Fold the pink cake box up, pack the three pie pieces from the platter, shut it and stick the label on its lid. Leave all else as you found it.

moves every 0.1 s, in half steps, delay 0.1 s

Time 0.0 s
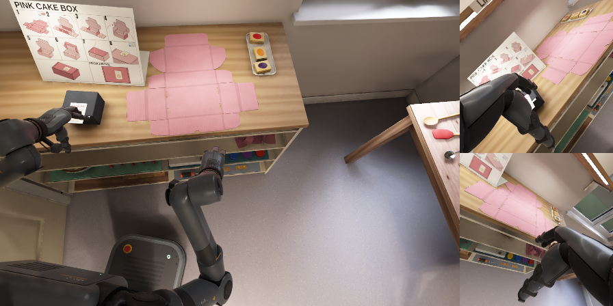C569 R499695306500600499517501599096t517487622i529606624m506607625r482607621e507709219 L391688332500600500483500401096t517513622i529394623m506393625r482393621e321693274

hold
B500500498
B500500491
B500500482
B500500472
R503500498 B500500463
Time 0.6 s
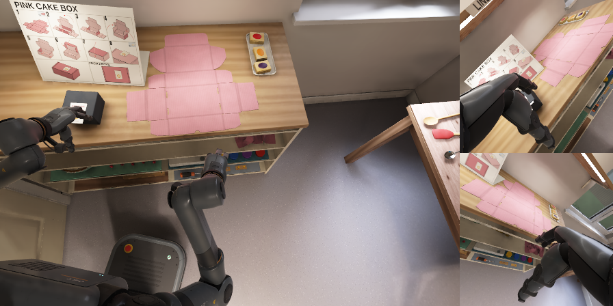C569 R502695303500600499520501598096t517487622i529606623m506607625r482607621e507709216 L395688333500600500480500402096t517513622i529394623m506393625r482393621e322693276

L504500499 B500500456
B500500449
B500500443
R502500499 B500500437
B500500431
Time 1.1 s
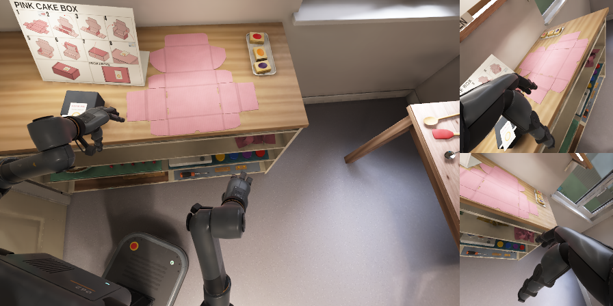C569 R520695283500600499538501592096t517487622i529606623m506607625r482607621e508709199 L420688333500600500462500408096t517513622i529394623m506393625r482393621e337693290

L502498499 B500500427
B500500422
B500500420
B500500418
B500500418
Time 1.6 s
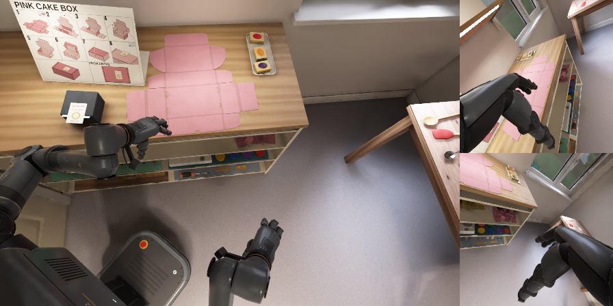C569 R539695248499600500563501578096t517487622i529606623m506607625r482607621e504709172 L458688324500600500437500422096t517513622i529394623m506393625r482393621e365693307

B500500418
L500500500 B500500420
B500500422
B500500425
B500500429
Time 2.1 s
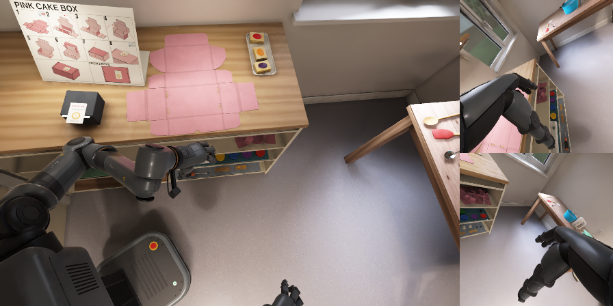C569 R547695208499600500583501555096t517487622i529606623m506607625r482607621e491709145 L493688304500600500417500445096t517513622i529394623m506393625r482393621e399692316

B500500434
B500500441
L498500501 B500500448
B500500454
B500500462
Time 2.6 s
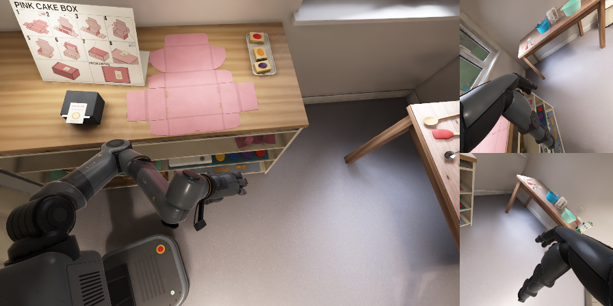C569 R545695176499600500594501535096t517487622i529606623m506607625r482607621e475709127 L514688283500600500406500465096t517513622i529394623m506393625r482393621e427693315

R500500503 L498500501 B500500470
B500500479
B500500488
R500498503 L498500504 B501500496
B506500500
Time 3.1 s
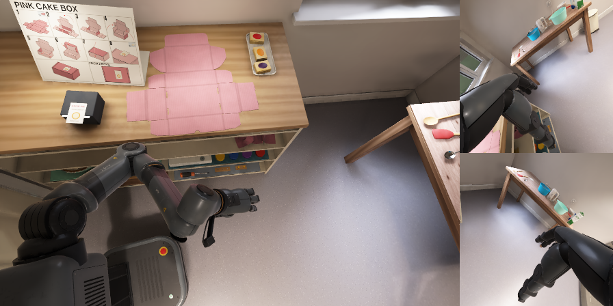C569 R542695165499600500596501526096t517487622i529606623m506607625r482607621e467709121 L521688273500600500404500473096t517513622i529394623m506393625r482393621e438693313

B516500501
B526500501
B535500501
B543500500
R503502500 B551500500
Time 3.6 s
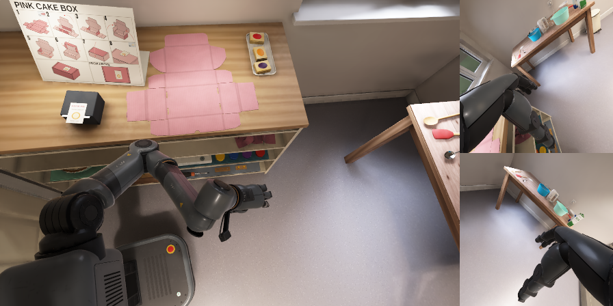C569 R552695168500600500596500527096t517487622i529606623m506607625r482607621e477709123 L530688277500600500404500473096t517513622i529394623m506393625r482393621e448693315

B557500500
B562500500
B565500500
B568500500
B568500500
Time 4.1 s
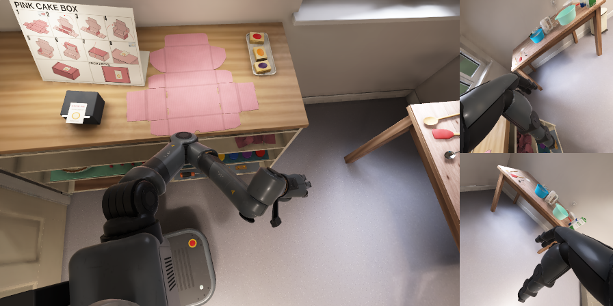C569 R586695177499600500596501527096t517487622i529606624m506607625r482607621e508709132 L565688286500600500404500473096t517513622i529394623m506393625r482393621e478693324

B566500500
B564500500
B561500500
B556500500
B549500500
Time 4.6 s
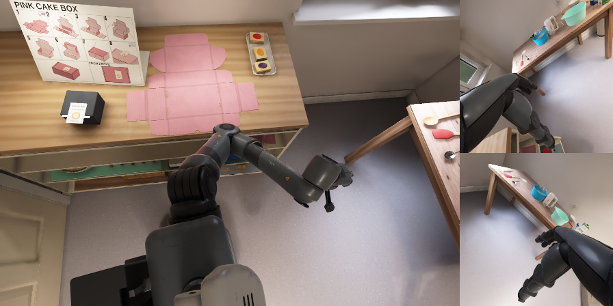C569 R621695186499600500596501527096t517487622i529606623m506607625r482607621e542709141 L599688295500600500404500473096t517513622i529394623m506393625r482393621e513693333

B541500499
B533500499
L493496498 B524500500
B514500500
hold
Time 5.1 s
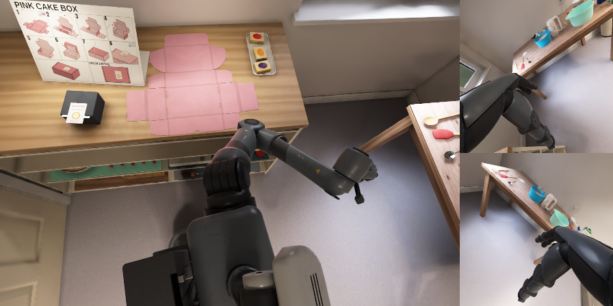C569 R639696191499600500596501526096t517487622i529606623m506607625r482607621e563709146 L618689300500600500404500473096t517513622i529394623m506393625r482393621e534693338

hold
B500500500
B501500502
B500500508
B500500516
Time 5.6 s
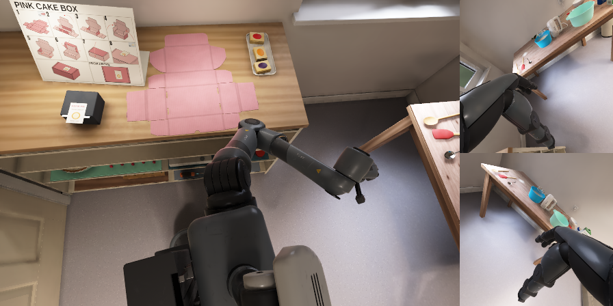C569 R639695191499600500596501527096t517487622i529606623m506607625r482607621e564709147 L617688300500600500404500473096t517513622i529394623m506393625r482393621e535693339

B500500525
R497498502 B500500531
B500500537
R501500502 L500500503 B500500544
R501500502 B500500550
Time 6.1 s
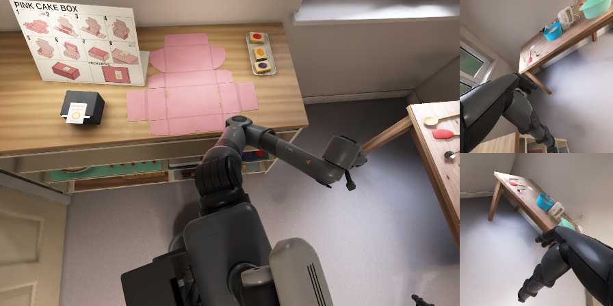C569 R643695206499600500593501537096t517487622i529606623m506607625r482607621e572709153 L609688312500600500407500463096t517513622i529394623m506393625r482393621e524693341

B500500555
B500500560
B500500566
L498500501 B500500571
R500500503 B500500574
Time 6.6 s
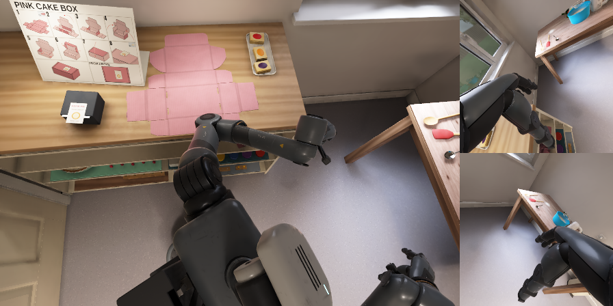C569 R644695237499600500582501557096t517487622i529606623m506607625r482607621e586709168 L587688333500600500418500443096t517513622i529394623m506393625r482393621e499693342

B500500578
B500500580
B500500582
B500500584
B500500584
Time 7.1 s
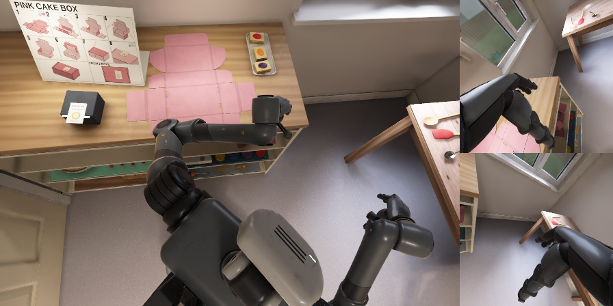C569 R635695278499600500561501579096t517487622i529606623m506607625r482607621e600709194 L552688352500600500439500421096t517513622i529394623m506393625r482393621e466693335

B500500584
B500500583
B500500582
B500500580
B500500578
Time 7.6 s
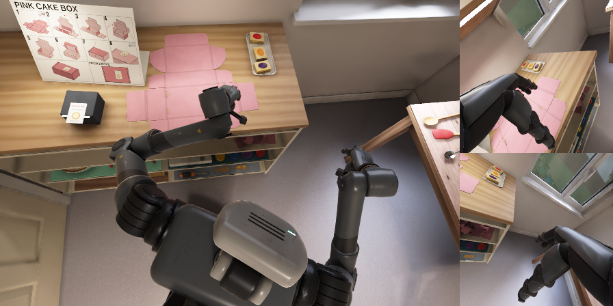C569 R613695315500600499534501594096t517487622i529606623m506607625r482607621e606709225 L511688360500600500466500406096t517513622i529394623m506393625r482393621e434693316

B500500574
B500500570
B500500566
B500500561
R502500499 B500500556
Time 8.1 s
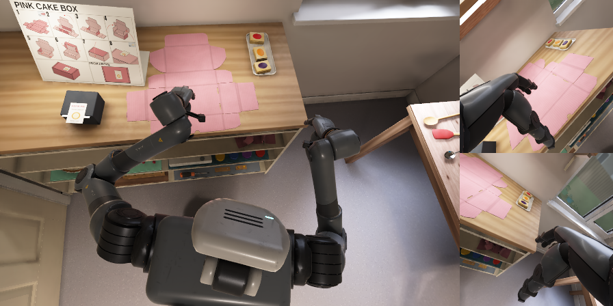C569 R585695340500600499507501600096t517487622i529606623m506607625r482607621e603709252 L475688356500600500493500400096t517513622i529394623m506393625r482393621e413693293

L502500499 B500500550
B500500544
B500500536
R502500499 B500500529
L503500500 B500500523
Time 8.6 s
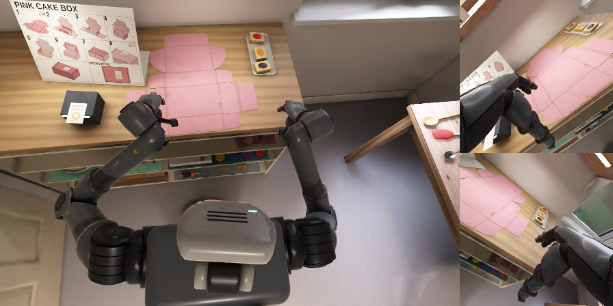C569 R565695352500600499490501600096t517487622i529606623m506607625r482607621e597709269 L454688348500600500510500400096t517513622i529394623m506393625r482393621e402693275

B500500516
R504500499 L501498502 B500500509
hold
L503500500
R500498500
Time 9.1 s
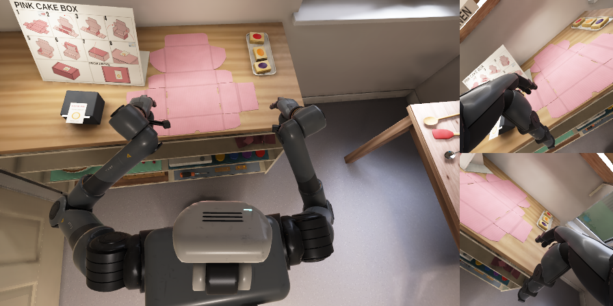C569 R560695354500600499486501599096t517487622i529606623m506607625r482607621e594709273 L449688346500600500514500401096t517513622i529394623m506393625r482393621e400693269

hold
hold
hold
R488506517506486498500t500504501i500496501m500495500r500495500 L495508516505514504500t500496501i500504501m500505500r500505500
R475514537515472496500t500510502i499490501m500489500r501490500 L490516533512526506500t500490502i499510501m500511500r501511500
R468516544518468497500t500510501i499488501m500488500r501488500 L488522540515532506500t500490501i499512501m500512500r501512500
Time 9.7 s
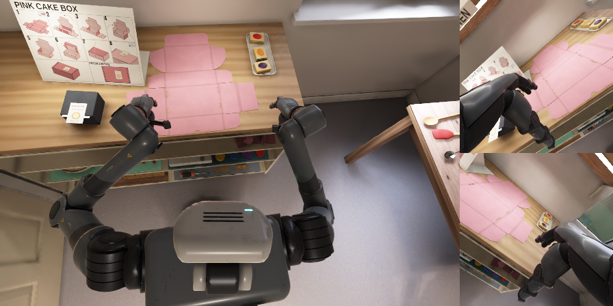C569 R559696355500600501482499598096t517488622i529605624m506606625r482605621e595709274 L449689348499600502510502400096t517512622i529395624m506394625r482395621e400692269

R467516543518468497500t500512500i499488500m500488500r501489500 L489522538514532505500t500488500i499512500m500512500r501512500
R469516541518468497500t500506500i500499500m500499500r500495500 L488520540514532505500t500494500i500501500m500501500r500505500
R472516542518468497500t500519501i499491501m500495500r500495500 L488520537515532506500t500481501i499509501m500505500r500504500
R472516542518468497500t500503500i500499500m500499500r500497500 L489520538515532506500t500497500i500501500m500501500
R470516543518466497500t500512500i500493500m500495500 L488520540515530506500t500488500i500507500m500505500
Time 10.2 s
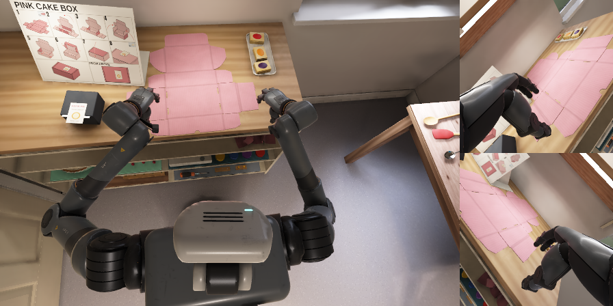C569 R551700368501598517453485587069t517506624i528591625m506593625r483591621e595708275 L446695359495599515479514403069t517494624i528409625m506407625r483409621e396692263

R470516543518466497500t500494499i500501499m500498500 L486522538514530505500t500506499i500499499m500502500
R470516543518468497500 L488522537514532505500
R470516543518468497500 L488520540515532506500
R472516542518468497500 L488520540515532506500
R473516543518468497500 L488522540514532505500
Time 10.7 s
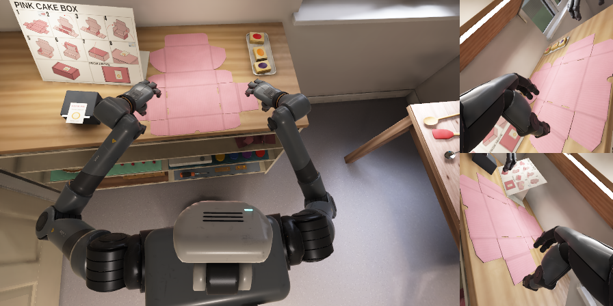C569 R542705380497595532428475565066t517506623i527588625m506589625r484589621e595706279 L443700370496596529450523416066t517494623i527412625m506411625r484411621e394690261

R473516543518468497500 L486522538514530505500
R470516543518468497500 L486520538515530506500
R472516542518468497500 L485520539515532506500
R472516542518468497500 L485520539515532506500
R473516543518468497500 L485520539513530507500
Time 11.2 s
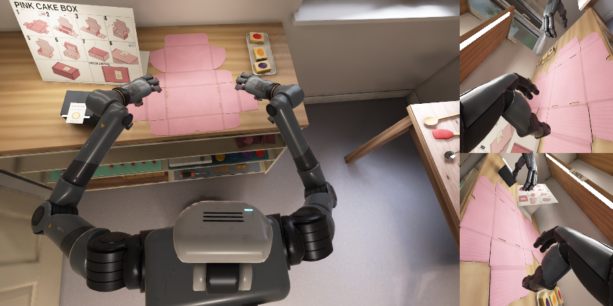C569 R534709392488589545411470536067t517505623i527588625m506589625r484589621e595702288 L439706382501591542426529439067t517495623i527412625m506411625r484411621e393686265

R471518545518468497500e477484543 L486520541513530507500
R473518543518468497500e473484543 L486518541515532506500
R473516543518468497500e471478547 L485520539515532506500
R473516543516468495500e468474550 L485520539513530507500
R473516543516468495500 L486520538513530507500
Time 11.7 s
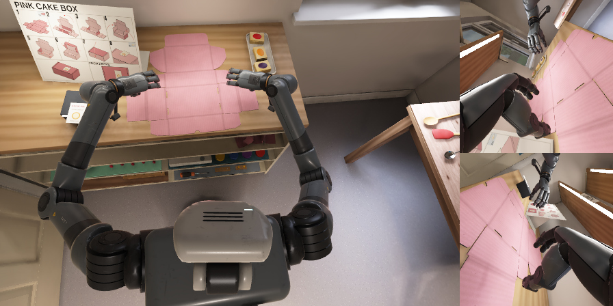C569 R526714405475581553405470502067t517505623i527588625m506589625r484589621e589697299 L436712393510585552410530468067t517495623i527412625m506411625r484411621e397684276

R473516543518468497500 L486520541513532507500
R471516545518468497500 L484520542513532507500
R474516542515470496500 L486518538512530506500
R484508525509480498500 L491512522508518504500
hold
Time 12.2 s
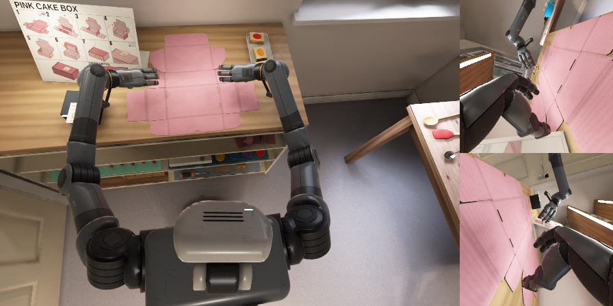C569 R517718417461573556408475469067t517505623i527588625m506589625r484589621e576686315 L433717404522579557404527500067t517495623i527412625m506411625r484411621e409678293

hold
L500496497
L500500500
hold
R500502503 L498504501
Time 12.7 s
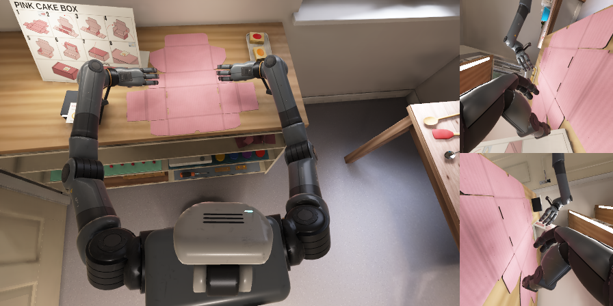C569 R517718418460573556409476466067t517505623i527588625m506589625r484589621e574685316 L433717405523578558404526503067t517495623i527412625m506411625r484411621e410677295

R498502501 L497502500
hold
hold
hold
R507538500 L492536496
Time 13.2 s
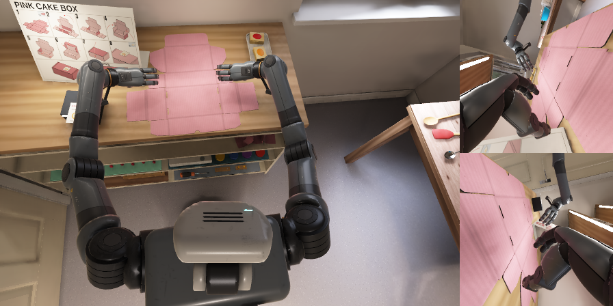C569 R517718418460573556409476466067t517505623i527588625m506589625r484589621e574684316 L432718405523579557404526503067t517495623i527412625m506411625r484411621e411677295

R510570500 L485568494
R504560499 L489560496
R500532500 L496532501
R500518497 L499518498
R502514496 L500514497500500503500
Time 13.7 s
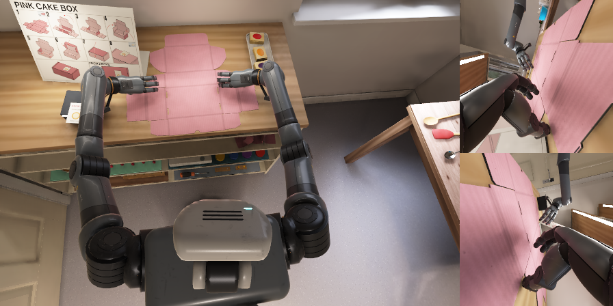C569 R518730418459573555409476466067t517505623i527588625m506589625r484589621e571685317 L430729404523579557404527503067t517495623i527412625m506411625r484411621e414678297

R502514499 L499514498
R500510503499502498500
R500510503t504499501 Lt504502501
hold
R498508501t505498501 L501510502t505503501
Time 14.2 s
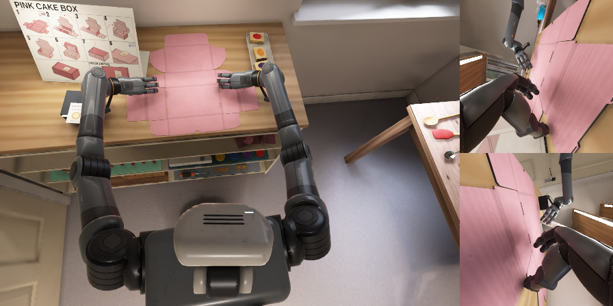C569 R518731417461572557409477466066t514506623i527588625m506589625r484589621e571686316 L430730404522579558403525503066t514494623i527412625m506411625r484411621e415678297

R493508498 L504508499
R486506491t506498500 L508508494498500497500t506503500
R489504478490500500500 L507506482492502496500
R496502468483500501500t507501500 L507506470486502495500t507500500
R501502462479500499500t507502500 L505504461484500495500t508500500
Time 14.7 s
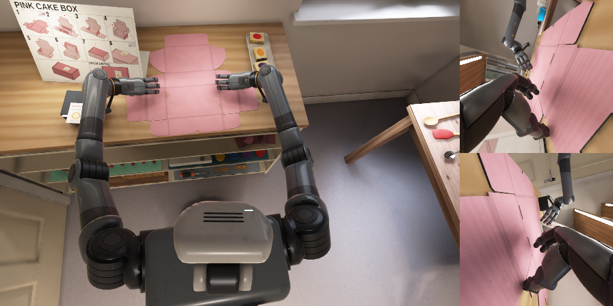C569 R516731414461575554409477467069t515502623i527588625m506589625r484589621e572688314 L432729402523580555403525503069t514497623i527412625m506411625r484411621e413680295

R503502458476500498500t507502500 L506504455481500495500t508499500e471510472
R506502455472500499500t507503500 L506506455478500494500
R508502454470502497500 L508506454475500494500
R508504451468502497500t506502501 L511506452472500493500t506499501
R508504451468502497500t505501501 L510506450475500494500t506499501
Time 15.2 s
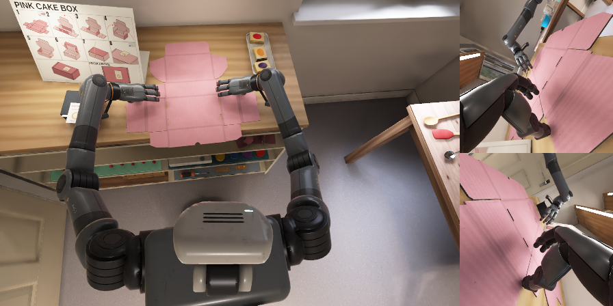C569 R517730404464585539408473472067t518505623i527588625m506589625r484589621e578691310 L433729391524587543404527499068t517496623i527412625m506411625r484411621e406682287

R506504455470500497500t504500501 L508508454475502494500
R506506458473500498500 L507508457478502494500
R505506466476500498500t503499500 L506508462481500495500t505500500
R504506469480500500500 L504508469484500495500
R503506480487500500500t502498500 L504508482489500496500
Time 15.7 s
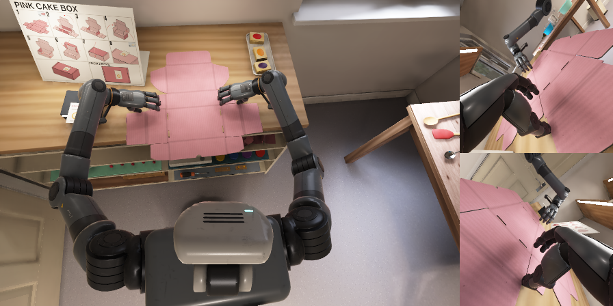C569 R519729392467593517407471480065t519507624i527588625m506589625r484589621e582692308 L435728379527593525405529494067t518494624i527412625m506411625r484411621e402683282

Rt502498500
Rt501497500
Lt503502500
Rt501496500 L500508497
R500496500t500496500e504490499 L500500497e497490500
R500480500e504474499 L500482497e497472500
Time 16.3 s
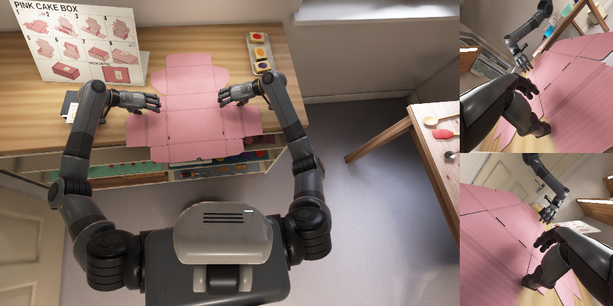C569 R519729389468594513406470481066t518506624i527588625m506589625r484589621e582693307 L435728377528594521405530493066t518494624i527412625m506411625r484411621e401683281

R500460500e503462498 L500462500t501502500e499462498
R499448498t499500500e502458499 L502448499t497500500e499458498
R500452497t498501500e502460499 L502452496e499458498
R500458500e502460499 L500458497t497499500e500460500
R501468502t499501500e502462499 L500468500e503462500
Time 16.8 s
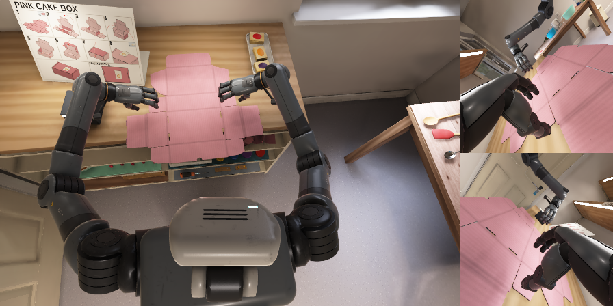C569 R519718389467594512406470481068t517504624i527588625m506589625r484589621e583683307 L435717377529593521405531493068t518496624i527412625m506411625r484411621e401674281

R500482500e499470498 L501482502t499500500e504470502
hold
R500500500
hold
hold
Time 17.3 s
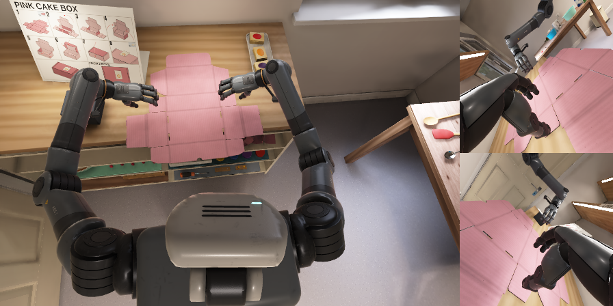C569 R519715389467594512406470481068t517504624i527588625m506589625r484589621e583677307 L435714377529593521405531493067t517495624i527412625m506411625r484411621e401668281

R499500496501504502500 L506500498500500503500i500499500m500499500
R497504467499514508500 L540508492497498512500t500506500i501494500m500494500r499494500
R497508434499522516500 L575516486493496520500t500508500i501492500m500492500r499493500
R497510417500528520500 L592518482492496526500
R495510418500530520500 L595518483493496528500
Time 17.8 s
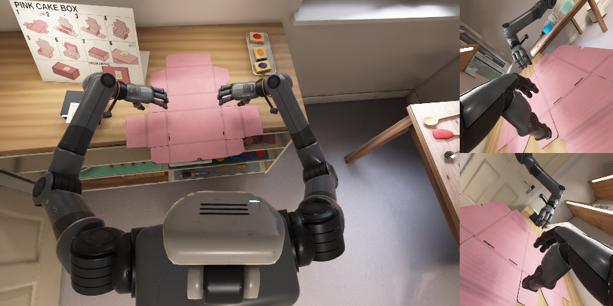C569 R518716380462591516407463493068t517504624i527588625m506589625r484589621e588684298 L445717375518597518403520490080t517502624i528405625m506405625r483405621e401669280

R494512419497528520500 L593520484495496526500
R492512420497528520500 L583524487495496524500
R489514420499528521500 L552538493495498514500
R491512419500528520500 L516548495498498504500
R491512419499528518500 L500540497
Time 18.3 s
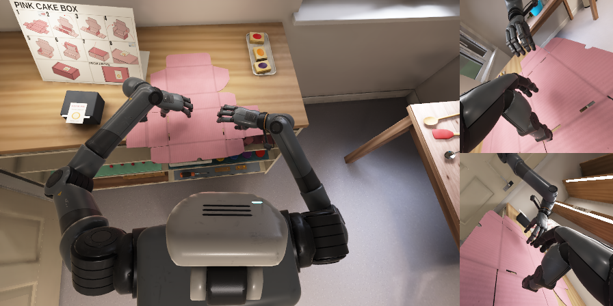C569 R516718358451583527418446519068t517504624i527588625m506589625r484589621e595696266 L465725372498599513401500486083t517503624i528404625m506403625r483404621e406671284

R488512419497528520500 L496526498
R491512419500528520500 L497520500
R494512419500528520500 L500518500
R492514420497528520500 L503518500
R491518426498526517500 L500522500
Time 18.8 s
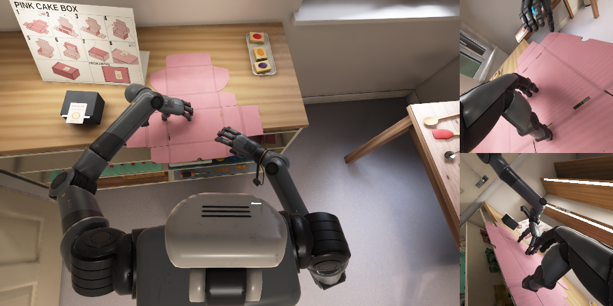C569 R514721336446574541437433539068t517504624i527588625m506589625r484589621e590696231 L464731372499599513401501486083t517503624i528404625m506403625r483404621e408673283

R491546459500516510500e480482445 L500524500500500503500
R489572496e490504500
R483554521
R477520530
R474504532 Lt500499500i500498500
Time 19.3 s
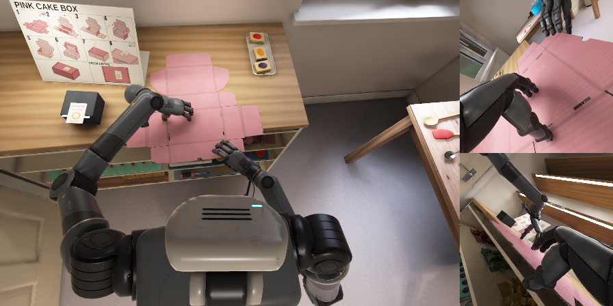C569 R510732331446570546446429545068t517504624i527588625m506589625r484589621e584694219 L465731372500599514401502486084t517504623i528405625m506403625r483404621e408674283

R476500531 Lt500498500
R486500521 Li500497500
R494502509
hold
hold
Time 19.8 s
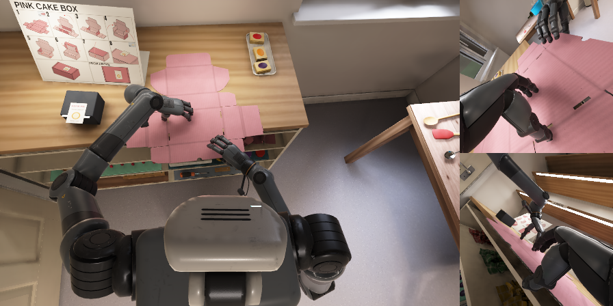C569 R506732335446571546446429545068t517504624i527588625m506589625r484589621e581698225 L465731372500599514401502486083t517504623i528404625m506403625r483404621e408674283

Li500497500
Lt501498501
R502502506
Li500496500
R502502506 Li500496499
Lt500499500
Lt500495501i500500499m500501500
Lt500491501i500503500m500503500
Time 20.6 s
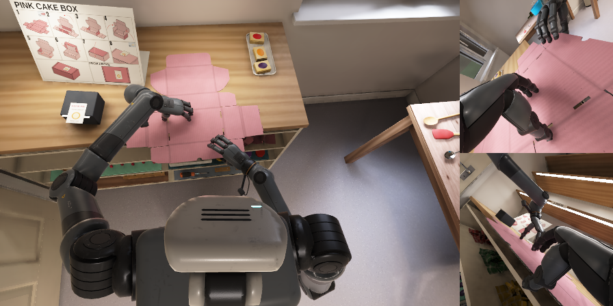C569 R506732335446571546446429545068t517504624i527588625m506589625r484589621e581698225 L465731372500599514401502486083t517503624i528404625m506403625r483404621e408674283

R499494506 Li500503501
R500480510497502500500 Lt500492501m500501500
R498468511495504496500t500501500 Lt501495500i500502500
R497462512494506495500 Lt501498500i500501500m500499500
R495462516494508492500e454506490 Lt501499500
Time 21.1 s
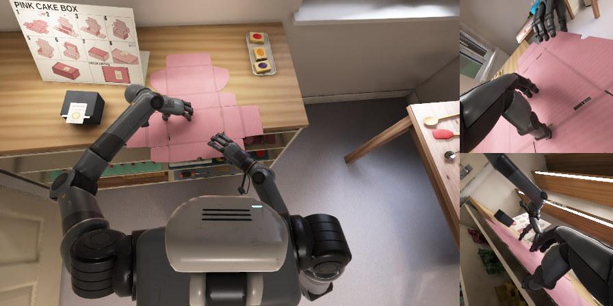C569 R506728336447572545446430547069t517503624i527588625m506589625r484589621e578698224 L465731372500599514401502486079t516501624i528405625m506406625r483404621e408674284

R494460525493510490500t500504500e452508499 L497524500i500499500m500499500
R494456532490512490500e449512512 Lt501499500m500499500
R492460539489512488500t500506500e450516523
R491468544490508490500t500507500e463518541 Lt501500500
R491474547491504492500e486518554
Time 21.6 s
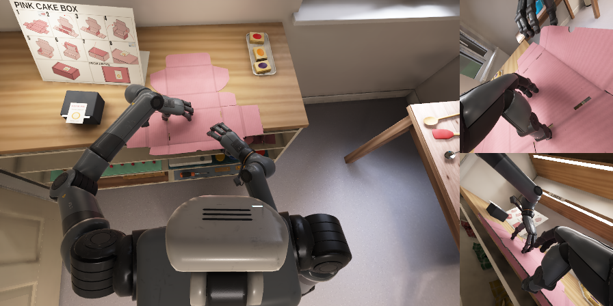C569 R506718341457578544445438556071t517501623i527588625m506589625r484589621e565701225 L465731372500599514401502486080t516501624i528405625m506404625r483404621e408674284

R492482552492502493500t499508500e503518566 Lt500501500
R488490554492500493500t499508501e512514571
R488500554492500493500t499508501e516510573
R490508556494500492500t499508501e520508573
R490516553494500492500t500508500e523504570
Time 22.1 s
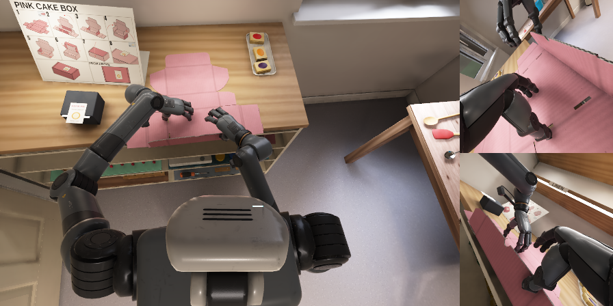C569 R503713354464585538442448563069t517503623i527588625m506589625r484589621e566705242 L465731372499599514401501486080t517501624i528405625m506404625r483404621e408674284

R491522547494500495500t500507500e526498563
R492524539495498496500e523496550
R494524532496498495500e518496537
R497520522498500497500e511496524
R500512513
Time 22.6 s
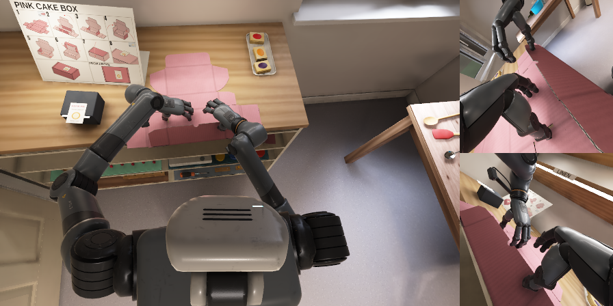C569 R501717364469589533439455565067t517505623i527588625m506589625r484589621e571705257 L465731372499599514401501485080t516501624i528405625m506404625r483404621e408674283

hold
hold
hold
Rt498505500
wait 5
Rt497504501
hold
hold
R505494486504496502500t497504500
R509482463508494507500
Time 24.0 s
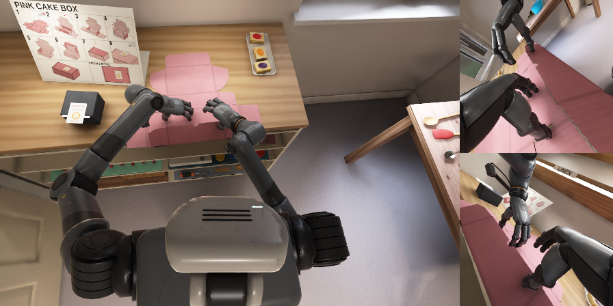C569 R501717365470589533440455566066t517506624i527588625m506589625r484589621e572705259 L465731372499599514401501485080t516501624i528405625m506404625r483404621e408674283

R514480439510496510500
R521490429510496510500t500500499i500497500m500497500r500497500
R548510438506492505500t501497499i500499500m500499500r501494500
R576532457501488502500t502505500i500494500m500497500r501493500
R571542478497490500500t502508500i499494500m500497500
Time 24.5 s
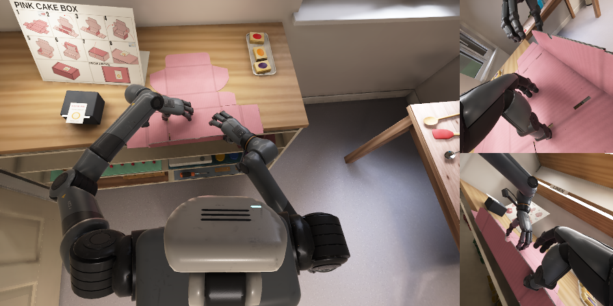C569 R510714349462584538440446559063t516507623i527587625m506587625r484585621e583702242 L465731372499599514401501485080t516501624i528405625m506404625r483404621e408674284

R556546495495492496500t501501500i500498500m500498500r500499500
R542548503496494495500t500501500i500498500m500499500r500499500
R538544506496494495500t501513498i499492499m500495499r500497500
R527528519494490495500t500501500i500498500m500498500r500498500
R517508535491486492500t500503500i500496500m500495500r500495500
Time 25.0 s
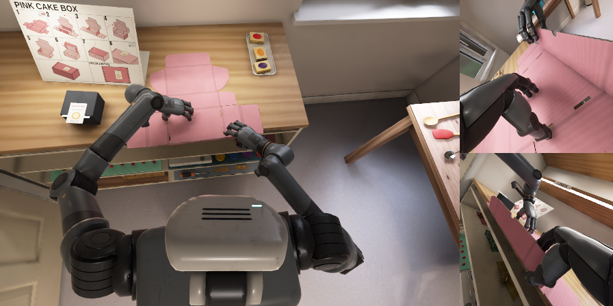C569 R524726347462587533434450556045t517518623i526577624m506582624r484580621e602692242 L465731372499599514401501485080t517501624i528405625m506404625r483404621e408674284

R506500544490482487500m500495501e528478582
R495498546489478486500m500495500e517480588
R487496545489478486500t500504500i500498500m500499500e508480592
R480496543491478484500t500510499i500495500m500499499r500496500
R472498536491478484500t501519497i499490499m500496499
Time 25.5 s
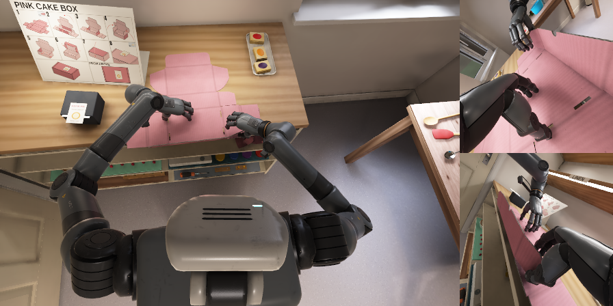C569 R523726357468593518419464546041t517518624i526575624m506577625r485576621e609686264 L465731372499599514401501485080t517501624i528405625m506404625r483404621e408674283

R467498533492478486500t502525493i499487497m500494498
R462498529493478490500t500495501i500503501m500497501r500501500
R459498522492478496500t499485502r500501500
R455498514493478500500t498480503
R455500507491480502500t499488501i500502500
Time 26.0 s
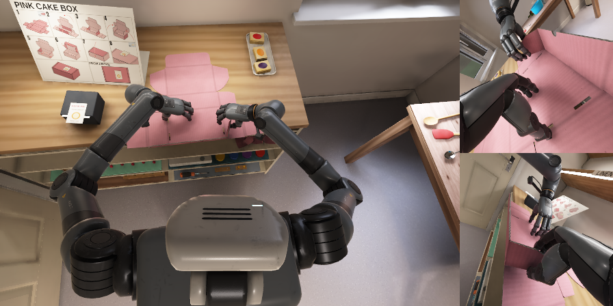C569 R515725363475597506409474531031t517525623i526571625m506573625r485573621e603682285 L465731372499599514401501485080t517501624i528405625m506404625r483404621e408674283

R454502500491480502500
R454502492490480503500t500499501
R457504487490484503500t501503500
R461506482491492502500t501505500
R468508474491498502500t501506500
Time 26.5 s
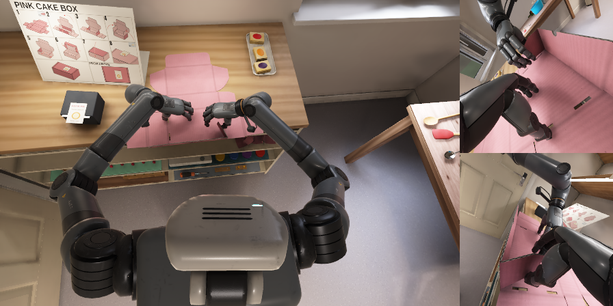C569 R502725361473596493405474515044t516513624i526573625m506573625r485573621e595682294 L465731372499599514401501485080t517501624i528405625m506404625r483404621e408674283

R473508471491500502500t501506500
R480508470493500500500t501506500
R485508471t501506499
R494506482
Rt501503499
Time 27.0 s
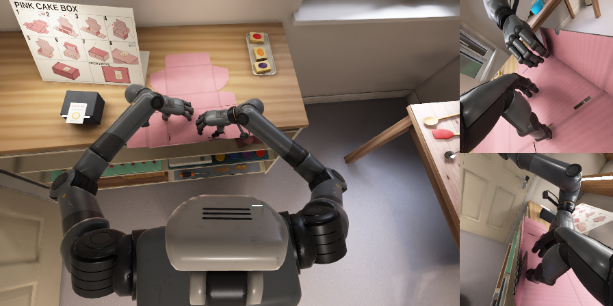C569 R496726352472595487405474516036t516521624i526573625m506573625r485573621e593684293 L465731372499599514401501485080t517501624i528405625m506404625r483404621e408674284

R500504503
Rt502500500
hold
hold
Rt501499501
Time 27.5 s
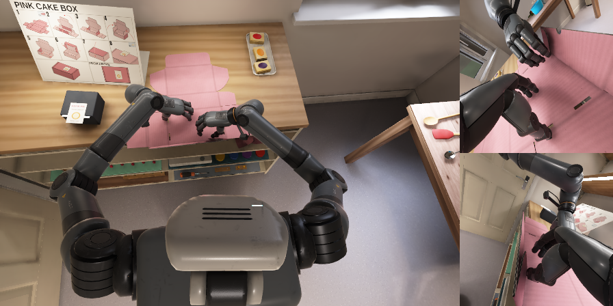C569 R496726352472595487405474516034t517523623i526573625m506573625r485573621e594684292 L465731372499599514401501485080t517501624i528405625m506404625r483404621e408674283

Rt501498501
hold
Rt501497500
hold
hold
R500502503t500497500
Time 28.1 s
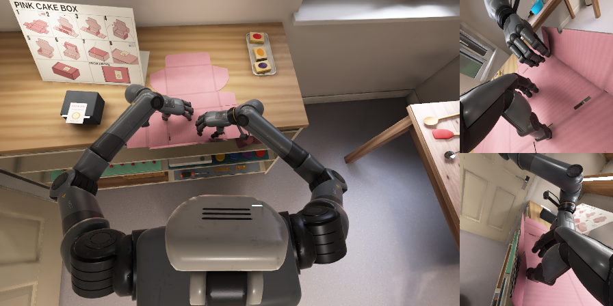C569 R496726352472595487405474516034t517522623i526573625m506573625r485573621e594684292 L465731372499599514401501485080t517501624i528405625m506404625r483404621e408674284

Rt500496500
R507496515500500500500
R519484541504500499500
R522468546509506498500t500493501i500505500m500505500r500505500
R509456521513520497500t500495501
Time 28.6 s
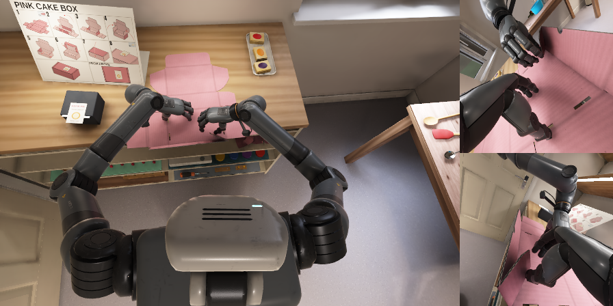C569 R499724357473596490405474516039t517518623i526573625m506573625r485574621e594683294 L465731372499599514401501485080t517501624i528405625m506404625r483404621e408674284

R496448495518530497500t500498500
R491446484519532498500
R494454479516530501500t500498500i500504500m500504500r500504500
R503472468512530506500t500491500i501509500m500509500r499509500
R511484459507530510500t500488500i501510500m500510500r499510500
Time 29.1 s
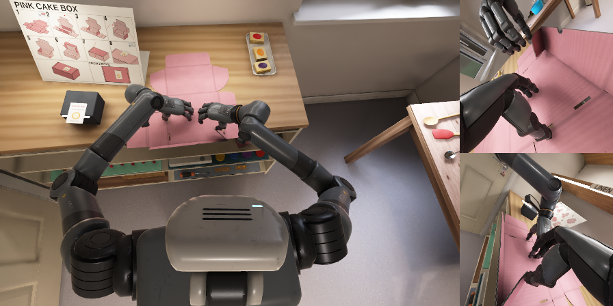C569 R499710354474596511412471537050t517513624i527580625m506580625r484580621e600684286 L465731372499599514401501485080t517502624i528405625m506404625r483404621e408674284

R515490453506530511500t501490499
R515490453506530511500
R513490455506530511500t500501500
R513502465508526514500
R513530485513518517500
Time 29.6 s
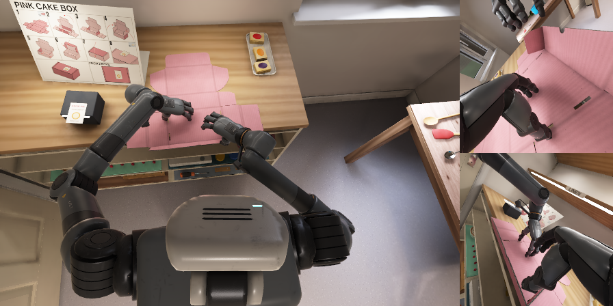C569 R503706342469591526429459558069t517503623i527589625m506589625r484589621e599694261 L465731372499599514401501485080t517501624i528405625m506404625r483404621e408674284

R516552501520510520500
R516560505521506521500
R513544510515508516500
R502508529502508503500
R492486549495506494500
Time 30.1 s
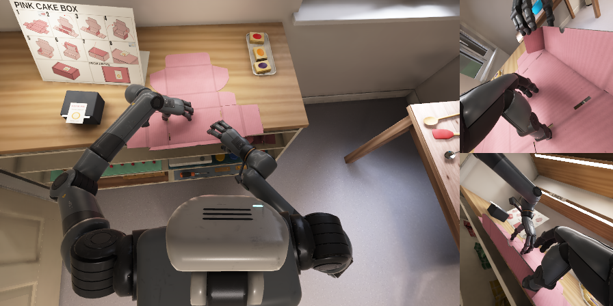C569 R506716342458580542444440557068t517505624i527589625m506589625r484589621e595696240 L465731372499599514401501485080t516501624i528405625m506404625r483404621e408674283

R488484560491502492500
R489482548490496490500t500501500i500499500r500496500
R491472522489488488500t500509500i500495500m500497499r501494500
R493462500487482487500t501519499i499490500m500495499
R492460493486480485500t501525498i499488500m500493499
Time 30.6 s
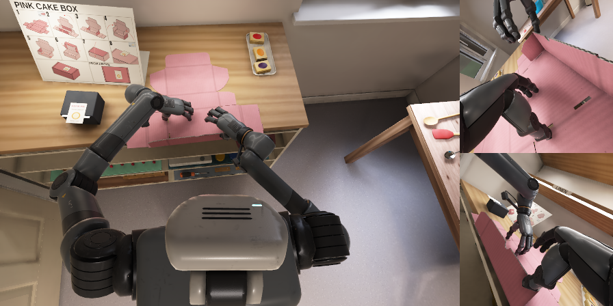C569 R504710352464586535438449559065t517505624i527587625m506588625r484585621e595697256 L465731372499599514401501485080t516501624i528405625m506404625r483404621e408674283

R496468501489478486500t501522497i499487499m500490500r500497500
R501484522494474489500t499492501i500502500m500497501r500498500e536454573
R508496540498470491500e533448573
R510500546501470492500t499485501e529442571
R510500546501470492500m500501500
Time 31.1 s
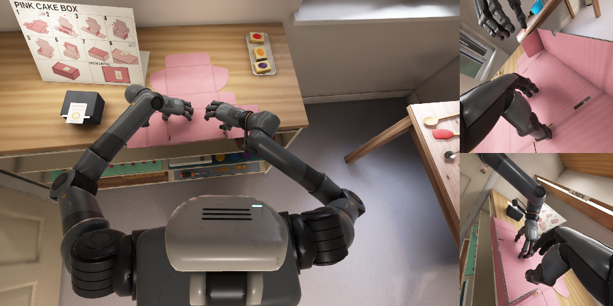C569 R504704355468593521418462543047t517516624i527580625m506580625r484581621e605685276 L465731372499599514401501485080t516501624i528405625m506404625r483404621e408674283

R510500546500470493500
R510498546500472493500
R510498546501472492500
R515508546502470493500
R527524552508470497500
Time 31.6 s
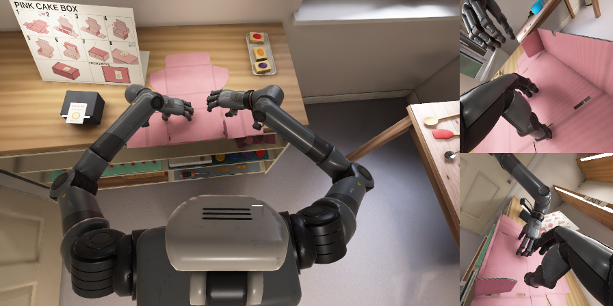C569 R507703366471595514407469518052t517512623i527581625m506581625r484581621e607672293 L465731372499599514401501485080t516501624i528405625m506404625r483404621e408674283

R537536558510470500500
R539542561510470500500
R538542559512470499500
R538542559512470499500
R532540559510476500500
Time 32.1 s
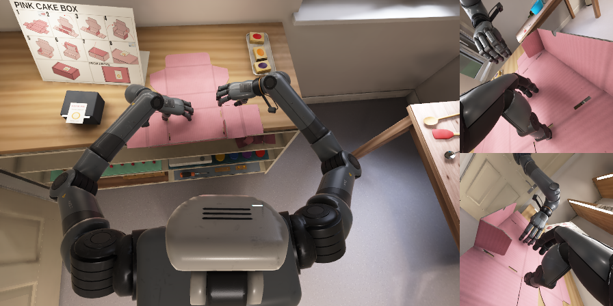C569 R516712379468594514405469491052t517512623i527581625m506581625r484581621e599671303 L465731372499599514401501485080t516502624i528405625m506404625r483404621e408674283

R520540555
R510542553502498499500
R507542552
R506538544
R500532523
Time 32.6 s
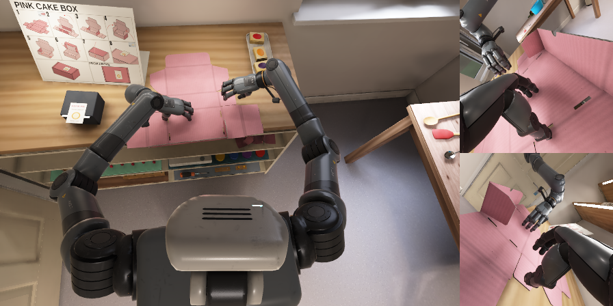C569 R521722394465593515407469479052t517512623i527581625m506581625r484581621e584669313 L465731372499599514401501485080t516501624i528405625m506404625r483404621e408674283

R499528508
R500524503
R494518502
R488512501
R484506502
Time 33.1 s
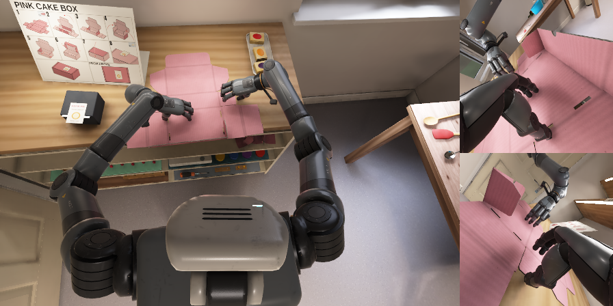C569 R521729396466593515407469479052t517512623i527581625m506581625r484581621e578668315 L465731372499599514401501485080t517501624i528405625m506404625r483404621e408674283

R483502501
R483502501
R483504501
R484504502
R488504501
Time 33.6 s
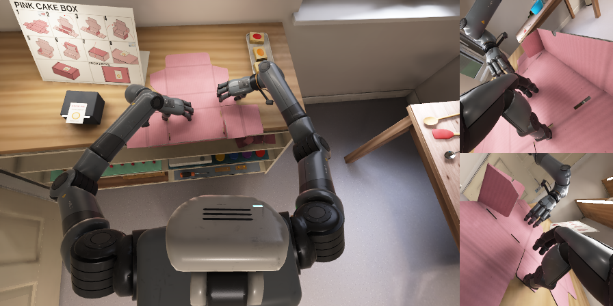C569 R517729395467593515407470479056t517508623i527581625m506581625r484581621e577669315 L465731372499599514401501486080t517502624i528405625m506404625r483404621e408674284

R491504502t500506501
Rt500508501
R492506503t501510500 L496524498
Rt501511500
Rt501512500
R492502503t500513499
R491496502t500514499
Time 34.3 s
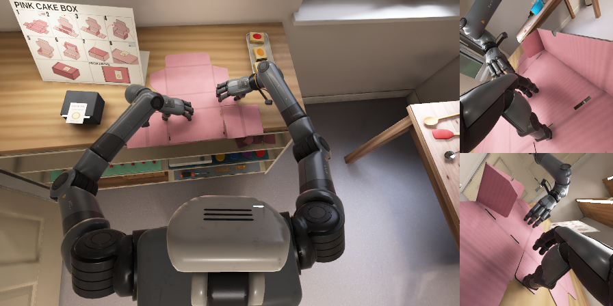C569 R516729395467593515407471479057t517507624i527581625m506581625r484581621e577669315 L465731372499599514401502486081t516502624i528405625m506404625r483404621e408674283

R488488501
R488486501t501515499
R488484501t501516499
R486482501t501517499
R483480501t502517498
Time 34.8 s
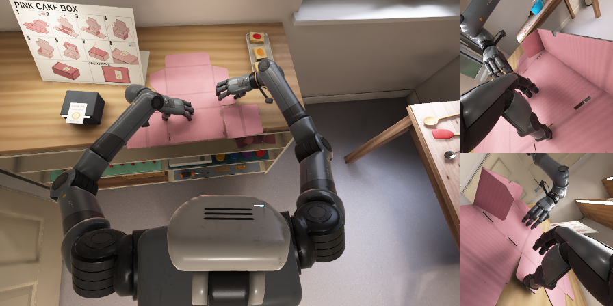C569 R516726395467593515407471479056t516508624i527581625m506581625r484581621e578669315 L465731372499599514401502486081t517502624i528405625m506404625r483404621e408674283

R479476499t502518498
R472472499t502518498
R466474498t502518498e504492505
R462480496t502518498
R459488496
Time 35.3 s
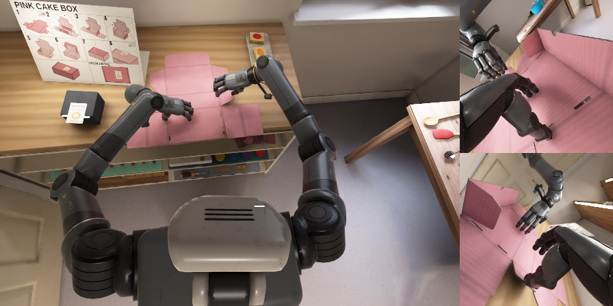C569 R513717395468593516407471479053t516511623i527581625m506581625r484581621e581667315 L465731372500599514401502485081t517502623i528405625m506404625r483404621e408674283

R469486499
R497482502t503512499
R532488509t503504500
R563514513t500491502 L498524497
R564548514500498507500t499487502
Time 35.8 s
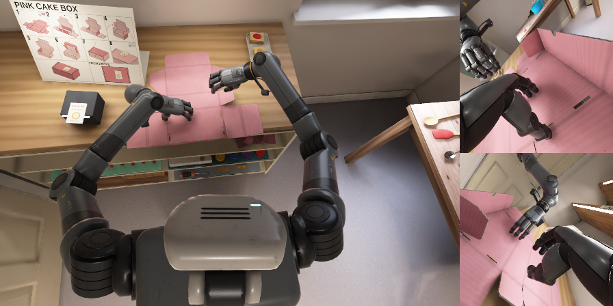C569 R511712395467593515407470479037t518527622i527581625m506581625r484581621e582666315 L465731372499599514401501485080t517501624i528404625m506404625r483404621e408674283

R545576513501496517500t499488501 L499524498
R519580508501496522500t499493500
R486546501501498514500
R462508499 L496524498
R459482499500500497500
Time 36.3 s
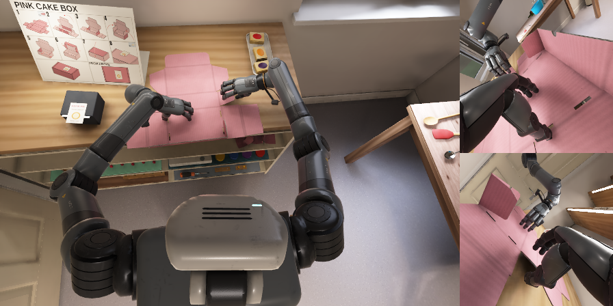C569 R519726396454588515412458476051t517513623i527581625m506581625r484581621e576669316 L465731372499599514401502485081t517502623i528405625m506404625r483404621e408674283

R463472498501500494500
R466472498501502492500e518496497
R463476498502502489500
R458482497502502489500
R454490495501502492500
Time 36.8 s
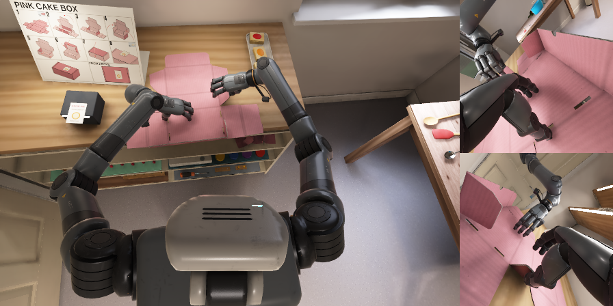C569 R509719395460590517410464477053t517512623i527581625m506581625r484581621e578669315 L465731372499599514401502486081t517502624i528405625m506404625r483404621e408674284

R452496496
R456502498498500504500t500502501
R458512497498498511500
R462520496498496514500t500503500
R469526499498496514500
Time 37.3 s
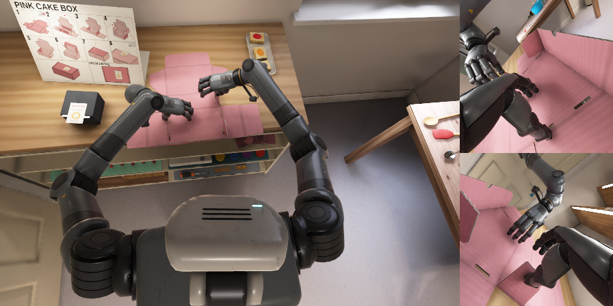C569 R497718393460590517410464477053t517512624i527581625m506581625r484581621e574670315 L465731372499599514401502486081t517502623i528405625m506404625r483404621e408674284

R474528499498496514500
R482530499497498510500
R488528501498500507500
R495518504
hold
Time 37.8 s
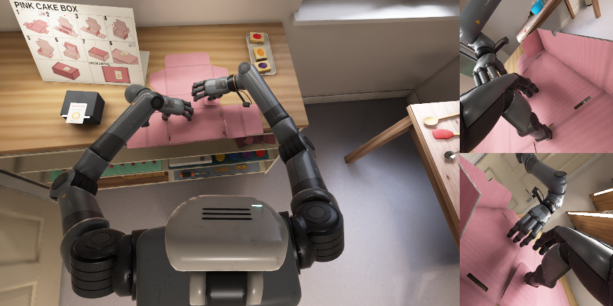C569 R490725391450586514414454475051t517513624i527581625m506581625r484581621e566672316 L465731372499599514401502485081t517502624i528405625m506404625r483404621e408674284

hold
Rt501500500
R500504503
Rt501499500
hold
hold
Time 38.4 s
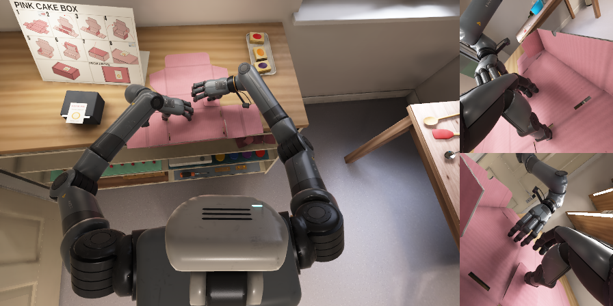C569 R490725391450586514415454475051t517514624i527581625m506581625r484581621e565672316 L465731372499599514401502485081t517502624i528405625m506404625r483404621e408674284

Rt500499500
Rt500498500
hold
R504494505t500495500i500503500m500504500r500503500
R513464507499500496500t500489500i501508500m500508500r499507500
R519440508500502493500t500494500i500503500m500503500r500503500
R520436503496506495500t500492500i501506500m500505500r499506500e552488498
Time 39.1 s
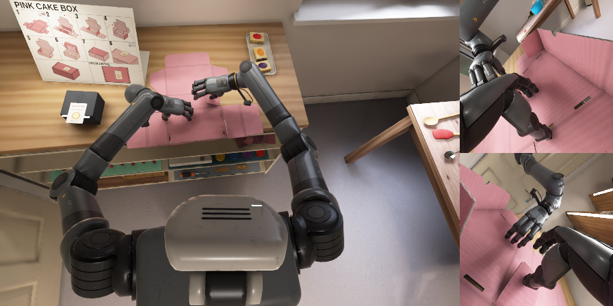C569 R492719392452587514413456476064t517506624i527586625m506586625r484586621e568671316 L465731372499599514401502485081t517502624i528405625m506404625r483404621e408674284

R517440499492510499500t500492500i501509500m500509500r499510500
R516444501490510500500t500488500i501513500m500515500r499513500
R525452496490512500500t500486498i501512499m500517499r499513500
R553474484491514504500
R581496471491516512500i501506499r499507499
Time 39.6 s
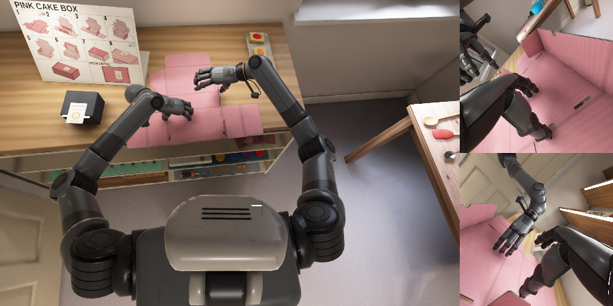C569 R498704390455588513411456488096t517490623i529601625m506604625r482602622e581669314 L465731372499599514401502485081t517502624i528405625m506404625r483404621e408674284

R593504467491518514500
R591504468491518514500e577514433
R590504466490518513500r500501500
R586508464491516512500
R575520460495516514500
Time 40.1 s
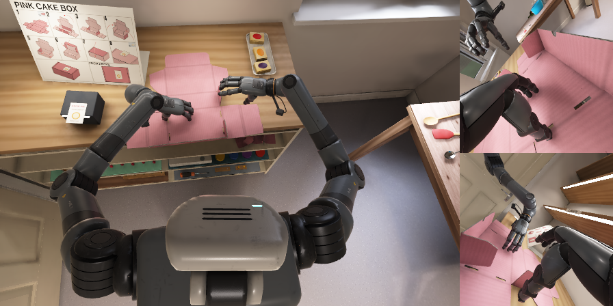C569 R523704380447583515416445507096t517487622i529606624m506607624r482607621e602674296 L465731372500599514401502486081t517502623i528405625m506404625r483404621e408674284

R567530459497518515500
R563534457498520514500
R563536457499520516500
R563536457499518516500
R562536455498518514500e512512417
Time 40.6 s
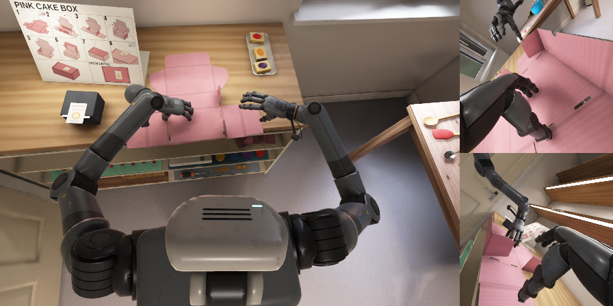C569 R542711368439575524428434522096t517487622i529606624m506607624r482607621e613679273 L465731372500599514401502485081t517502623i528405625m506404625r483404621e408674284

R560534457498520514500e508510418
R554538462500518513500
R531548479
R509558496
R501562502
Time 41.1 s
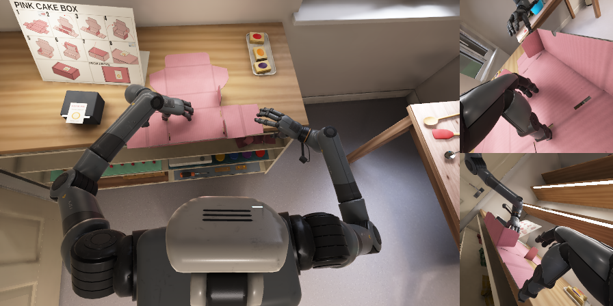C569 R554721358436569533438428531096t517487622i529606624m506607624r482607621e613683254 L465731372500599514401502485081t517502623i528405625m506404625r483404621e408674284

R496554505
R482532516
R468512524e491504524
R462502529
R465492527
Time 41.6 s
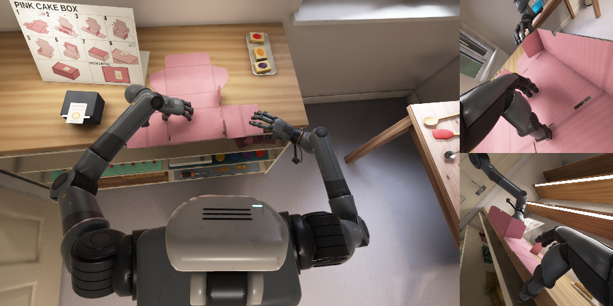C569 R550730361436569532438428531096t517487622i529606624m506607624r482607621e608688258 L465731372500599514401502485081t517502623i528405625m506404625r483404621e408674283

R478470517
R490454507
R494456505
R492462506t500501501
R490464507e517484502
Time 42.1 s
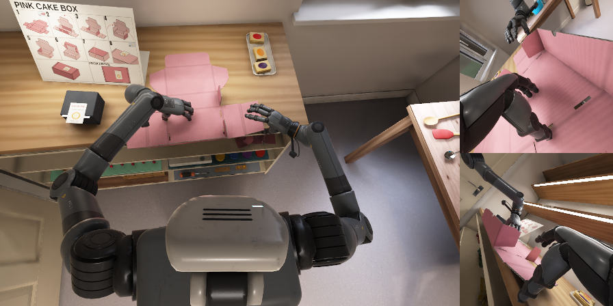C569 R545720364436570532438428531096t517486621i529606624m506607624r482607621e609686260 L465731372499599514401502485081t517502623i528405625m506404625r483404621e408674284

R488462507t500503501e518482504
R479458509
R472454509499498498500t499505502
R467450510498496497500
R466452511498496497500
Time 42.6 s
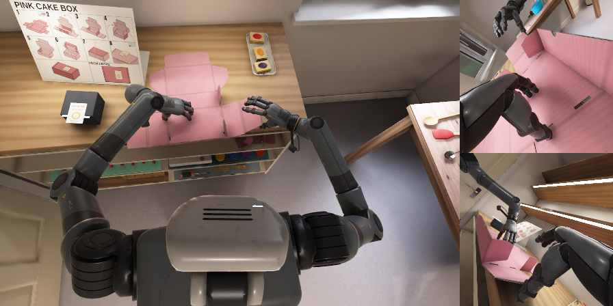C569 R540709364437571531437429531096t518486621i529606624m506607624r482607621e614681261 L465731372499599514401502485081t517502623i528405625m506404625r483404621e408674284

R464462510t499504501
R462472506499498498500
R464476505499498496500e513478523
R465476504e513476523
R465476504499498498500t500500501
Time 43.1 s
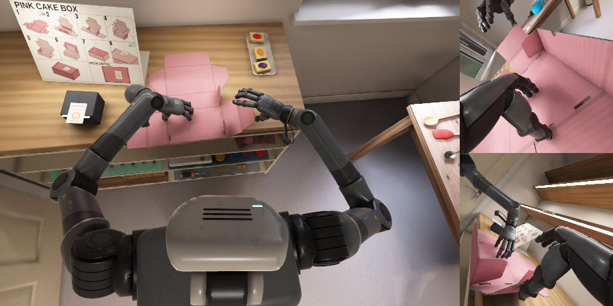C569 R531699365438573529434432531096t516489622i529606624m506607624r482607621e618675268 L465731372499599514401502485081t517502623i528405625m506404625r483404621e408674284

R464476505499498498500
R461482505499498498500
R460488503499498498500t501501500
R458490504499498498500t501501500
R457490503499498498500
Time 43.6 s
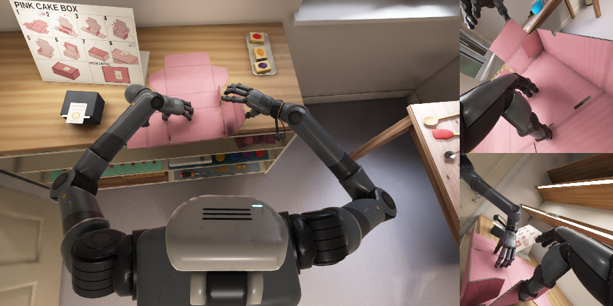C569 R521693365439574527432433530096t516488622i529606624m506607624r482607621e619670275 L465731372499599514401502485081t517502623i528405625m506404625r483404621e408674284

R458490504498498497500t501500500
R458492504e498476534
R461494505500498497500e495484529
R462498504500496497500e488494527
R462502504499494498500t500502501
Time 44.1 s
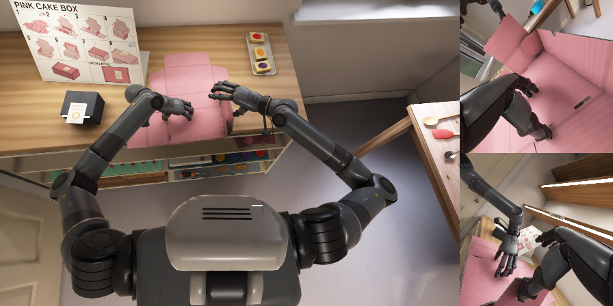C569 R511691365441576525430435529096t517487621i529606624m506607624r482607621e618665283 L465731372499599514401502485081t517502623i528405625m506404625r483404621e408674284

R461504505498494497500t500503501
R454512505498492497500
R448522504498488497500t500503501
R450534503499488496500
R457540503499488496500t500503500
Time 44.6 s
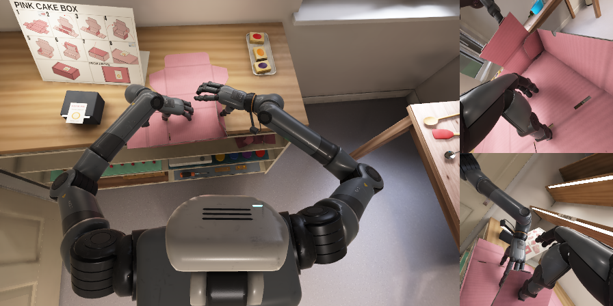C569 R499693365441578519426438525096t517488622i529606624m506607624r482607621e611668292 L465731372499599514401502485081t517502623i528405625m506404625r483404621e408674284

R467546503499488496500
R477544503498490497500
R487526503
R495514504
R498508504500500500500t500501500
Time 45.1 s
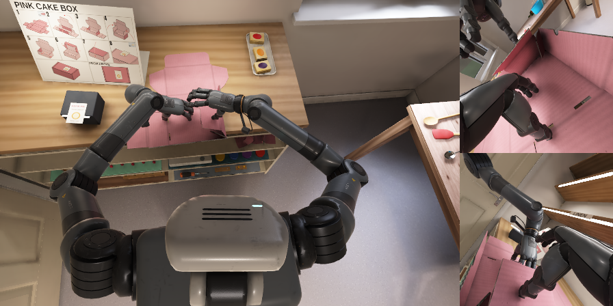C569 R491702364443581513421441518096t517491622i529606624m506607624r482607621e603672296 L465731372499599514401502485081t517502624i528405625m506404625r483404621e408674284

hold
hold
hold
hold
hold
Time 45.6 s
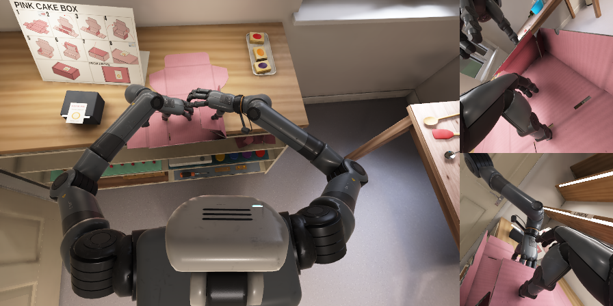C569 R491702364443581513421442518096t518492622i529606624m506607624r482607621e603672296 L465731372499599514401502485081t517502624i528405625m506404625r483404621e408674284

hold
hold
hold
hold
hold
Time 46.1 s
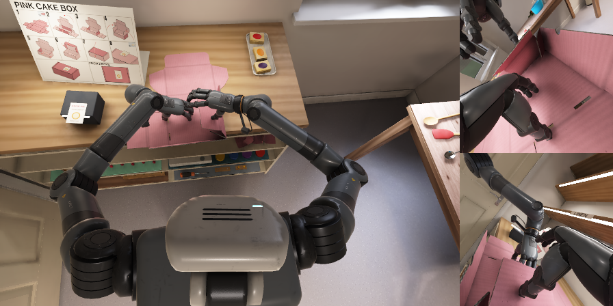C569 R491702364443581513421442518096t518492622i529606624m506607624r482607621e603672296 L465731372499599514401502485081t517502624i528405625m506404625r483404621e408674284

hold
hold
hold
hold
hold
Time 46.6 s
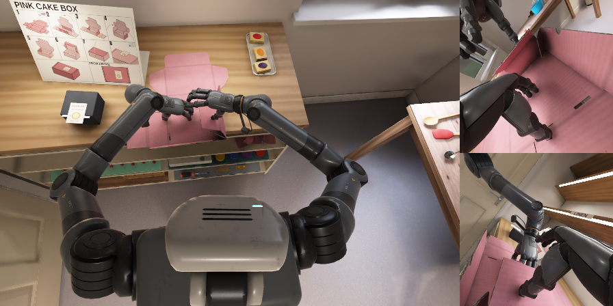C569 R491702364443581513421442518096t518492622i529606624m506607624r482607621e603672296 L465731372499599514401502485081t517502624i528405625m506404625r483404621e408674284

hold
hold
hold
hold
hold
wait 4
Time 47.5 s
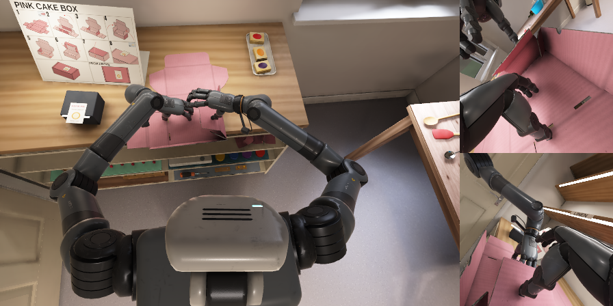C569 R491702364443581513421442518096t518493622i529606624m506607624r482607621e603672296 L465731372499599514401502485081t517502624i528405625m506404625r483404621e408674284

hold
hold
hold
Rt499500500
hold
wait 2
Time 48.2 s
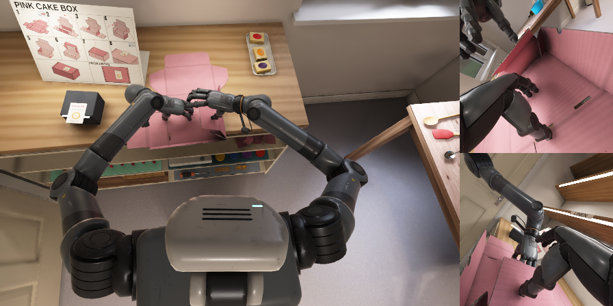C569 R491702364443581513421442518096t518493622i529606624m506607624r482607621e603672296 L465731372499599514401502485081t517502624i528405625m506404625r483404621e408674284

R515504466500504500500
R526504432500508500500t499505501i500496501m500495500r500495500
R523502432498514494500
R511498452493518488500e520514454
R504498462491522484500t502502501r500499500
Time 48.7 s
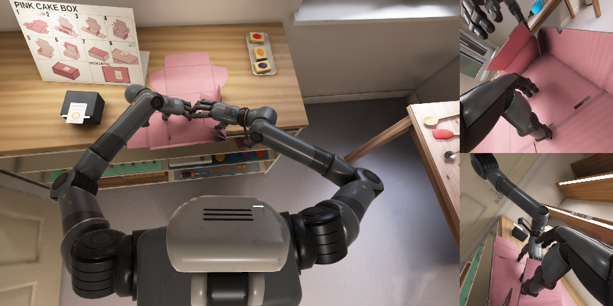C569 R496702352448584517420445524089t516497623i529602625m506603624r482603621e612670289 L465731372499599514401502485081t517502623i528405625m506404625r483404621e408674284

R506498465493528480500t501500501i500499500m500498500r500499500
R506500485493528478500t500503501i499494500m500494501r501494500 L498508497t500501500i500498500m500499500r500499500
R501504517491526479500t500502500 L499486498498500504500t500503500i500496500m500497500r500497500
R492506536491524479500i500495500m500494500r501494500 L500462503500498503500t500505500i500497501m500495500r500495500
R489506538492524476500t500502500i500499501m500499500 L501446504501496502500i500497500m500501500r500499500
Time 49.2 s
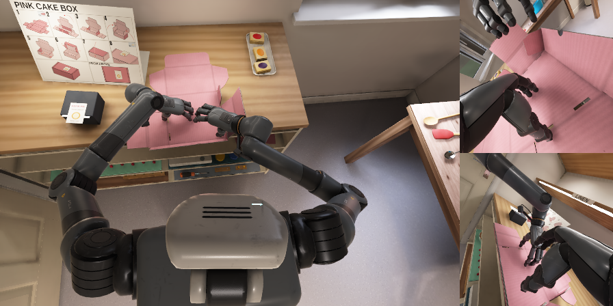C569 R497703349469593519420463548080t517500624i528596625m506597625r483597621e606683279 L465729372498599513401500485086t517504623i528402625m506402625r483402621e408673283

R490506536492524476500t500511501i500494501m500497500 L494450489499490496500t500491500i499508500m500508500r501508500
R491506534492524476500t500502500i500498500m500499500 L485458474499482488500t500487500i499510500m500512500r501512500
R491508534492522476500t500506500i500496500m500497500 L479464463499476483500i499510500m500512500r501511500
R490508536490522477500t500494499i500502499m500499500 L479466463501474482500t500491500i499510500m500510500r501511500e457500440
R491508537490524477500m500501500 L479466463501474482500t500495500i499509500m500505500r500505500
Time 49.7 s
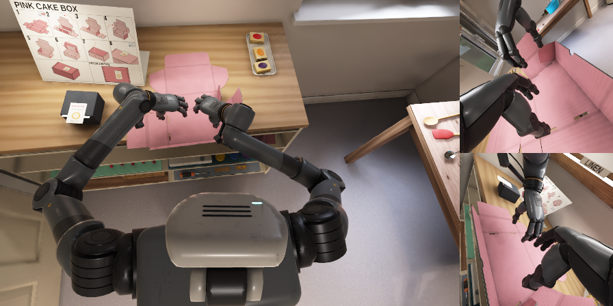C569 R496705358492598516426484565071t517505624i528592625m506594625r483594621e592685292 L462717367503599513404507472067t517495624i527410625m506413625r484411621e400672276

R492508539493524478500t500497500m500499500r500499500 L479466463498474481500t500496500i500502500m500503500r500504500
R495522526495516484500i500499500m500499500r500495500 L482466463498474481500t500497500i500502500
R498542511497508492500t500510501i500494501m500497500 L482468463501474482500t500497500m500502500
R501556502t500501500i500497500r500498500 L481468462501476482500t501490499i500507499m500504499
R502558499t500503500i500497500r500499500 L481466462498476481500t500499500i500501500m500501500
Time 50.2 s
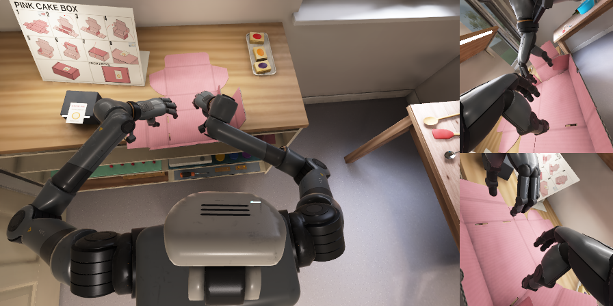C569 R494712366511599508437501578068t517506625i527590625m506592625r484590621e581684300 L457707357518597517419525448052t517488624i527419625m506419625r484418621e391671258

R502554499t501515499i499490500m500494500r500499500 L485478461501474484500i500499500m500499500
R500548500t500498500i500499500m500499500 L488498459507472490500
R500542500t500509499i500495500m500495500 L490510454510472490500
R500540497t499492499i500505500m500501500 L494514452510474490500
R502534499 L496512452511474492500
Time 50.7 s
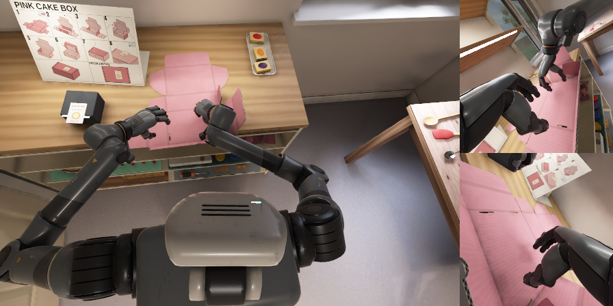C569 R495726366511599508437500577056t517513624i527584625m506587625r484589621e581688296 L453704345525593528438537431051t517487624i527419625m506419624r484418621e388672237

R500524500 L496512455512472493500
R500520500t500496500 L494512456511472492500
R500520500 L493512455511472492500
R500520500 L496532468508482494500
R502524499 L498562491503500498500
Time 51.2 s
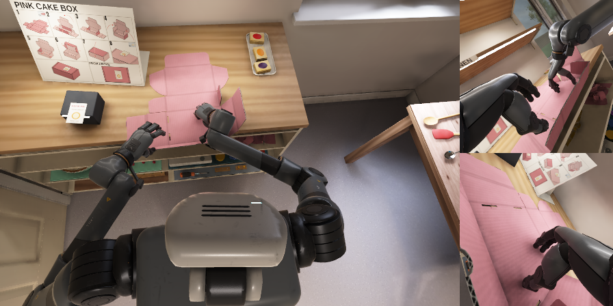C569 R494731366510599509437499577067t517504624i527587625m506589625r484589621e581689294 L451707333523587544461549422051t517487624i527419625m506419624r484418621e403682211

R500526500 L499584516500510500500
L499588531498510501500t500499500i500501500
R502526499498498497500t501501500i500502499 L494564538495512504500t500497500i500502500m500501500r500503500
L485528537491514504500t500491499i500505499m500502499r501506500
Rt501503501i500503500 L481504537488518507500t500496500i500504500m500505500
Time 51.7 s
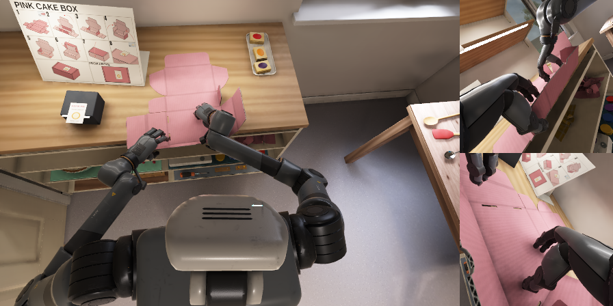C569 R494732366510599510436498577068t516503623i527587624m506589625r484589621e581690294 L451725338525588541454548426049t517485624i526421625m506420624r484420621e400682217

Rt502503500i500503500 L484498542487520510500t501490499i500506499m500504500
L492498546486520511500t501482496i499510498m500506499r500504500
Rt502503500 L501498547486522511500t501481496i499510498
Ri500503501 L508496547486522511500t500493499i500503500m500501500
Rt502504501 L516496543487522513500t499513503i500495502m500500501r500500499
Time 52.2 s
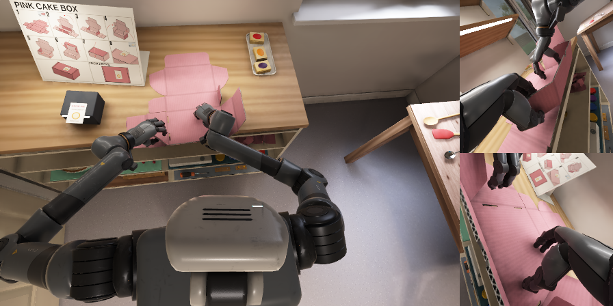C569 R494732366510599510436498577068t516503623i527588624m506589625r484589621e581690294 L449725348523594525436534431020t518467621i525433623m506427623r485427621e386667241

L523498540489522508500t498517503r500499500
Ri500504500 L528498537490522503500t499515502
Rt502504501 L534498532492522499500t499508500
L539500525492522496500t499503500i500499500
L545500519494522495500t500499500
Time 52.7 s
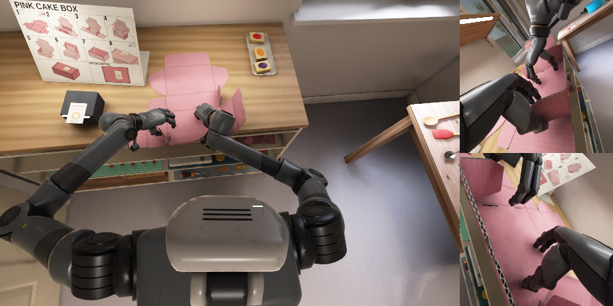C569 R494732366510599511436498577068t516504624i527588625m506589625r484589621e581690294 L457724357523597511421525444044t516487624i526427625m506427624r485426621e388666260

Ri500504500 L544502512492522496500t500496500
Rt503505500 L542506503491518494500t501494500
Ri500505500 L543506497491510494500t501494500
Rt501504500i500500499m500499500 L540506490492504496500t501494500
Rt501508501i500497500m500498500 L536506485492502496500t501494499
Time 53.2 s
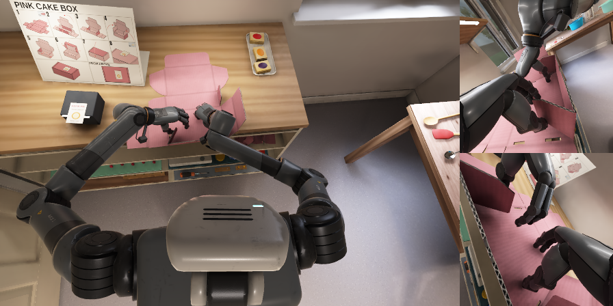C569 R494732366510599510436498577068t516504624i527588625m506589625r484589621e581690294 L470724356528596500414525455041t516484624i526427625m506427624r485426621e395670270

Rt501506500 L530508480492500496500t501495499
Ri500498501 L526510475t501496499
Rt501505500i500499500m500501500 L518508481
hold
Rt501503501i500499500
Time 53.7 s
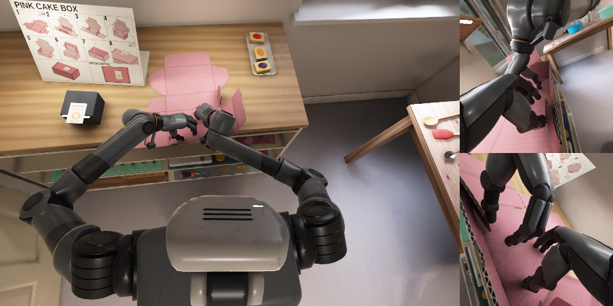C569 R494732366510599510436498577067t516504623i527588625m506587625r484589621e581690294 L477725350530595496415525455035t517478623i526427625m506427624r485426621e395672269

Ri500500501 L498502504
Lt500500501
Rt501503500i500501500 Lt500501501
Rt501504500
Rt501506500i500499500m500499500 Lt501502500
hold
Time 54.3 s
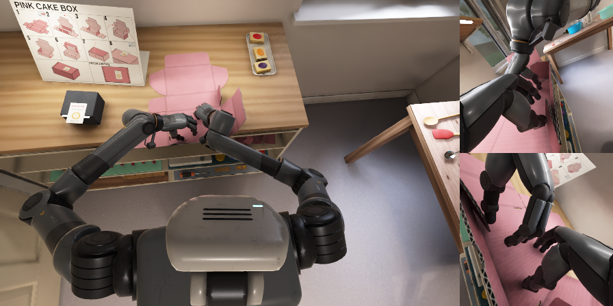C569 R494732366510599510436498577068t516503623i527587624m506588625r484589621e580690294 L477725350530595496415525454035t517478624i526427625m506427624r485426621e395672269

Rt501505501i500500501m500500499
Rt501504501m500501500 Lt500502500
Rt501503500 L496502505
Rt501504500 L479492519501500502500
Rt501506500i500499500m500499500 L458480537504500502500t500503500i500498500m500498500r500499500
L461474535510508503500t500504500r500498500
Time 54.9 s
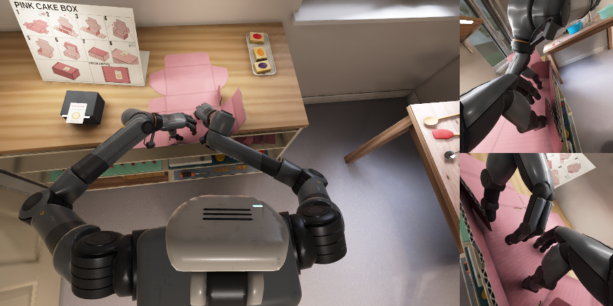C569 R494732366509599511436498577068t516504623i527587625m506588625r484589621e581690294 L475725352530595497414525455037t517480624i526427625m506427624r485426621e395671269

Rt501504501i500499500 L481476517511518504500t500502500i500498500m500498500
Rt501504500 L492476509511524504500
Ri500501500m500501500 L493474508510524503500
Rt501503500 L492474509510524503500
L489476508511524504500t500501500i500498500m500498500r500498500
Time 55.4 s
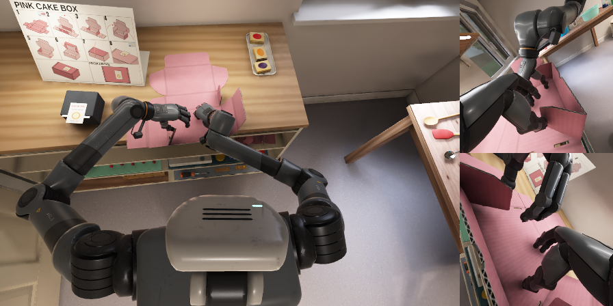C569 R494732366510599511436498577067t516503623i527587625m506588625r484589621e581690294 L469717356527596502408526471042t517483624i526424625m506424624r485424621e395668272

L478476514512516503500t500505500i501495500m500495500r500495500
L461478525513506500500m500495500
L451478528513500500500
L447480530513500500500t500501500
L444500538513500500500r500499500
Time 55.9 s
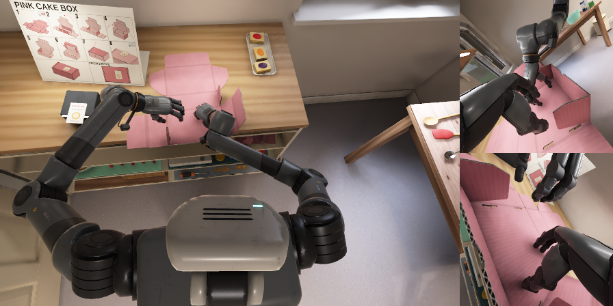C569 R494732366510599511436498577068t516503623i527587625m506588625r484589621e581690294 L461710360525596511405526486051t517487624i527420625m506419624r484420621e394665273

Rt501502500 L438524550513500497500
L435536557513500497500
L435538557513500497500e519504525
L447538553510500500500
L463542551
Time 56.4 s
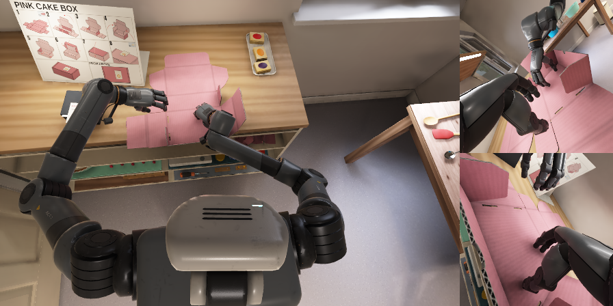C569 R494732366509599511436498577068t516503623i527587625m506588625r484589621e581690294 L445714373527593523405530490052t517488624i527420625m506419624r484419621e397666277

L476542551
L479540549
L484534532
L494528515
L498526504
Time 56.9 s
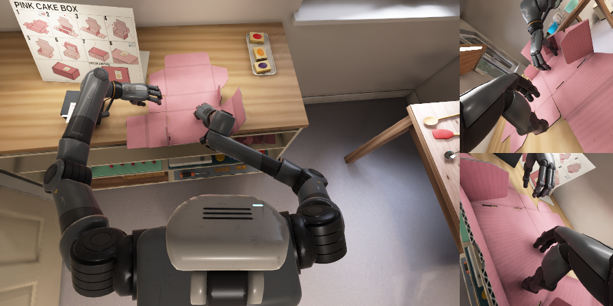C569 R494732366509599511436498577068t516503623i527587625m506588625r484589621e581690294 L438724384528593524405531491052t517487624i527419625m506419624r484419621e408666289

L500524503
L506516505
L513506507
L516504508
L516504505
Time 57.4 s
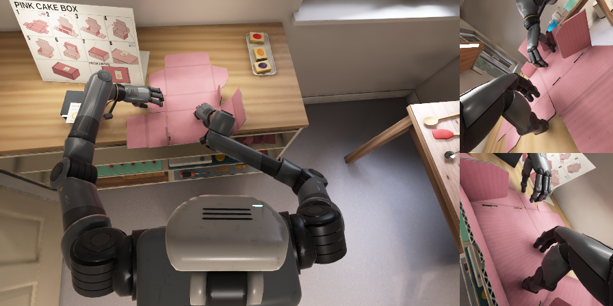C569 R494732366509599511436498577068t516503623i527587625m506588625r484589621e581690294 L439728385527593524405530491052t517487624i527419625m506419624r484419621e410667290

L516502505
L515504506
L512504506
Lt500496500
Lt500494500
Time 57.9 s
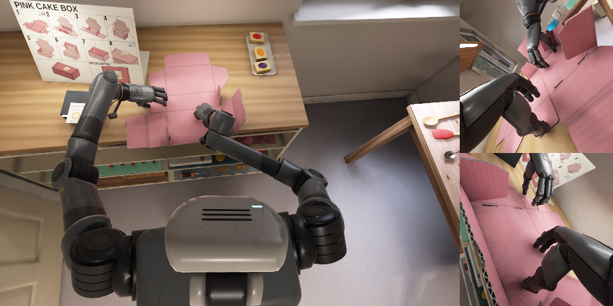C569 R494732366510599511436498577068t516503623i527587625m506588625r484589621e581690294 L443728385526593525405529490056t517492624i527419625m506419624r484419621e411668290

Lt500493500
Lt501492500
L505500504t501491500
L508492504t501490500
L509488506t501489500
L508488504t501488499
L509486506t501486499
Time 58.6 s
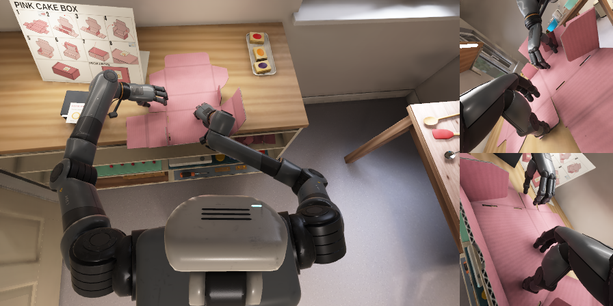C569 R494732366510599511436498577068t516503623i527587625m506588625r484589621e581690294 L443726385526593525405529490057t517493624i527419625m506419624r484419621e410668290

L512482506t501485499
L518476507t501485499
L522474506t501485499
L528474507t501484499e493490500
L533478507t501483499
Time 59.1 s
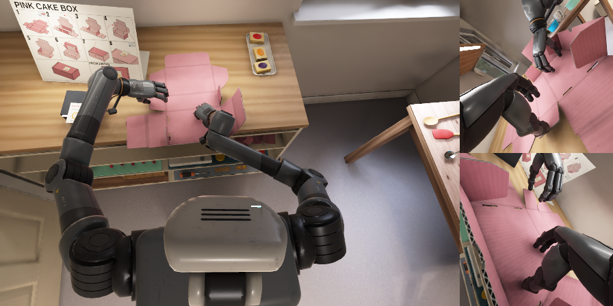C569 R494732366510599511437498577068t516503623i527587625m506588625r484589621e581690294 L445720386526593525405529490056t516492623i527419625m506419624r484419621e408666289

L537482509t502483499
L538486511t502482499
L518484507
L488482501
L455500497t502499500
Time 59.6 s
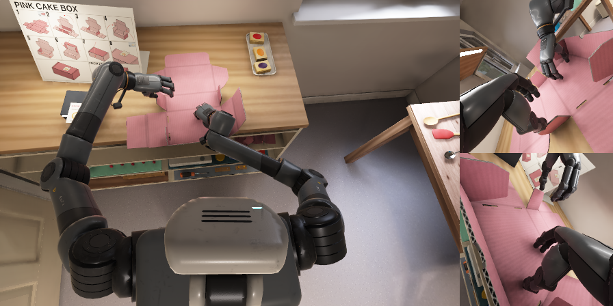C569 R494732366510599511437498577068t516504623i527588625m506588625r484589621e581690294 L451712387525594525405528490043t516479623i527419625m506419624r484419621e406664290

L434528493t500510501
R502526499 L435564494504502489500t499512501
L456586501509504478500
L494568505508504481500t499505500
L529526508t500502500
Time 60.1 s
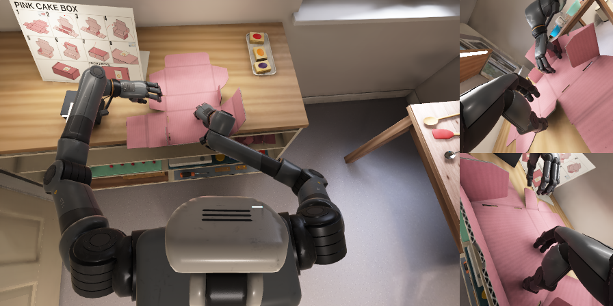C569 R494732366510599511437498577068t516503623i527588625m506588625r484589621e581690294 L438722385535590527408538493050t517485624i527419625m506419624r484419621e409667290

L540492510
L536476508498500504500e487496493
L533472510498498507500
L537474512497498510500
L540480512498498511500
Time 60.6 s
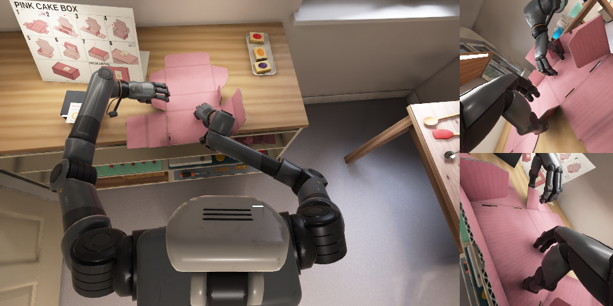C569 R494732366510599511437498577068t516503623i527587625m506588625r484589621e580690294 L446721386536589528408539494052t517487624i527419625m506419624r484419621e409668290

R503526498 L544486512498498511500
L544494512498498504500
L544500512500500497500
L543508510501502492500
L537516509503504488500
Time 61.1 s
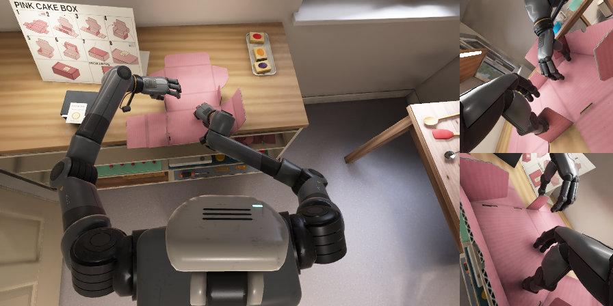C569 R494732366510599511437498577068t516503623i527587625m506588625r484589621e581690294 L459717388529591528406533492053t517489624i527419625m506419624r484419621e410667291

L532524509502504486500
L526528508502504486500t499498500
L520530507502502489500
L515530506501500492500
L506522505t500498500
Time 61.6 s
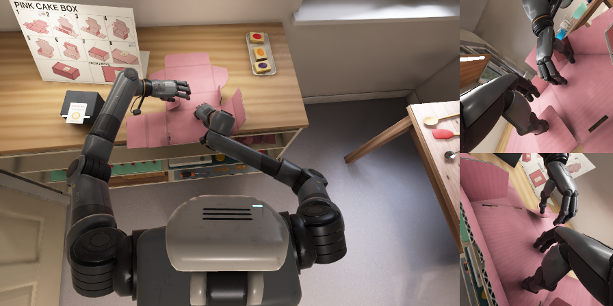C569 R494732366510599511437498577068t516503623i527587625m506588625r484589621e581690294 L468722390541587529410543496052t516488624i527419625m506419624r484419621e418671294

hold
Lt501499500
hold
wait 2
L499504506t501500500
hold
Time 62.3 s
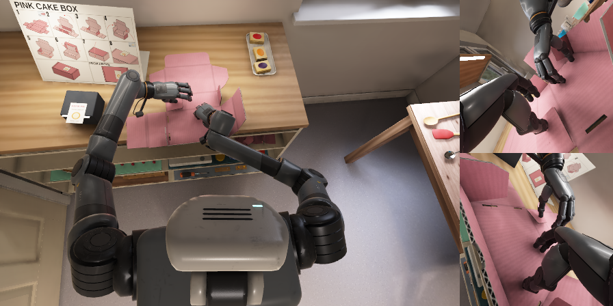C569 R494732366510599511437498577068t516503623i527587625m506588625r484589621e581690294 L469724390542586529411545496051t516486624i527419625m506419624r484419621e420671294

L499504506t501501500
hold
L498504504
hold
Lt500501500
hold
Lt500502500
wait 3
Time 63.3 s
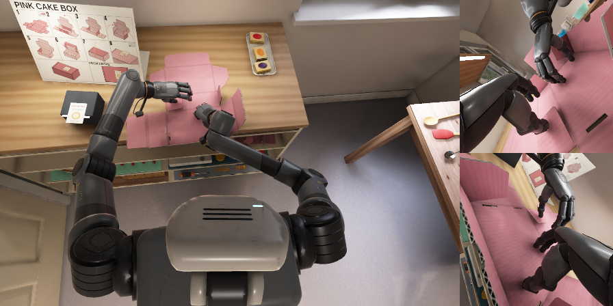C569 R494732366510599511437498577068t516503623i527587625m506588625r484589621e581690294 L469724390542586529411545496051t517487624i527419625m506419624r484419621e421671295

L486482501498500507500
L470464497497498515500t499498500i500503500m500503500r500503500e452482484
L460472498495496519500t500495500i500505500m500505500r500505500
L459490499492494519500t500495500i500505500r500505500
L458500502492494519500t500495500i500505500m500505500r500505500
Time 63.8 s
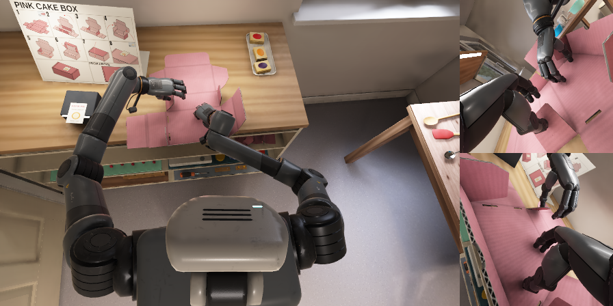C569 R494732366510599511437498577068t516503623i527587625m506588625r484589621e581690294 L462719389531591527406534493045t517485624i526423625m506423624r485422621e413668292

L460502503490496520500t500496500i499505500m500505500r500505500
L471506505482498519500t500496500i500504500m500505500r500505500
L482508509475498517500t500496500i500505500m500505500r500505500
L488510511472500516500t500496500m500504500r500504500
L488512511471500517500t500496500i500505500m500505500r500505500
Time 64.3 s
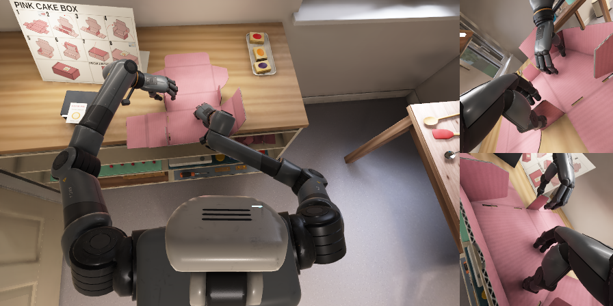C569 R494732366510599511437498577068t516503623i527587625m506588625r484589621e581690294 L453720389514598512402516486032t517479624i526430625m506430624r485430621e413662296

L488512511471498517500t500496500
L490510510473498518500t500495500
L495506506483500511500t500497499i500503499
Lt500492498i500505498m500502499
Lt500499500i500501500m500500501
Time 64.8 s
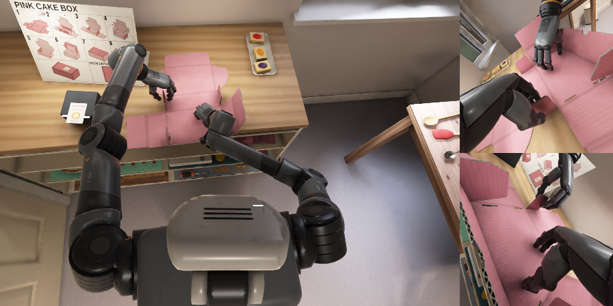C569 R494732366509599511436498577068t516503623i527587625m506588625r484589621e581690294 L451722389502600491401500484021t517472623i525436624m506434624r486434621e431653309

Lt500496500i500502500m500501500r501506500
Lt500500501i500501501m500503500r500505500
Lt500497501i500503501m500505500r501506500
Lt500497500i500503500m500505500r501506500
L498504504t500496500i499505500m500505500r501506500
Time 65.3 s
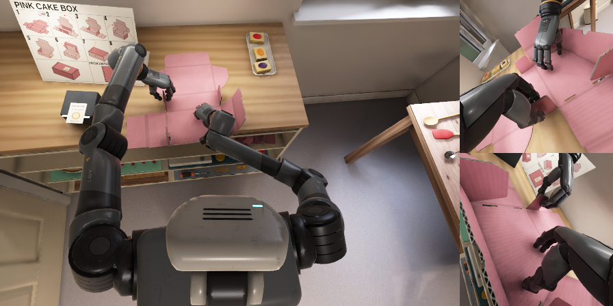C569 R494732366509599511436498577068t516503623i527587625m506588625r484589621e581690294 L451722389501600491401500484013t517468624i525439625m506438625r486440621e432652309

Lt500495500i499506500m500505500r501506500
Lm500505500r500505500
Lt500496500i499506500m500505500
Lt500499500i500503500m500503500
Lt501490496i500506497m500501498r500503499
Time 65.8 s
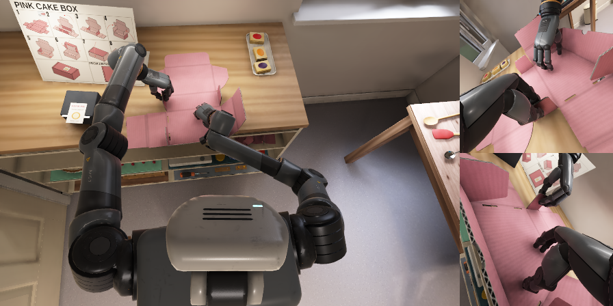C569 R494732366510599511436498577068t516503623i527587625m506588625r484589621e581690294 L451722389501600491401500484001t517464624i524446625m506446625r487447622e432652309

Lt502480492i499510495m500503497r500505498
Lt503474489i499513494m500505497r500505498
Lt503476490r500506497
Li499513494
Lm500505498
hold
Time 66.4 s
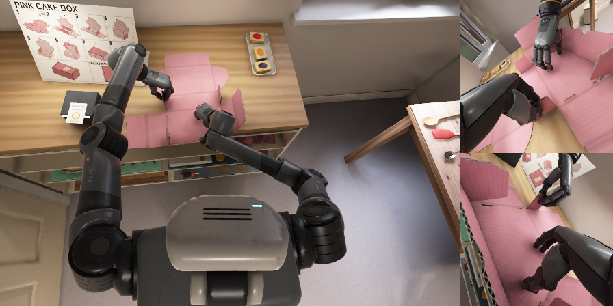C569 R494732366509599511436498577068t516503623i527587625m506588625r484589621e581690294 L451722389501600491401500484000t517461623i524448624m506447623r487447621e432652309

hold
hold
hold
L498502507
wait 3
L495498504510498503500
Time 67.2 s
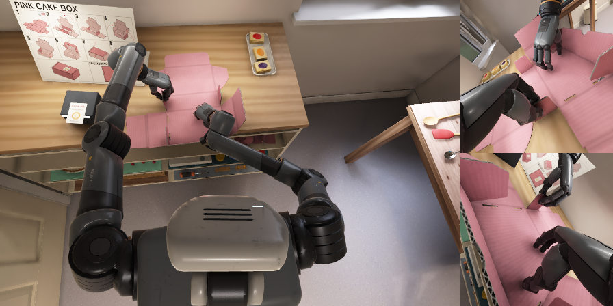C569 R494732366510599511436498577068t516503623i527588625m506588625r484589621e581690294 L451722389501600491401500484000t517462623i524448624m506447624r487448621e434651310

L496496495518498504500
L495494486520500503500e403526446
R503526498 L499492483524500502500
L503492480531498504500
R504526499 L503492478535498506500
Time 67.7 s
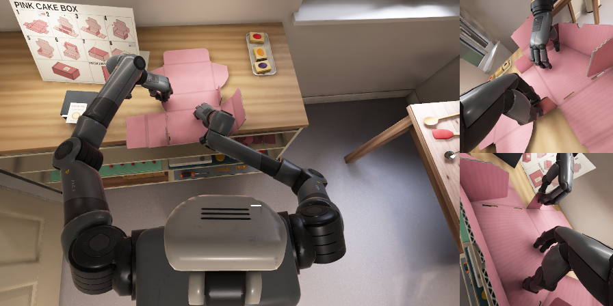C569 R494732366509599511436498577068t516503623i527587625m506588625r484589621e581690294 L450721388499600503401499484000t517461623i524448624m506447624r487447622e413658298

L505494476536500505500
L506494478536502505500
R507526500 L507496477536502505500
L507498477536500505500
L506498475536500505500
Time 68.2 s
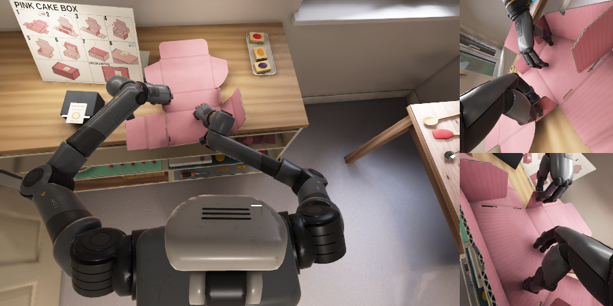C569 R493732366509599511436498576068t515503623i527587625m506588625r484589621e581690294 L451719382492592539401499483000t516462623i524448624m506447624r487448621e397662281

L506500478531502504500
L507502482525502503500
L507502487522500503500
L506502488520500503500
L507504482517500502500
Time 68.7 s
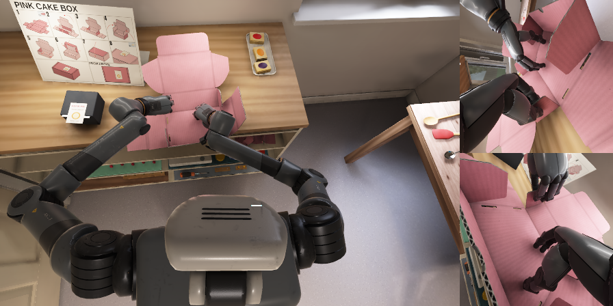C569 R493732366509599511435498576068t514503623i527587624m506588625r484589621e581690294 L452719378489579561401499483000t516462623i524448624m506447624r487448621e392667269

L506506475514500502500t505476490
L508508474510500500500
L508512474
L508516474502500499500
L506518475500500500500
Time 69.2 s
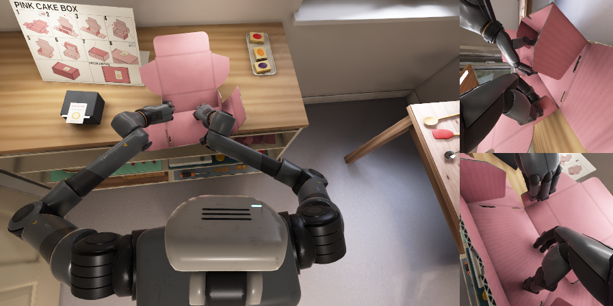C569 R493732365509599511435497576068t514503623i527587624m506588625r484589621e581690294 L453719373488569571401500483000t517462623i524448624m506447623r487449621e392671260

L506522478
L507522482499500498500
L503522485
L502522489497500500500
L501520494
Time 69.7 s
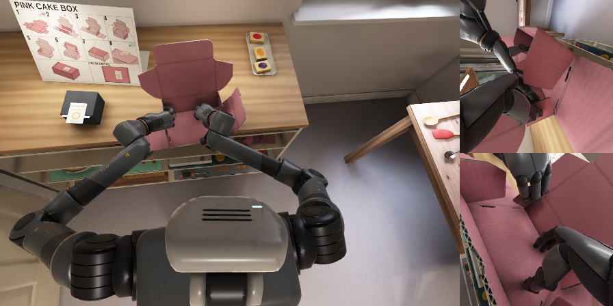C569 R494732365509599511435498576068t514503623i527587624m506588625r484589621e581690294 L454722368488568573401500483000t516462623i524448624m506448623r487449621e392674255

L500516497
Lt507475489m500503499r500504498
hold
R508524504
R505504504496502495500
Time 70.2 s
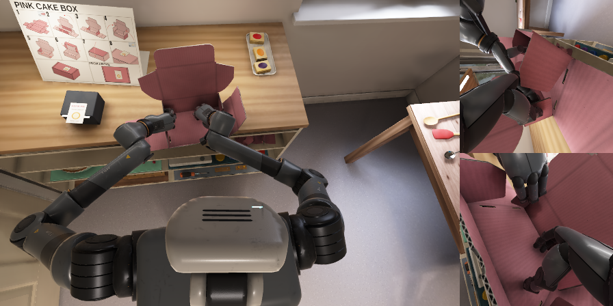C569 R494732365509599511435498576068t514503623i527587624m506588625r484589621e581690294 L454723367488567573401500483000t516462623i524448624m506447623r487449620e392675255

R501478502496498495500e505488514
R498454501499496498500t501500501e507482520
R495440496500494500500t500503501i500498500m500498500r500498500
R500446493500484497500t500506500i499493500m500495500r501492500
R508456491502474493500t500508500i500495500m500495500r500495500
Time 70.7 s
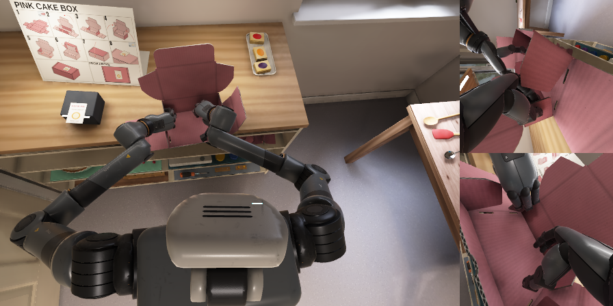C569 R494723365510599510433499574066t517505624i527588625m506588625r484589621e582687297 L454722367488568573401500483000t516461623i524447624m506447624r487449620e392675255

R514462492504468492500t500504500i500495500m500495500r500495500
R514464489501466492500t500504500i500495500m500495500r500495500
R514462489501468492500t500503500m500495500 Lt508476489r500503499
R513462490504468492500t500505500m500499500
R513464490504466492500t500499500m500499500
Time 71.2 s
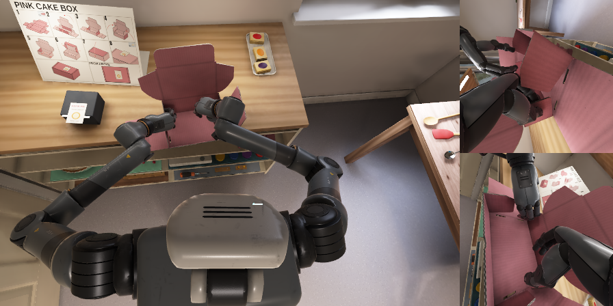C569 R497712362513598516415503552049t517513624i526579625m506580625r485579621e590679301 L454722367488568573401500483000t516461623i524447624m506447624r487448620e392675255

R514464489502466493500t500502500i500498500m500498500r500497500
R519478488507470492500t501510499i499493499m500496499r501494500
R523492487515474493500t500503500i500496500m500497500r500497500
R527502487519476495500t500504500i500495500m500495500r500495500
R527504487519476495500t500502500
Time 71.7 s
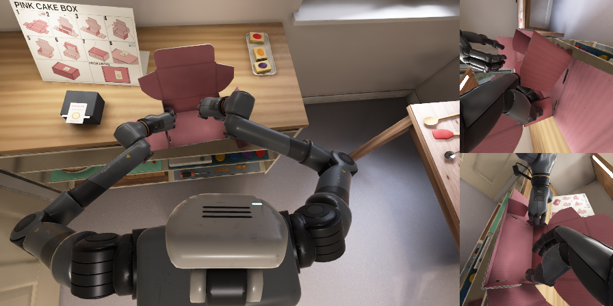C569 R501704359514596526404506527039t517520623i526574624m506577624r485575621e598672302 L454723367488568573401500483000t517461623i524447624m506447624r487448621e392675255

R527504487519474495500t500501500i500499500m500498500
R527504487519474495500t500510498i500495499m500498499
R526502488519476495500t499500500i500499500m500499500
R526502488519476495500t500503500i500498500m500499500
R527504489519476495500t500497501i500502501m500499501
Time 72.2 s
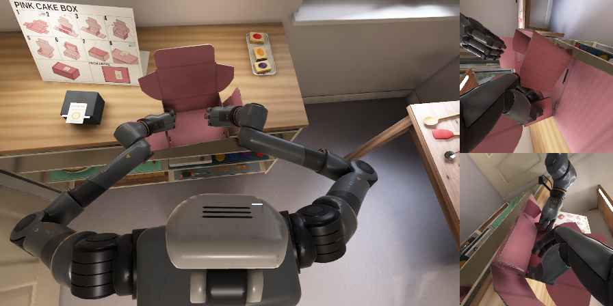C569 R510705355507587548400507502028t517526623i526569624m506572624r485571621e609668294 L454723367488568573401500483000t517461623i524447624m506447624r487448621e392675255

R527506489519476495500t500500501i500499500r500499500
R518522491512482496500t500503500i500496500m500495500r500495500
R506544498t500504500m500495500
R500554503t500505499i500498500m500499500
R498554501500500500500t500501500i500499500m500499500
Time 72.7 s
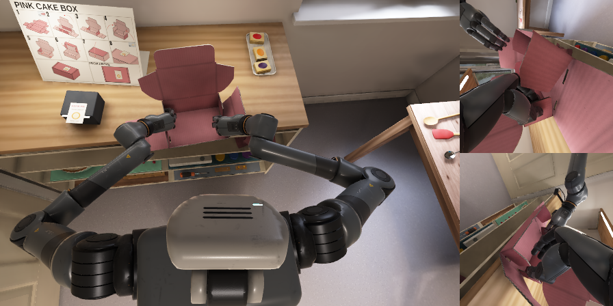C569 R515709353501580560402511486024t517526624i525566625m506568625r486567621e616665288 L454723367488568573401500483000t517461623i524447624m506447624r487448621e392675255

R501538502t500503499i500498499m500498499
Rt501509498i500494499m500496499
Rt501500500i500500501m500499500
Rt500503500i500499500m500499500r501494500
Rt499498501i500499500m500498500r500496500
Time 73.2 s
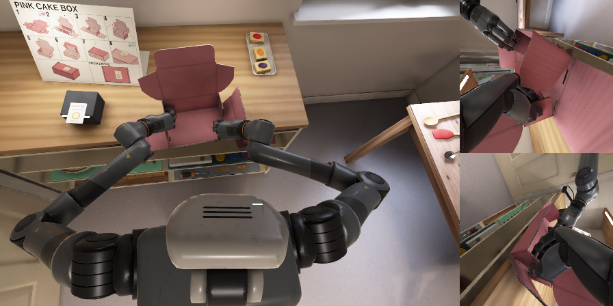C569 R515717353500580560402511486014t517533622i525562624m506565624r486566621e615668286 L454723367488568573401500483000t517461623i524447624m506447624r487448621e392675255

Rt499501501i500495500m500496500r500495500
Rt500502501m500496501r500495500
Rt500504500i500496500m500496500
Rt500505500i500495500m500495500r500495500
Rt500505500i500495500m500495500r500495500
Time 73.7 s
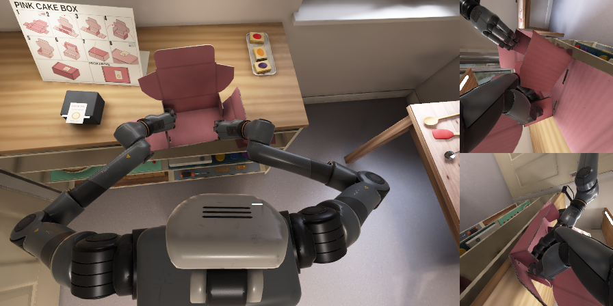C569 R515717353501580560402511486009t517534624i525559625m506560625r486558621e615668286 L454723367488568573401500483000t517461623i524447624m506447624r487448621e392675255

Rt500504500i500495500m500495500r500495500
Rt500505500m500495500
R497502510492500499500t500504499i500497499m500499500r500496500
R495504516479502496500t502514495i499492497m500498498
R496506521475502494500t503523490i499487494m500495496
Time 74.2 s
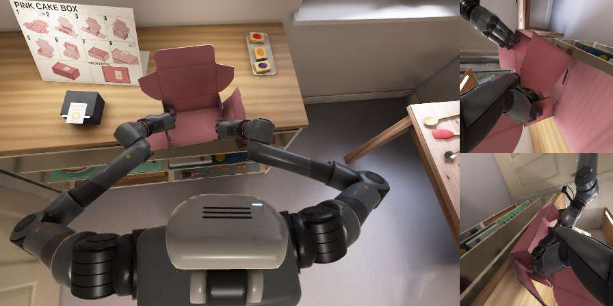C569 R515717354501581558402511486000t516538624i524554625m506554625r487552621e614667287 L454723367488568573401500483000t517461623i524447624m506447624r487448621e392675255

R496508521474500495500t504525488i499485493m500493496r500496498
R495508519472500493500t504525489i499485493m500493497r500495498
R495508519472500493500
R495510519474500495500r500496498
R496510518474500495500i499486494
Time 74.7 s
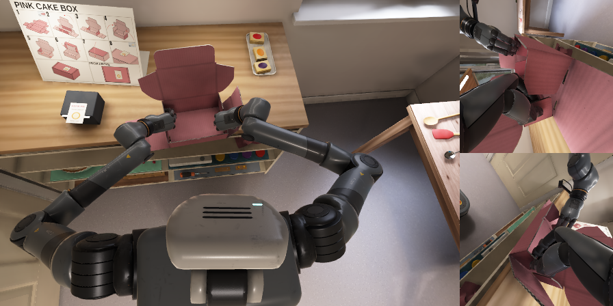C569 R514718358506593537402513484000t516539623i524553624m506553624r487550621e608663299 L454723367488568573401500483000t517461623i524447624m506447624r487448621e392675255

R497506512482500496500 L498516497507500502500
L500520493518500504500
L500524487524500505500
L500524490524498505500
R498504501 L498518494515498503500
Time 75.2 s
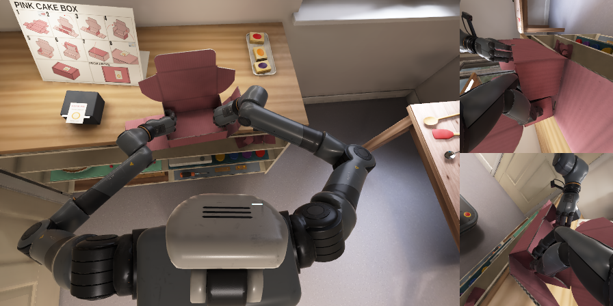C569 R514719360508596525403513482000t516539623i524553624m506553624r487550621e604662304 L455724366486558580401499484000t517460623i524447625m506447624r487448621e395681248

hold
hold
L499514498504500502500
L499516496507500502500
L498518494507500502500t507477490i499515493m500505497r500504498
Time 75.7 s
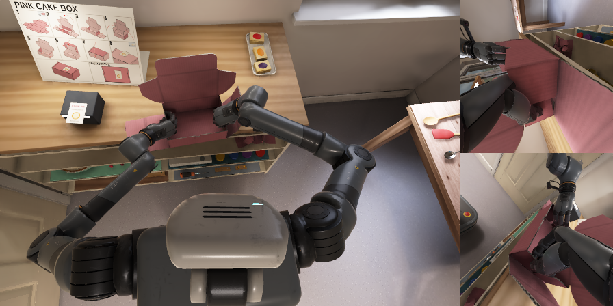C569 R513719360508596525403513482000t516539623i524553624m506553624r487550621e604662304 L455724366485552584401499483000t517460623i524447625m506447624r487448621e398684244

L498520497507500502500
L498520497
Lt503477490i499514494r500503499
hold
hold
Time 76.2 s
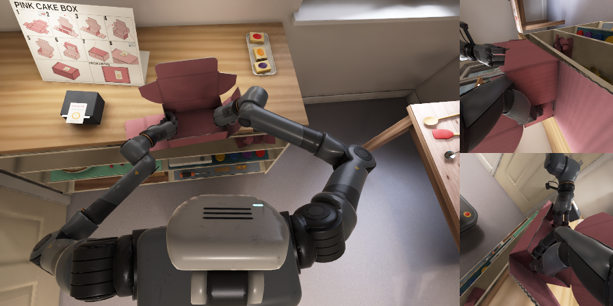C569 R514719360508596525403513482000t516539623i524553624m506553624r487549621e604662304 L455724365485549586401499483000t517460623i524447624m506447623r487448621e399686243

Rt502513495i499493497m500498499r500499499
Rt501500500i500499500m500499500r500499500
Rt500499500i500501500m500501500r500501500
Rt500499500i500502500m500502500r500502500
Rt500499500i500502500m500503500r500504500
Rt500498500i500503500m500503500r500504500
Rt500492500i501509500m500508501r499511500
Ri501509500m500508501r499509500
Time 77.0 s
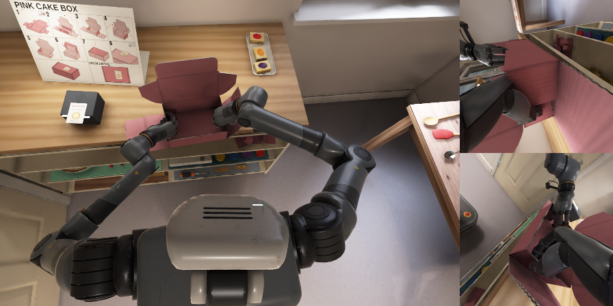C569 R514720360508596525403513482004t516536624i524556625m506557624r487553620e604662304 L455724365485549586401499483000t516460623i524446625m506447623r487448621e400686243

Rm500506500r499510501
Rm500503500
hold
Lt506477490r500504498
hold
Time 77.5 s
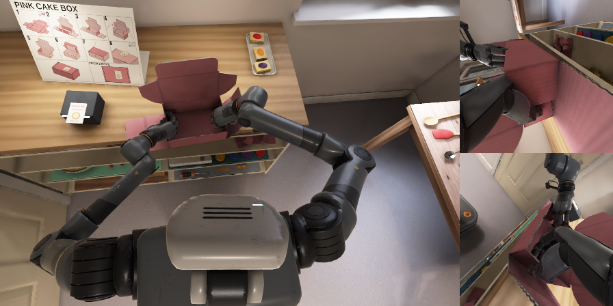C569 R514719360508596525403513482020t516529624i525565625m506565625r486565621e604662304 L455724365485549586401499483000t516460623i524446625m506447623r487448621e400686243

hold
hold
hold
R498478501t500497500i500503500m500503500r500503500
R498436501
R502420506496498505500t500496500i500504500m500504500r500504500
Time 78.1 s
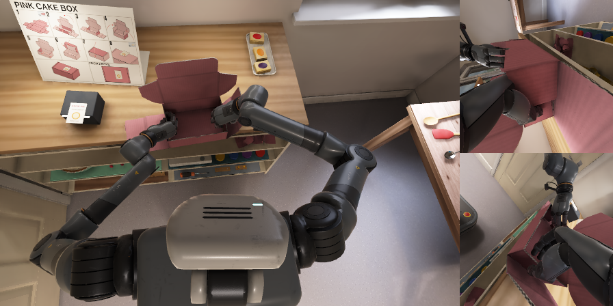C569 R514716360508596525403513482023t516527624i525567625m506567625r486567621e604662304 L455724365485549586401499483000t517460623i524446625m506447623r487448621e399686243

R507432510492496516500t500491500i501508500m500508500r499508500
R511450512489494526500t500487500i501513500m500513500r499512500
R514454515487494530500r499510500
R512454516486494528500
R511454514488494527500
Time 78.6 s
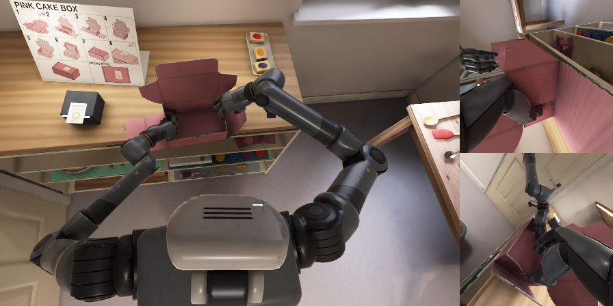C569 R516698362488598518403492477049t516514624i527580625m506580625r484580621e609656303 L455724365485549586401499483000t517460623i524446625m506447623r487448621e399686243

R525468516489494526500t500497500i500502500m500502500r500503500
R551490521488496524500t501492500i501507500m500507500r499508500
R571504527487496523500i501507500m500507500
R575508526489496521500
R572510525489496521500m500502500e503508490
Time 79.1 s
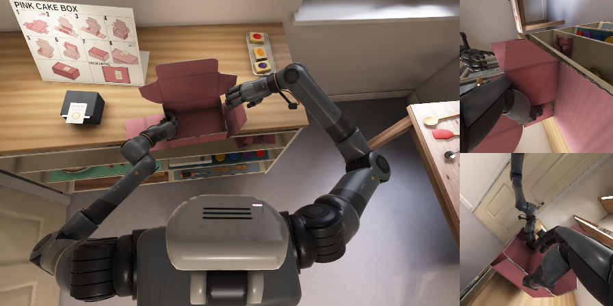C569 R527693366465593507409467475064t517506624i527587625m506587625r484588621e611658298 L455724365485549586401499483000t517460623i524446625m506447623r487448621e399686243

R572510525489496521500e498508497
R562520525489498518500e490514503
R545540523492498516500e480522510
R534554525494498515500e474524515 Lt507477490r500503499
R531558524495498514500
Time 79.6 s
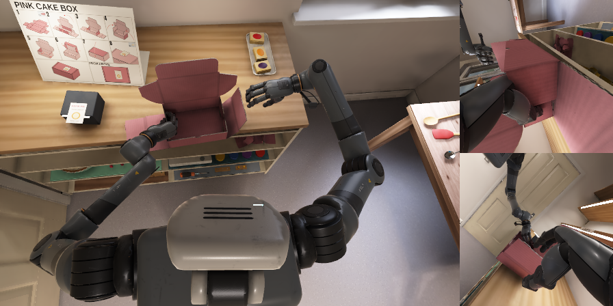C569 R544699372447585498418448476066t517505624i527588625m506588625r484588621e610662298 L455724365485549586401499483000t517460623i524446625m506447623r487448621e400686243

R523544517497498510500
R509522508
R501504504500500500500 Lt503477490
hold
hold
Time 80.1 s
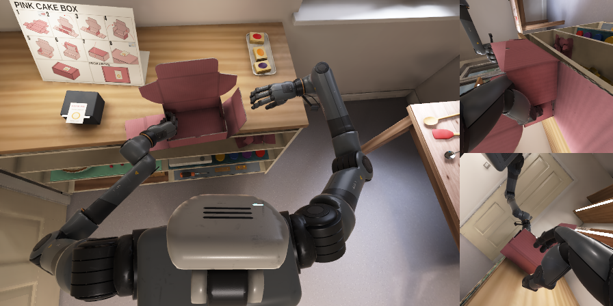C569 R548706374442581496422443476066t517505624i527588625m506588625r484588621e605666301 L455724365485549586401499483000t516460623i524446625m506447623r487448621e399686243

hold
R497502502
R496502501
hold
hold
hold
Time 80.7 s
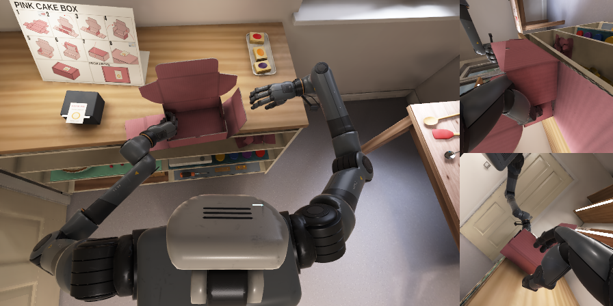C569 R547706374442581496421443476066t517505624i527588625m506588625r484588621e605666301 L455724365485549586401499483000t516460623i524446625m506447623r487448621e399686243

R493514500
R488526497
R488532494500502500500
R486530495
R476518495
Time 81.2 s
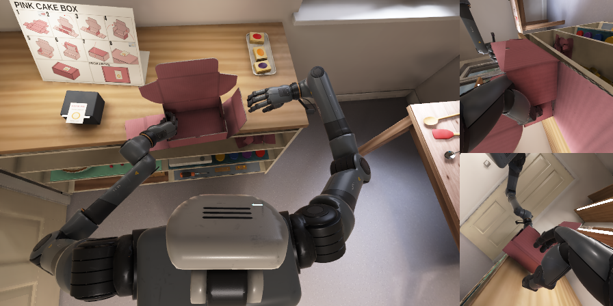C569 R545711373442581497421443477066t517505624i527588625m506588625r484588621e604668300 L455724365485549586401499483000t516460623i524446625m506447623r487448621e399686243

R462502494 Lt506477490
R455496494
R455498494e499502498
R457498493
R457496493
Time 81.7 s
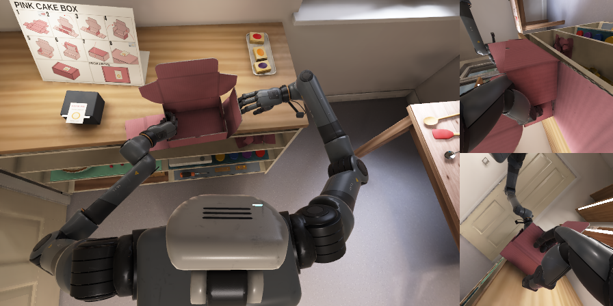C569 R535711371442581497421443477066t517505624i527588625m506588625r484588621e603670299 L455724365485549586401499483000t517460623i524446625m506447623r487448621e399686243

R455494494
R454494492t500501500r500499500
R455498494i500499500m500499500
R458504494
R458504494
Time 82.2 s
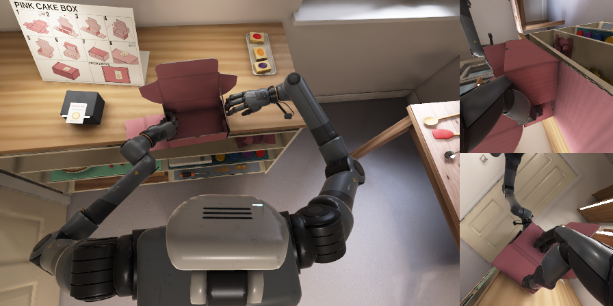C569 R523710368442581497421443477065t517506624i527587625m506588625r484588621e602672299 L455724365485549586401499483000t517460623i524446625m506447623r487448621e399686243

R458506494t500502500i500497500m500497500r500498500e494502505
R457514493500500497500t500504500i500499500m500499500
R456522491501502492500t500512500i500496500m500496500r500495500
R456524491504502482500t501523498i499490499m500493499
R466524491507504472500t501524496i499487499m500491499r500495500
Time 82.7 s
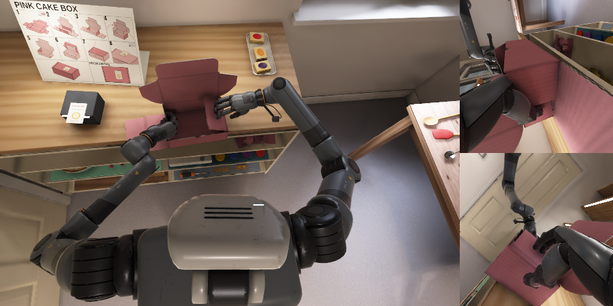C569 R512713365446584497419447477052t517514624i527581625m506584625r484584621e599673300 L455724365485549586401498483000t517460623i524446625m506447623r487448621e399686243

R480520497511504469500t501521495i499487498m500490498
R487518500514504469500t499491501i500502501m500498501r500496500 L494518499
R490516503515504471500t500486502i500505501m500501501 L494518499
R488516504515504471500t500491502i500503501m500499501
R493514508517506477500t500503500i500497500m500499500r501493500
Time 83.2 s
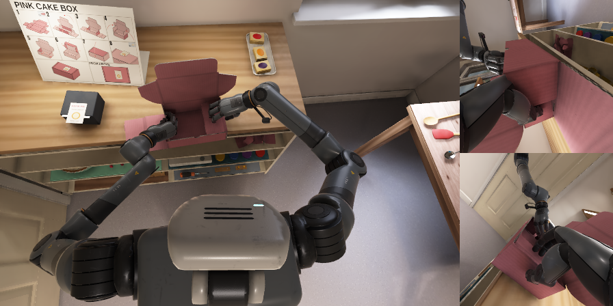C569 R509718365471595510407474476044t517517624i526577625m506577625r485578621e601669302 L455724365485549586401499483000t517460623i524446625m506447623r487448621e399686243

R499516508521506484500t500510499i499493499m500498500r501492500
R502516509522506486500 L497518500
R501516512522506486500t500505499r500497500
R500516513522506486500
R498518511523506487500
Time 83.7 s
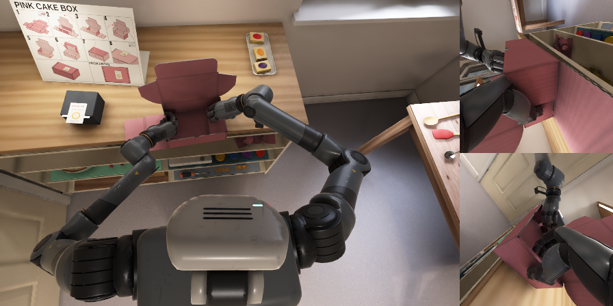C569 R509721367487595529403493478033t517525623i526574624m506575624r485570621e603666302 L455725365484550585401498483000t517460623i524446625m506447623r487448621e400686243

R500522510526506491500t500502500i500495500m500499500r500499500
R501524512530506493500
R503524513532506496500t500502500m500498500r500498500
R501522512530504497500t500503500i500496500r500498500
R506516508519502498500m500498500r500498500e504512482
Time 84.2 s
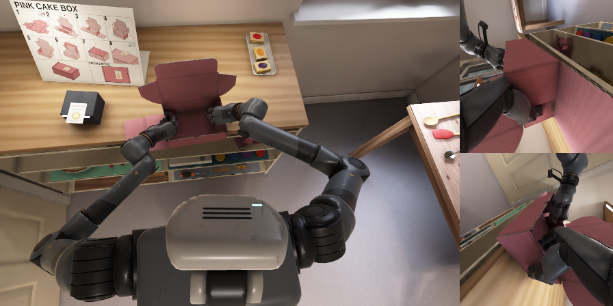C569 R509725370495585553402505483028t517527623i526571624m506573624r485569621e604670298 L455725365484550585401498483000t517460623i524446625m506447623r487448621e400686243

R510510507508500501500t500503500i500496500m500498500r500498500
R513506507502498503500t500504499i500495499m500497499r500498500
R514506509501498504500t500505499i499493499r500498500
R513506510499496506500t500505499m500498500
R512506509498494507500t501505499i499491498m500498500r500499500
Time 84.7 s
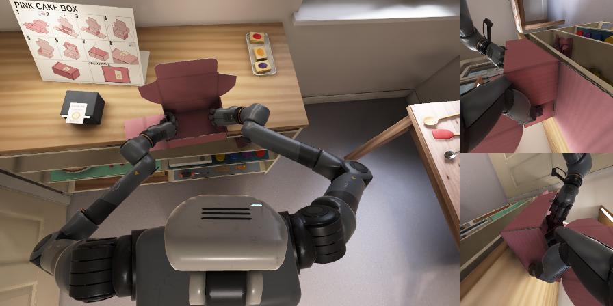C569 R510726371491581558402502481022t517532622i526572625m506570624r486566621e606671295 L455725365484550585401499483000t517460623i524446625m506447623r487448621e400686243

R510504507498494507500i499489498m500497500
R510504507498494507500t501505498i499488497m500496499r500498500
R510502507499492508500t500506498i499487497 Lt507477490
R509500508499494508500t500507498m500496499r500496499
R509500508498498504500t500507498i499486497m500496499
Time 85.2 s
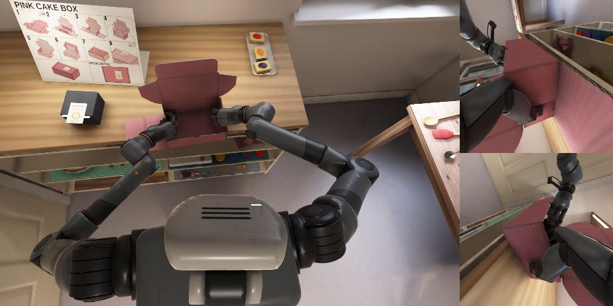C569 R511726371480580556403494475019t517535621i526572625m506569624r486565621e608667296 L455724365484549586401499483000t517460623i524446625m506447623r487448621e400686243

Rt501508498m500495499r500496499
Rt501509497i499485496m500495498
R506502508500500500500
Rt501510497i499484496m500495498
R508500507t501511496i499484496m500495498
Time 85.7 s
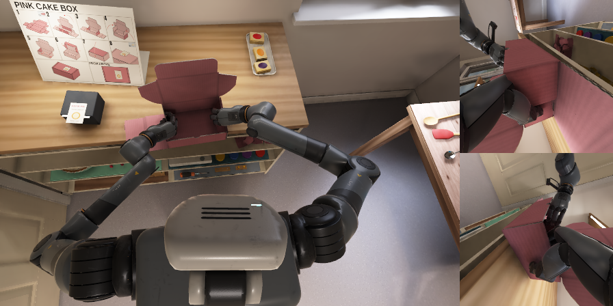C569 R511726371479580556404493474018t517535621i526571625m506568624r486564621e609666297 L455724365484549586401499483000t517460623i524446625m506447623r487448621e400686243

R508500507t501512496i499483496m500494498r500496499
R508500507500498503500t501514495i499482495r500495498
R509498508498498504500m500493498
R509498508498496504500t501516495i498481495
R509498508499496506500
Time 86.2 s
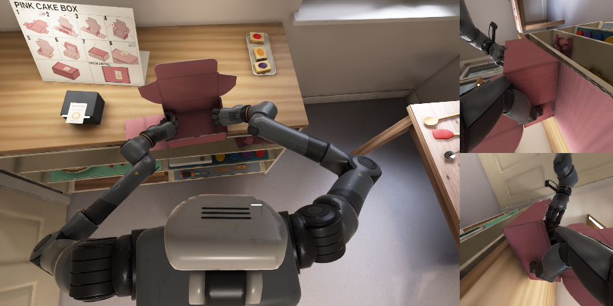C569 R511726371477580555404491473017t517536621i526571625m506568624r486564621e609665297 L455724365485549586401499483000t517460623i524446625m506447623r487448621e400686243

R509498508498496507500t502517493i498480494m500492497
R506496508498496507500t502518493i498480494m500491497
hold
Rt502518493m500492498r500495498
R500500503t502518493i499487496r500494498
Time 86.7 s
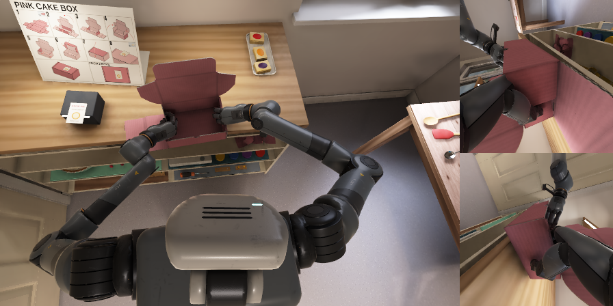C569 R512725371471580553406486469004t517541620i525561623m506562623r486563620e609664297 L455724365485549586401499483000t517460623i524446625m506447623r487449621e400685243

Rt503519491i499486495m500494498
Rt503521491i499485495m500493498
R501500504500498503500t503522490i499484494m500492497
R501500504499496506500t503523489i499483494m500491497
R501500504498496507500t504524488i499482493m500490496r500493498
R502500503498496507500
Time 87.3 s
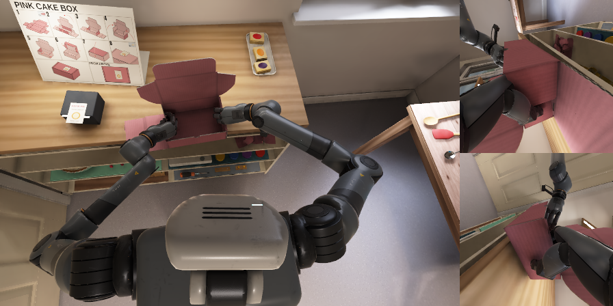C569 R512725372469579553406485468003t517542621i525561624m506562623r486563621e609664297 L455724365485549586401499483000t517460623i524446625m506447623r487449621e400685243

R502498503499496508500t504526487i499481493
R504498502499496508500
hold
hold
R501502502499500498500
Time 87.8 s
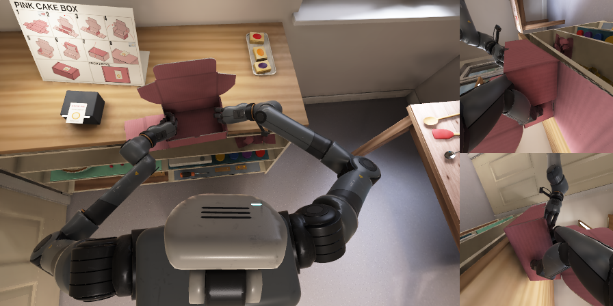C569 R512725372465578551408481466003t517541621i525560624m506561624r486562621e609665296 L455724365484549586401499483000t517460623i524446625m506447623r487449621e400686242

R501508502501504494500e503486508
R500512500501506492500
R498514501503506490500
R498518501503508490500
R498520501500508490500t503520491i499486495m500492497r500495498e497502502
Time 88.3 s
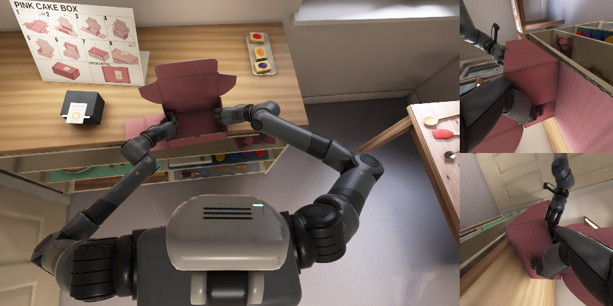C569 R512726372472580553406487470003t517541621i525561625m506561624r486562621e609663298 L455724365484549586402498483000t517460623i524446625m506447623r487448621e400686243

R498520501500506493500t501507498i500495499m500497499r500498499e495504504
R498520501t501500500i500501500m500501500r500501500 L494518499
R498520501t501499500i500501500m500502500r500502500
R498516501t501499500i500502500m500502500r500502500
R498510501t500499500i500502500m500502500r500502500
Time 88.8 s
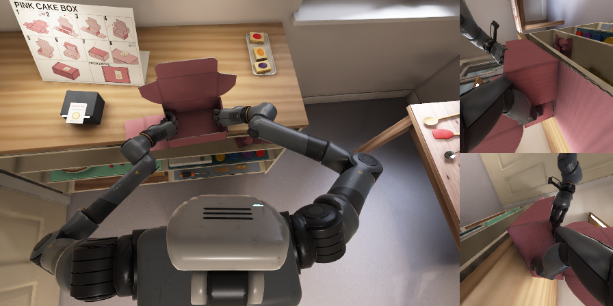C569 R512729372479580556404492474007t516539621i525562625m506563624r486563621e609663298 L455725365484550585402498483000t518460623i524446625m506447623r487448621e400686243

Rr500501500
R500510503t500499499r500499500 L494518499t505477490i499515493
Rm500499500r500499500
R500510503t501500499m500497500
Rm500498500
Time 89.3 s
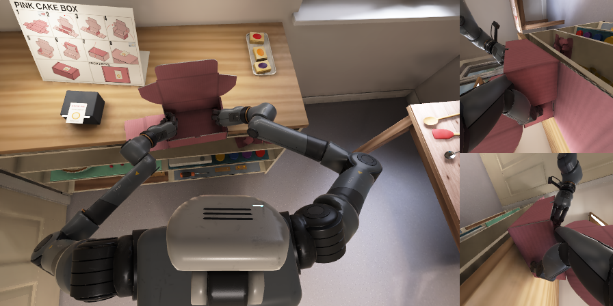C569 R512729372479580555404492474010t516538621i525564625m506565624r486564621e609663299 L455725365484550585402498483000t517460623i524446625m506447623r487448621e400686243

hold
R502510503 L496518501
Rm500499500
Rt500500501
R500508503t500495501i500503500m500502500r500503500
R500498503t500488502i501508500m500509500r499508500
R497488502t500487502m500510500
R494480502t500490502m500506501
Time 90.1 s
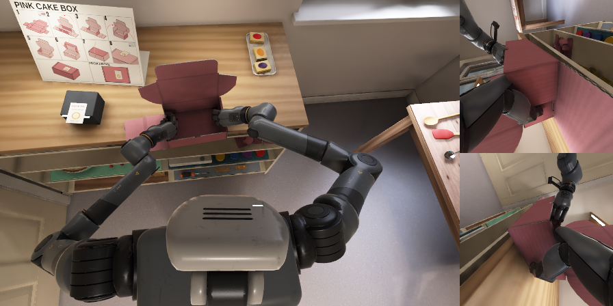C569 R512729371479581555404492474018t517532622i525568625m506566624r486567621e609663299 L455725365484549585402498483000t517460623i524446625m506447623r487448621e400686243

R494478502m500501500
R496486501t500497500
hold
Rt500499500
hold
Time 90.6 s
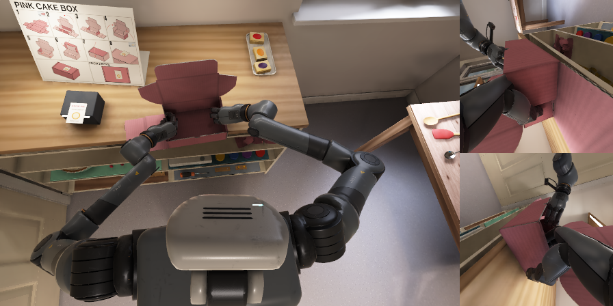C569 R511724371479580556404493474033t517522623i526572625m506572624r485572621e610661299 L455725365484549586401498483000t517460623i524446625m506447623r487448621e400686243

hold
Le521520484
Le535532476
Le545538473
L494516502e549538472
Le558540473
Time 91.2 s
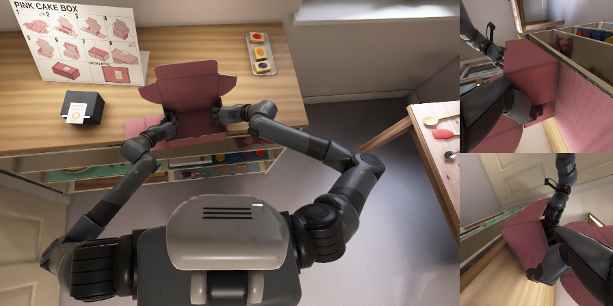C569 R511724371479580556404493474034t517522623i526572625m506572624r485572621e610662299 L455725365485550586401498483000t517460623i524446625m506447623r487448621e405690240

L497516502e563540474
L497516502506498501500e570538477
Le579536478
L495516504e585532483
Le566520490
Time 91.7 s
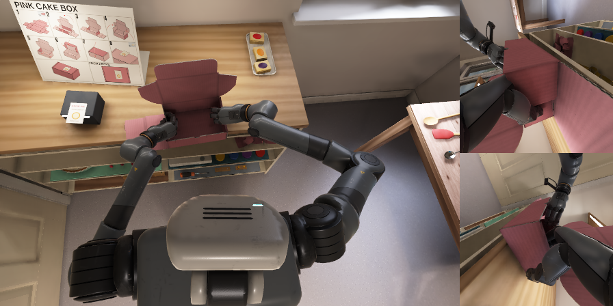C569 R511724371479580556404493474034t517522623i526572625m506572624r485572621e610662299 L455725364484549586402499483000t517460623i524446625m506447623r487448621e422701234

hold
hold
hold
hold
R498480501488500497500t500497500i500502500m500503500r500503500 L497514502t504482493i499512495m500504498r500502499
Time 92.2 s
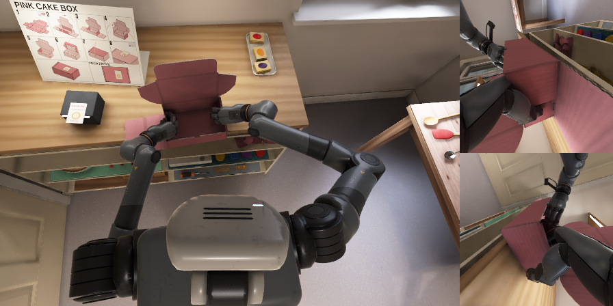C569 R511724371479580556404493474034t517522623i526572625m506572624r485572621e610661299 L455725364484550585402499482000t517460623i524446625m506447623r487448621e431703234

R496458498474500495500t500493500i501506500m500507500r499507500 L497512502t501494498i500504498m500501499r500501500
R493448498470500493500t500494500 L497510502t500501500i500499500m500499500r500499500
R492448496470500493500 L495506504t500501500i500499500m500499500r500499500
R494450495470500493500r500501500 L497504502t500502500i500498500m500498500r500498500
R494452495471502495500t500498500i500502500m500501500r500501500 Lt500502500i500498500m500498500r500497500
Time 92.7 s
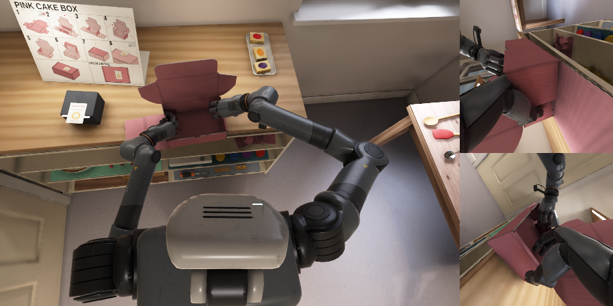C569 R511714370483591538403492476046t517516624i526578625m506578624r485579621e608655304 L455725364484549585402499482001t517462623i524445625m506446623r487447621e431703233

R488470494479512496500t500493500i501507500m500507500r499507500 L500500503503502500500t500505500i501494500m500494500r499493500
R482488493488524497500t500490500i501510500m500510500r499510500 L498496501500502500500t500503500i500496500m500497500
R478498491492530496500 L497484500491498494500t500508500i501492500m500492501r499491500
R478498491493532498500t500495500 L498470497479496489500t500512500i501489500m500488501r499488500
R478496491494532499500 L498464497472496486500t500516501i501485500m500484501r499489500e504502532
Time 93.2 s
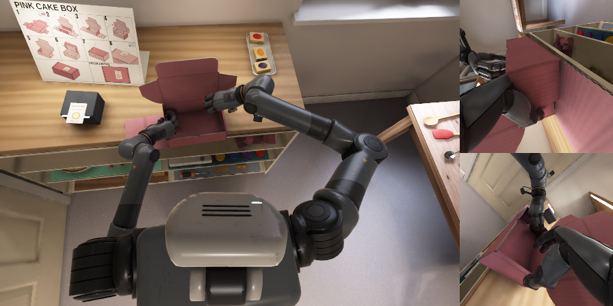C569 R508708368490597524401493490062t517508624i527586625m506587624r484587621e606651308 L454724365485551585402499483010t517467623i525439625m506441623r486440621e430703234

R480498493493532498500e494506505 L498464497469496486500t500518500i502483500m500484500r499487500e502500539
R481498495493530498500 L498464497469496486500t500518500i502483500m500482500r498483500e496498544
R480498493494530499500 L496464498469496486500i501488500r499486500e492494546
R478498491494532499500 L496464498468496484500r499490500
R480498493495532496500 L497466500469496486500
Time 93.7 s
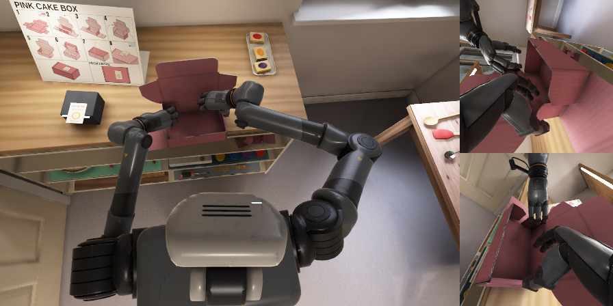C569 R502707365500598519403495523067t516505624i527588625m506589624r484589621e604654309 L454714363490575565403507477063t517493623i527414625m506414625r484416621e430703245

R480498493495530496500 L497466500469496486500
R480502493493530498500 L493468498471496485500t500501500i500499500m500498500r500498500
R482526496494530499500 L481478485479494479500t500507500i501493500m500493500r499493500
R487552500499530498500 L467488473489492473500t500512500i501490500m500488500r499488500
R487564500502530499500 L462492466494492469500t500515499i501485499m500484500r499488500
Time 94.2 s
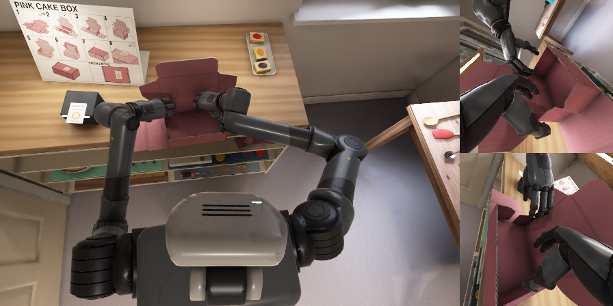C569 R497709364507599512414500551067t516505624i527588625m506589624r484589621e597661310 L452706361501590543406516470072t517497623i528409625m506409625r483409621e427700255

R487564500501530502500 L462494466494492469500t500511498r499491500e511508472
R488564501500530500500 L461496469493492470500i501494499r499493500
R491562502500528500500 L461496469493492470500
R493546500500518500500 L461496469494492469500
R497528500 L460498468495490471500
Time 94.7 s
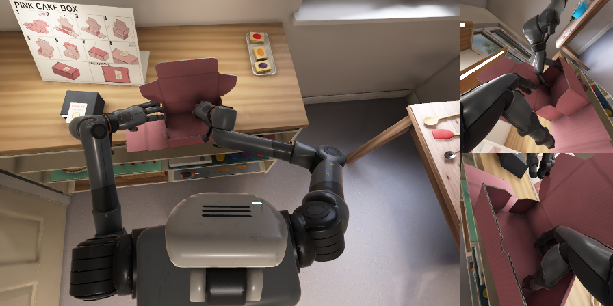C569 R494724364510599509430500571067t517505624i527588625m506589624r484589621e589674306 L443705352522589539415537462096t517513622i529394624m506393625r482394621e429702247

R499518498 L456514463499488473500
R502518499 L450530458504484472500e504504439
R502520499 L447538457505480474500e506502435
R500518500 L446540456506480475500e507498440
L448540459508482474500e505496444
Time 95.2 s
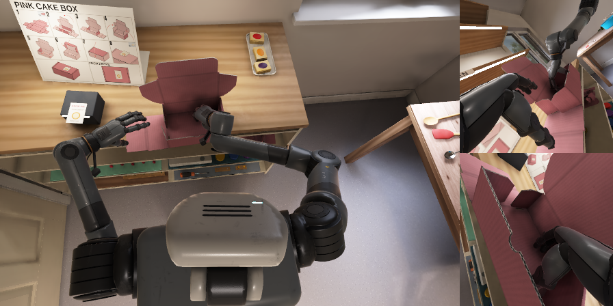C569 R493731364510599509433500575067t517505624i527588625m506589624r484589621e587677305 L430709341542579544436560452096t517513622i529394623m506393625r482393621e431703234

R499516498499500498500 L448542462506482475500e497494450
Ri500502500 L466550475502488483500e490492464
L487558490e493496485
Rt501501500 L499560498
L501556502
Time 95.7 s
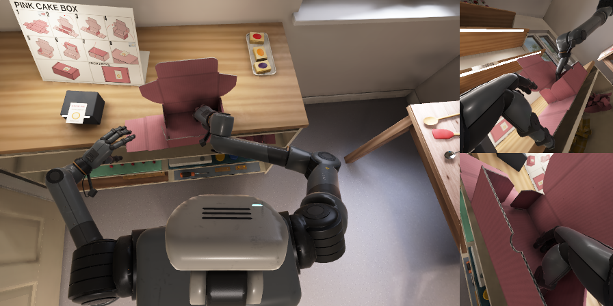C569 R493732364509599511434498575067t516504623i527587625m506589624r484589621e587677304 L420721332549569553454572448096t517513622i529394623m506393625r482393621e431702223

Ri500504499 L509534516498500501500
Rt501502500 L520512533
L523502540
Ri500504500 L524496537
Rt502502501 L517474525
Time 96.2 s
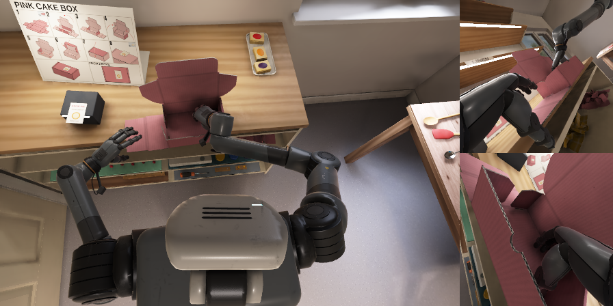C569 R493732364510599510434499575068t516504623i527588624m506589624r484589621e587677305 L423729336548569553454572448096t517513622i529394623m506393625r482393621e432703227

Ri500504501 L508454511
R502514499 L506452508
Rt503502500 L506460508
R502516499 L506466508t500498501
Rt502501500i500502500 L507464510
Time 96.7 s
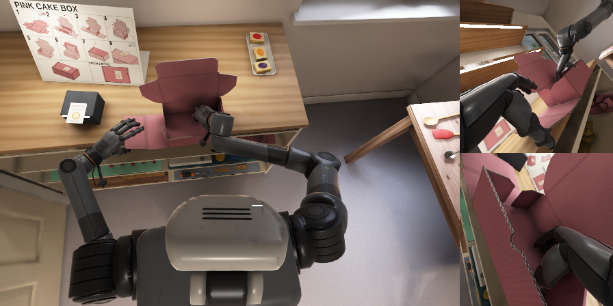C569 R493732364510599510433499575067t516505624i527589625m506589624r484589621e587677305 L427719341548570553454572448096t517514621i529394623m506393625r482393621e432703228

Rt501505500i500498500m500499500 L514458512498502501500
Rt500506500i500496500m500498500 L522452516t500497501
Rt500504500i500497500m500499500 L526450518498504501500
Rt500503500 L527452519497504502500t499496501
Rt501502500 L529460518
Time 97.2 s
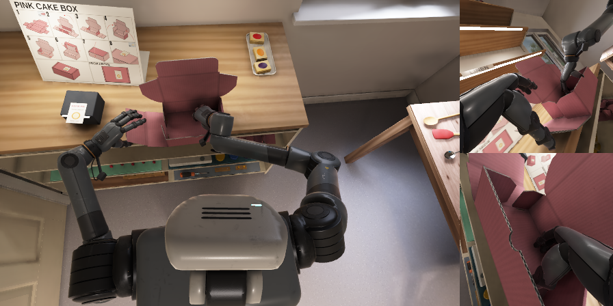C569 R493732364510599510434499575066t516506623i527590625m506587624r484589621e587677305 L432706344548571551452570448096t518514621i529394623m506393625r482393621e430703229

Rt500501500m500501500 L531468517498502501500
Ri500498500 L532474516500502503500
L532474516500502503500
Rt501500500 L531474517498502501500
L533476517497502502500
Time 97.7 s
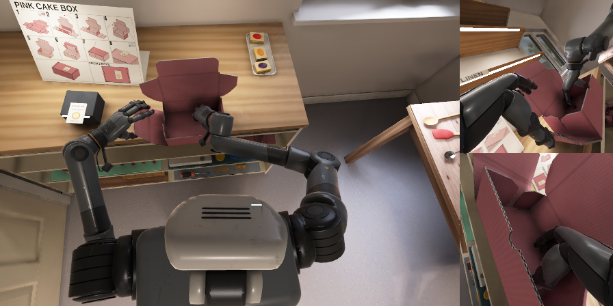C569 R493732364510599510434499575066t516506623i527590625m506588624r484589621e587677305 L440697347547573549449568447096t517512622i529394623m506393625r482393621e428703232

L535482516497502502500t500498500
Ri500499500 L538486516498502501500e509504518
L539488515498502501500t500497500e512504519
L539488515498502501500
L538490516498502501500t501497501
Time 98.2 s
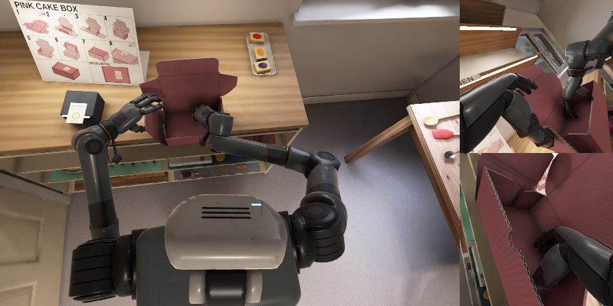C569 R493732364510599510434499575066t517506623i527590624m506588624r484589621e587678305 L450692351547575546447566447096t516511622i529394623m506393625r482393621e429703238

L538490516498502501500t501497501
L536494518498504501500
L535498516497504502500
L534500515498506504500t501499500
L535502516500506503500
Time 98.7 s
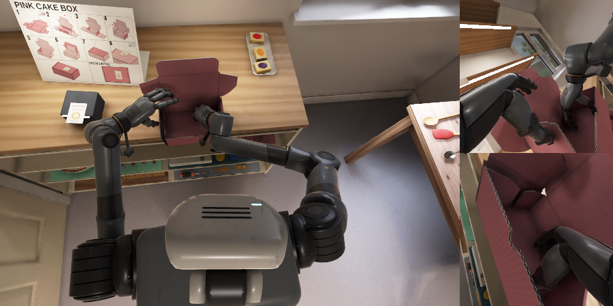C569 R493732364510599510434499575066t517506623i527590624m506588624r484589621e587677305 L459690355547577544445564447096t517508622i529394623m506393625r482393621e430703243

L540508520498508501500t501500500
L549518521497512502500
L547530519496512505500
L543540517498512504500
L534544515497512502500e514500515
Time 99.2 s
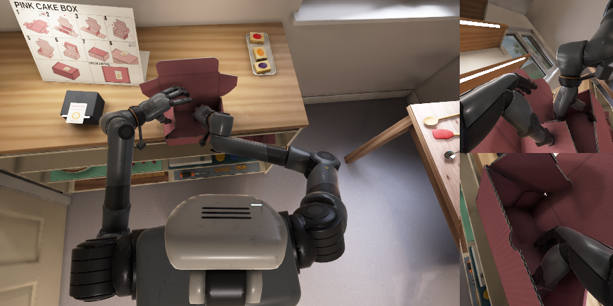C569 R493732364510599510434499575066t517506623i527590624m506588624r484589621e587677305 L471693360548580537437560451096t518510622i529394623m506393625r482393621e430702250

L523544510497510502500
L512528506t499498500
hold
L501504502
hold
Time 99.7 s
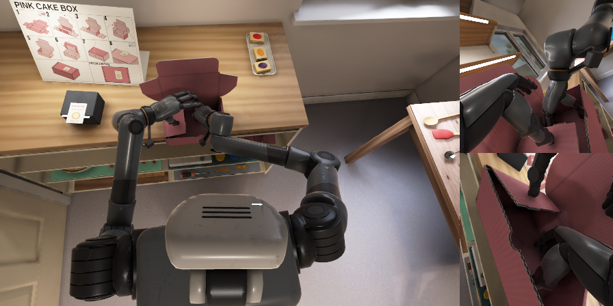C569 R493732364510599510434499575066t517506623i527590624m506588624r484589621e587677305 L477701361548581532433558454096t518509622i529394623m506393625r482393621e432702253

hold
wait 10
Lt501500500
hold
hold
hold
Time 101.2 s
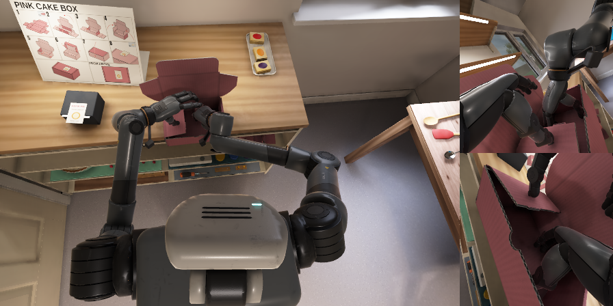C569 R493732364510599510434499575066t517506623i527590624m506588624r484589621e587677305 L477701361548581533433558454096t517509622i529394623m506393625r482393621e432702252

hold
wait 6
L496498501500502500500t500497502i500502501r500501500
L469482496500506500500t500494503i499509502m500506500r501507500
L443464491500510500500t499495501i499509501m500510500r501510500
L429454486500512500500t499498500m500505500r500503499
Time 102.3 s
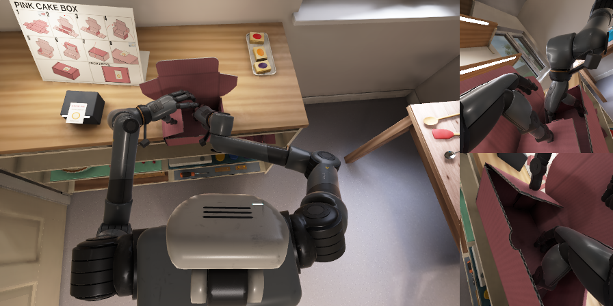C569 R493732364510599510433499575066t517506623i528590624m506588624r484589621e587677305 L472698360549581531431558456089t518504624i528400625m506397625r482398622e430701253

L426456486502512499500t499497499i500504499m500506500r500504499
L422474487502512499500t500496500i500505500m500509500r501508500
L418494485501514502500t500495500i499506500m500505500r501510500
L415504484504514502500t500495500i499505500m500505500r500505500
L413506486504514502500m500501500r500503500
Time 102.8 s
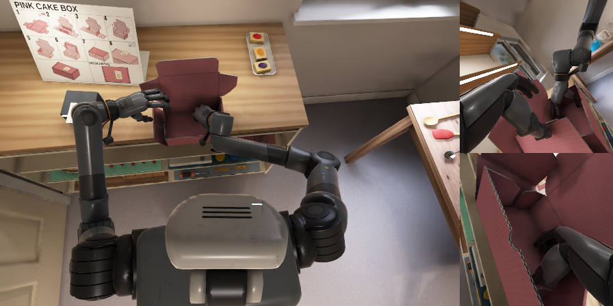C569 R493732364510599510433499575066t517506623i527590624m506588624r484589621e587677305 L451691355552581527426558466074t517499624i528409625m506407625r483409621e419697255

L417518488502516503500t500487501i499507501m500505500e474484512
L420532491502518503500t500498500i500502500m500501500
L420538494502518503500t500502500i500499500m500502500
L420540494502518503500
L429542499504520505500
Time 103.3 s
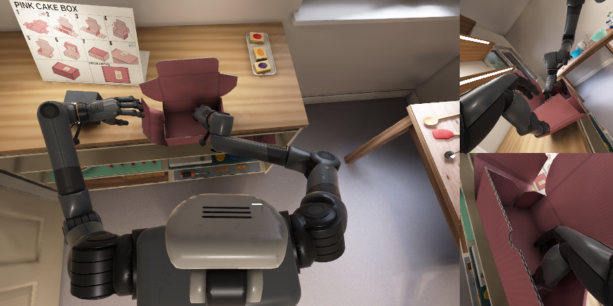C569 R493732364510599510433499575066t517506623i527590624m506588624r484589621e587677305 L429698351554581521421558481066t517494624i527412625m506411625r484411621e411692258

L444544505506522505500e472462539
L473538508504516502500e474470522
L499532506e488490504
L512530503e503504498
L517526502
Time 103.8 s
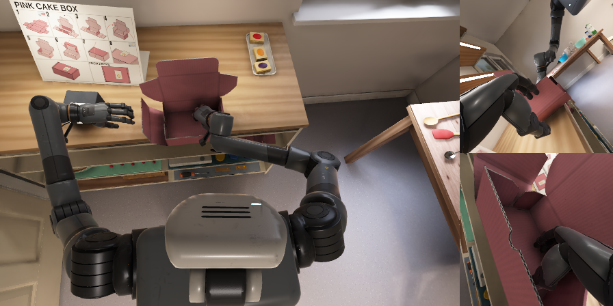C569 R493732364510599510434499575066t517506623i527589624m506588624r484589621e587678305 L420708351556581517418557493067t517495624i527412625m506411625r484411621e405685264

L526516505
L536504508
L542498508
L544498509
L544496509
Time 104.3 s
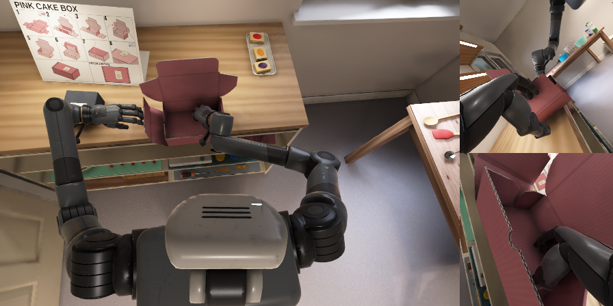C569 R493732364510599510434499575066t517506623i527590624m506588624r484589621e587677305 L429710353555582517418557493067t517495624i527412625m506411625r484411621e408687264

L544494509
L546494508
L546496508t500499500i500501500m500501500r500502500
L542498508t500498500i500502500
L542502508t500493500i500505500m500503500r500501500
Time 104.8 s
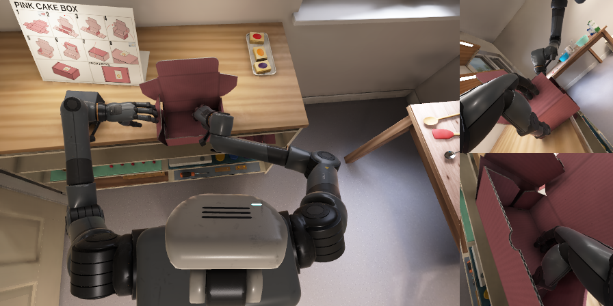C569 R493732364510599510434499575066t517506623i527590624m506588624r484589621e587677305 L441709355555582517418557493066t517495624i527412625m506412625r484412621e412690263

L542504508t501487500i499507500m500504500
L539506508t501486499i499508500m500505499r500503500
L543514507501500504500t500503500i500499500m500501500
L544522509499500508500t499505500i500499500m500502500
L539526505496498518500r500503500
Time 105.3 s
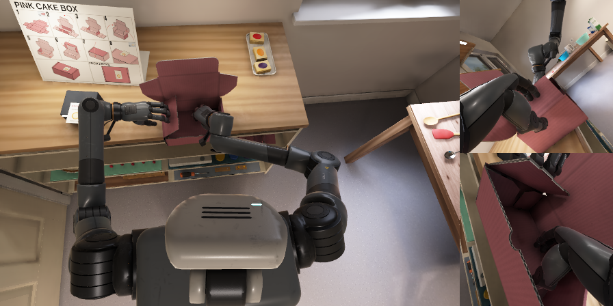C569 R493732364510599510433499575066t517506623i527590624m506588624r484589621e587677305 L453711356553583517417555493052t517486624i527418625m506416624r484415621e416693263

L531522501496496528500t500499500i500502500m500502500
L518518501500496533500t500498500r500504500
L508514504503496533500t501490499i500506500m500502500r500505500
L504514505504496532500t501480497i499511499m500506499
L502514506506494531500t501478496i499514498m500507499r501506500
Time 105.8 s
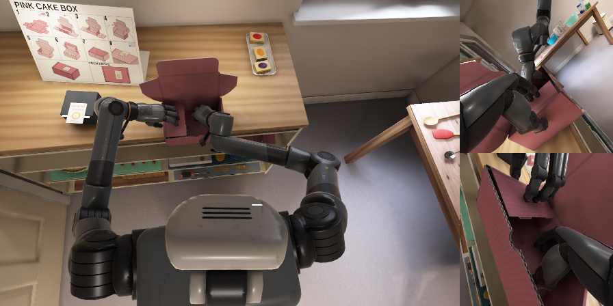C569 R493732364510599510433499575066t517506623i528590624m506588624r484589621e587677305 L458716357529594518406531490045t517482623i526421625m506419624r484420621e416693263

L500514507509494528500t502475493i499517497m500509499r501506500
L503514508513496523500t501483495i499511498m500505499
L506516511515496519500t500481495i499513498m500507499r500505500
L507518512515496519500t500487497i499510498r501506500
L506520511516496521500t499495499i500505499m500502500
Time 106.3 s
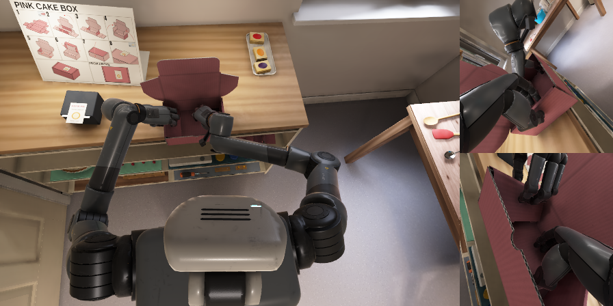C569 R493732364510599511434499575066t516506623i527589624m506588624r484589621e587677305 L456719358505596529401509486020t518468621i525433624m506431623r485429621e414693261

L504522512517496519500t500499500i500501500m500499501r500503500
L503526513521494517500t500501501i500498501m500497501
L498528511525494516500t500502501i500497501m500497501
L496526511527496515500t500503501
L494522509527496512500t500499500i500501500
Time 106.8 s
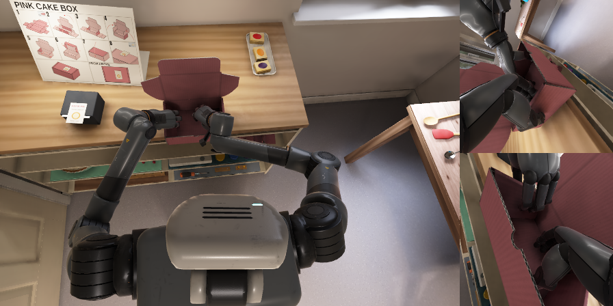C569 R493732364510599510433499575066t516506623i527590624m506588624r484589621e587677304 L456723361487588547402496482026t517472622i526430624m506429624r486433621e415695255

R502514499 L489516506518498507500t502487496i499509498m500503499
L487510503508500501500t503474490i499517495m500507498
L484506502503502498500t503475490i499517495m500508498
L484506502502502496500t503475490i498522493m500508498r500503500
L486506501502504496500t503476490i498523493m500509498r500504500
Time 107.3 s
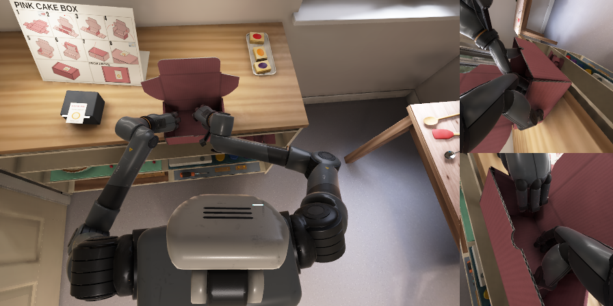C569 R493732364510599510433499575066t516506623i528590624m506588624r484589621e587677305 L455725362486581557402496481017t517465621i526430624m506432623r486433621e415696250

L486504501501506494500t503475489i498524492
L487504503500506493500i498525492m500510497
L490502503501506492500r500506498
L491502502501506492500t503475488i498525491m500511496r501507498
L494500502500506490500
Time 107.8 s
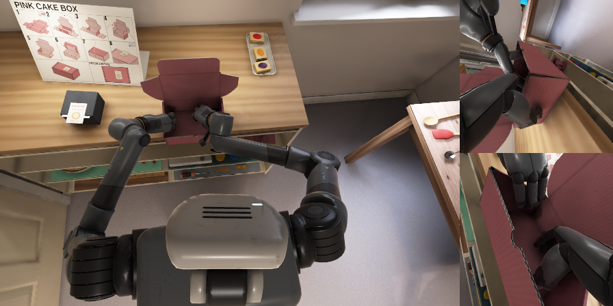C569 R493732364510599510433499574066t516506623i528590624m506588624r484589621e587677305 L453725362494581559401502486009t517461620i525435624m506435623r486436621e413695248

L497498502t504478490i499517494m500508498r500506498
R504514499 L498498501499502498500
L498498501500502500500t504477489i499518493r500506498
Lt504476489i498520493m500510497
hold
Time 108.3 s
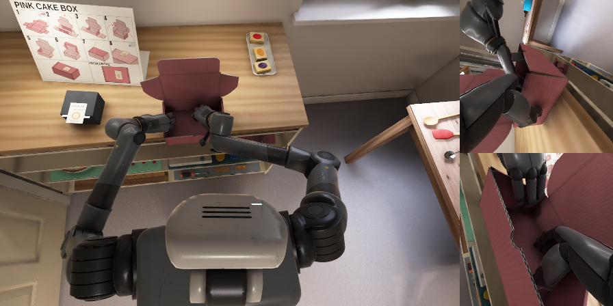C569 R493732364510599510433499574066t516506623i527589624m506588624r484589621e587677305 L453725362499581559401507490003t517459620i525440624m506439623r486438621e411694248

hold
R501472502499506498500e500488510
R498432504499512498500t500498501i500500501m500502501r500502500e500478520 L498502504
R495416504t500495500i500503500m500504500r500504500 L498502501t504474487i498519491r500506498
R499426498t500494500i500505500m500505500r500505500
R500428500 L499504498
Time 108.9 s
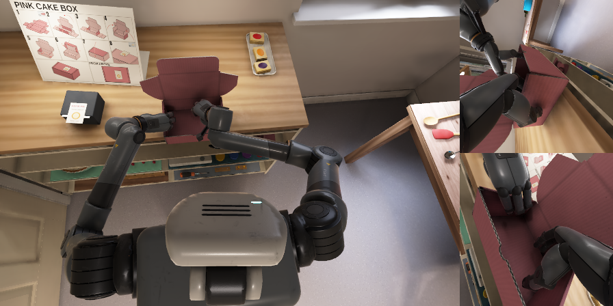C569 R493721364511599509437500578070t517504624i528590625m506590625r483591621e588674308 L453725363499581559401507490003t517460621i525440624m506439624r486439621e411694248

R504434499499498498500t500503500i500497500m500497500r500497500 L504504502
R522444496500486500500t500509500i500495500m500497500 L518504514
R542462493500472500500t500503500i500498500m500498500r500498500 L536504528
R554468492500466500500t500505500i500497500m500498500r500498500 L548504534
R557468492500466500500t500498500i500499500r500499500 L551504534500502500500
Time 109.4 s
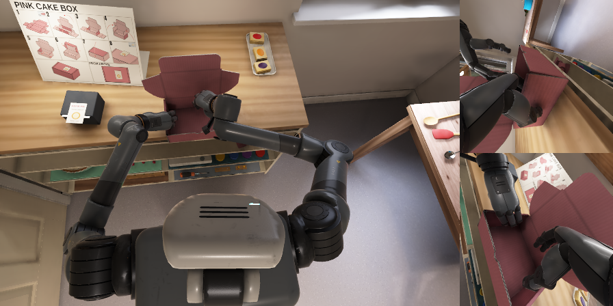C569 R497704363510599511429499571067t517506623i527589625m506590625r484590621e594667309 L456725365499581559401507490003t517460621i525441624m506440624r486439620e413695252

R554468492499466498500m500499500 L548504534t504475487m500509495e532506539
R551466491499466498500 L547504535
R552466493500466500500t500499500 L548504534
R551468494498468501500e545442476 L548504534
R532480496497480500500 L548504534500502500500
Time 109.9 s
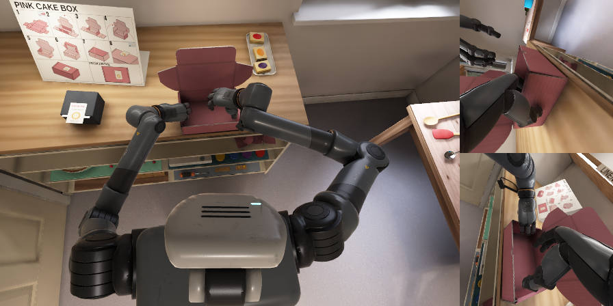C569 R512695361506599514410499544067t517505624i527588625m506589625r484589621e610654302 L469725375500581559401507490003t517460621i525441624m506440623r486439620e421695263

L544504532
L526508521
R500500503500500500500 L506514508
R498500501 L497518500
L497522500t502481492i499514495m500507497r500503499
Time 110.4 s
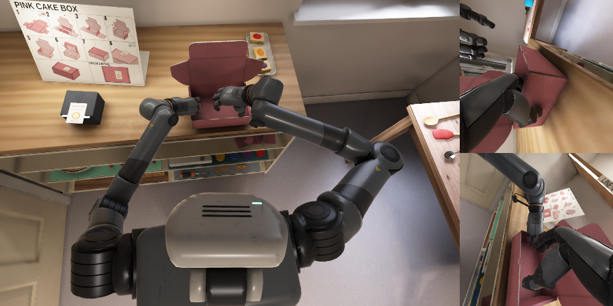C569 R516693360505599513407500536067t517505624i527588625m506589625r484589621e614649301 L478725381500581559401507491003t517460621i525441624m506440623r486439620e426694270

R501502504 L500522500t501494498i500505498m500503499r500501500
L498524501t501501500i500499500m500499500r500499500
Lt501501500i500499500m500499500
R500502503 L498514501t501501500i500498500m500498500r500498500
hold
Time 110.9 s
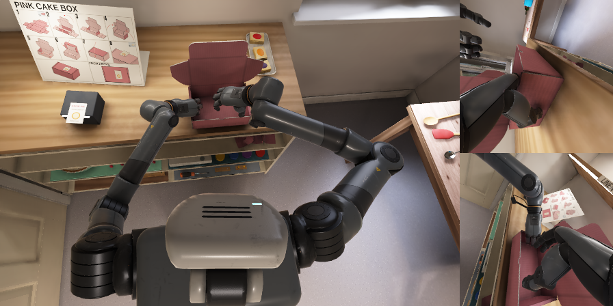C569 R516693360505599513407500536067t517505624i527588625m506589625r484589621e614649301 L478728381501581559401507491007t517462621i525439624m506438624r486438621e426695270

L499504498
L500506500
hold
L497506500
Lt501500499m500502500
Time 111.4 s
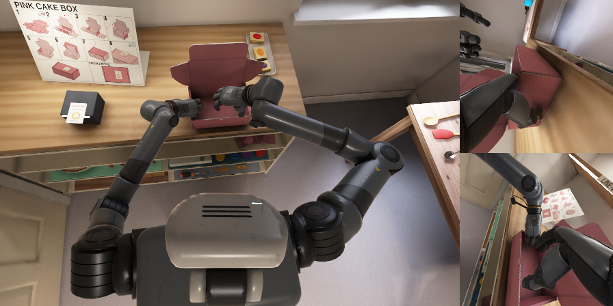C569 R516693360505599513407500536067t517505624i527588625m506589625r484589621e614649301 L478728381501581558401507491009t517463621i525437624m506437623r486437621e426694270

hold
L500506500
hold
Lm500501499
R500500500 Lt500499500
R502500499
Lt500508503i500499500m500498501
Lt500504502i500501500m500499501r500505500
Lt500499500i500503499r500499500
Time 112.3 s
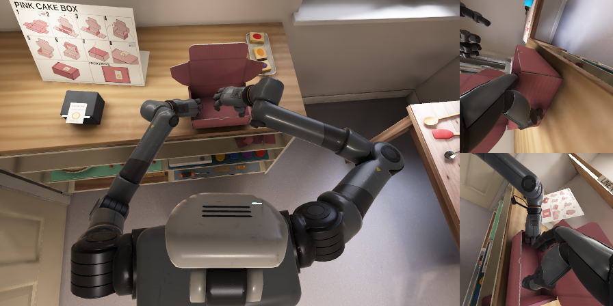C569 R516693360505599513407500536067t517505624i527588625m506589625r484589621e614649300 L478728381501581558401507491009t517464621i525437624m506438623r486437621e426694270

Lt500503501i500499501m500499501
L497498500t500510501i501492500m500493500r499491500
L500488500t500512501i501489500m500491500r499491500
L503480500i501492500
L503472500
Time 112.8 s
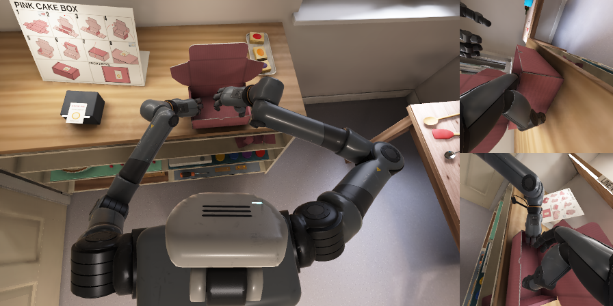C569 R516693360505599513407500536067t517505624i527588625m506589625r484589621e614649300 L478727381500581558401507491027t517475623i526431624m506431624r485431621e426694270

L503478500
hold
Li500501500
hold
hold
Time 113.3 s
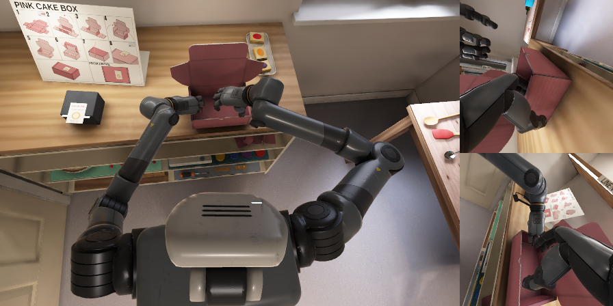C569 R516693360505599513407500536067t517505624i527588625m506589625r484589621e614648300 L478723381500581559401507491034t517479623i526428624m506428624r485428621e426694270

hold
L500498497
L502496496
L502498496
L500500497
hold
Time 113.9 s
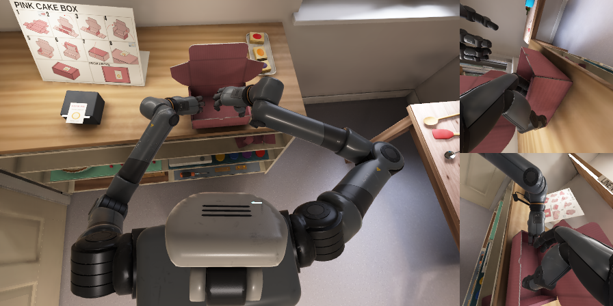C569 R516693360505599513407500536067t517505624i527588625m506589625r484589621e614649300 L479723380500581559401507491034t517479623i526429624m506428624r485428621e426694270

hold
R534498489499486498500t500495500i501506500m500505500r500505500 L501480502489500498500t500506500i501493500m500494500r499494500
R567496476497472500500t500491500i501509500m500509500r499508500 L502460506475500497500
R583496470497468500500 L505450506469500496500m500495500
R584496471497468500500 L505450504469500496500r500498500
R581496471497468500500 L502452506469500496500e512470551
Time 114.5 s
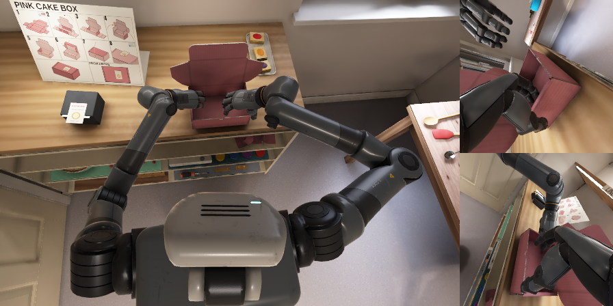C569 R528692356503599513402500521083t517497624i528596625m506597625r483596621e621641293 L479716381502589546401508490045t517484623i526422624m506422624r485422621e426690277

R579496472497466500500r500501500 L497452502470500497500t500496500i500502500m500503500r500503500
R579496472494466499500 L476454478477500500500i500505500m500505500r500505500
R573496474494468499500 L449454456484498505500
R544496482497480500500 L438456442486498505500t500497500i500501500m500501500
L437456440486498505500t500489498i500504499m500502499
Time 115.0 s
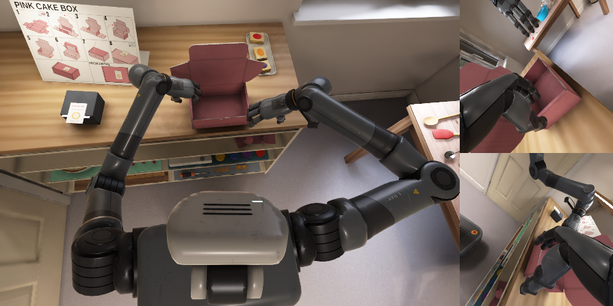C569 R549691349499599511400500490085t517496623i528597625m506598625r483598621e627629280 L474704376502597524401505488039t517481623i526426624m506426624r485426621e423684284

R502500499 L436456443486498505500t500499500i500501500m500501500
L439460446486500505500t500495500i500505500m500503500
R503500500 L440476435t500505502i500499501m500500501
L438490422496500501500t500504500
L434494417t500504500e468518429
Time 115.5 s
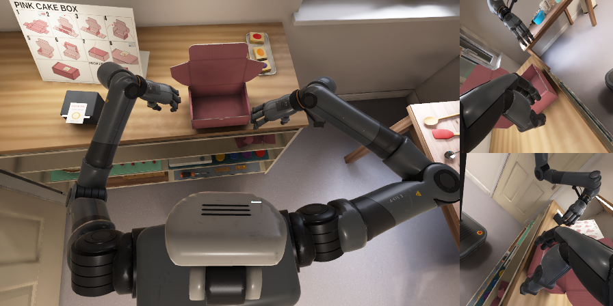C569 R551691348498599510401500487085t517496623i528597625m506598625r483598621e628628279 L457693359498599514401500487030t517476623i526429625m506428624r485426621e412684276

L431496417m500499500e467514424
L432498418e448494416
L435498419e452488414
L434498417e455482408
L434498417e458476406
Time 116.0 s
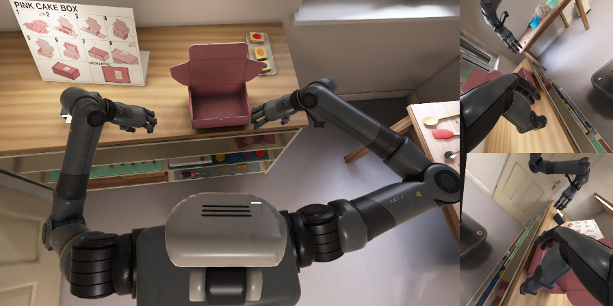C569 R551691348498599510401500487085t517496623i528597625m506598625r483598621e628628279 L439691337498599514401500486036t517479623i526427625m506427625r485426621e401685254

L434496417e470478407
L434496417e474470404
L434498420e483466405
L434498420e487460404
L434496417e491454406
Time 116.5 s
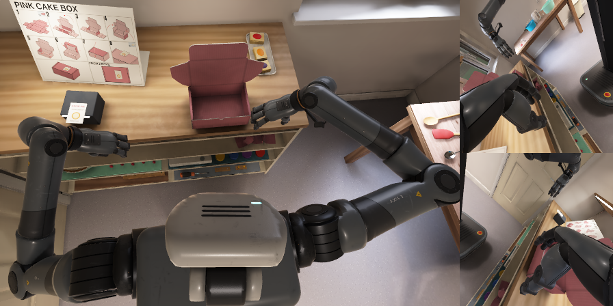C569 R551691348498599510401500487085t517496623i528597625m506598625r483598621e628628279 L421690314498599514401500486036t517479623i526427625m506427625r485426621e394678227

L439496423e498458416
L462498454e502474450
L486500485
L497502500498502501500
hold
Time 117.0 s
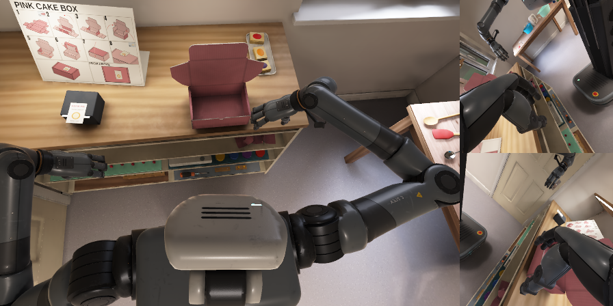C569 R551690348499599511401500487085t517496623i528597625m506598625r483598621e628628279 L409689299498599514401500486036t517479623i526427625m506427625r485426621e393671210

L501500502500500500500
hold
hold
hold
R500498500
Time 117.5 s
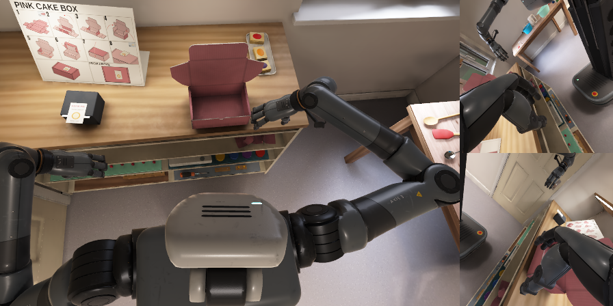C569 R551691348499599510401500487085t517496623i528597625m506598625r483598621e628628279 L409690299498599514401500487036t517479623i526427625m506427625r485426621e393671211

hold
hold
hold
B500500499
B500500494
B500500486
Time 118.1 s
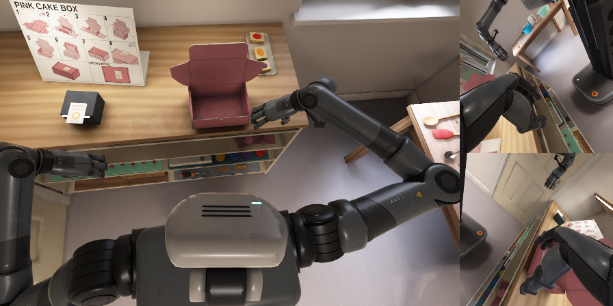C569 R551690348499599510401500487085t517496623i528597625m506598625r483598621e628627279 L409690299498599514401500487036t517479623i526427625m506427625r485426621e393671211

B500500477
R503500498 B500500469
B500500463
B500500457
L501500502 B500500451
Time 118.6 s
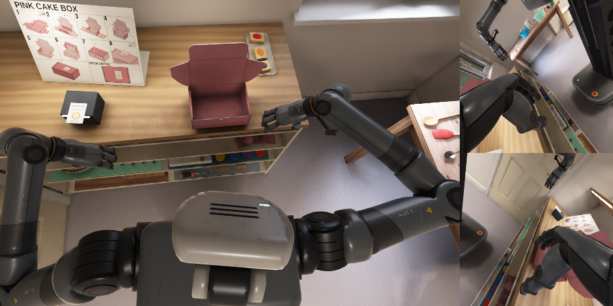C569 R562690343500599511400500496085t517496623i528597625m506598625r483598621e632627268 L416690308499599514400500496036t517479623i526427625m506427625r485426621e392671221

B500500445
B500500440
R503500500 B500500435
B500500430
R502500499 B500500426
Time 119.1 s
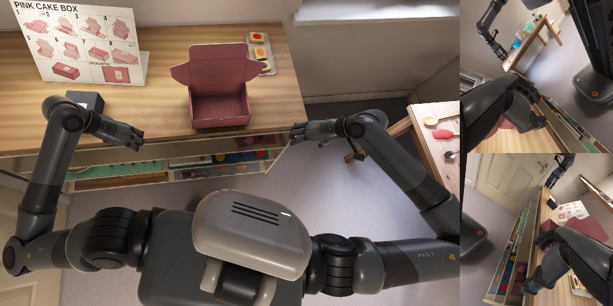C569 R586690329502599510402500518085t517496623i528597625m506598625r483598621e638627240 L435690326502599513402500518036t517479623i526427625m506427625r485426621e393671246

B500500423
L502500499 B500500420
R500500497500502500500 B500500419
B500500417
B500500415
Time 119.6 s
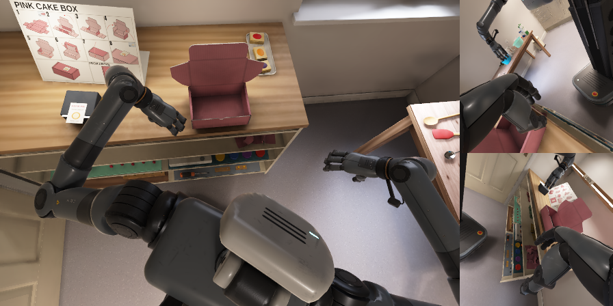C569 R612690301505599509411500546085t517496623i528597625m506598625r483598621e636627202 L467690342506599512411500545036t517479623i526427625m506427625r485426621e404671278

B500500416
B500500417
B500500418
B500500420
B500500424
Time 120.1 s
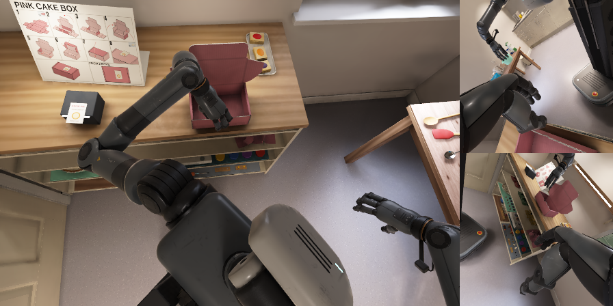C569 R630690265507599507430500572085t517496623i528597625m506598625r483598621e621627162 L505690349509599510430500571036t517479623i526427625m506427625r485426621e425671308

B500500427
R498500501 B500500431
B500500435
B500500440
L498500501 B500500446
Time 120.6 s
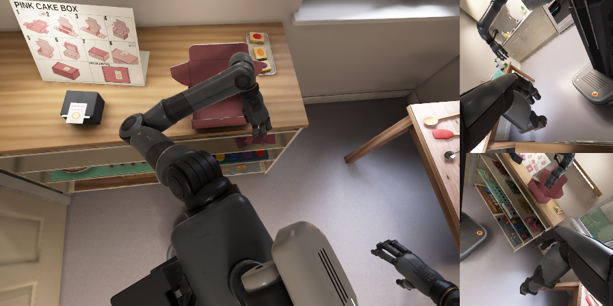C569 R635690230509599505452500588085t517496623i528597625m506598625r483598621e599627134 L538690345512599507451500587036t517479623i526427625m506427625r485426621e450671327

B500500452
R501500502 B500500459
B500500465
B500500472
R498498501500498500500 L498500501 B500500479
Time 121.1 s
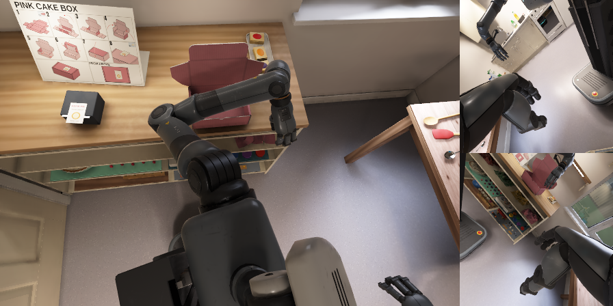C569 R634691208510599504469500595085t517496623i528597625m506598625r483598621e582627119 L558690338513599505468500595036t517479623i526427625m506427625r485426621e468671336

B500500487
R500500503
L498500501 B501500502
B503500509
B506500517
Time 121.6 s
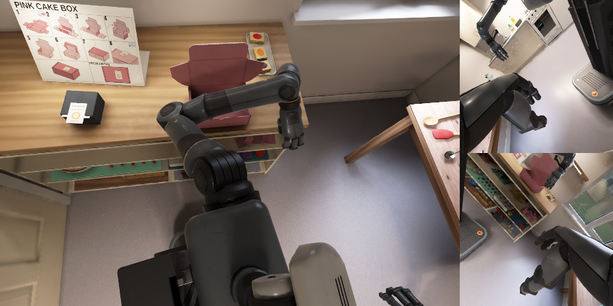C569 R633690203510599503472500596085t517496623i528597625m506598625r483598621e577627116 L563690335513599504472500596036t517479623i526427625m506427625r485426621e473671337

B509500525
R502500503 L501500502 B511500532
B514500538
L498500501 B516501545
B519501551
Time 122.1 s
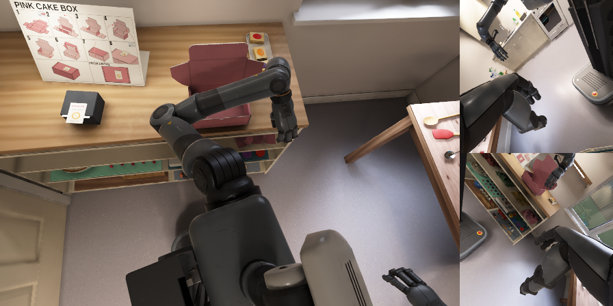C569 R640690217510599504463500593085t517496623i528597625m506598625r483598621e593628125 L557690342513599506463500593036t517479623i526427625m506427625r485426621e467671335

B520501555
B522501559
B524501565
R500500503 L498500501 B526502571
B528502575
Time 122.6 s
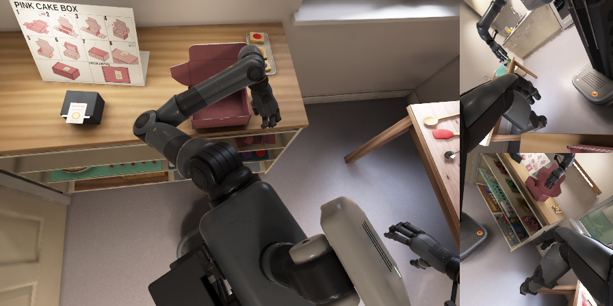C569 R650690250508599506444500583085t517496623i528597625m506598625r483598621e624628151 L541690354511599508443500582036t517479623i526427625m506427625r485426621e456671328

B529502577
B529502578
B530502582
L497500500 B531503583
B531503583
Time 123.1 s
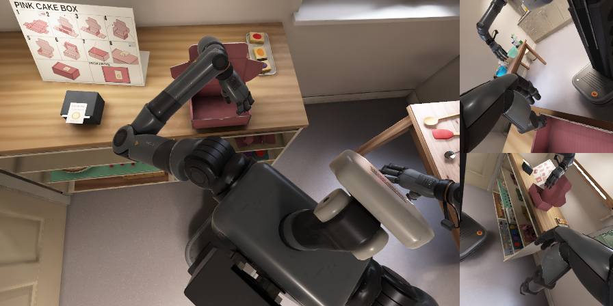C569 R651691298506599508422500562085t517496623i528597625m506598625r483598621e655628195 L517690366508599511422500562036t517479623i526427625m506427625r485426621e443671315

B531503582
B531503581
B530503580
B529503577
B529502575
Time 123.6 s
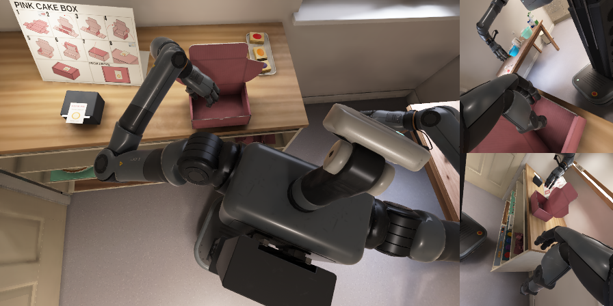C569 R637691347503599510406500535085t517496623i528597625m506598625r483598621e673628251 L488690369504599513406500534036t517479623i526427625m506427625r485426621e434671298

B528502572
B526502570
B524502565
B522502560
B520502554
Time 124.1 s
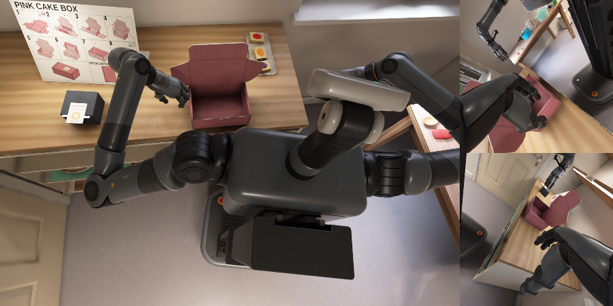C569 R613691384500599510400500507085t517496623i528597625m506598625r483598621e674628302 L463690365501599514400500507036t517479623i526427625m506427625r485426621e431671281

L502498499 B519502549
R502500499 B516501542
B514501536
L502500499 B511501531
B509501525
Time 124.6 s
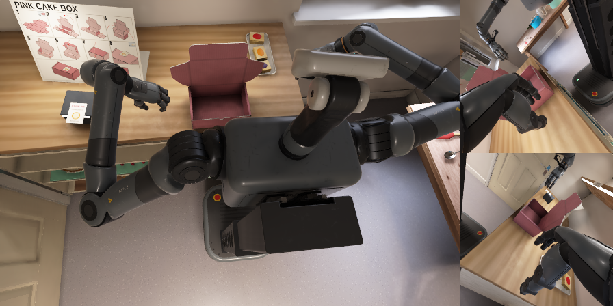C569 R592691404499599510401500490085t517496623i528597625m506598625r483598621e667628334 L449690359498599513401500489036t517479623i526427625m506427625r485426621e431671271

R502498496 B506501517
R503498498 B503501510
L503498500
hold
hold
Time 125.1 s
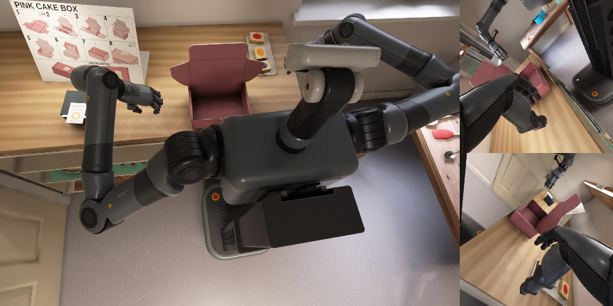C569 R585690409498599510401500484085t517496623i528597625m506598625r483598621e664627343 L445690356498599513401500484036t517479623i526427625m506427625r485426621e432671267

hold
hold
hold
hold
hold
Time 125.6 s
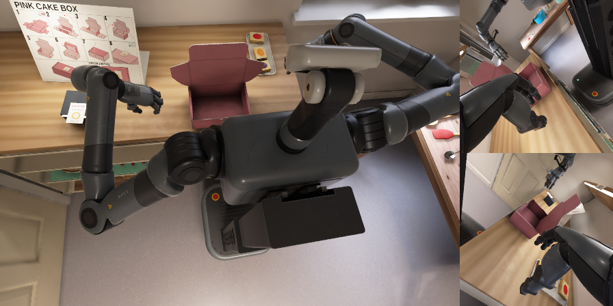C569 R585690409498599510401500484085t517496623i528597625m506598625r483598621e664627343 L445690356497599513401500484036t517479623i526427625m506427625r485426621e432671267

R500502500 L500502500 B500500500
R500514500e500514500 L500514500e500514500
R500530500e500532500 L500532500e500532500
R500540500e500540500 L500540500e500542500
R500536500e500538500 L500536500e498538501
R500524500e500526500 L500524500e498526501
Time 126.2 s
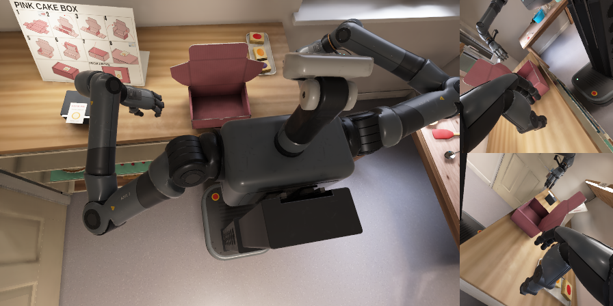C569 R585696409498599510401500484085t517496623i528597625m506598625r483598621e664633343 L445696356497599513401500484036t517479623i526427625m506427625r485426621e432676267

hold
hold
hold
hold
R474512532501496502500
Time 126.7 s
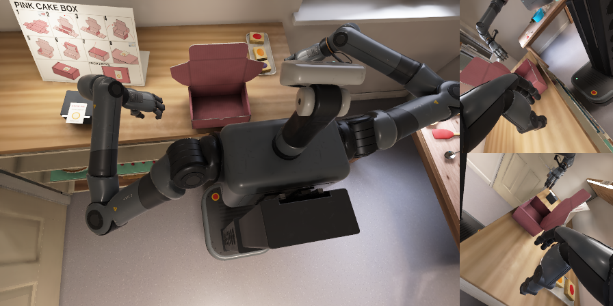C569 R585699409498599510401500484085t517496623i528597625m506598625r483598621e664636343 L445699356497599513401500484036t517479623i526427625m506427625r485426621e431680267

R449524564501494502500
R434528578501492502500
R434528578502492503500
R436526574502492503500
R437524573502492503500
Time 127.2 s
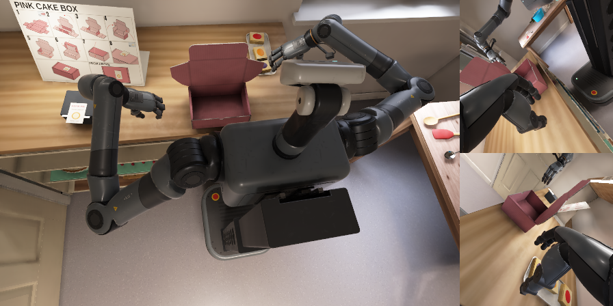C569 R574704422496599511402498479085t517496624i528597625m506598625r483598621e654654359 L445699356497599513401500484036t517479623i526427625m506427625r485426621e432680267

R436526574504490502500e421526568
R441526571504492502500
R463514544
hold
R502500499503500500500
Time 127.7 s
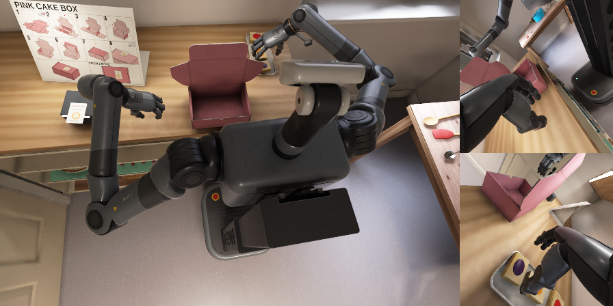C569 R557712442493599511404497471085t517496624i528597625m506598625r483598621e635661375 L444699356497599513401500484036t517479623i526427625m506427625r485426621e432679267

hold
R502506499
R506538491
R510570480
R509564483
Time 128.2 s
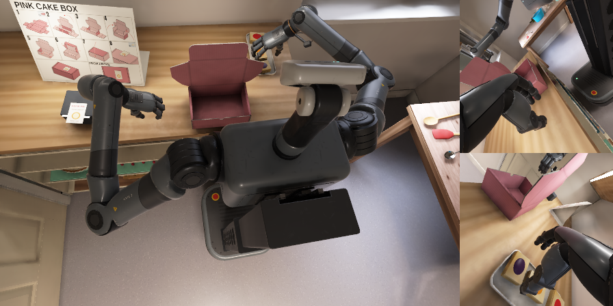C569 R558715441493599512404497471085t517496624i528597625m506598625r483598621e635663374 L445699356497599513401500484036t517479623i526427625m506427625r485426621e432679267

R504542492
R499532498500502500500
R498530501
R501518502
R502506499
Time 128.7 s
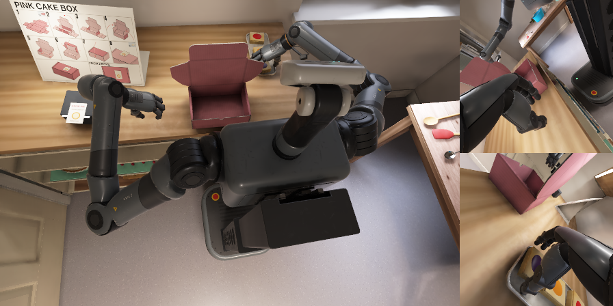C569 R559728439493599512404497472085t517496624i528597625m506598625r483598621e635668372 L445699356497599513401500484036t517479623i526427625m506427625r485426621e432679267

hold
Rt500506500i499494500m500494500r501494500
Rt500512500i499489500m500489500r501488500
Rt500512500i499488500m500488500r501488500
Rt500502500i500499500m500499500r501494500
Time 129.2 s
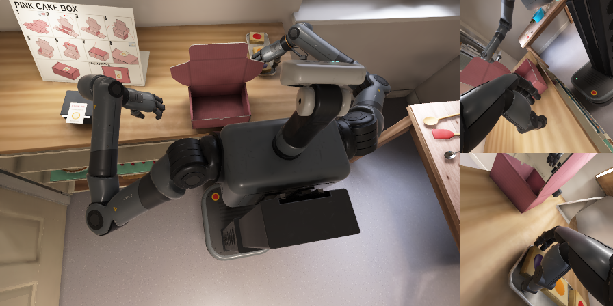C569 R559728439493599512404497472073t517502624i528591625m506592625r483591621e635668372 L445699356497599513401500484036t517479623i526427625m506427625r485426621e432679267

Rt500505500i500499500m500500499r500497500
Rr500499500
Rt500506500i500496500m500498500r500497500
Rt500506500i500495500m500497500r500496500
hold
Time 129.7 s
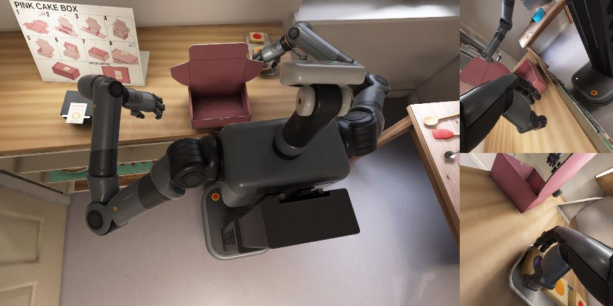C569 R559728439493599512404497472066t517506624i527587625m506589624r484585621e635668372 L445699356497599513401500484036t517479623i526427625m506427625r485426621e432679267

Rt500506500m500497500
hold
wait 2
R501502502t500507500i500496500m500498500
hold
Rm500498500r500497500
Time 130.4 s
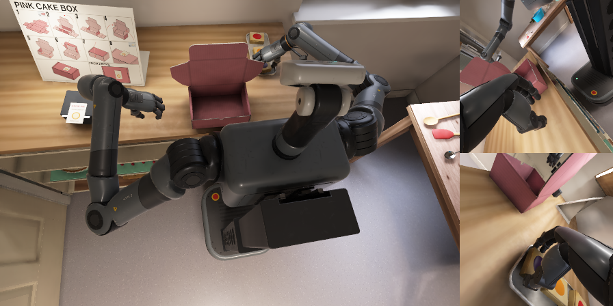C569 R559728439493599512404497472063t517507624i527586625m506587624r484583621e635668372 L445699356497599513401500484036t517479623i526427625m506427625r485426621e432679267

hold
hold
R502488499
R500476497
R499468496t500506500i500496500m500497500r500498500
R500464490
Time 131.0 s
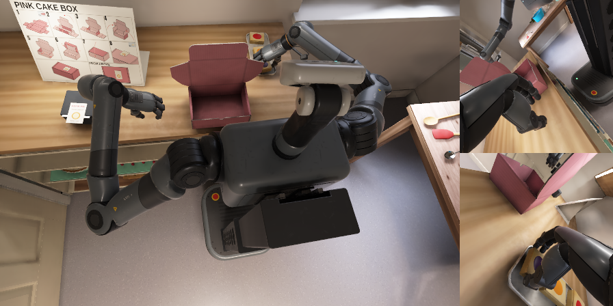C569 R559726439493599512404497472061t517508624i527585625m506586624r484581621e636668372 L445699356497599513401500484036t517479623i526427625m506427625r485426621e432679267

R497444470e528472491
R500430447
R524440439498498501500
R548464441497496500500
R560476444496496498500
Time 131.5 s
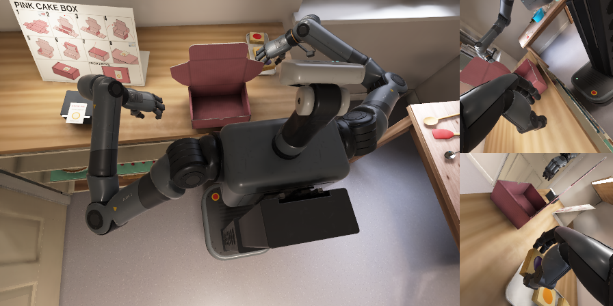C569 R559713431493599513404497472059t517509624i527584625m506585625r484580621e645660367 L444699356498599513401500484036t517479623i526427625m506427625r485426621e432680267

R563478444494496499500
R562476443
R553478442496496498500
R519484440496488498500e523464470
R481490439497482500500
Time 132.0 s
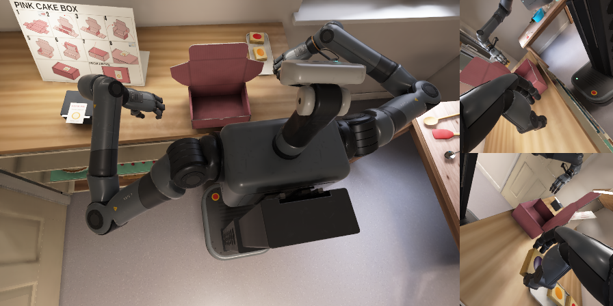C569 R577705413494599510405497469059t517509624i527584625m506585625r484580621e659650352 L445699356498599513401500484036t517479623i526427625m506427625r485426621e432680267

R462494441498478501500
R461494442500478500500
R461492439500478500500
R459492440500482500500
R440496455498494501500
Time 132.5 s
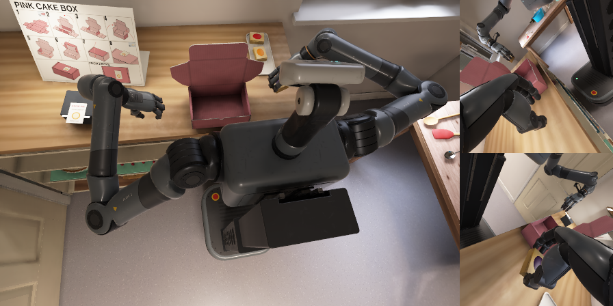C569 R568703396492599508413497451058t517509624i527584625m506585625r484579621e660648351 L445699356497599513401500484036t517479623i526427625m506427625r485426621e432680267

R421498472498508501500
R413500481500514500500
R410500481500516500500
R411498480498516501500e458528544
R412498477500516503500i500497500m500497500r500499500
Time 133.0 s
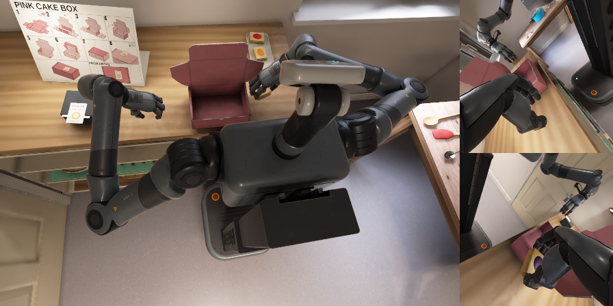C569 R548702388493599508410497456058t517509624i527584625m506585625r485579621e652656361 L445699356497599513401500484036t517479623i526427625m506427625r485426621e431680267

R415506477502516503500i500497500
R416512476504516502500i500497500m500498500
R416514476504516502500
R416516476502516503500i500498500
R417516478502516503500t500504500
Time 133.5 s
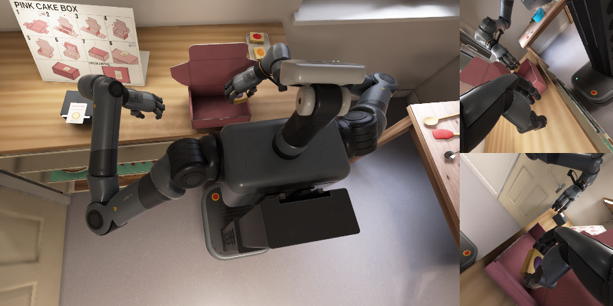C569 R524704381494599510405497469058t517509624i527583625m506585625r485579621e637666372 L445699356497599513401500484036t517479623i526427625m506427625r485426621e432679267

R419516476504518502500
R419516476503518500500t500503500
R423514478501516502500
R452510486
R485504497
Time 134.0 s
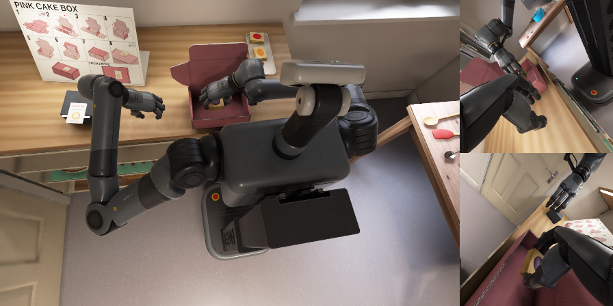C569 R502709374495599512401497484058t517509624i527583625m506585625r485579621e616676377 L445699356497599513401500484036t517479623i526427625m506427625r485426621e432679267

hold
R504500502501500502500
hold
hold
hold
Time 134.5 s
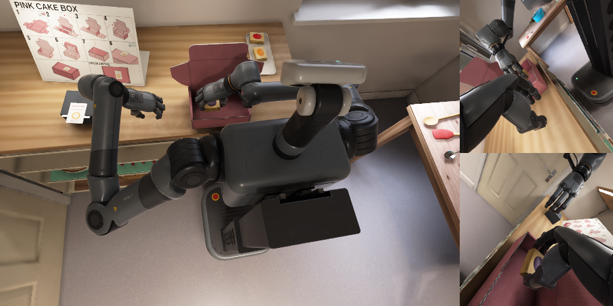C569 R500709374494599513401496485058t517509624i527583625m506585625r485579621e615677377 L445699356497599513401500484036t517479623i526427625m506427625r485426621e432679267

hold
R500528500
R501556502
R501566502
R500562500
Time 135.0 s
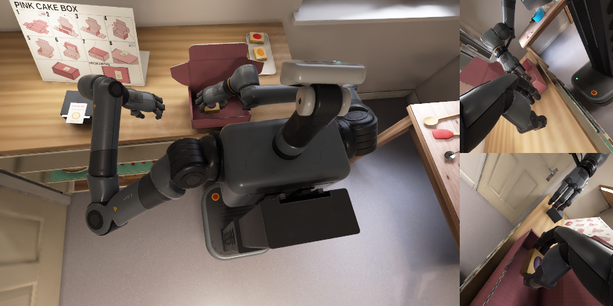C569 R500715374495599513401497485058t517509624i527583625m506585625r485579621e615680375 L445699356497599513401500484036t517479623i526427625m506427625r485426621e432679267

R500548500
R502532499
R500526497t501504500
R500524500t501503500i500499500m500499500
R500514500t500501500
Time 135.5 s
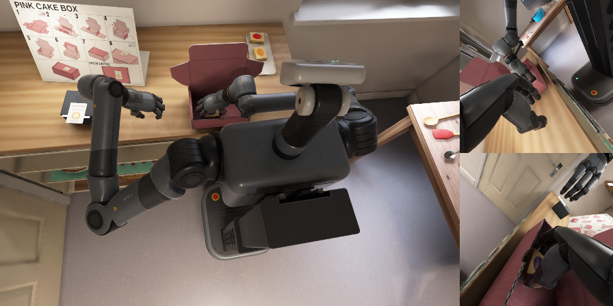C569 R500728374495599513401497485059t517509624i527583625m506585625r485579621e616684372 L445699356497599513401500484036t517479623i526427625m506427625r485426621e432679267

Rt499500500i500501500m500501500r500501500
Rt499499500i500501500m500502500r500502500
Rt500499500i500502500m500502500r500502500
Rt500499500i500502500m500502500r500503500
Rt500495500i501506500m500505500r499508501
Rt500493500i501508500m500508500r499514501
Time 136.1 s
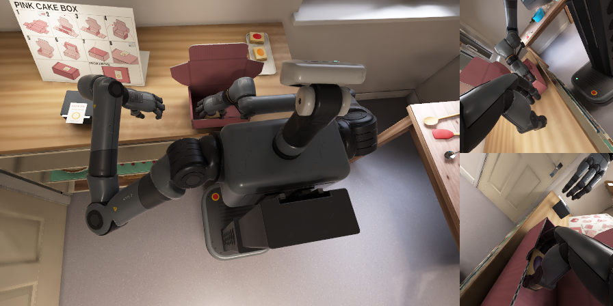C569 R500729374494599513401496485065t517505624i527587625m506588625r484581620e616685371 L445699356497599513401500484036t517479623i526427625m506427625r485426621e432679267

Rt500495500i501506500m500506500r499515500
Rt500499500i500502500m500502500r499511499
Ri500499500m500499500r500501500
Rr500497500
hold
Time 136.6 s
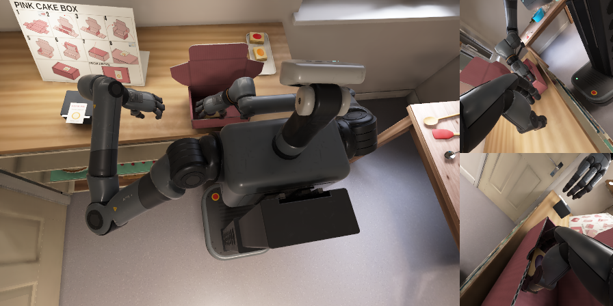C569 R500729374494599513401496485077t517500624i528594625m506594625r483597621e616685371 L445699356497599513401500484036t517479623i526427625m506427625r485426621e432679267

Rr500498500
hold
R500494500
R500472500
R500448500
R501438502
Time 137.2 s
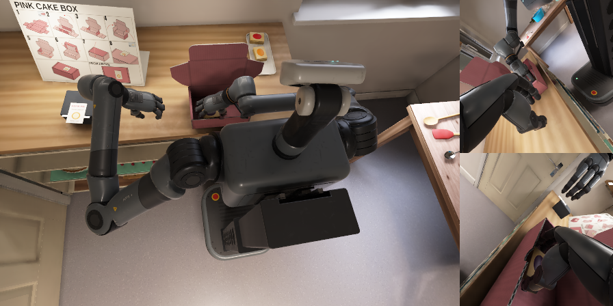C569 R500727374494599513401496485076t517500624i528593625m506593625r483593621e616684372 L445699356497599513401500484036t517479623i526427625m506427625r485426621e432679267

R503438500
R504440499
R510442503t500497500i500503500m500503500r500503500
R536458510499494498500t500495500i500504500m500504500r500504500
R566476520499488498500i500504500
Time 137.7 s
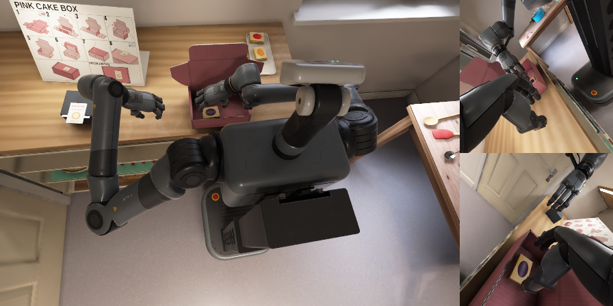C569 R501710374494599513401496485077t516500624i528594625m506594625r483594621e616678376 L445699356498599513401500484036t517479623i526427625m506427625r485426621e432679267

R581484524497484500500r500502500
R584486524497484500500 L503498500
R582486525497484500500
R582486525496484498500
R581486524498484497500
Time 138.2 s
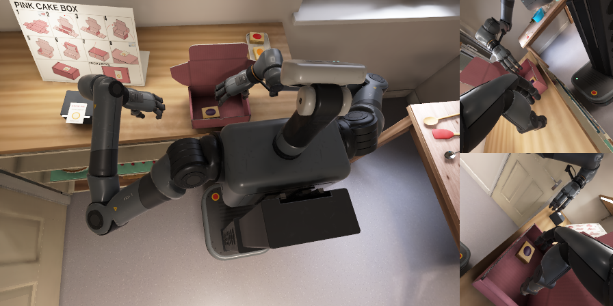C569 R522705380493599511404496472085t516495624i528598625m506597625r483598621e636667372 L445699356497599513401500484036t517479623i526427625m506427625r485426621e432679267

R581488524499484498500
R584494524499484498500
R588498523499484498500
R590500522499484498500
R590502522499484498500
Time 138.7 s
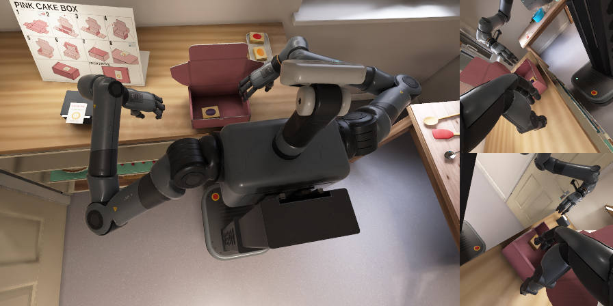C569 R545702387492599509409496458085t516495624i528598625m506597625r483598621e651656362 L445699356498599513401500484036t517479623i526427625m506427625r485426621e432679267

R590502522499484498500
R587502524499488498500
R569504538499502498500
R550508555499514498500
R541510564499520498500
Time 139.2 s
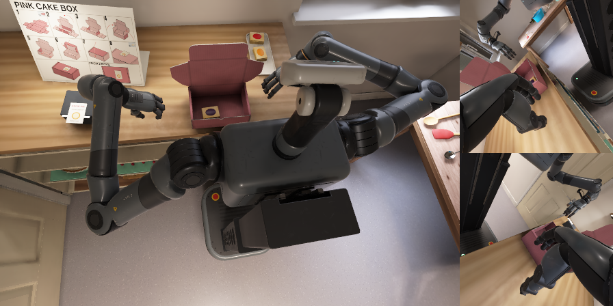C569 R567702394491599508414496449085t516495624i528598625m506597625r483598621e660647352 L445699356498599513401500484036t517479623i526427625m506427625r485426621e432679267

R539508564499522498500
R539508564500522500500
R534508565503520500500e498500504
R510508576506518501500e484516525
R481508590510514503500e470532543
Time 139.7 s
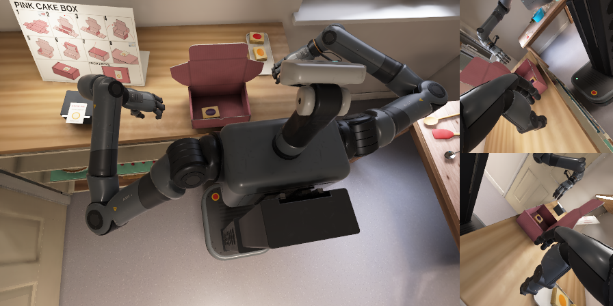C569 R577705411493599509406496467085t516495624i528598625m506597625r483598621e660648352 L445699356497599513401500484036t517479623i526427625m506427625r485426621e432679267

R467508595514510505500
R466508597515510503500
R466510594515512503500
R468508593514512505500
R467508595514512505500
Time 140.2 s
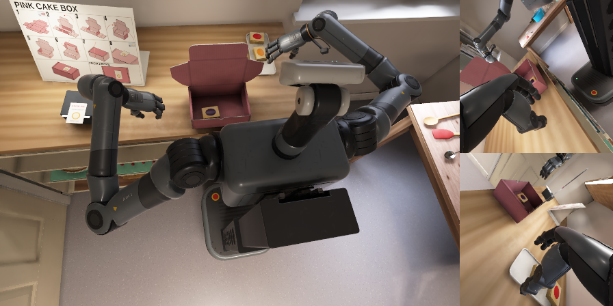C569 R570707437491598520403496478085t516495624i528598625m506597625r483598621e649657364 L445699356497599513401500484036t517479623i526427625m506427625r485426621e431680267

R466508597515512506500
R464510595516510505500e440510543
R466510594515510503500
R467508595515512503500
R466508597514512505500
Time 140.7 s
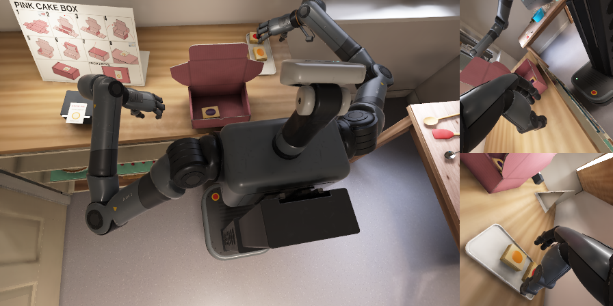C569 R561710464490594532401493487085t516495624i528598625m506597625r483598621e632661377 L445699356497599513401500484036t517479623i526427625m506427625r485426621e432679267

R464508598515512506500
R468508590515510503500
R480506553510506503500
R492500516
hold
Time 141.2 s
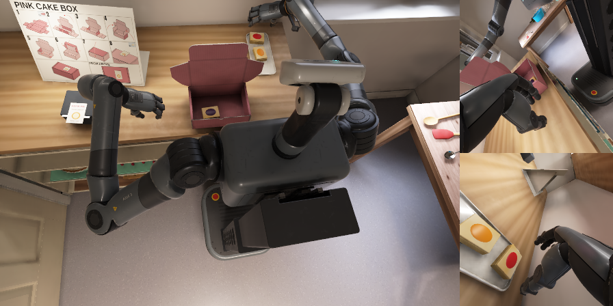C569 R553712487489590542401490495085t516495624i528598625m506597625r483598621e608660387 L444699356497599513401500484036t517479623i526427625m506427625r485426621e432679267

hold
R500502500
hold
R498522494502502499500
R501556479502504499500
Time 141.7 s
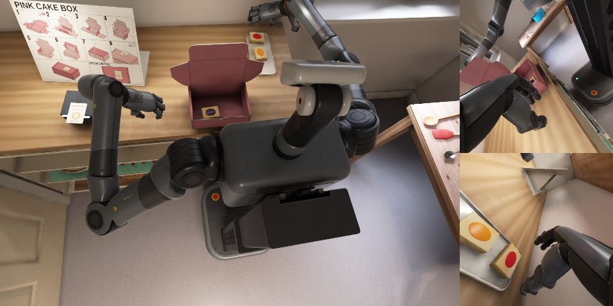C569 R553712487489589543401490495085t516495624i528598625m506597625r483598621e608660387 L445699356497599513401500484036t517479623i526427625m506427625r485426621e432679267

R503570475
R503554488
R500536497
R499532498
R499524498
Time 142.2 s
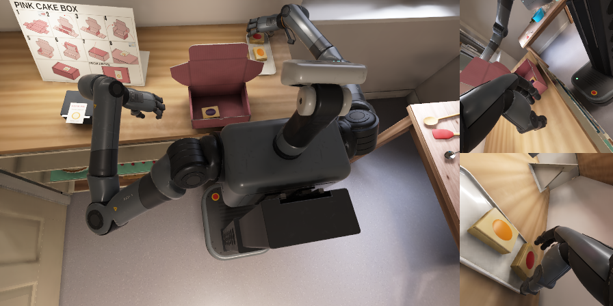C569 R554726483490589544400491497085t516495624i528598625m506597625r483598621e610667384 L445698356497599513401500484036t517479623i526427625m506427625r485426621e432679267

hold
hold
Rt500503500i500497500m500498500r500497500
Rt500508500i499492500m500492500r501492500
Rt500512500i499488500m500489500r501488500
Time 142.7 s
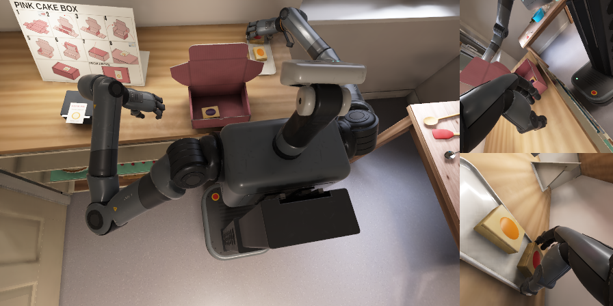C569 R553729483490589544400491497084t517496624i528597625m506597625r483597621e608668383 L445699356497599513401500484036t517479623i526427625m506427625r485426621e432679267

Rt500501500i499494500m500494500r501494500
Rt501501501i500502501m500504500r500499500
Rt501502501i500503501m500505500
Rt500509500i500497500m500498500r500496500
hold
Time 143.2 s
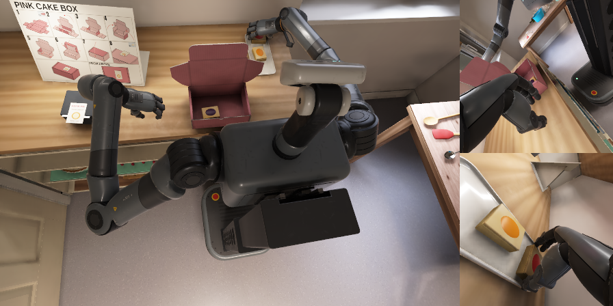C569 R553729483490589544400491497073t517502624i528591626m506592625r484588621e608668383 L445699356497599513401500484036t517479623i526427625m506427625r485426621e432679267

Ri500496499
Rt501505500
Ri500497500r500499500
Rt501506500
Rr500499500
Ri500497500m500498499r500499500
R498498501
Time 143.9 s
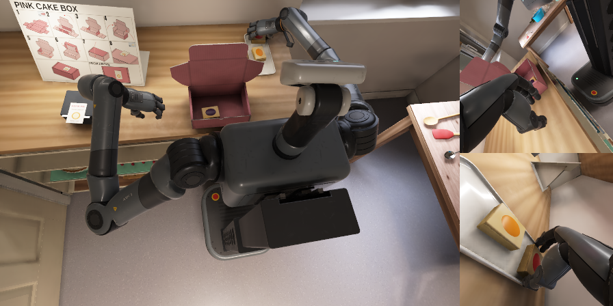C569 R554729483490589544400491497065t517506624i527587625m506588625r484583621e608668383 L445699356497599513401500484036t517479623i526427625m506427625r485426621e432679267

Rr500499500
Rt500506500i500496500m500498500r500499500
hold
Rt500506500r500499500
R499492498e510492503
R499480496
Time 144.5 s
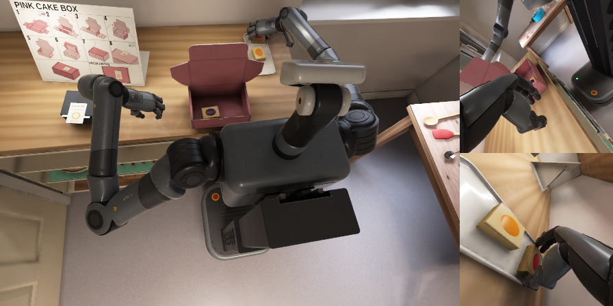C569 R553729483490589544400491497063t517507624i527586625m506587624r484582621e608668384 L445699356497599513401500484036t517479623i526427625m506427625r485426621e432679267

R501472494t500506500m500498500r500499500
R502472493
R499456483
R500432460t501506500i500495500m500498500r500499500
R507434434497498500500
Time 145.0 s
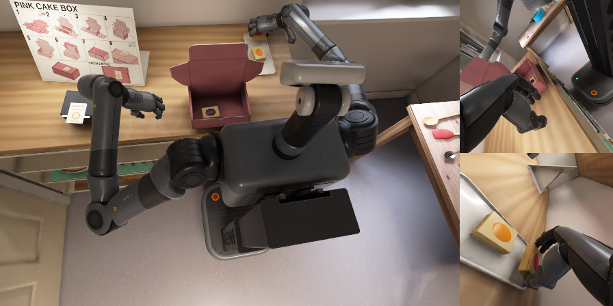C569 R553721481490589544400491497061t516508624i527586625m506585624r484581621e615666383 L445699356497599513401500484036t517479623i526427625m506427625r485426621e432679267

R524460413490492497500
R537482406485486497500e573486464
R540488407484486495500e568480463
R538490408484486495500e562478463
R537488406484486495500t500506500i500495500r500498500
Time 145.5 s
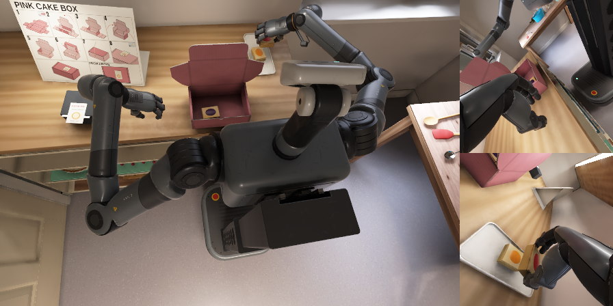C569 R559711461490592537401493491059t517509624i527585625m506584624r484580621e637662373 L445699356498599513401500484036t517479623i526427625m506427625r485426621e432679267

R538486405484486495500
R540488407484486495500
R540488407484486495500
R540488407482484493500
R540488407482484493500
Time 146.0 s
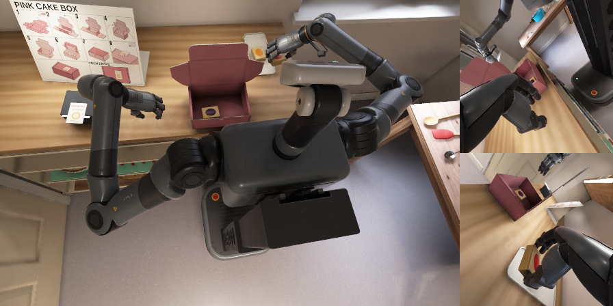C569 R570707432491597522402496479058t516510624i527585625m506584624r485578621e652656361 L445699356498599513401500484036t517479623i526427625m506427625r485426621e431680267

R537488406484486495500e538454454
R520488414488484497500t501505500m500498500
R490490427492480499500
R469492436494478499500
R461494439497478500500
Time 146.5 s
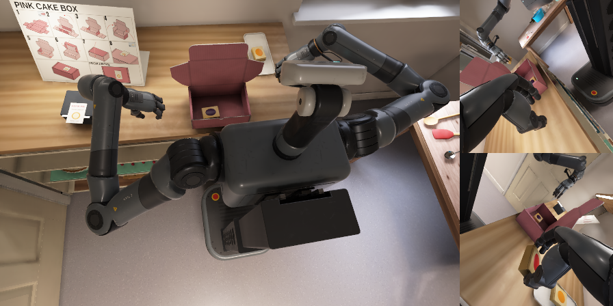C569 R576704408493599509407497464058t516510624i527584625m506584624r485578621e660647351 L445698356497599513401500484036t517479623i526427625m506427625r485426621e432679267

R459492440500480500500
R461492439500480500500
R452494446t501504500
R430498465498502501500
R416498479498512501500i500497500
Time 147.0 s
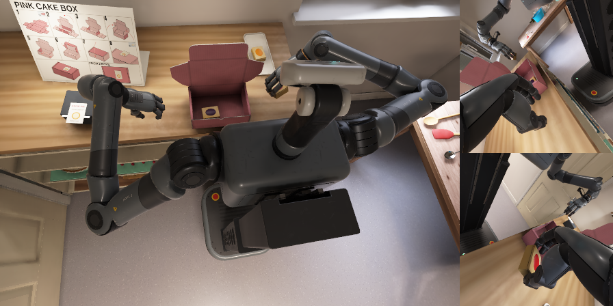C569 R564702392492599507414497449057t517510624i527584625m506583625r485578621e659648353 L445699356497599513401500484036t517479623i526427625m506427625r485426621e432679267

R410498481498514501500
R411500480501514502500t500503500e463526544
R411500480501516502500e454530545
R412502487505516504500e452536542
R413508501514516509500
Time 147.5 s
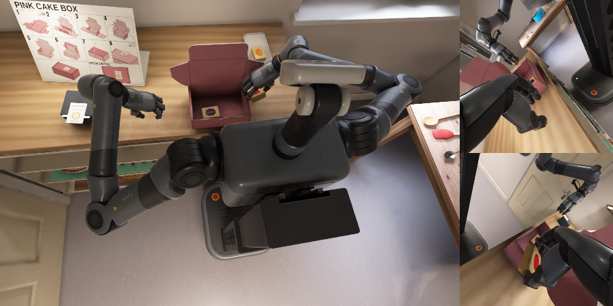C569 R541702386493599508409497460058t517510624i527584625m506583625r485578621e649657365 L445699356497599513401500484036t517479623i526427625m506427625r485426621e432679267

R414514510520516513500
R414516513521514511500
R414516513521514511500
R414516513523516513500
R414518513524516512500
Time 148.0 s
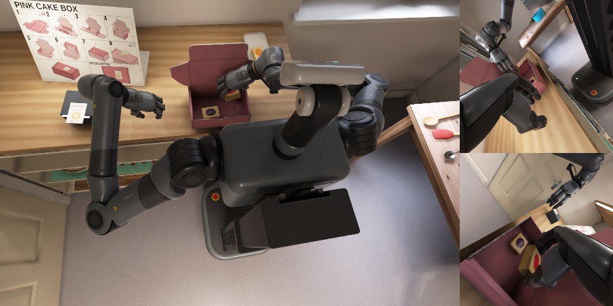C569 R519705388488597523405495471058t517509624i527584625m506583625r485578621e633669373 L445699356497599513401500484036t517479623i526427625m506427625r485426621e431680267

R415518514524514512500
R434514510517512509500
R471506505
R497502502
hold
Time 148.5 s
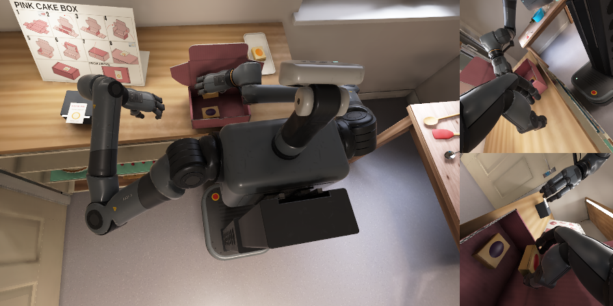C569 R498709391484590541402491482058t517509624i527584625m506583625r485578621e617681374 L444699356498599513401500484036t517479623i526427625m506427625r485426621e431680267

R501502502501500502500
hold
hold
R501528502
R501558502
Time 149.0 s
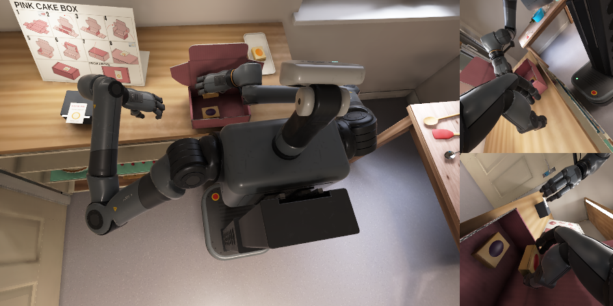C569 R498709391483589541402490482058t517509624i527584625m506583625r485578621e618682373 L445699356497599513401500484036t517479623i526427625m506427625r485426621e431680267

R501568502
R501564502
R500548503
R500534500
R500526500
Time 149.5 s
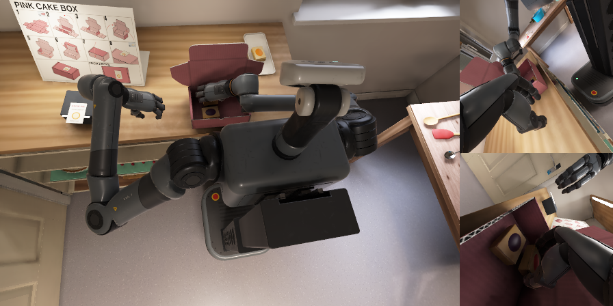C569 R498725392483589541402490482058t517509624i527584625m506583625r485578621e618688368 L445699356497599513401500484036t517479623i526427625m506427625r485426621e431680267

R500522500502500499500t500503500i500498500
R500512500t500501500i500499500
R502506499t500499500i500501500m500501500r500501500
Ri500501500m500502500r500502500
Rt500499500i500501500m500503501r500503500
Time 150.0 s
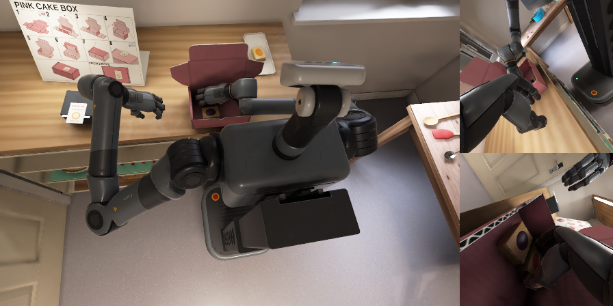C569 R498729392483589542402490481060t516508624i527586625m506583624r485579621e618689367 L445699356497599513401500484036t517479623i526427625m506427625r485426621e431680267

Rt500498500i500502500m500503501r500503500
Rt500495500i500505500m500508501r499507500
R501504502t501493500i501507500m500511500r499512500
Ri500505500m500510500
Rt500498500i500501500m500503500
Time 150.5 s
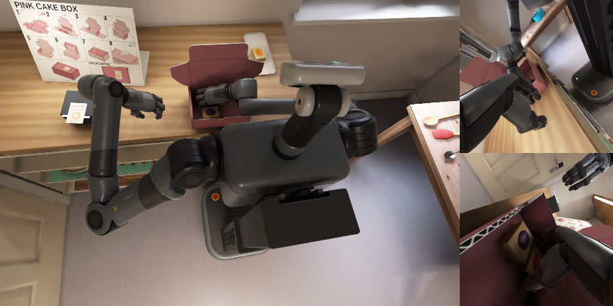C569 R498730392484589542402491482073t517502624i528592625m506592625r484588621e618689367 L445699356497599513401500484036t517479623i526427625m506427625r485426621e431680267

Rm500499500
Rm500497500
hold
hold
R500472500
R500444497497500500500
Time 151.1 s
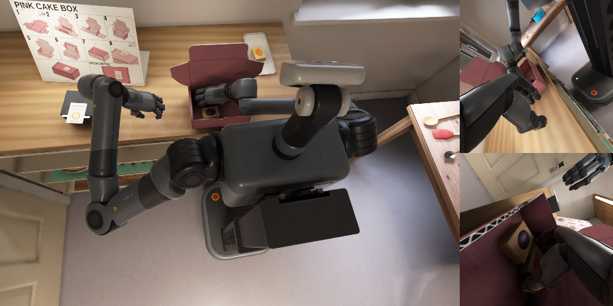C569 R498729392484589542402491482076t517500624i528593625m506593625r483593621e618689367 L445699356497599513401500484036t517479623i526427625m506427625r485426621e431680267

R502436489484502495500
R504436479470502490500
R505436474466502488500
R511440474467500487500t500502500i500498500m500497500r500498500
R538456484477494490500t500504500i500496500m500496500r500496500
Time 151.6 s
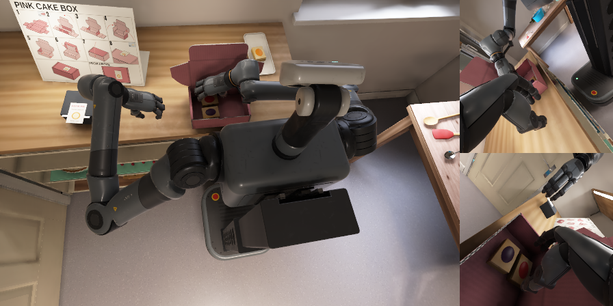C569 R499712386491597523401494484076t517500624i528593625m506593625r483593621e616681375 L445699356497599513401500484036t517479623i526427625m506427625r485426621e431680267

R569474495489488496500t500499500i500501500m500499500
R586484500493486498500t500504500i500498500m500499500
R587486502494484499500t500501500
R584486501496484498500i500499500
R582488502495484496500t500505500i500498500m500497500
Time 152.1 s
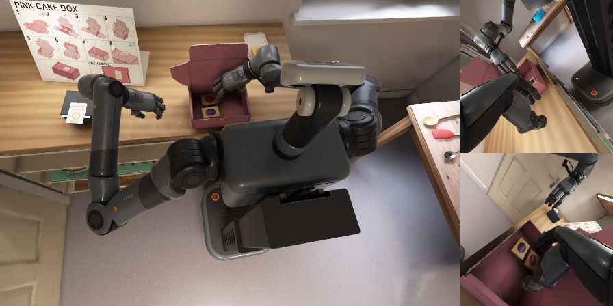C569 R519705385492599513404496473070t517504624i527590625m506590625r484589621e630671374 L445698356497599513401500484036t517479623i526427625m506427625r485426621e431680267

R582488502495484496500t500500499i500499500m500499500
R585488503495484496500t500504500i500497500m500499500
R588494510498484497500t500498500i500501500m500501500
R589498518499484498500i500501500
R591500521499484498500i500501500
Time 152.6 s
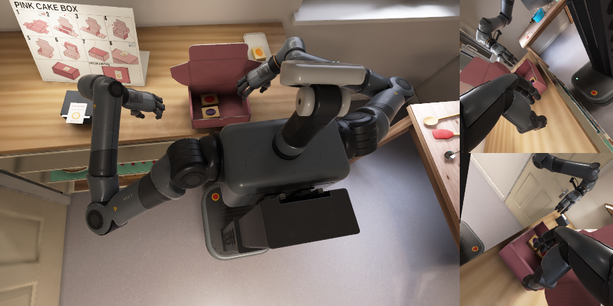C569 R542702386492599509409496459066t517506624i527589625m506589625r484589621e648661364 L445699356498599513401500484036t517479623i526427625m506427625r485426621e431680267

R591502524499484498500
R590502522499486498500
R587502524499488498500
R569506541500500500500
R550508555500514500500
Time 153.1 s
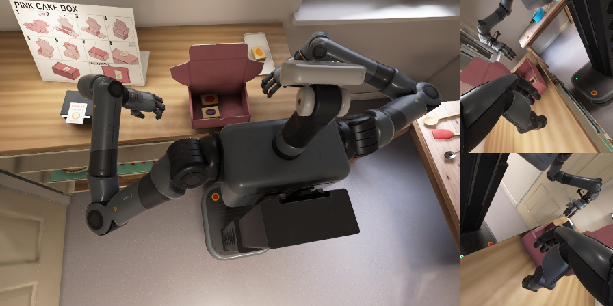C569 R565702393491599507414496448068t517504624i527589625m506589625r484589621e659652353 L445699356498599513401500484036t517479623i526427625m506427625r485426621e431680267

R541510564500520497500
R539510564500522497500
R540508562500522500500
R534506565500520500500
R506508574502514499500
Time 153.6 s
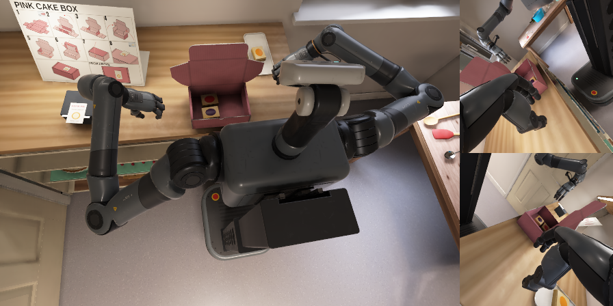C569 R576705410493599508406496465068t517504624i527589625m506589625r484589621e660651351 L445699356497599513401500484036t517479623i526427625m506427625r485426621e431680267

R474512585503508500500e458532554
R458514590503506500500
R455512590503506500500
R458512587503506500500
R458510587504506499500
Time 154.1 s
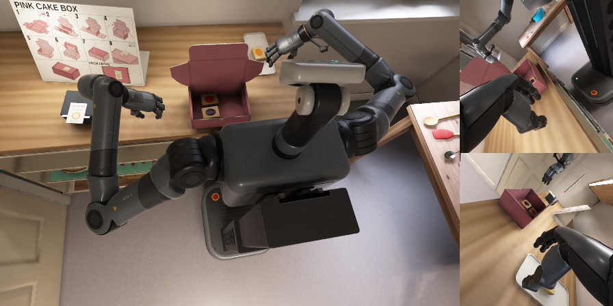C569 R569708433493599509404496473068t517504624i527589625m506589625r484589621e648659365 L445699356497599513401500484036t517479623i526427625m506427625r485426621e432679267

R457512588504504499500
R458512590503504500500
R458512590504506502500
R459512584506506501500
R473506551
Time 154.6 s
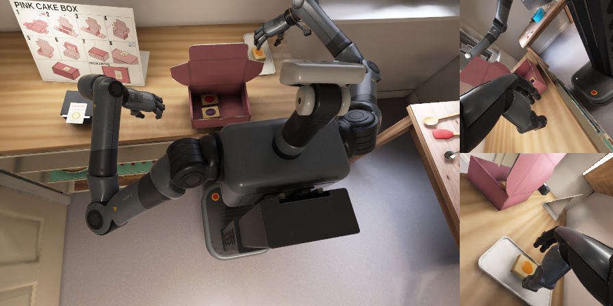C569 R557712458493599511403496477068t517504624i527589625m506589625r484589621e625662381 L445699356497599513401500484036t517479623i526427625m506427625r485426621e432679267

R492500516
hold
hold
hold
R498502501
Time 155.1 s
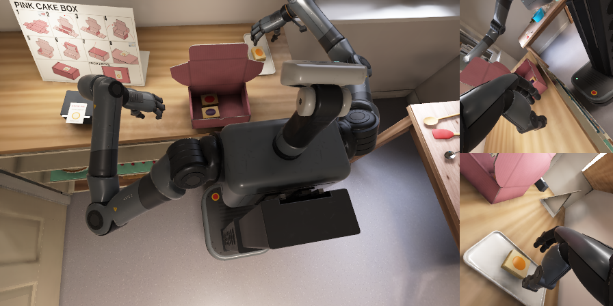C569 R556712462494599513403497478068t517504624i527589625m506589625r484589621e617661384 L445698356497599513401500484036t517479623i526427625m506427625r485426621e432679267

R495522494500496500500
R494558482500492500500e496518495
R497570480500492500500
R499552488
R499536498500498500500
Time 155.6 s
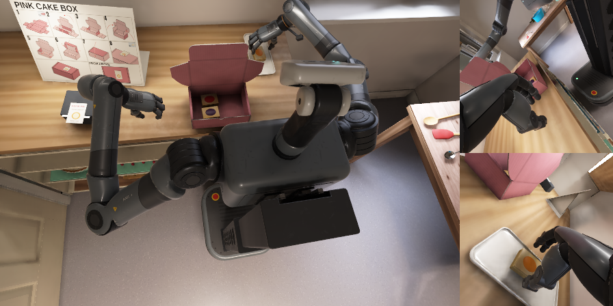C569 R555723459493599512404497473068t517504624i527589625m506589625r484589621e616664383 L445699356497599513401500484036t517479623i526427625m506427625r485426621e432679267

R498530501
R500524500
hold
R502502499
Rt500502500i500498500m500497500r500498500
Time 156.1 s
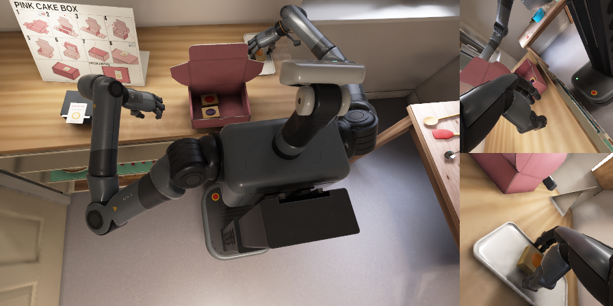C569 R554729459493599512404497473068t517504624i527589625m506589625r484589621e614667383 L445699356497599513401500484036t517479623i526427625m506427625r485426621e432679267

R500500500t500508500i499492500m500492500r501492500
Rt500511500i499489500m500488500r501488500
Rt500511500i499489500m500489500r501489500
Rt500503500i500495500m500495500r500495500
Rt500499500i500500499m500500499r500495500
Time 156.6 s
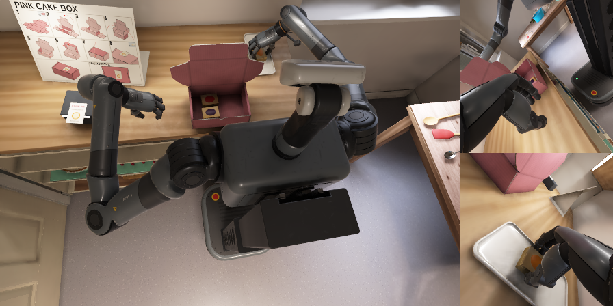C569 R554729459493599512404497473049t517513624i526578625m506578625r485577621e614667383 L445699356497599513401500484036t517479623i526427625m506427625r485426621e432679267

Rt500504499i500499499m500500499r500499500
Rt500506500i500498500
Ri500497500m500498500r500498499
Rt500505500i500496500m500497500
Rt500505499i500496500r500498500
Rt500506499i500496500m500497500
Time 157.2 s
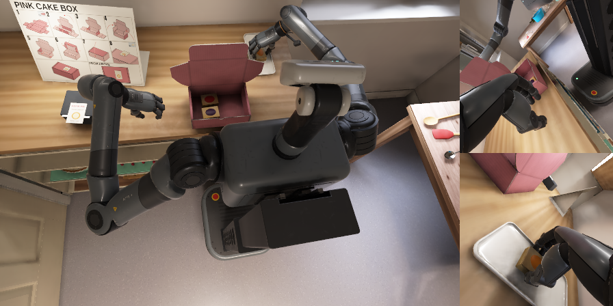C569 R554729459493599512404497473047t517514624i526577625m506577624r485575621e614667383 L445699356497599513401500484036t517479623i526427625m506427625r485426621e432679267

Ri500496500
R500498500r500498500
R500488497
R500474497
R501470494
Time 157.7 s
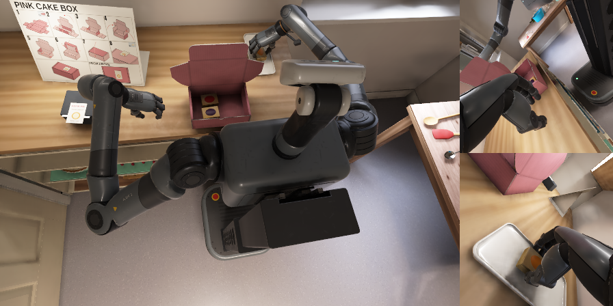C569 R554727458493599513404497473044t517515623i526576625m506576625r485574621e615667383 L445699356497599513401500484036t517479623i526427625m506427625r485426621e432679267

R500464490t500507500i500496500m500497500
R498446471
R502428446e570482479
R521442426e586484464
R544468416497498500500e588488453
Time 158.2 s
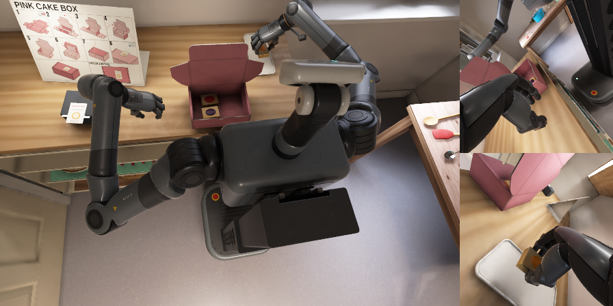C569 R555713450493599513404497473043t516516624i526575625m506575625r485574621e625664380 L444699356498599513401500484036t517479623i526427625m506427625r485426621e432679267

R554482413496496501500
R557484413496496501500t501505499i500497499r500499500
R556482415496496498500t501504499
R554482413496496498500
R554482413m500498499r500499500
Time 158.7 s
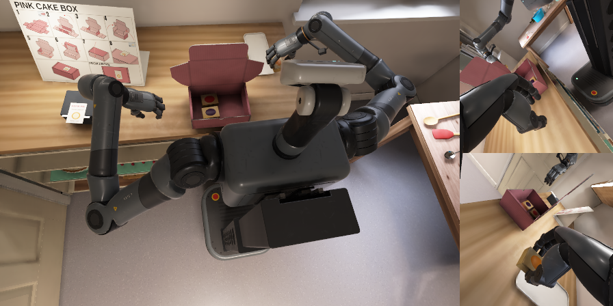C569 R570708426494599511405497470042t517516623i526575625m506575625r485573621e648659364 L445699356498599513401500484036t517479623i526427625m506427625r485426621e431679267

R548484415497496500500t500506500
R517488424497488500500t500507500i500496500m500497500r500499500e533464457
R481492432497482500500m500497500e509480488
R462492441497480500500m500497499r500499500
R459492440497478500500t501505499
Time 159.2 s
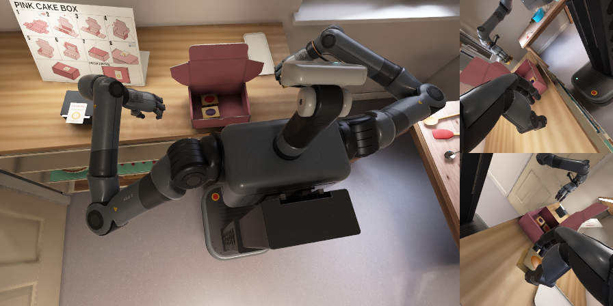C569 R574704405493599509408497461041t517516624i526574625m506574625r485572621e660650351 L445699356497599513401500484036t517479623i526427625m506427625r485426621e431679267

R461492439500478500500t501504499i500498499m500498499
R459494440500480500500t500503500
R440496455498494501500m500499500r500499500
R421498472498508501500t500506500i500497500m500498500
R411500480500514500500t500508499r500499500
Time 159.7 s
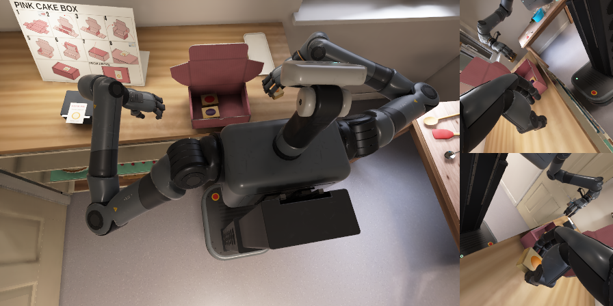C569 R560703391492599507414497450042t517515624i526574624m506574625r485572621e658653353 L445698356497599513401500484036t517479623i526427625m506427625r485426621e431679267

R410500481500516500500
R411498480500516503500t500506499
R413498481500518503500t500504500
R415508494502524503500t500503500i500498500
R418516508504530502500m500498499
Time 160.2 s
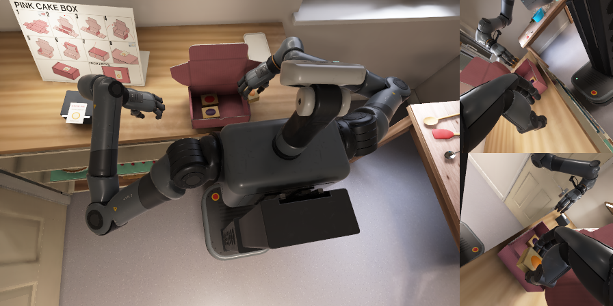C569 R536703385493599508407497464041t517516624i526574625m506574625r485572621e646662365 L445699356497599513401500484036t517479623i526427625m506427625r485426621e431679267

R420520514504532502500t500503500
R425518514505530504500
R454510510505518504500m500499500
R485502504
hold
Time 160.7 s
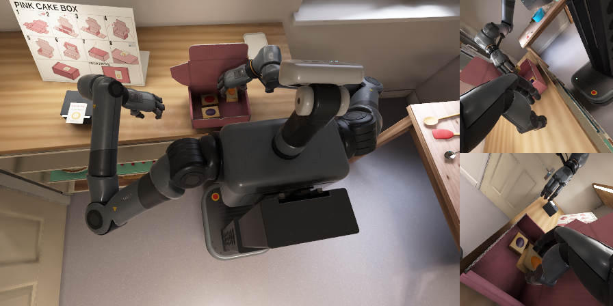C569 R518707388495599513401497485042t516515624i526574625m506574625r485571621e632672372 L444699356497599513401500484036t517479623i526427625m506427625r485426621e431679267

hold
hold
hold
hold
R501502502
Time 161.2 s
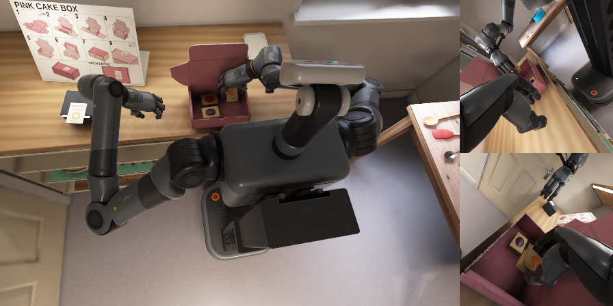C569 R519707388494599513401496485043t516515624i526574625m506574625r485571621e632672372 L445699356497599513401500484036t517479623i526427625m506427625r485426621e431679267

hold
hold
hold
R500520500
R500542500
R500550500
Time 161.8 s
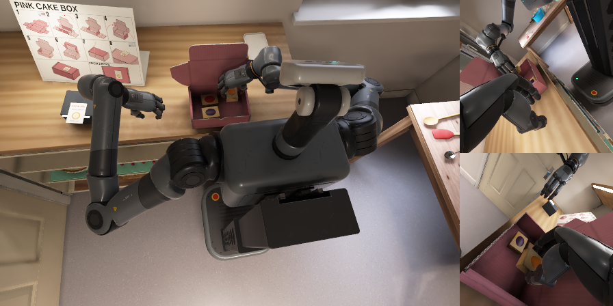C569 R519709389494599513401496485043t516515624i526574625m506574625r485571621e632673371 L445699356497599513401500484036t517479623i526427625m506427625r485426621e431679267

R502552499
R500550500
R500548500
R500538500
R502530499
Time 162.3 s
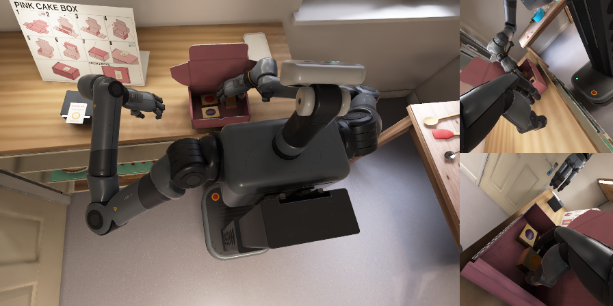C569 R519723389494599513401496485043t516515624i526574625m506574625r485571621e632678368 L445699356497599513401500484036t517479623i526427625m506427625r485426621e431679267

R500524500
R500522500t501503500i500499500
R500514500t500501500m500499500
Rt500499500i500501500m500501500r500501500
Rm500502500r500502500
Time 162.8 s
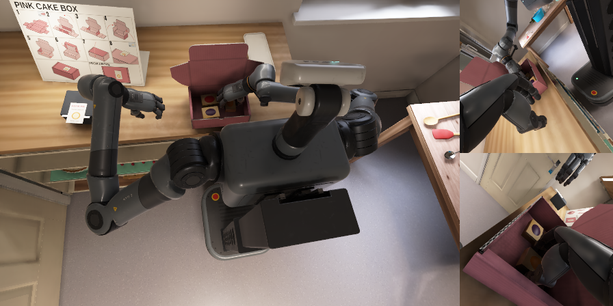C569 R519729389494599513401496485043t517514624i526574625m506574625r485571621e632681366 L445699356497599513401500484036t517479623i526427625m506427625r485426621e431679267

Rt500499500i500502500m500503500r500502500
Rt500498500i500503500m500503500r500503500
Rt500495500i501507500m500508500r499507500
Rt500494500i501508500m500510500r499511500
Rt500497500m500509500r499508500
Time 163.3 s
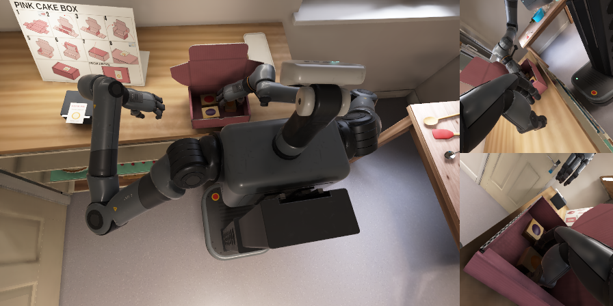C569 R519729389494599513401496485051t517511624i526579625m506578625r485576621e632681366 L445699356497599513401500484036t517479623i526427625m506427625r485426621e431679267

Rt500500499m500504500
hold
Rt500501500m500499500
Rm500498500
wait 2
R500472500
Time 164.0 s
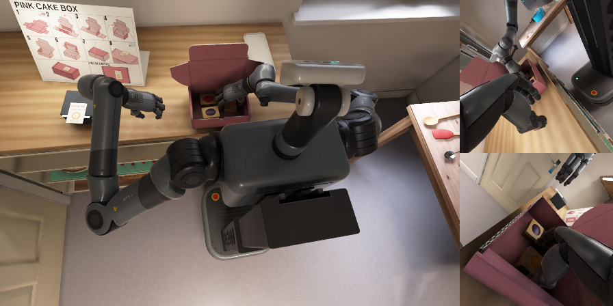C569 R519729389494599513401496485059t517509624i527584625m506585625r484584621e632681366 L445699356497599513401500484036t517479623i526427625m506427625r485426621e431679267

R502444499
R505432494
R508428491
R512426489
R510430490
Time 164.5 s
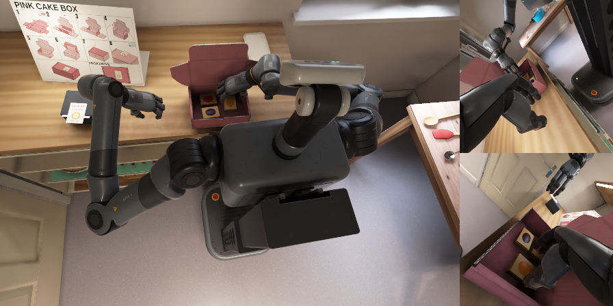C569 R520713387494599513401496485059t517509624i527584625m506584625r484584621e633675369 L445699356497599513401500484036t517479623i526427625m506427625r485426621e431679267

R506458495
R502486499
hold
hold
B497500500
B487500499
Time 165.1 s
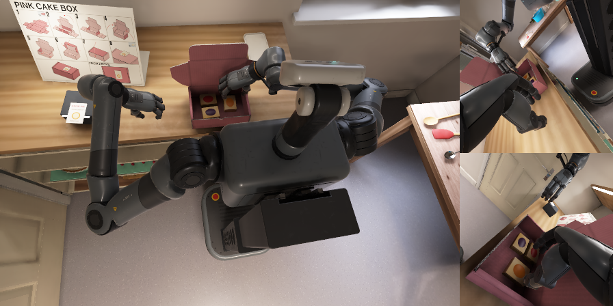C569 R521706386494599513401496485059t517509624i527584625m506584625r484584621e635671371 L445699356497599513401500484036t517479623i526427625m506427625r485426621e431679267

B473500498
B460500497
B450500496
B443500495
B440500495
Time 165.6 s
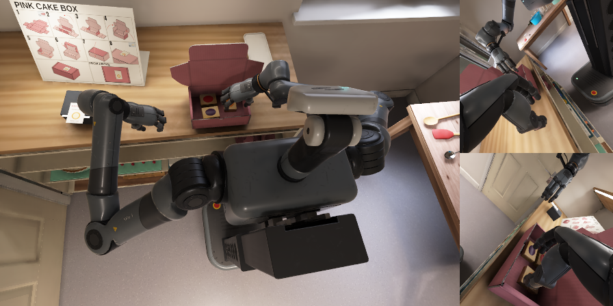C569 R524706370494599513401496486059t517509624i527584625m506584625r484584621e638671354 L448699340498599513401500484036t517479623i526427625m506427625r485426621e434679252

B441500495
B445500496
B453500496
B463500498
B476500498
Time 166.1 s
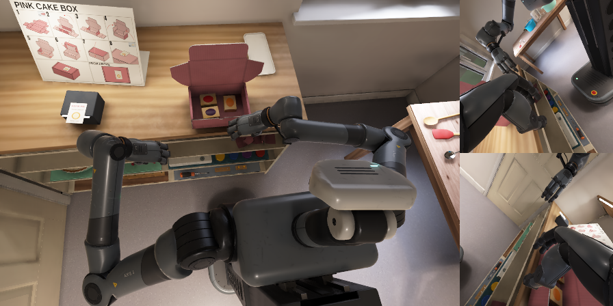C569 R531706340494599514401496487059t517509624i527584625m506584625r484584621e644671322 L453698311498599514401500486036t517479623i526427625m506427625r485426621e438679223

hold
hold
hold
hold
hold
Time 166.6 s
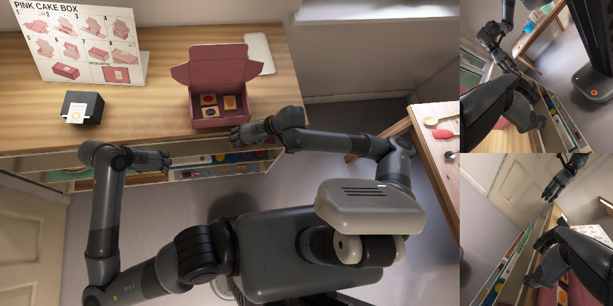C569 R532706335495599513401496488059t517509624i527584625m506584625r484584621e645671316 L455699307498599513401500486036t517479623i526427625m506427625r485426621e439680218

hold
hold
hold
R510494523494512505500t500501500i500498500m500497500r500497500 L498496527495488494500
R520488540486524508500t500507500i499493500m500491500r501492500 L496492548489476488500
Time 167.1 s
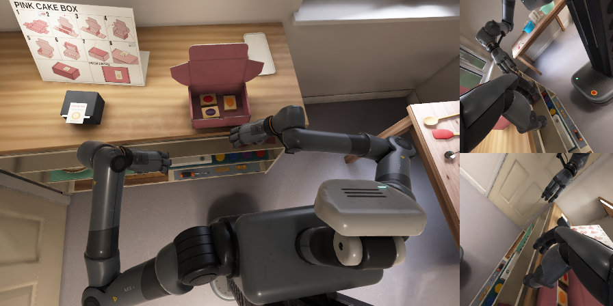C569 R532706335495599513401496487059t517509624i527584625m506584625r484584621e645671316 L454699306498599513401500486036t517479623i526427625m506427625r485426621e439679217

R525486546483528511500t500511500i499489500m500490500r501490500 L498492557486472485500
R525488549483528511500i500495500m500494500r500495500 L499492558486470485500
R524488547483528511500t500503500i500496500m500497500r500496500 L497492555488470484500
R525486546483530511500i500497499 L495492556488470484500
R524486545483530511500t500504499i500495499m500497499 L497492555489470486500
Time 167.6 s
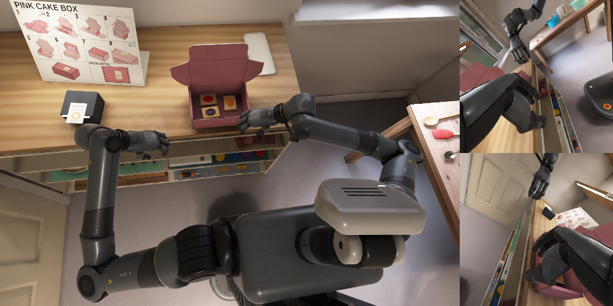C569 R537703346487599501402487514039t517519624i526575625m506575625r485575621e650671312 L454696320509600502408509461036t517479623i526427625m506427625r485426621e434678229

R525486546483528511500t500501500i500498500m500499500 L497492555489470486500
R525488546483528511500t500501500i500501501 L497494555489470486500
R525488546483528511500i500502500m500501500 L497492555487470487500
R524488545484528509500i500501500 L495492556487470487500
R524488545484528509500 L495492556489470486500
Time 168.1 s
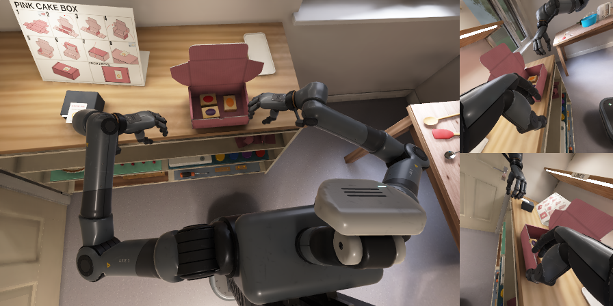C569 R544699359476596489411483542036t517520624i526573625m506573625r485573621e654670309 L454694335523597494425514435036t517479623i526427625m506427625r485426621e432677241

R525488546483528511500 L496494554489472486500
R525486546483528511500 L496494554488472484500
R524486545484530509500 L497492555489470486500
R526488543484530509500 L497492555489470486500
R526488543483528511500 L497494552489470486500
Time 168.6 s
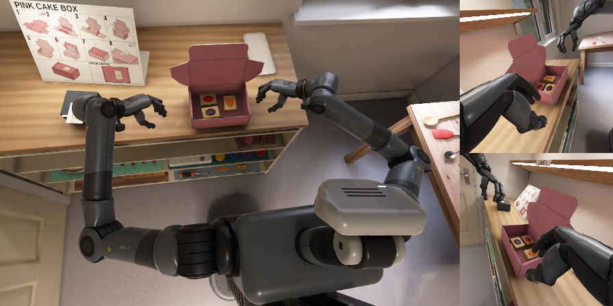C569 R550695371463591482428484567037t517520624i526573625m506573625r485573621e655670308 L453692351539592492448514416036t517479623i526427625m506427625r485426621e432677251

R526488543483528511500 L497494552489470486500
R524488545484528509500 L496492554489470486500
R524488545484528509500 L496492554488470484500
R524488545483528511500 L497494552486470485500
R526488543483528511500 L497494552487472487500
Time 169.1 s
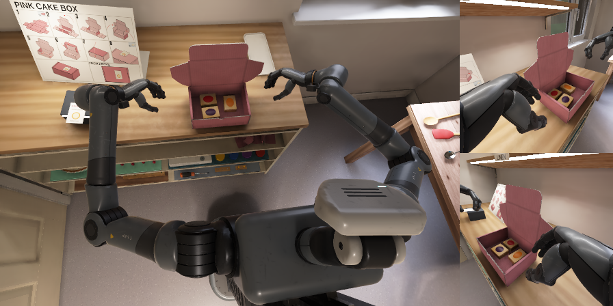C569 R556692383450584480450491586037t517520624i526573625m506573625r485573621e655670308 L452690366554584494475509403036t517479623i526427625m506427625r485426621e433676261

R526488543484530509500 L497494555489470486500
R523490543486530511500 L497494552489470486500
R508498544491528514500 L498502550495472484500
R494508545495526516500 L498510547502472483500e510510513
R488514544499526518500 L498514547502472483500
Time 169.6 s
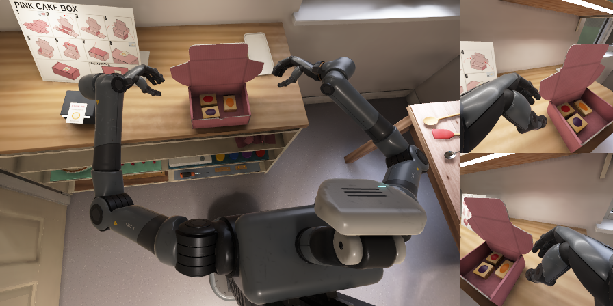C569 R561689396436575484476500597037t517520624i526573625m506573625r485573621e653672309 L452689381567575502503500400036t517479623i526427625m506427625r485426621e435676270

R488514544499528518500 L498512547504472482500
R488514544499528518500 L500514546505472484500
R490512543498526517500 L502514542503474485500
R492508526500516510500 L501508524503484490500
L499502508
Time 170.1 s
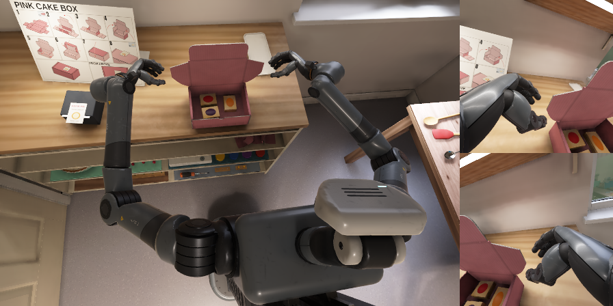C569 R558692409422563500501501600037t517520624i526573625m506573625r485573621e645680310 L452692394575563522528500404036t517479623i526427625m506427625r485426621e440680273

hold
hold
hold
hold
L501502502
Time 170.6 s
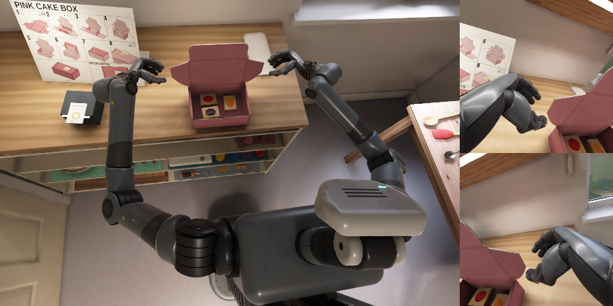C569 R557692410421562503503500600037t517520624i526573625m506573625r485573621e644681309 L452692395575562524531500405036t517479623i526427625m506427625r485426621e440681273

R500500500
hold
hold
R475500497t500506500i499494500m500495500r501494500 L526500505t500495501i499506500m500505500r500505500
R448500492e474510512 L553498510
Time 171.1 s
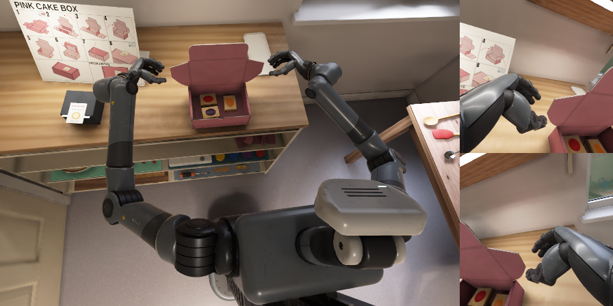C569 R557693410421562503503500600036t517520624i526573625m506573625r485573621e644681309 L453692396575562524531500405036t517479623i526427625m506427625r485427621e440681273

R437502490498502501500t500505500i500495500m500495500e468512514 L561498511t500495500m500506500r500505500
R443500491t500503500m500499500 L556498510t500496499i500503499m500502499
R465500494500500500500t501507498i500496499m500498499 L535498506t500498500i500501500m500502500
Rt500501500i500499500m500499500
hold
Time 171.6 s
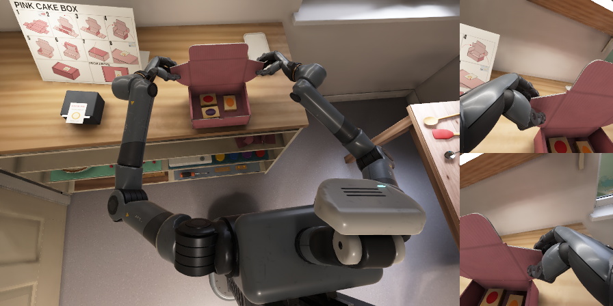C569 R544693408421562503504500600020t517529623i525565624m506567624r486567621e637684313 L466692398575562524531500405023t517473624i525434625m506433625r486433621e443683275

Rt499500500i500498500m500498500r500496500 Lt500497500i500503500m500503500r500502500
R500500500t500504500i499495500m500495500r501494500 Lt500494500i499506500m500505500r500505500
Ri500495500r501494500 Lt500494500i499506500m500505500
Rt500504500i500495500m500496500r501494500 Lt500494500i499506500m500506500r500505500
Rt500504500i499494500m500495500r501494499 L500500500t500494500i499506500m500506500r500505500
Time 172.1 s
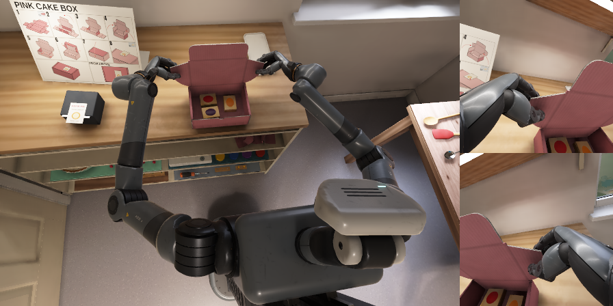C569 R544693408421561503504500600014t517531623i525561625m506563624r486561621e637684313 L466692398575562524531500405012t517467624i525439625m506439625r486437621e443683275

Rt500504500i499495500m500495500r500499499 Lt500494500i499507500m500506500r500505500
Rt500504500i499494500m500495500 Lt500494500i499507500m500506500r500505500
Rt500504500i499494500m500495500 Lt500497499i500503499m500501499r501506500
Rt500504500m500495500 Lt500494498i500503498m500501499r500501500
Rt500504500i500499499m500495500 Lt501490496i500504497m500502498r500502499
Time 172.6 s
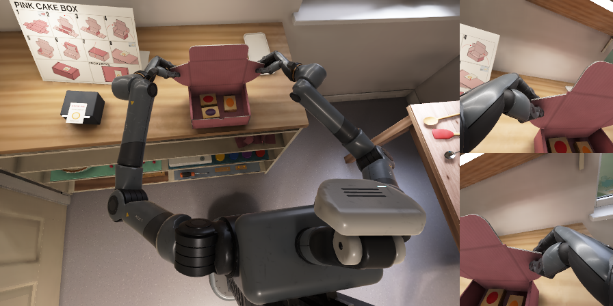C569 R544693408421561503504500600002t517537624i524554626m506556625r486559621e637684313 L465692398575562524531500405001t517463625i524446626m506445625r487443621e443683275

Rt500503498i500496498m500500499 Lt502486495i500503498r500502499
Rt501507497i500494497m500499498 Lt502488496i500504497r500502499
R499502498500502500500t501510496i499492497m500498498r500499500 L499500498500498500500
R501500494500514500500 L499500496499486498500m500503499
R501500492500526500500 L501500492499474498500
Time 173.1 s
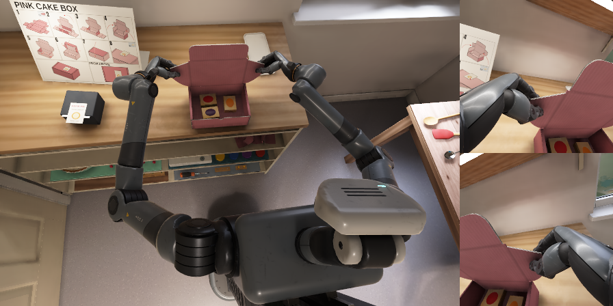C569 R544693408421561504506500600000t517538623i524552625m506555624r486559621e637684312 L466692398574562526532500405000t517461624i524447624m506445624r487443621e443683274

R502500489500532500500 L503500488500470500500
R500502487500532500500 L505500486500468500500
R497502480500534500500 L510502480500466500500
R494502469500536500500 L517502472500464500500
R489502463500534500500 L524500469500466497500
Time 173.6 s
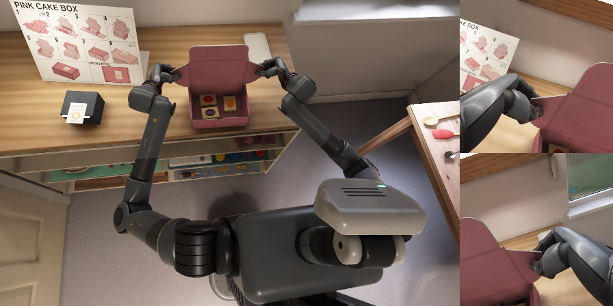C569 R544693404426561528535500594000t516538623i524552625m506556625r486560621e630694306 L466692395563562547559501419000t517461624i524447624m506444625r486442622e445690267

R483502465500532500500e461526482 L528500471500468497500
R476502468500528500500e460518490 L533500477500472500500
R473504471498522501500t502506499i500495499 L534502482500478500500t502493498i500504499m500503499r500502499
R479510466498512501500t501502500i500498500m500499500r500499500 L529506475t500498499i500503499m500501499r500499500
R484516462t500499500i500499499m500501500r500502500 L524512469499498498500t499501500i500502499m500499500r500497501e507512472
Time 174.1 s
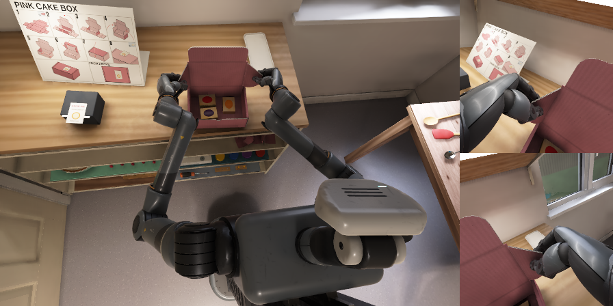C569 R541693396436561546559500581000t516539623i524554626m506556625r486559621e620701301 L472692388548561562579501438000t517461623i524444625m506445624r487445620e456701261

R480514467500496500500t500498500i500500499m500502500r500503500 L525512473499502498500t499501500i500501499m500497500r500496501
R475508477500494500500t499500500i500497499m500499500r500501500 L531506484500506500500i500503499m500499501r500498501
R472504483500494500500t499500500i500497499m500499500 L535504493500508500500t500500499i500504499m500499501r500498500
R469504486499494498500t500497500i500499499m500502500r500503500 L535504496t500502500i500502499m500497500r500497500
R467502487499492498500t501491500i501510499m500509499r499508500 L535502496497508500500t500509500i501494499m500491500r499492500
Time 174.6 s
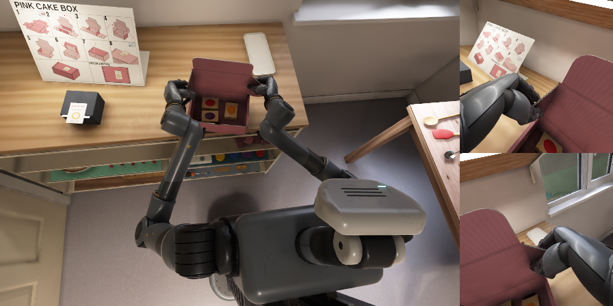C569 R537695390435561546558500581002t516538623i524555626m506557625r486560621e618704298 L477694383549561562578501437004t517463624i525441626m506443625r486441621e458703256

R467500487t501496500i501505500m500502499r500502500 L535502496t500504500i500499499m500497500r500498500
R468500491500494500500t501493500i501508500m500505499r500504500e490496510 L534502502500506500500t500506500i501495498m500495500r500495500
R466500495498494501500t500490500i501509500m500509499r499508500e490494513 L531504504500506500500t500509500i501492498m500491500r499492500
R473502498t500488500i501512500m500513498r499509499 L524504505t500512500i501493497m500489500r499490500
Rt500493500m500510498r499510499 Li500495498
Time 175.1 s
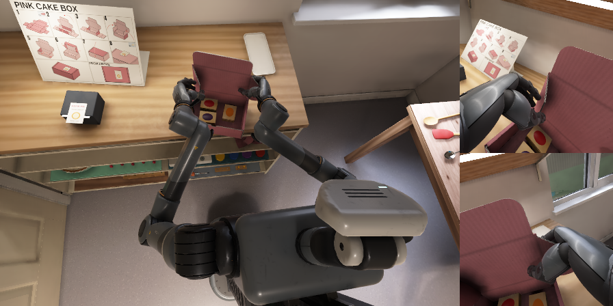C569 R529694387433561543554500584027t517525623i525567625m506571624r485573621e615703299 L486694382552561559575500434029t517475624i526427624m506432625r485431621e460704258

R496502501500498500500m500503500r499508499 Lt500504500
Rm500497501r500501500 L502500499500502500500i500500501
R500502500r500495501 Lt500499500i500502501
Rm500497501r501493501 L501502502i500504501
Rr500495500 L501502502
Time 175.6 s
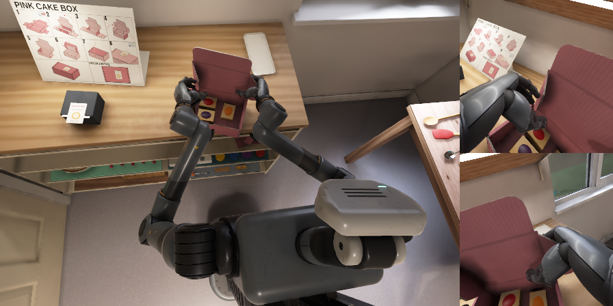C569 R528695387433561542553500585037t516520623i526573625m506575624r485578621e614703300 L487694382553561559574500433039t517480624i526422624m506427625r485426621e460704258

Rr500496500 Li500505501
Rm500499500
Rr500496500 Li500505500
Rr500496499
hold
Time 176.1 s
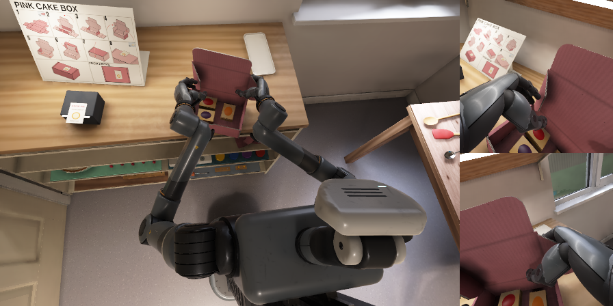C569 R528695387433561542553500585036t516520623i526573625m506573625r485575621e615703300 L487694383553561559574500433037t517480624i526426625m506427625r485426621e460704258

hold
Rr500497499
hold
Li500503500
Li500503499
Rr500497500
hold
R504498499500506500500 L498500501500506500500
R523496497500520500500 L493500500500518500500i500501500
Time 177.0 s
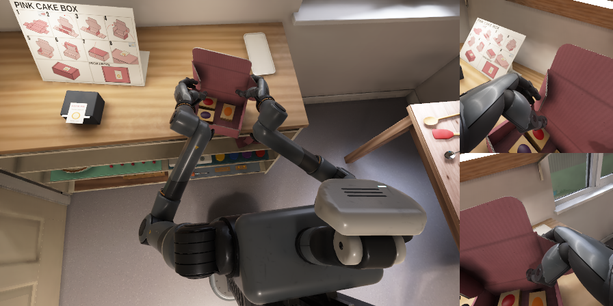C569 R528695387433561542554500584036t516520623i526573625m506573625r485573621e615703300 L487694383553561558574500433036t517480624i526428624m506427625r485426621e460704258

R536496490500530500500 L487500500500526500500
R536498478500532500500r500501500 L484500499500528500500
R529500463500532500500r500502500 L486498501500530500500
R525498451500534500500r500502500e483512478 L487498503500530500500i500500501r500501500
R517498447500530500500e483508485 L490498500500524500500
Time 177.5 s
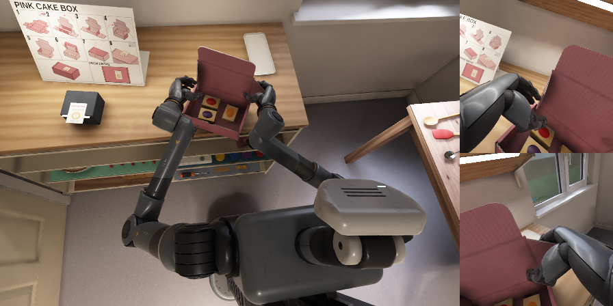C569 R537694381447561559574500567036t516520623i526573625m506573625r485572621e611706295 L484694383566561543555500416036t517480624i526428624m506427625r485426621e450698257

R504500452500520500500e493502498 L494498499500512500500
R490500460500510500500e497496510 L497498500500504500500i500499500
R483500471e490496507
R477500480e482498503
R472502486
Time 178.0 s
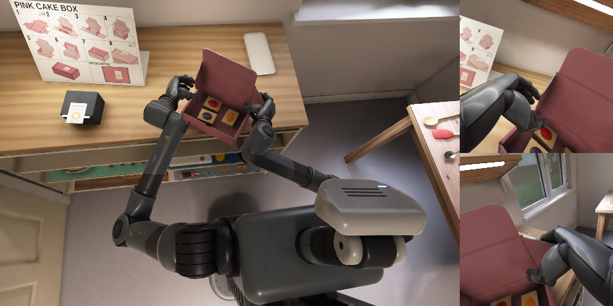C569 R536694371455561565583500556036t516520623i526573625m506573625r485574621e609707294 L483694382570561537547500412037t517480624i526427625m506427625r485427621e445693257

R471500492500496500500 Li500500499
R472498496500494500500 Li500501499
R473500501500494500500
R474500505500496500500
R474500509500496500500
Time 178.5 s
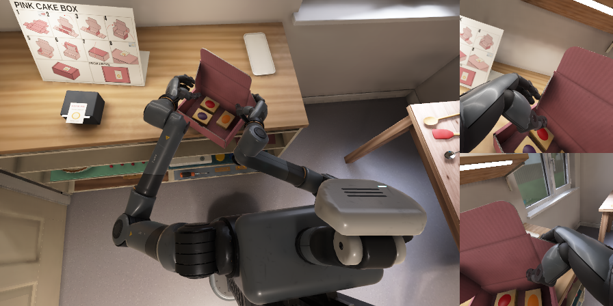C569 R529694369453561564581500559036t516520623i526573625m506574625r485574621e604707295 L483694382570561537547500412037t517480624i526426624m506427625r485427621e445693257

R473500513500494500500
R478500514m500499499
R489502508 Li500502500
R497500502m500498499
hold
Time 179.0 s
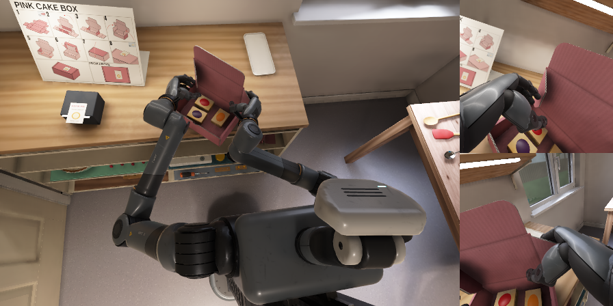C569 R523694372452561562579500561037t516520623i526573625m506574624r485574621e601705297 L483694382570561537547500412037t517480624i526426624m506427625r485427621e445693257

Rm500498500 Li500502500
hold
hold
Rm500497500 Li500502500
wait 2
R500500503i500498500r500498500 L469496521502514499500t500501500i500500501m500499500r500498500
R501500504t500501500m500498499r501494500 L440490543506526498500t500502500i500498500m500498500r500497500
R501502504t501505499i500497499m500498499 L436488544504526499500t500505500i501494500m500495500r500495500
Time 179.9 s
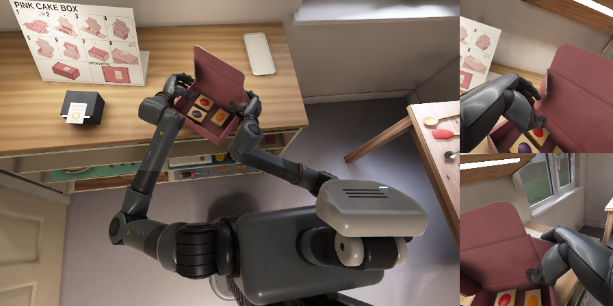C569 R524694372451561562579500561035t516520623i526572625m506573625r485572621e601705297 L479693385572561533541501409037t517480624i526427625m506426625r485426621e443691259

R501502504t501507499i500497499r500499500 L450490533502520499500i501494500
R504500505502500499500t501509499i500496499m500497500r500498500 L461488528500518500500
R505500504t500503500i500498500m500498500 L465492530501520502500i500499500
R504500505t500505500i500497500m500497500 L454494545501526502500t500503500i500498500m500497500r500497500
R502500506t500501500r500499500 L449494559500532503500t500502500i500499500m500498500r500498500
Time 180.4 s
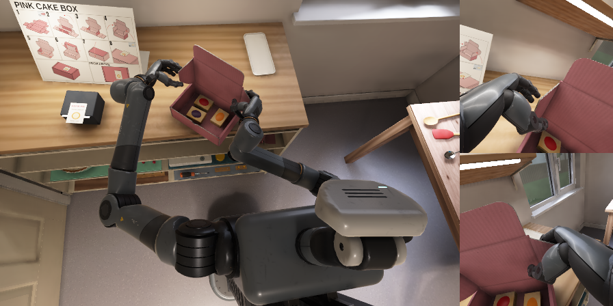C569 R524694373452561563579499561023t517529622i525568624m506569624r485568621e601705297 L467691394578560517520502402047t517485624i526421625m506421625r485422621e439680271

R502500506t499499502i500499501m500496501r500495500e506496508 L467488565500530503500t500505500i500496500m500495500r500495500
R504500505502502499500t499502502i500495501m500494501 L489488561501524502500
R505500504t500502501i499494501m500493501r500495500 L512490546501518502500
R504500502t500505499i500497499m500498499r501494500 L525496529500512503500t500501500
R501498502t501510497i500495498m500497498r501493500 L517500512500506503500
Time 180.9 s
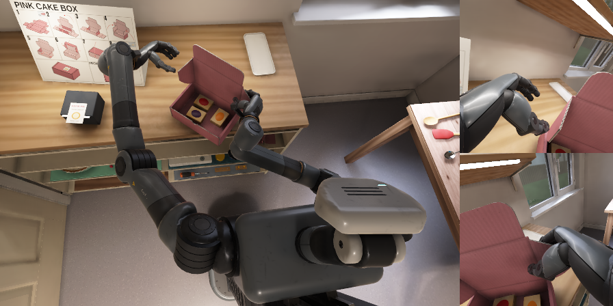C569 R525694375453561564579498561014t517531624i525562625m506562625r486563621e602705298 L464688408580559498495503400057t517490624i527417625m506416625r484416621e449666299

R501498502502500499500t501512497i500494498m500496498r501494500
Rr500497499
R500500500r500497499 L497500500
hold
Rm500498500r500498499
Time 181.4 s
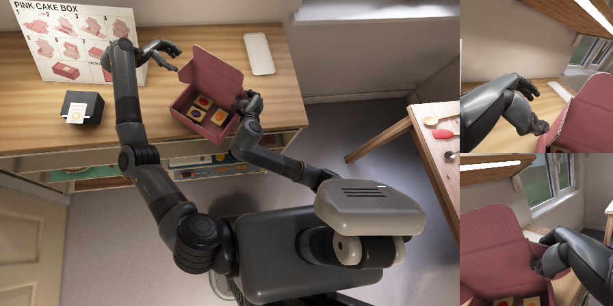C569 R525694375453561564579497561001t517540622i524557623m506559623r486558621e602704299 L465688409580560496494502400057t517490624i527417625m506416625r484416621e452664302

Ri500498500r500498499
Rt500504499
hold
R499500498t501505498i500497499
Rm500498499
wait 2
Rm500498500r500499500 L519498495500506500500t500503500i500497500m500497500r500497500
L537498492498512501500i500496500
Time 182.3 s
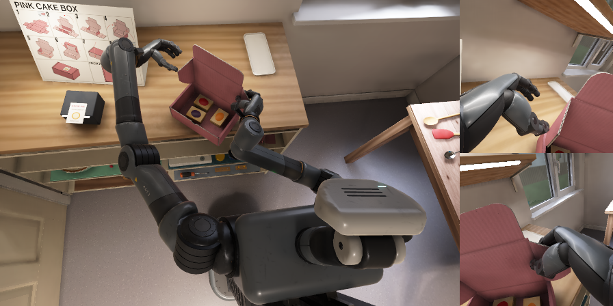C569 R525694375453561564579497561000t518541622i524556623m506558624r487557621e602704299 L466688409580560496493502400057t517490624i527417625m506416625r484416621e452664302

L541500484498512501500t500504500i500495500m500496500r500496500
Rr500498499 L536500478500510500500t500502500i500498500m500498500r500498500
Rm500498499 L533500475500510500500t500502500
L533500477500510500500t500499500m500503500r500502500
Rr500499500 L529500485500508500500t501498500i500499500m500501500
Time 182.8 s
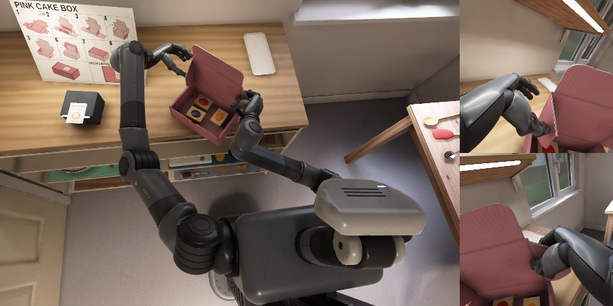C569 R525694375453561564579497561000t518541622i524556623m506558624r487557621e602704299 L476688404578561488483502402065t516493624i527413625m506412625r484412621e451668299

L526500491t501490500i500504500m500503500r500504500
L522500493499504498500t502478498i499511500m500506499r500504500
L518500494499504498500t502474496i499515499m500508499r500504500
L513498497t503471492i499518497m500512498r500504500
Rr500498499 L509500498500502500500t500509501i500500499m500501500
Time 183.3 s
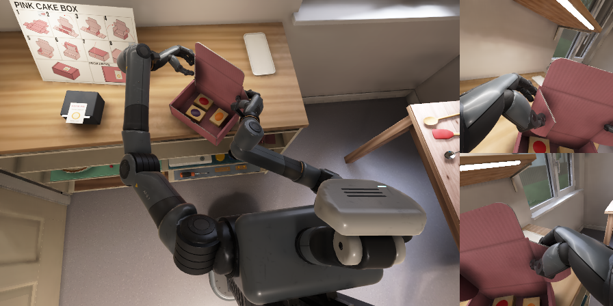C569 R525694375453561564579497561000t518541622i524556623m506558624r487556621e602704299 L481688401578561484479502402032t517471622i526424625m506421624r484418621e451671298

Lt499518503i500497500m500500501r500504500
L504500499t499520504i500497501m500501501r501506500
Rr500499500 Lt500511502i500501501
L503500500t500500501m500502500r500502500
Lt501497500r500505500
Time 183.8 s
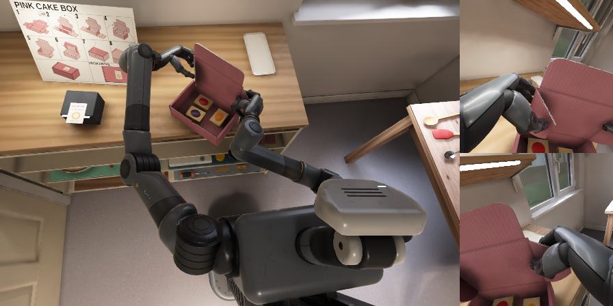C569 R525694375453561564579497561000t518541622i524556623m506558624r487556621e602704299 L482688401578561483478502403045t516486624i526425625m506424624r485425621e451671298

Rr500498499 L504500499t502483497i500506499m500503499
Lt503469492i499514496m500508498
L504500502t504461486i498520494m500511497
Rr500499500 Lt503479493i499511497m500507498
L503498500t501493499i499510498m500508499r500504500
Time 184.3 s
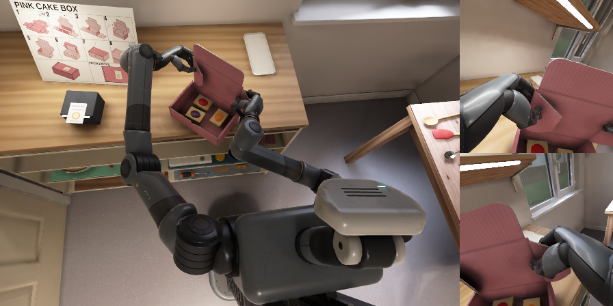C569 R525694375453561564579497561000t518541622i524556623m506558624r487556621e602704299 L483688401578561483478502403004t518456617i525437622m506432622r485429621e452671298

L504498499t500499501i499510498m500508499r501507500
Rm500498499 L504498499t501496499i499511497m500508498
Rr500498499 L506500501t501490496i499511496m500506498r500504499
Rt501505499 L506500501t502487494i499511496m500506498
L506500498t502485493i499512495r500501500
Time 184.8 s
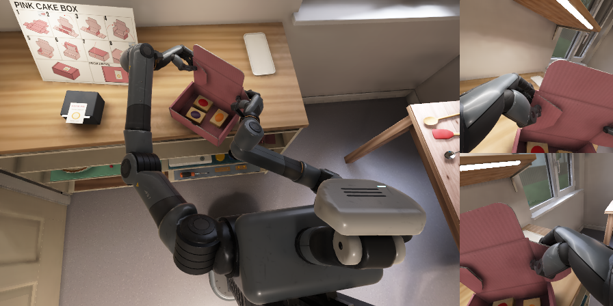C569 R525694375453561564579497561000t517541622i524556623m506558624r487556621e602705299 L484688402578561483478502402000t517456618i525441622m506437622r486437621e452671298

Lt503482492i499516494m500510497r500502500
Ri500497499 L504500495t503483493r500504500
L506500495i499517493m500512496r500504500
Lt504482492i499518493m500512496r500504500
R498500501 Lt504481491m500512496r500505498
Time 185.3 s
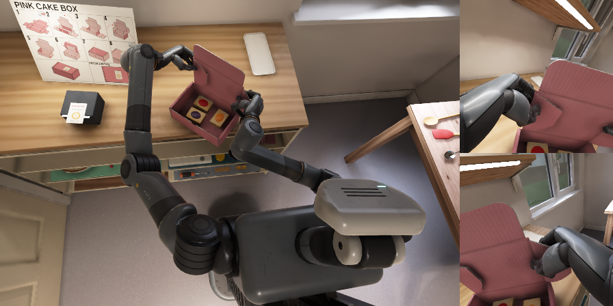C569 R526694375453561564579497561000t517541622i524556623m506558624r487556621e603705298 L484688402578561484478502402000t517455619i525441623m506438623r486440621e452671298

Li498518492m500513495r500506498
hold
Lt504479490i498519492
hold
R498500504 L505502496500500500500
R503500513501492502500e514496509 L505502496500496500500e489504488
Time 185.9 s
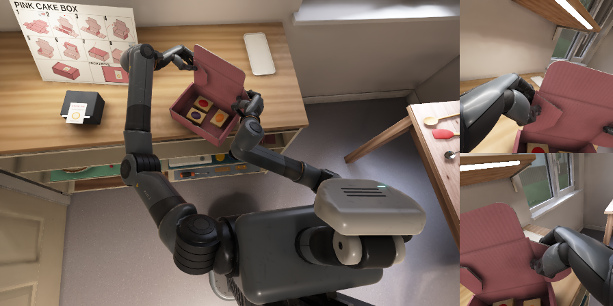C569 R526694375453561564579497561000t517541622i524556623m506558624r487556621e603705298 L484688402578561484478502402000t516456619i524442623m506439624r486441621e452671298

R505500524501486502500e532490516 L503502498500490500500
R509500528498484501500e535488516 L502502496500488500500
R507498530498482501500 L502502496500488500500
R506500528500482500500 L502502496500488500500
R506500528501482502500 L502502496500488500500
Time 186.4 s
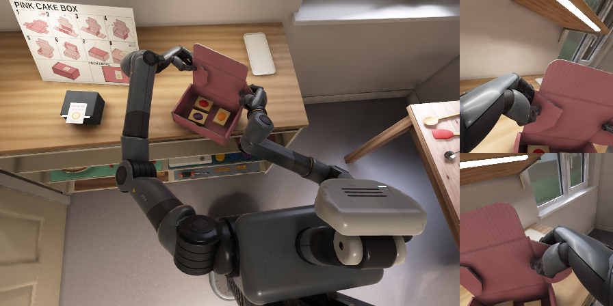C569 R528694380445561557571498570000t517541622i524556624m506558624r487556621e610703301 L483688402579561492488503401000t517456620i525442624m506439624r487443621e449673293

R506498528501482502500 L502502496499488498500
R506498528500482500500t502504499i500496499m500497499r500499500 L504502495499488498500
R505500529500484500500 L504502495498488501500
R503498528501484502500 L504502495498488501500
R502498526500482500500 L504502492500488500500
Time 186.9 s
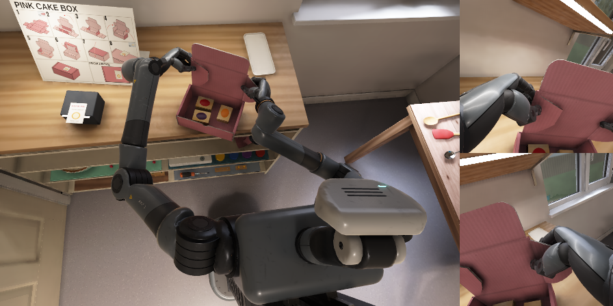C569 R530694387437561548559497581000t517541622i524556624m506558624r487556621e617701303 L482688401579561501500502400000t517456620i525442624m506440624r487443621e446676288

R502498526500482500500 L504502492500488500500
R502498526501482502500t503505498 L505502494500488500500
R502498526501482502500e522482516 L505502494500488500500
R502498526500484500500 L507502492500488500500
R499498526500484500500 L507502492499488498500
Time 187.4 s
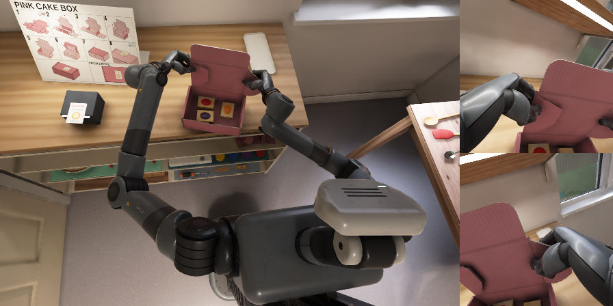C569 R531694394430561537545497589000t517541622i524556624m506558624r487556621e623697305 L481688400578561511513502401000t517456620i525442624m506440624r487443620e443678282

R498498524501482502500 L507502492499490498500
R498498524501482502500 L507502492500490500500t504480490i498520491
R498498524500482500500 L508502491500488500500
R498498524500482500500 L510502490500488500500
R497498522500482503500 L510502490500488500500
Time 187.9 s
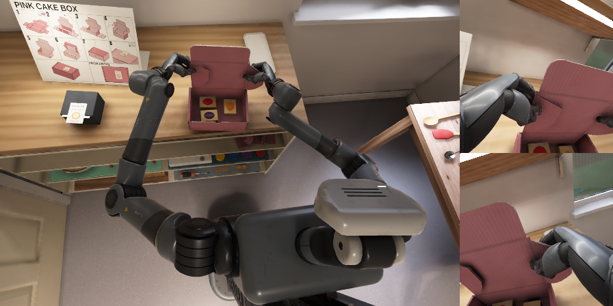C569 R532694400425561526530497595000t517541622i524556624m506558624r487556621e628692309 L482688399577561521524502403000t517456620i525442624m506440624r487444620e442680277

R496496521500484503500 L510502493500490500500
R494496512 L509502496500494500500
R495496504500496500500 L508502497
hold
hold
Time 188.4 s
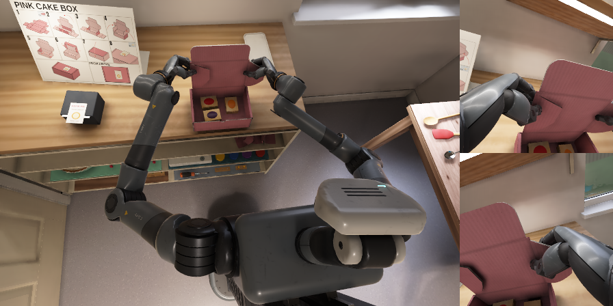C569 R532694404423561518521498598000t517541622i524556624m506558624r487556621e630688312 L482688398575561526531503405000t517456620i525442624m506440624r487444620e441682274

R496498498498500501500
R499498498496500501500t502504499r500499500
R500496497493500500500t501501500i500499500m500499500
R502498499492500499500t500499500i500501500m500501500r500501500
R502498499492500499500t500499500i500502500m500501500
R504498499492500499500t500501500i500500499m500499500r500499500 Lt502480490
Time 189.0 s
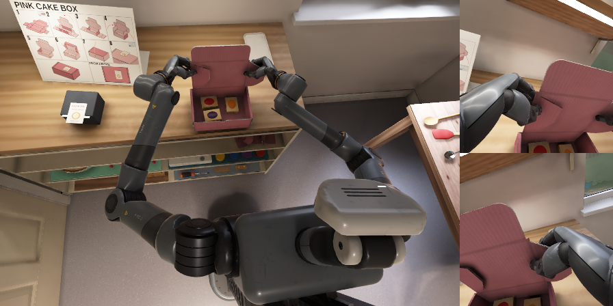C569 R532694404423562516521502598001t517540622i524556624m506558624r487557622e630687314 L482688398575561526530503405000t518456620i524442624m506441624r487444620e442682274

R518496497t500501500i500501500m500500499r500500499e518490501 L503504500
R531496491t500498499i500502500m500502499r500502499e531492491
R539498488t500490500i501510501m500509500r499509499 L502506499
R540496490t500494501i500504501m500503501r500506500 L502508499
R538496491t500491502i501507501m500506501r499508500 L500510500
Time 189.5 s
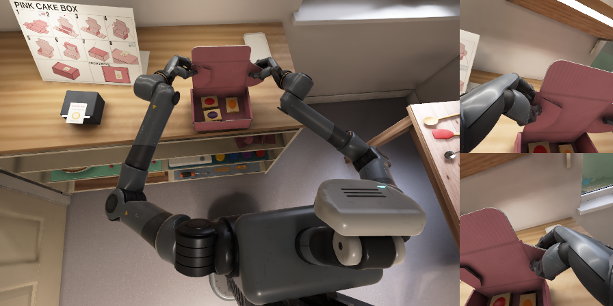C569 R538693402424563513522506597008t517536622i525561624m506562623r486561621e635685312 L483688397575561526530503405000t517457620i524442624m506441624r487444620e442682274

R537496492i500503500m500503500r500504500 L500512500497500500500
R542496498500494500500t500489501i501508500m500508501r499508500
R544496502500488500500t500497500i500501500m500501500r500501500
R546498505498486501500t500494500i500505500m500505500r500504500
R544496509498486501500t500498500i500501500m500501500r500501500
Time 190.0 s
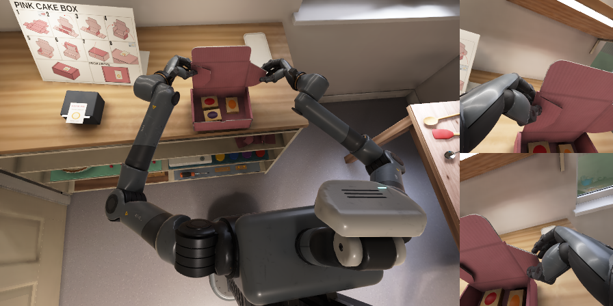C569 R549692400423563510518505598029t517524624i526570625m506570625r485571621e645682308 L483688397576560526530503405000t517457620i524442624m506441623r487444620e442682274

R530498523500488500500t500493500i501507500m500507500r499507500e522464509
R514500537500488500500t500498500i500502500m500502500r500502500
R507504545500488500500t500494500i501506500m500506500r499506500
R501504544500490500500t500493500i501506500m500506500r499506500
R479502541500492500500
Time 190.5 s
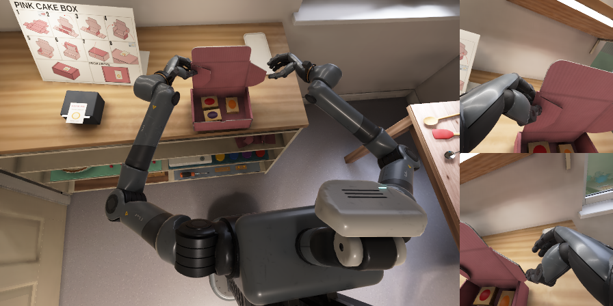C569 R556692407422562500505506600040t517519624i526575625m506575625r485576621e649674311 L483688397575560526530503405000t517457620i524442624m506441623r487444620e442682274

R454502532m500503500
R458502514500498500500
R476500495i500501500
R489500488 Lt501480491i498520490r500501500
R489500486
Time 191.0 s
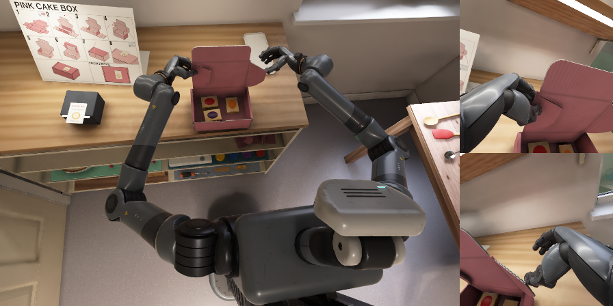C569 R549692412422562497500506600051t517513624i527580625m506581625r484581621e642673317 L483688397576560526530503405000t517457620i524442624m506441623r487444620e442682274

R488500484
R491500482 L501512502
R493500480
R493502480t500498500
R489500483
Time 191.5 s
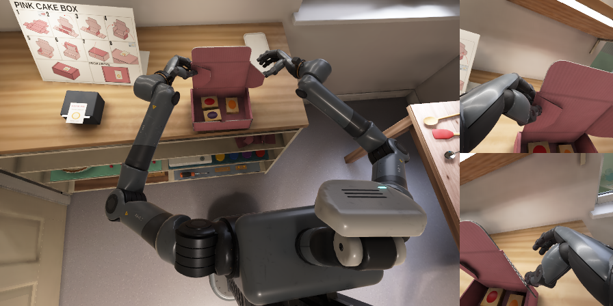C569 R546692407422562497501506600050t516514624i527581625m506581625r484581621e643675315 L483688397576560526530503405000t517457620i524443623m506441623r487444620e442682274

R486500485
R483500485t501497500
R485502487
R490502493t502497500
hold
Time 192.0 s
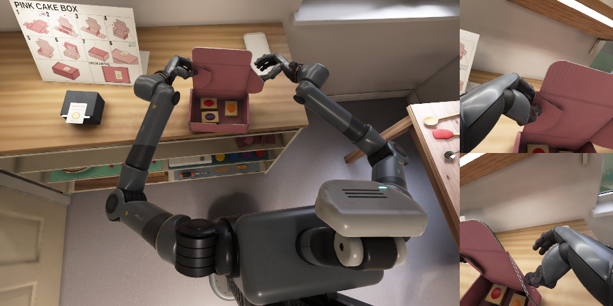C569 R544691402422562497501506600051t516513623i527581625m506581625r484581621e643677314 L483688397576560525530503405000t517457620i524443623m506440624r487443621e442682274

hold
R510504500494510499500 L498512507493498500500
R522506496490520500500 L498510511488498501500t502481491i498519491m500512494r500503499
R526506495487522500500e512506486 L498510514487500503500
R528504497487520500500e511500492 L498510514484500502500
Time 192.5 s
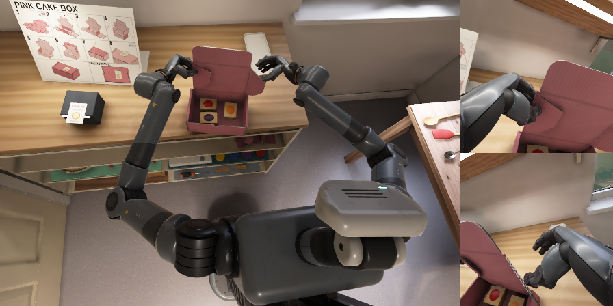C569 R546692401422562500508509599052t518512623i527581625m506581625r484581621e643679312 L483688398576561523530499405000t516457620i524443623m506440624r487443621e442681276

R523504500483512501500 L497512520480498500500
R517504499480504500500 L497514522478498501500
R504500495486500501500 L498514517484498502500
R492498489t500499501
R483496485
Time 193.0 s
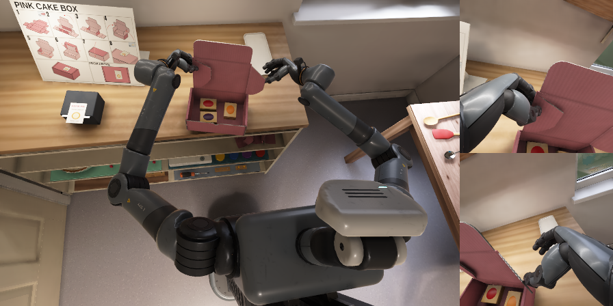C569 R551693401422562500518523596052t518512623i527581625m506581625r484581621e646677312 L483688402575564514530487405000t516457620i524444623m506440624r487443621e444677284

R481496485t499499500
R480498487
R482498489t500499500
R480498490
R481500492
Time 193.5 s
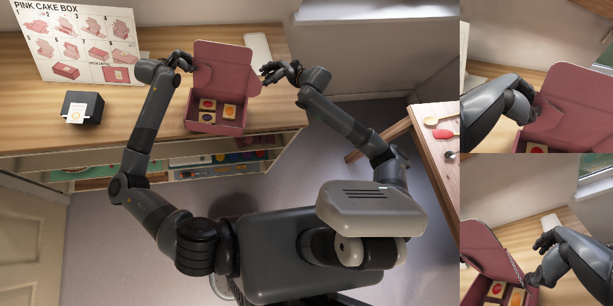C569 R547691396421562499517524596052t516513624i527581625m506581625r484581621e645678312 L484688402575565514530486406000t516457620i524444623m506440624r486442621e444676285

R480500493t502499500
R479500496 Lt504481491i499517491m500513493r500505498
R478500497
R479500499t502498500
L497512500
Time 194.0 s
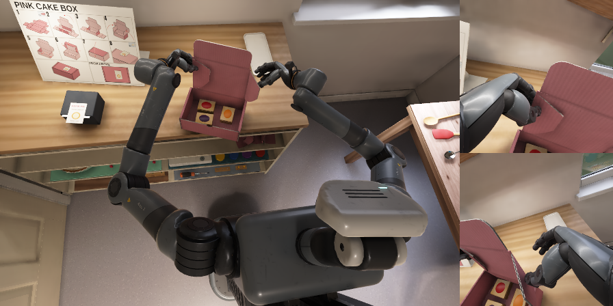C569 R542691394421562498517524596051t516513624i527581625m506581625r484581621e642679313 L483688402575565514530486406000t515457620i524444623m506439624r486442622e444676285

R493500500t503498500
Rt503498500
hold
R501502502500502500500 Lt505481492m500514492r500506497
R534506495504508502500
R566510485508516504500e550512447
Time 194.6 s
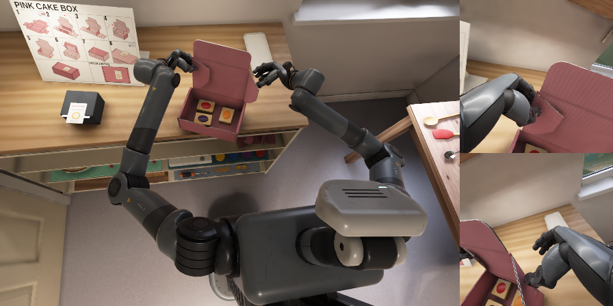C569 R541691394422562499517524596052t517512623i527581625m506581625r484581621e642679313 L483688402575565514530486406000t515457620i524444623m506439624r486441622e444676284

R577506472506522501500e555508440
R565498460502526496500
R536494445498530494500
R510490437498532494500t499501500 Lt505480492r500504498
R498492458499522496500t498501500
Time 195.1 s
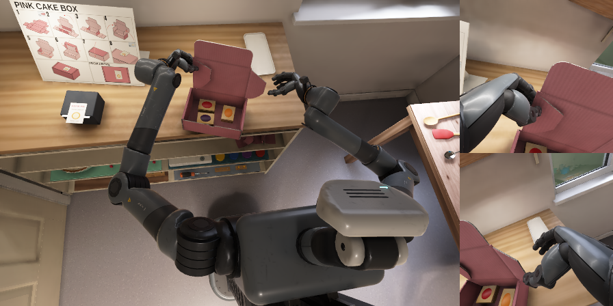C569 R558691385424562518538520590053t519511624i527581625m506581625r484581621e653683299 L484688402575565514530486406000t516458620i524444623m506440624r486442621e444676284

hold
hold
hold
hold
hold
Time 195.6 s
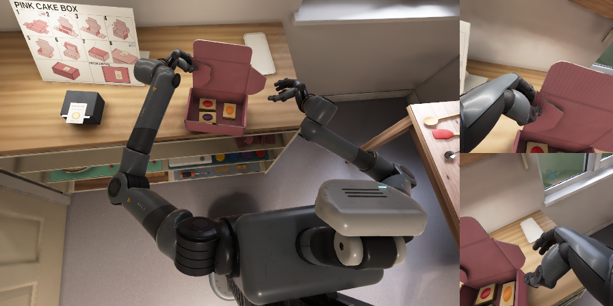C569 R558690380427564525547520586052t517512624i527581625m506581625r484581621e652685298 L483688403575565514530485406000t517457621i524444623m506440624r486442621e444676284

R497502510499498498500t500502500i500499500m500499500r500498500
R496502521t500507500i500496500m500498500r500496500
R494504525499496498500t500504500m500496500
R494504525t500505500m500498500r500496500
R493502523499498498500t500501500i500498500m500498500r500498500
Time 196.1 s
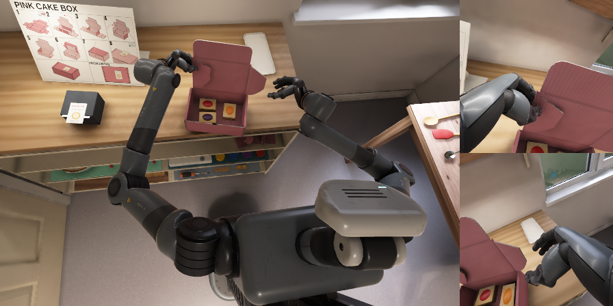C569 R557691383427565523545520587045t517517624i526578625m506579625r485578621e651684300 L483688402575565514530486406000t517457621i524444623m506440624r486442621e444676284

R491502522499498498500t500504500i500495500m500495500r500495500e492490519
R483502521
R473502518t500504500i500495500m500495500r500495500
R469504516t500504500i500496500m500495500
R468504514t500502500i500498500m500499500r500495500
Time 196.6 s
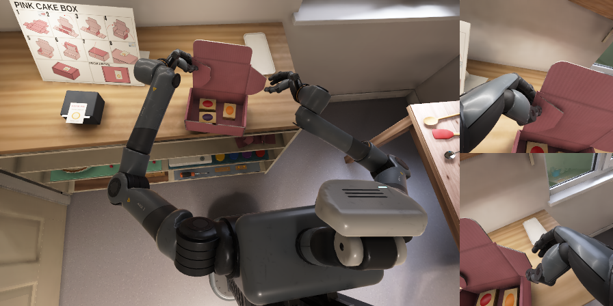C569 R553691388428566521544520588035t517521624i526572625m506573625r485572621e646683305 L483688402575565514530486406000t517457621i524444623m506440624r486442621e444676284

R468502514t500508498i500495499m500498499
R471502515t500504500i500497500m500496500
R482502509t500503500i500498500m500498500
R492502503t501508499i500495499m500497500
Rt500499500i500499500m500499500
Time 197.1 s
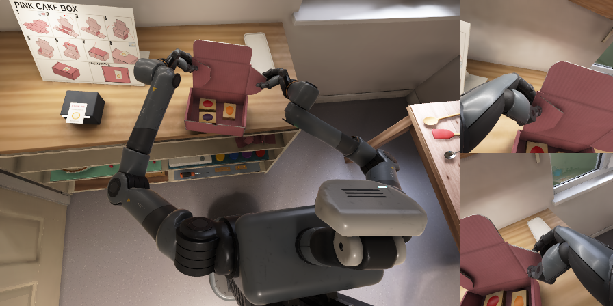C569 R545692392428566521544520588024t517527623i525567625m506568624r486567621e640685310 L483688402575565514530486406000t517457621i524444623m506440624r486442621e444676284

Rt500504499i500497499m500498499r500495500
Rt499498501i500500501m500499500r500498500
Rt500502501i500497501m500496501r500495500
Rr500495500
Rt500504500i499494500m500495500
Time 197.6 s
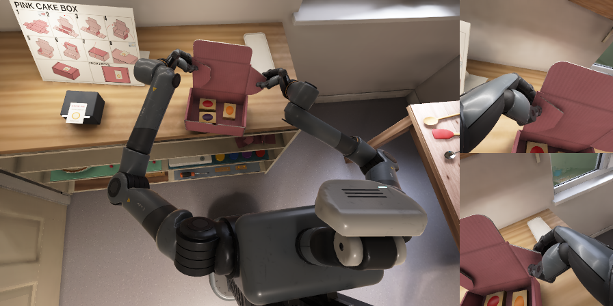C569 R545692392428566522544520588018t517530623i525564625m506565624r486564621e640685310 L483688402575565514530486406000t517457621i524444623m506440624r486442621e444676284

Rt500505500i499494500m500494500r500495500
Ri499494500m500494500r500495500
Rt500504500i499493500m500495500r500495500
Rt500504500i500499499m500494499r500495500
Rt500504500i500500499m500494500r500496500
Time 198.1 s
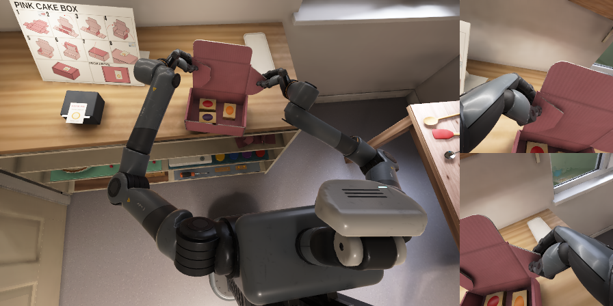C569 R545692392428566522544520588004t517536624i524556626m506557625r487555621e640685310 L483688402575565514530485406000t517457621i524444623m506440624r486442621e444676284

hold
Rt500507498i499493499m500499499r500495500
Rt501514495i499489497m500498497
Rt502519492i499487495m500496496r500496498
Ri499489496m500496498r500495498
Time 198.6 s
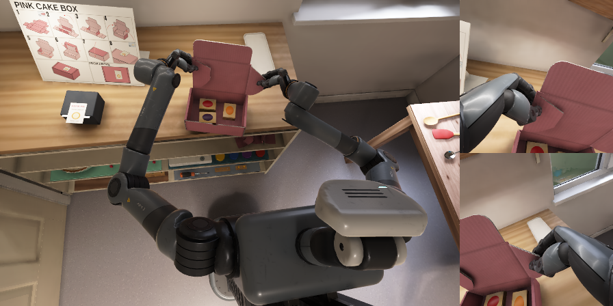C569 R545692392428566522544520588000t517538624i524554625m506553625r487551622e640685310 L483688402575565514530486406000t517457621i524444623m506440624r486442621e444676284

Rt502519493i499489496m500496499
Rr500496498
R500502503r500496498
hold
R500502503 Li499517492m500514492r499503499
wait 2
R497500502500508497500
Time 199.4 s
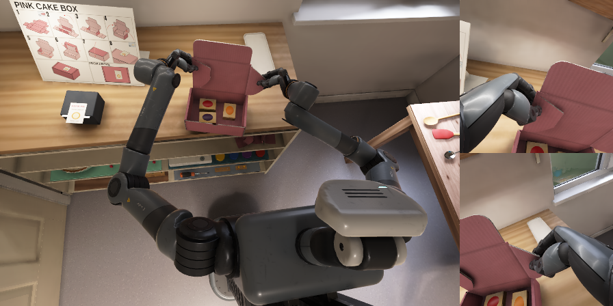C569 R545692392428566522544520588000t517538624i524552625m506552624r487550622e640685310 L483688402575565514530486406000t517457621i524443623m506440624r486442621e444676284

R494500502501518494500
R491498502500522493500
R488498501500522493500
R490498503501522494500e470498520
R489498506499522496500
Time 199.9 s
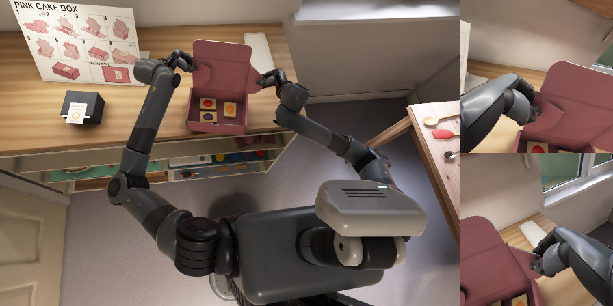C569 R544691392436569533559516579000t516538624i524552625m506552624r487551622e634686312 L483688402575565514530486406000t517457621i524443623m506440624r486442621e444676284

R489498506499522496500
R488498507498522494500
R482498509500526493500
R477498513501528492500t504519493m500497499r500494497
R473498511500526493500
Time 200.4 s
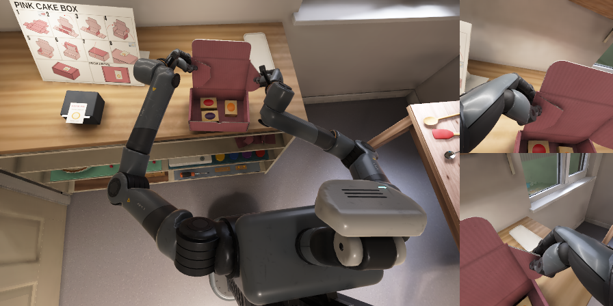C569 R542690394449573546576512564000t516538624i524552625m506552624r487551622e624685318 L483688402575565514531486406000t517457621i524443623m506440623r487443620e443676284

R470500510500522493500
R469500506501520494500
R468500501500520497500t503519492i499488495r500497499
R468502501500518497500
R467504503499516496500e450484510
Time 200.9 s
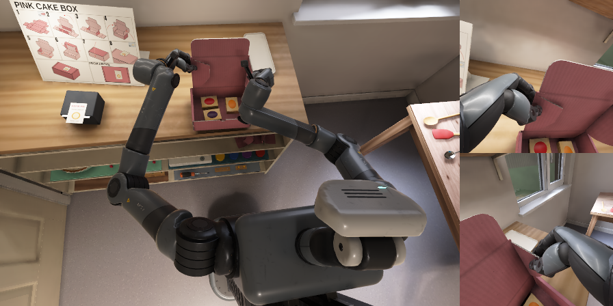C569 R536690396464575556588507547000t517538624i524554625m506552624r487548621e609683322 L482688402575565515531486406000t517457621i524443623m506441623r487444620e443676284

R467504503499512498500e454484510
R470504503499508498500
R477504503
R484504502t501517493i499484494r500499500
R488504501500496503500
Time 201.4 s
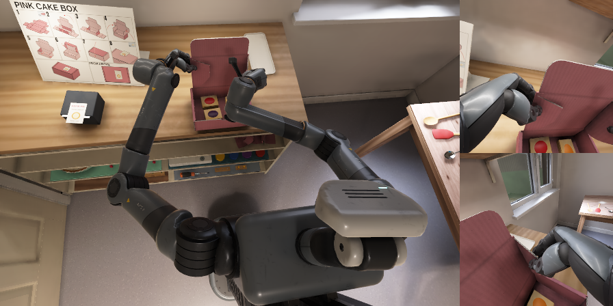C569 R532690397473576560593504537000t519539623i524557626m506553625r487547620e599680324 L482688402575565515531486406000t517457621i524443623m506441623r487444620e443676284

hold
hold
Rt500516494i499483494m500496498r500498499
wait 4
R491506494500490503500t499513495i499486495m500497498r500499500
R494510489501484504500t500505498i500494498m500499499r500499500
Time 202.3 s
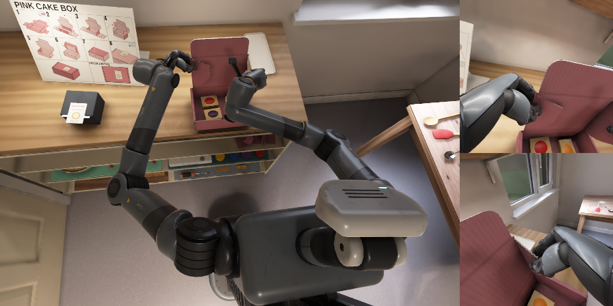C569 R532690397473575560593504537000t519539623i524557626m506553625r487546620e599680324 L482688402575565515531486406000t517457621i524443623m506441623r487444620e443676284

R496512485501482504500t500499500i500499500m500501500r500501500 Lt504480491m500512494r499500500
R499512486501480504500i500499500
R496510491499474506500t499499500i500498499m500501500r500502500
R494506495499466506500m500499500r500501500 L508514504
R492502496498462507500t500498500i500497498m500502500r500503500e551502494
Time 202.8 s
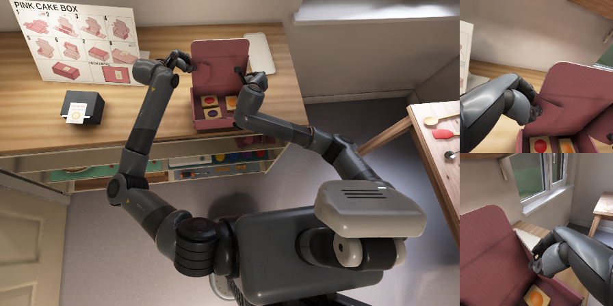C569 R531691393459573555584507553007t519536624i525564628m506556625r487547620e607684322 L482688402575565515531486406000t517458621i524444623m506441623r487444620e443676284

R490502497498462507500t499498500m500503500r500504500e551500494 Lt503480491r500503499
R490502497498462507500t499493499i500500496m500509499r499514501e547500492
R490500497499462508500t498498499i500494496m500503499r499509501e546500490
R494498499500466507500t499494500i500501497m500506500r499511500
R497500500501472504500t499490500i501506498m500509500r499512500
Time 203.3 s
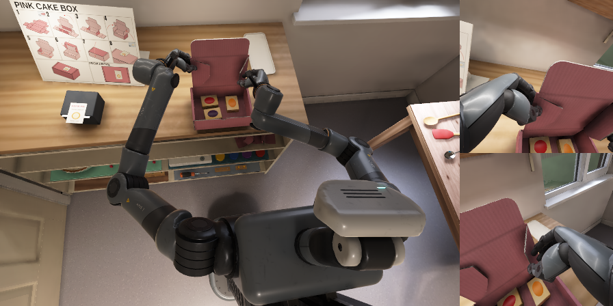C569 R528691391439570537561512578016t518530623i525564624m506561624r486559621e620684320 L482688402575565515531486406000t517458621i524444623m506441623r487444620e443676284

R498500501500482503500t499489500i501511498m500511500r499513500
Rt500494500i501510499m500508500
R498502501t500498500i501508500 L503512500
R502502503t500498500i501506501m500503500r500503500
R521496511498494501500t500497500i501506502m500503500r500503500
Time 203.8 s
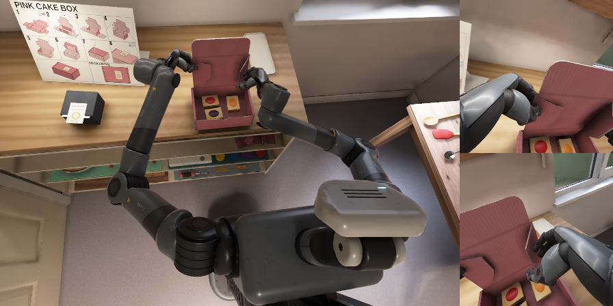C569 R528691391434569530552513584037t517520623i526575622m506573625r485573621e624684319 L483688403575565514530486406000t517458621i524444623m506441623r487444620e444676285

R542488518500486503500
R550484520500484503500i500503502
R550486520500484503500t500496500i500504501m500503500r500504500e553478490
R546492520500480503500t500495500m500505500r499506500
R544500522500476503500i500500501
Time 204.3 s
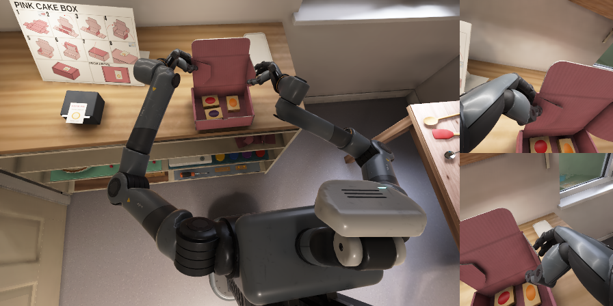C569 R537688394430568522543515589045t517517623i527582624m506577625r485576621e634681317 L483688402575565514530485406000t517458621i524444623m506441623r487446619e444676284

R543504523498476504500i500498500
R542504526498474504500t500497500i500499500m500503500r500502500
R540500540499470506500t500494500i500504500m500506500r500505500
R534498555499468506500t500498500i500502500m500502500r500502500
R508500554499470506500t500499500i500501500
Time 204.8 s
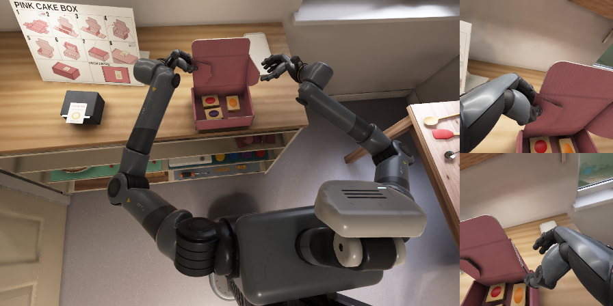C569 R550688402424565501515517597058t517510623i527584625m506584625r484584621e645674314 L483688402575565514530485406000t517458621i524444623m506441623r487446619e444676284

R486504544499474506500m500499500
R483504523500484503500
R493502508 L502512499
hold
hold
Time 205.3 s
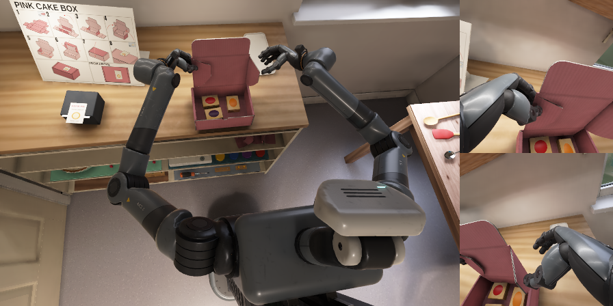C569 R548688409423562488499517598057t517510623i527584625m506584625r484584621e642669319 L483688402575565514530485406000t517458621i524444623m506441623r487446619e444676284

R492504499
R485508497502502499500
R482508493
R482506493501502502500t500498500i500502500m500502500r500502500
R482504493 Lt502480490m500511494r500501500
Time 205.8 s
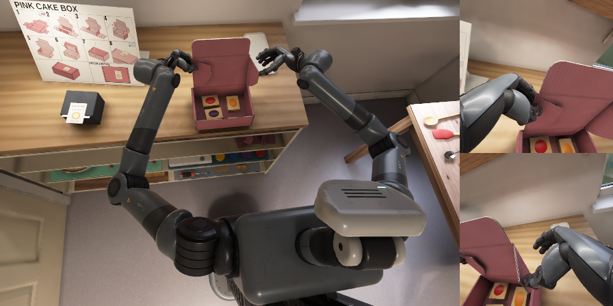C569 R545689408423563490500516599057t517510623i527584625m506584625r484584621e641671319 L483688402575565514530485406000t517458621i524444623m506441623r487446619e443676284

R480502493t500497500i500502500m500502500r500502500
R478502494t500495500i500503500m500503500r500503500
R476500495t500496500i500501500m500501500r500501500e492498506
R478500497
R476502498t501499500
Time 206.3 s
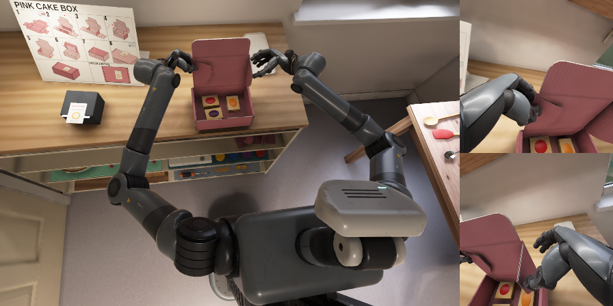C569 R539689406422562490500516599065t516506623i527587625m506587625r484587621e639672320 L483688402575565514530485406000t517458621i524444623m506441623r487447619e443676284

R476502501
R476502501t501503500i500498500m500497500r500497500
R478500501t501505500m500499500
R480498503t501513500i500494500m500497500r500495500
R481498505t502525498i499487499m500493499
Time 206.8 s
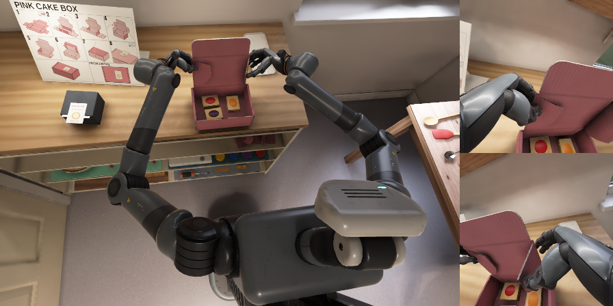C569 R533689405422562490500516599060t517508623i527585625m506585625r484584621e635673322 L483688402575565514530486406000t517458621i524444623m506441623r487447619e443676284

R484498505t503536492i498480497m500488498
R489498506t500495500i500501500m500498500
R495500504t499482502i501509501m500503501
Rt499475503i501510501
Ri500501500m500499500r500497500
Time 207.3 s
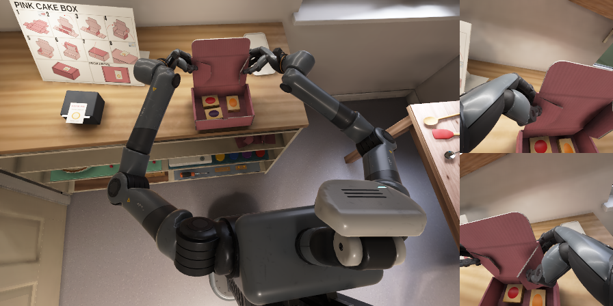C569 R530689406422562490500516599047t516515623i526579625m506580625r484581621e632672323 L483688402575565514530485406000t517458621i524444623m506441623r487447619e443676284

Ri500498500
Rt501500500
Rt502502500
R500502503t502504500
Rt502505500
Rt501506500
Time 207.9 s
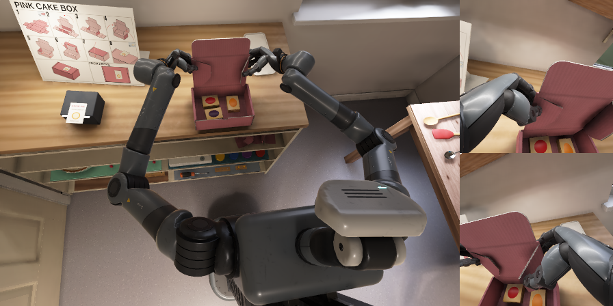C569 R530689406422562490500516599053t517508624i526578625m506578624r485579621e632673323 L483688402575565514531485406000t517458621i524444623m506441623r487447619e443676284

Rt501507500
Rt501507500
Rt501506500
Rt500504500i500497500m500497500r500497500
Ri500498500m500499500
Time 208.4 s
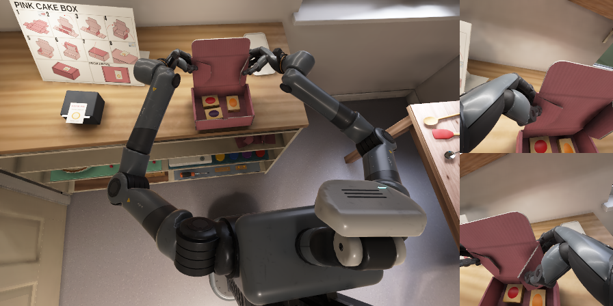C569 R530689406422562490500516599047t517514624i526578625m506578624r485578621e632673323 L483688402575565514531485406000t517458621i524444623m506441623r487447619e444676284

R498502504t500512498i500494499m500497499
Rt501521496i499489498m500495499
Rt502522496i499489498m500494499
Rt500494501i500504501m500501501
Rt500490502i500504501m500501501r500497500
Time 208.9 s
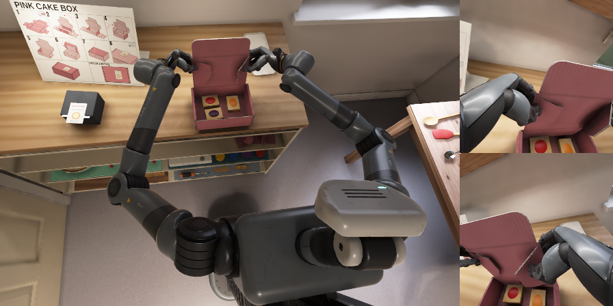C569 R530689406422562490500516599022t517531621i526569623m506572623r485576621e632672323 L483688402575565514530485406000t517458621i524444623m506441623r487448619e444676284

Rt500488502i500504501
Rt501496501i500498500m500498500
R497502502t501503500i500499500m500499500r500495500
Rt501508499i500497500m500499500
Rt501508499r500496500
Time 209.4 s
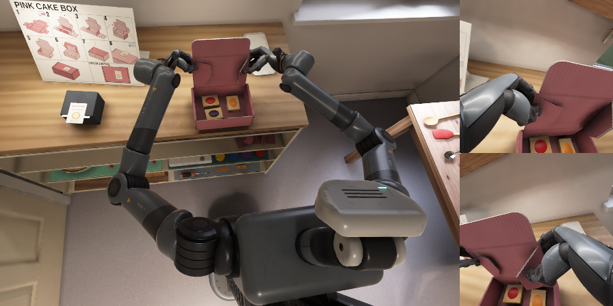C569 R530689406422562490500516599035t516520623i526572624m506572624r485571621e632672323 L483688402575565514531485406000t517458621i524444623m506441623r487448619e443677284

Rt501507499m500499500r500499500
R498500504t501506500i500498500m500498500r500499500
hold
R498502504t501505499i500498499
R498502504t501506499i500497500m500497500
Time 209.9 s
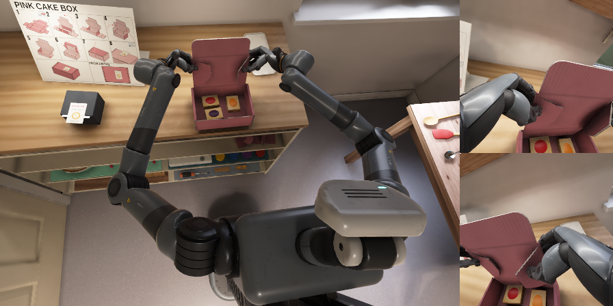C569 R530689407422562490500516599028t517526623i526569624m506571624r485570621e631672324 L483688402575565514531485406000t517458621i524444623m506441623r487448619e443676284

R496502505r500498500 Lt502481491i499516492m500510495r500501500
Ri500498500
R498502504t500505499i500498499m500498499
R498502504r500498499
Lr500499501
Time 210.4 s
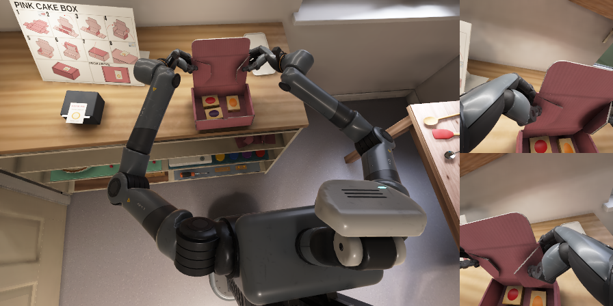C569 R530689407422562490500516599022t516528623i525566624m506568624r485568621e631672324 L483688402575565514531485406000t517458621i524443623m506441623r487448619e444676284

Ri500499500m500499500
Rt501504499
R501500502 Lr500498501
hold
Rt501504500m500499500
Rt501505500i500498500m500498500
Rt501506499
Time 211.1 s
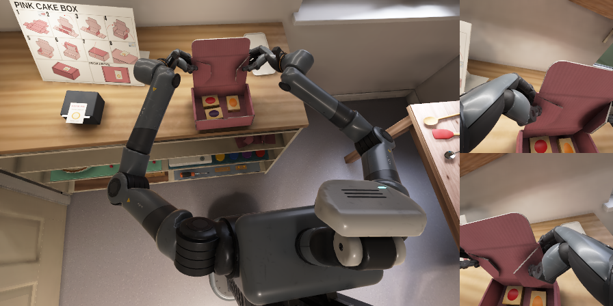C569 R530689407422562490500516599021t516529623i525566624m506568624r486568621e631672324 L483688402575565514531485406000t517458621i524443623m506441623r487448619e443676284

Rt501507498i500496499m500497499
Rt501508498i500495499m500496499
hold
Rt502507498i500495499m500496499r500498500
Rt502508498i500494499m500495499r500499500
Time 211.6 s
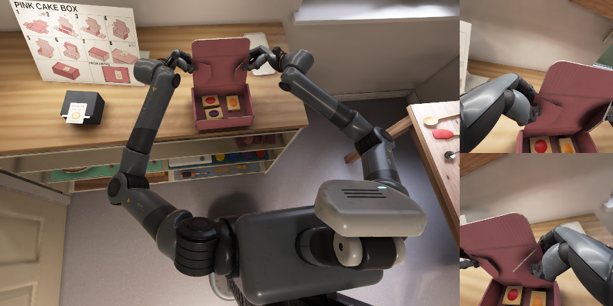C569 R530689407422562490500516599015t516533622i525564624m506566624r486567620e631672324 L483688402575565514530485406000t517458621i524443623m506441623r487448619e443676284

Rt502509497i500494498
Rt501509497i500493498m500495498r500499500
Rt501509497i499493498m500495498
Rt501509498
Rt501509498i500493498m500496499r500499500
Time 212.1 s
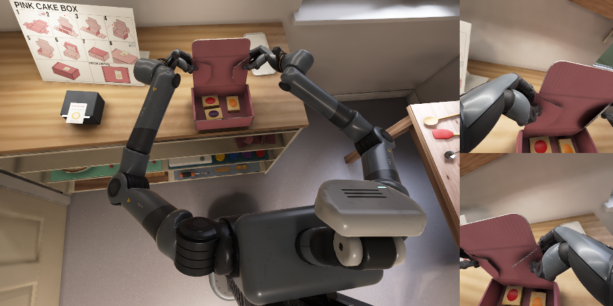C569 R530689407422562490500516599009t517537621i525561623m506563624r486566620e631672324 L483688402575565514530485406000t517458621i524444623m506441623r487448620e443676284

Rt501509497i499492497m500495498
Rt501510496i499491497m500494498r500499500
Rt501511496r500498500
Rt501511496i499492498m500495499
Rt501510497i500493498m500496499
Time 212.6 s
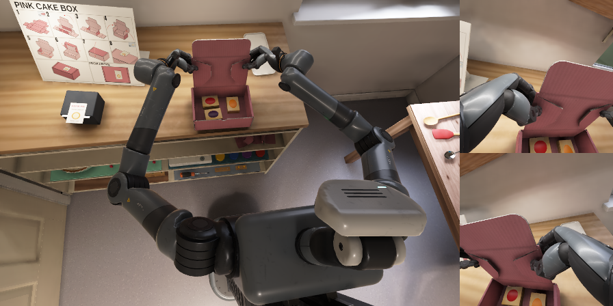C569 R530689407422562490500516599002t517541621i525558623m506560623r486564620e631672324 L483688402575565514530485406000t517458621i524444623m506441623r487448620e443676284

R497500500t501504499i500497499m500498499r500501500
R493500500t500499500i500500499m500500499
R489500498t500499500i500501500m500502500r500502500
R488502497t500498500i500502500m500502500r500503500
R490502497t501498500i500502500m500503500r500504500
Rt501496500i500504500m500504500r500505500
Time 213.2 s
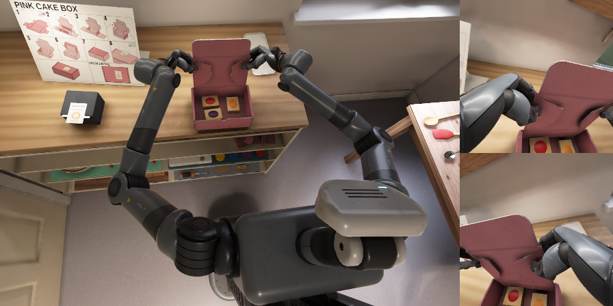C569 R529689407422562490501516599007t516538622i525560623m506562623r486566620e630673324 L483688402575565514530485406000t517458621i524444623m506441623r487448620e444676284

Rt501491501i501507501m500506501r500503500
Rt501494502i500505502m500498502r500496501 Li499516493r500499500
Rt500496501i500503501m500497501r500496501
Rt500498501i500501500m500495500r500495500
Rm500494500r501494500 Lt502479491i499517492m500512494r500503499
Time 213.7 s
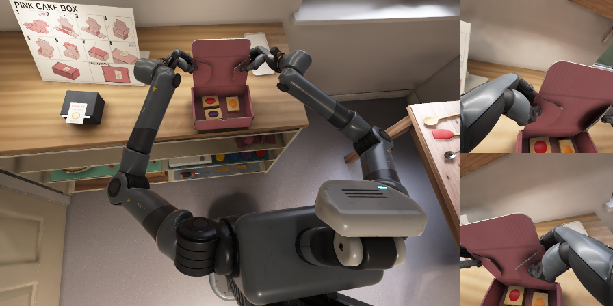C569 R528689407422562490500516599021t517528623i525567625m506564625r486566621e630673324 L483688402575565514530485406000t517458621i524443623m506441623r487448619e444676284

Rt501504499i500497499m500499499r501494500
Rt502520494i499489497m500496498r500497499 Li499517492r500501500
Rt504533487i499482495m500493496r500494498
Rt505533485i499483494m500490496r501493497
Rt503521490i499487495m500490495r501492497 Lr500501500
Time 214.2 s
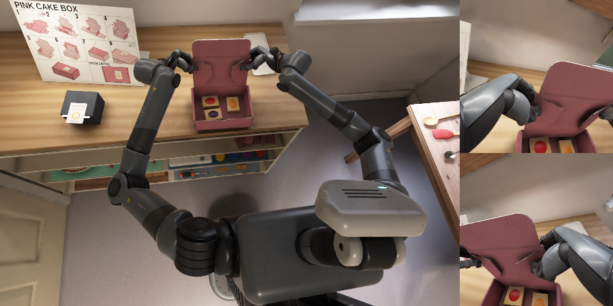C569 R528689407422562490500516599002t517541620i525559622m506560624r486562621e630673324 L483688402575565514530485406000t516458621i524444623m506441623r487450619e443677284

Rt504522489i499485494m500488495
Rt504523489i499484494m500488495
Rt504524489m500488495 Lr500498501
hold
R500502500502500499500 L499512498501500502500
R500500493507500500500 L500512493507500502500
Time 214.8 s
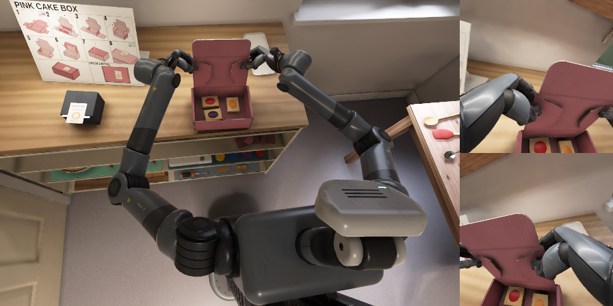C569 R528689407422562490500516599001t517541621i524557623m506559624r486560621e630673324 L483688402575565514530486406000t517458621i524443623m506441623r487449620e444676284

R500500487513500500500 L502510486511500502500
R501500484516502501500 L502510483514500502500e489512469
R499500486514502502500 L501510484514500502500e491512469
R500500487514500502500 L501510484514500502500
R502502489513500500500 L502510486511500502500
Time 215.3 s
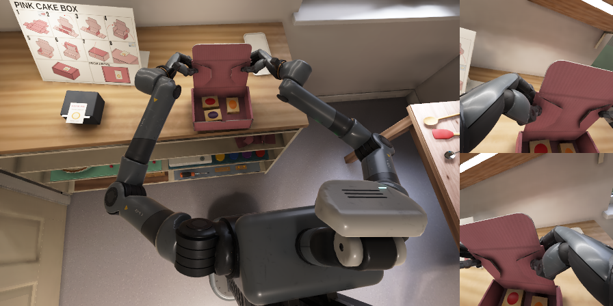C569 R528688403421562498500503600001t517541621i524557623m506558624r486560620e632677320 L483688399574563522530498405000t517457621i524443623m506441623r487449620e442679278

hold
Ri499484492
hold
hold
R506502498497502500500t502515494i499490496m500493497r500497499
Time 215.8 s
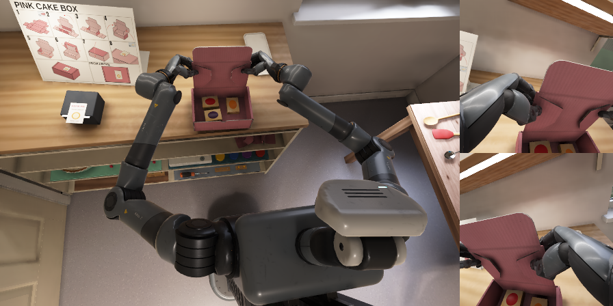C569 R529689402421562501500499600001t517541621i524557623m506558624r486559620e634679318 L483688398574563525530502405000t517457621i524443623m506441623r487449620e441681275

R515502493t500503499i500498499m500499499r500499500
R521504491496504498500t500499500i500501500m500501500r500501500
R525506493494504499500t500499500i500501500m500501500r500502500
R521506491494504499500t500498500i500502500m500502500r500502500
R521506491t500501499i500499499m500499499r500501500e521494491
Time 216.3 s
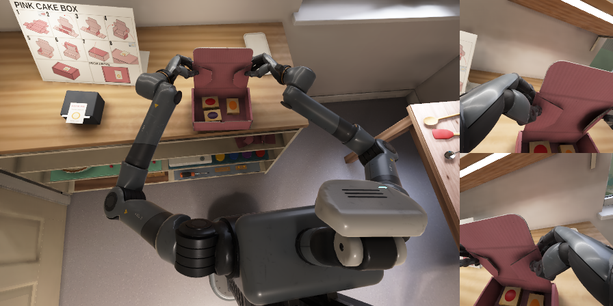C569 R533689400421562501502502600008t517537622i525561624m506562625r486561621e637679317 L484688398574562524530502405000t517457621i524443623m506441623r487449620e441681275

R535504493497500500500t500495500i500503500m500503499r500505500
R550502497498496501500t500486501i501512501m500510499r499510500
R558500496498494501500t500482502i502517501m500513500r499511500
R556494500499494498500t500494501i501505500m500502500r500502500
R533462513500494490500t500495501i500504500m500503500r500503500
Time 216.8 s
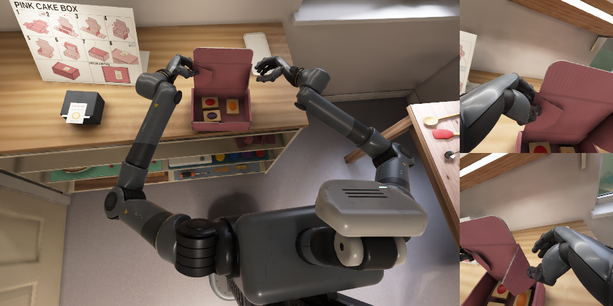C569 R545689398421562498501504600035t517523623i526575624m506573624r485572621e646676312 L484688398574563524530502405000t516457621i524443623m506441624r487449620e441681275

R512428526501492482500t500496500m500503500r500504500
R501412532500490477500i500502500
R497418530499490476500t500497500 L497512502
R486436528502494473500t500496500i500502500m500504500r500504500
R469456526505498471500 L496514501
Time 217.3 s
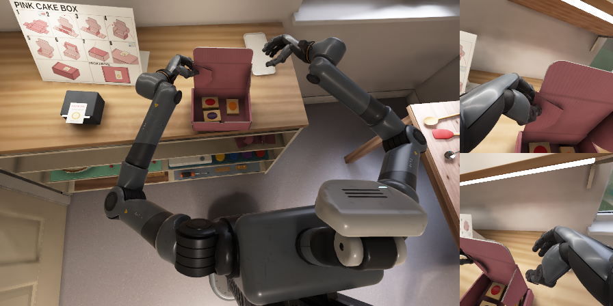C569 R548671405434575493493503600041t517518623i526576624m506576624r485576621e646660320 L484688398574562524530502405000t516457621i524443623m506441624r487449620e441681275

R460466523507500470500r500502500
R460466523510500470500 L497516502
R460468523510500470500 L497516502498498501500
R460468523509500468500
R460468523507500470500
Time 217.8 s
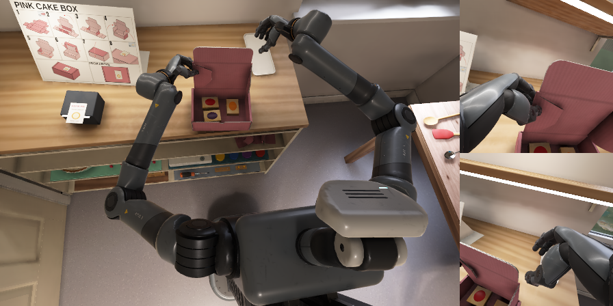C569 R539661411458591499493498600046t517516623i526578624m506579624r485578621e631649332 L484688398574563525530503405000t516457621i524443623m506441624r487449620e441681275

R456470521508500471500e434446523
R440482513506500475500e425456520
R424494505503500480500
R411500502502500483500
R411502502502500483500
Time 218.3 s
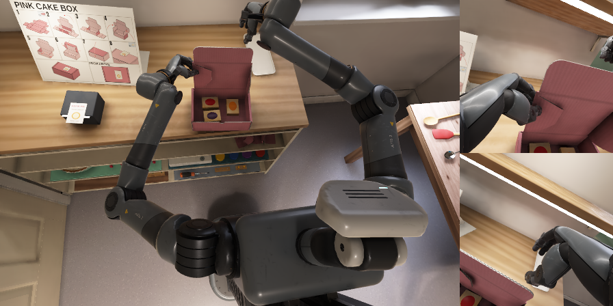C569 R524656414480598503491495600046t517515623i526578624m506579624r485578621e610637337 L484688398574563525530503405000t517457621i524443623m506441624r487449620e441681275

R413502501502500483500
R413502501502500483500
R416504502503498485500
R420506501502498486500e378470452
R442510499503500490500e403476456
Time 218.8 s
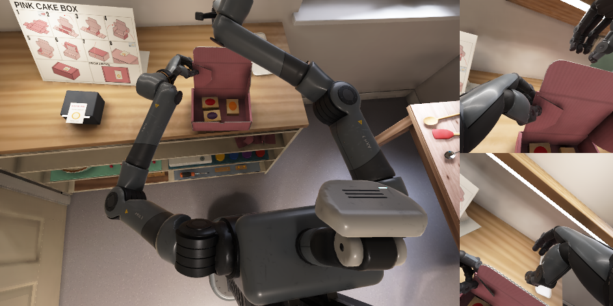C569 R503656414495600504490495599046t517515623i526578624m506579624r485578621e580630333 L484688398574562525530503405000t517457621i524443623m506441624r487449620e441681275

R464516500e452492474
R481526502503500500500e487510493
R485530504504500502500e496514501
R488524494
R494512482
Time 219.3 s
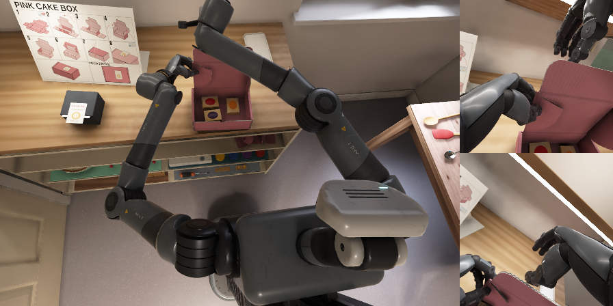C569 R493661413499600507490493599046t517515623i526578624m506579624r485578621e566629327 L484688398574563525530503405000t517457621i524443623m506441624r487449620e441681275

R502504473
R503504470500500500500
R504504472
R502506473t500496501
R502506476t500492501i500503500m500502500r500503500 Lt503478490
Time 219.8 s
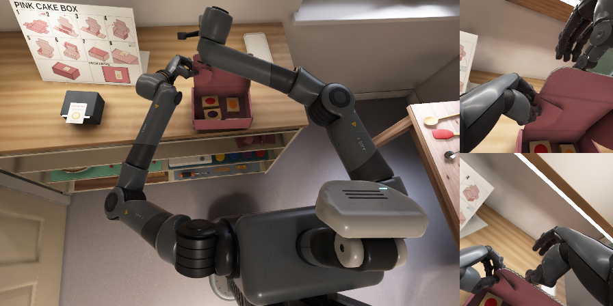C569 R494662405499600508490492599043t517519623i526578624m506579624r485578621e575630332 L484688398574562525530503405000t516458621i524444623m506441624r487448620e441681275

R500510480500500500500t500490501
R499512483t500490500
R499514483500500500500t499489500
R499516486t499488500
R499518488497498500500t499488500
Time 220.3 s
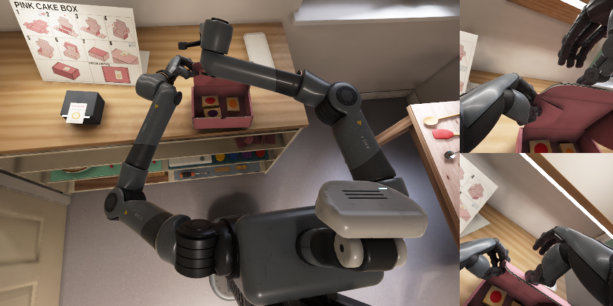C569 R495664399499600509490491599047t517517624i527581624m506581624r484581621e581631334 L484688397574563525530503405000t516458621i524445623m506441624r487448620e441681275

R499522488494498499500
R500524490494500499500r500499500
R501528492490500497500t499486499i500501500m500502500r500501500
R500536493485500497500
R498538497483500498500t499488499
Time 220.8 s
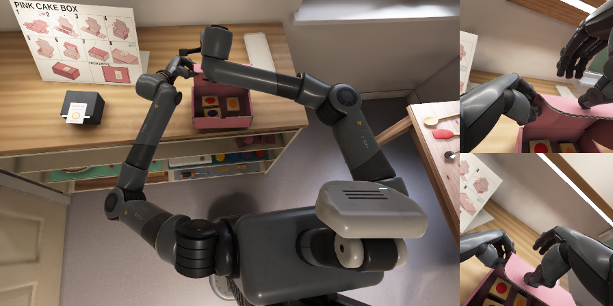C569 R495669395500600504490496599054t517511623i527581624m506582624r484581621e582633334 L484688397574563525530503405000t516458621i524445623m506441624r487448620e441681275

R498534501484500499500
R498528504487500500500t499495500
R498526504489500498500t500495500i500499500r500499500
R498530504488498497500t500503500m500499500 Lt504477489i499516493
R499534506486498498500t500506500
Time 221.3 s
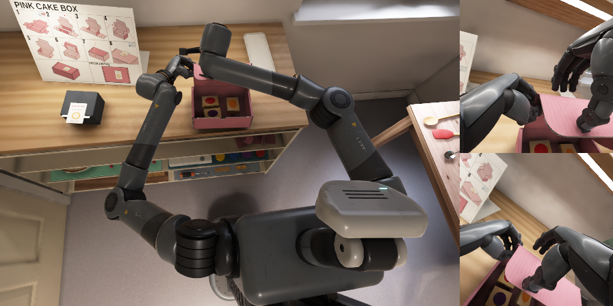C569 R495675394500600492490508599062t516503623i527582624m506583624r484582621e579636333 L484688398574563525530503405000t516458621i524444623m506441624r487448620e441681275

R499528506490500500500
Rt500507500
R499506506i500498500m500499500
Rt501511500i500495500m500497500
Rt501517499i499492499m500495499
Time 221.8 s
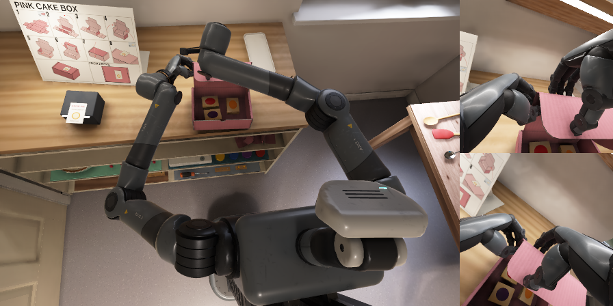C569 R495680394501599485490515598056t516508623i527580624m506581624r484581621e577637332 L484688398574562525530503405000t517457621i524443624m506441624r487448620e441681275

Rt501516499i499492499r501493500
Rt500500501i500504501m500502501r500500501
Rt500495501r500502500
Rt500493501i501506501
Rt500495500i500501500m500501500
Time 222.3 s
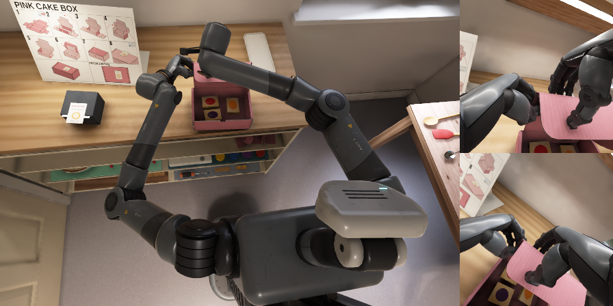C569 R495680394501599485490515598050t517514624i527581625m506580625r484581621e577637332 L484688398574562525530503405000t517457621i524443624m506441624r487448620e441681275

Rt500496500
hold
hold
R498504504493502498500t500501500m500499500r500497500 L497512502
R500506503486504498500t501508499i500496499m500498499r500495500 L497510502
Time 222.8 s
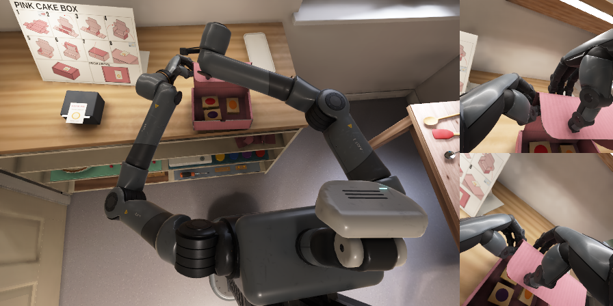C569 R495680395501599484490516598054t517511624i527581625m506581625r484581621e577638332 L484688398574562525530503405000t517457621i524443624m506441624r487448620e441681275

R498506501483502498500t501521498i499490499m500494499 L497508502
R498504501484502499500t503534493i499482497m500490498 L498504501t502483493i499513494m500509496
R498504501490502500500t503532492i499482497m500490498r500495499 L496504498497502500500t501494498i500505499m500503499
Rt502520494i499483497m500489498 L493506498497506500500t500500499i500499500m500499500
Rt500504499i499488498m500491499r500498500 L492506499497508500500t500500499i500498500m500498500r500498500
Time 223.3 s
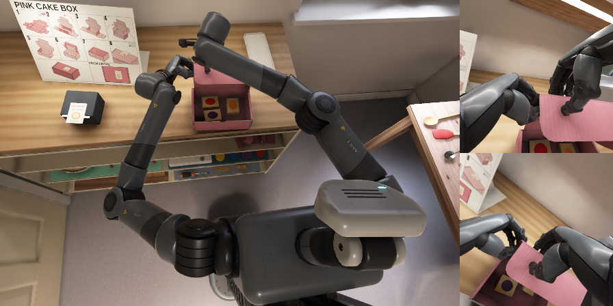C569 R495680394502596472493528596023t518535621i526574624m506574624r485576621e569636329 L484688397574563524529501404000t516459622i524444624m506441624r487448620e441681275

Rt499496501i499493499m500494500 L490506497499508498500t500500499i500497500m500498500r500497500
Rt499493502i500497500m500498500 L492504496498506497500t500500499i500497500m500497500r500497500
Rt499494502i500499500 L490502493496506498500t500500499i500497500m500497500r500497500
Rt500496501i500501500m500501500 L471500492499506498500t500510501i501491501m500491500r499491500
Rt500496501i500502500 L452500489500506500500t501519502i501486501m500487501r499486501
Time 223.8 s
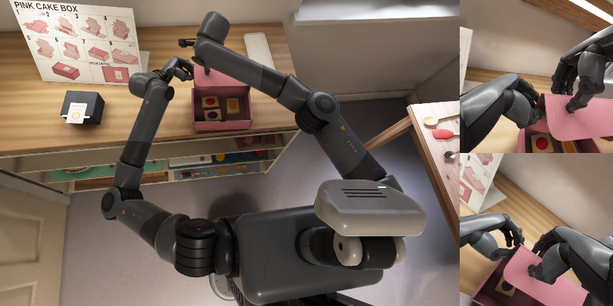C569 R495680394502596472492528596024t517528622i525568624m506569624r485574621e569636329 L481689395577561516522499402009t516464621i525439624m506437624r487444620e440679275

Rt500490501i501506501m500506501r500501500 L442502487m500490501r499488501
Rt500489501i501507501m500506501r500502500 L445506484500502500500t500504501i500499500m500501500
Rt500490500 L470526477500494500500t500501500i500499500m500501500r499494500
Rt500494500i500502500m500502500 L496546468501484502500
Rt500498500r500501500 L509558463503478500500m500498500
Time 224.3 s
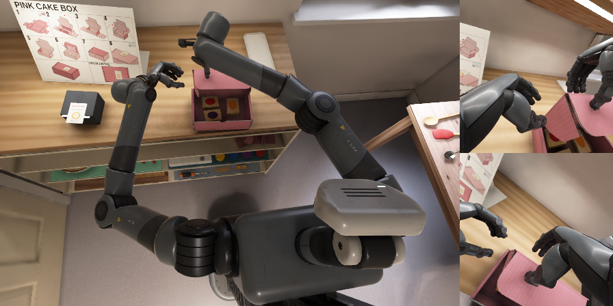C569 R495680394502596472492528596046t517513623i526576625m506575625r485576621e569636329 L470693390577562518523499403034t517479623i526428625m506428625r485429621e437678270

Rt500501501 L512558466502478499500
Rt499503501 L518550481
Rt499504500 L525542496500496500500
Rt500505500 L525542503
Rt500506500 L525540503
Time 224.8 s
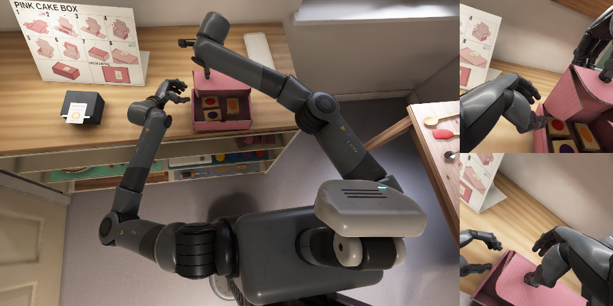C569 R495680394502596472492528596047t517512624i526576625m506576625r485576621e569636329 L474706384574561528535500406036t517479623i526427625m506427625r485427621e439686258

Rt500507500 L514524502
hold
Rt500506499 L501500502
Rt500506499
L501500502
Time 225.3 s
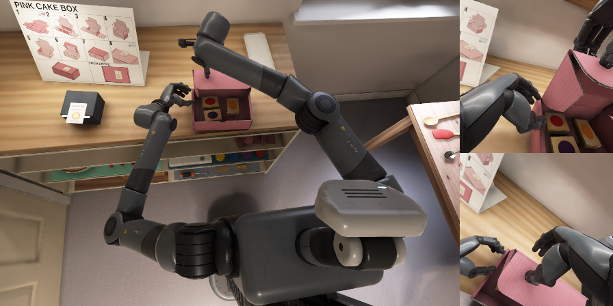C569 R495680394502596472492528596043t517517624i526576625m506576625r485576621e569636329 L477710385574561528535500406036t517479623i526427625m506427625r485427621e441689258

hold
hold
R502504499t500502500i500498500m500499500r500499500 L500504500
R502504496t500504500i500497500r501494500 L500508500
R501502494t500506499i500496499m500498499 L501512502
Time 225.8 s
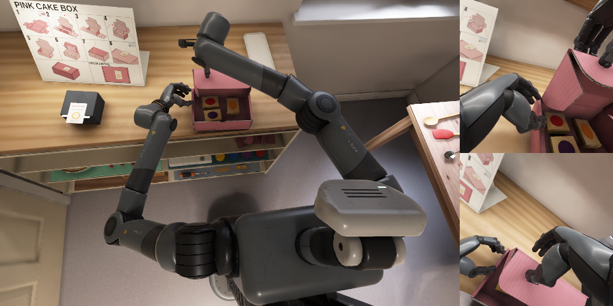C569 R495680393502596472492528596040t517519623i526575625m506576625r485576621e569636329 L477711385574561528535500406036t517479623i526427625m506427625r485427621e441689258

R501502494 L501510502
R501502494m500499500e515496506 L500510500
R501502494 L502514499
R502502496502500499500t501503500i500498500m500498500r500498500 L502516499
R501504494503500500500 L503518500t497501500
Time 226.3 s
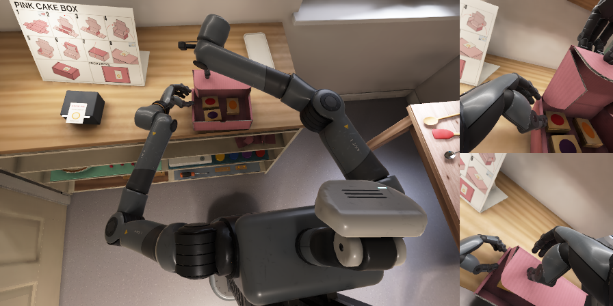C569 R495680391502596472492528596033t516523622i526571624m506574624r485570621e572635330 L477712385574561528535500406036t519479623i526427625m506427625r485427621e442689258

R502506486508500501500t501504500i500497500m500498500r500498500 L503518500t496501501
R503510478516500501500t501505500i500497500m500498500r500498500 Lt495501501
R504514472521500501500t501506500i500497500m500497500 Lt494502501
R504518469524502502500t500507499i500496500m500497500r500498500 Lt493503500
R504522469524502502500t500504500i500497500r500497500 L505516504t492503500
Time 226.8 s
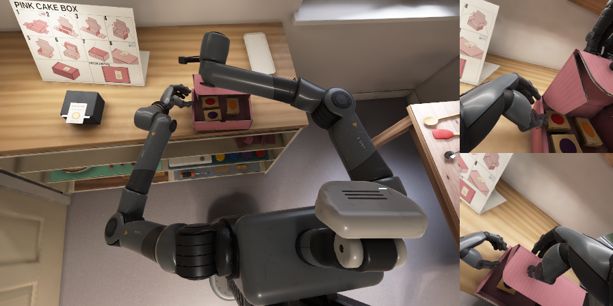C569 R495681385501599486492515599024t517528623i525568624m506570624r486567621e581638334 L477712384574561528535500406035t520478624i526427625m506427625r485427621e442689258

R504524469521500501500t500501500i500498500r500499500 Lt492503500
R504526469521500501500t500502500 L504518502t492503500
R504528472524500502500t500505499i500498500m500498500 Lt491504500
R504530472524500502500e520512503
R503532475524500502500e514510502 Lt491504500
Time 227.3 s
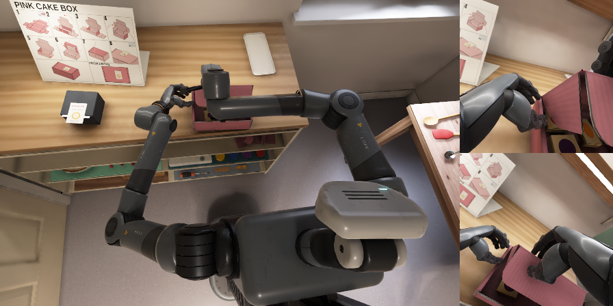C569 R496686376499600508492492599023t517527623i525567624m506568624r486566621e589642336 L477712384574561528535500406035t519478624i526427625m506427625r485427621e442689258

R502534476527500502500e506512501 L501520502e498500497
R503536478528500501500t501505499 Lt491505500e498498497
R503538480531500501500
R502536483528500501500 Lt491505499
R501526492517500502500 Lt490505499
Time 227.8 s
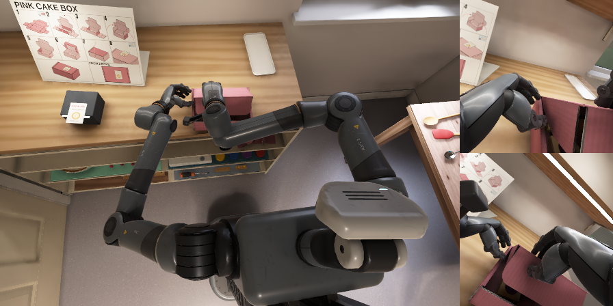C569 R497693369497594535493465593023t517528623i525566625m506567624r486566621e591645336 L477712385574561528535500406035t518479624i526427625m506427625r485427621e441688258

R500514503506500501500
R500508507 Lt490505500
hold
R500508507502500499500 Lt490506500
R501510504510500500500
R501514502518502501500
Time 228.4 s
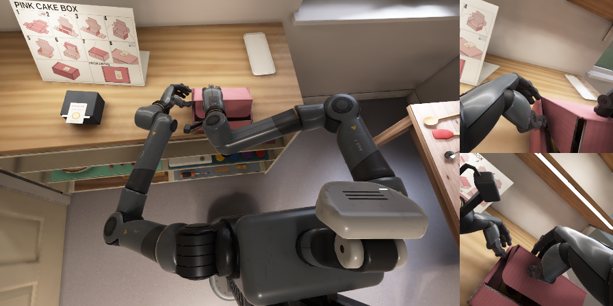C569 R497694368497592540493460591022t517528623i525566625m506567624r486566621e590646336 L477712385574561528535500406036t517479623i526427625m506427625r485427621e441688258

R500516500521502501500
R500516500522500503500
R502520499527500502500i500498499e486508495
R502522499526500501500e481508495
R500516503516500501500 Lt490506500
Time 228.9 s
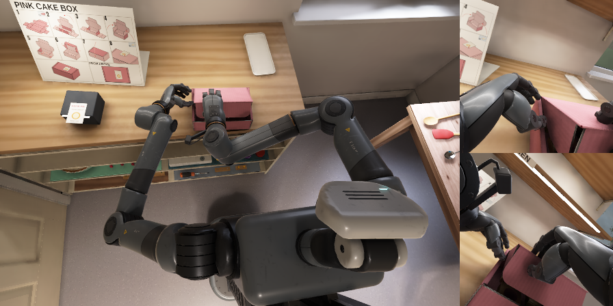C569 R497697367495582558494442581021t517529623i525566624m506567624r486566621e588649335 L477712385574561528535500406036t517479623i526427625m506427625r485427621e441688258

Rt500503500
Lt489507500
hold
R499508506503500500500
R500522500514500502500
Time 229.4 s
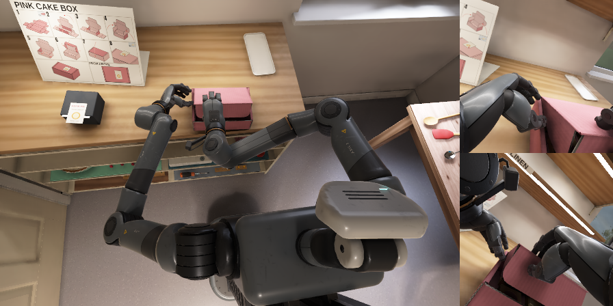C569 R497698366495577563494437577021t517529623i525566624m506567624r486566621e586649334 L477712385574561528535500406036t517479624i526427625m506427625r485427621e441688258

R500536493524502502500 Lt489507499
R501540492528502501500
R501538494524500502500t500502499
R499526498503500500500t500501500i500499500e491508494
R498512501480500497500t500499500i500501500m500501500
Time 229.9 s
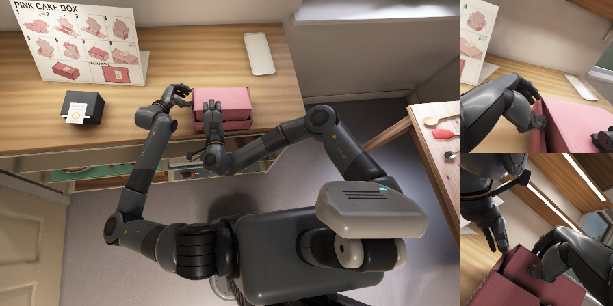C569 R497703364494566575495425565021t517529623i525566624m506567624r486566621e581656332 L477712385574560528535500406036t517479624i526427625m506427625r485427621e441688259

R498504504470500497500t500499500m500502500r500502500
R497506502468498497500t500498500i500502500m500502500r500503500 Lt490507499
R496506501468498497500t500497500i500503500m500503500r500503500
R494504499466500498500t500493500i501506500m500506500r499506500 L500520497
R494504499466500498500t500488500i501513500m500513500r499511500e512490506 L500508497
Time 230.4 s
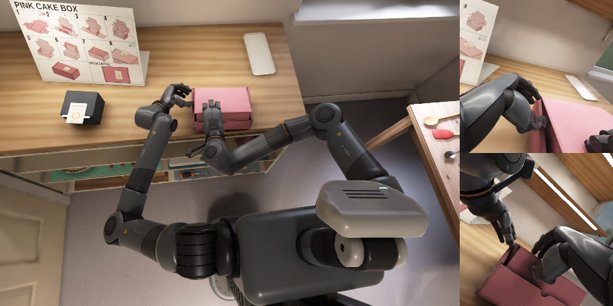C569 R497706362496581558494441581027t517526623i526569624m506570624r485569621e585654333 L477712385574561528535500406037t517480623i526427625m506427625r485427621e441688259

R496506498470500497500t500484501i502520500m500517500r499514500 L496494498t490507500
R500510497483500498500t500486500i502520499m500519499r499513500 L472474496
R505514496t500491500i501508500m500507500 L444458492502500503500t500500501i500503500m500503500r500502500
R505516494i500498500m500499500 L421462479507502512500t507493501i500504500m500504500r500504500
R507520492t500498500r500502500 L409478469510502523500t508492500
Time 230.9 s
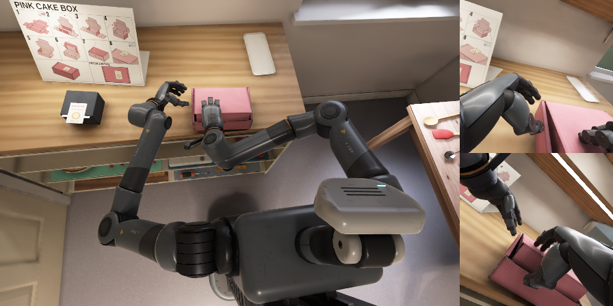C569 R497709361497591541493459591068t517508623i528593624m506592624r484587621e588654334 L471707384574562528535500407041t508485623i526428625m506427625r485427621e438685257

R508522494498500501500i500496500m500496500 L405486464511502527500t505494500m500501500
R508524497i500497500 L405488464509502528500t503490498i500505499m500503499
R506524498500500500500i500497501m500496501r500499500 L405490464509502528500t501498500i500501500m500501500
R505522496i500499501r500499500 L403490466509502528500i500499500
R503518498 L405490464511502527500
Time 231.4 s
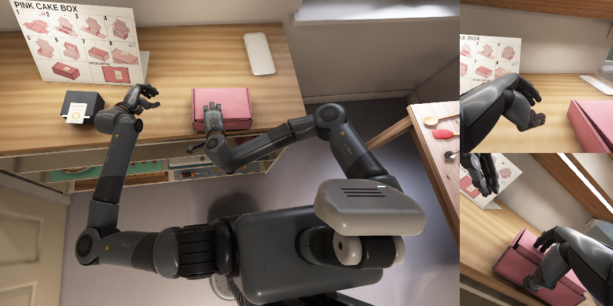C569 R498714360497591541493459591065t516506623i527587624m506589624r484588621e588657333 L444702375557575533531517407024t517473623i525433624m506432624r485431621e431675246

R502512499m500497500 L405490464511502527500m500499500
R500508500 L405490464509502528500
R500508500 L405488464509502528500
L405490464509502528500
L406492466509502528500
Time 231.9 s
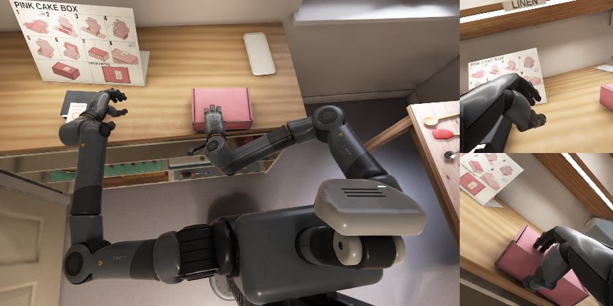C569 R499717359497591541493459591065t516506623i527587625m506587625r484587621e588659333 L417700365537584540523534409029t517476624i526431624m506431624r485431621e429670238

L406492466509504528500
L405490464509504528500
L403490466511502527500
Rm500497499 L403492466511502527500
L405492464509502528500e498500511
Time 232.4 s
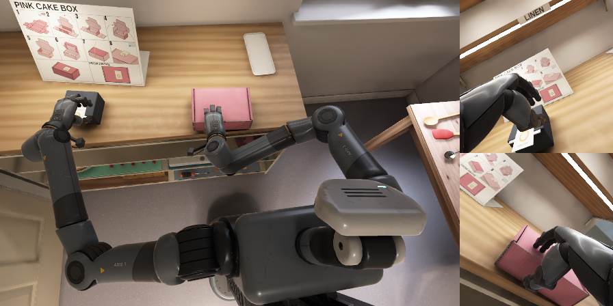C569 R499718359497591541493459591065t516506623i527587625m506588625r484587621e588659333 L390697355515586548510547412029t517476624i526431624m506430624r485431621e430672236

L412492467508500527500
L447494480505500516500
Rm500497500 L482498493
hold
hold
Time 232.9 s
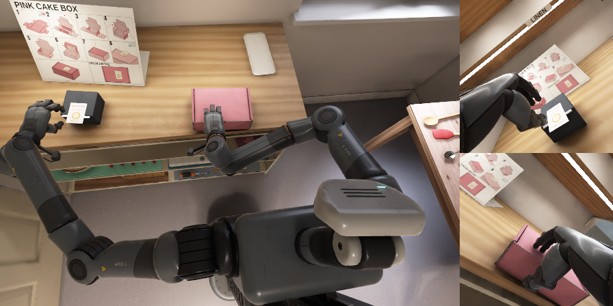C569 R499718359497591541493459591065t516506623i527587625m506588624r484587621e588659333 L372695349501585553500553415029t517476624i526431624m506430624r485431621e430672239

hold
Re510526493
Rm500497501e519558483
R503502500e521574474
Re517574469
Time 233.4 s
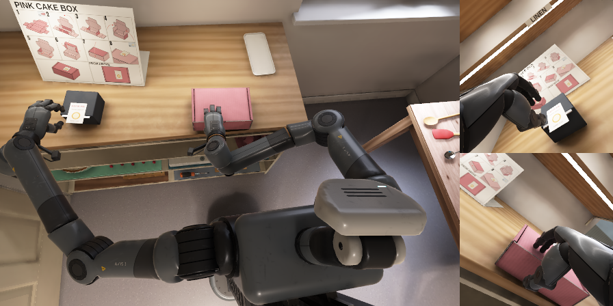C569 R498718359497591541493459591064t516506623i527587625m506587624r484587621e590665331 L372695349501585553500553415029t517476624i526431624m506430624r485431621e430672239

R502504503e513572465
Rm500498500e510570460
Re508568454
R504506502m500499500e504562452
Re501538469
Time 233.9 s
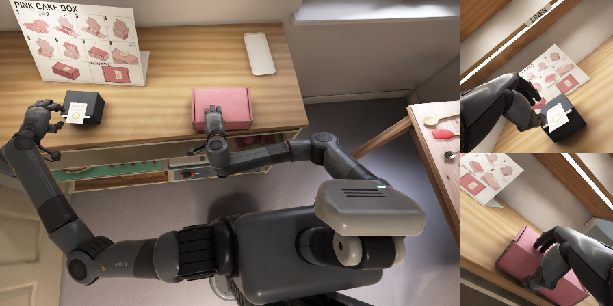C569 R498717359496591541492459591064t516506623i527587625m506587625r484587621e593684321 L372695349501585553500553415029t517476624i526431624m506430624r485431621e430672239

hold
hold
R502466503
R508434507497498500500t500503500i500499499m500496500r500497500
R526438521496486498500t500506500i500497500m500495500r500495500
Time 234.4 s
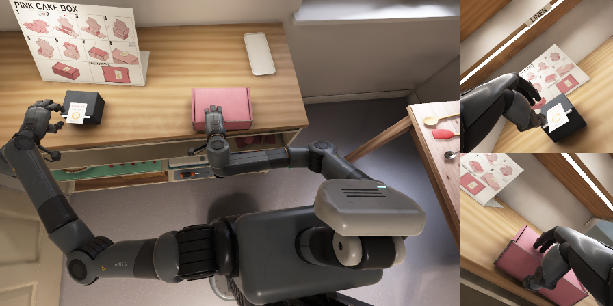C569 R499717359497591541492459591064t516506623i527587625m506587625r484587621e593688318 L372695349501585553500553415029t517476624i526431624m506430624r485431621e430672239

R548462536495474496500i500496500m500495500r500495500e578478526
R560470545493466498500t500505500i499495500m500495500r500495500e598474523
R561472544492466499500t500505500i500495500m500495500r500495500e599472515
R560474545493466498500i500495500m500495500r500495500e594468508
R558474543492464496500t500504500i500495500m500495500r500495500e589462505
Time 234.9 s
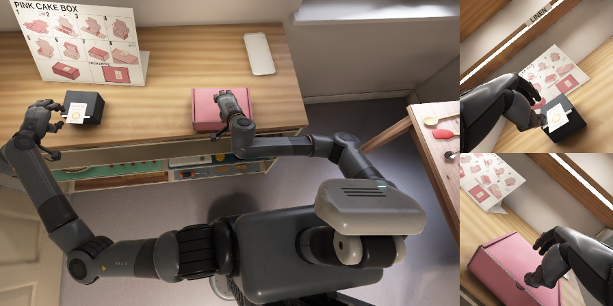C569 R510703368490594534470465589050t517513623i527581625m506579625r484580621e612682323 L372695349501585553500553415029t517476624i526431624m506430624r485431621e430672239

R557474542492464496500t500504500i500495500m500495500r500495500e584456501
R558472543493466498500t500504500i500495500m500495500r500495500e577450499
R558474546493466498500t500504500i500495500m500495500r500495500
R554476542493468498500t500504500i499495500m500495500r500495500
R532482526496482498500t500504500i499495500m500495500r500495500
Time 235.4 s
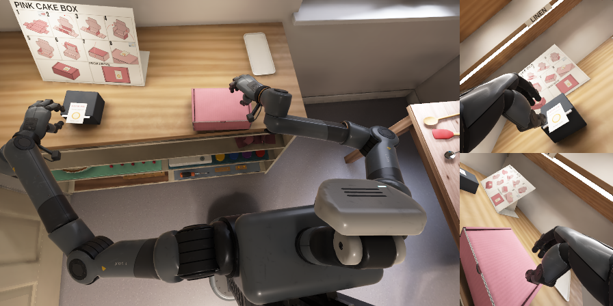C569 R524697379484596524444471578037t517519623i526574625m506571625r485573621e635669324 L372695349501585553500553415029t517476624i526431624m506430624r485431621e430672239

R512494509497494500500t500504500i499495500m500495500r500495500
Rt500504500i499494500m500495500r500495500
Rt500504500i499494500m500495500r500495500
R500500500t500504500i499494500m500495500r500495500
R500500500t500505500i499494500m500495500r500495500
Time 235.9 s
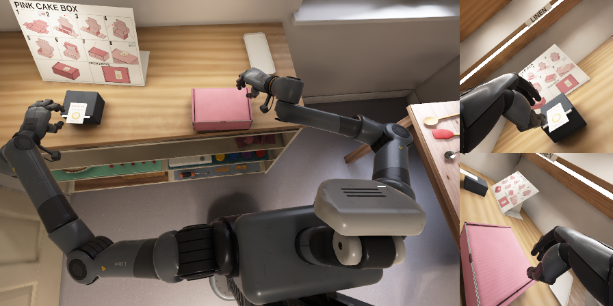C569 R530694383482597519434474571022t517525624i525564625m506563625r486564621e639664323 L372696349501585553500553415029t517476624i526431624m506430624r485431621e430672239

Rt500505500i499494500m500495500r500495500
Rt500505500i499494500m500494500r500495500
Rt500505500i499494500m500494500r500495500
Rt500505500i499494500m500495500r500495500
Rt500505500r500495500 Lt500499500
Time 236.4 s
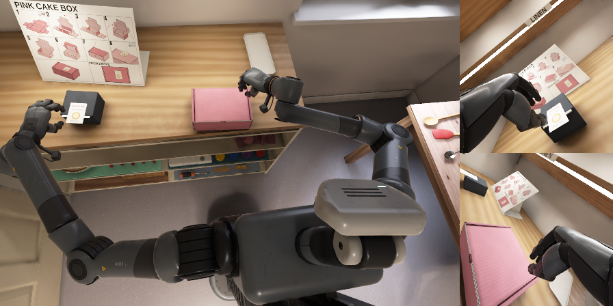C569 R530694383482597519435474571006t517532624i524555625m506554625r487556621e639664324 L372696349501585553500553415029t517476624i526431624m506430624r485431621e430672239

Rt500505500 L500510497508500501500t500497500i500501500r500501500
Rt500505500i500499499 L502528493521500501500t501493499i500503500m500502500
Rt500505500 L503540490527500499500t500498500i500501500m500501500
Rt500505499i500498499m500499499 L500542490530500500500t500502500m500501500
L501540492530500500500
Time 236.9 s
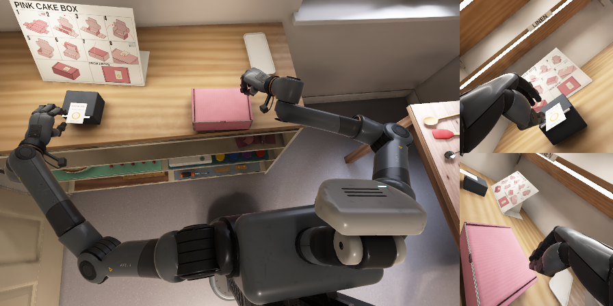C569 R530694383482597519435474571000t516538624i524550625m506551625r487552621e639664324 L372700348501577563500563423022t517471623i525433624m506432624r485432621e434680239

Rt501503499i500501500 L504542492530500500500
Ri500501500 L502540493528500501500
Rt501504499 L501542492527500499500
L501538502522500499500t500499500r500503500
L502530519t501492498i500504499m500502499
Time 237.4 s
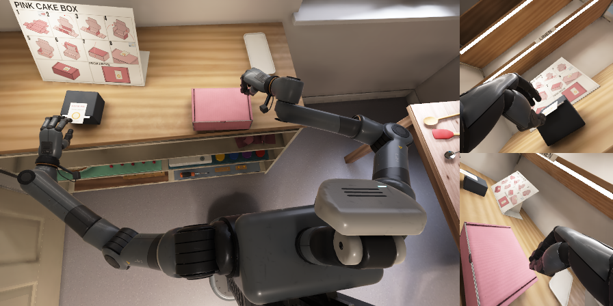C569 R530694383482597519435474571000t516538624i524549624m506550624r487552621e639664324 L373711346500557582500582443026t517475623i525432624m506432624r486432621e442692246

L502518529t500498500i500502500m500502500r500502500
L501506527t500495499i500502500
Rt501503499 L500500523t501488497i500506498m500503499
L500500523t500499500i500501500m500501500
L499502516t500496499i500503500m500502500
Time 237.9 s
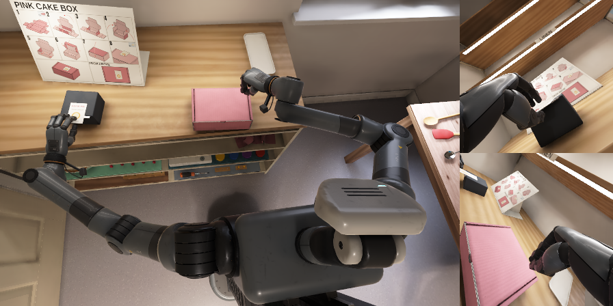C569 R530695383482597519435474571000t516538624i524549624m506550624r487552621e639664324 L373715353501553585500585447015t517467622i525436624m506434624r486434621e442691255

Rt501504499 L500500507t499508502i500497501m500499501
Li500497501
Lt500505502i500498501m500500501
Lt500497501i500503500m500505500r500504500
Li500505500
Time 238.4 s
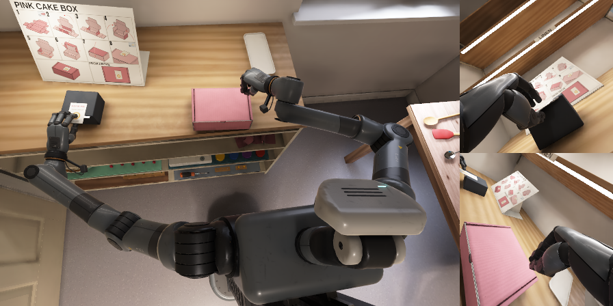C569 R530694383482597519435474571000t516538624i524549624m506550624r487552621e639664324 L373715355501553585500585447020t517471623i525435625m506434625r486434621e442690257

Rt500504499 Lt500494500i500505500m500506500r500504500
Ri500502500 Lt500495500i500505500m500505500r500504500
Ri500502500 Lt500495500i500505500m500505500r500504500
Rt501503499i500502500 Lt500495500i500505500m500506500r500504500
Ri500502500 Lt500495500i500505500m500505500r500504500
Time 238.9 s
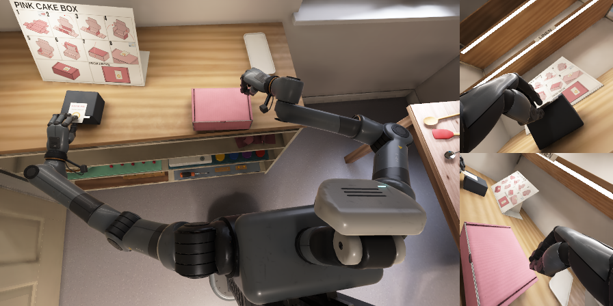C569 R530694383482597519435474571000t516538624i524549624m506550624r487552621e639664324 L373715355501553585500585447004t517463624i524442625m506443625r486441621e442690257

Ri500502500 Lt500498499i500501499m500501499r501506500
Ri500502500 Lt502484493i499508496m500504497r501507500
Ri500502500 Lt504471486i499515493m500508495
Ri500502500 L500500500t505466481i498519491m500511494r500506497
Ri500502500 Lr501507497
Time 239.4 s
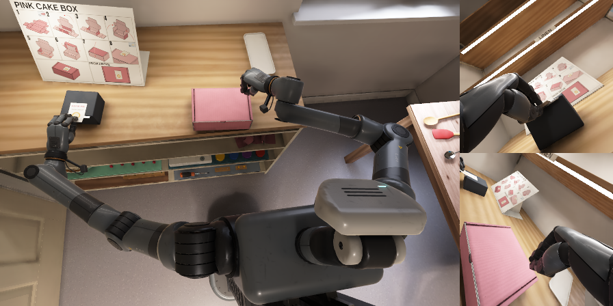C569 R530695383482597519435474571000t516538624i524549624m506550624r487552621e639664324 L373715355501553585500585447000t517459623i524446624m506445624r487447622e442690257

Ri500502500 Li498519491m500511494
Ri500502500
Ri500502500
Ri500502500 Lr501507497
Ri500502500
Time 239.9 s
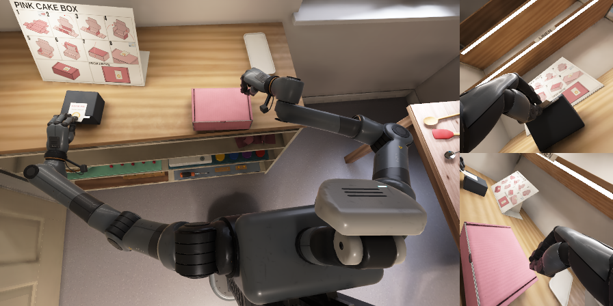C569 R530694383482597519435474571000t516538624i524549624m506550624r487552621e639664324 L373715355501553585499585447000t516458622i524447624m506446624r487447621e442690257

Ri500502500
R501500502500498500500i500502500 L499502498
R512502506500486500500i500502500 L499496496
R524502512500474500500i500502500 L500490493
R531500514500468500500i500502500 L500488490
R533500513500466500500i500502500 L502484489e497502480
R531500514500466500500i500502500 L501468484t506470484m500512494e497502470
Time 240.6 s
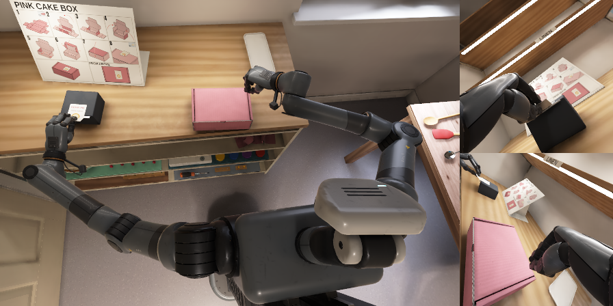C569 R534695385480597515424474559000t516538624i524549624m506550624r487551621e643659323 L373713354501553585500585447000t516457622i524447624m506445624r487453619e442691255

R528500517500468500500i500502500 L500456477e498504461
R517500509500480500500i500502500 L501450474e498502458
Ri500502500 L501448472
Ri500502500 L500440464
Ri500502500 L506436462
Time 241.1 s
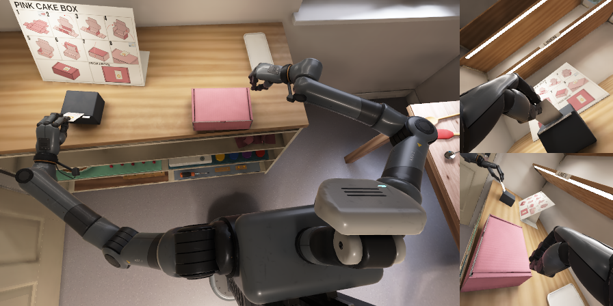C569 R540695388477597511413474541000t516538624i524549624m506550624r487551621e646651323 L373704349500553585500585447000t516456622i524447624m506445624r487454619e442691244

Ri500502500 L545458486
Rt500503498i500502500 L587486512e533524445
Ri500502500 L607502524502498499500e539526445
Rt500504499i500502500 L608500526e536520452
Ri500502500 L605500525e528512458
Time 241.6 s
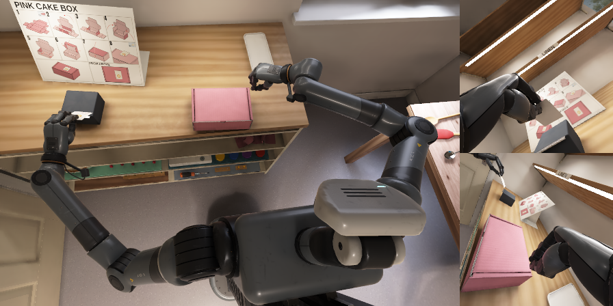C569 R540695388477597511413474542000t516538623i524549624m506550624r487551621e646651323 L388693346500553585501585447000t516456622i524447624m506445624r487454619e447694230

Rt501504499i500502500 L605502525e520504460
Ri500502500 L604502524500498500500e510492460
Ri500502500 L601500524t507471484i498520490m500513493e495478461
Ri500502500 L585500518e479464469
Ri500502500 L565498516503500500500e453438475
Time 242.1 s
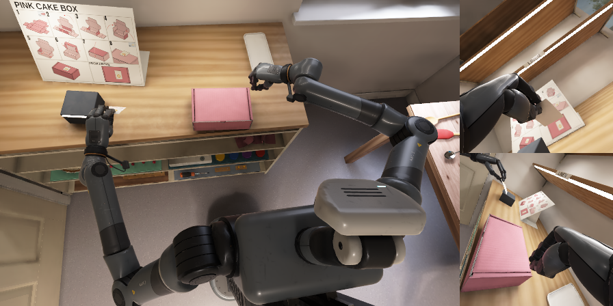C569 R540695388477597511413474542000t516538623i524549624m506550624r487551621e646651323 L417693353498553585501585447000t516456622i524447624m506445624r487454619e451693218

Ri500502500 L555500513e425400484
Ri500502500 L560504512e421386502
Ri500502500 L582500518500500500500e435402527
Ri500502500 L595502523497496500500e452428542
Ri500502500 L602502525
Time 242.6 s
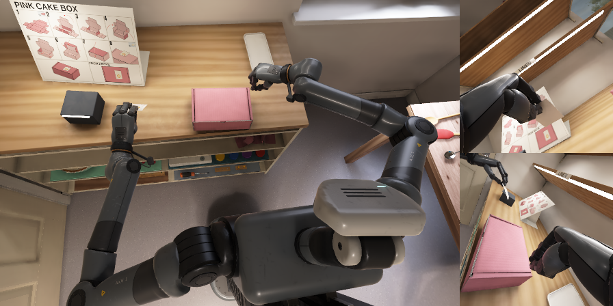C569 R540695388477597511413474542000t516538623i524549624m506550624r487551621e646651323 L436693357498552585501585448000t517456622i524447624m506445624r487454619e433669217

Ri500502500 L601500524498498501500
Ri500502500 L603500522
Ri500502500 L601500524500498500500
Ri500502500 L604500524
Ri500502500 L607500524
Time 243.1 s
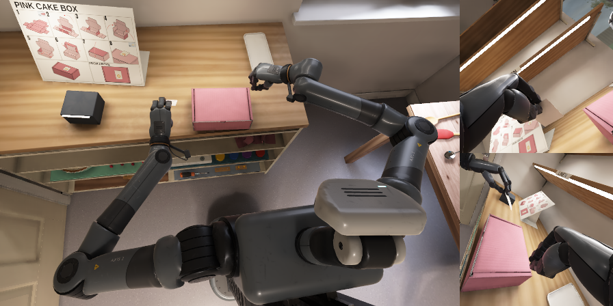C569 R540695388477597511413474542000t516538623i524549624m506550624r487551621e646651323 L464694364495553585503585448000t517456622i524447624m506445624r487454619e428666232

Ri500502500 L607500524498500501500e525564562
Ri500502500 L604500524
R500498500i500502500 L604500524499498498500
Ri500502500 L605498525
Ri500502500 L607500524500500500500
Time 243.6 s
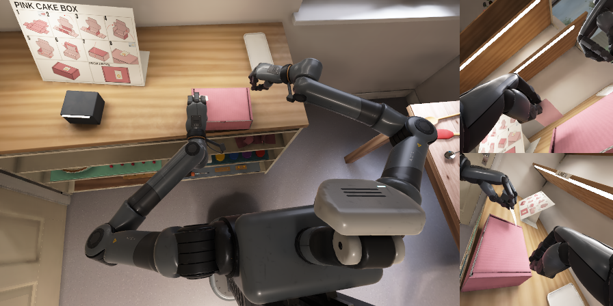C569 R540695388477597511413474542000t516538623i524549624m506550624r487551621e646651323 L493694371494553585504585447000t517456622i524447624m506445624r487454619e436684250

Ri500502500 L591504521
Ri500502500 L550514512500500500500
Ri500502500 L512520503t506472485m500514492
Rt500503499i500502500 L499514498
Ri500502500
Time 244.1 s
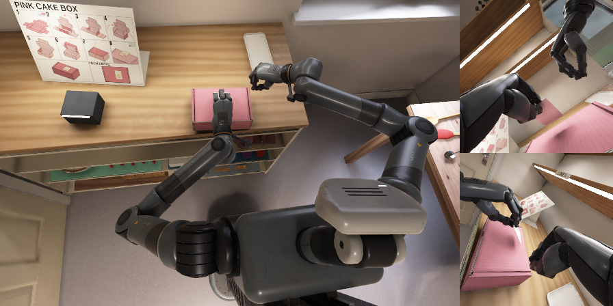C569 R540695388477597511413474542000t516538623i524549624m506550624r487551621e646651323 L511696376493553584504585447000t517457622i524447624m506445624r487454619e447694261

Ri500502500
Ri500502500
Ri500502500
Ri500502500
R499498498i500502500 L497498500
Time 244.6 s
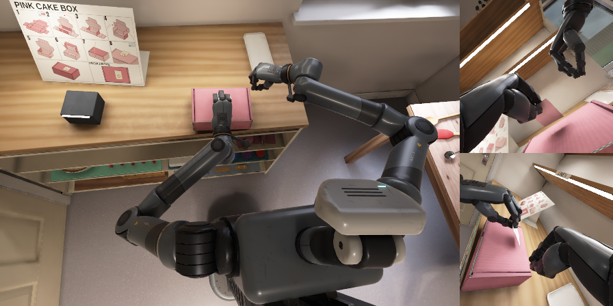C569 R540695388477597511413474542000t515538623i524549624m506550624r487551621e646651323 L511697376493553585504585447000t517457622i524447624m506445624r487454619e447694261

R500498497i500502500
Ri500502500
Ri500502500
Ri500502500
R498500501i500502500
R476512501i500502500 L501506502
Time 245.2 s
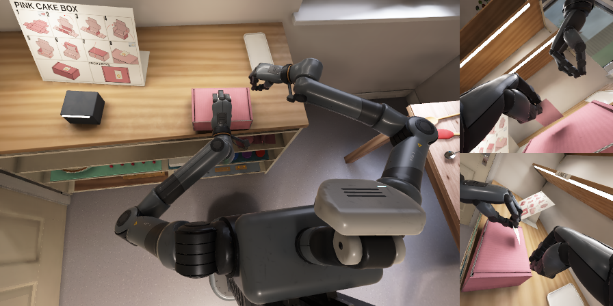C569 R540695388477597511413474542000t515538623i524549624m506550624r487551621e647651323 L511697376493553585504585447000t517457622i524447624m506445624r487454619e447694260

R444528500i500502500 L504516505
R424536500t501504499i500502500 L503520508
R420536501i500502500e441526525 L503520508
R430530498i500502500 L502520503
R448522494i500502500 L502518496
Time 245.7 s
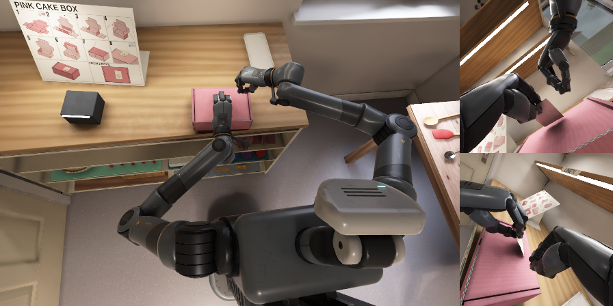C569 R528701388477597510413475542000t515538623i524549624m506550624r487551621e635657328 L511700377493553584504585447000t517457622i524447624m506445624r487454619e448695261

R461516492i500502500 L503516490
R463514491i500502500 L503516490
R467516493i500502500 L501516492
R476516495i500502500 L500516493
R484516495i500502500 L501516492
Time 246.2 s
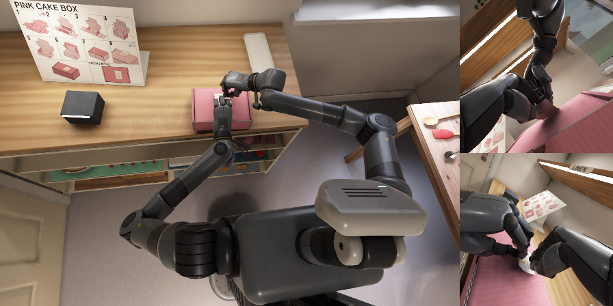C569 R514707386477597511413475541000t515538623i524549624m506550624r487551621e626662330 L512705375493553584504585447000t517457622i524447624m506445624r487454619e449697259

R486516495i500502500 L503516490
R490516497i500502500 L502510493
R497516500i500502500
R500516500i500502500
R500516500i500502500
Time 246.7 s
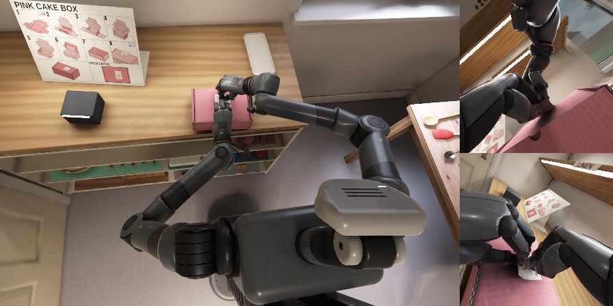C569 R510711385477597511413475542000t515538623i524549624m506550624r487551621e623665330 L512709374493553584504585447000t517457622i524447624m506445624r487454619e450698257

R500518500t502511496i500497498m500497499 L500500500
R500524500t504524489i499490494m500493497 Lt506475488i498519491m500513493
R500524500t506534480i499483489m500490494 Lt502488495i499509496m500506497
Rt506532481i499483489 Lt499500500i500500499m500499500
Rt506529483 Lt500501500i500499500m500498500r500499500
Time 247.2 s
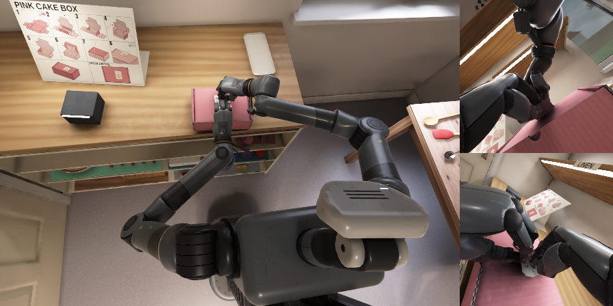C569 R511713385476596512413474541000t515544621i524550624m506550624r487551621e623666330 L512708374493553585504585447000t517457622i524446624m506446624r487454619e450698257

Rm500491496 Lt500501500i500499500m500498500r500498500
Rt506528485 Lt500502500i500498500m500497500r500497500
Ri498481491 Lt500503500i500497500m500496500r500495500
Lt500509500i501494500m500494500r499491501
Rt506528484i498480490 Lt500511500r499490502
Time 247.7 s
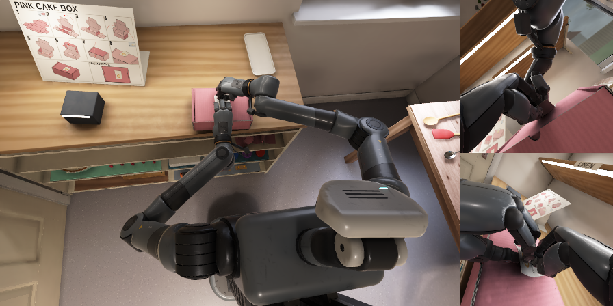C569 R510713385476596512413474541000t515546620i524551624m506550623r487551621e623667329 L512708374493553585504585447002t517460623i524443624m506442624r487451618e450698257

Lt500510500i500496500r499490502
Rt507529484i498479489 Lt499507500
L498502497r500496501
L499502488
L500504480t499500500
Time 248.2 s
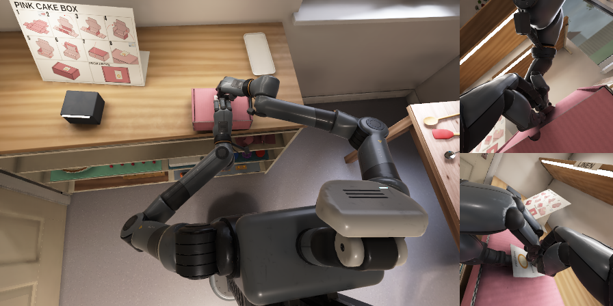C569 R510713385476596512413474541000t515546621i524551624m506550623r487551621e623667329 L512708374493553585504585447019t517473623i525437624m506437624r486438621e450698257

L502504476t499500501
L502502476t499500501
L503502478
L503504478
L503504478t500500501
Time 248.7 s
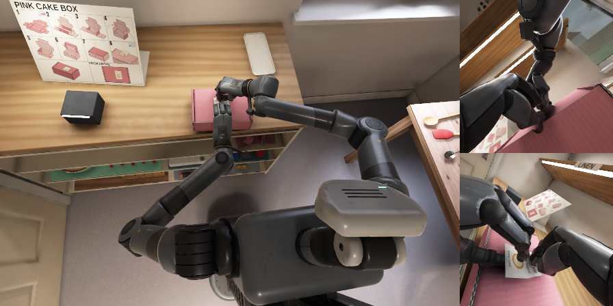C569 R510713385476596512413473541000t515547621i524551624m506550624r487551621e622667330 L512709369493553585504585448017t516471624i525437624m506437624r486437621e449698253

R505518504 L502504483t500501500
Lt500501500
hold
hold
hold
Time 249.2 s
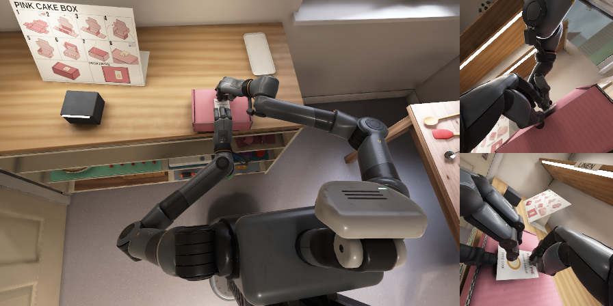C569 R510713385476596512413473541000t515547621i524551624m506551624r487551621e622667330 L512709365493553585504585447016t516470624i525437624m506437624r486437621e449697251

hold
L501504504
L500506507
R502518503 L499506506t501501500
hold
hold
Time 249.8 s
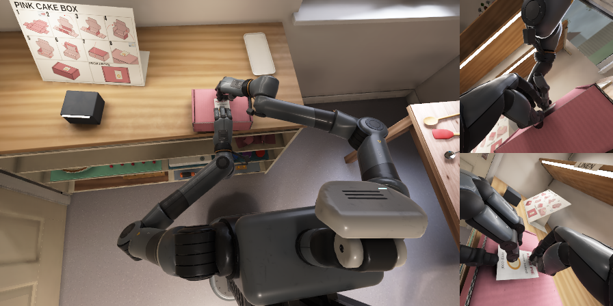C569 R510713385476596512413473541000t515547621i524551624m506551624r487551621e622667329 L513710366493553585504585447014t517468623i525437624m506437624r486437621e449698251

L491488482
L479472463500502500500t500506500i500497500m500496500r500496500e474480462
L455458474497502500500t500509500i501492500m500492500r499492500
R504512499 L432452497494500499500t500507500
R507486490 L422450509493500500500
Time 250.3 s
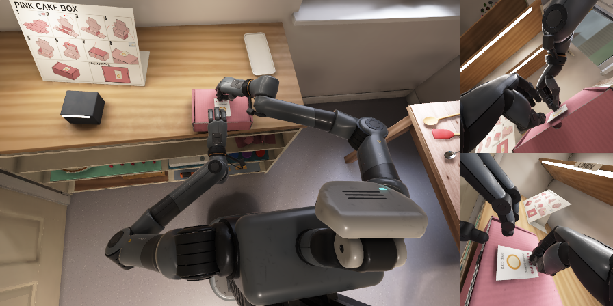C569 R510713385476596512413473541000t515547620i524551624m506551624r487551621e622667330 L506703360494554584504584446027t517475623i525432624m506432624r486432621e443693246

R509460473497502500500m500489494 L419450512493500500500t500501500
R507460447 L412452507494500499500
R508482428 L403458501494498499500
R504506449 L399464499494498499500
R501520484e504506495 L404468503494500499500
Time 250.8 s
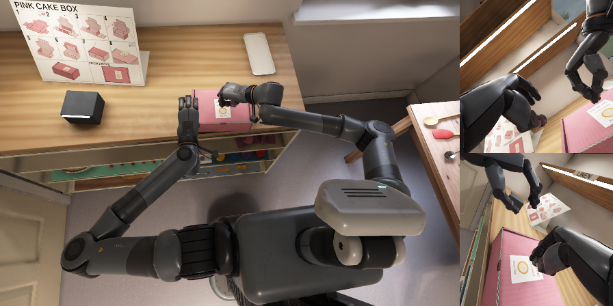C569 R512707373476597511413474542000t515547621i524551624m506551624r487551621e629668327 L481690362494559580504580441032t517478623i526429624m506429624r485429621e428668242

R498526501 L442480507
R500524503t506522488i499482491m500491495 L481494505497498500500
R502518499t504515492i499487494m500494497
R502512499t502507496i499492497m500496498
R500512500t501500499i500497499m500499500
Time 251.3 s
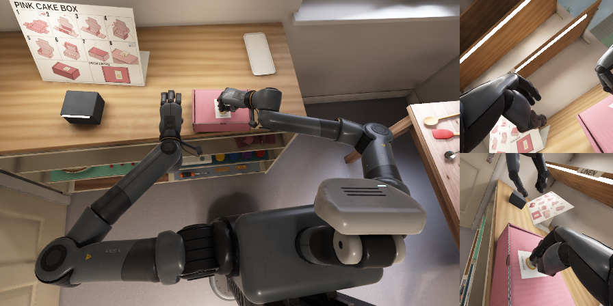C569 R512713373477597511413474542000t515546621i524551625m506551624r487551621e629670326 L470687362494562578505579438032t517478623i526429624m506429624r485429621e424653238

R500512500t500496501i500500501m500500501
R500512500t501503499i500496499m500499500
Rt503517493i499487494m500495498
Rt505529484i498479489m500491495
Rt506530483i498479489m500490495
Rm500490495
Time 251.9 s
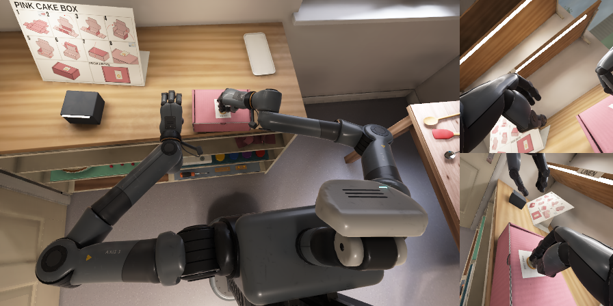C569 R512713373476596512413473542000t515546620i524551624m506551624r487551621e629671326 L471687362494562578505579438032t517478623i526429624m506429624r485429621e424653238

R503512500
Rt507528484 L501500502
L500498500
hold
hold
Rt505521489i499483492m500492496
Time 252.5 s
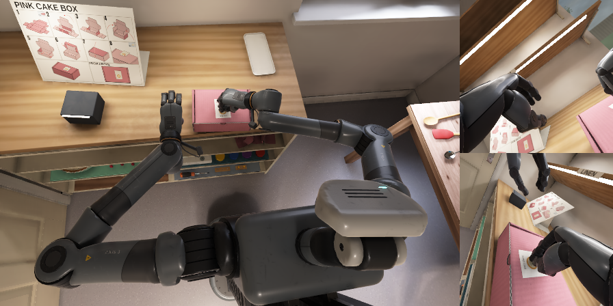C569 R512713373476596512413473542000t515548620i524551624m506551624r487551621e629671325 L471687362494562578505579438032t517478623i526429624m506429624r485429621e424653238

Rt504514493i499488495m500494498
R502492499t502507496i499493497m500497499
R500456497t501499499i500497499m500500501
R518430497499504498500t501497500i500499500m500501501r500502500
R548434491498510497500t500489501i501509501m500509501r499509501
R571448488496516495500t499480502i502518501m500521503r499513500
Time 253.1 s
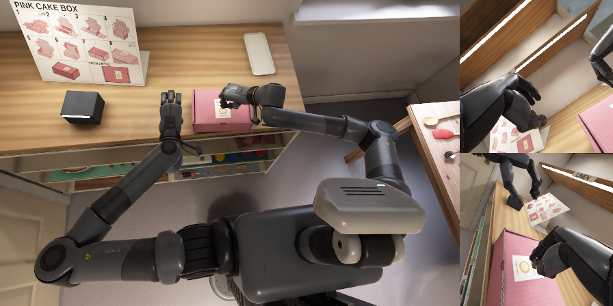C569 R515704372478597511414475544000t515543620i524552625m506552625r487553621e631667327 L470687362494562578505579438032t517478623i526429624m506429624r485429621e424653238

R579454488496516495500t500478502i502521502m500515501r499515500
R578454491496516495500t500486501i501513500m500511499r499511500
R577456492495518494500m500504498e559456475
R576454490495518494500i500500499m500502499
R576452490496516495500t501500500i500499499
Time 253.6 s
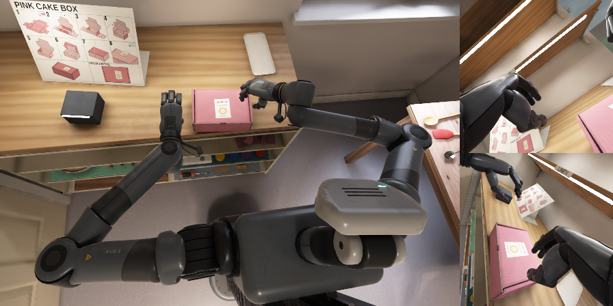C569 R536691369484598512421480559034t515521622i526573626m506572626r485570621e647658320 L471687362494562578505579438032t517478623i526429624m506429624r485429621e424653238

R558464491496512495500 L502500499
R528484497t501501501
R506496501m500499499
Rt501502501i500499500
hold
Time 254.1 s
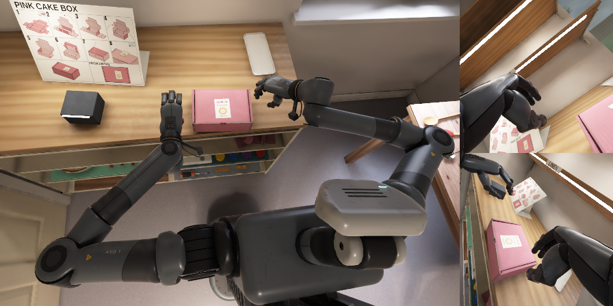C569 R546685368487599511425483564033t516522623i526571625m506571625r485570621e655651315 L471687362494562578505579438032t517478623i526429624m506429624r485429621e424653238

hold
hold
hold
hold
hold
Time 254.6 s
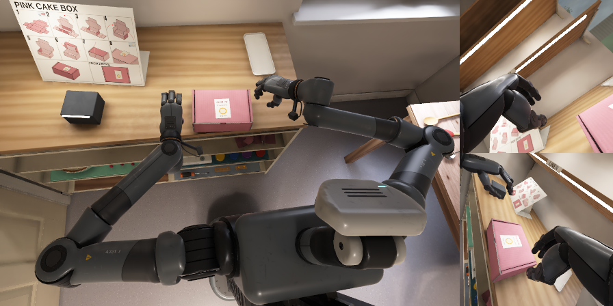C569 R546685368487599511425483564031t517523624i526570625m506571624r485570621e655651315 L471687362494562578505579438032t517478623i526429624m506429624r485429621e424653238

hold
hold
hold
hold
hold
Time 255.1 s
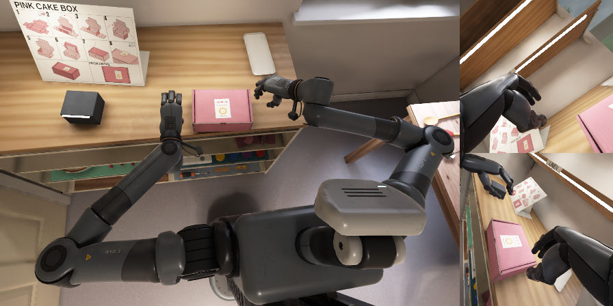C569 R546685368487599511425483564031t517523624i526570625m506571624r485570621e655651315 L471687362494562578505579438032t517478623i526429624m506429624r485429621e424653238

hold
R500500500
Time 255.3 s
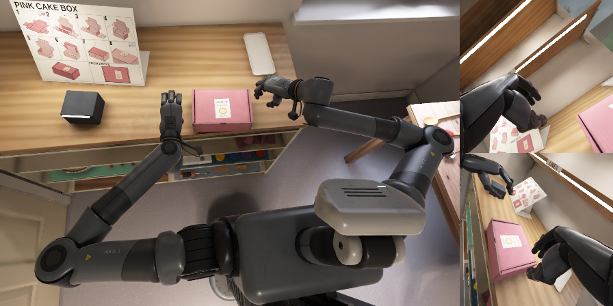C569 R546685368487599511425483564031t517523624i526570625m506571624r485570621e655651315 L471687362494562578505579438032t517478623i526429624m506429624r485429621e424653238

done
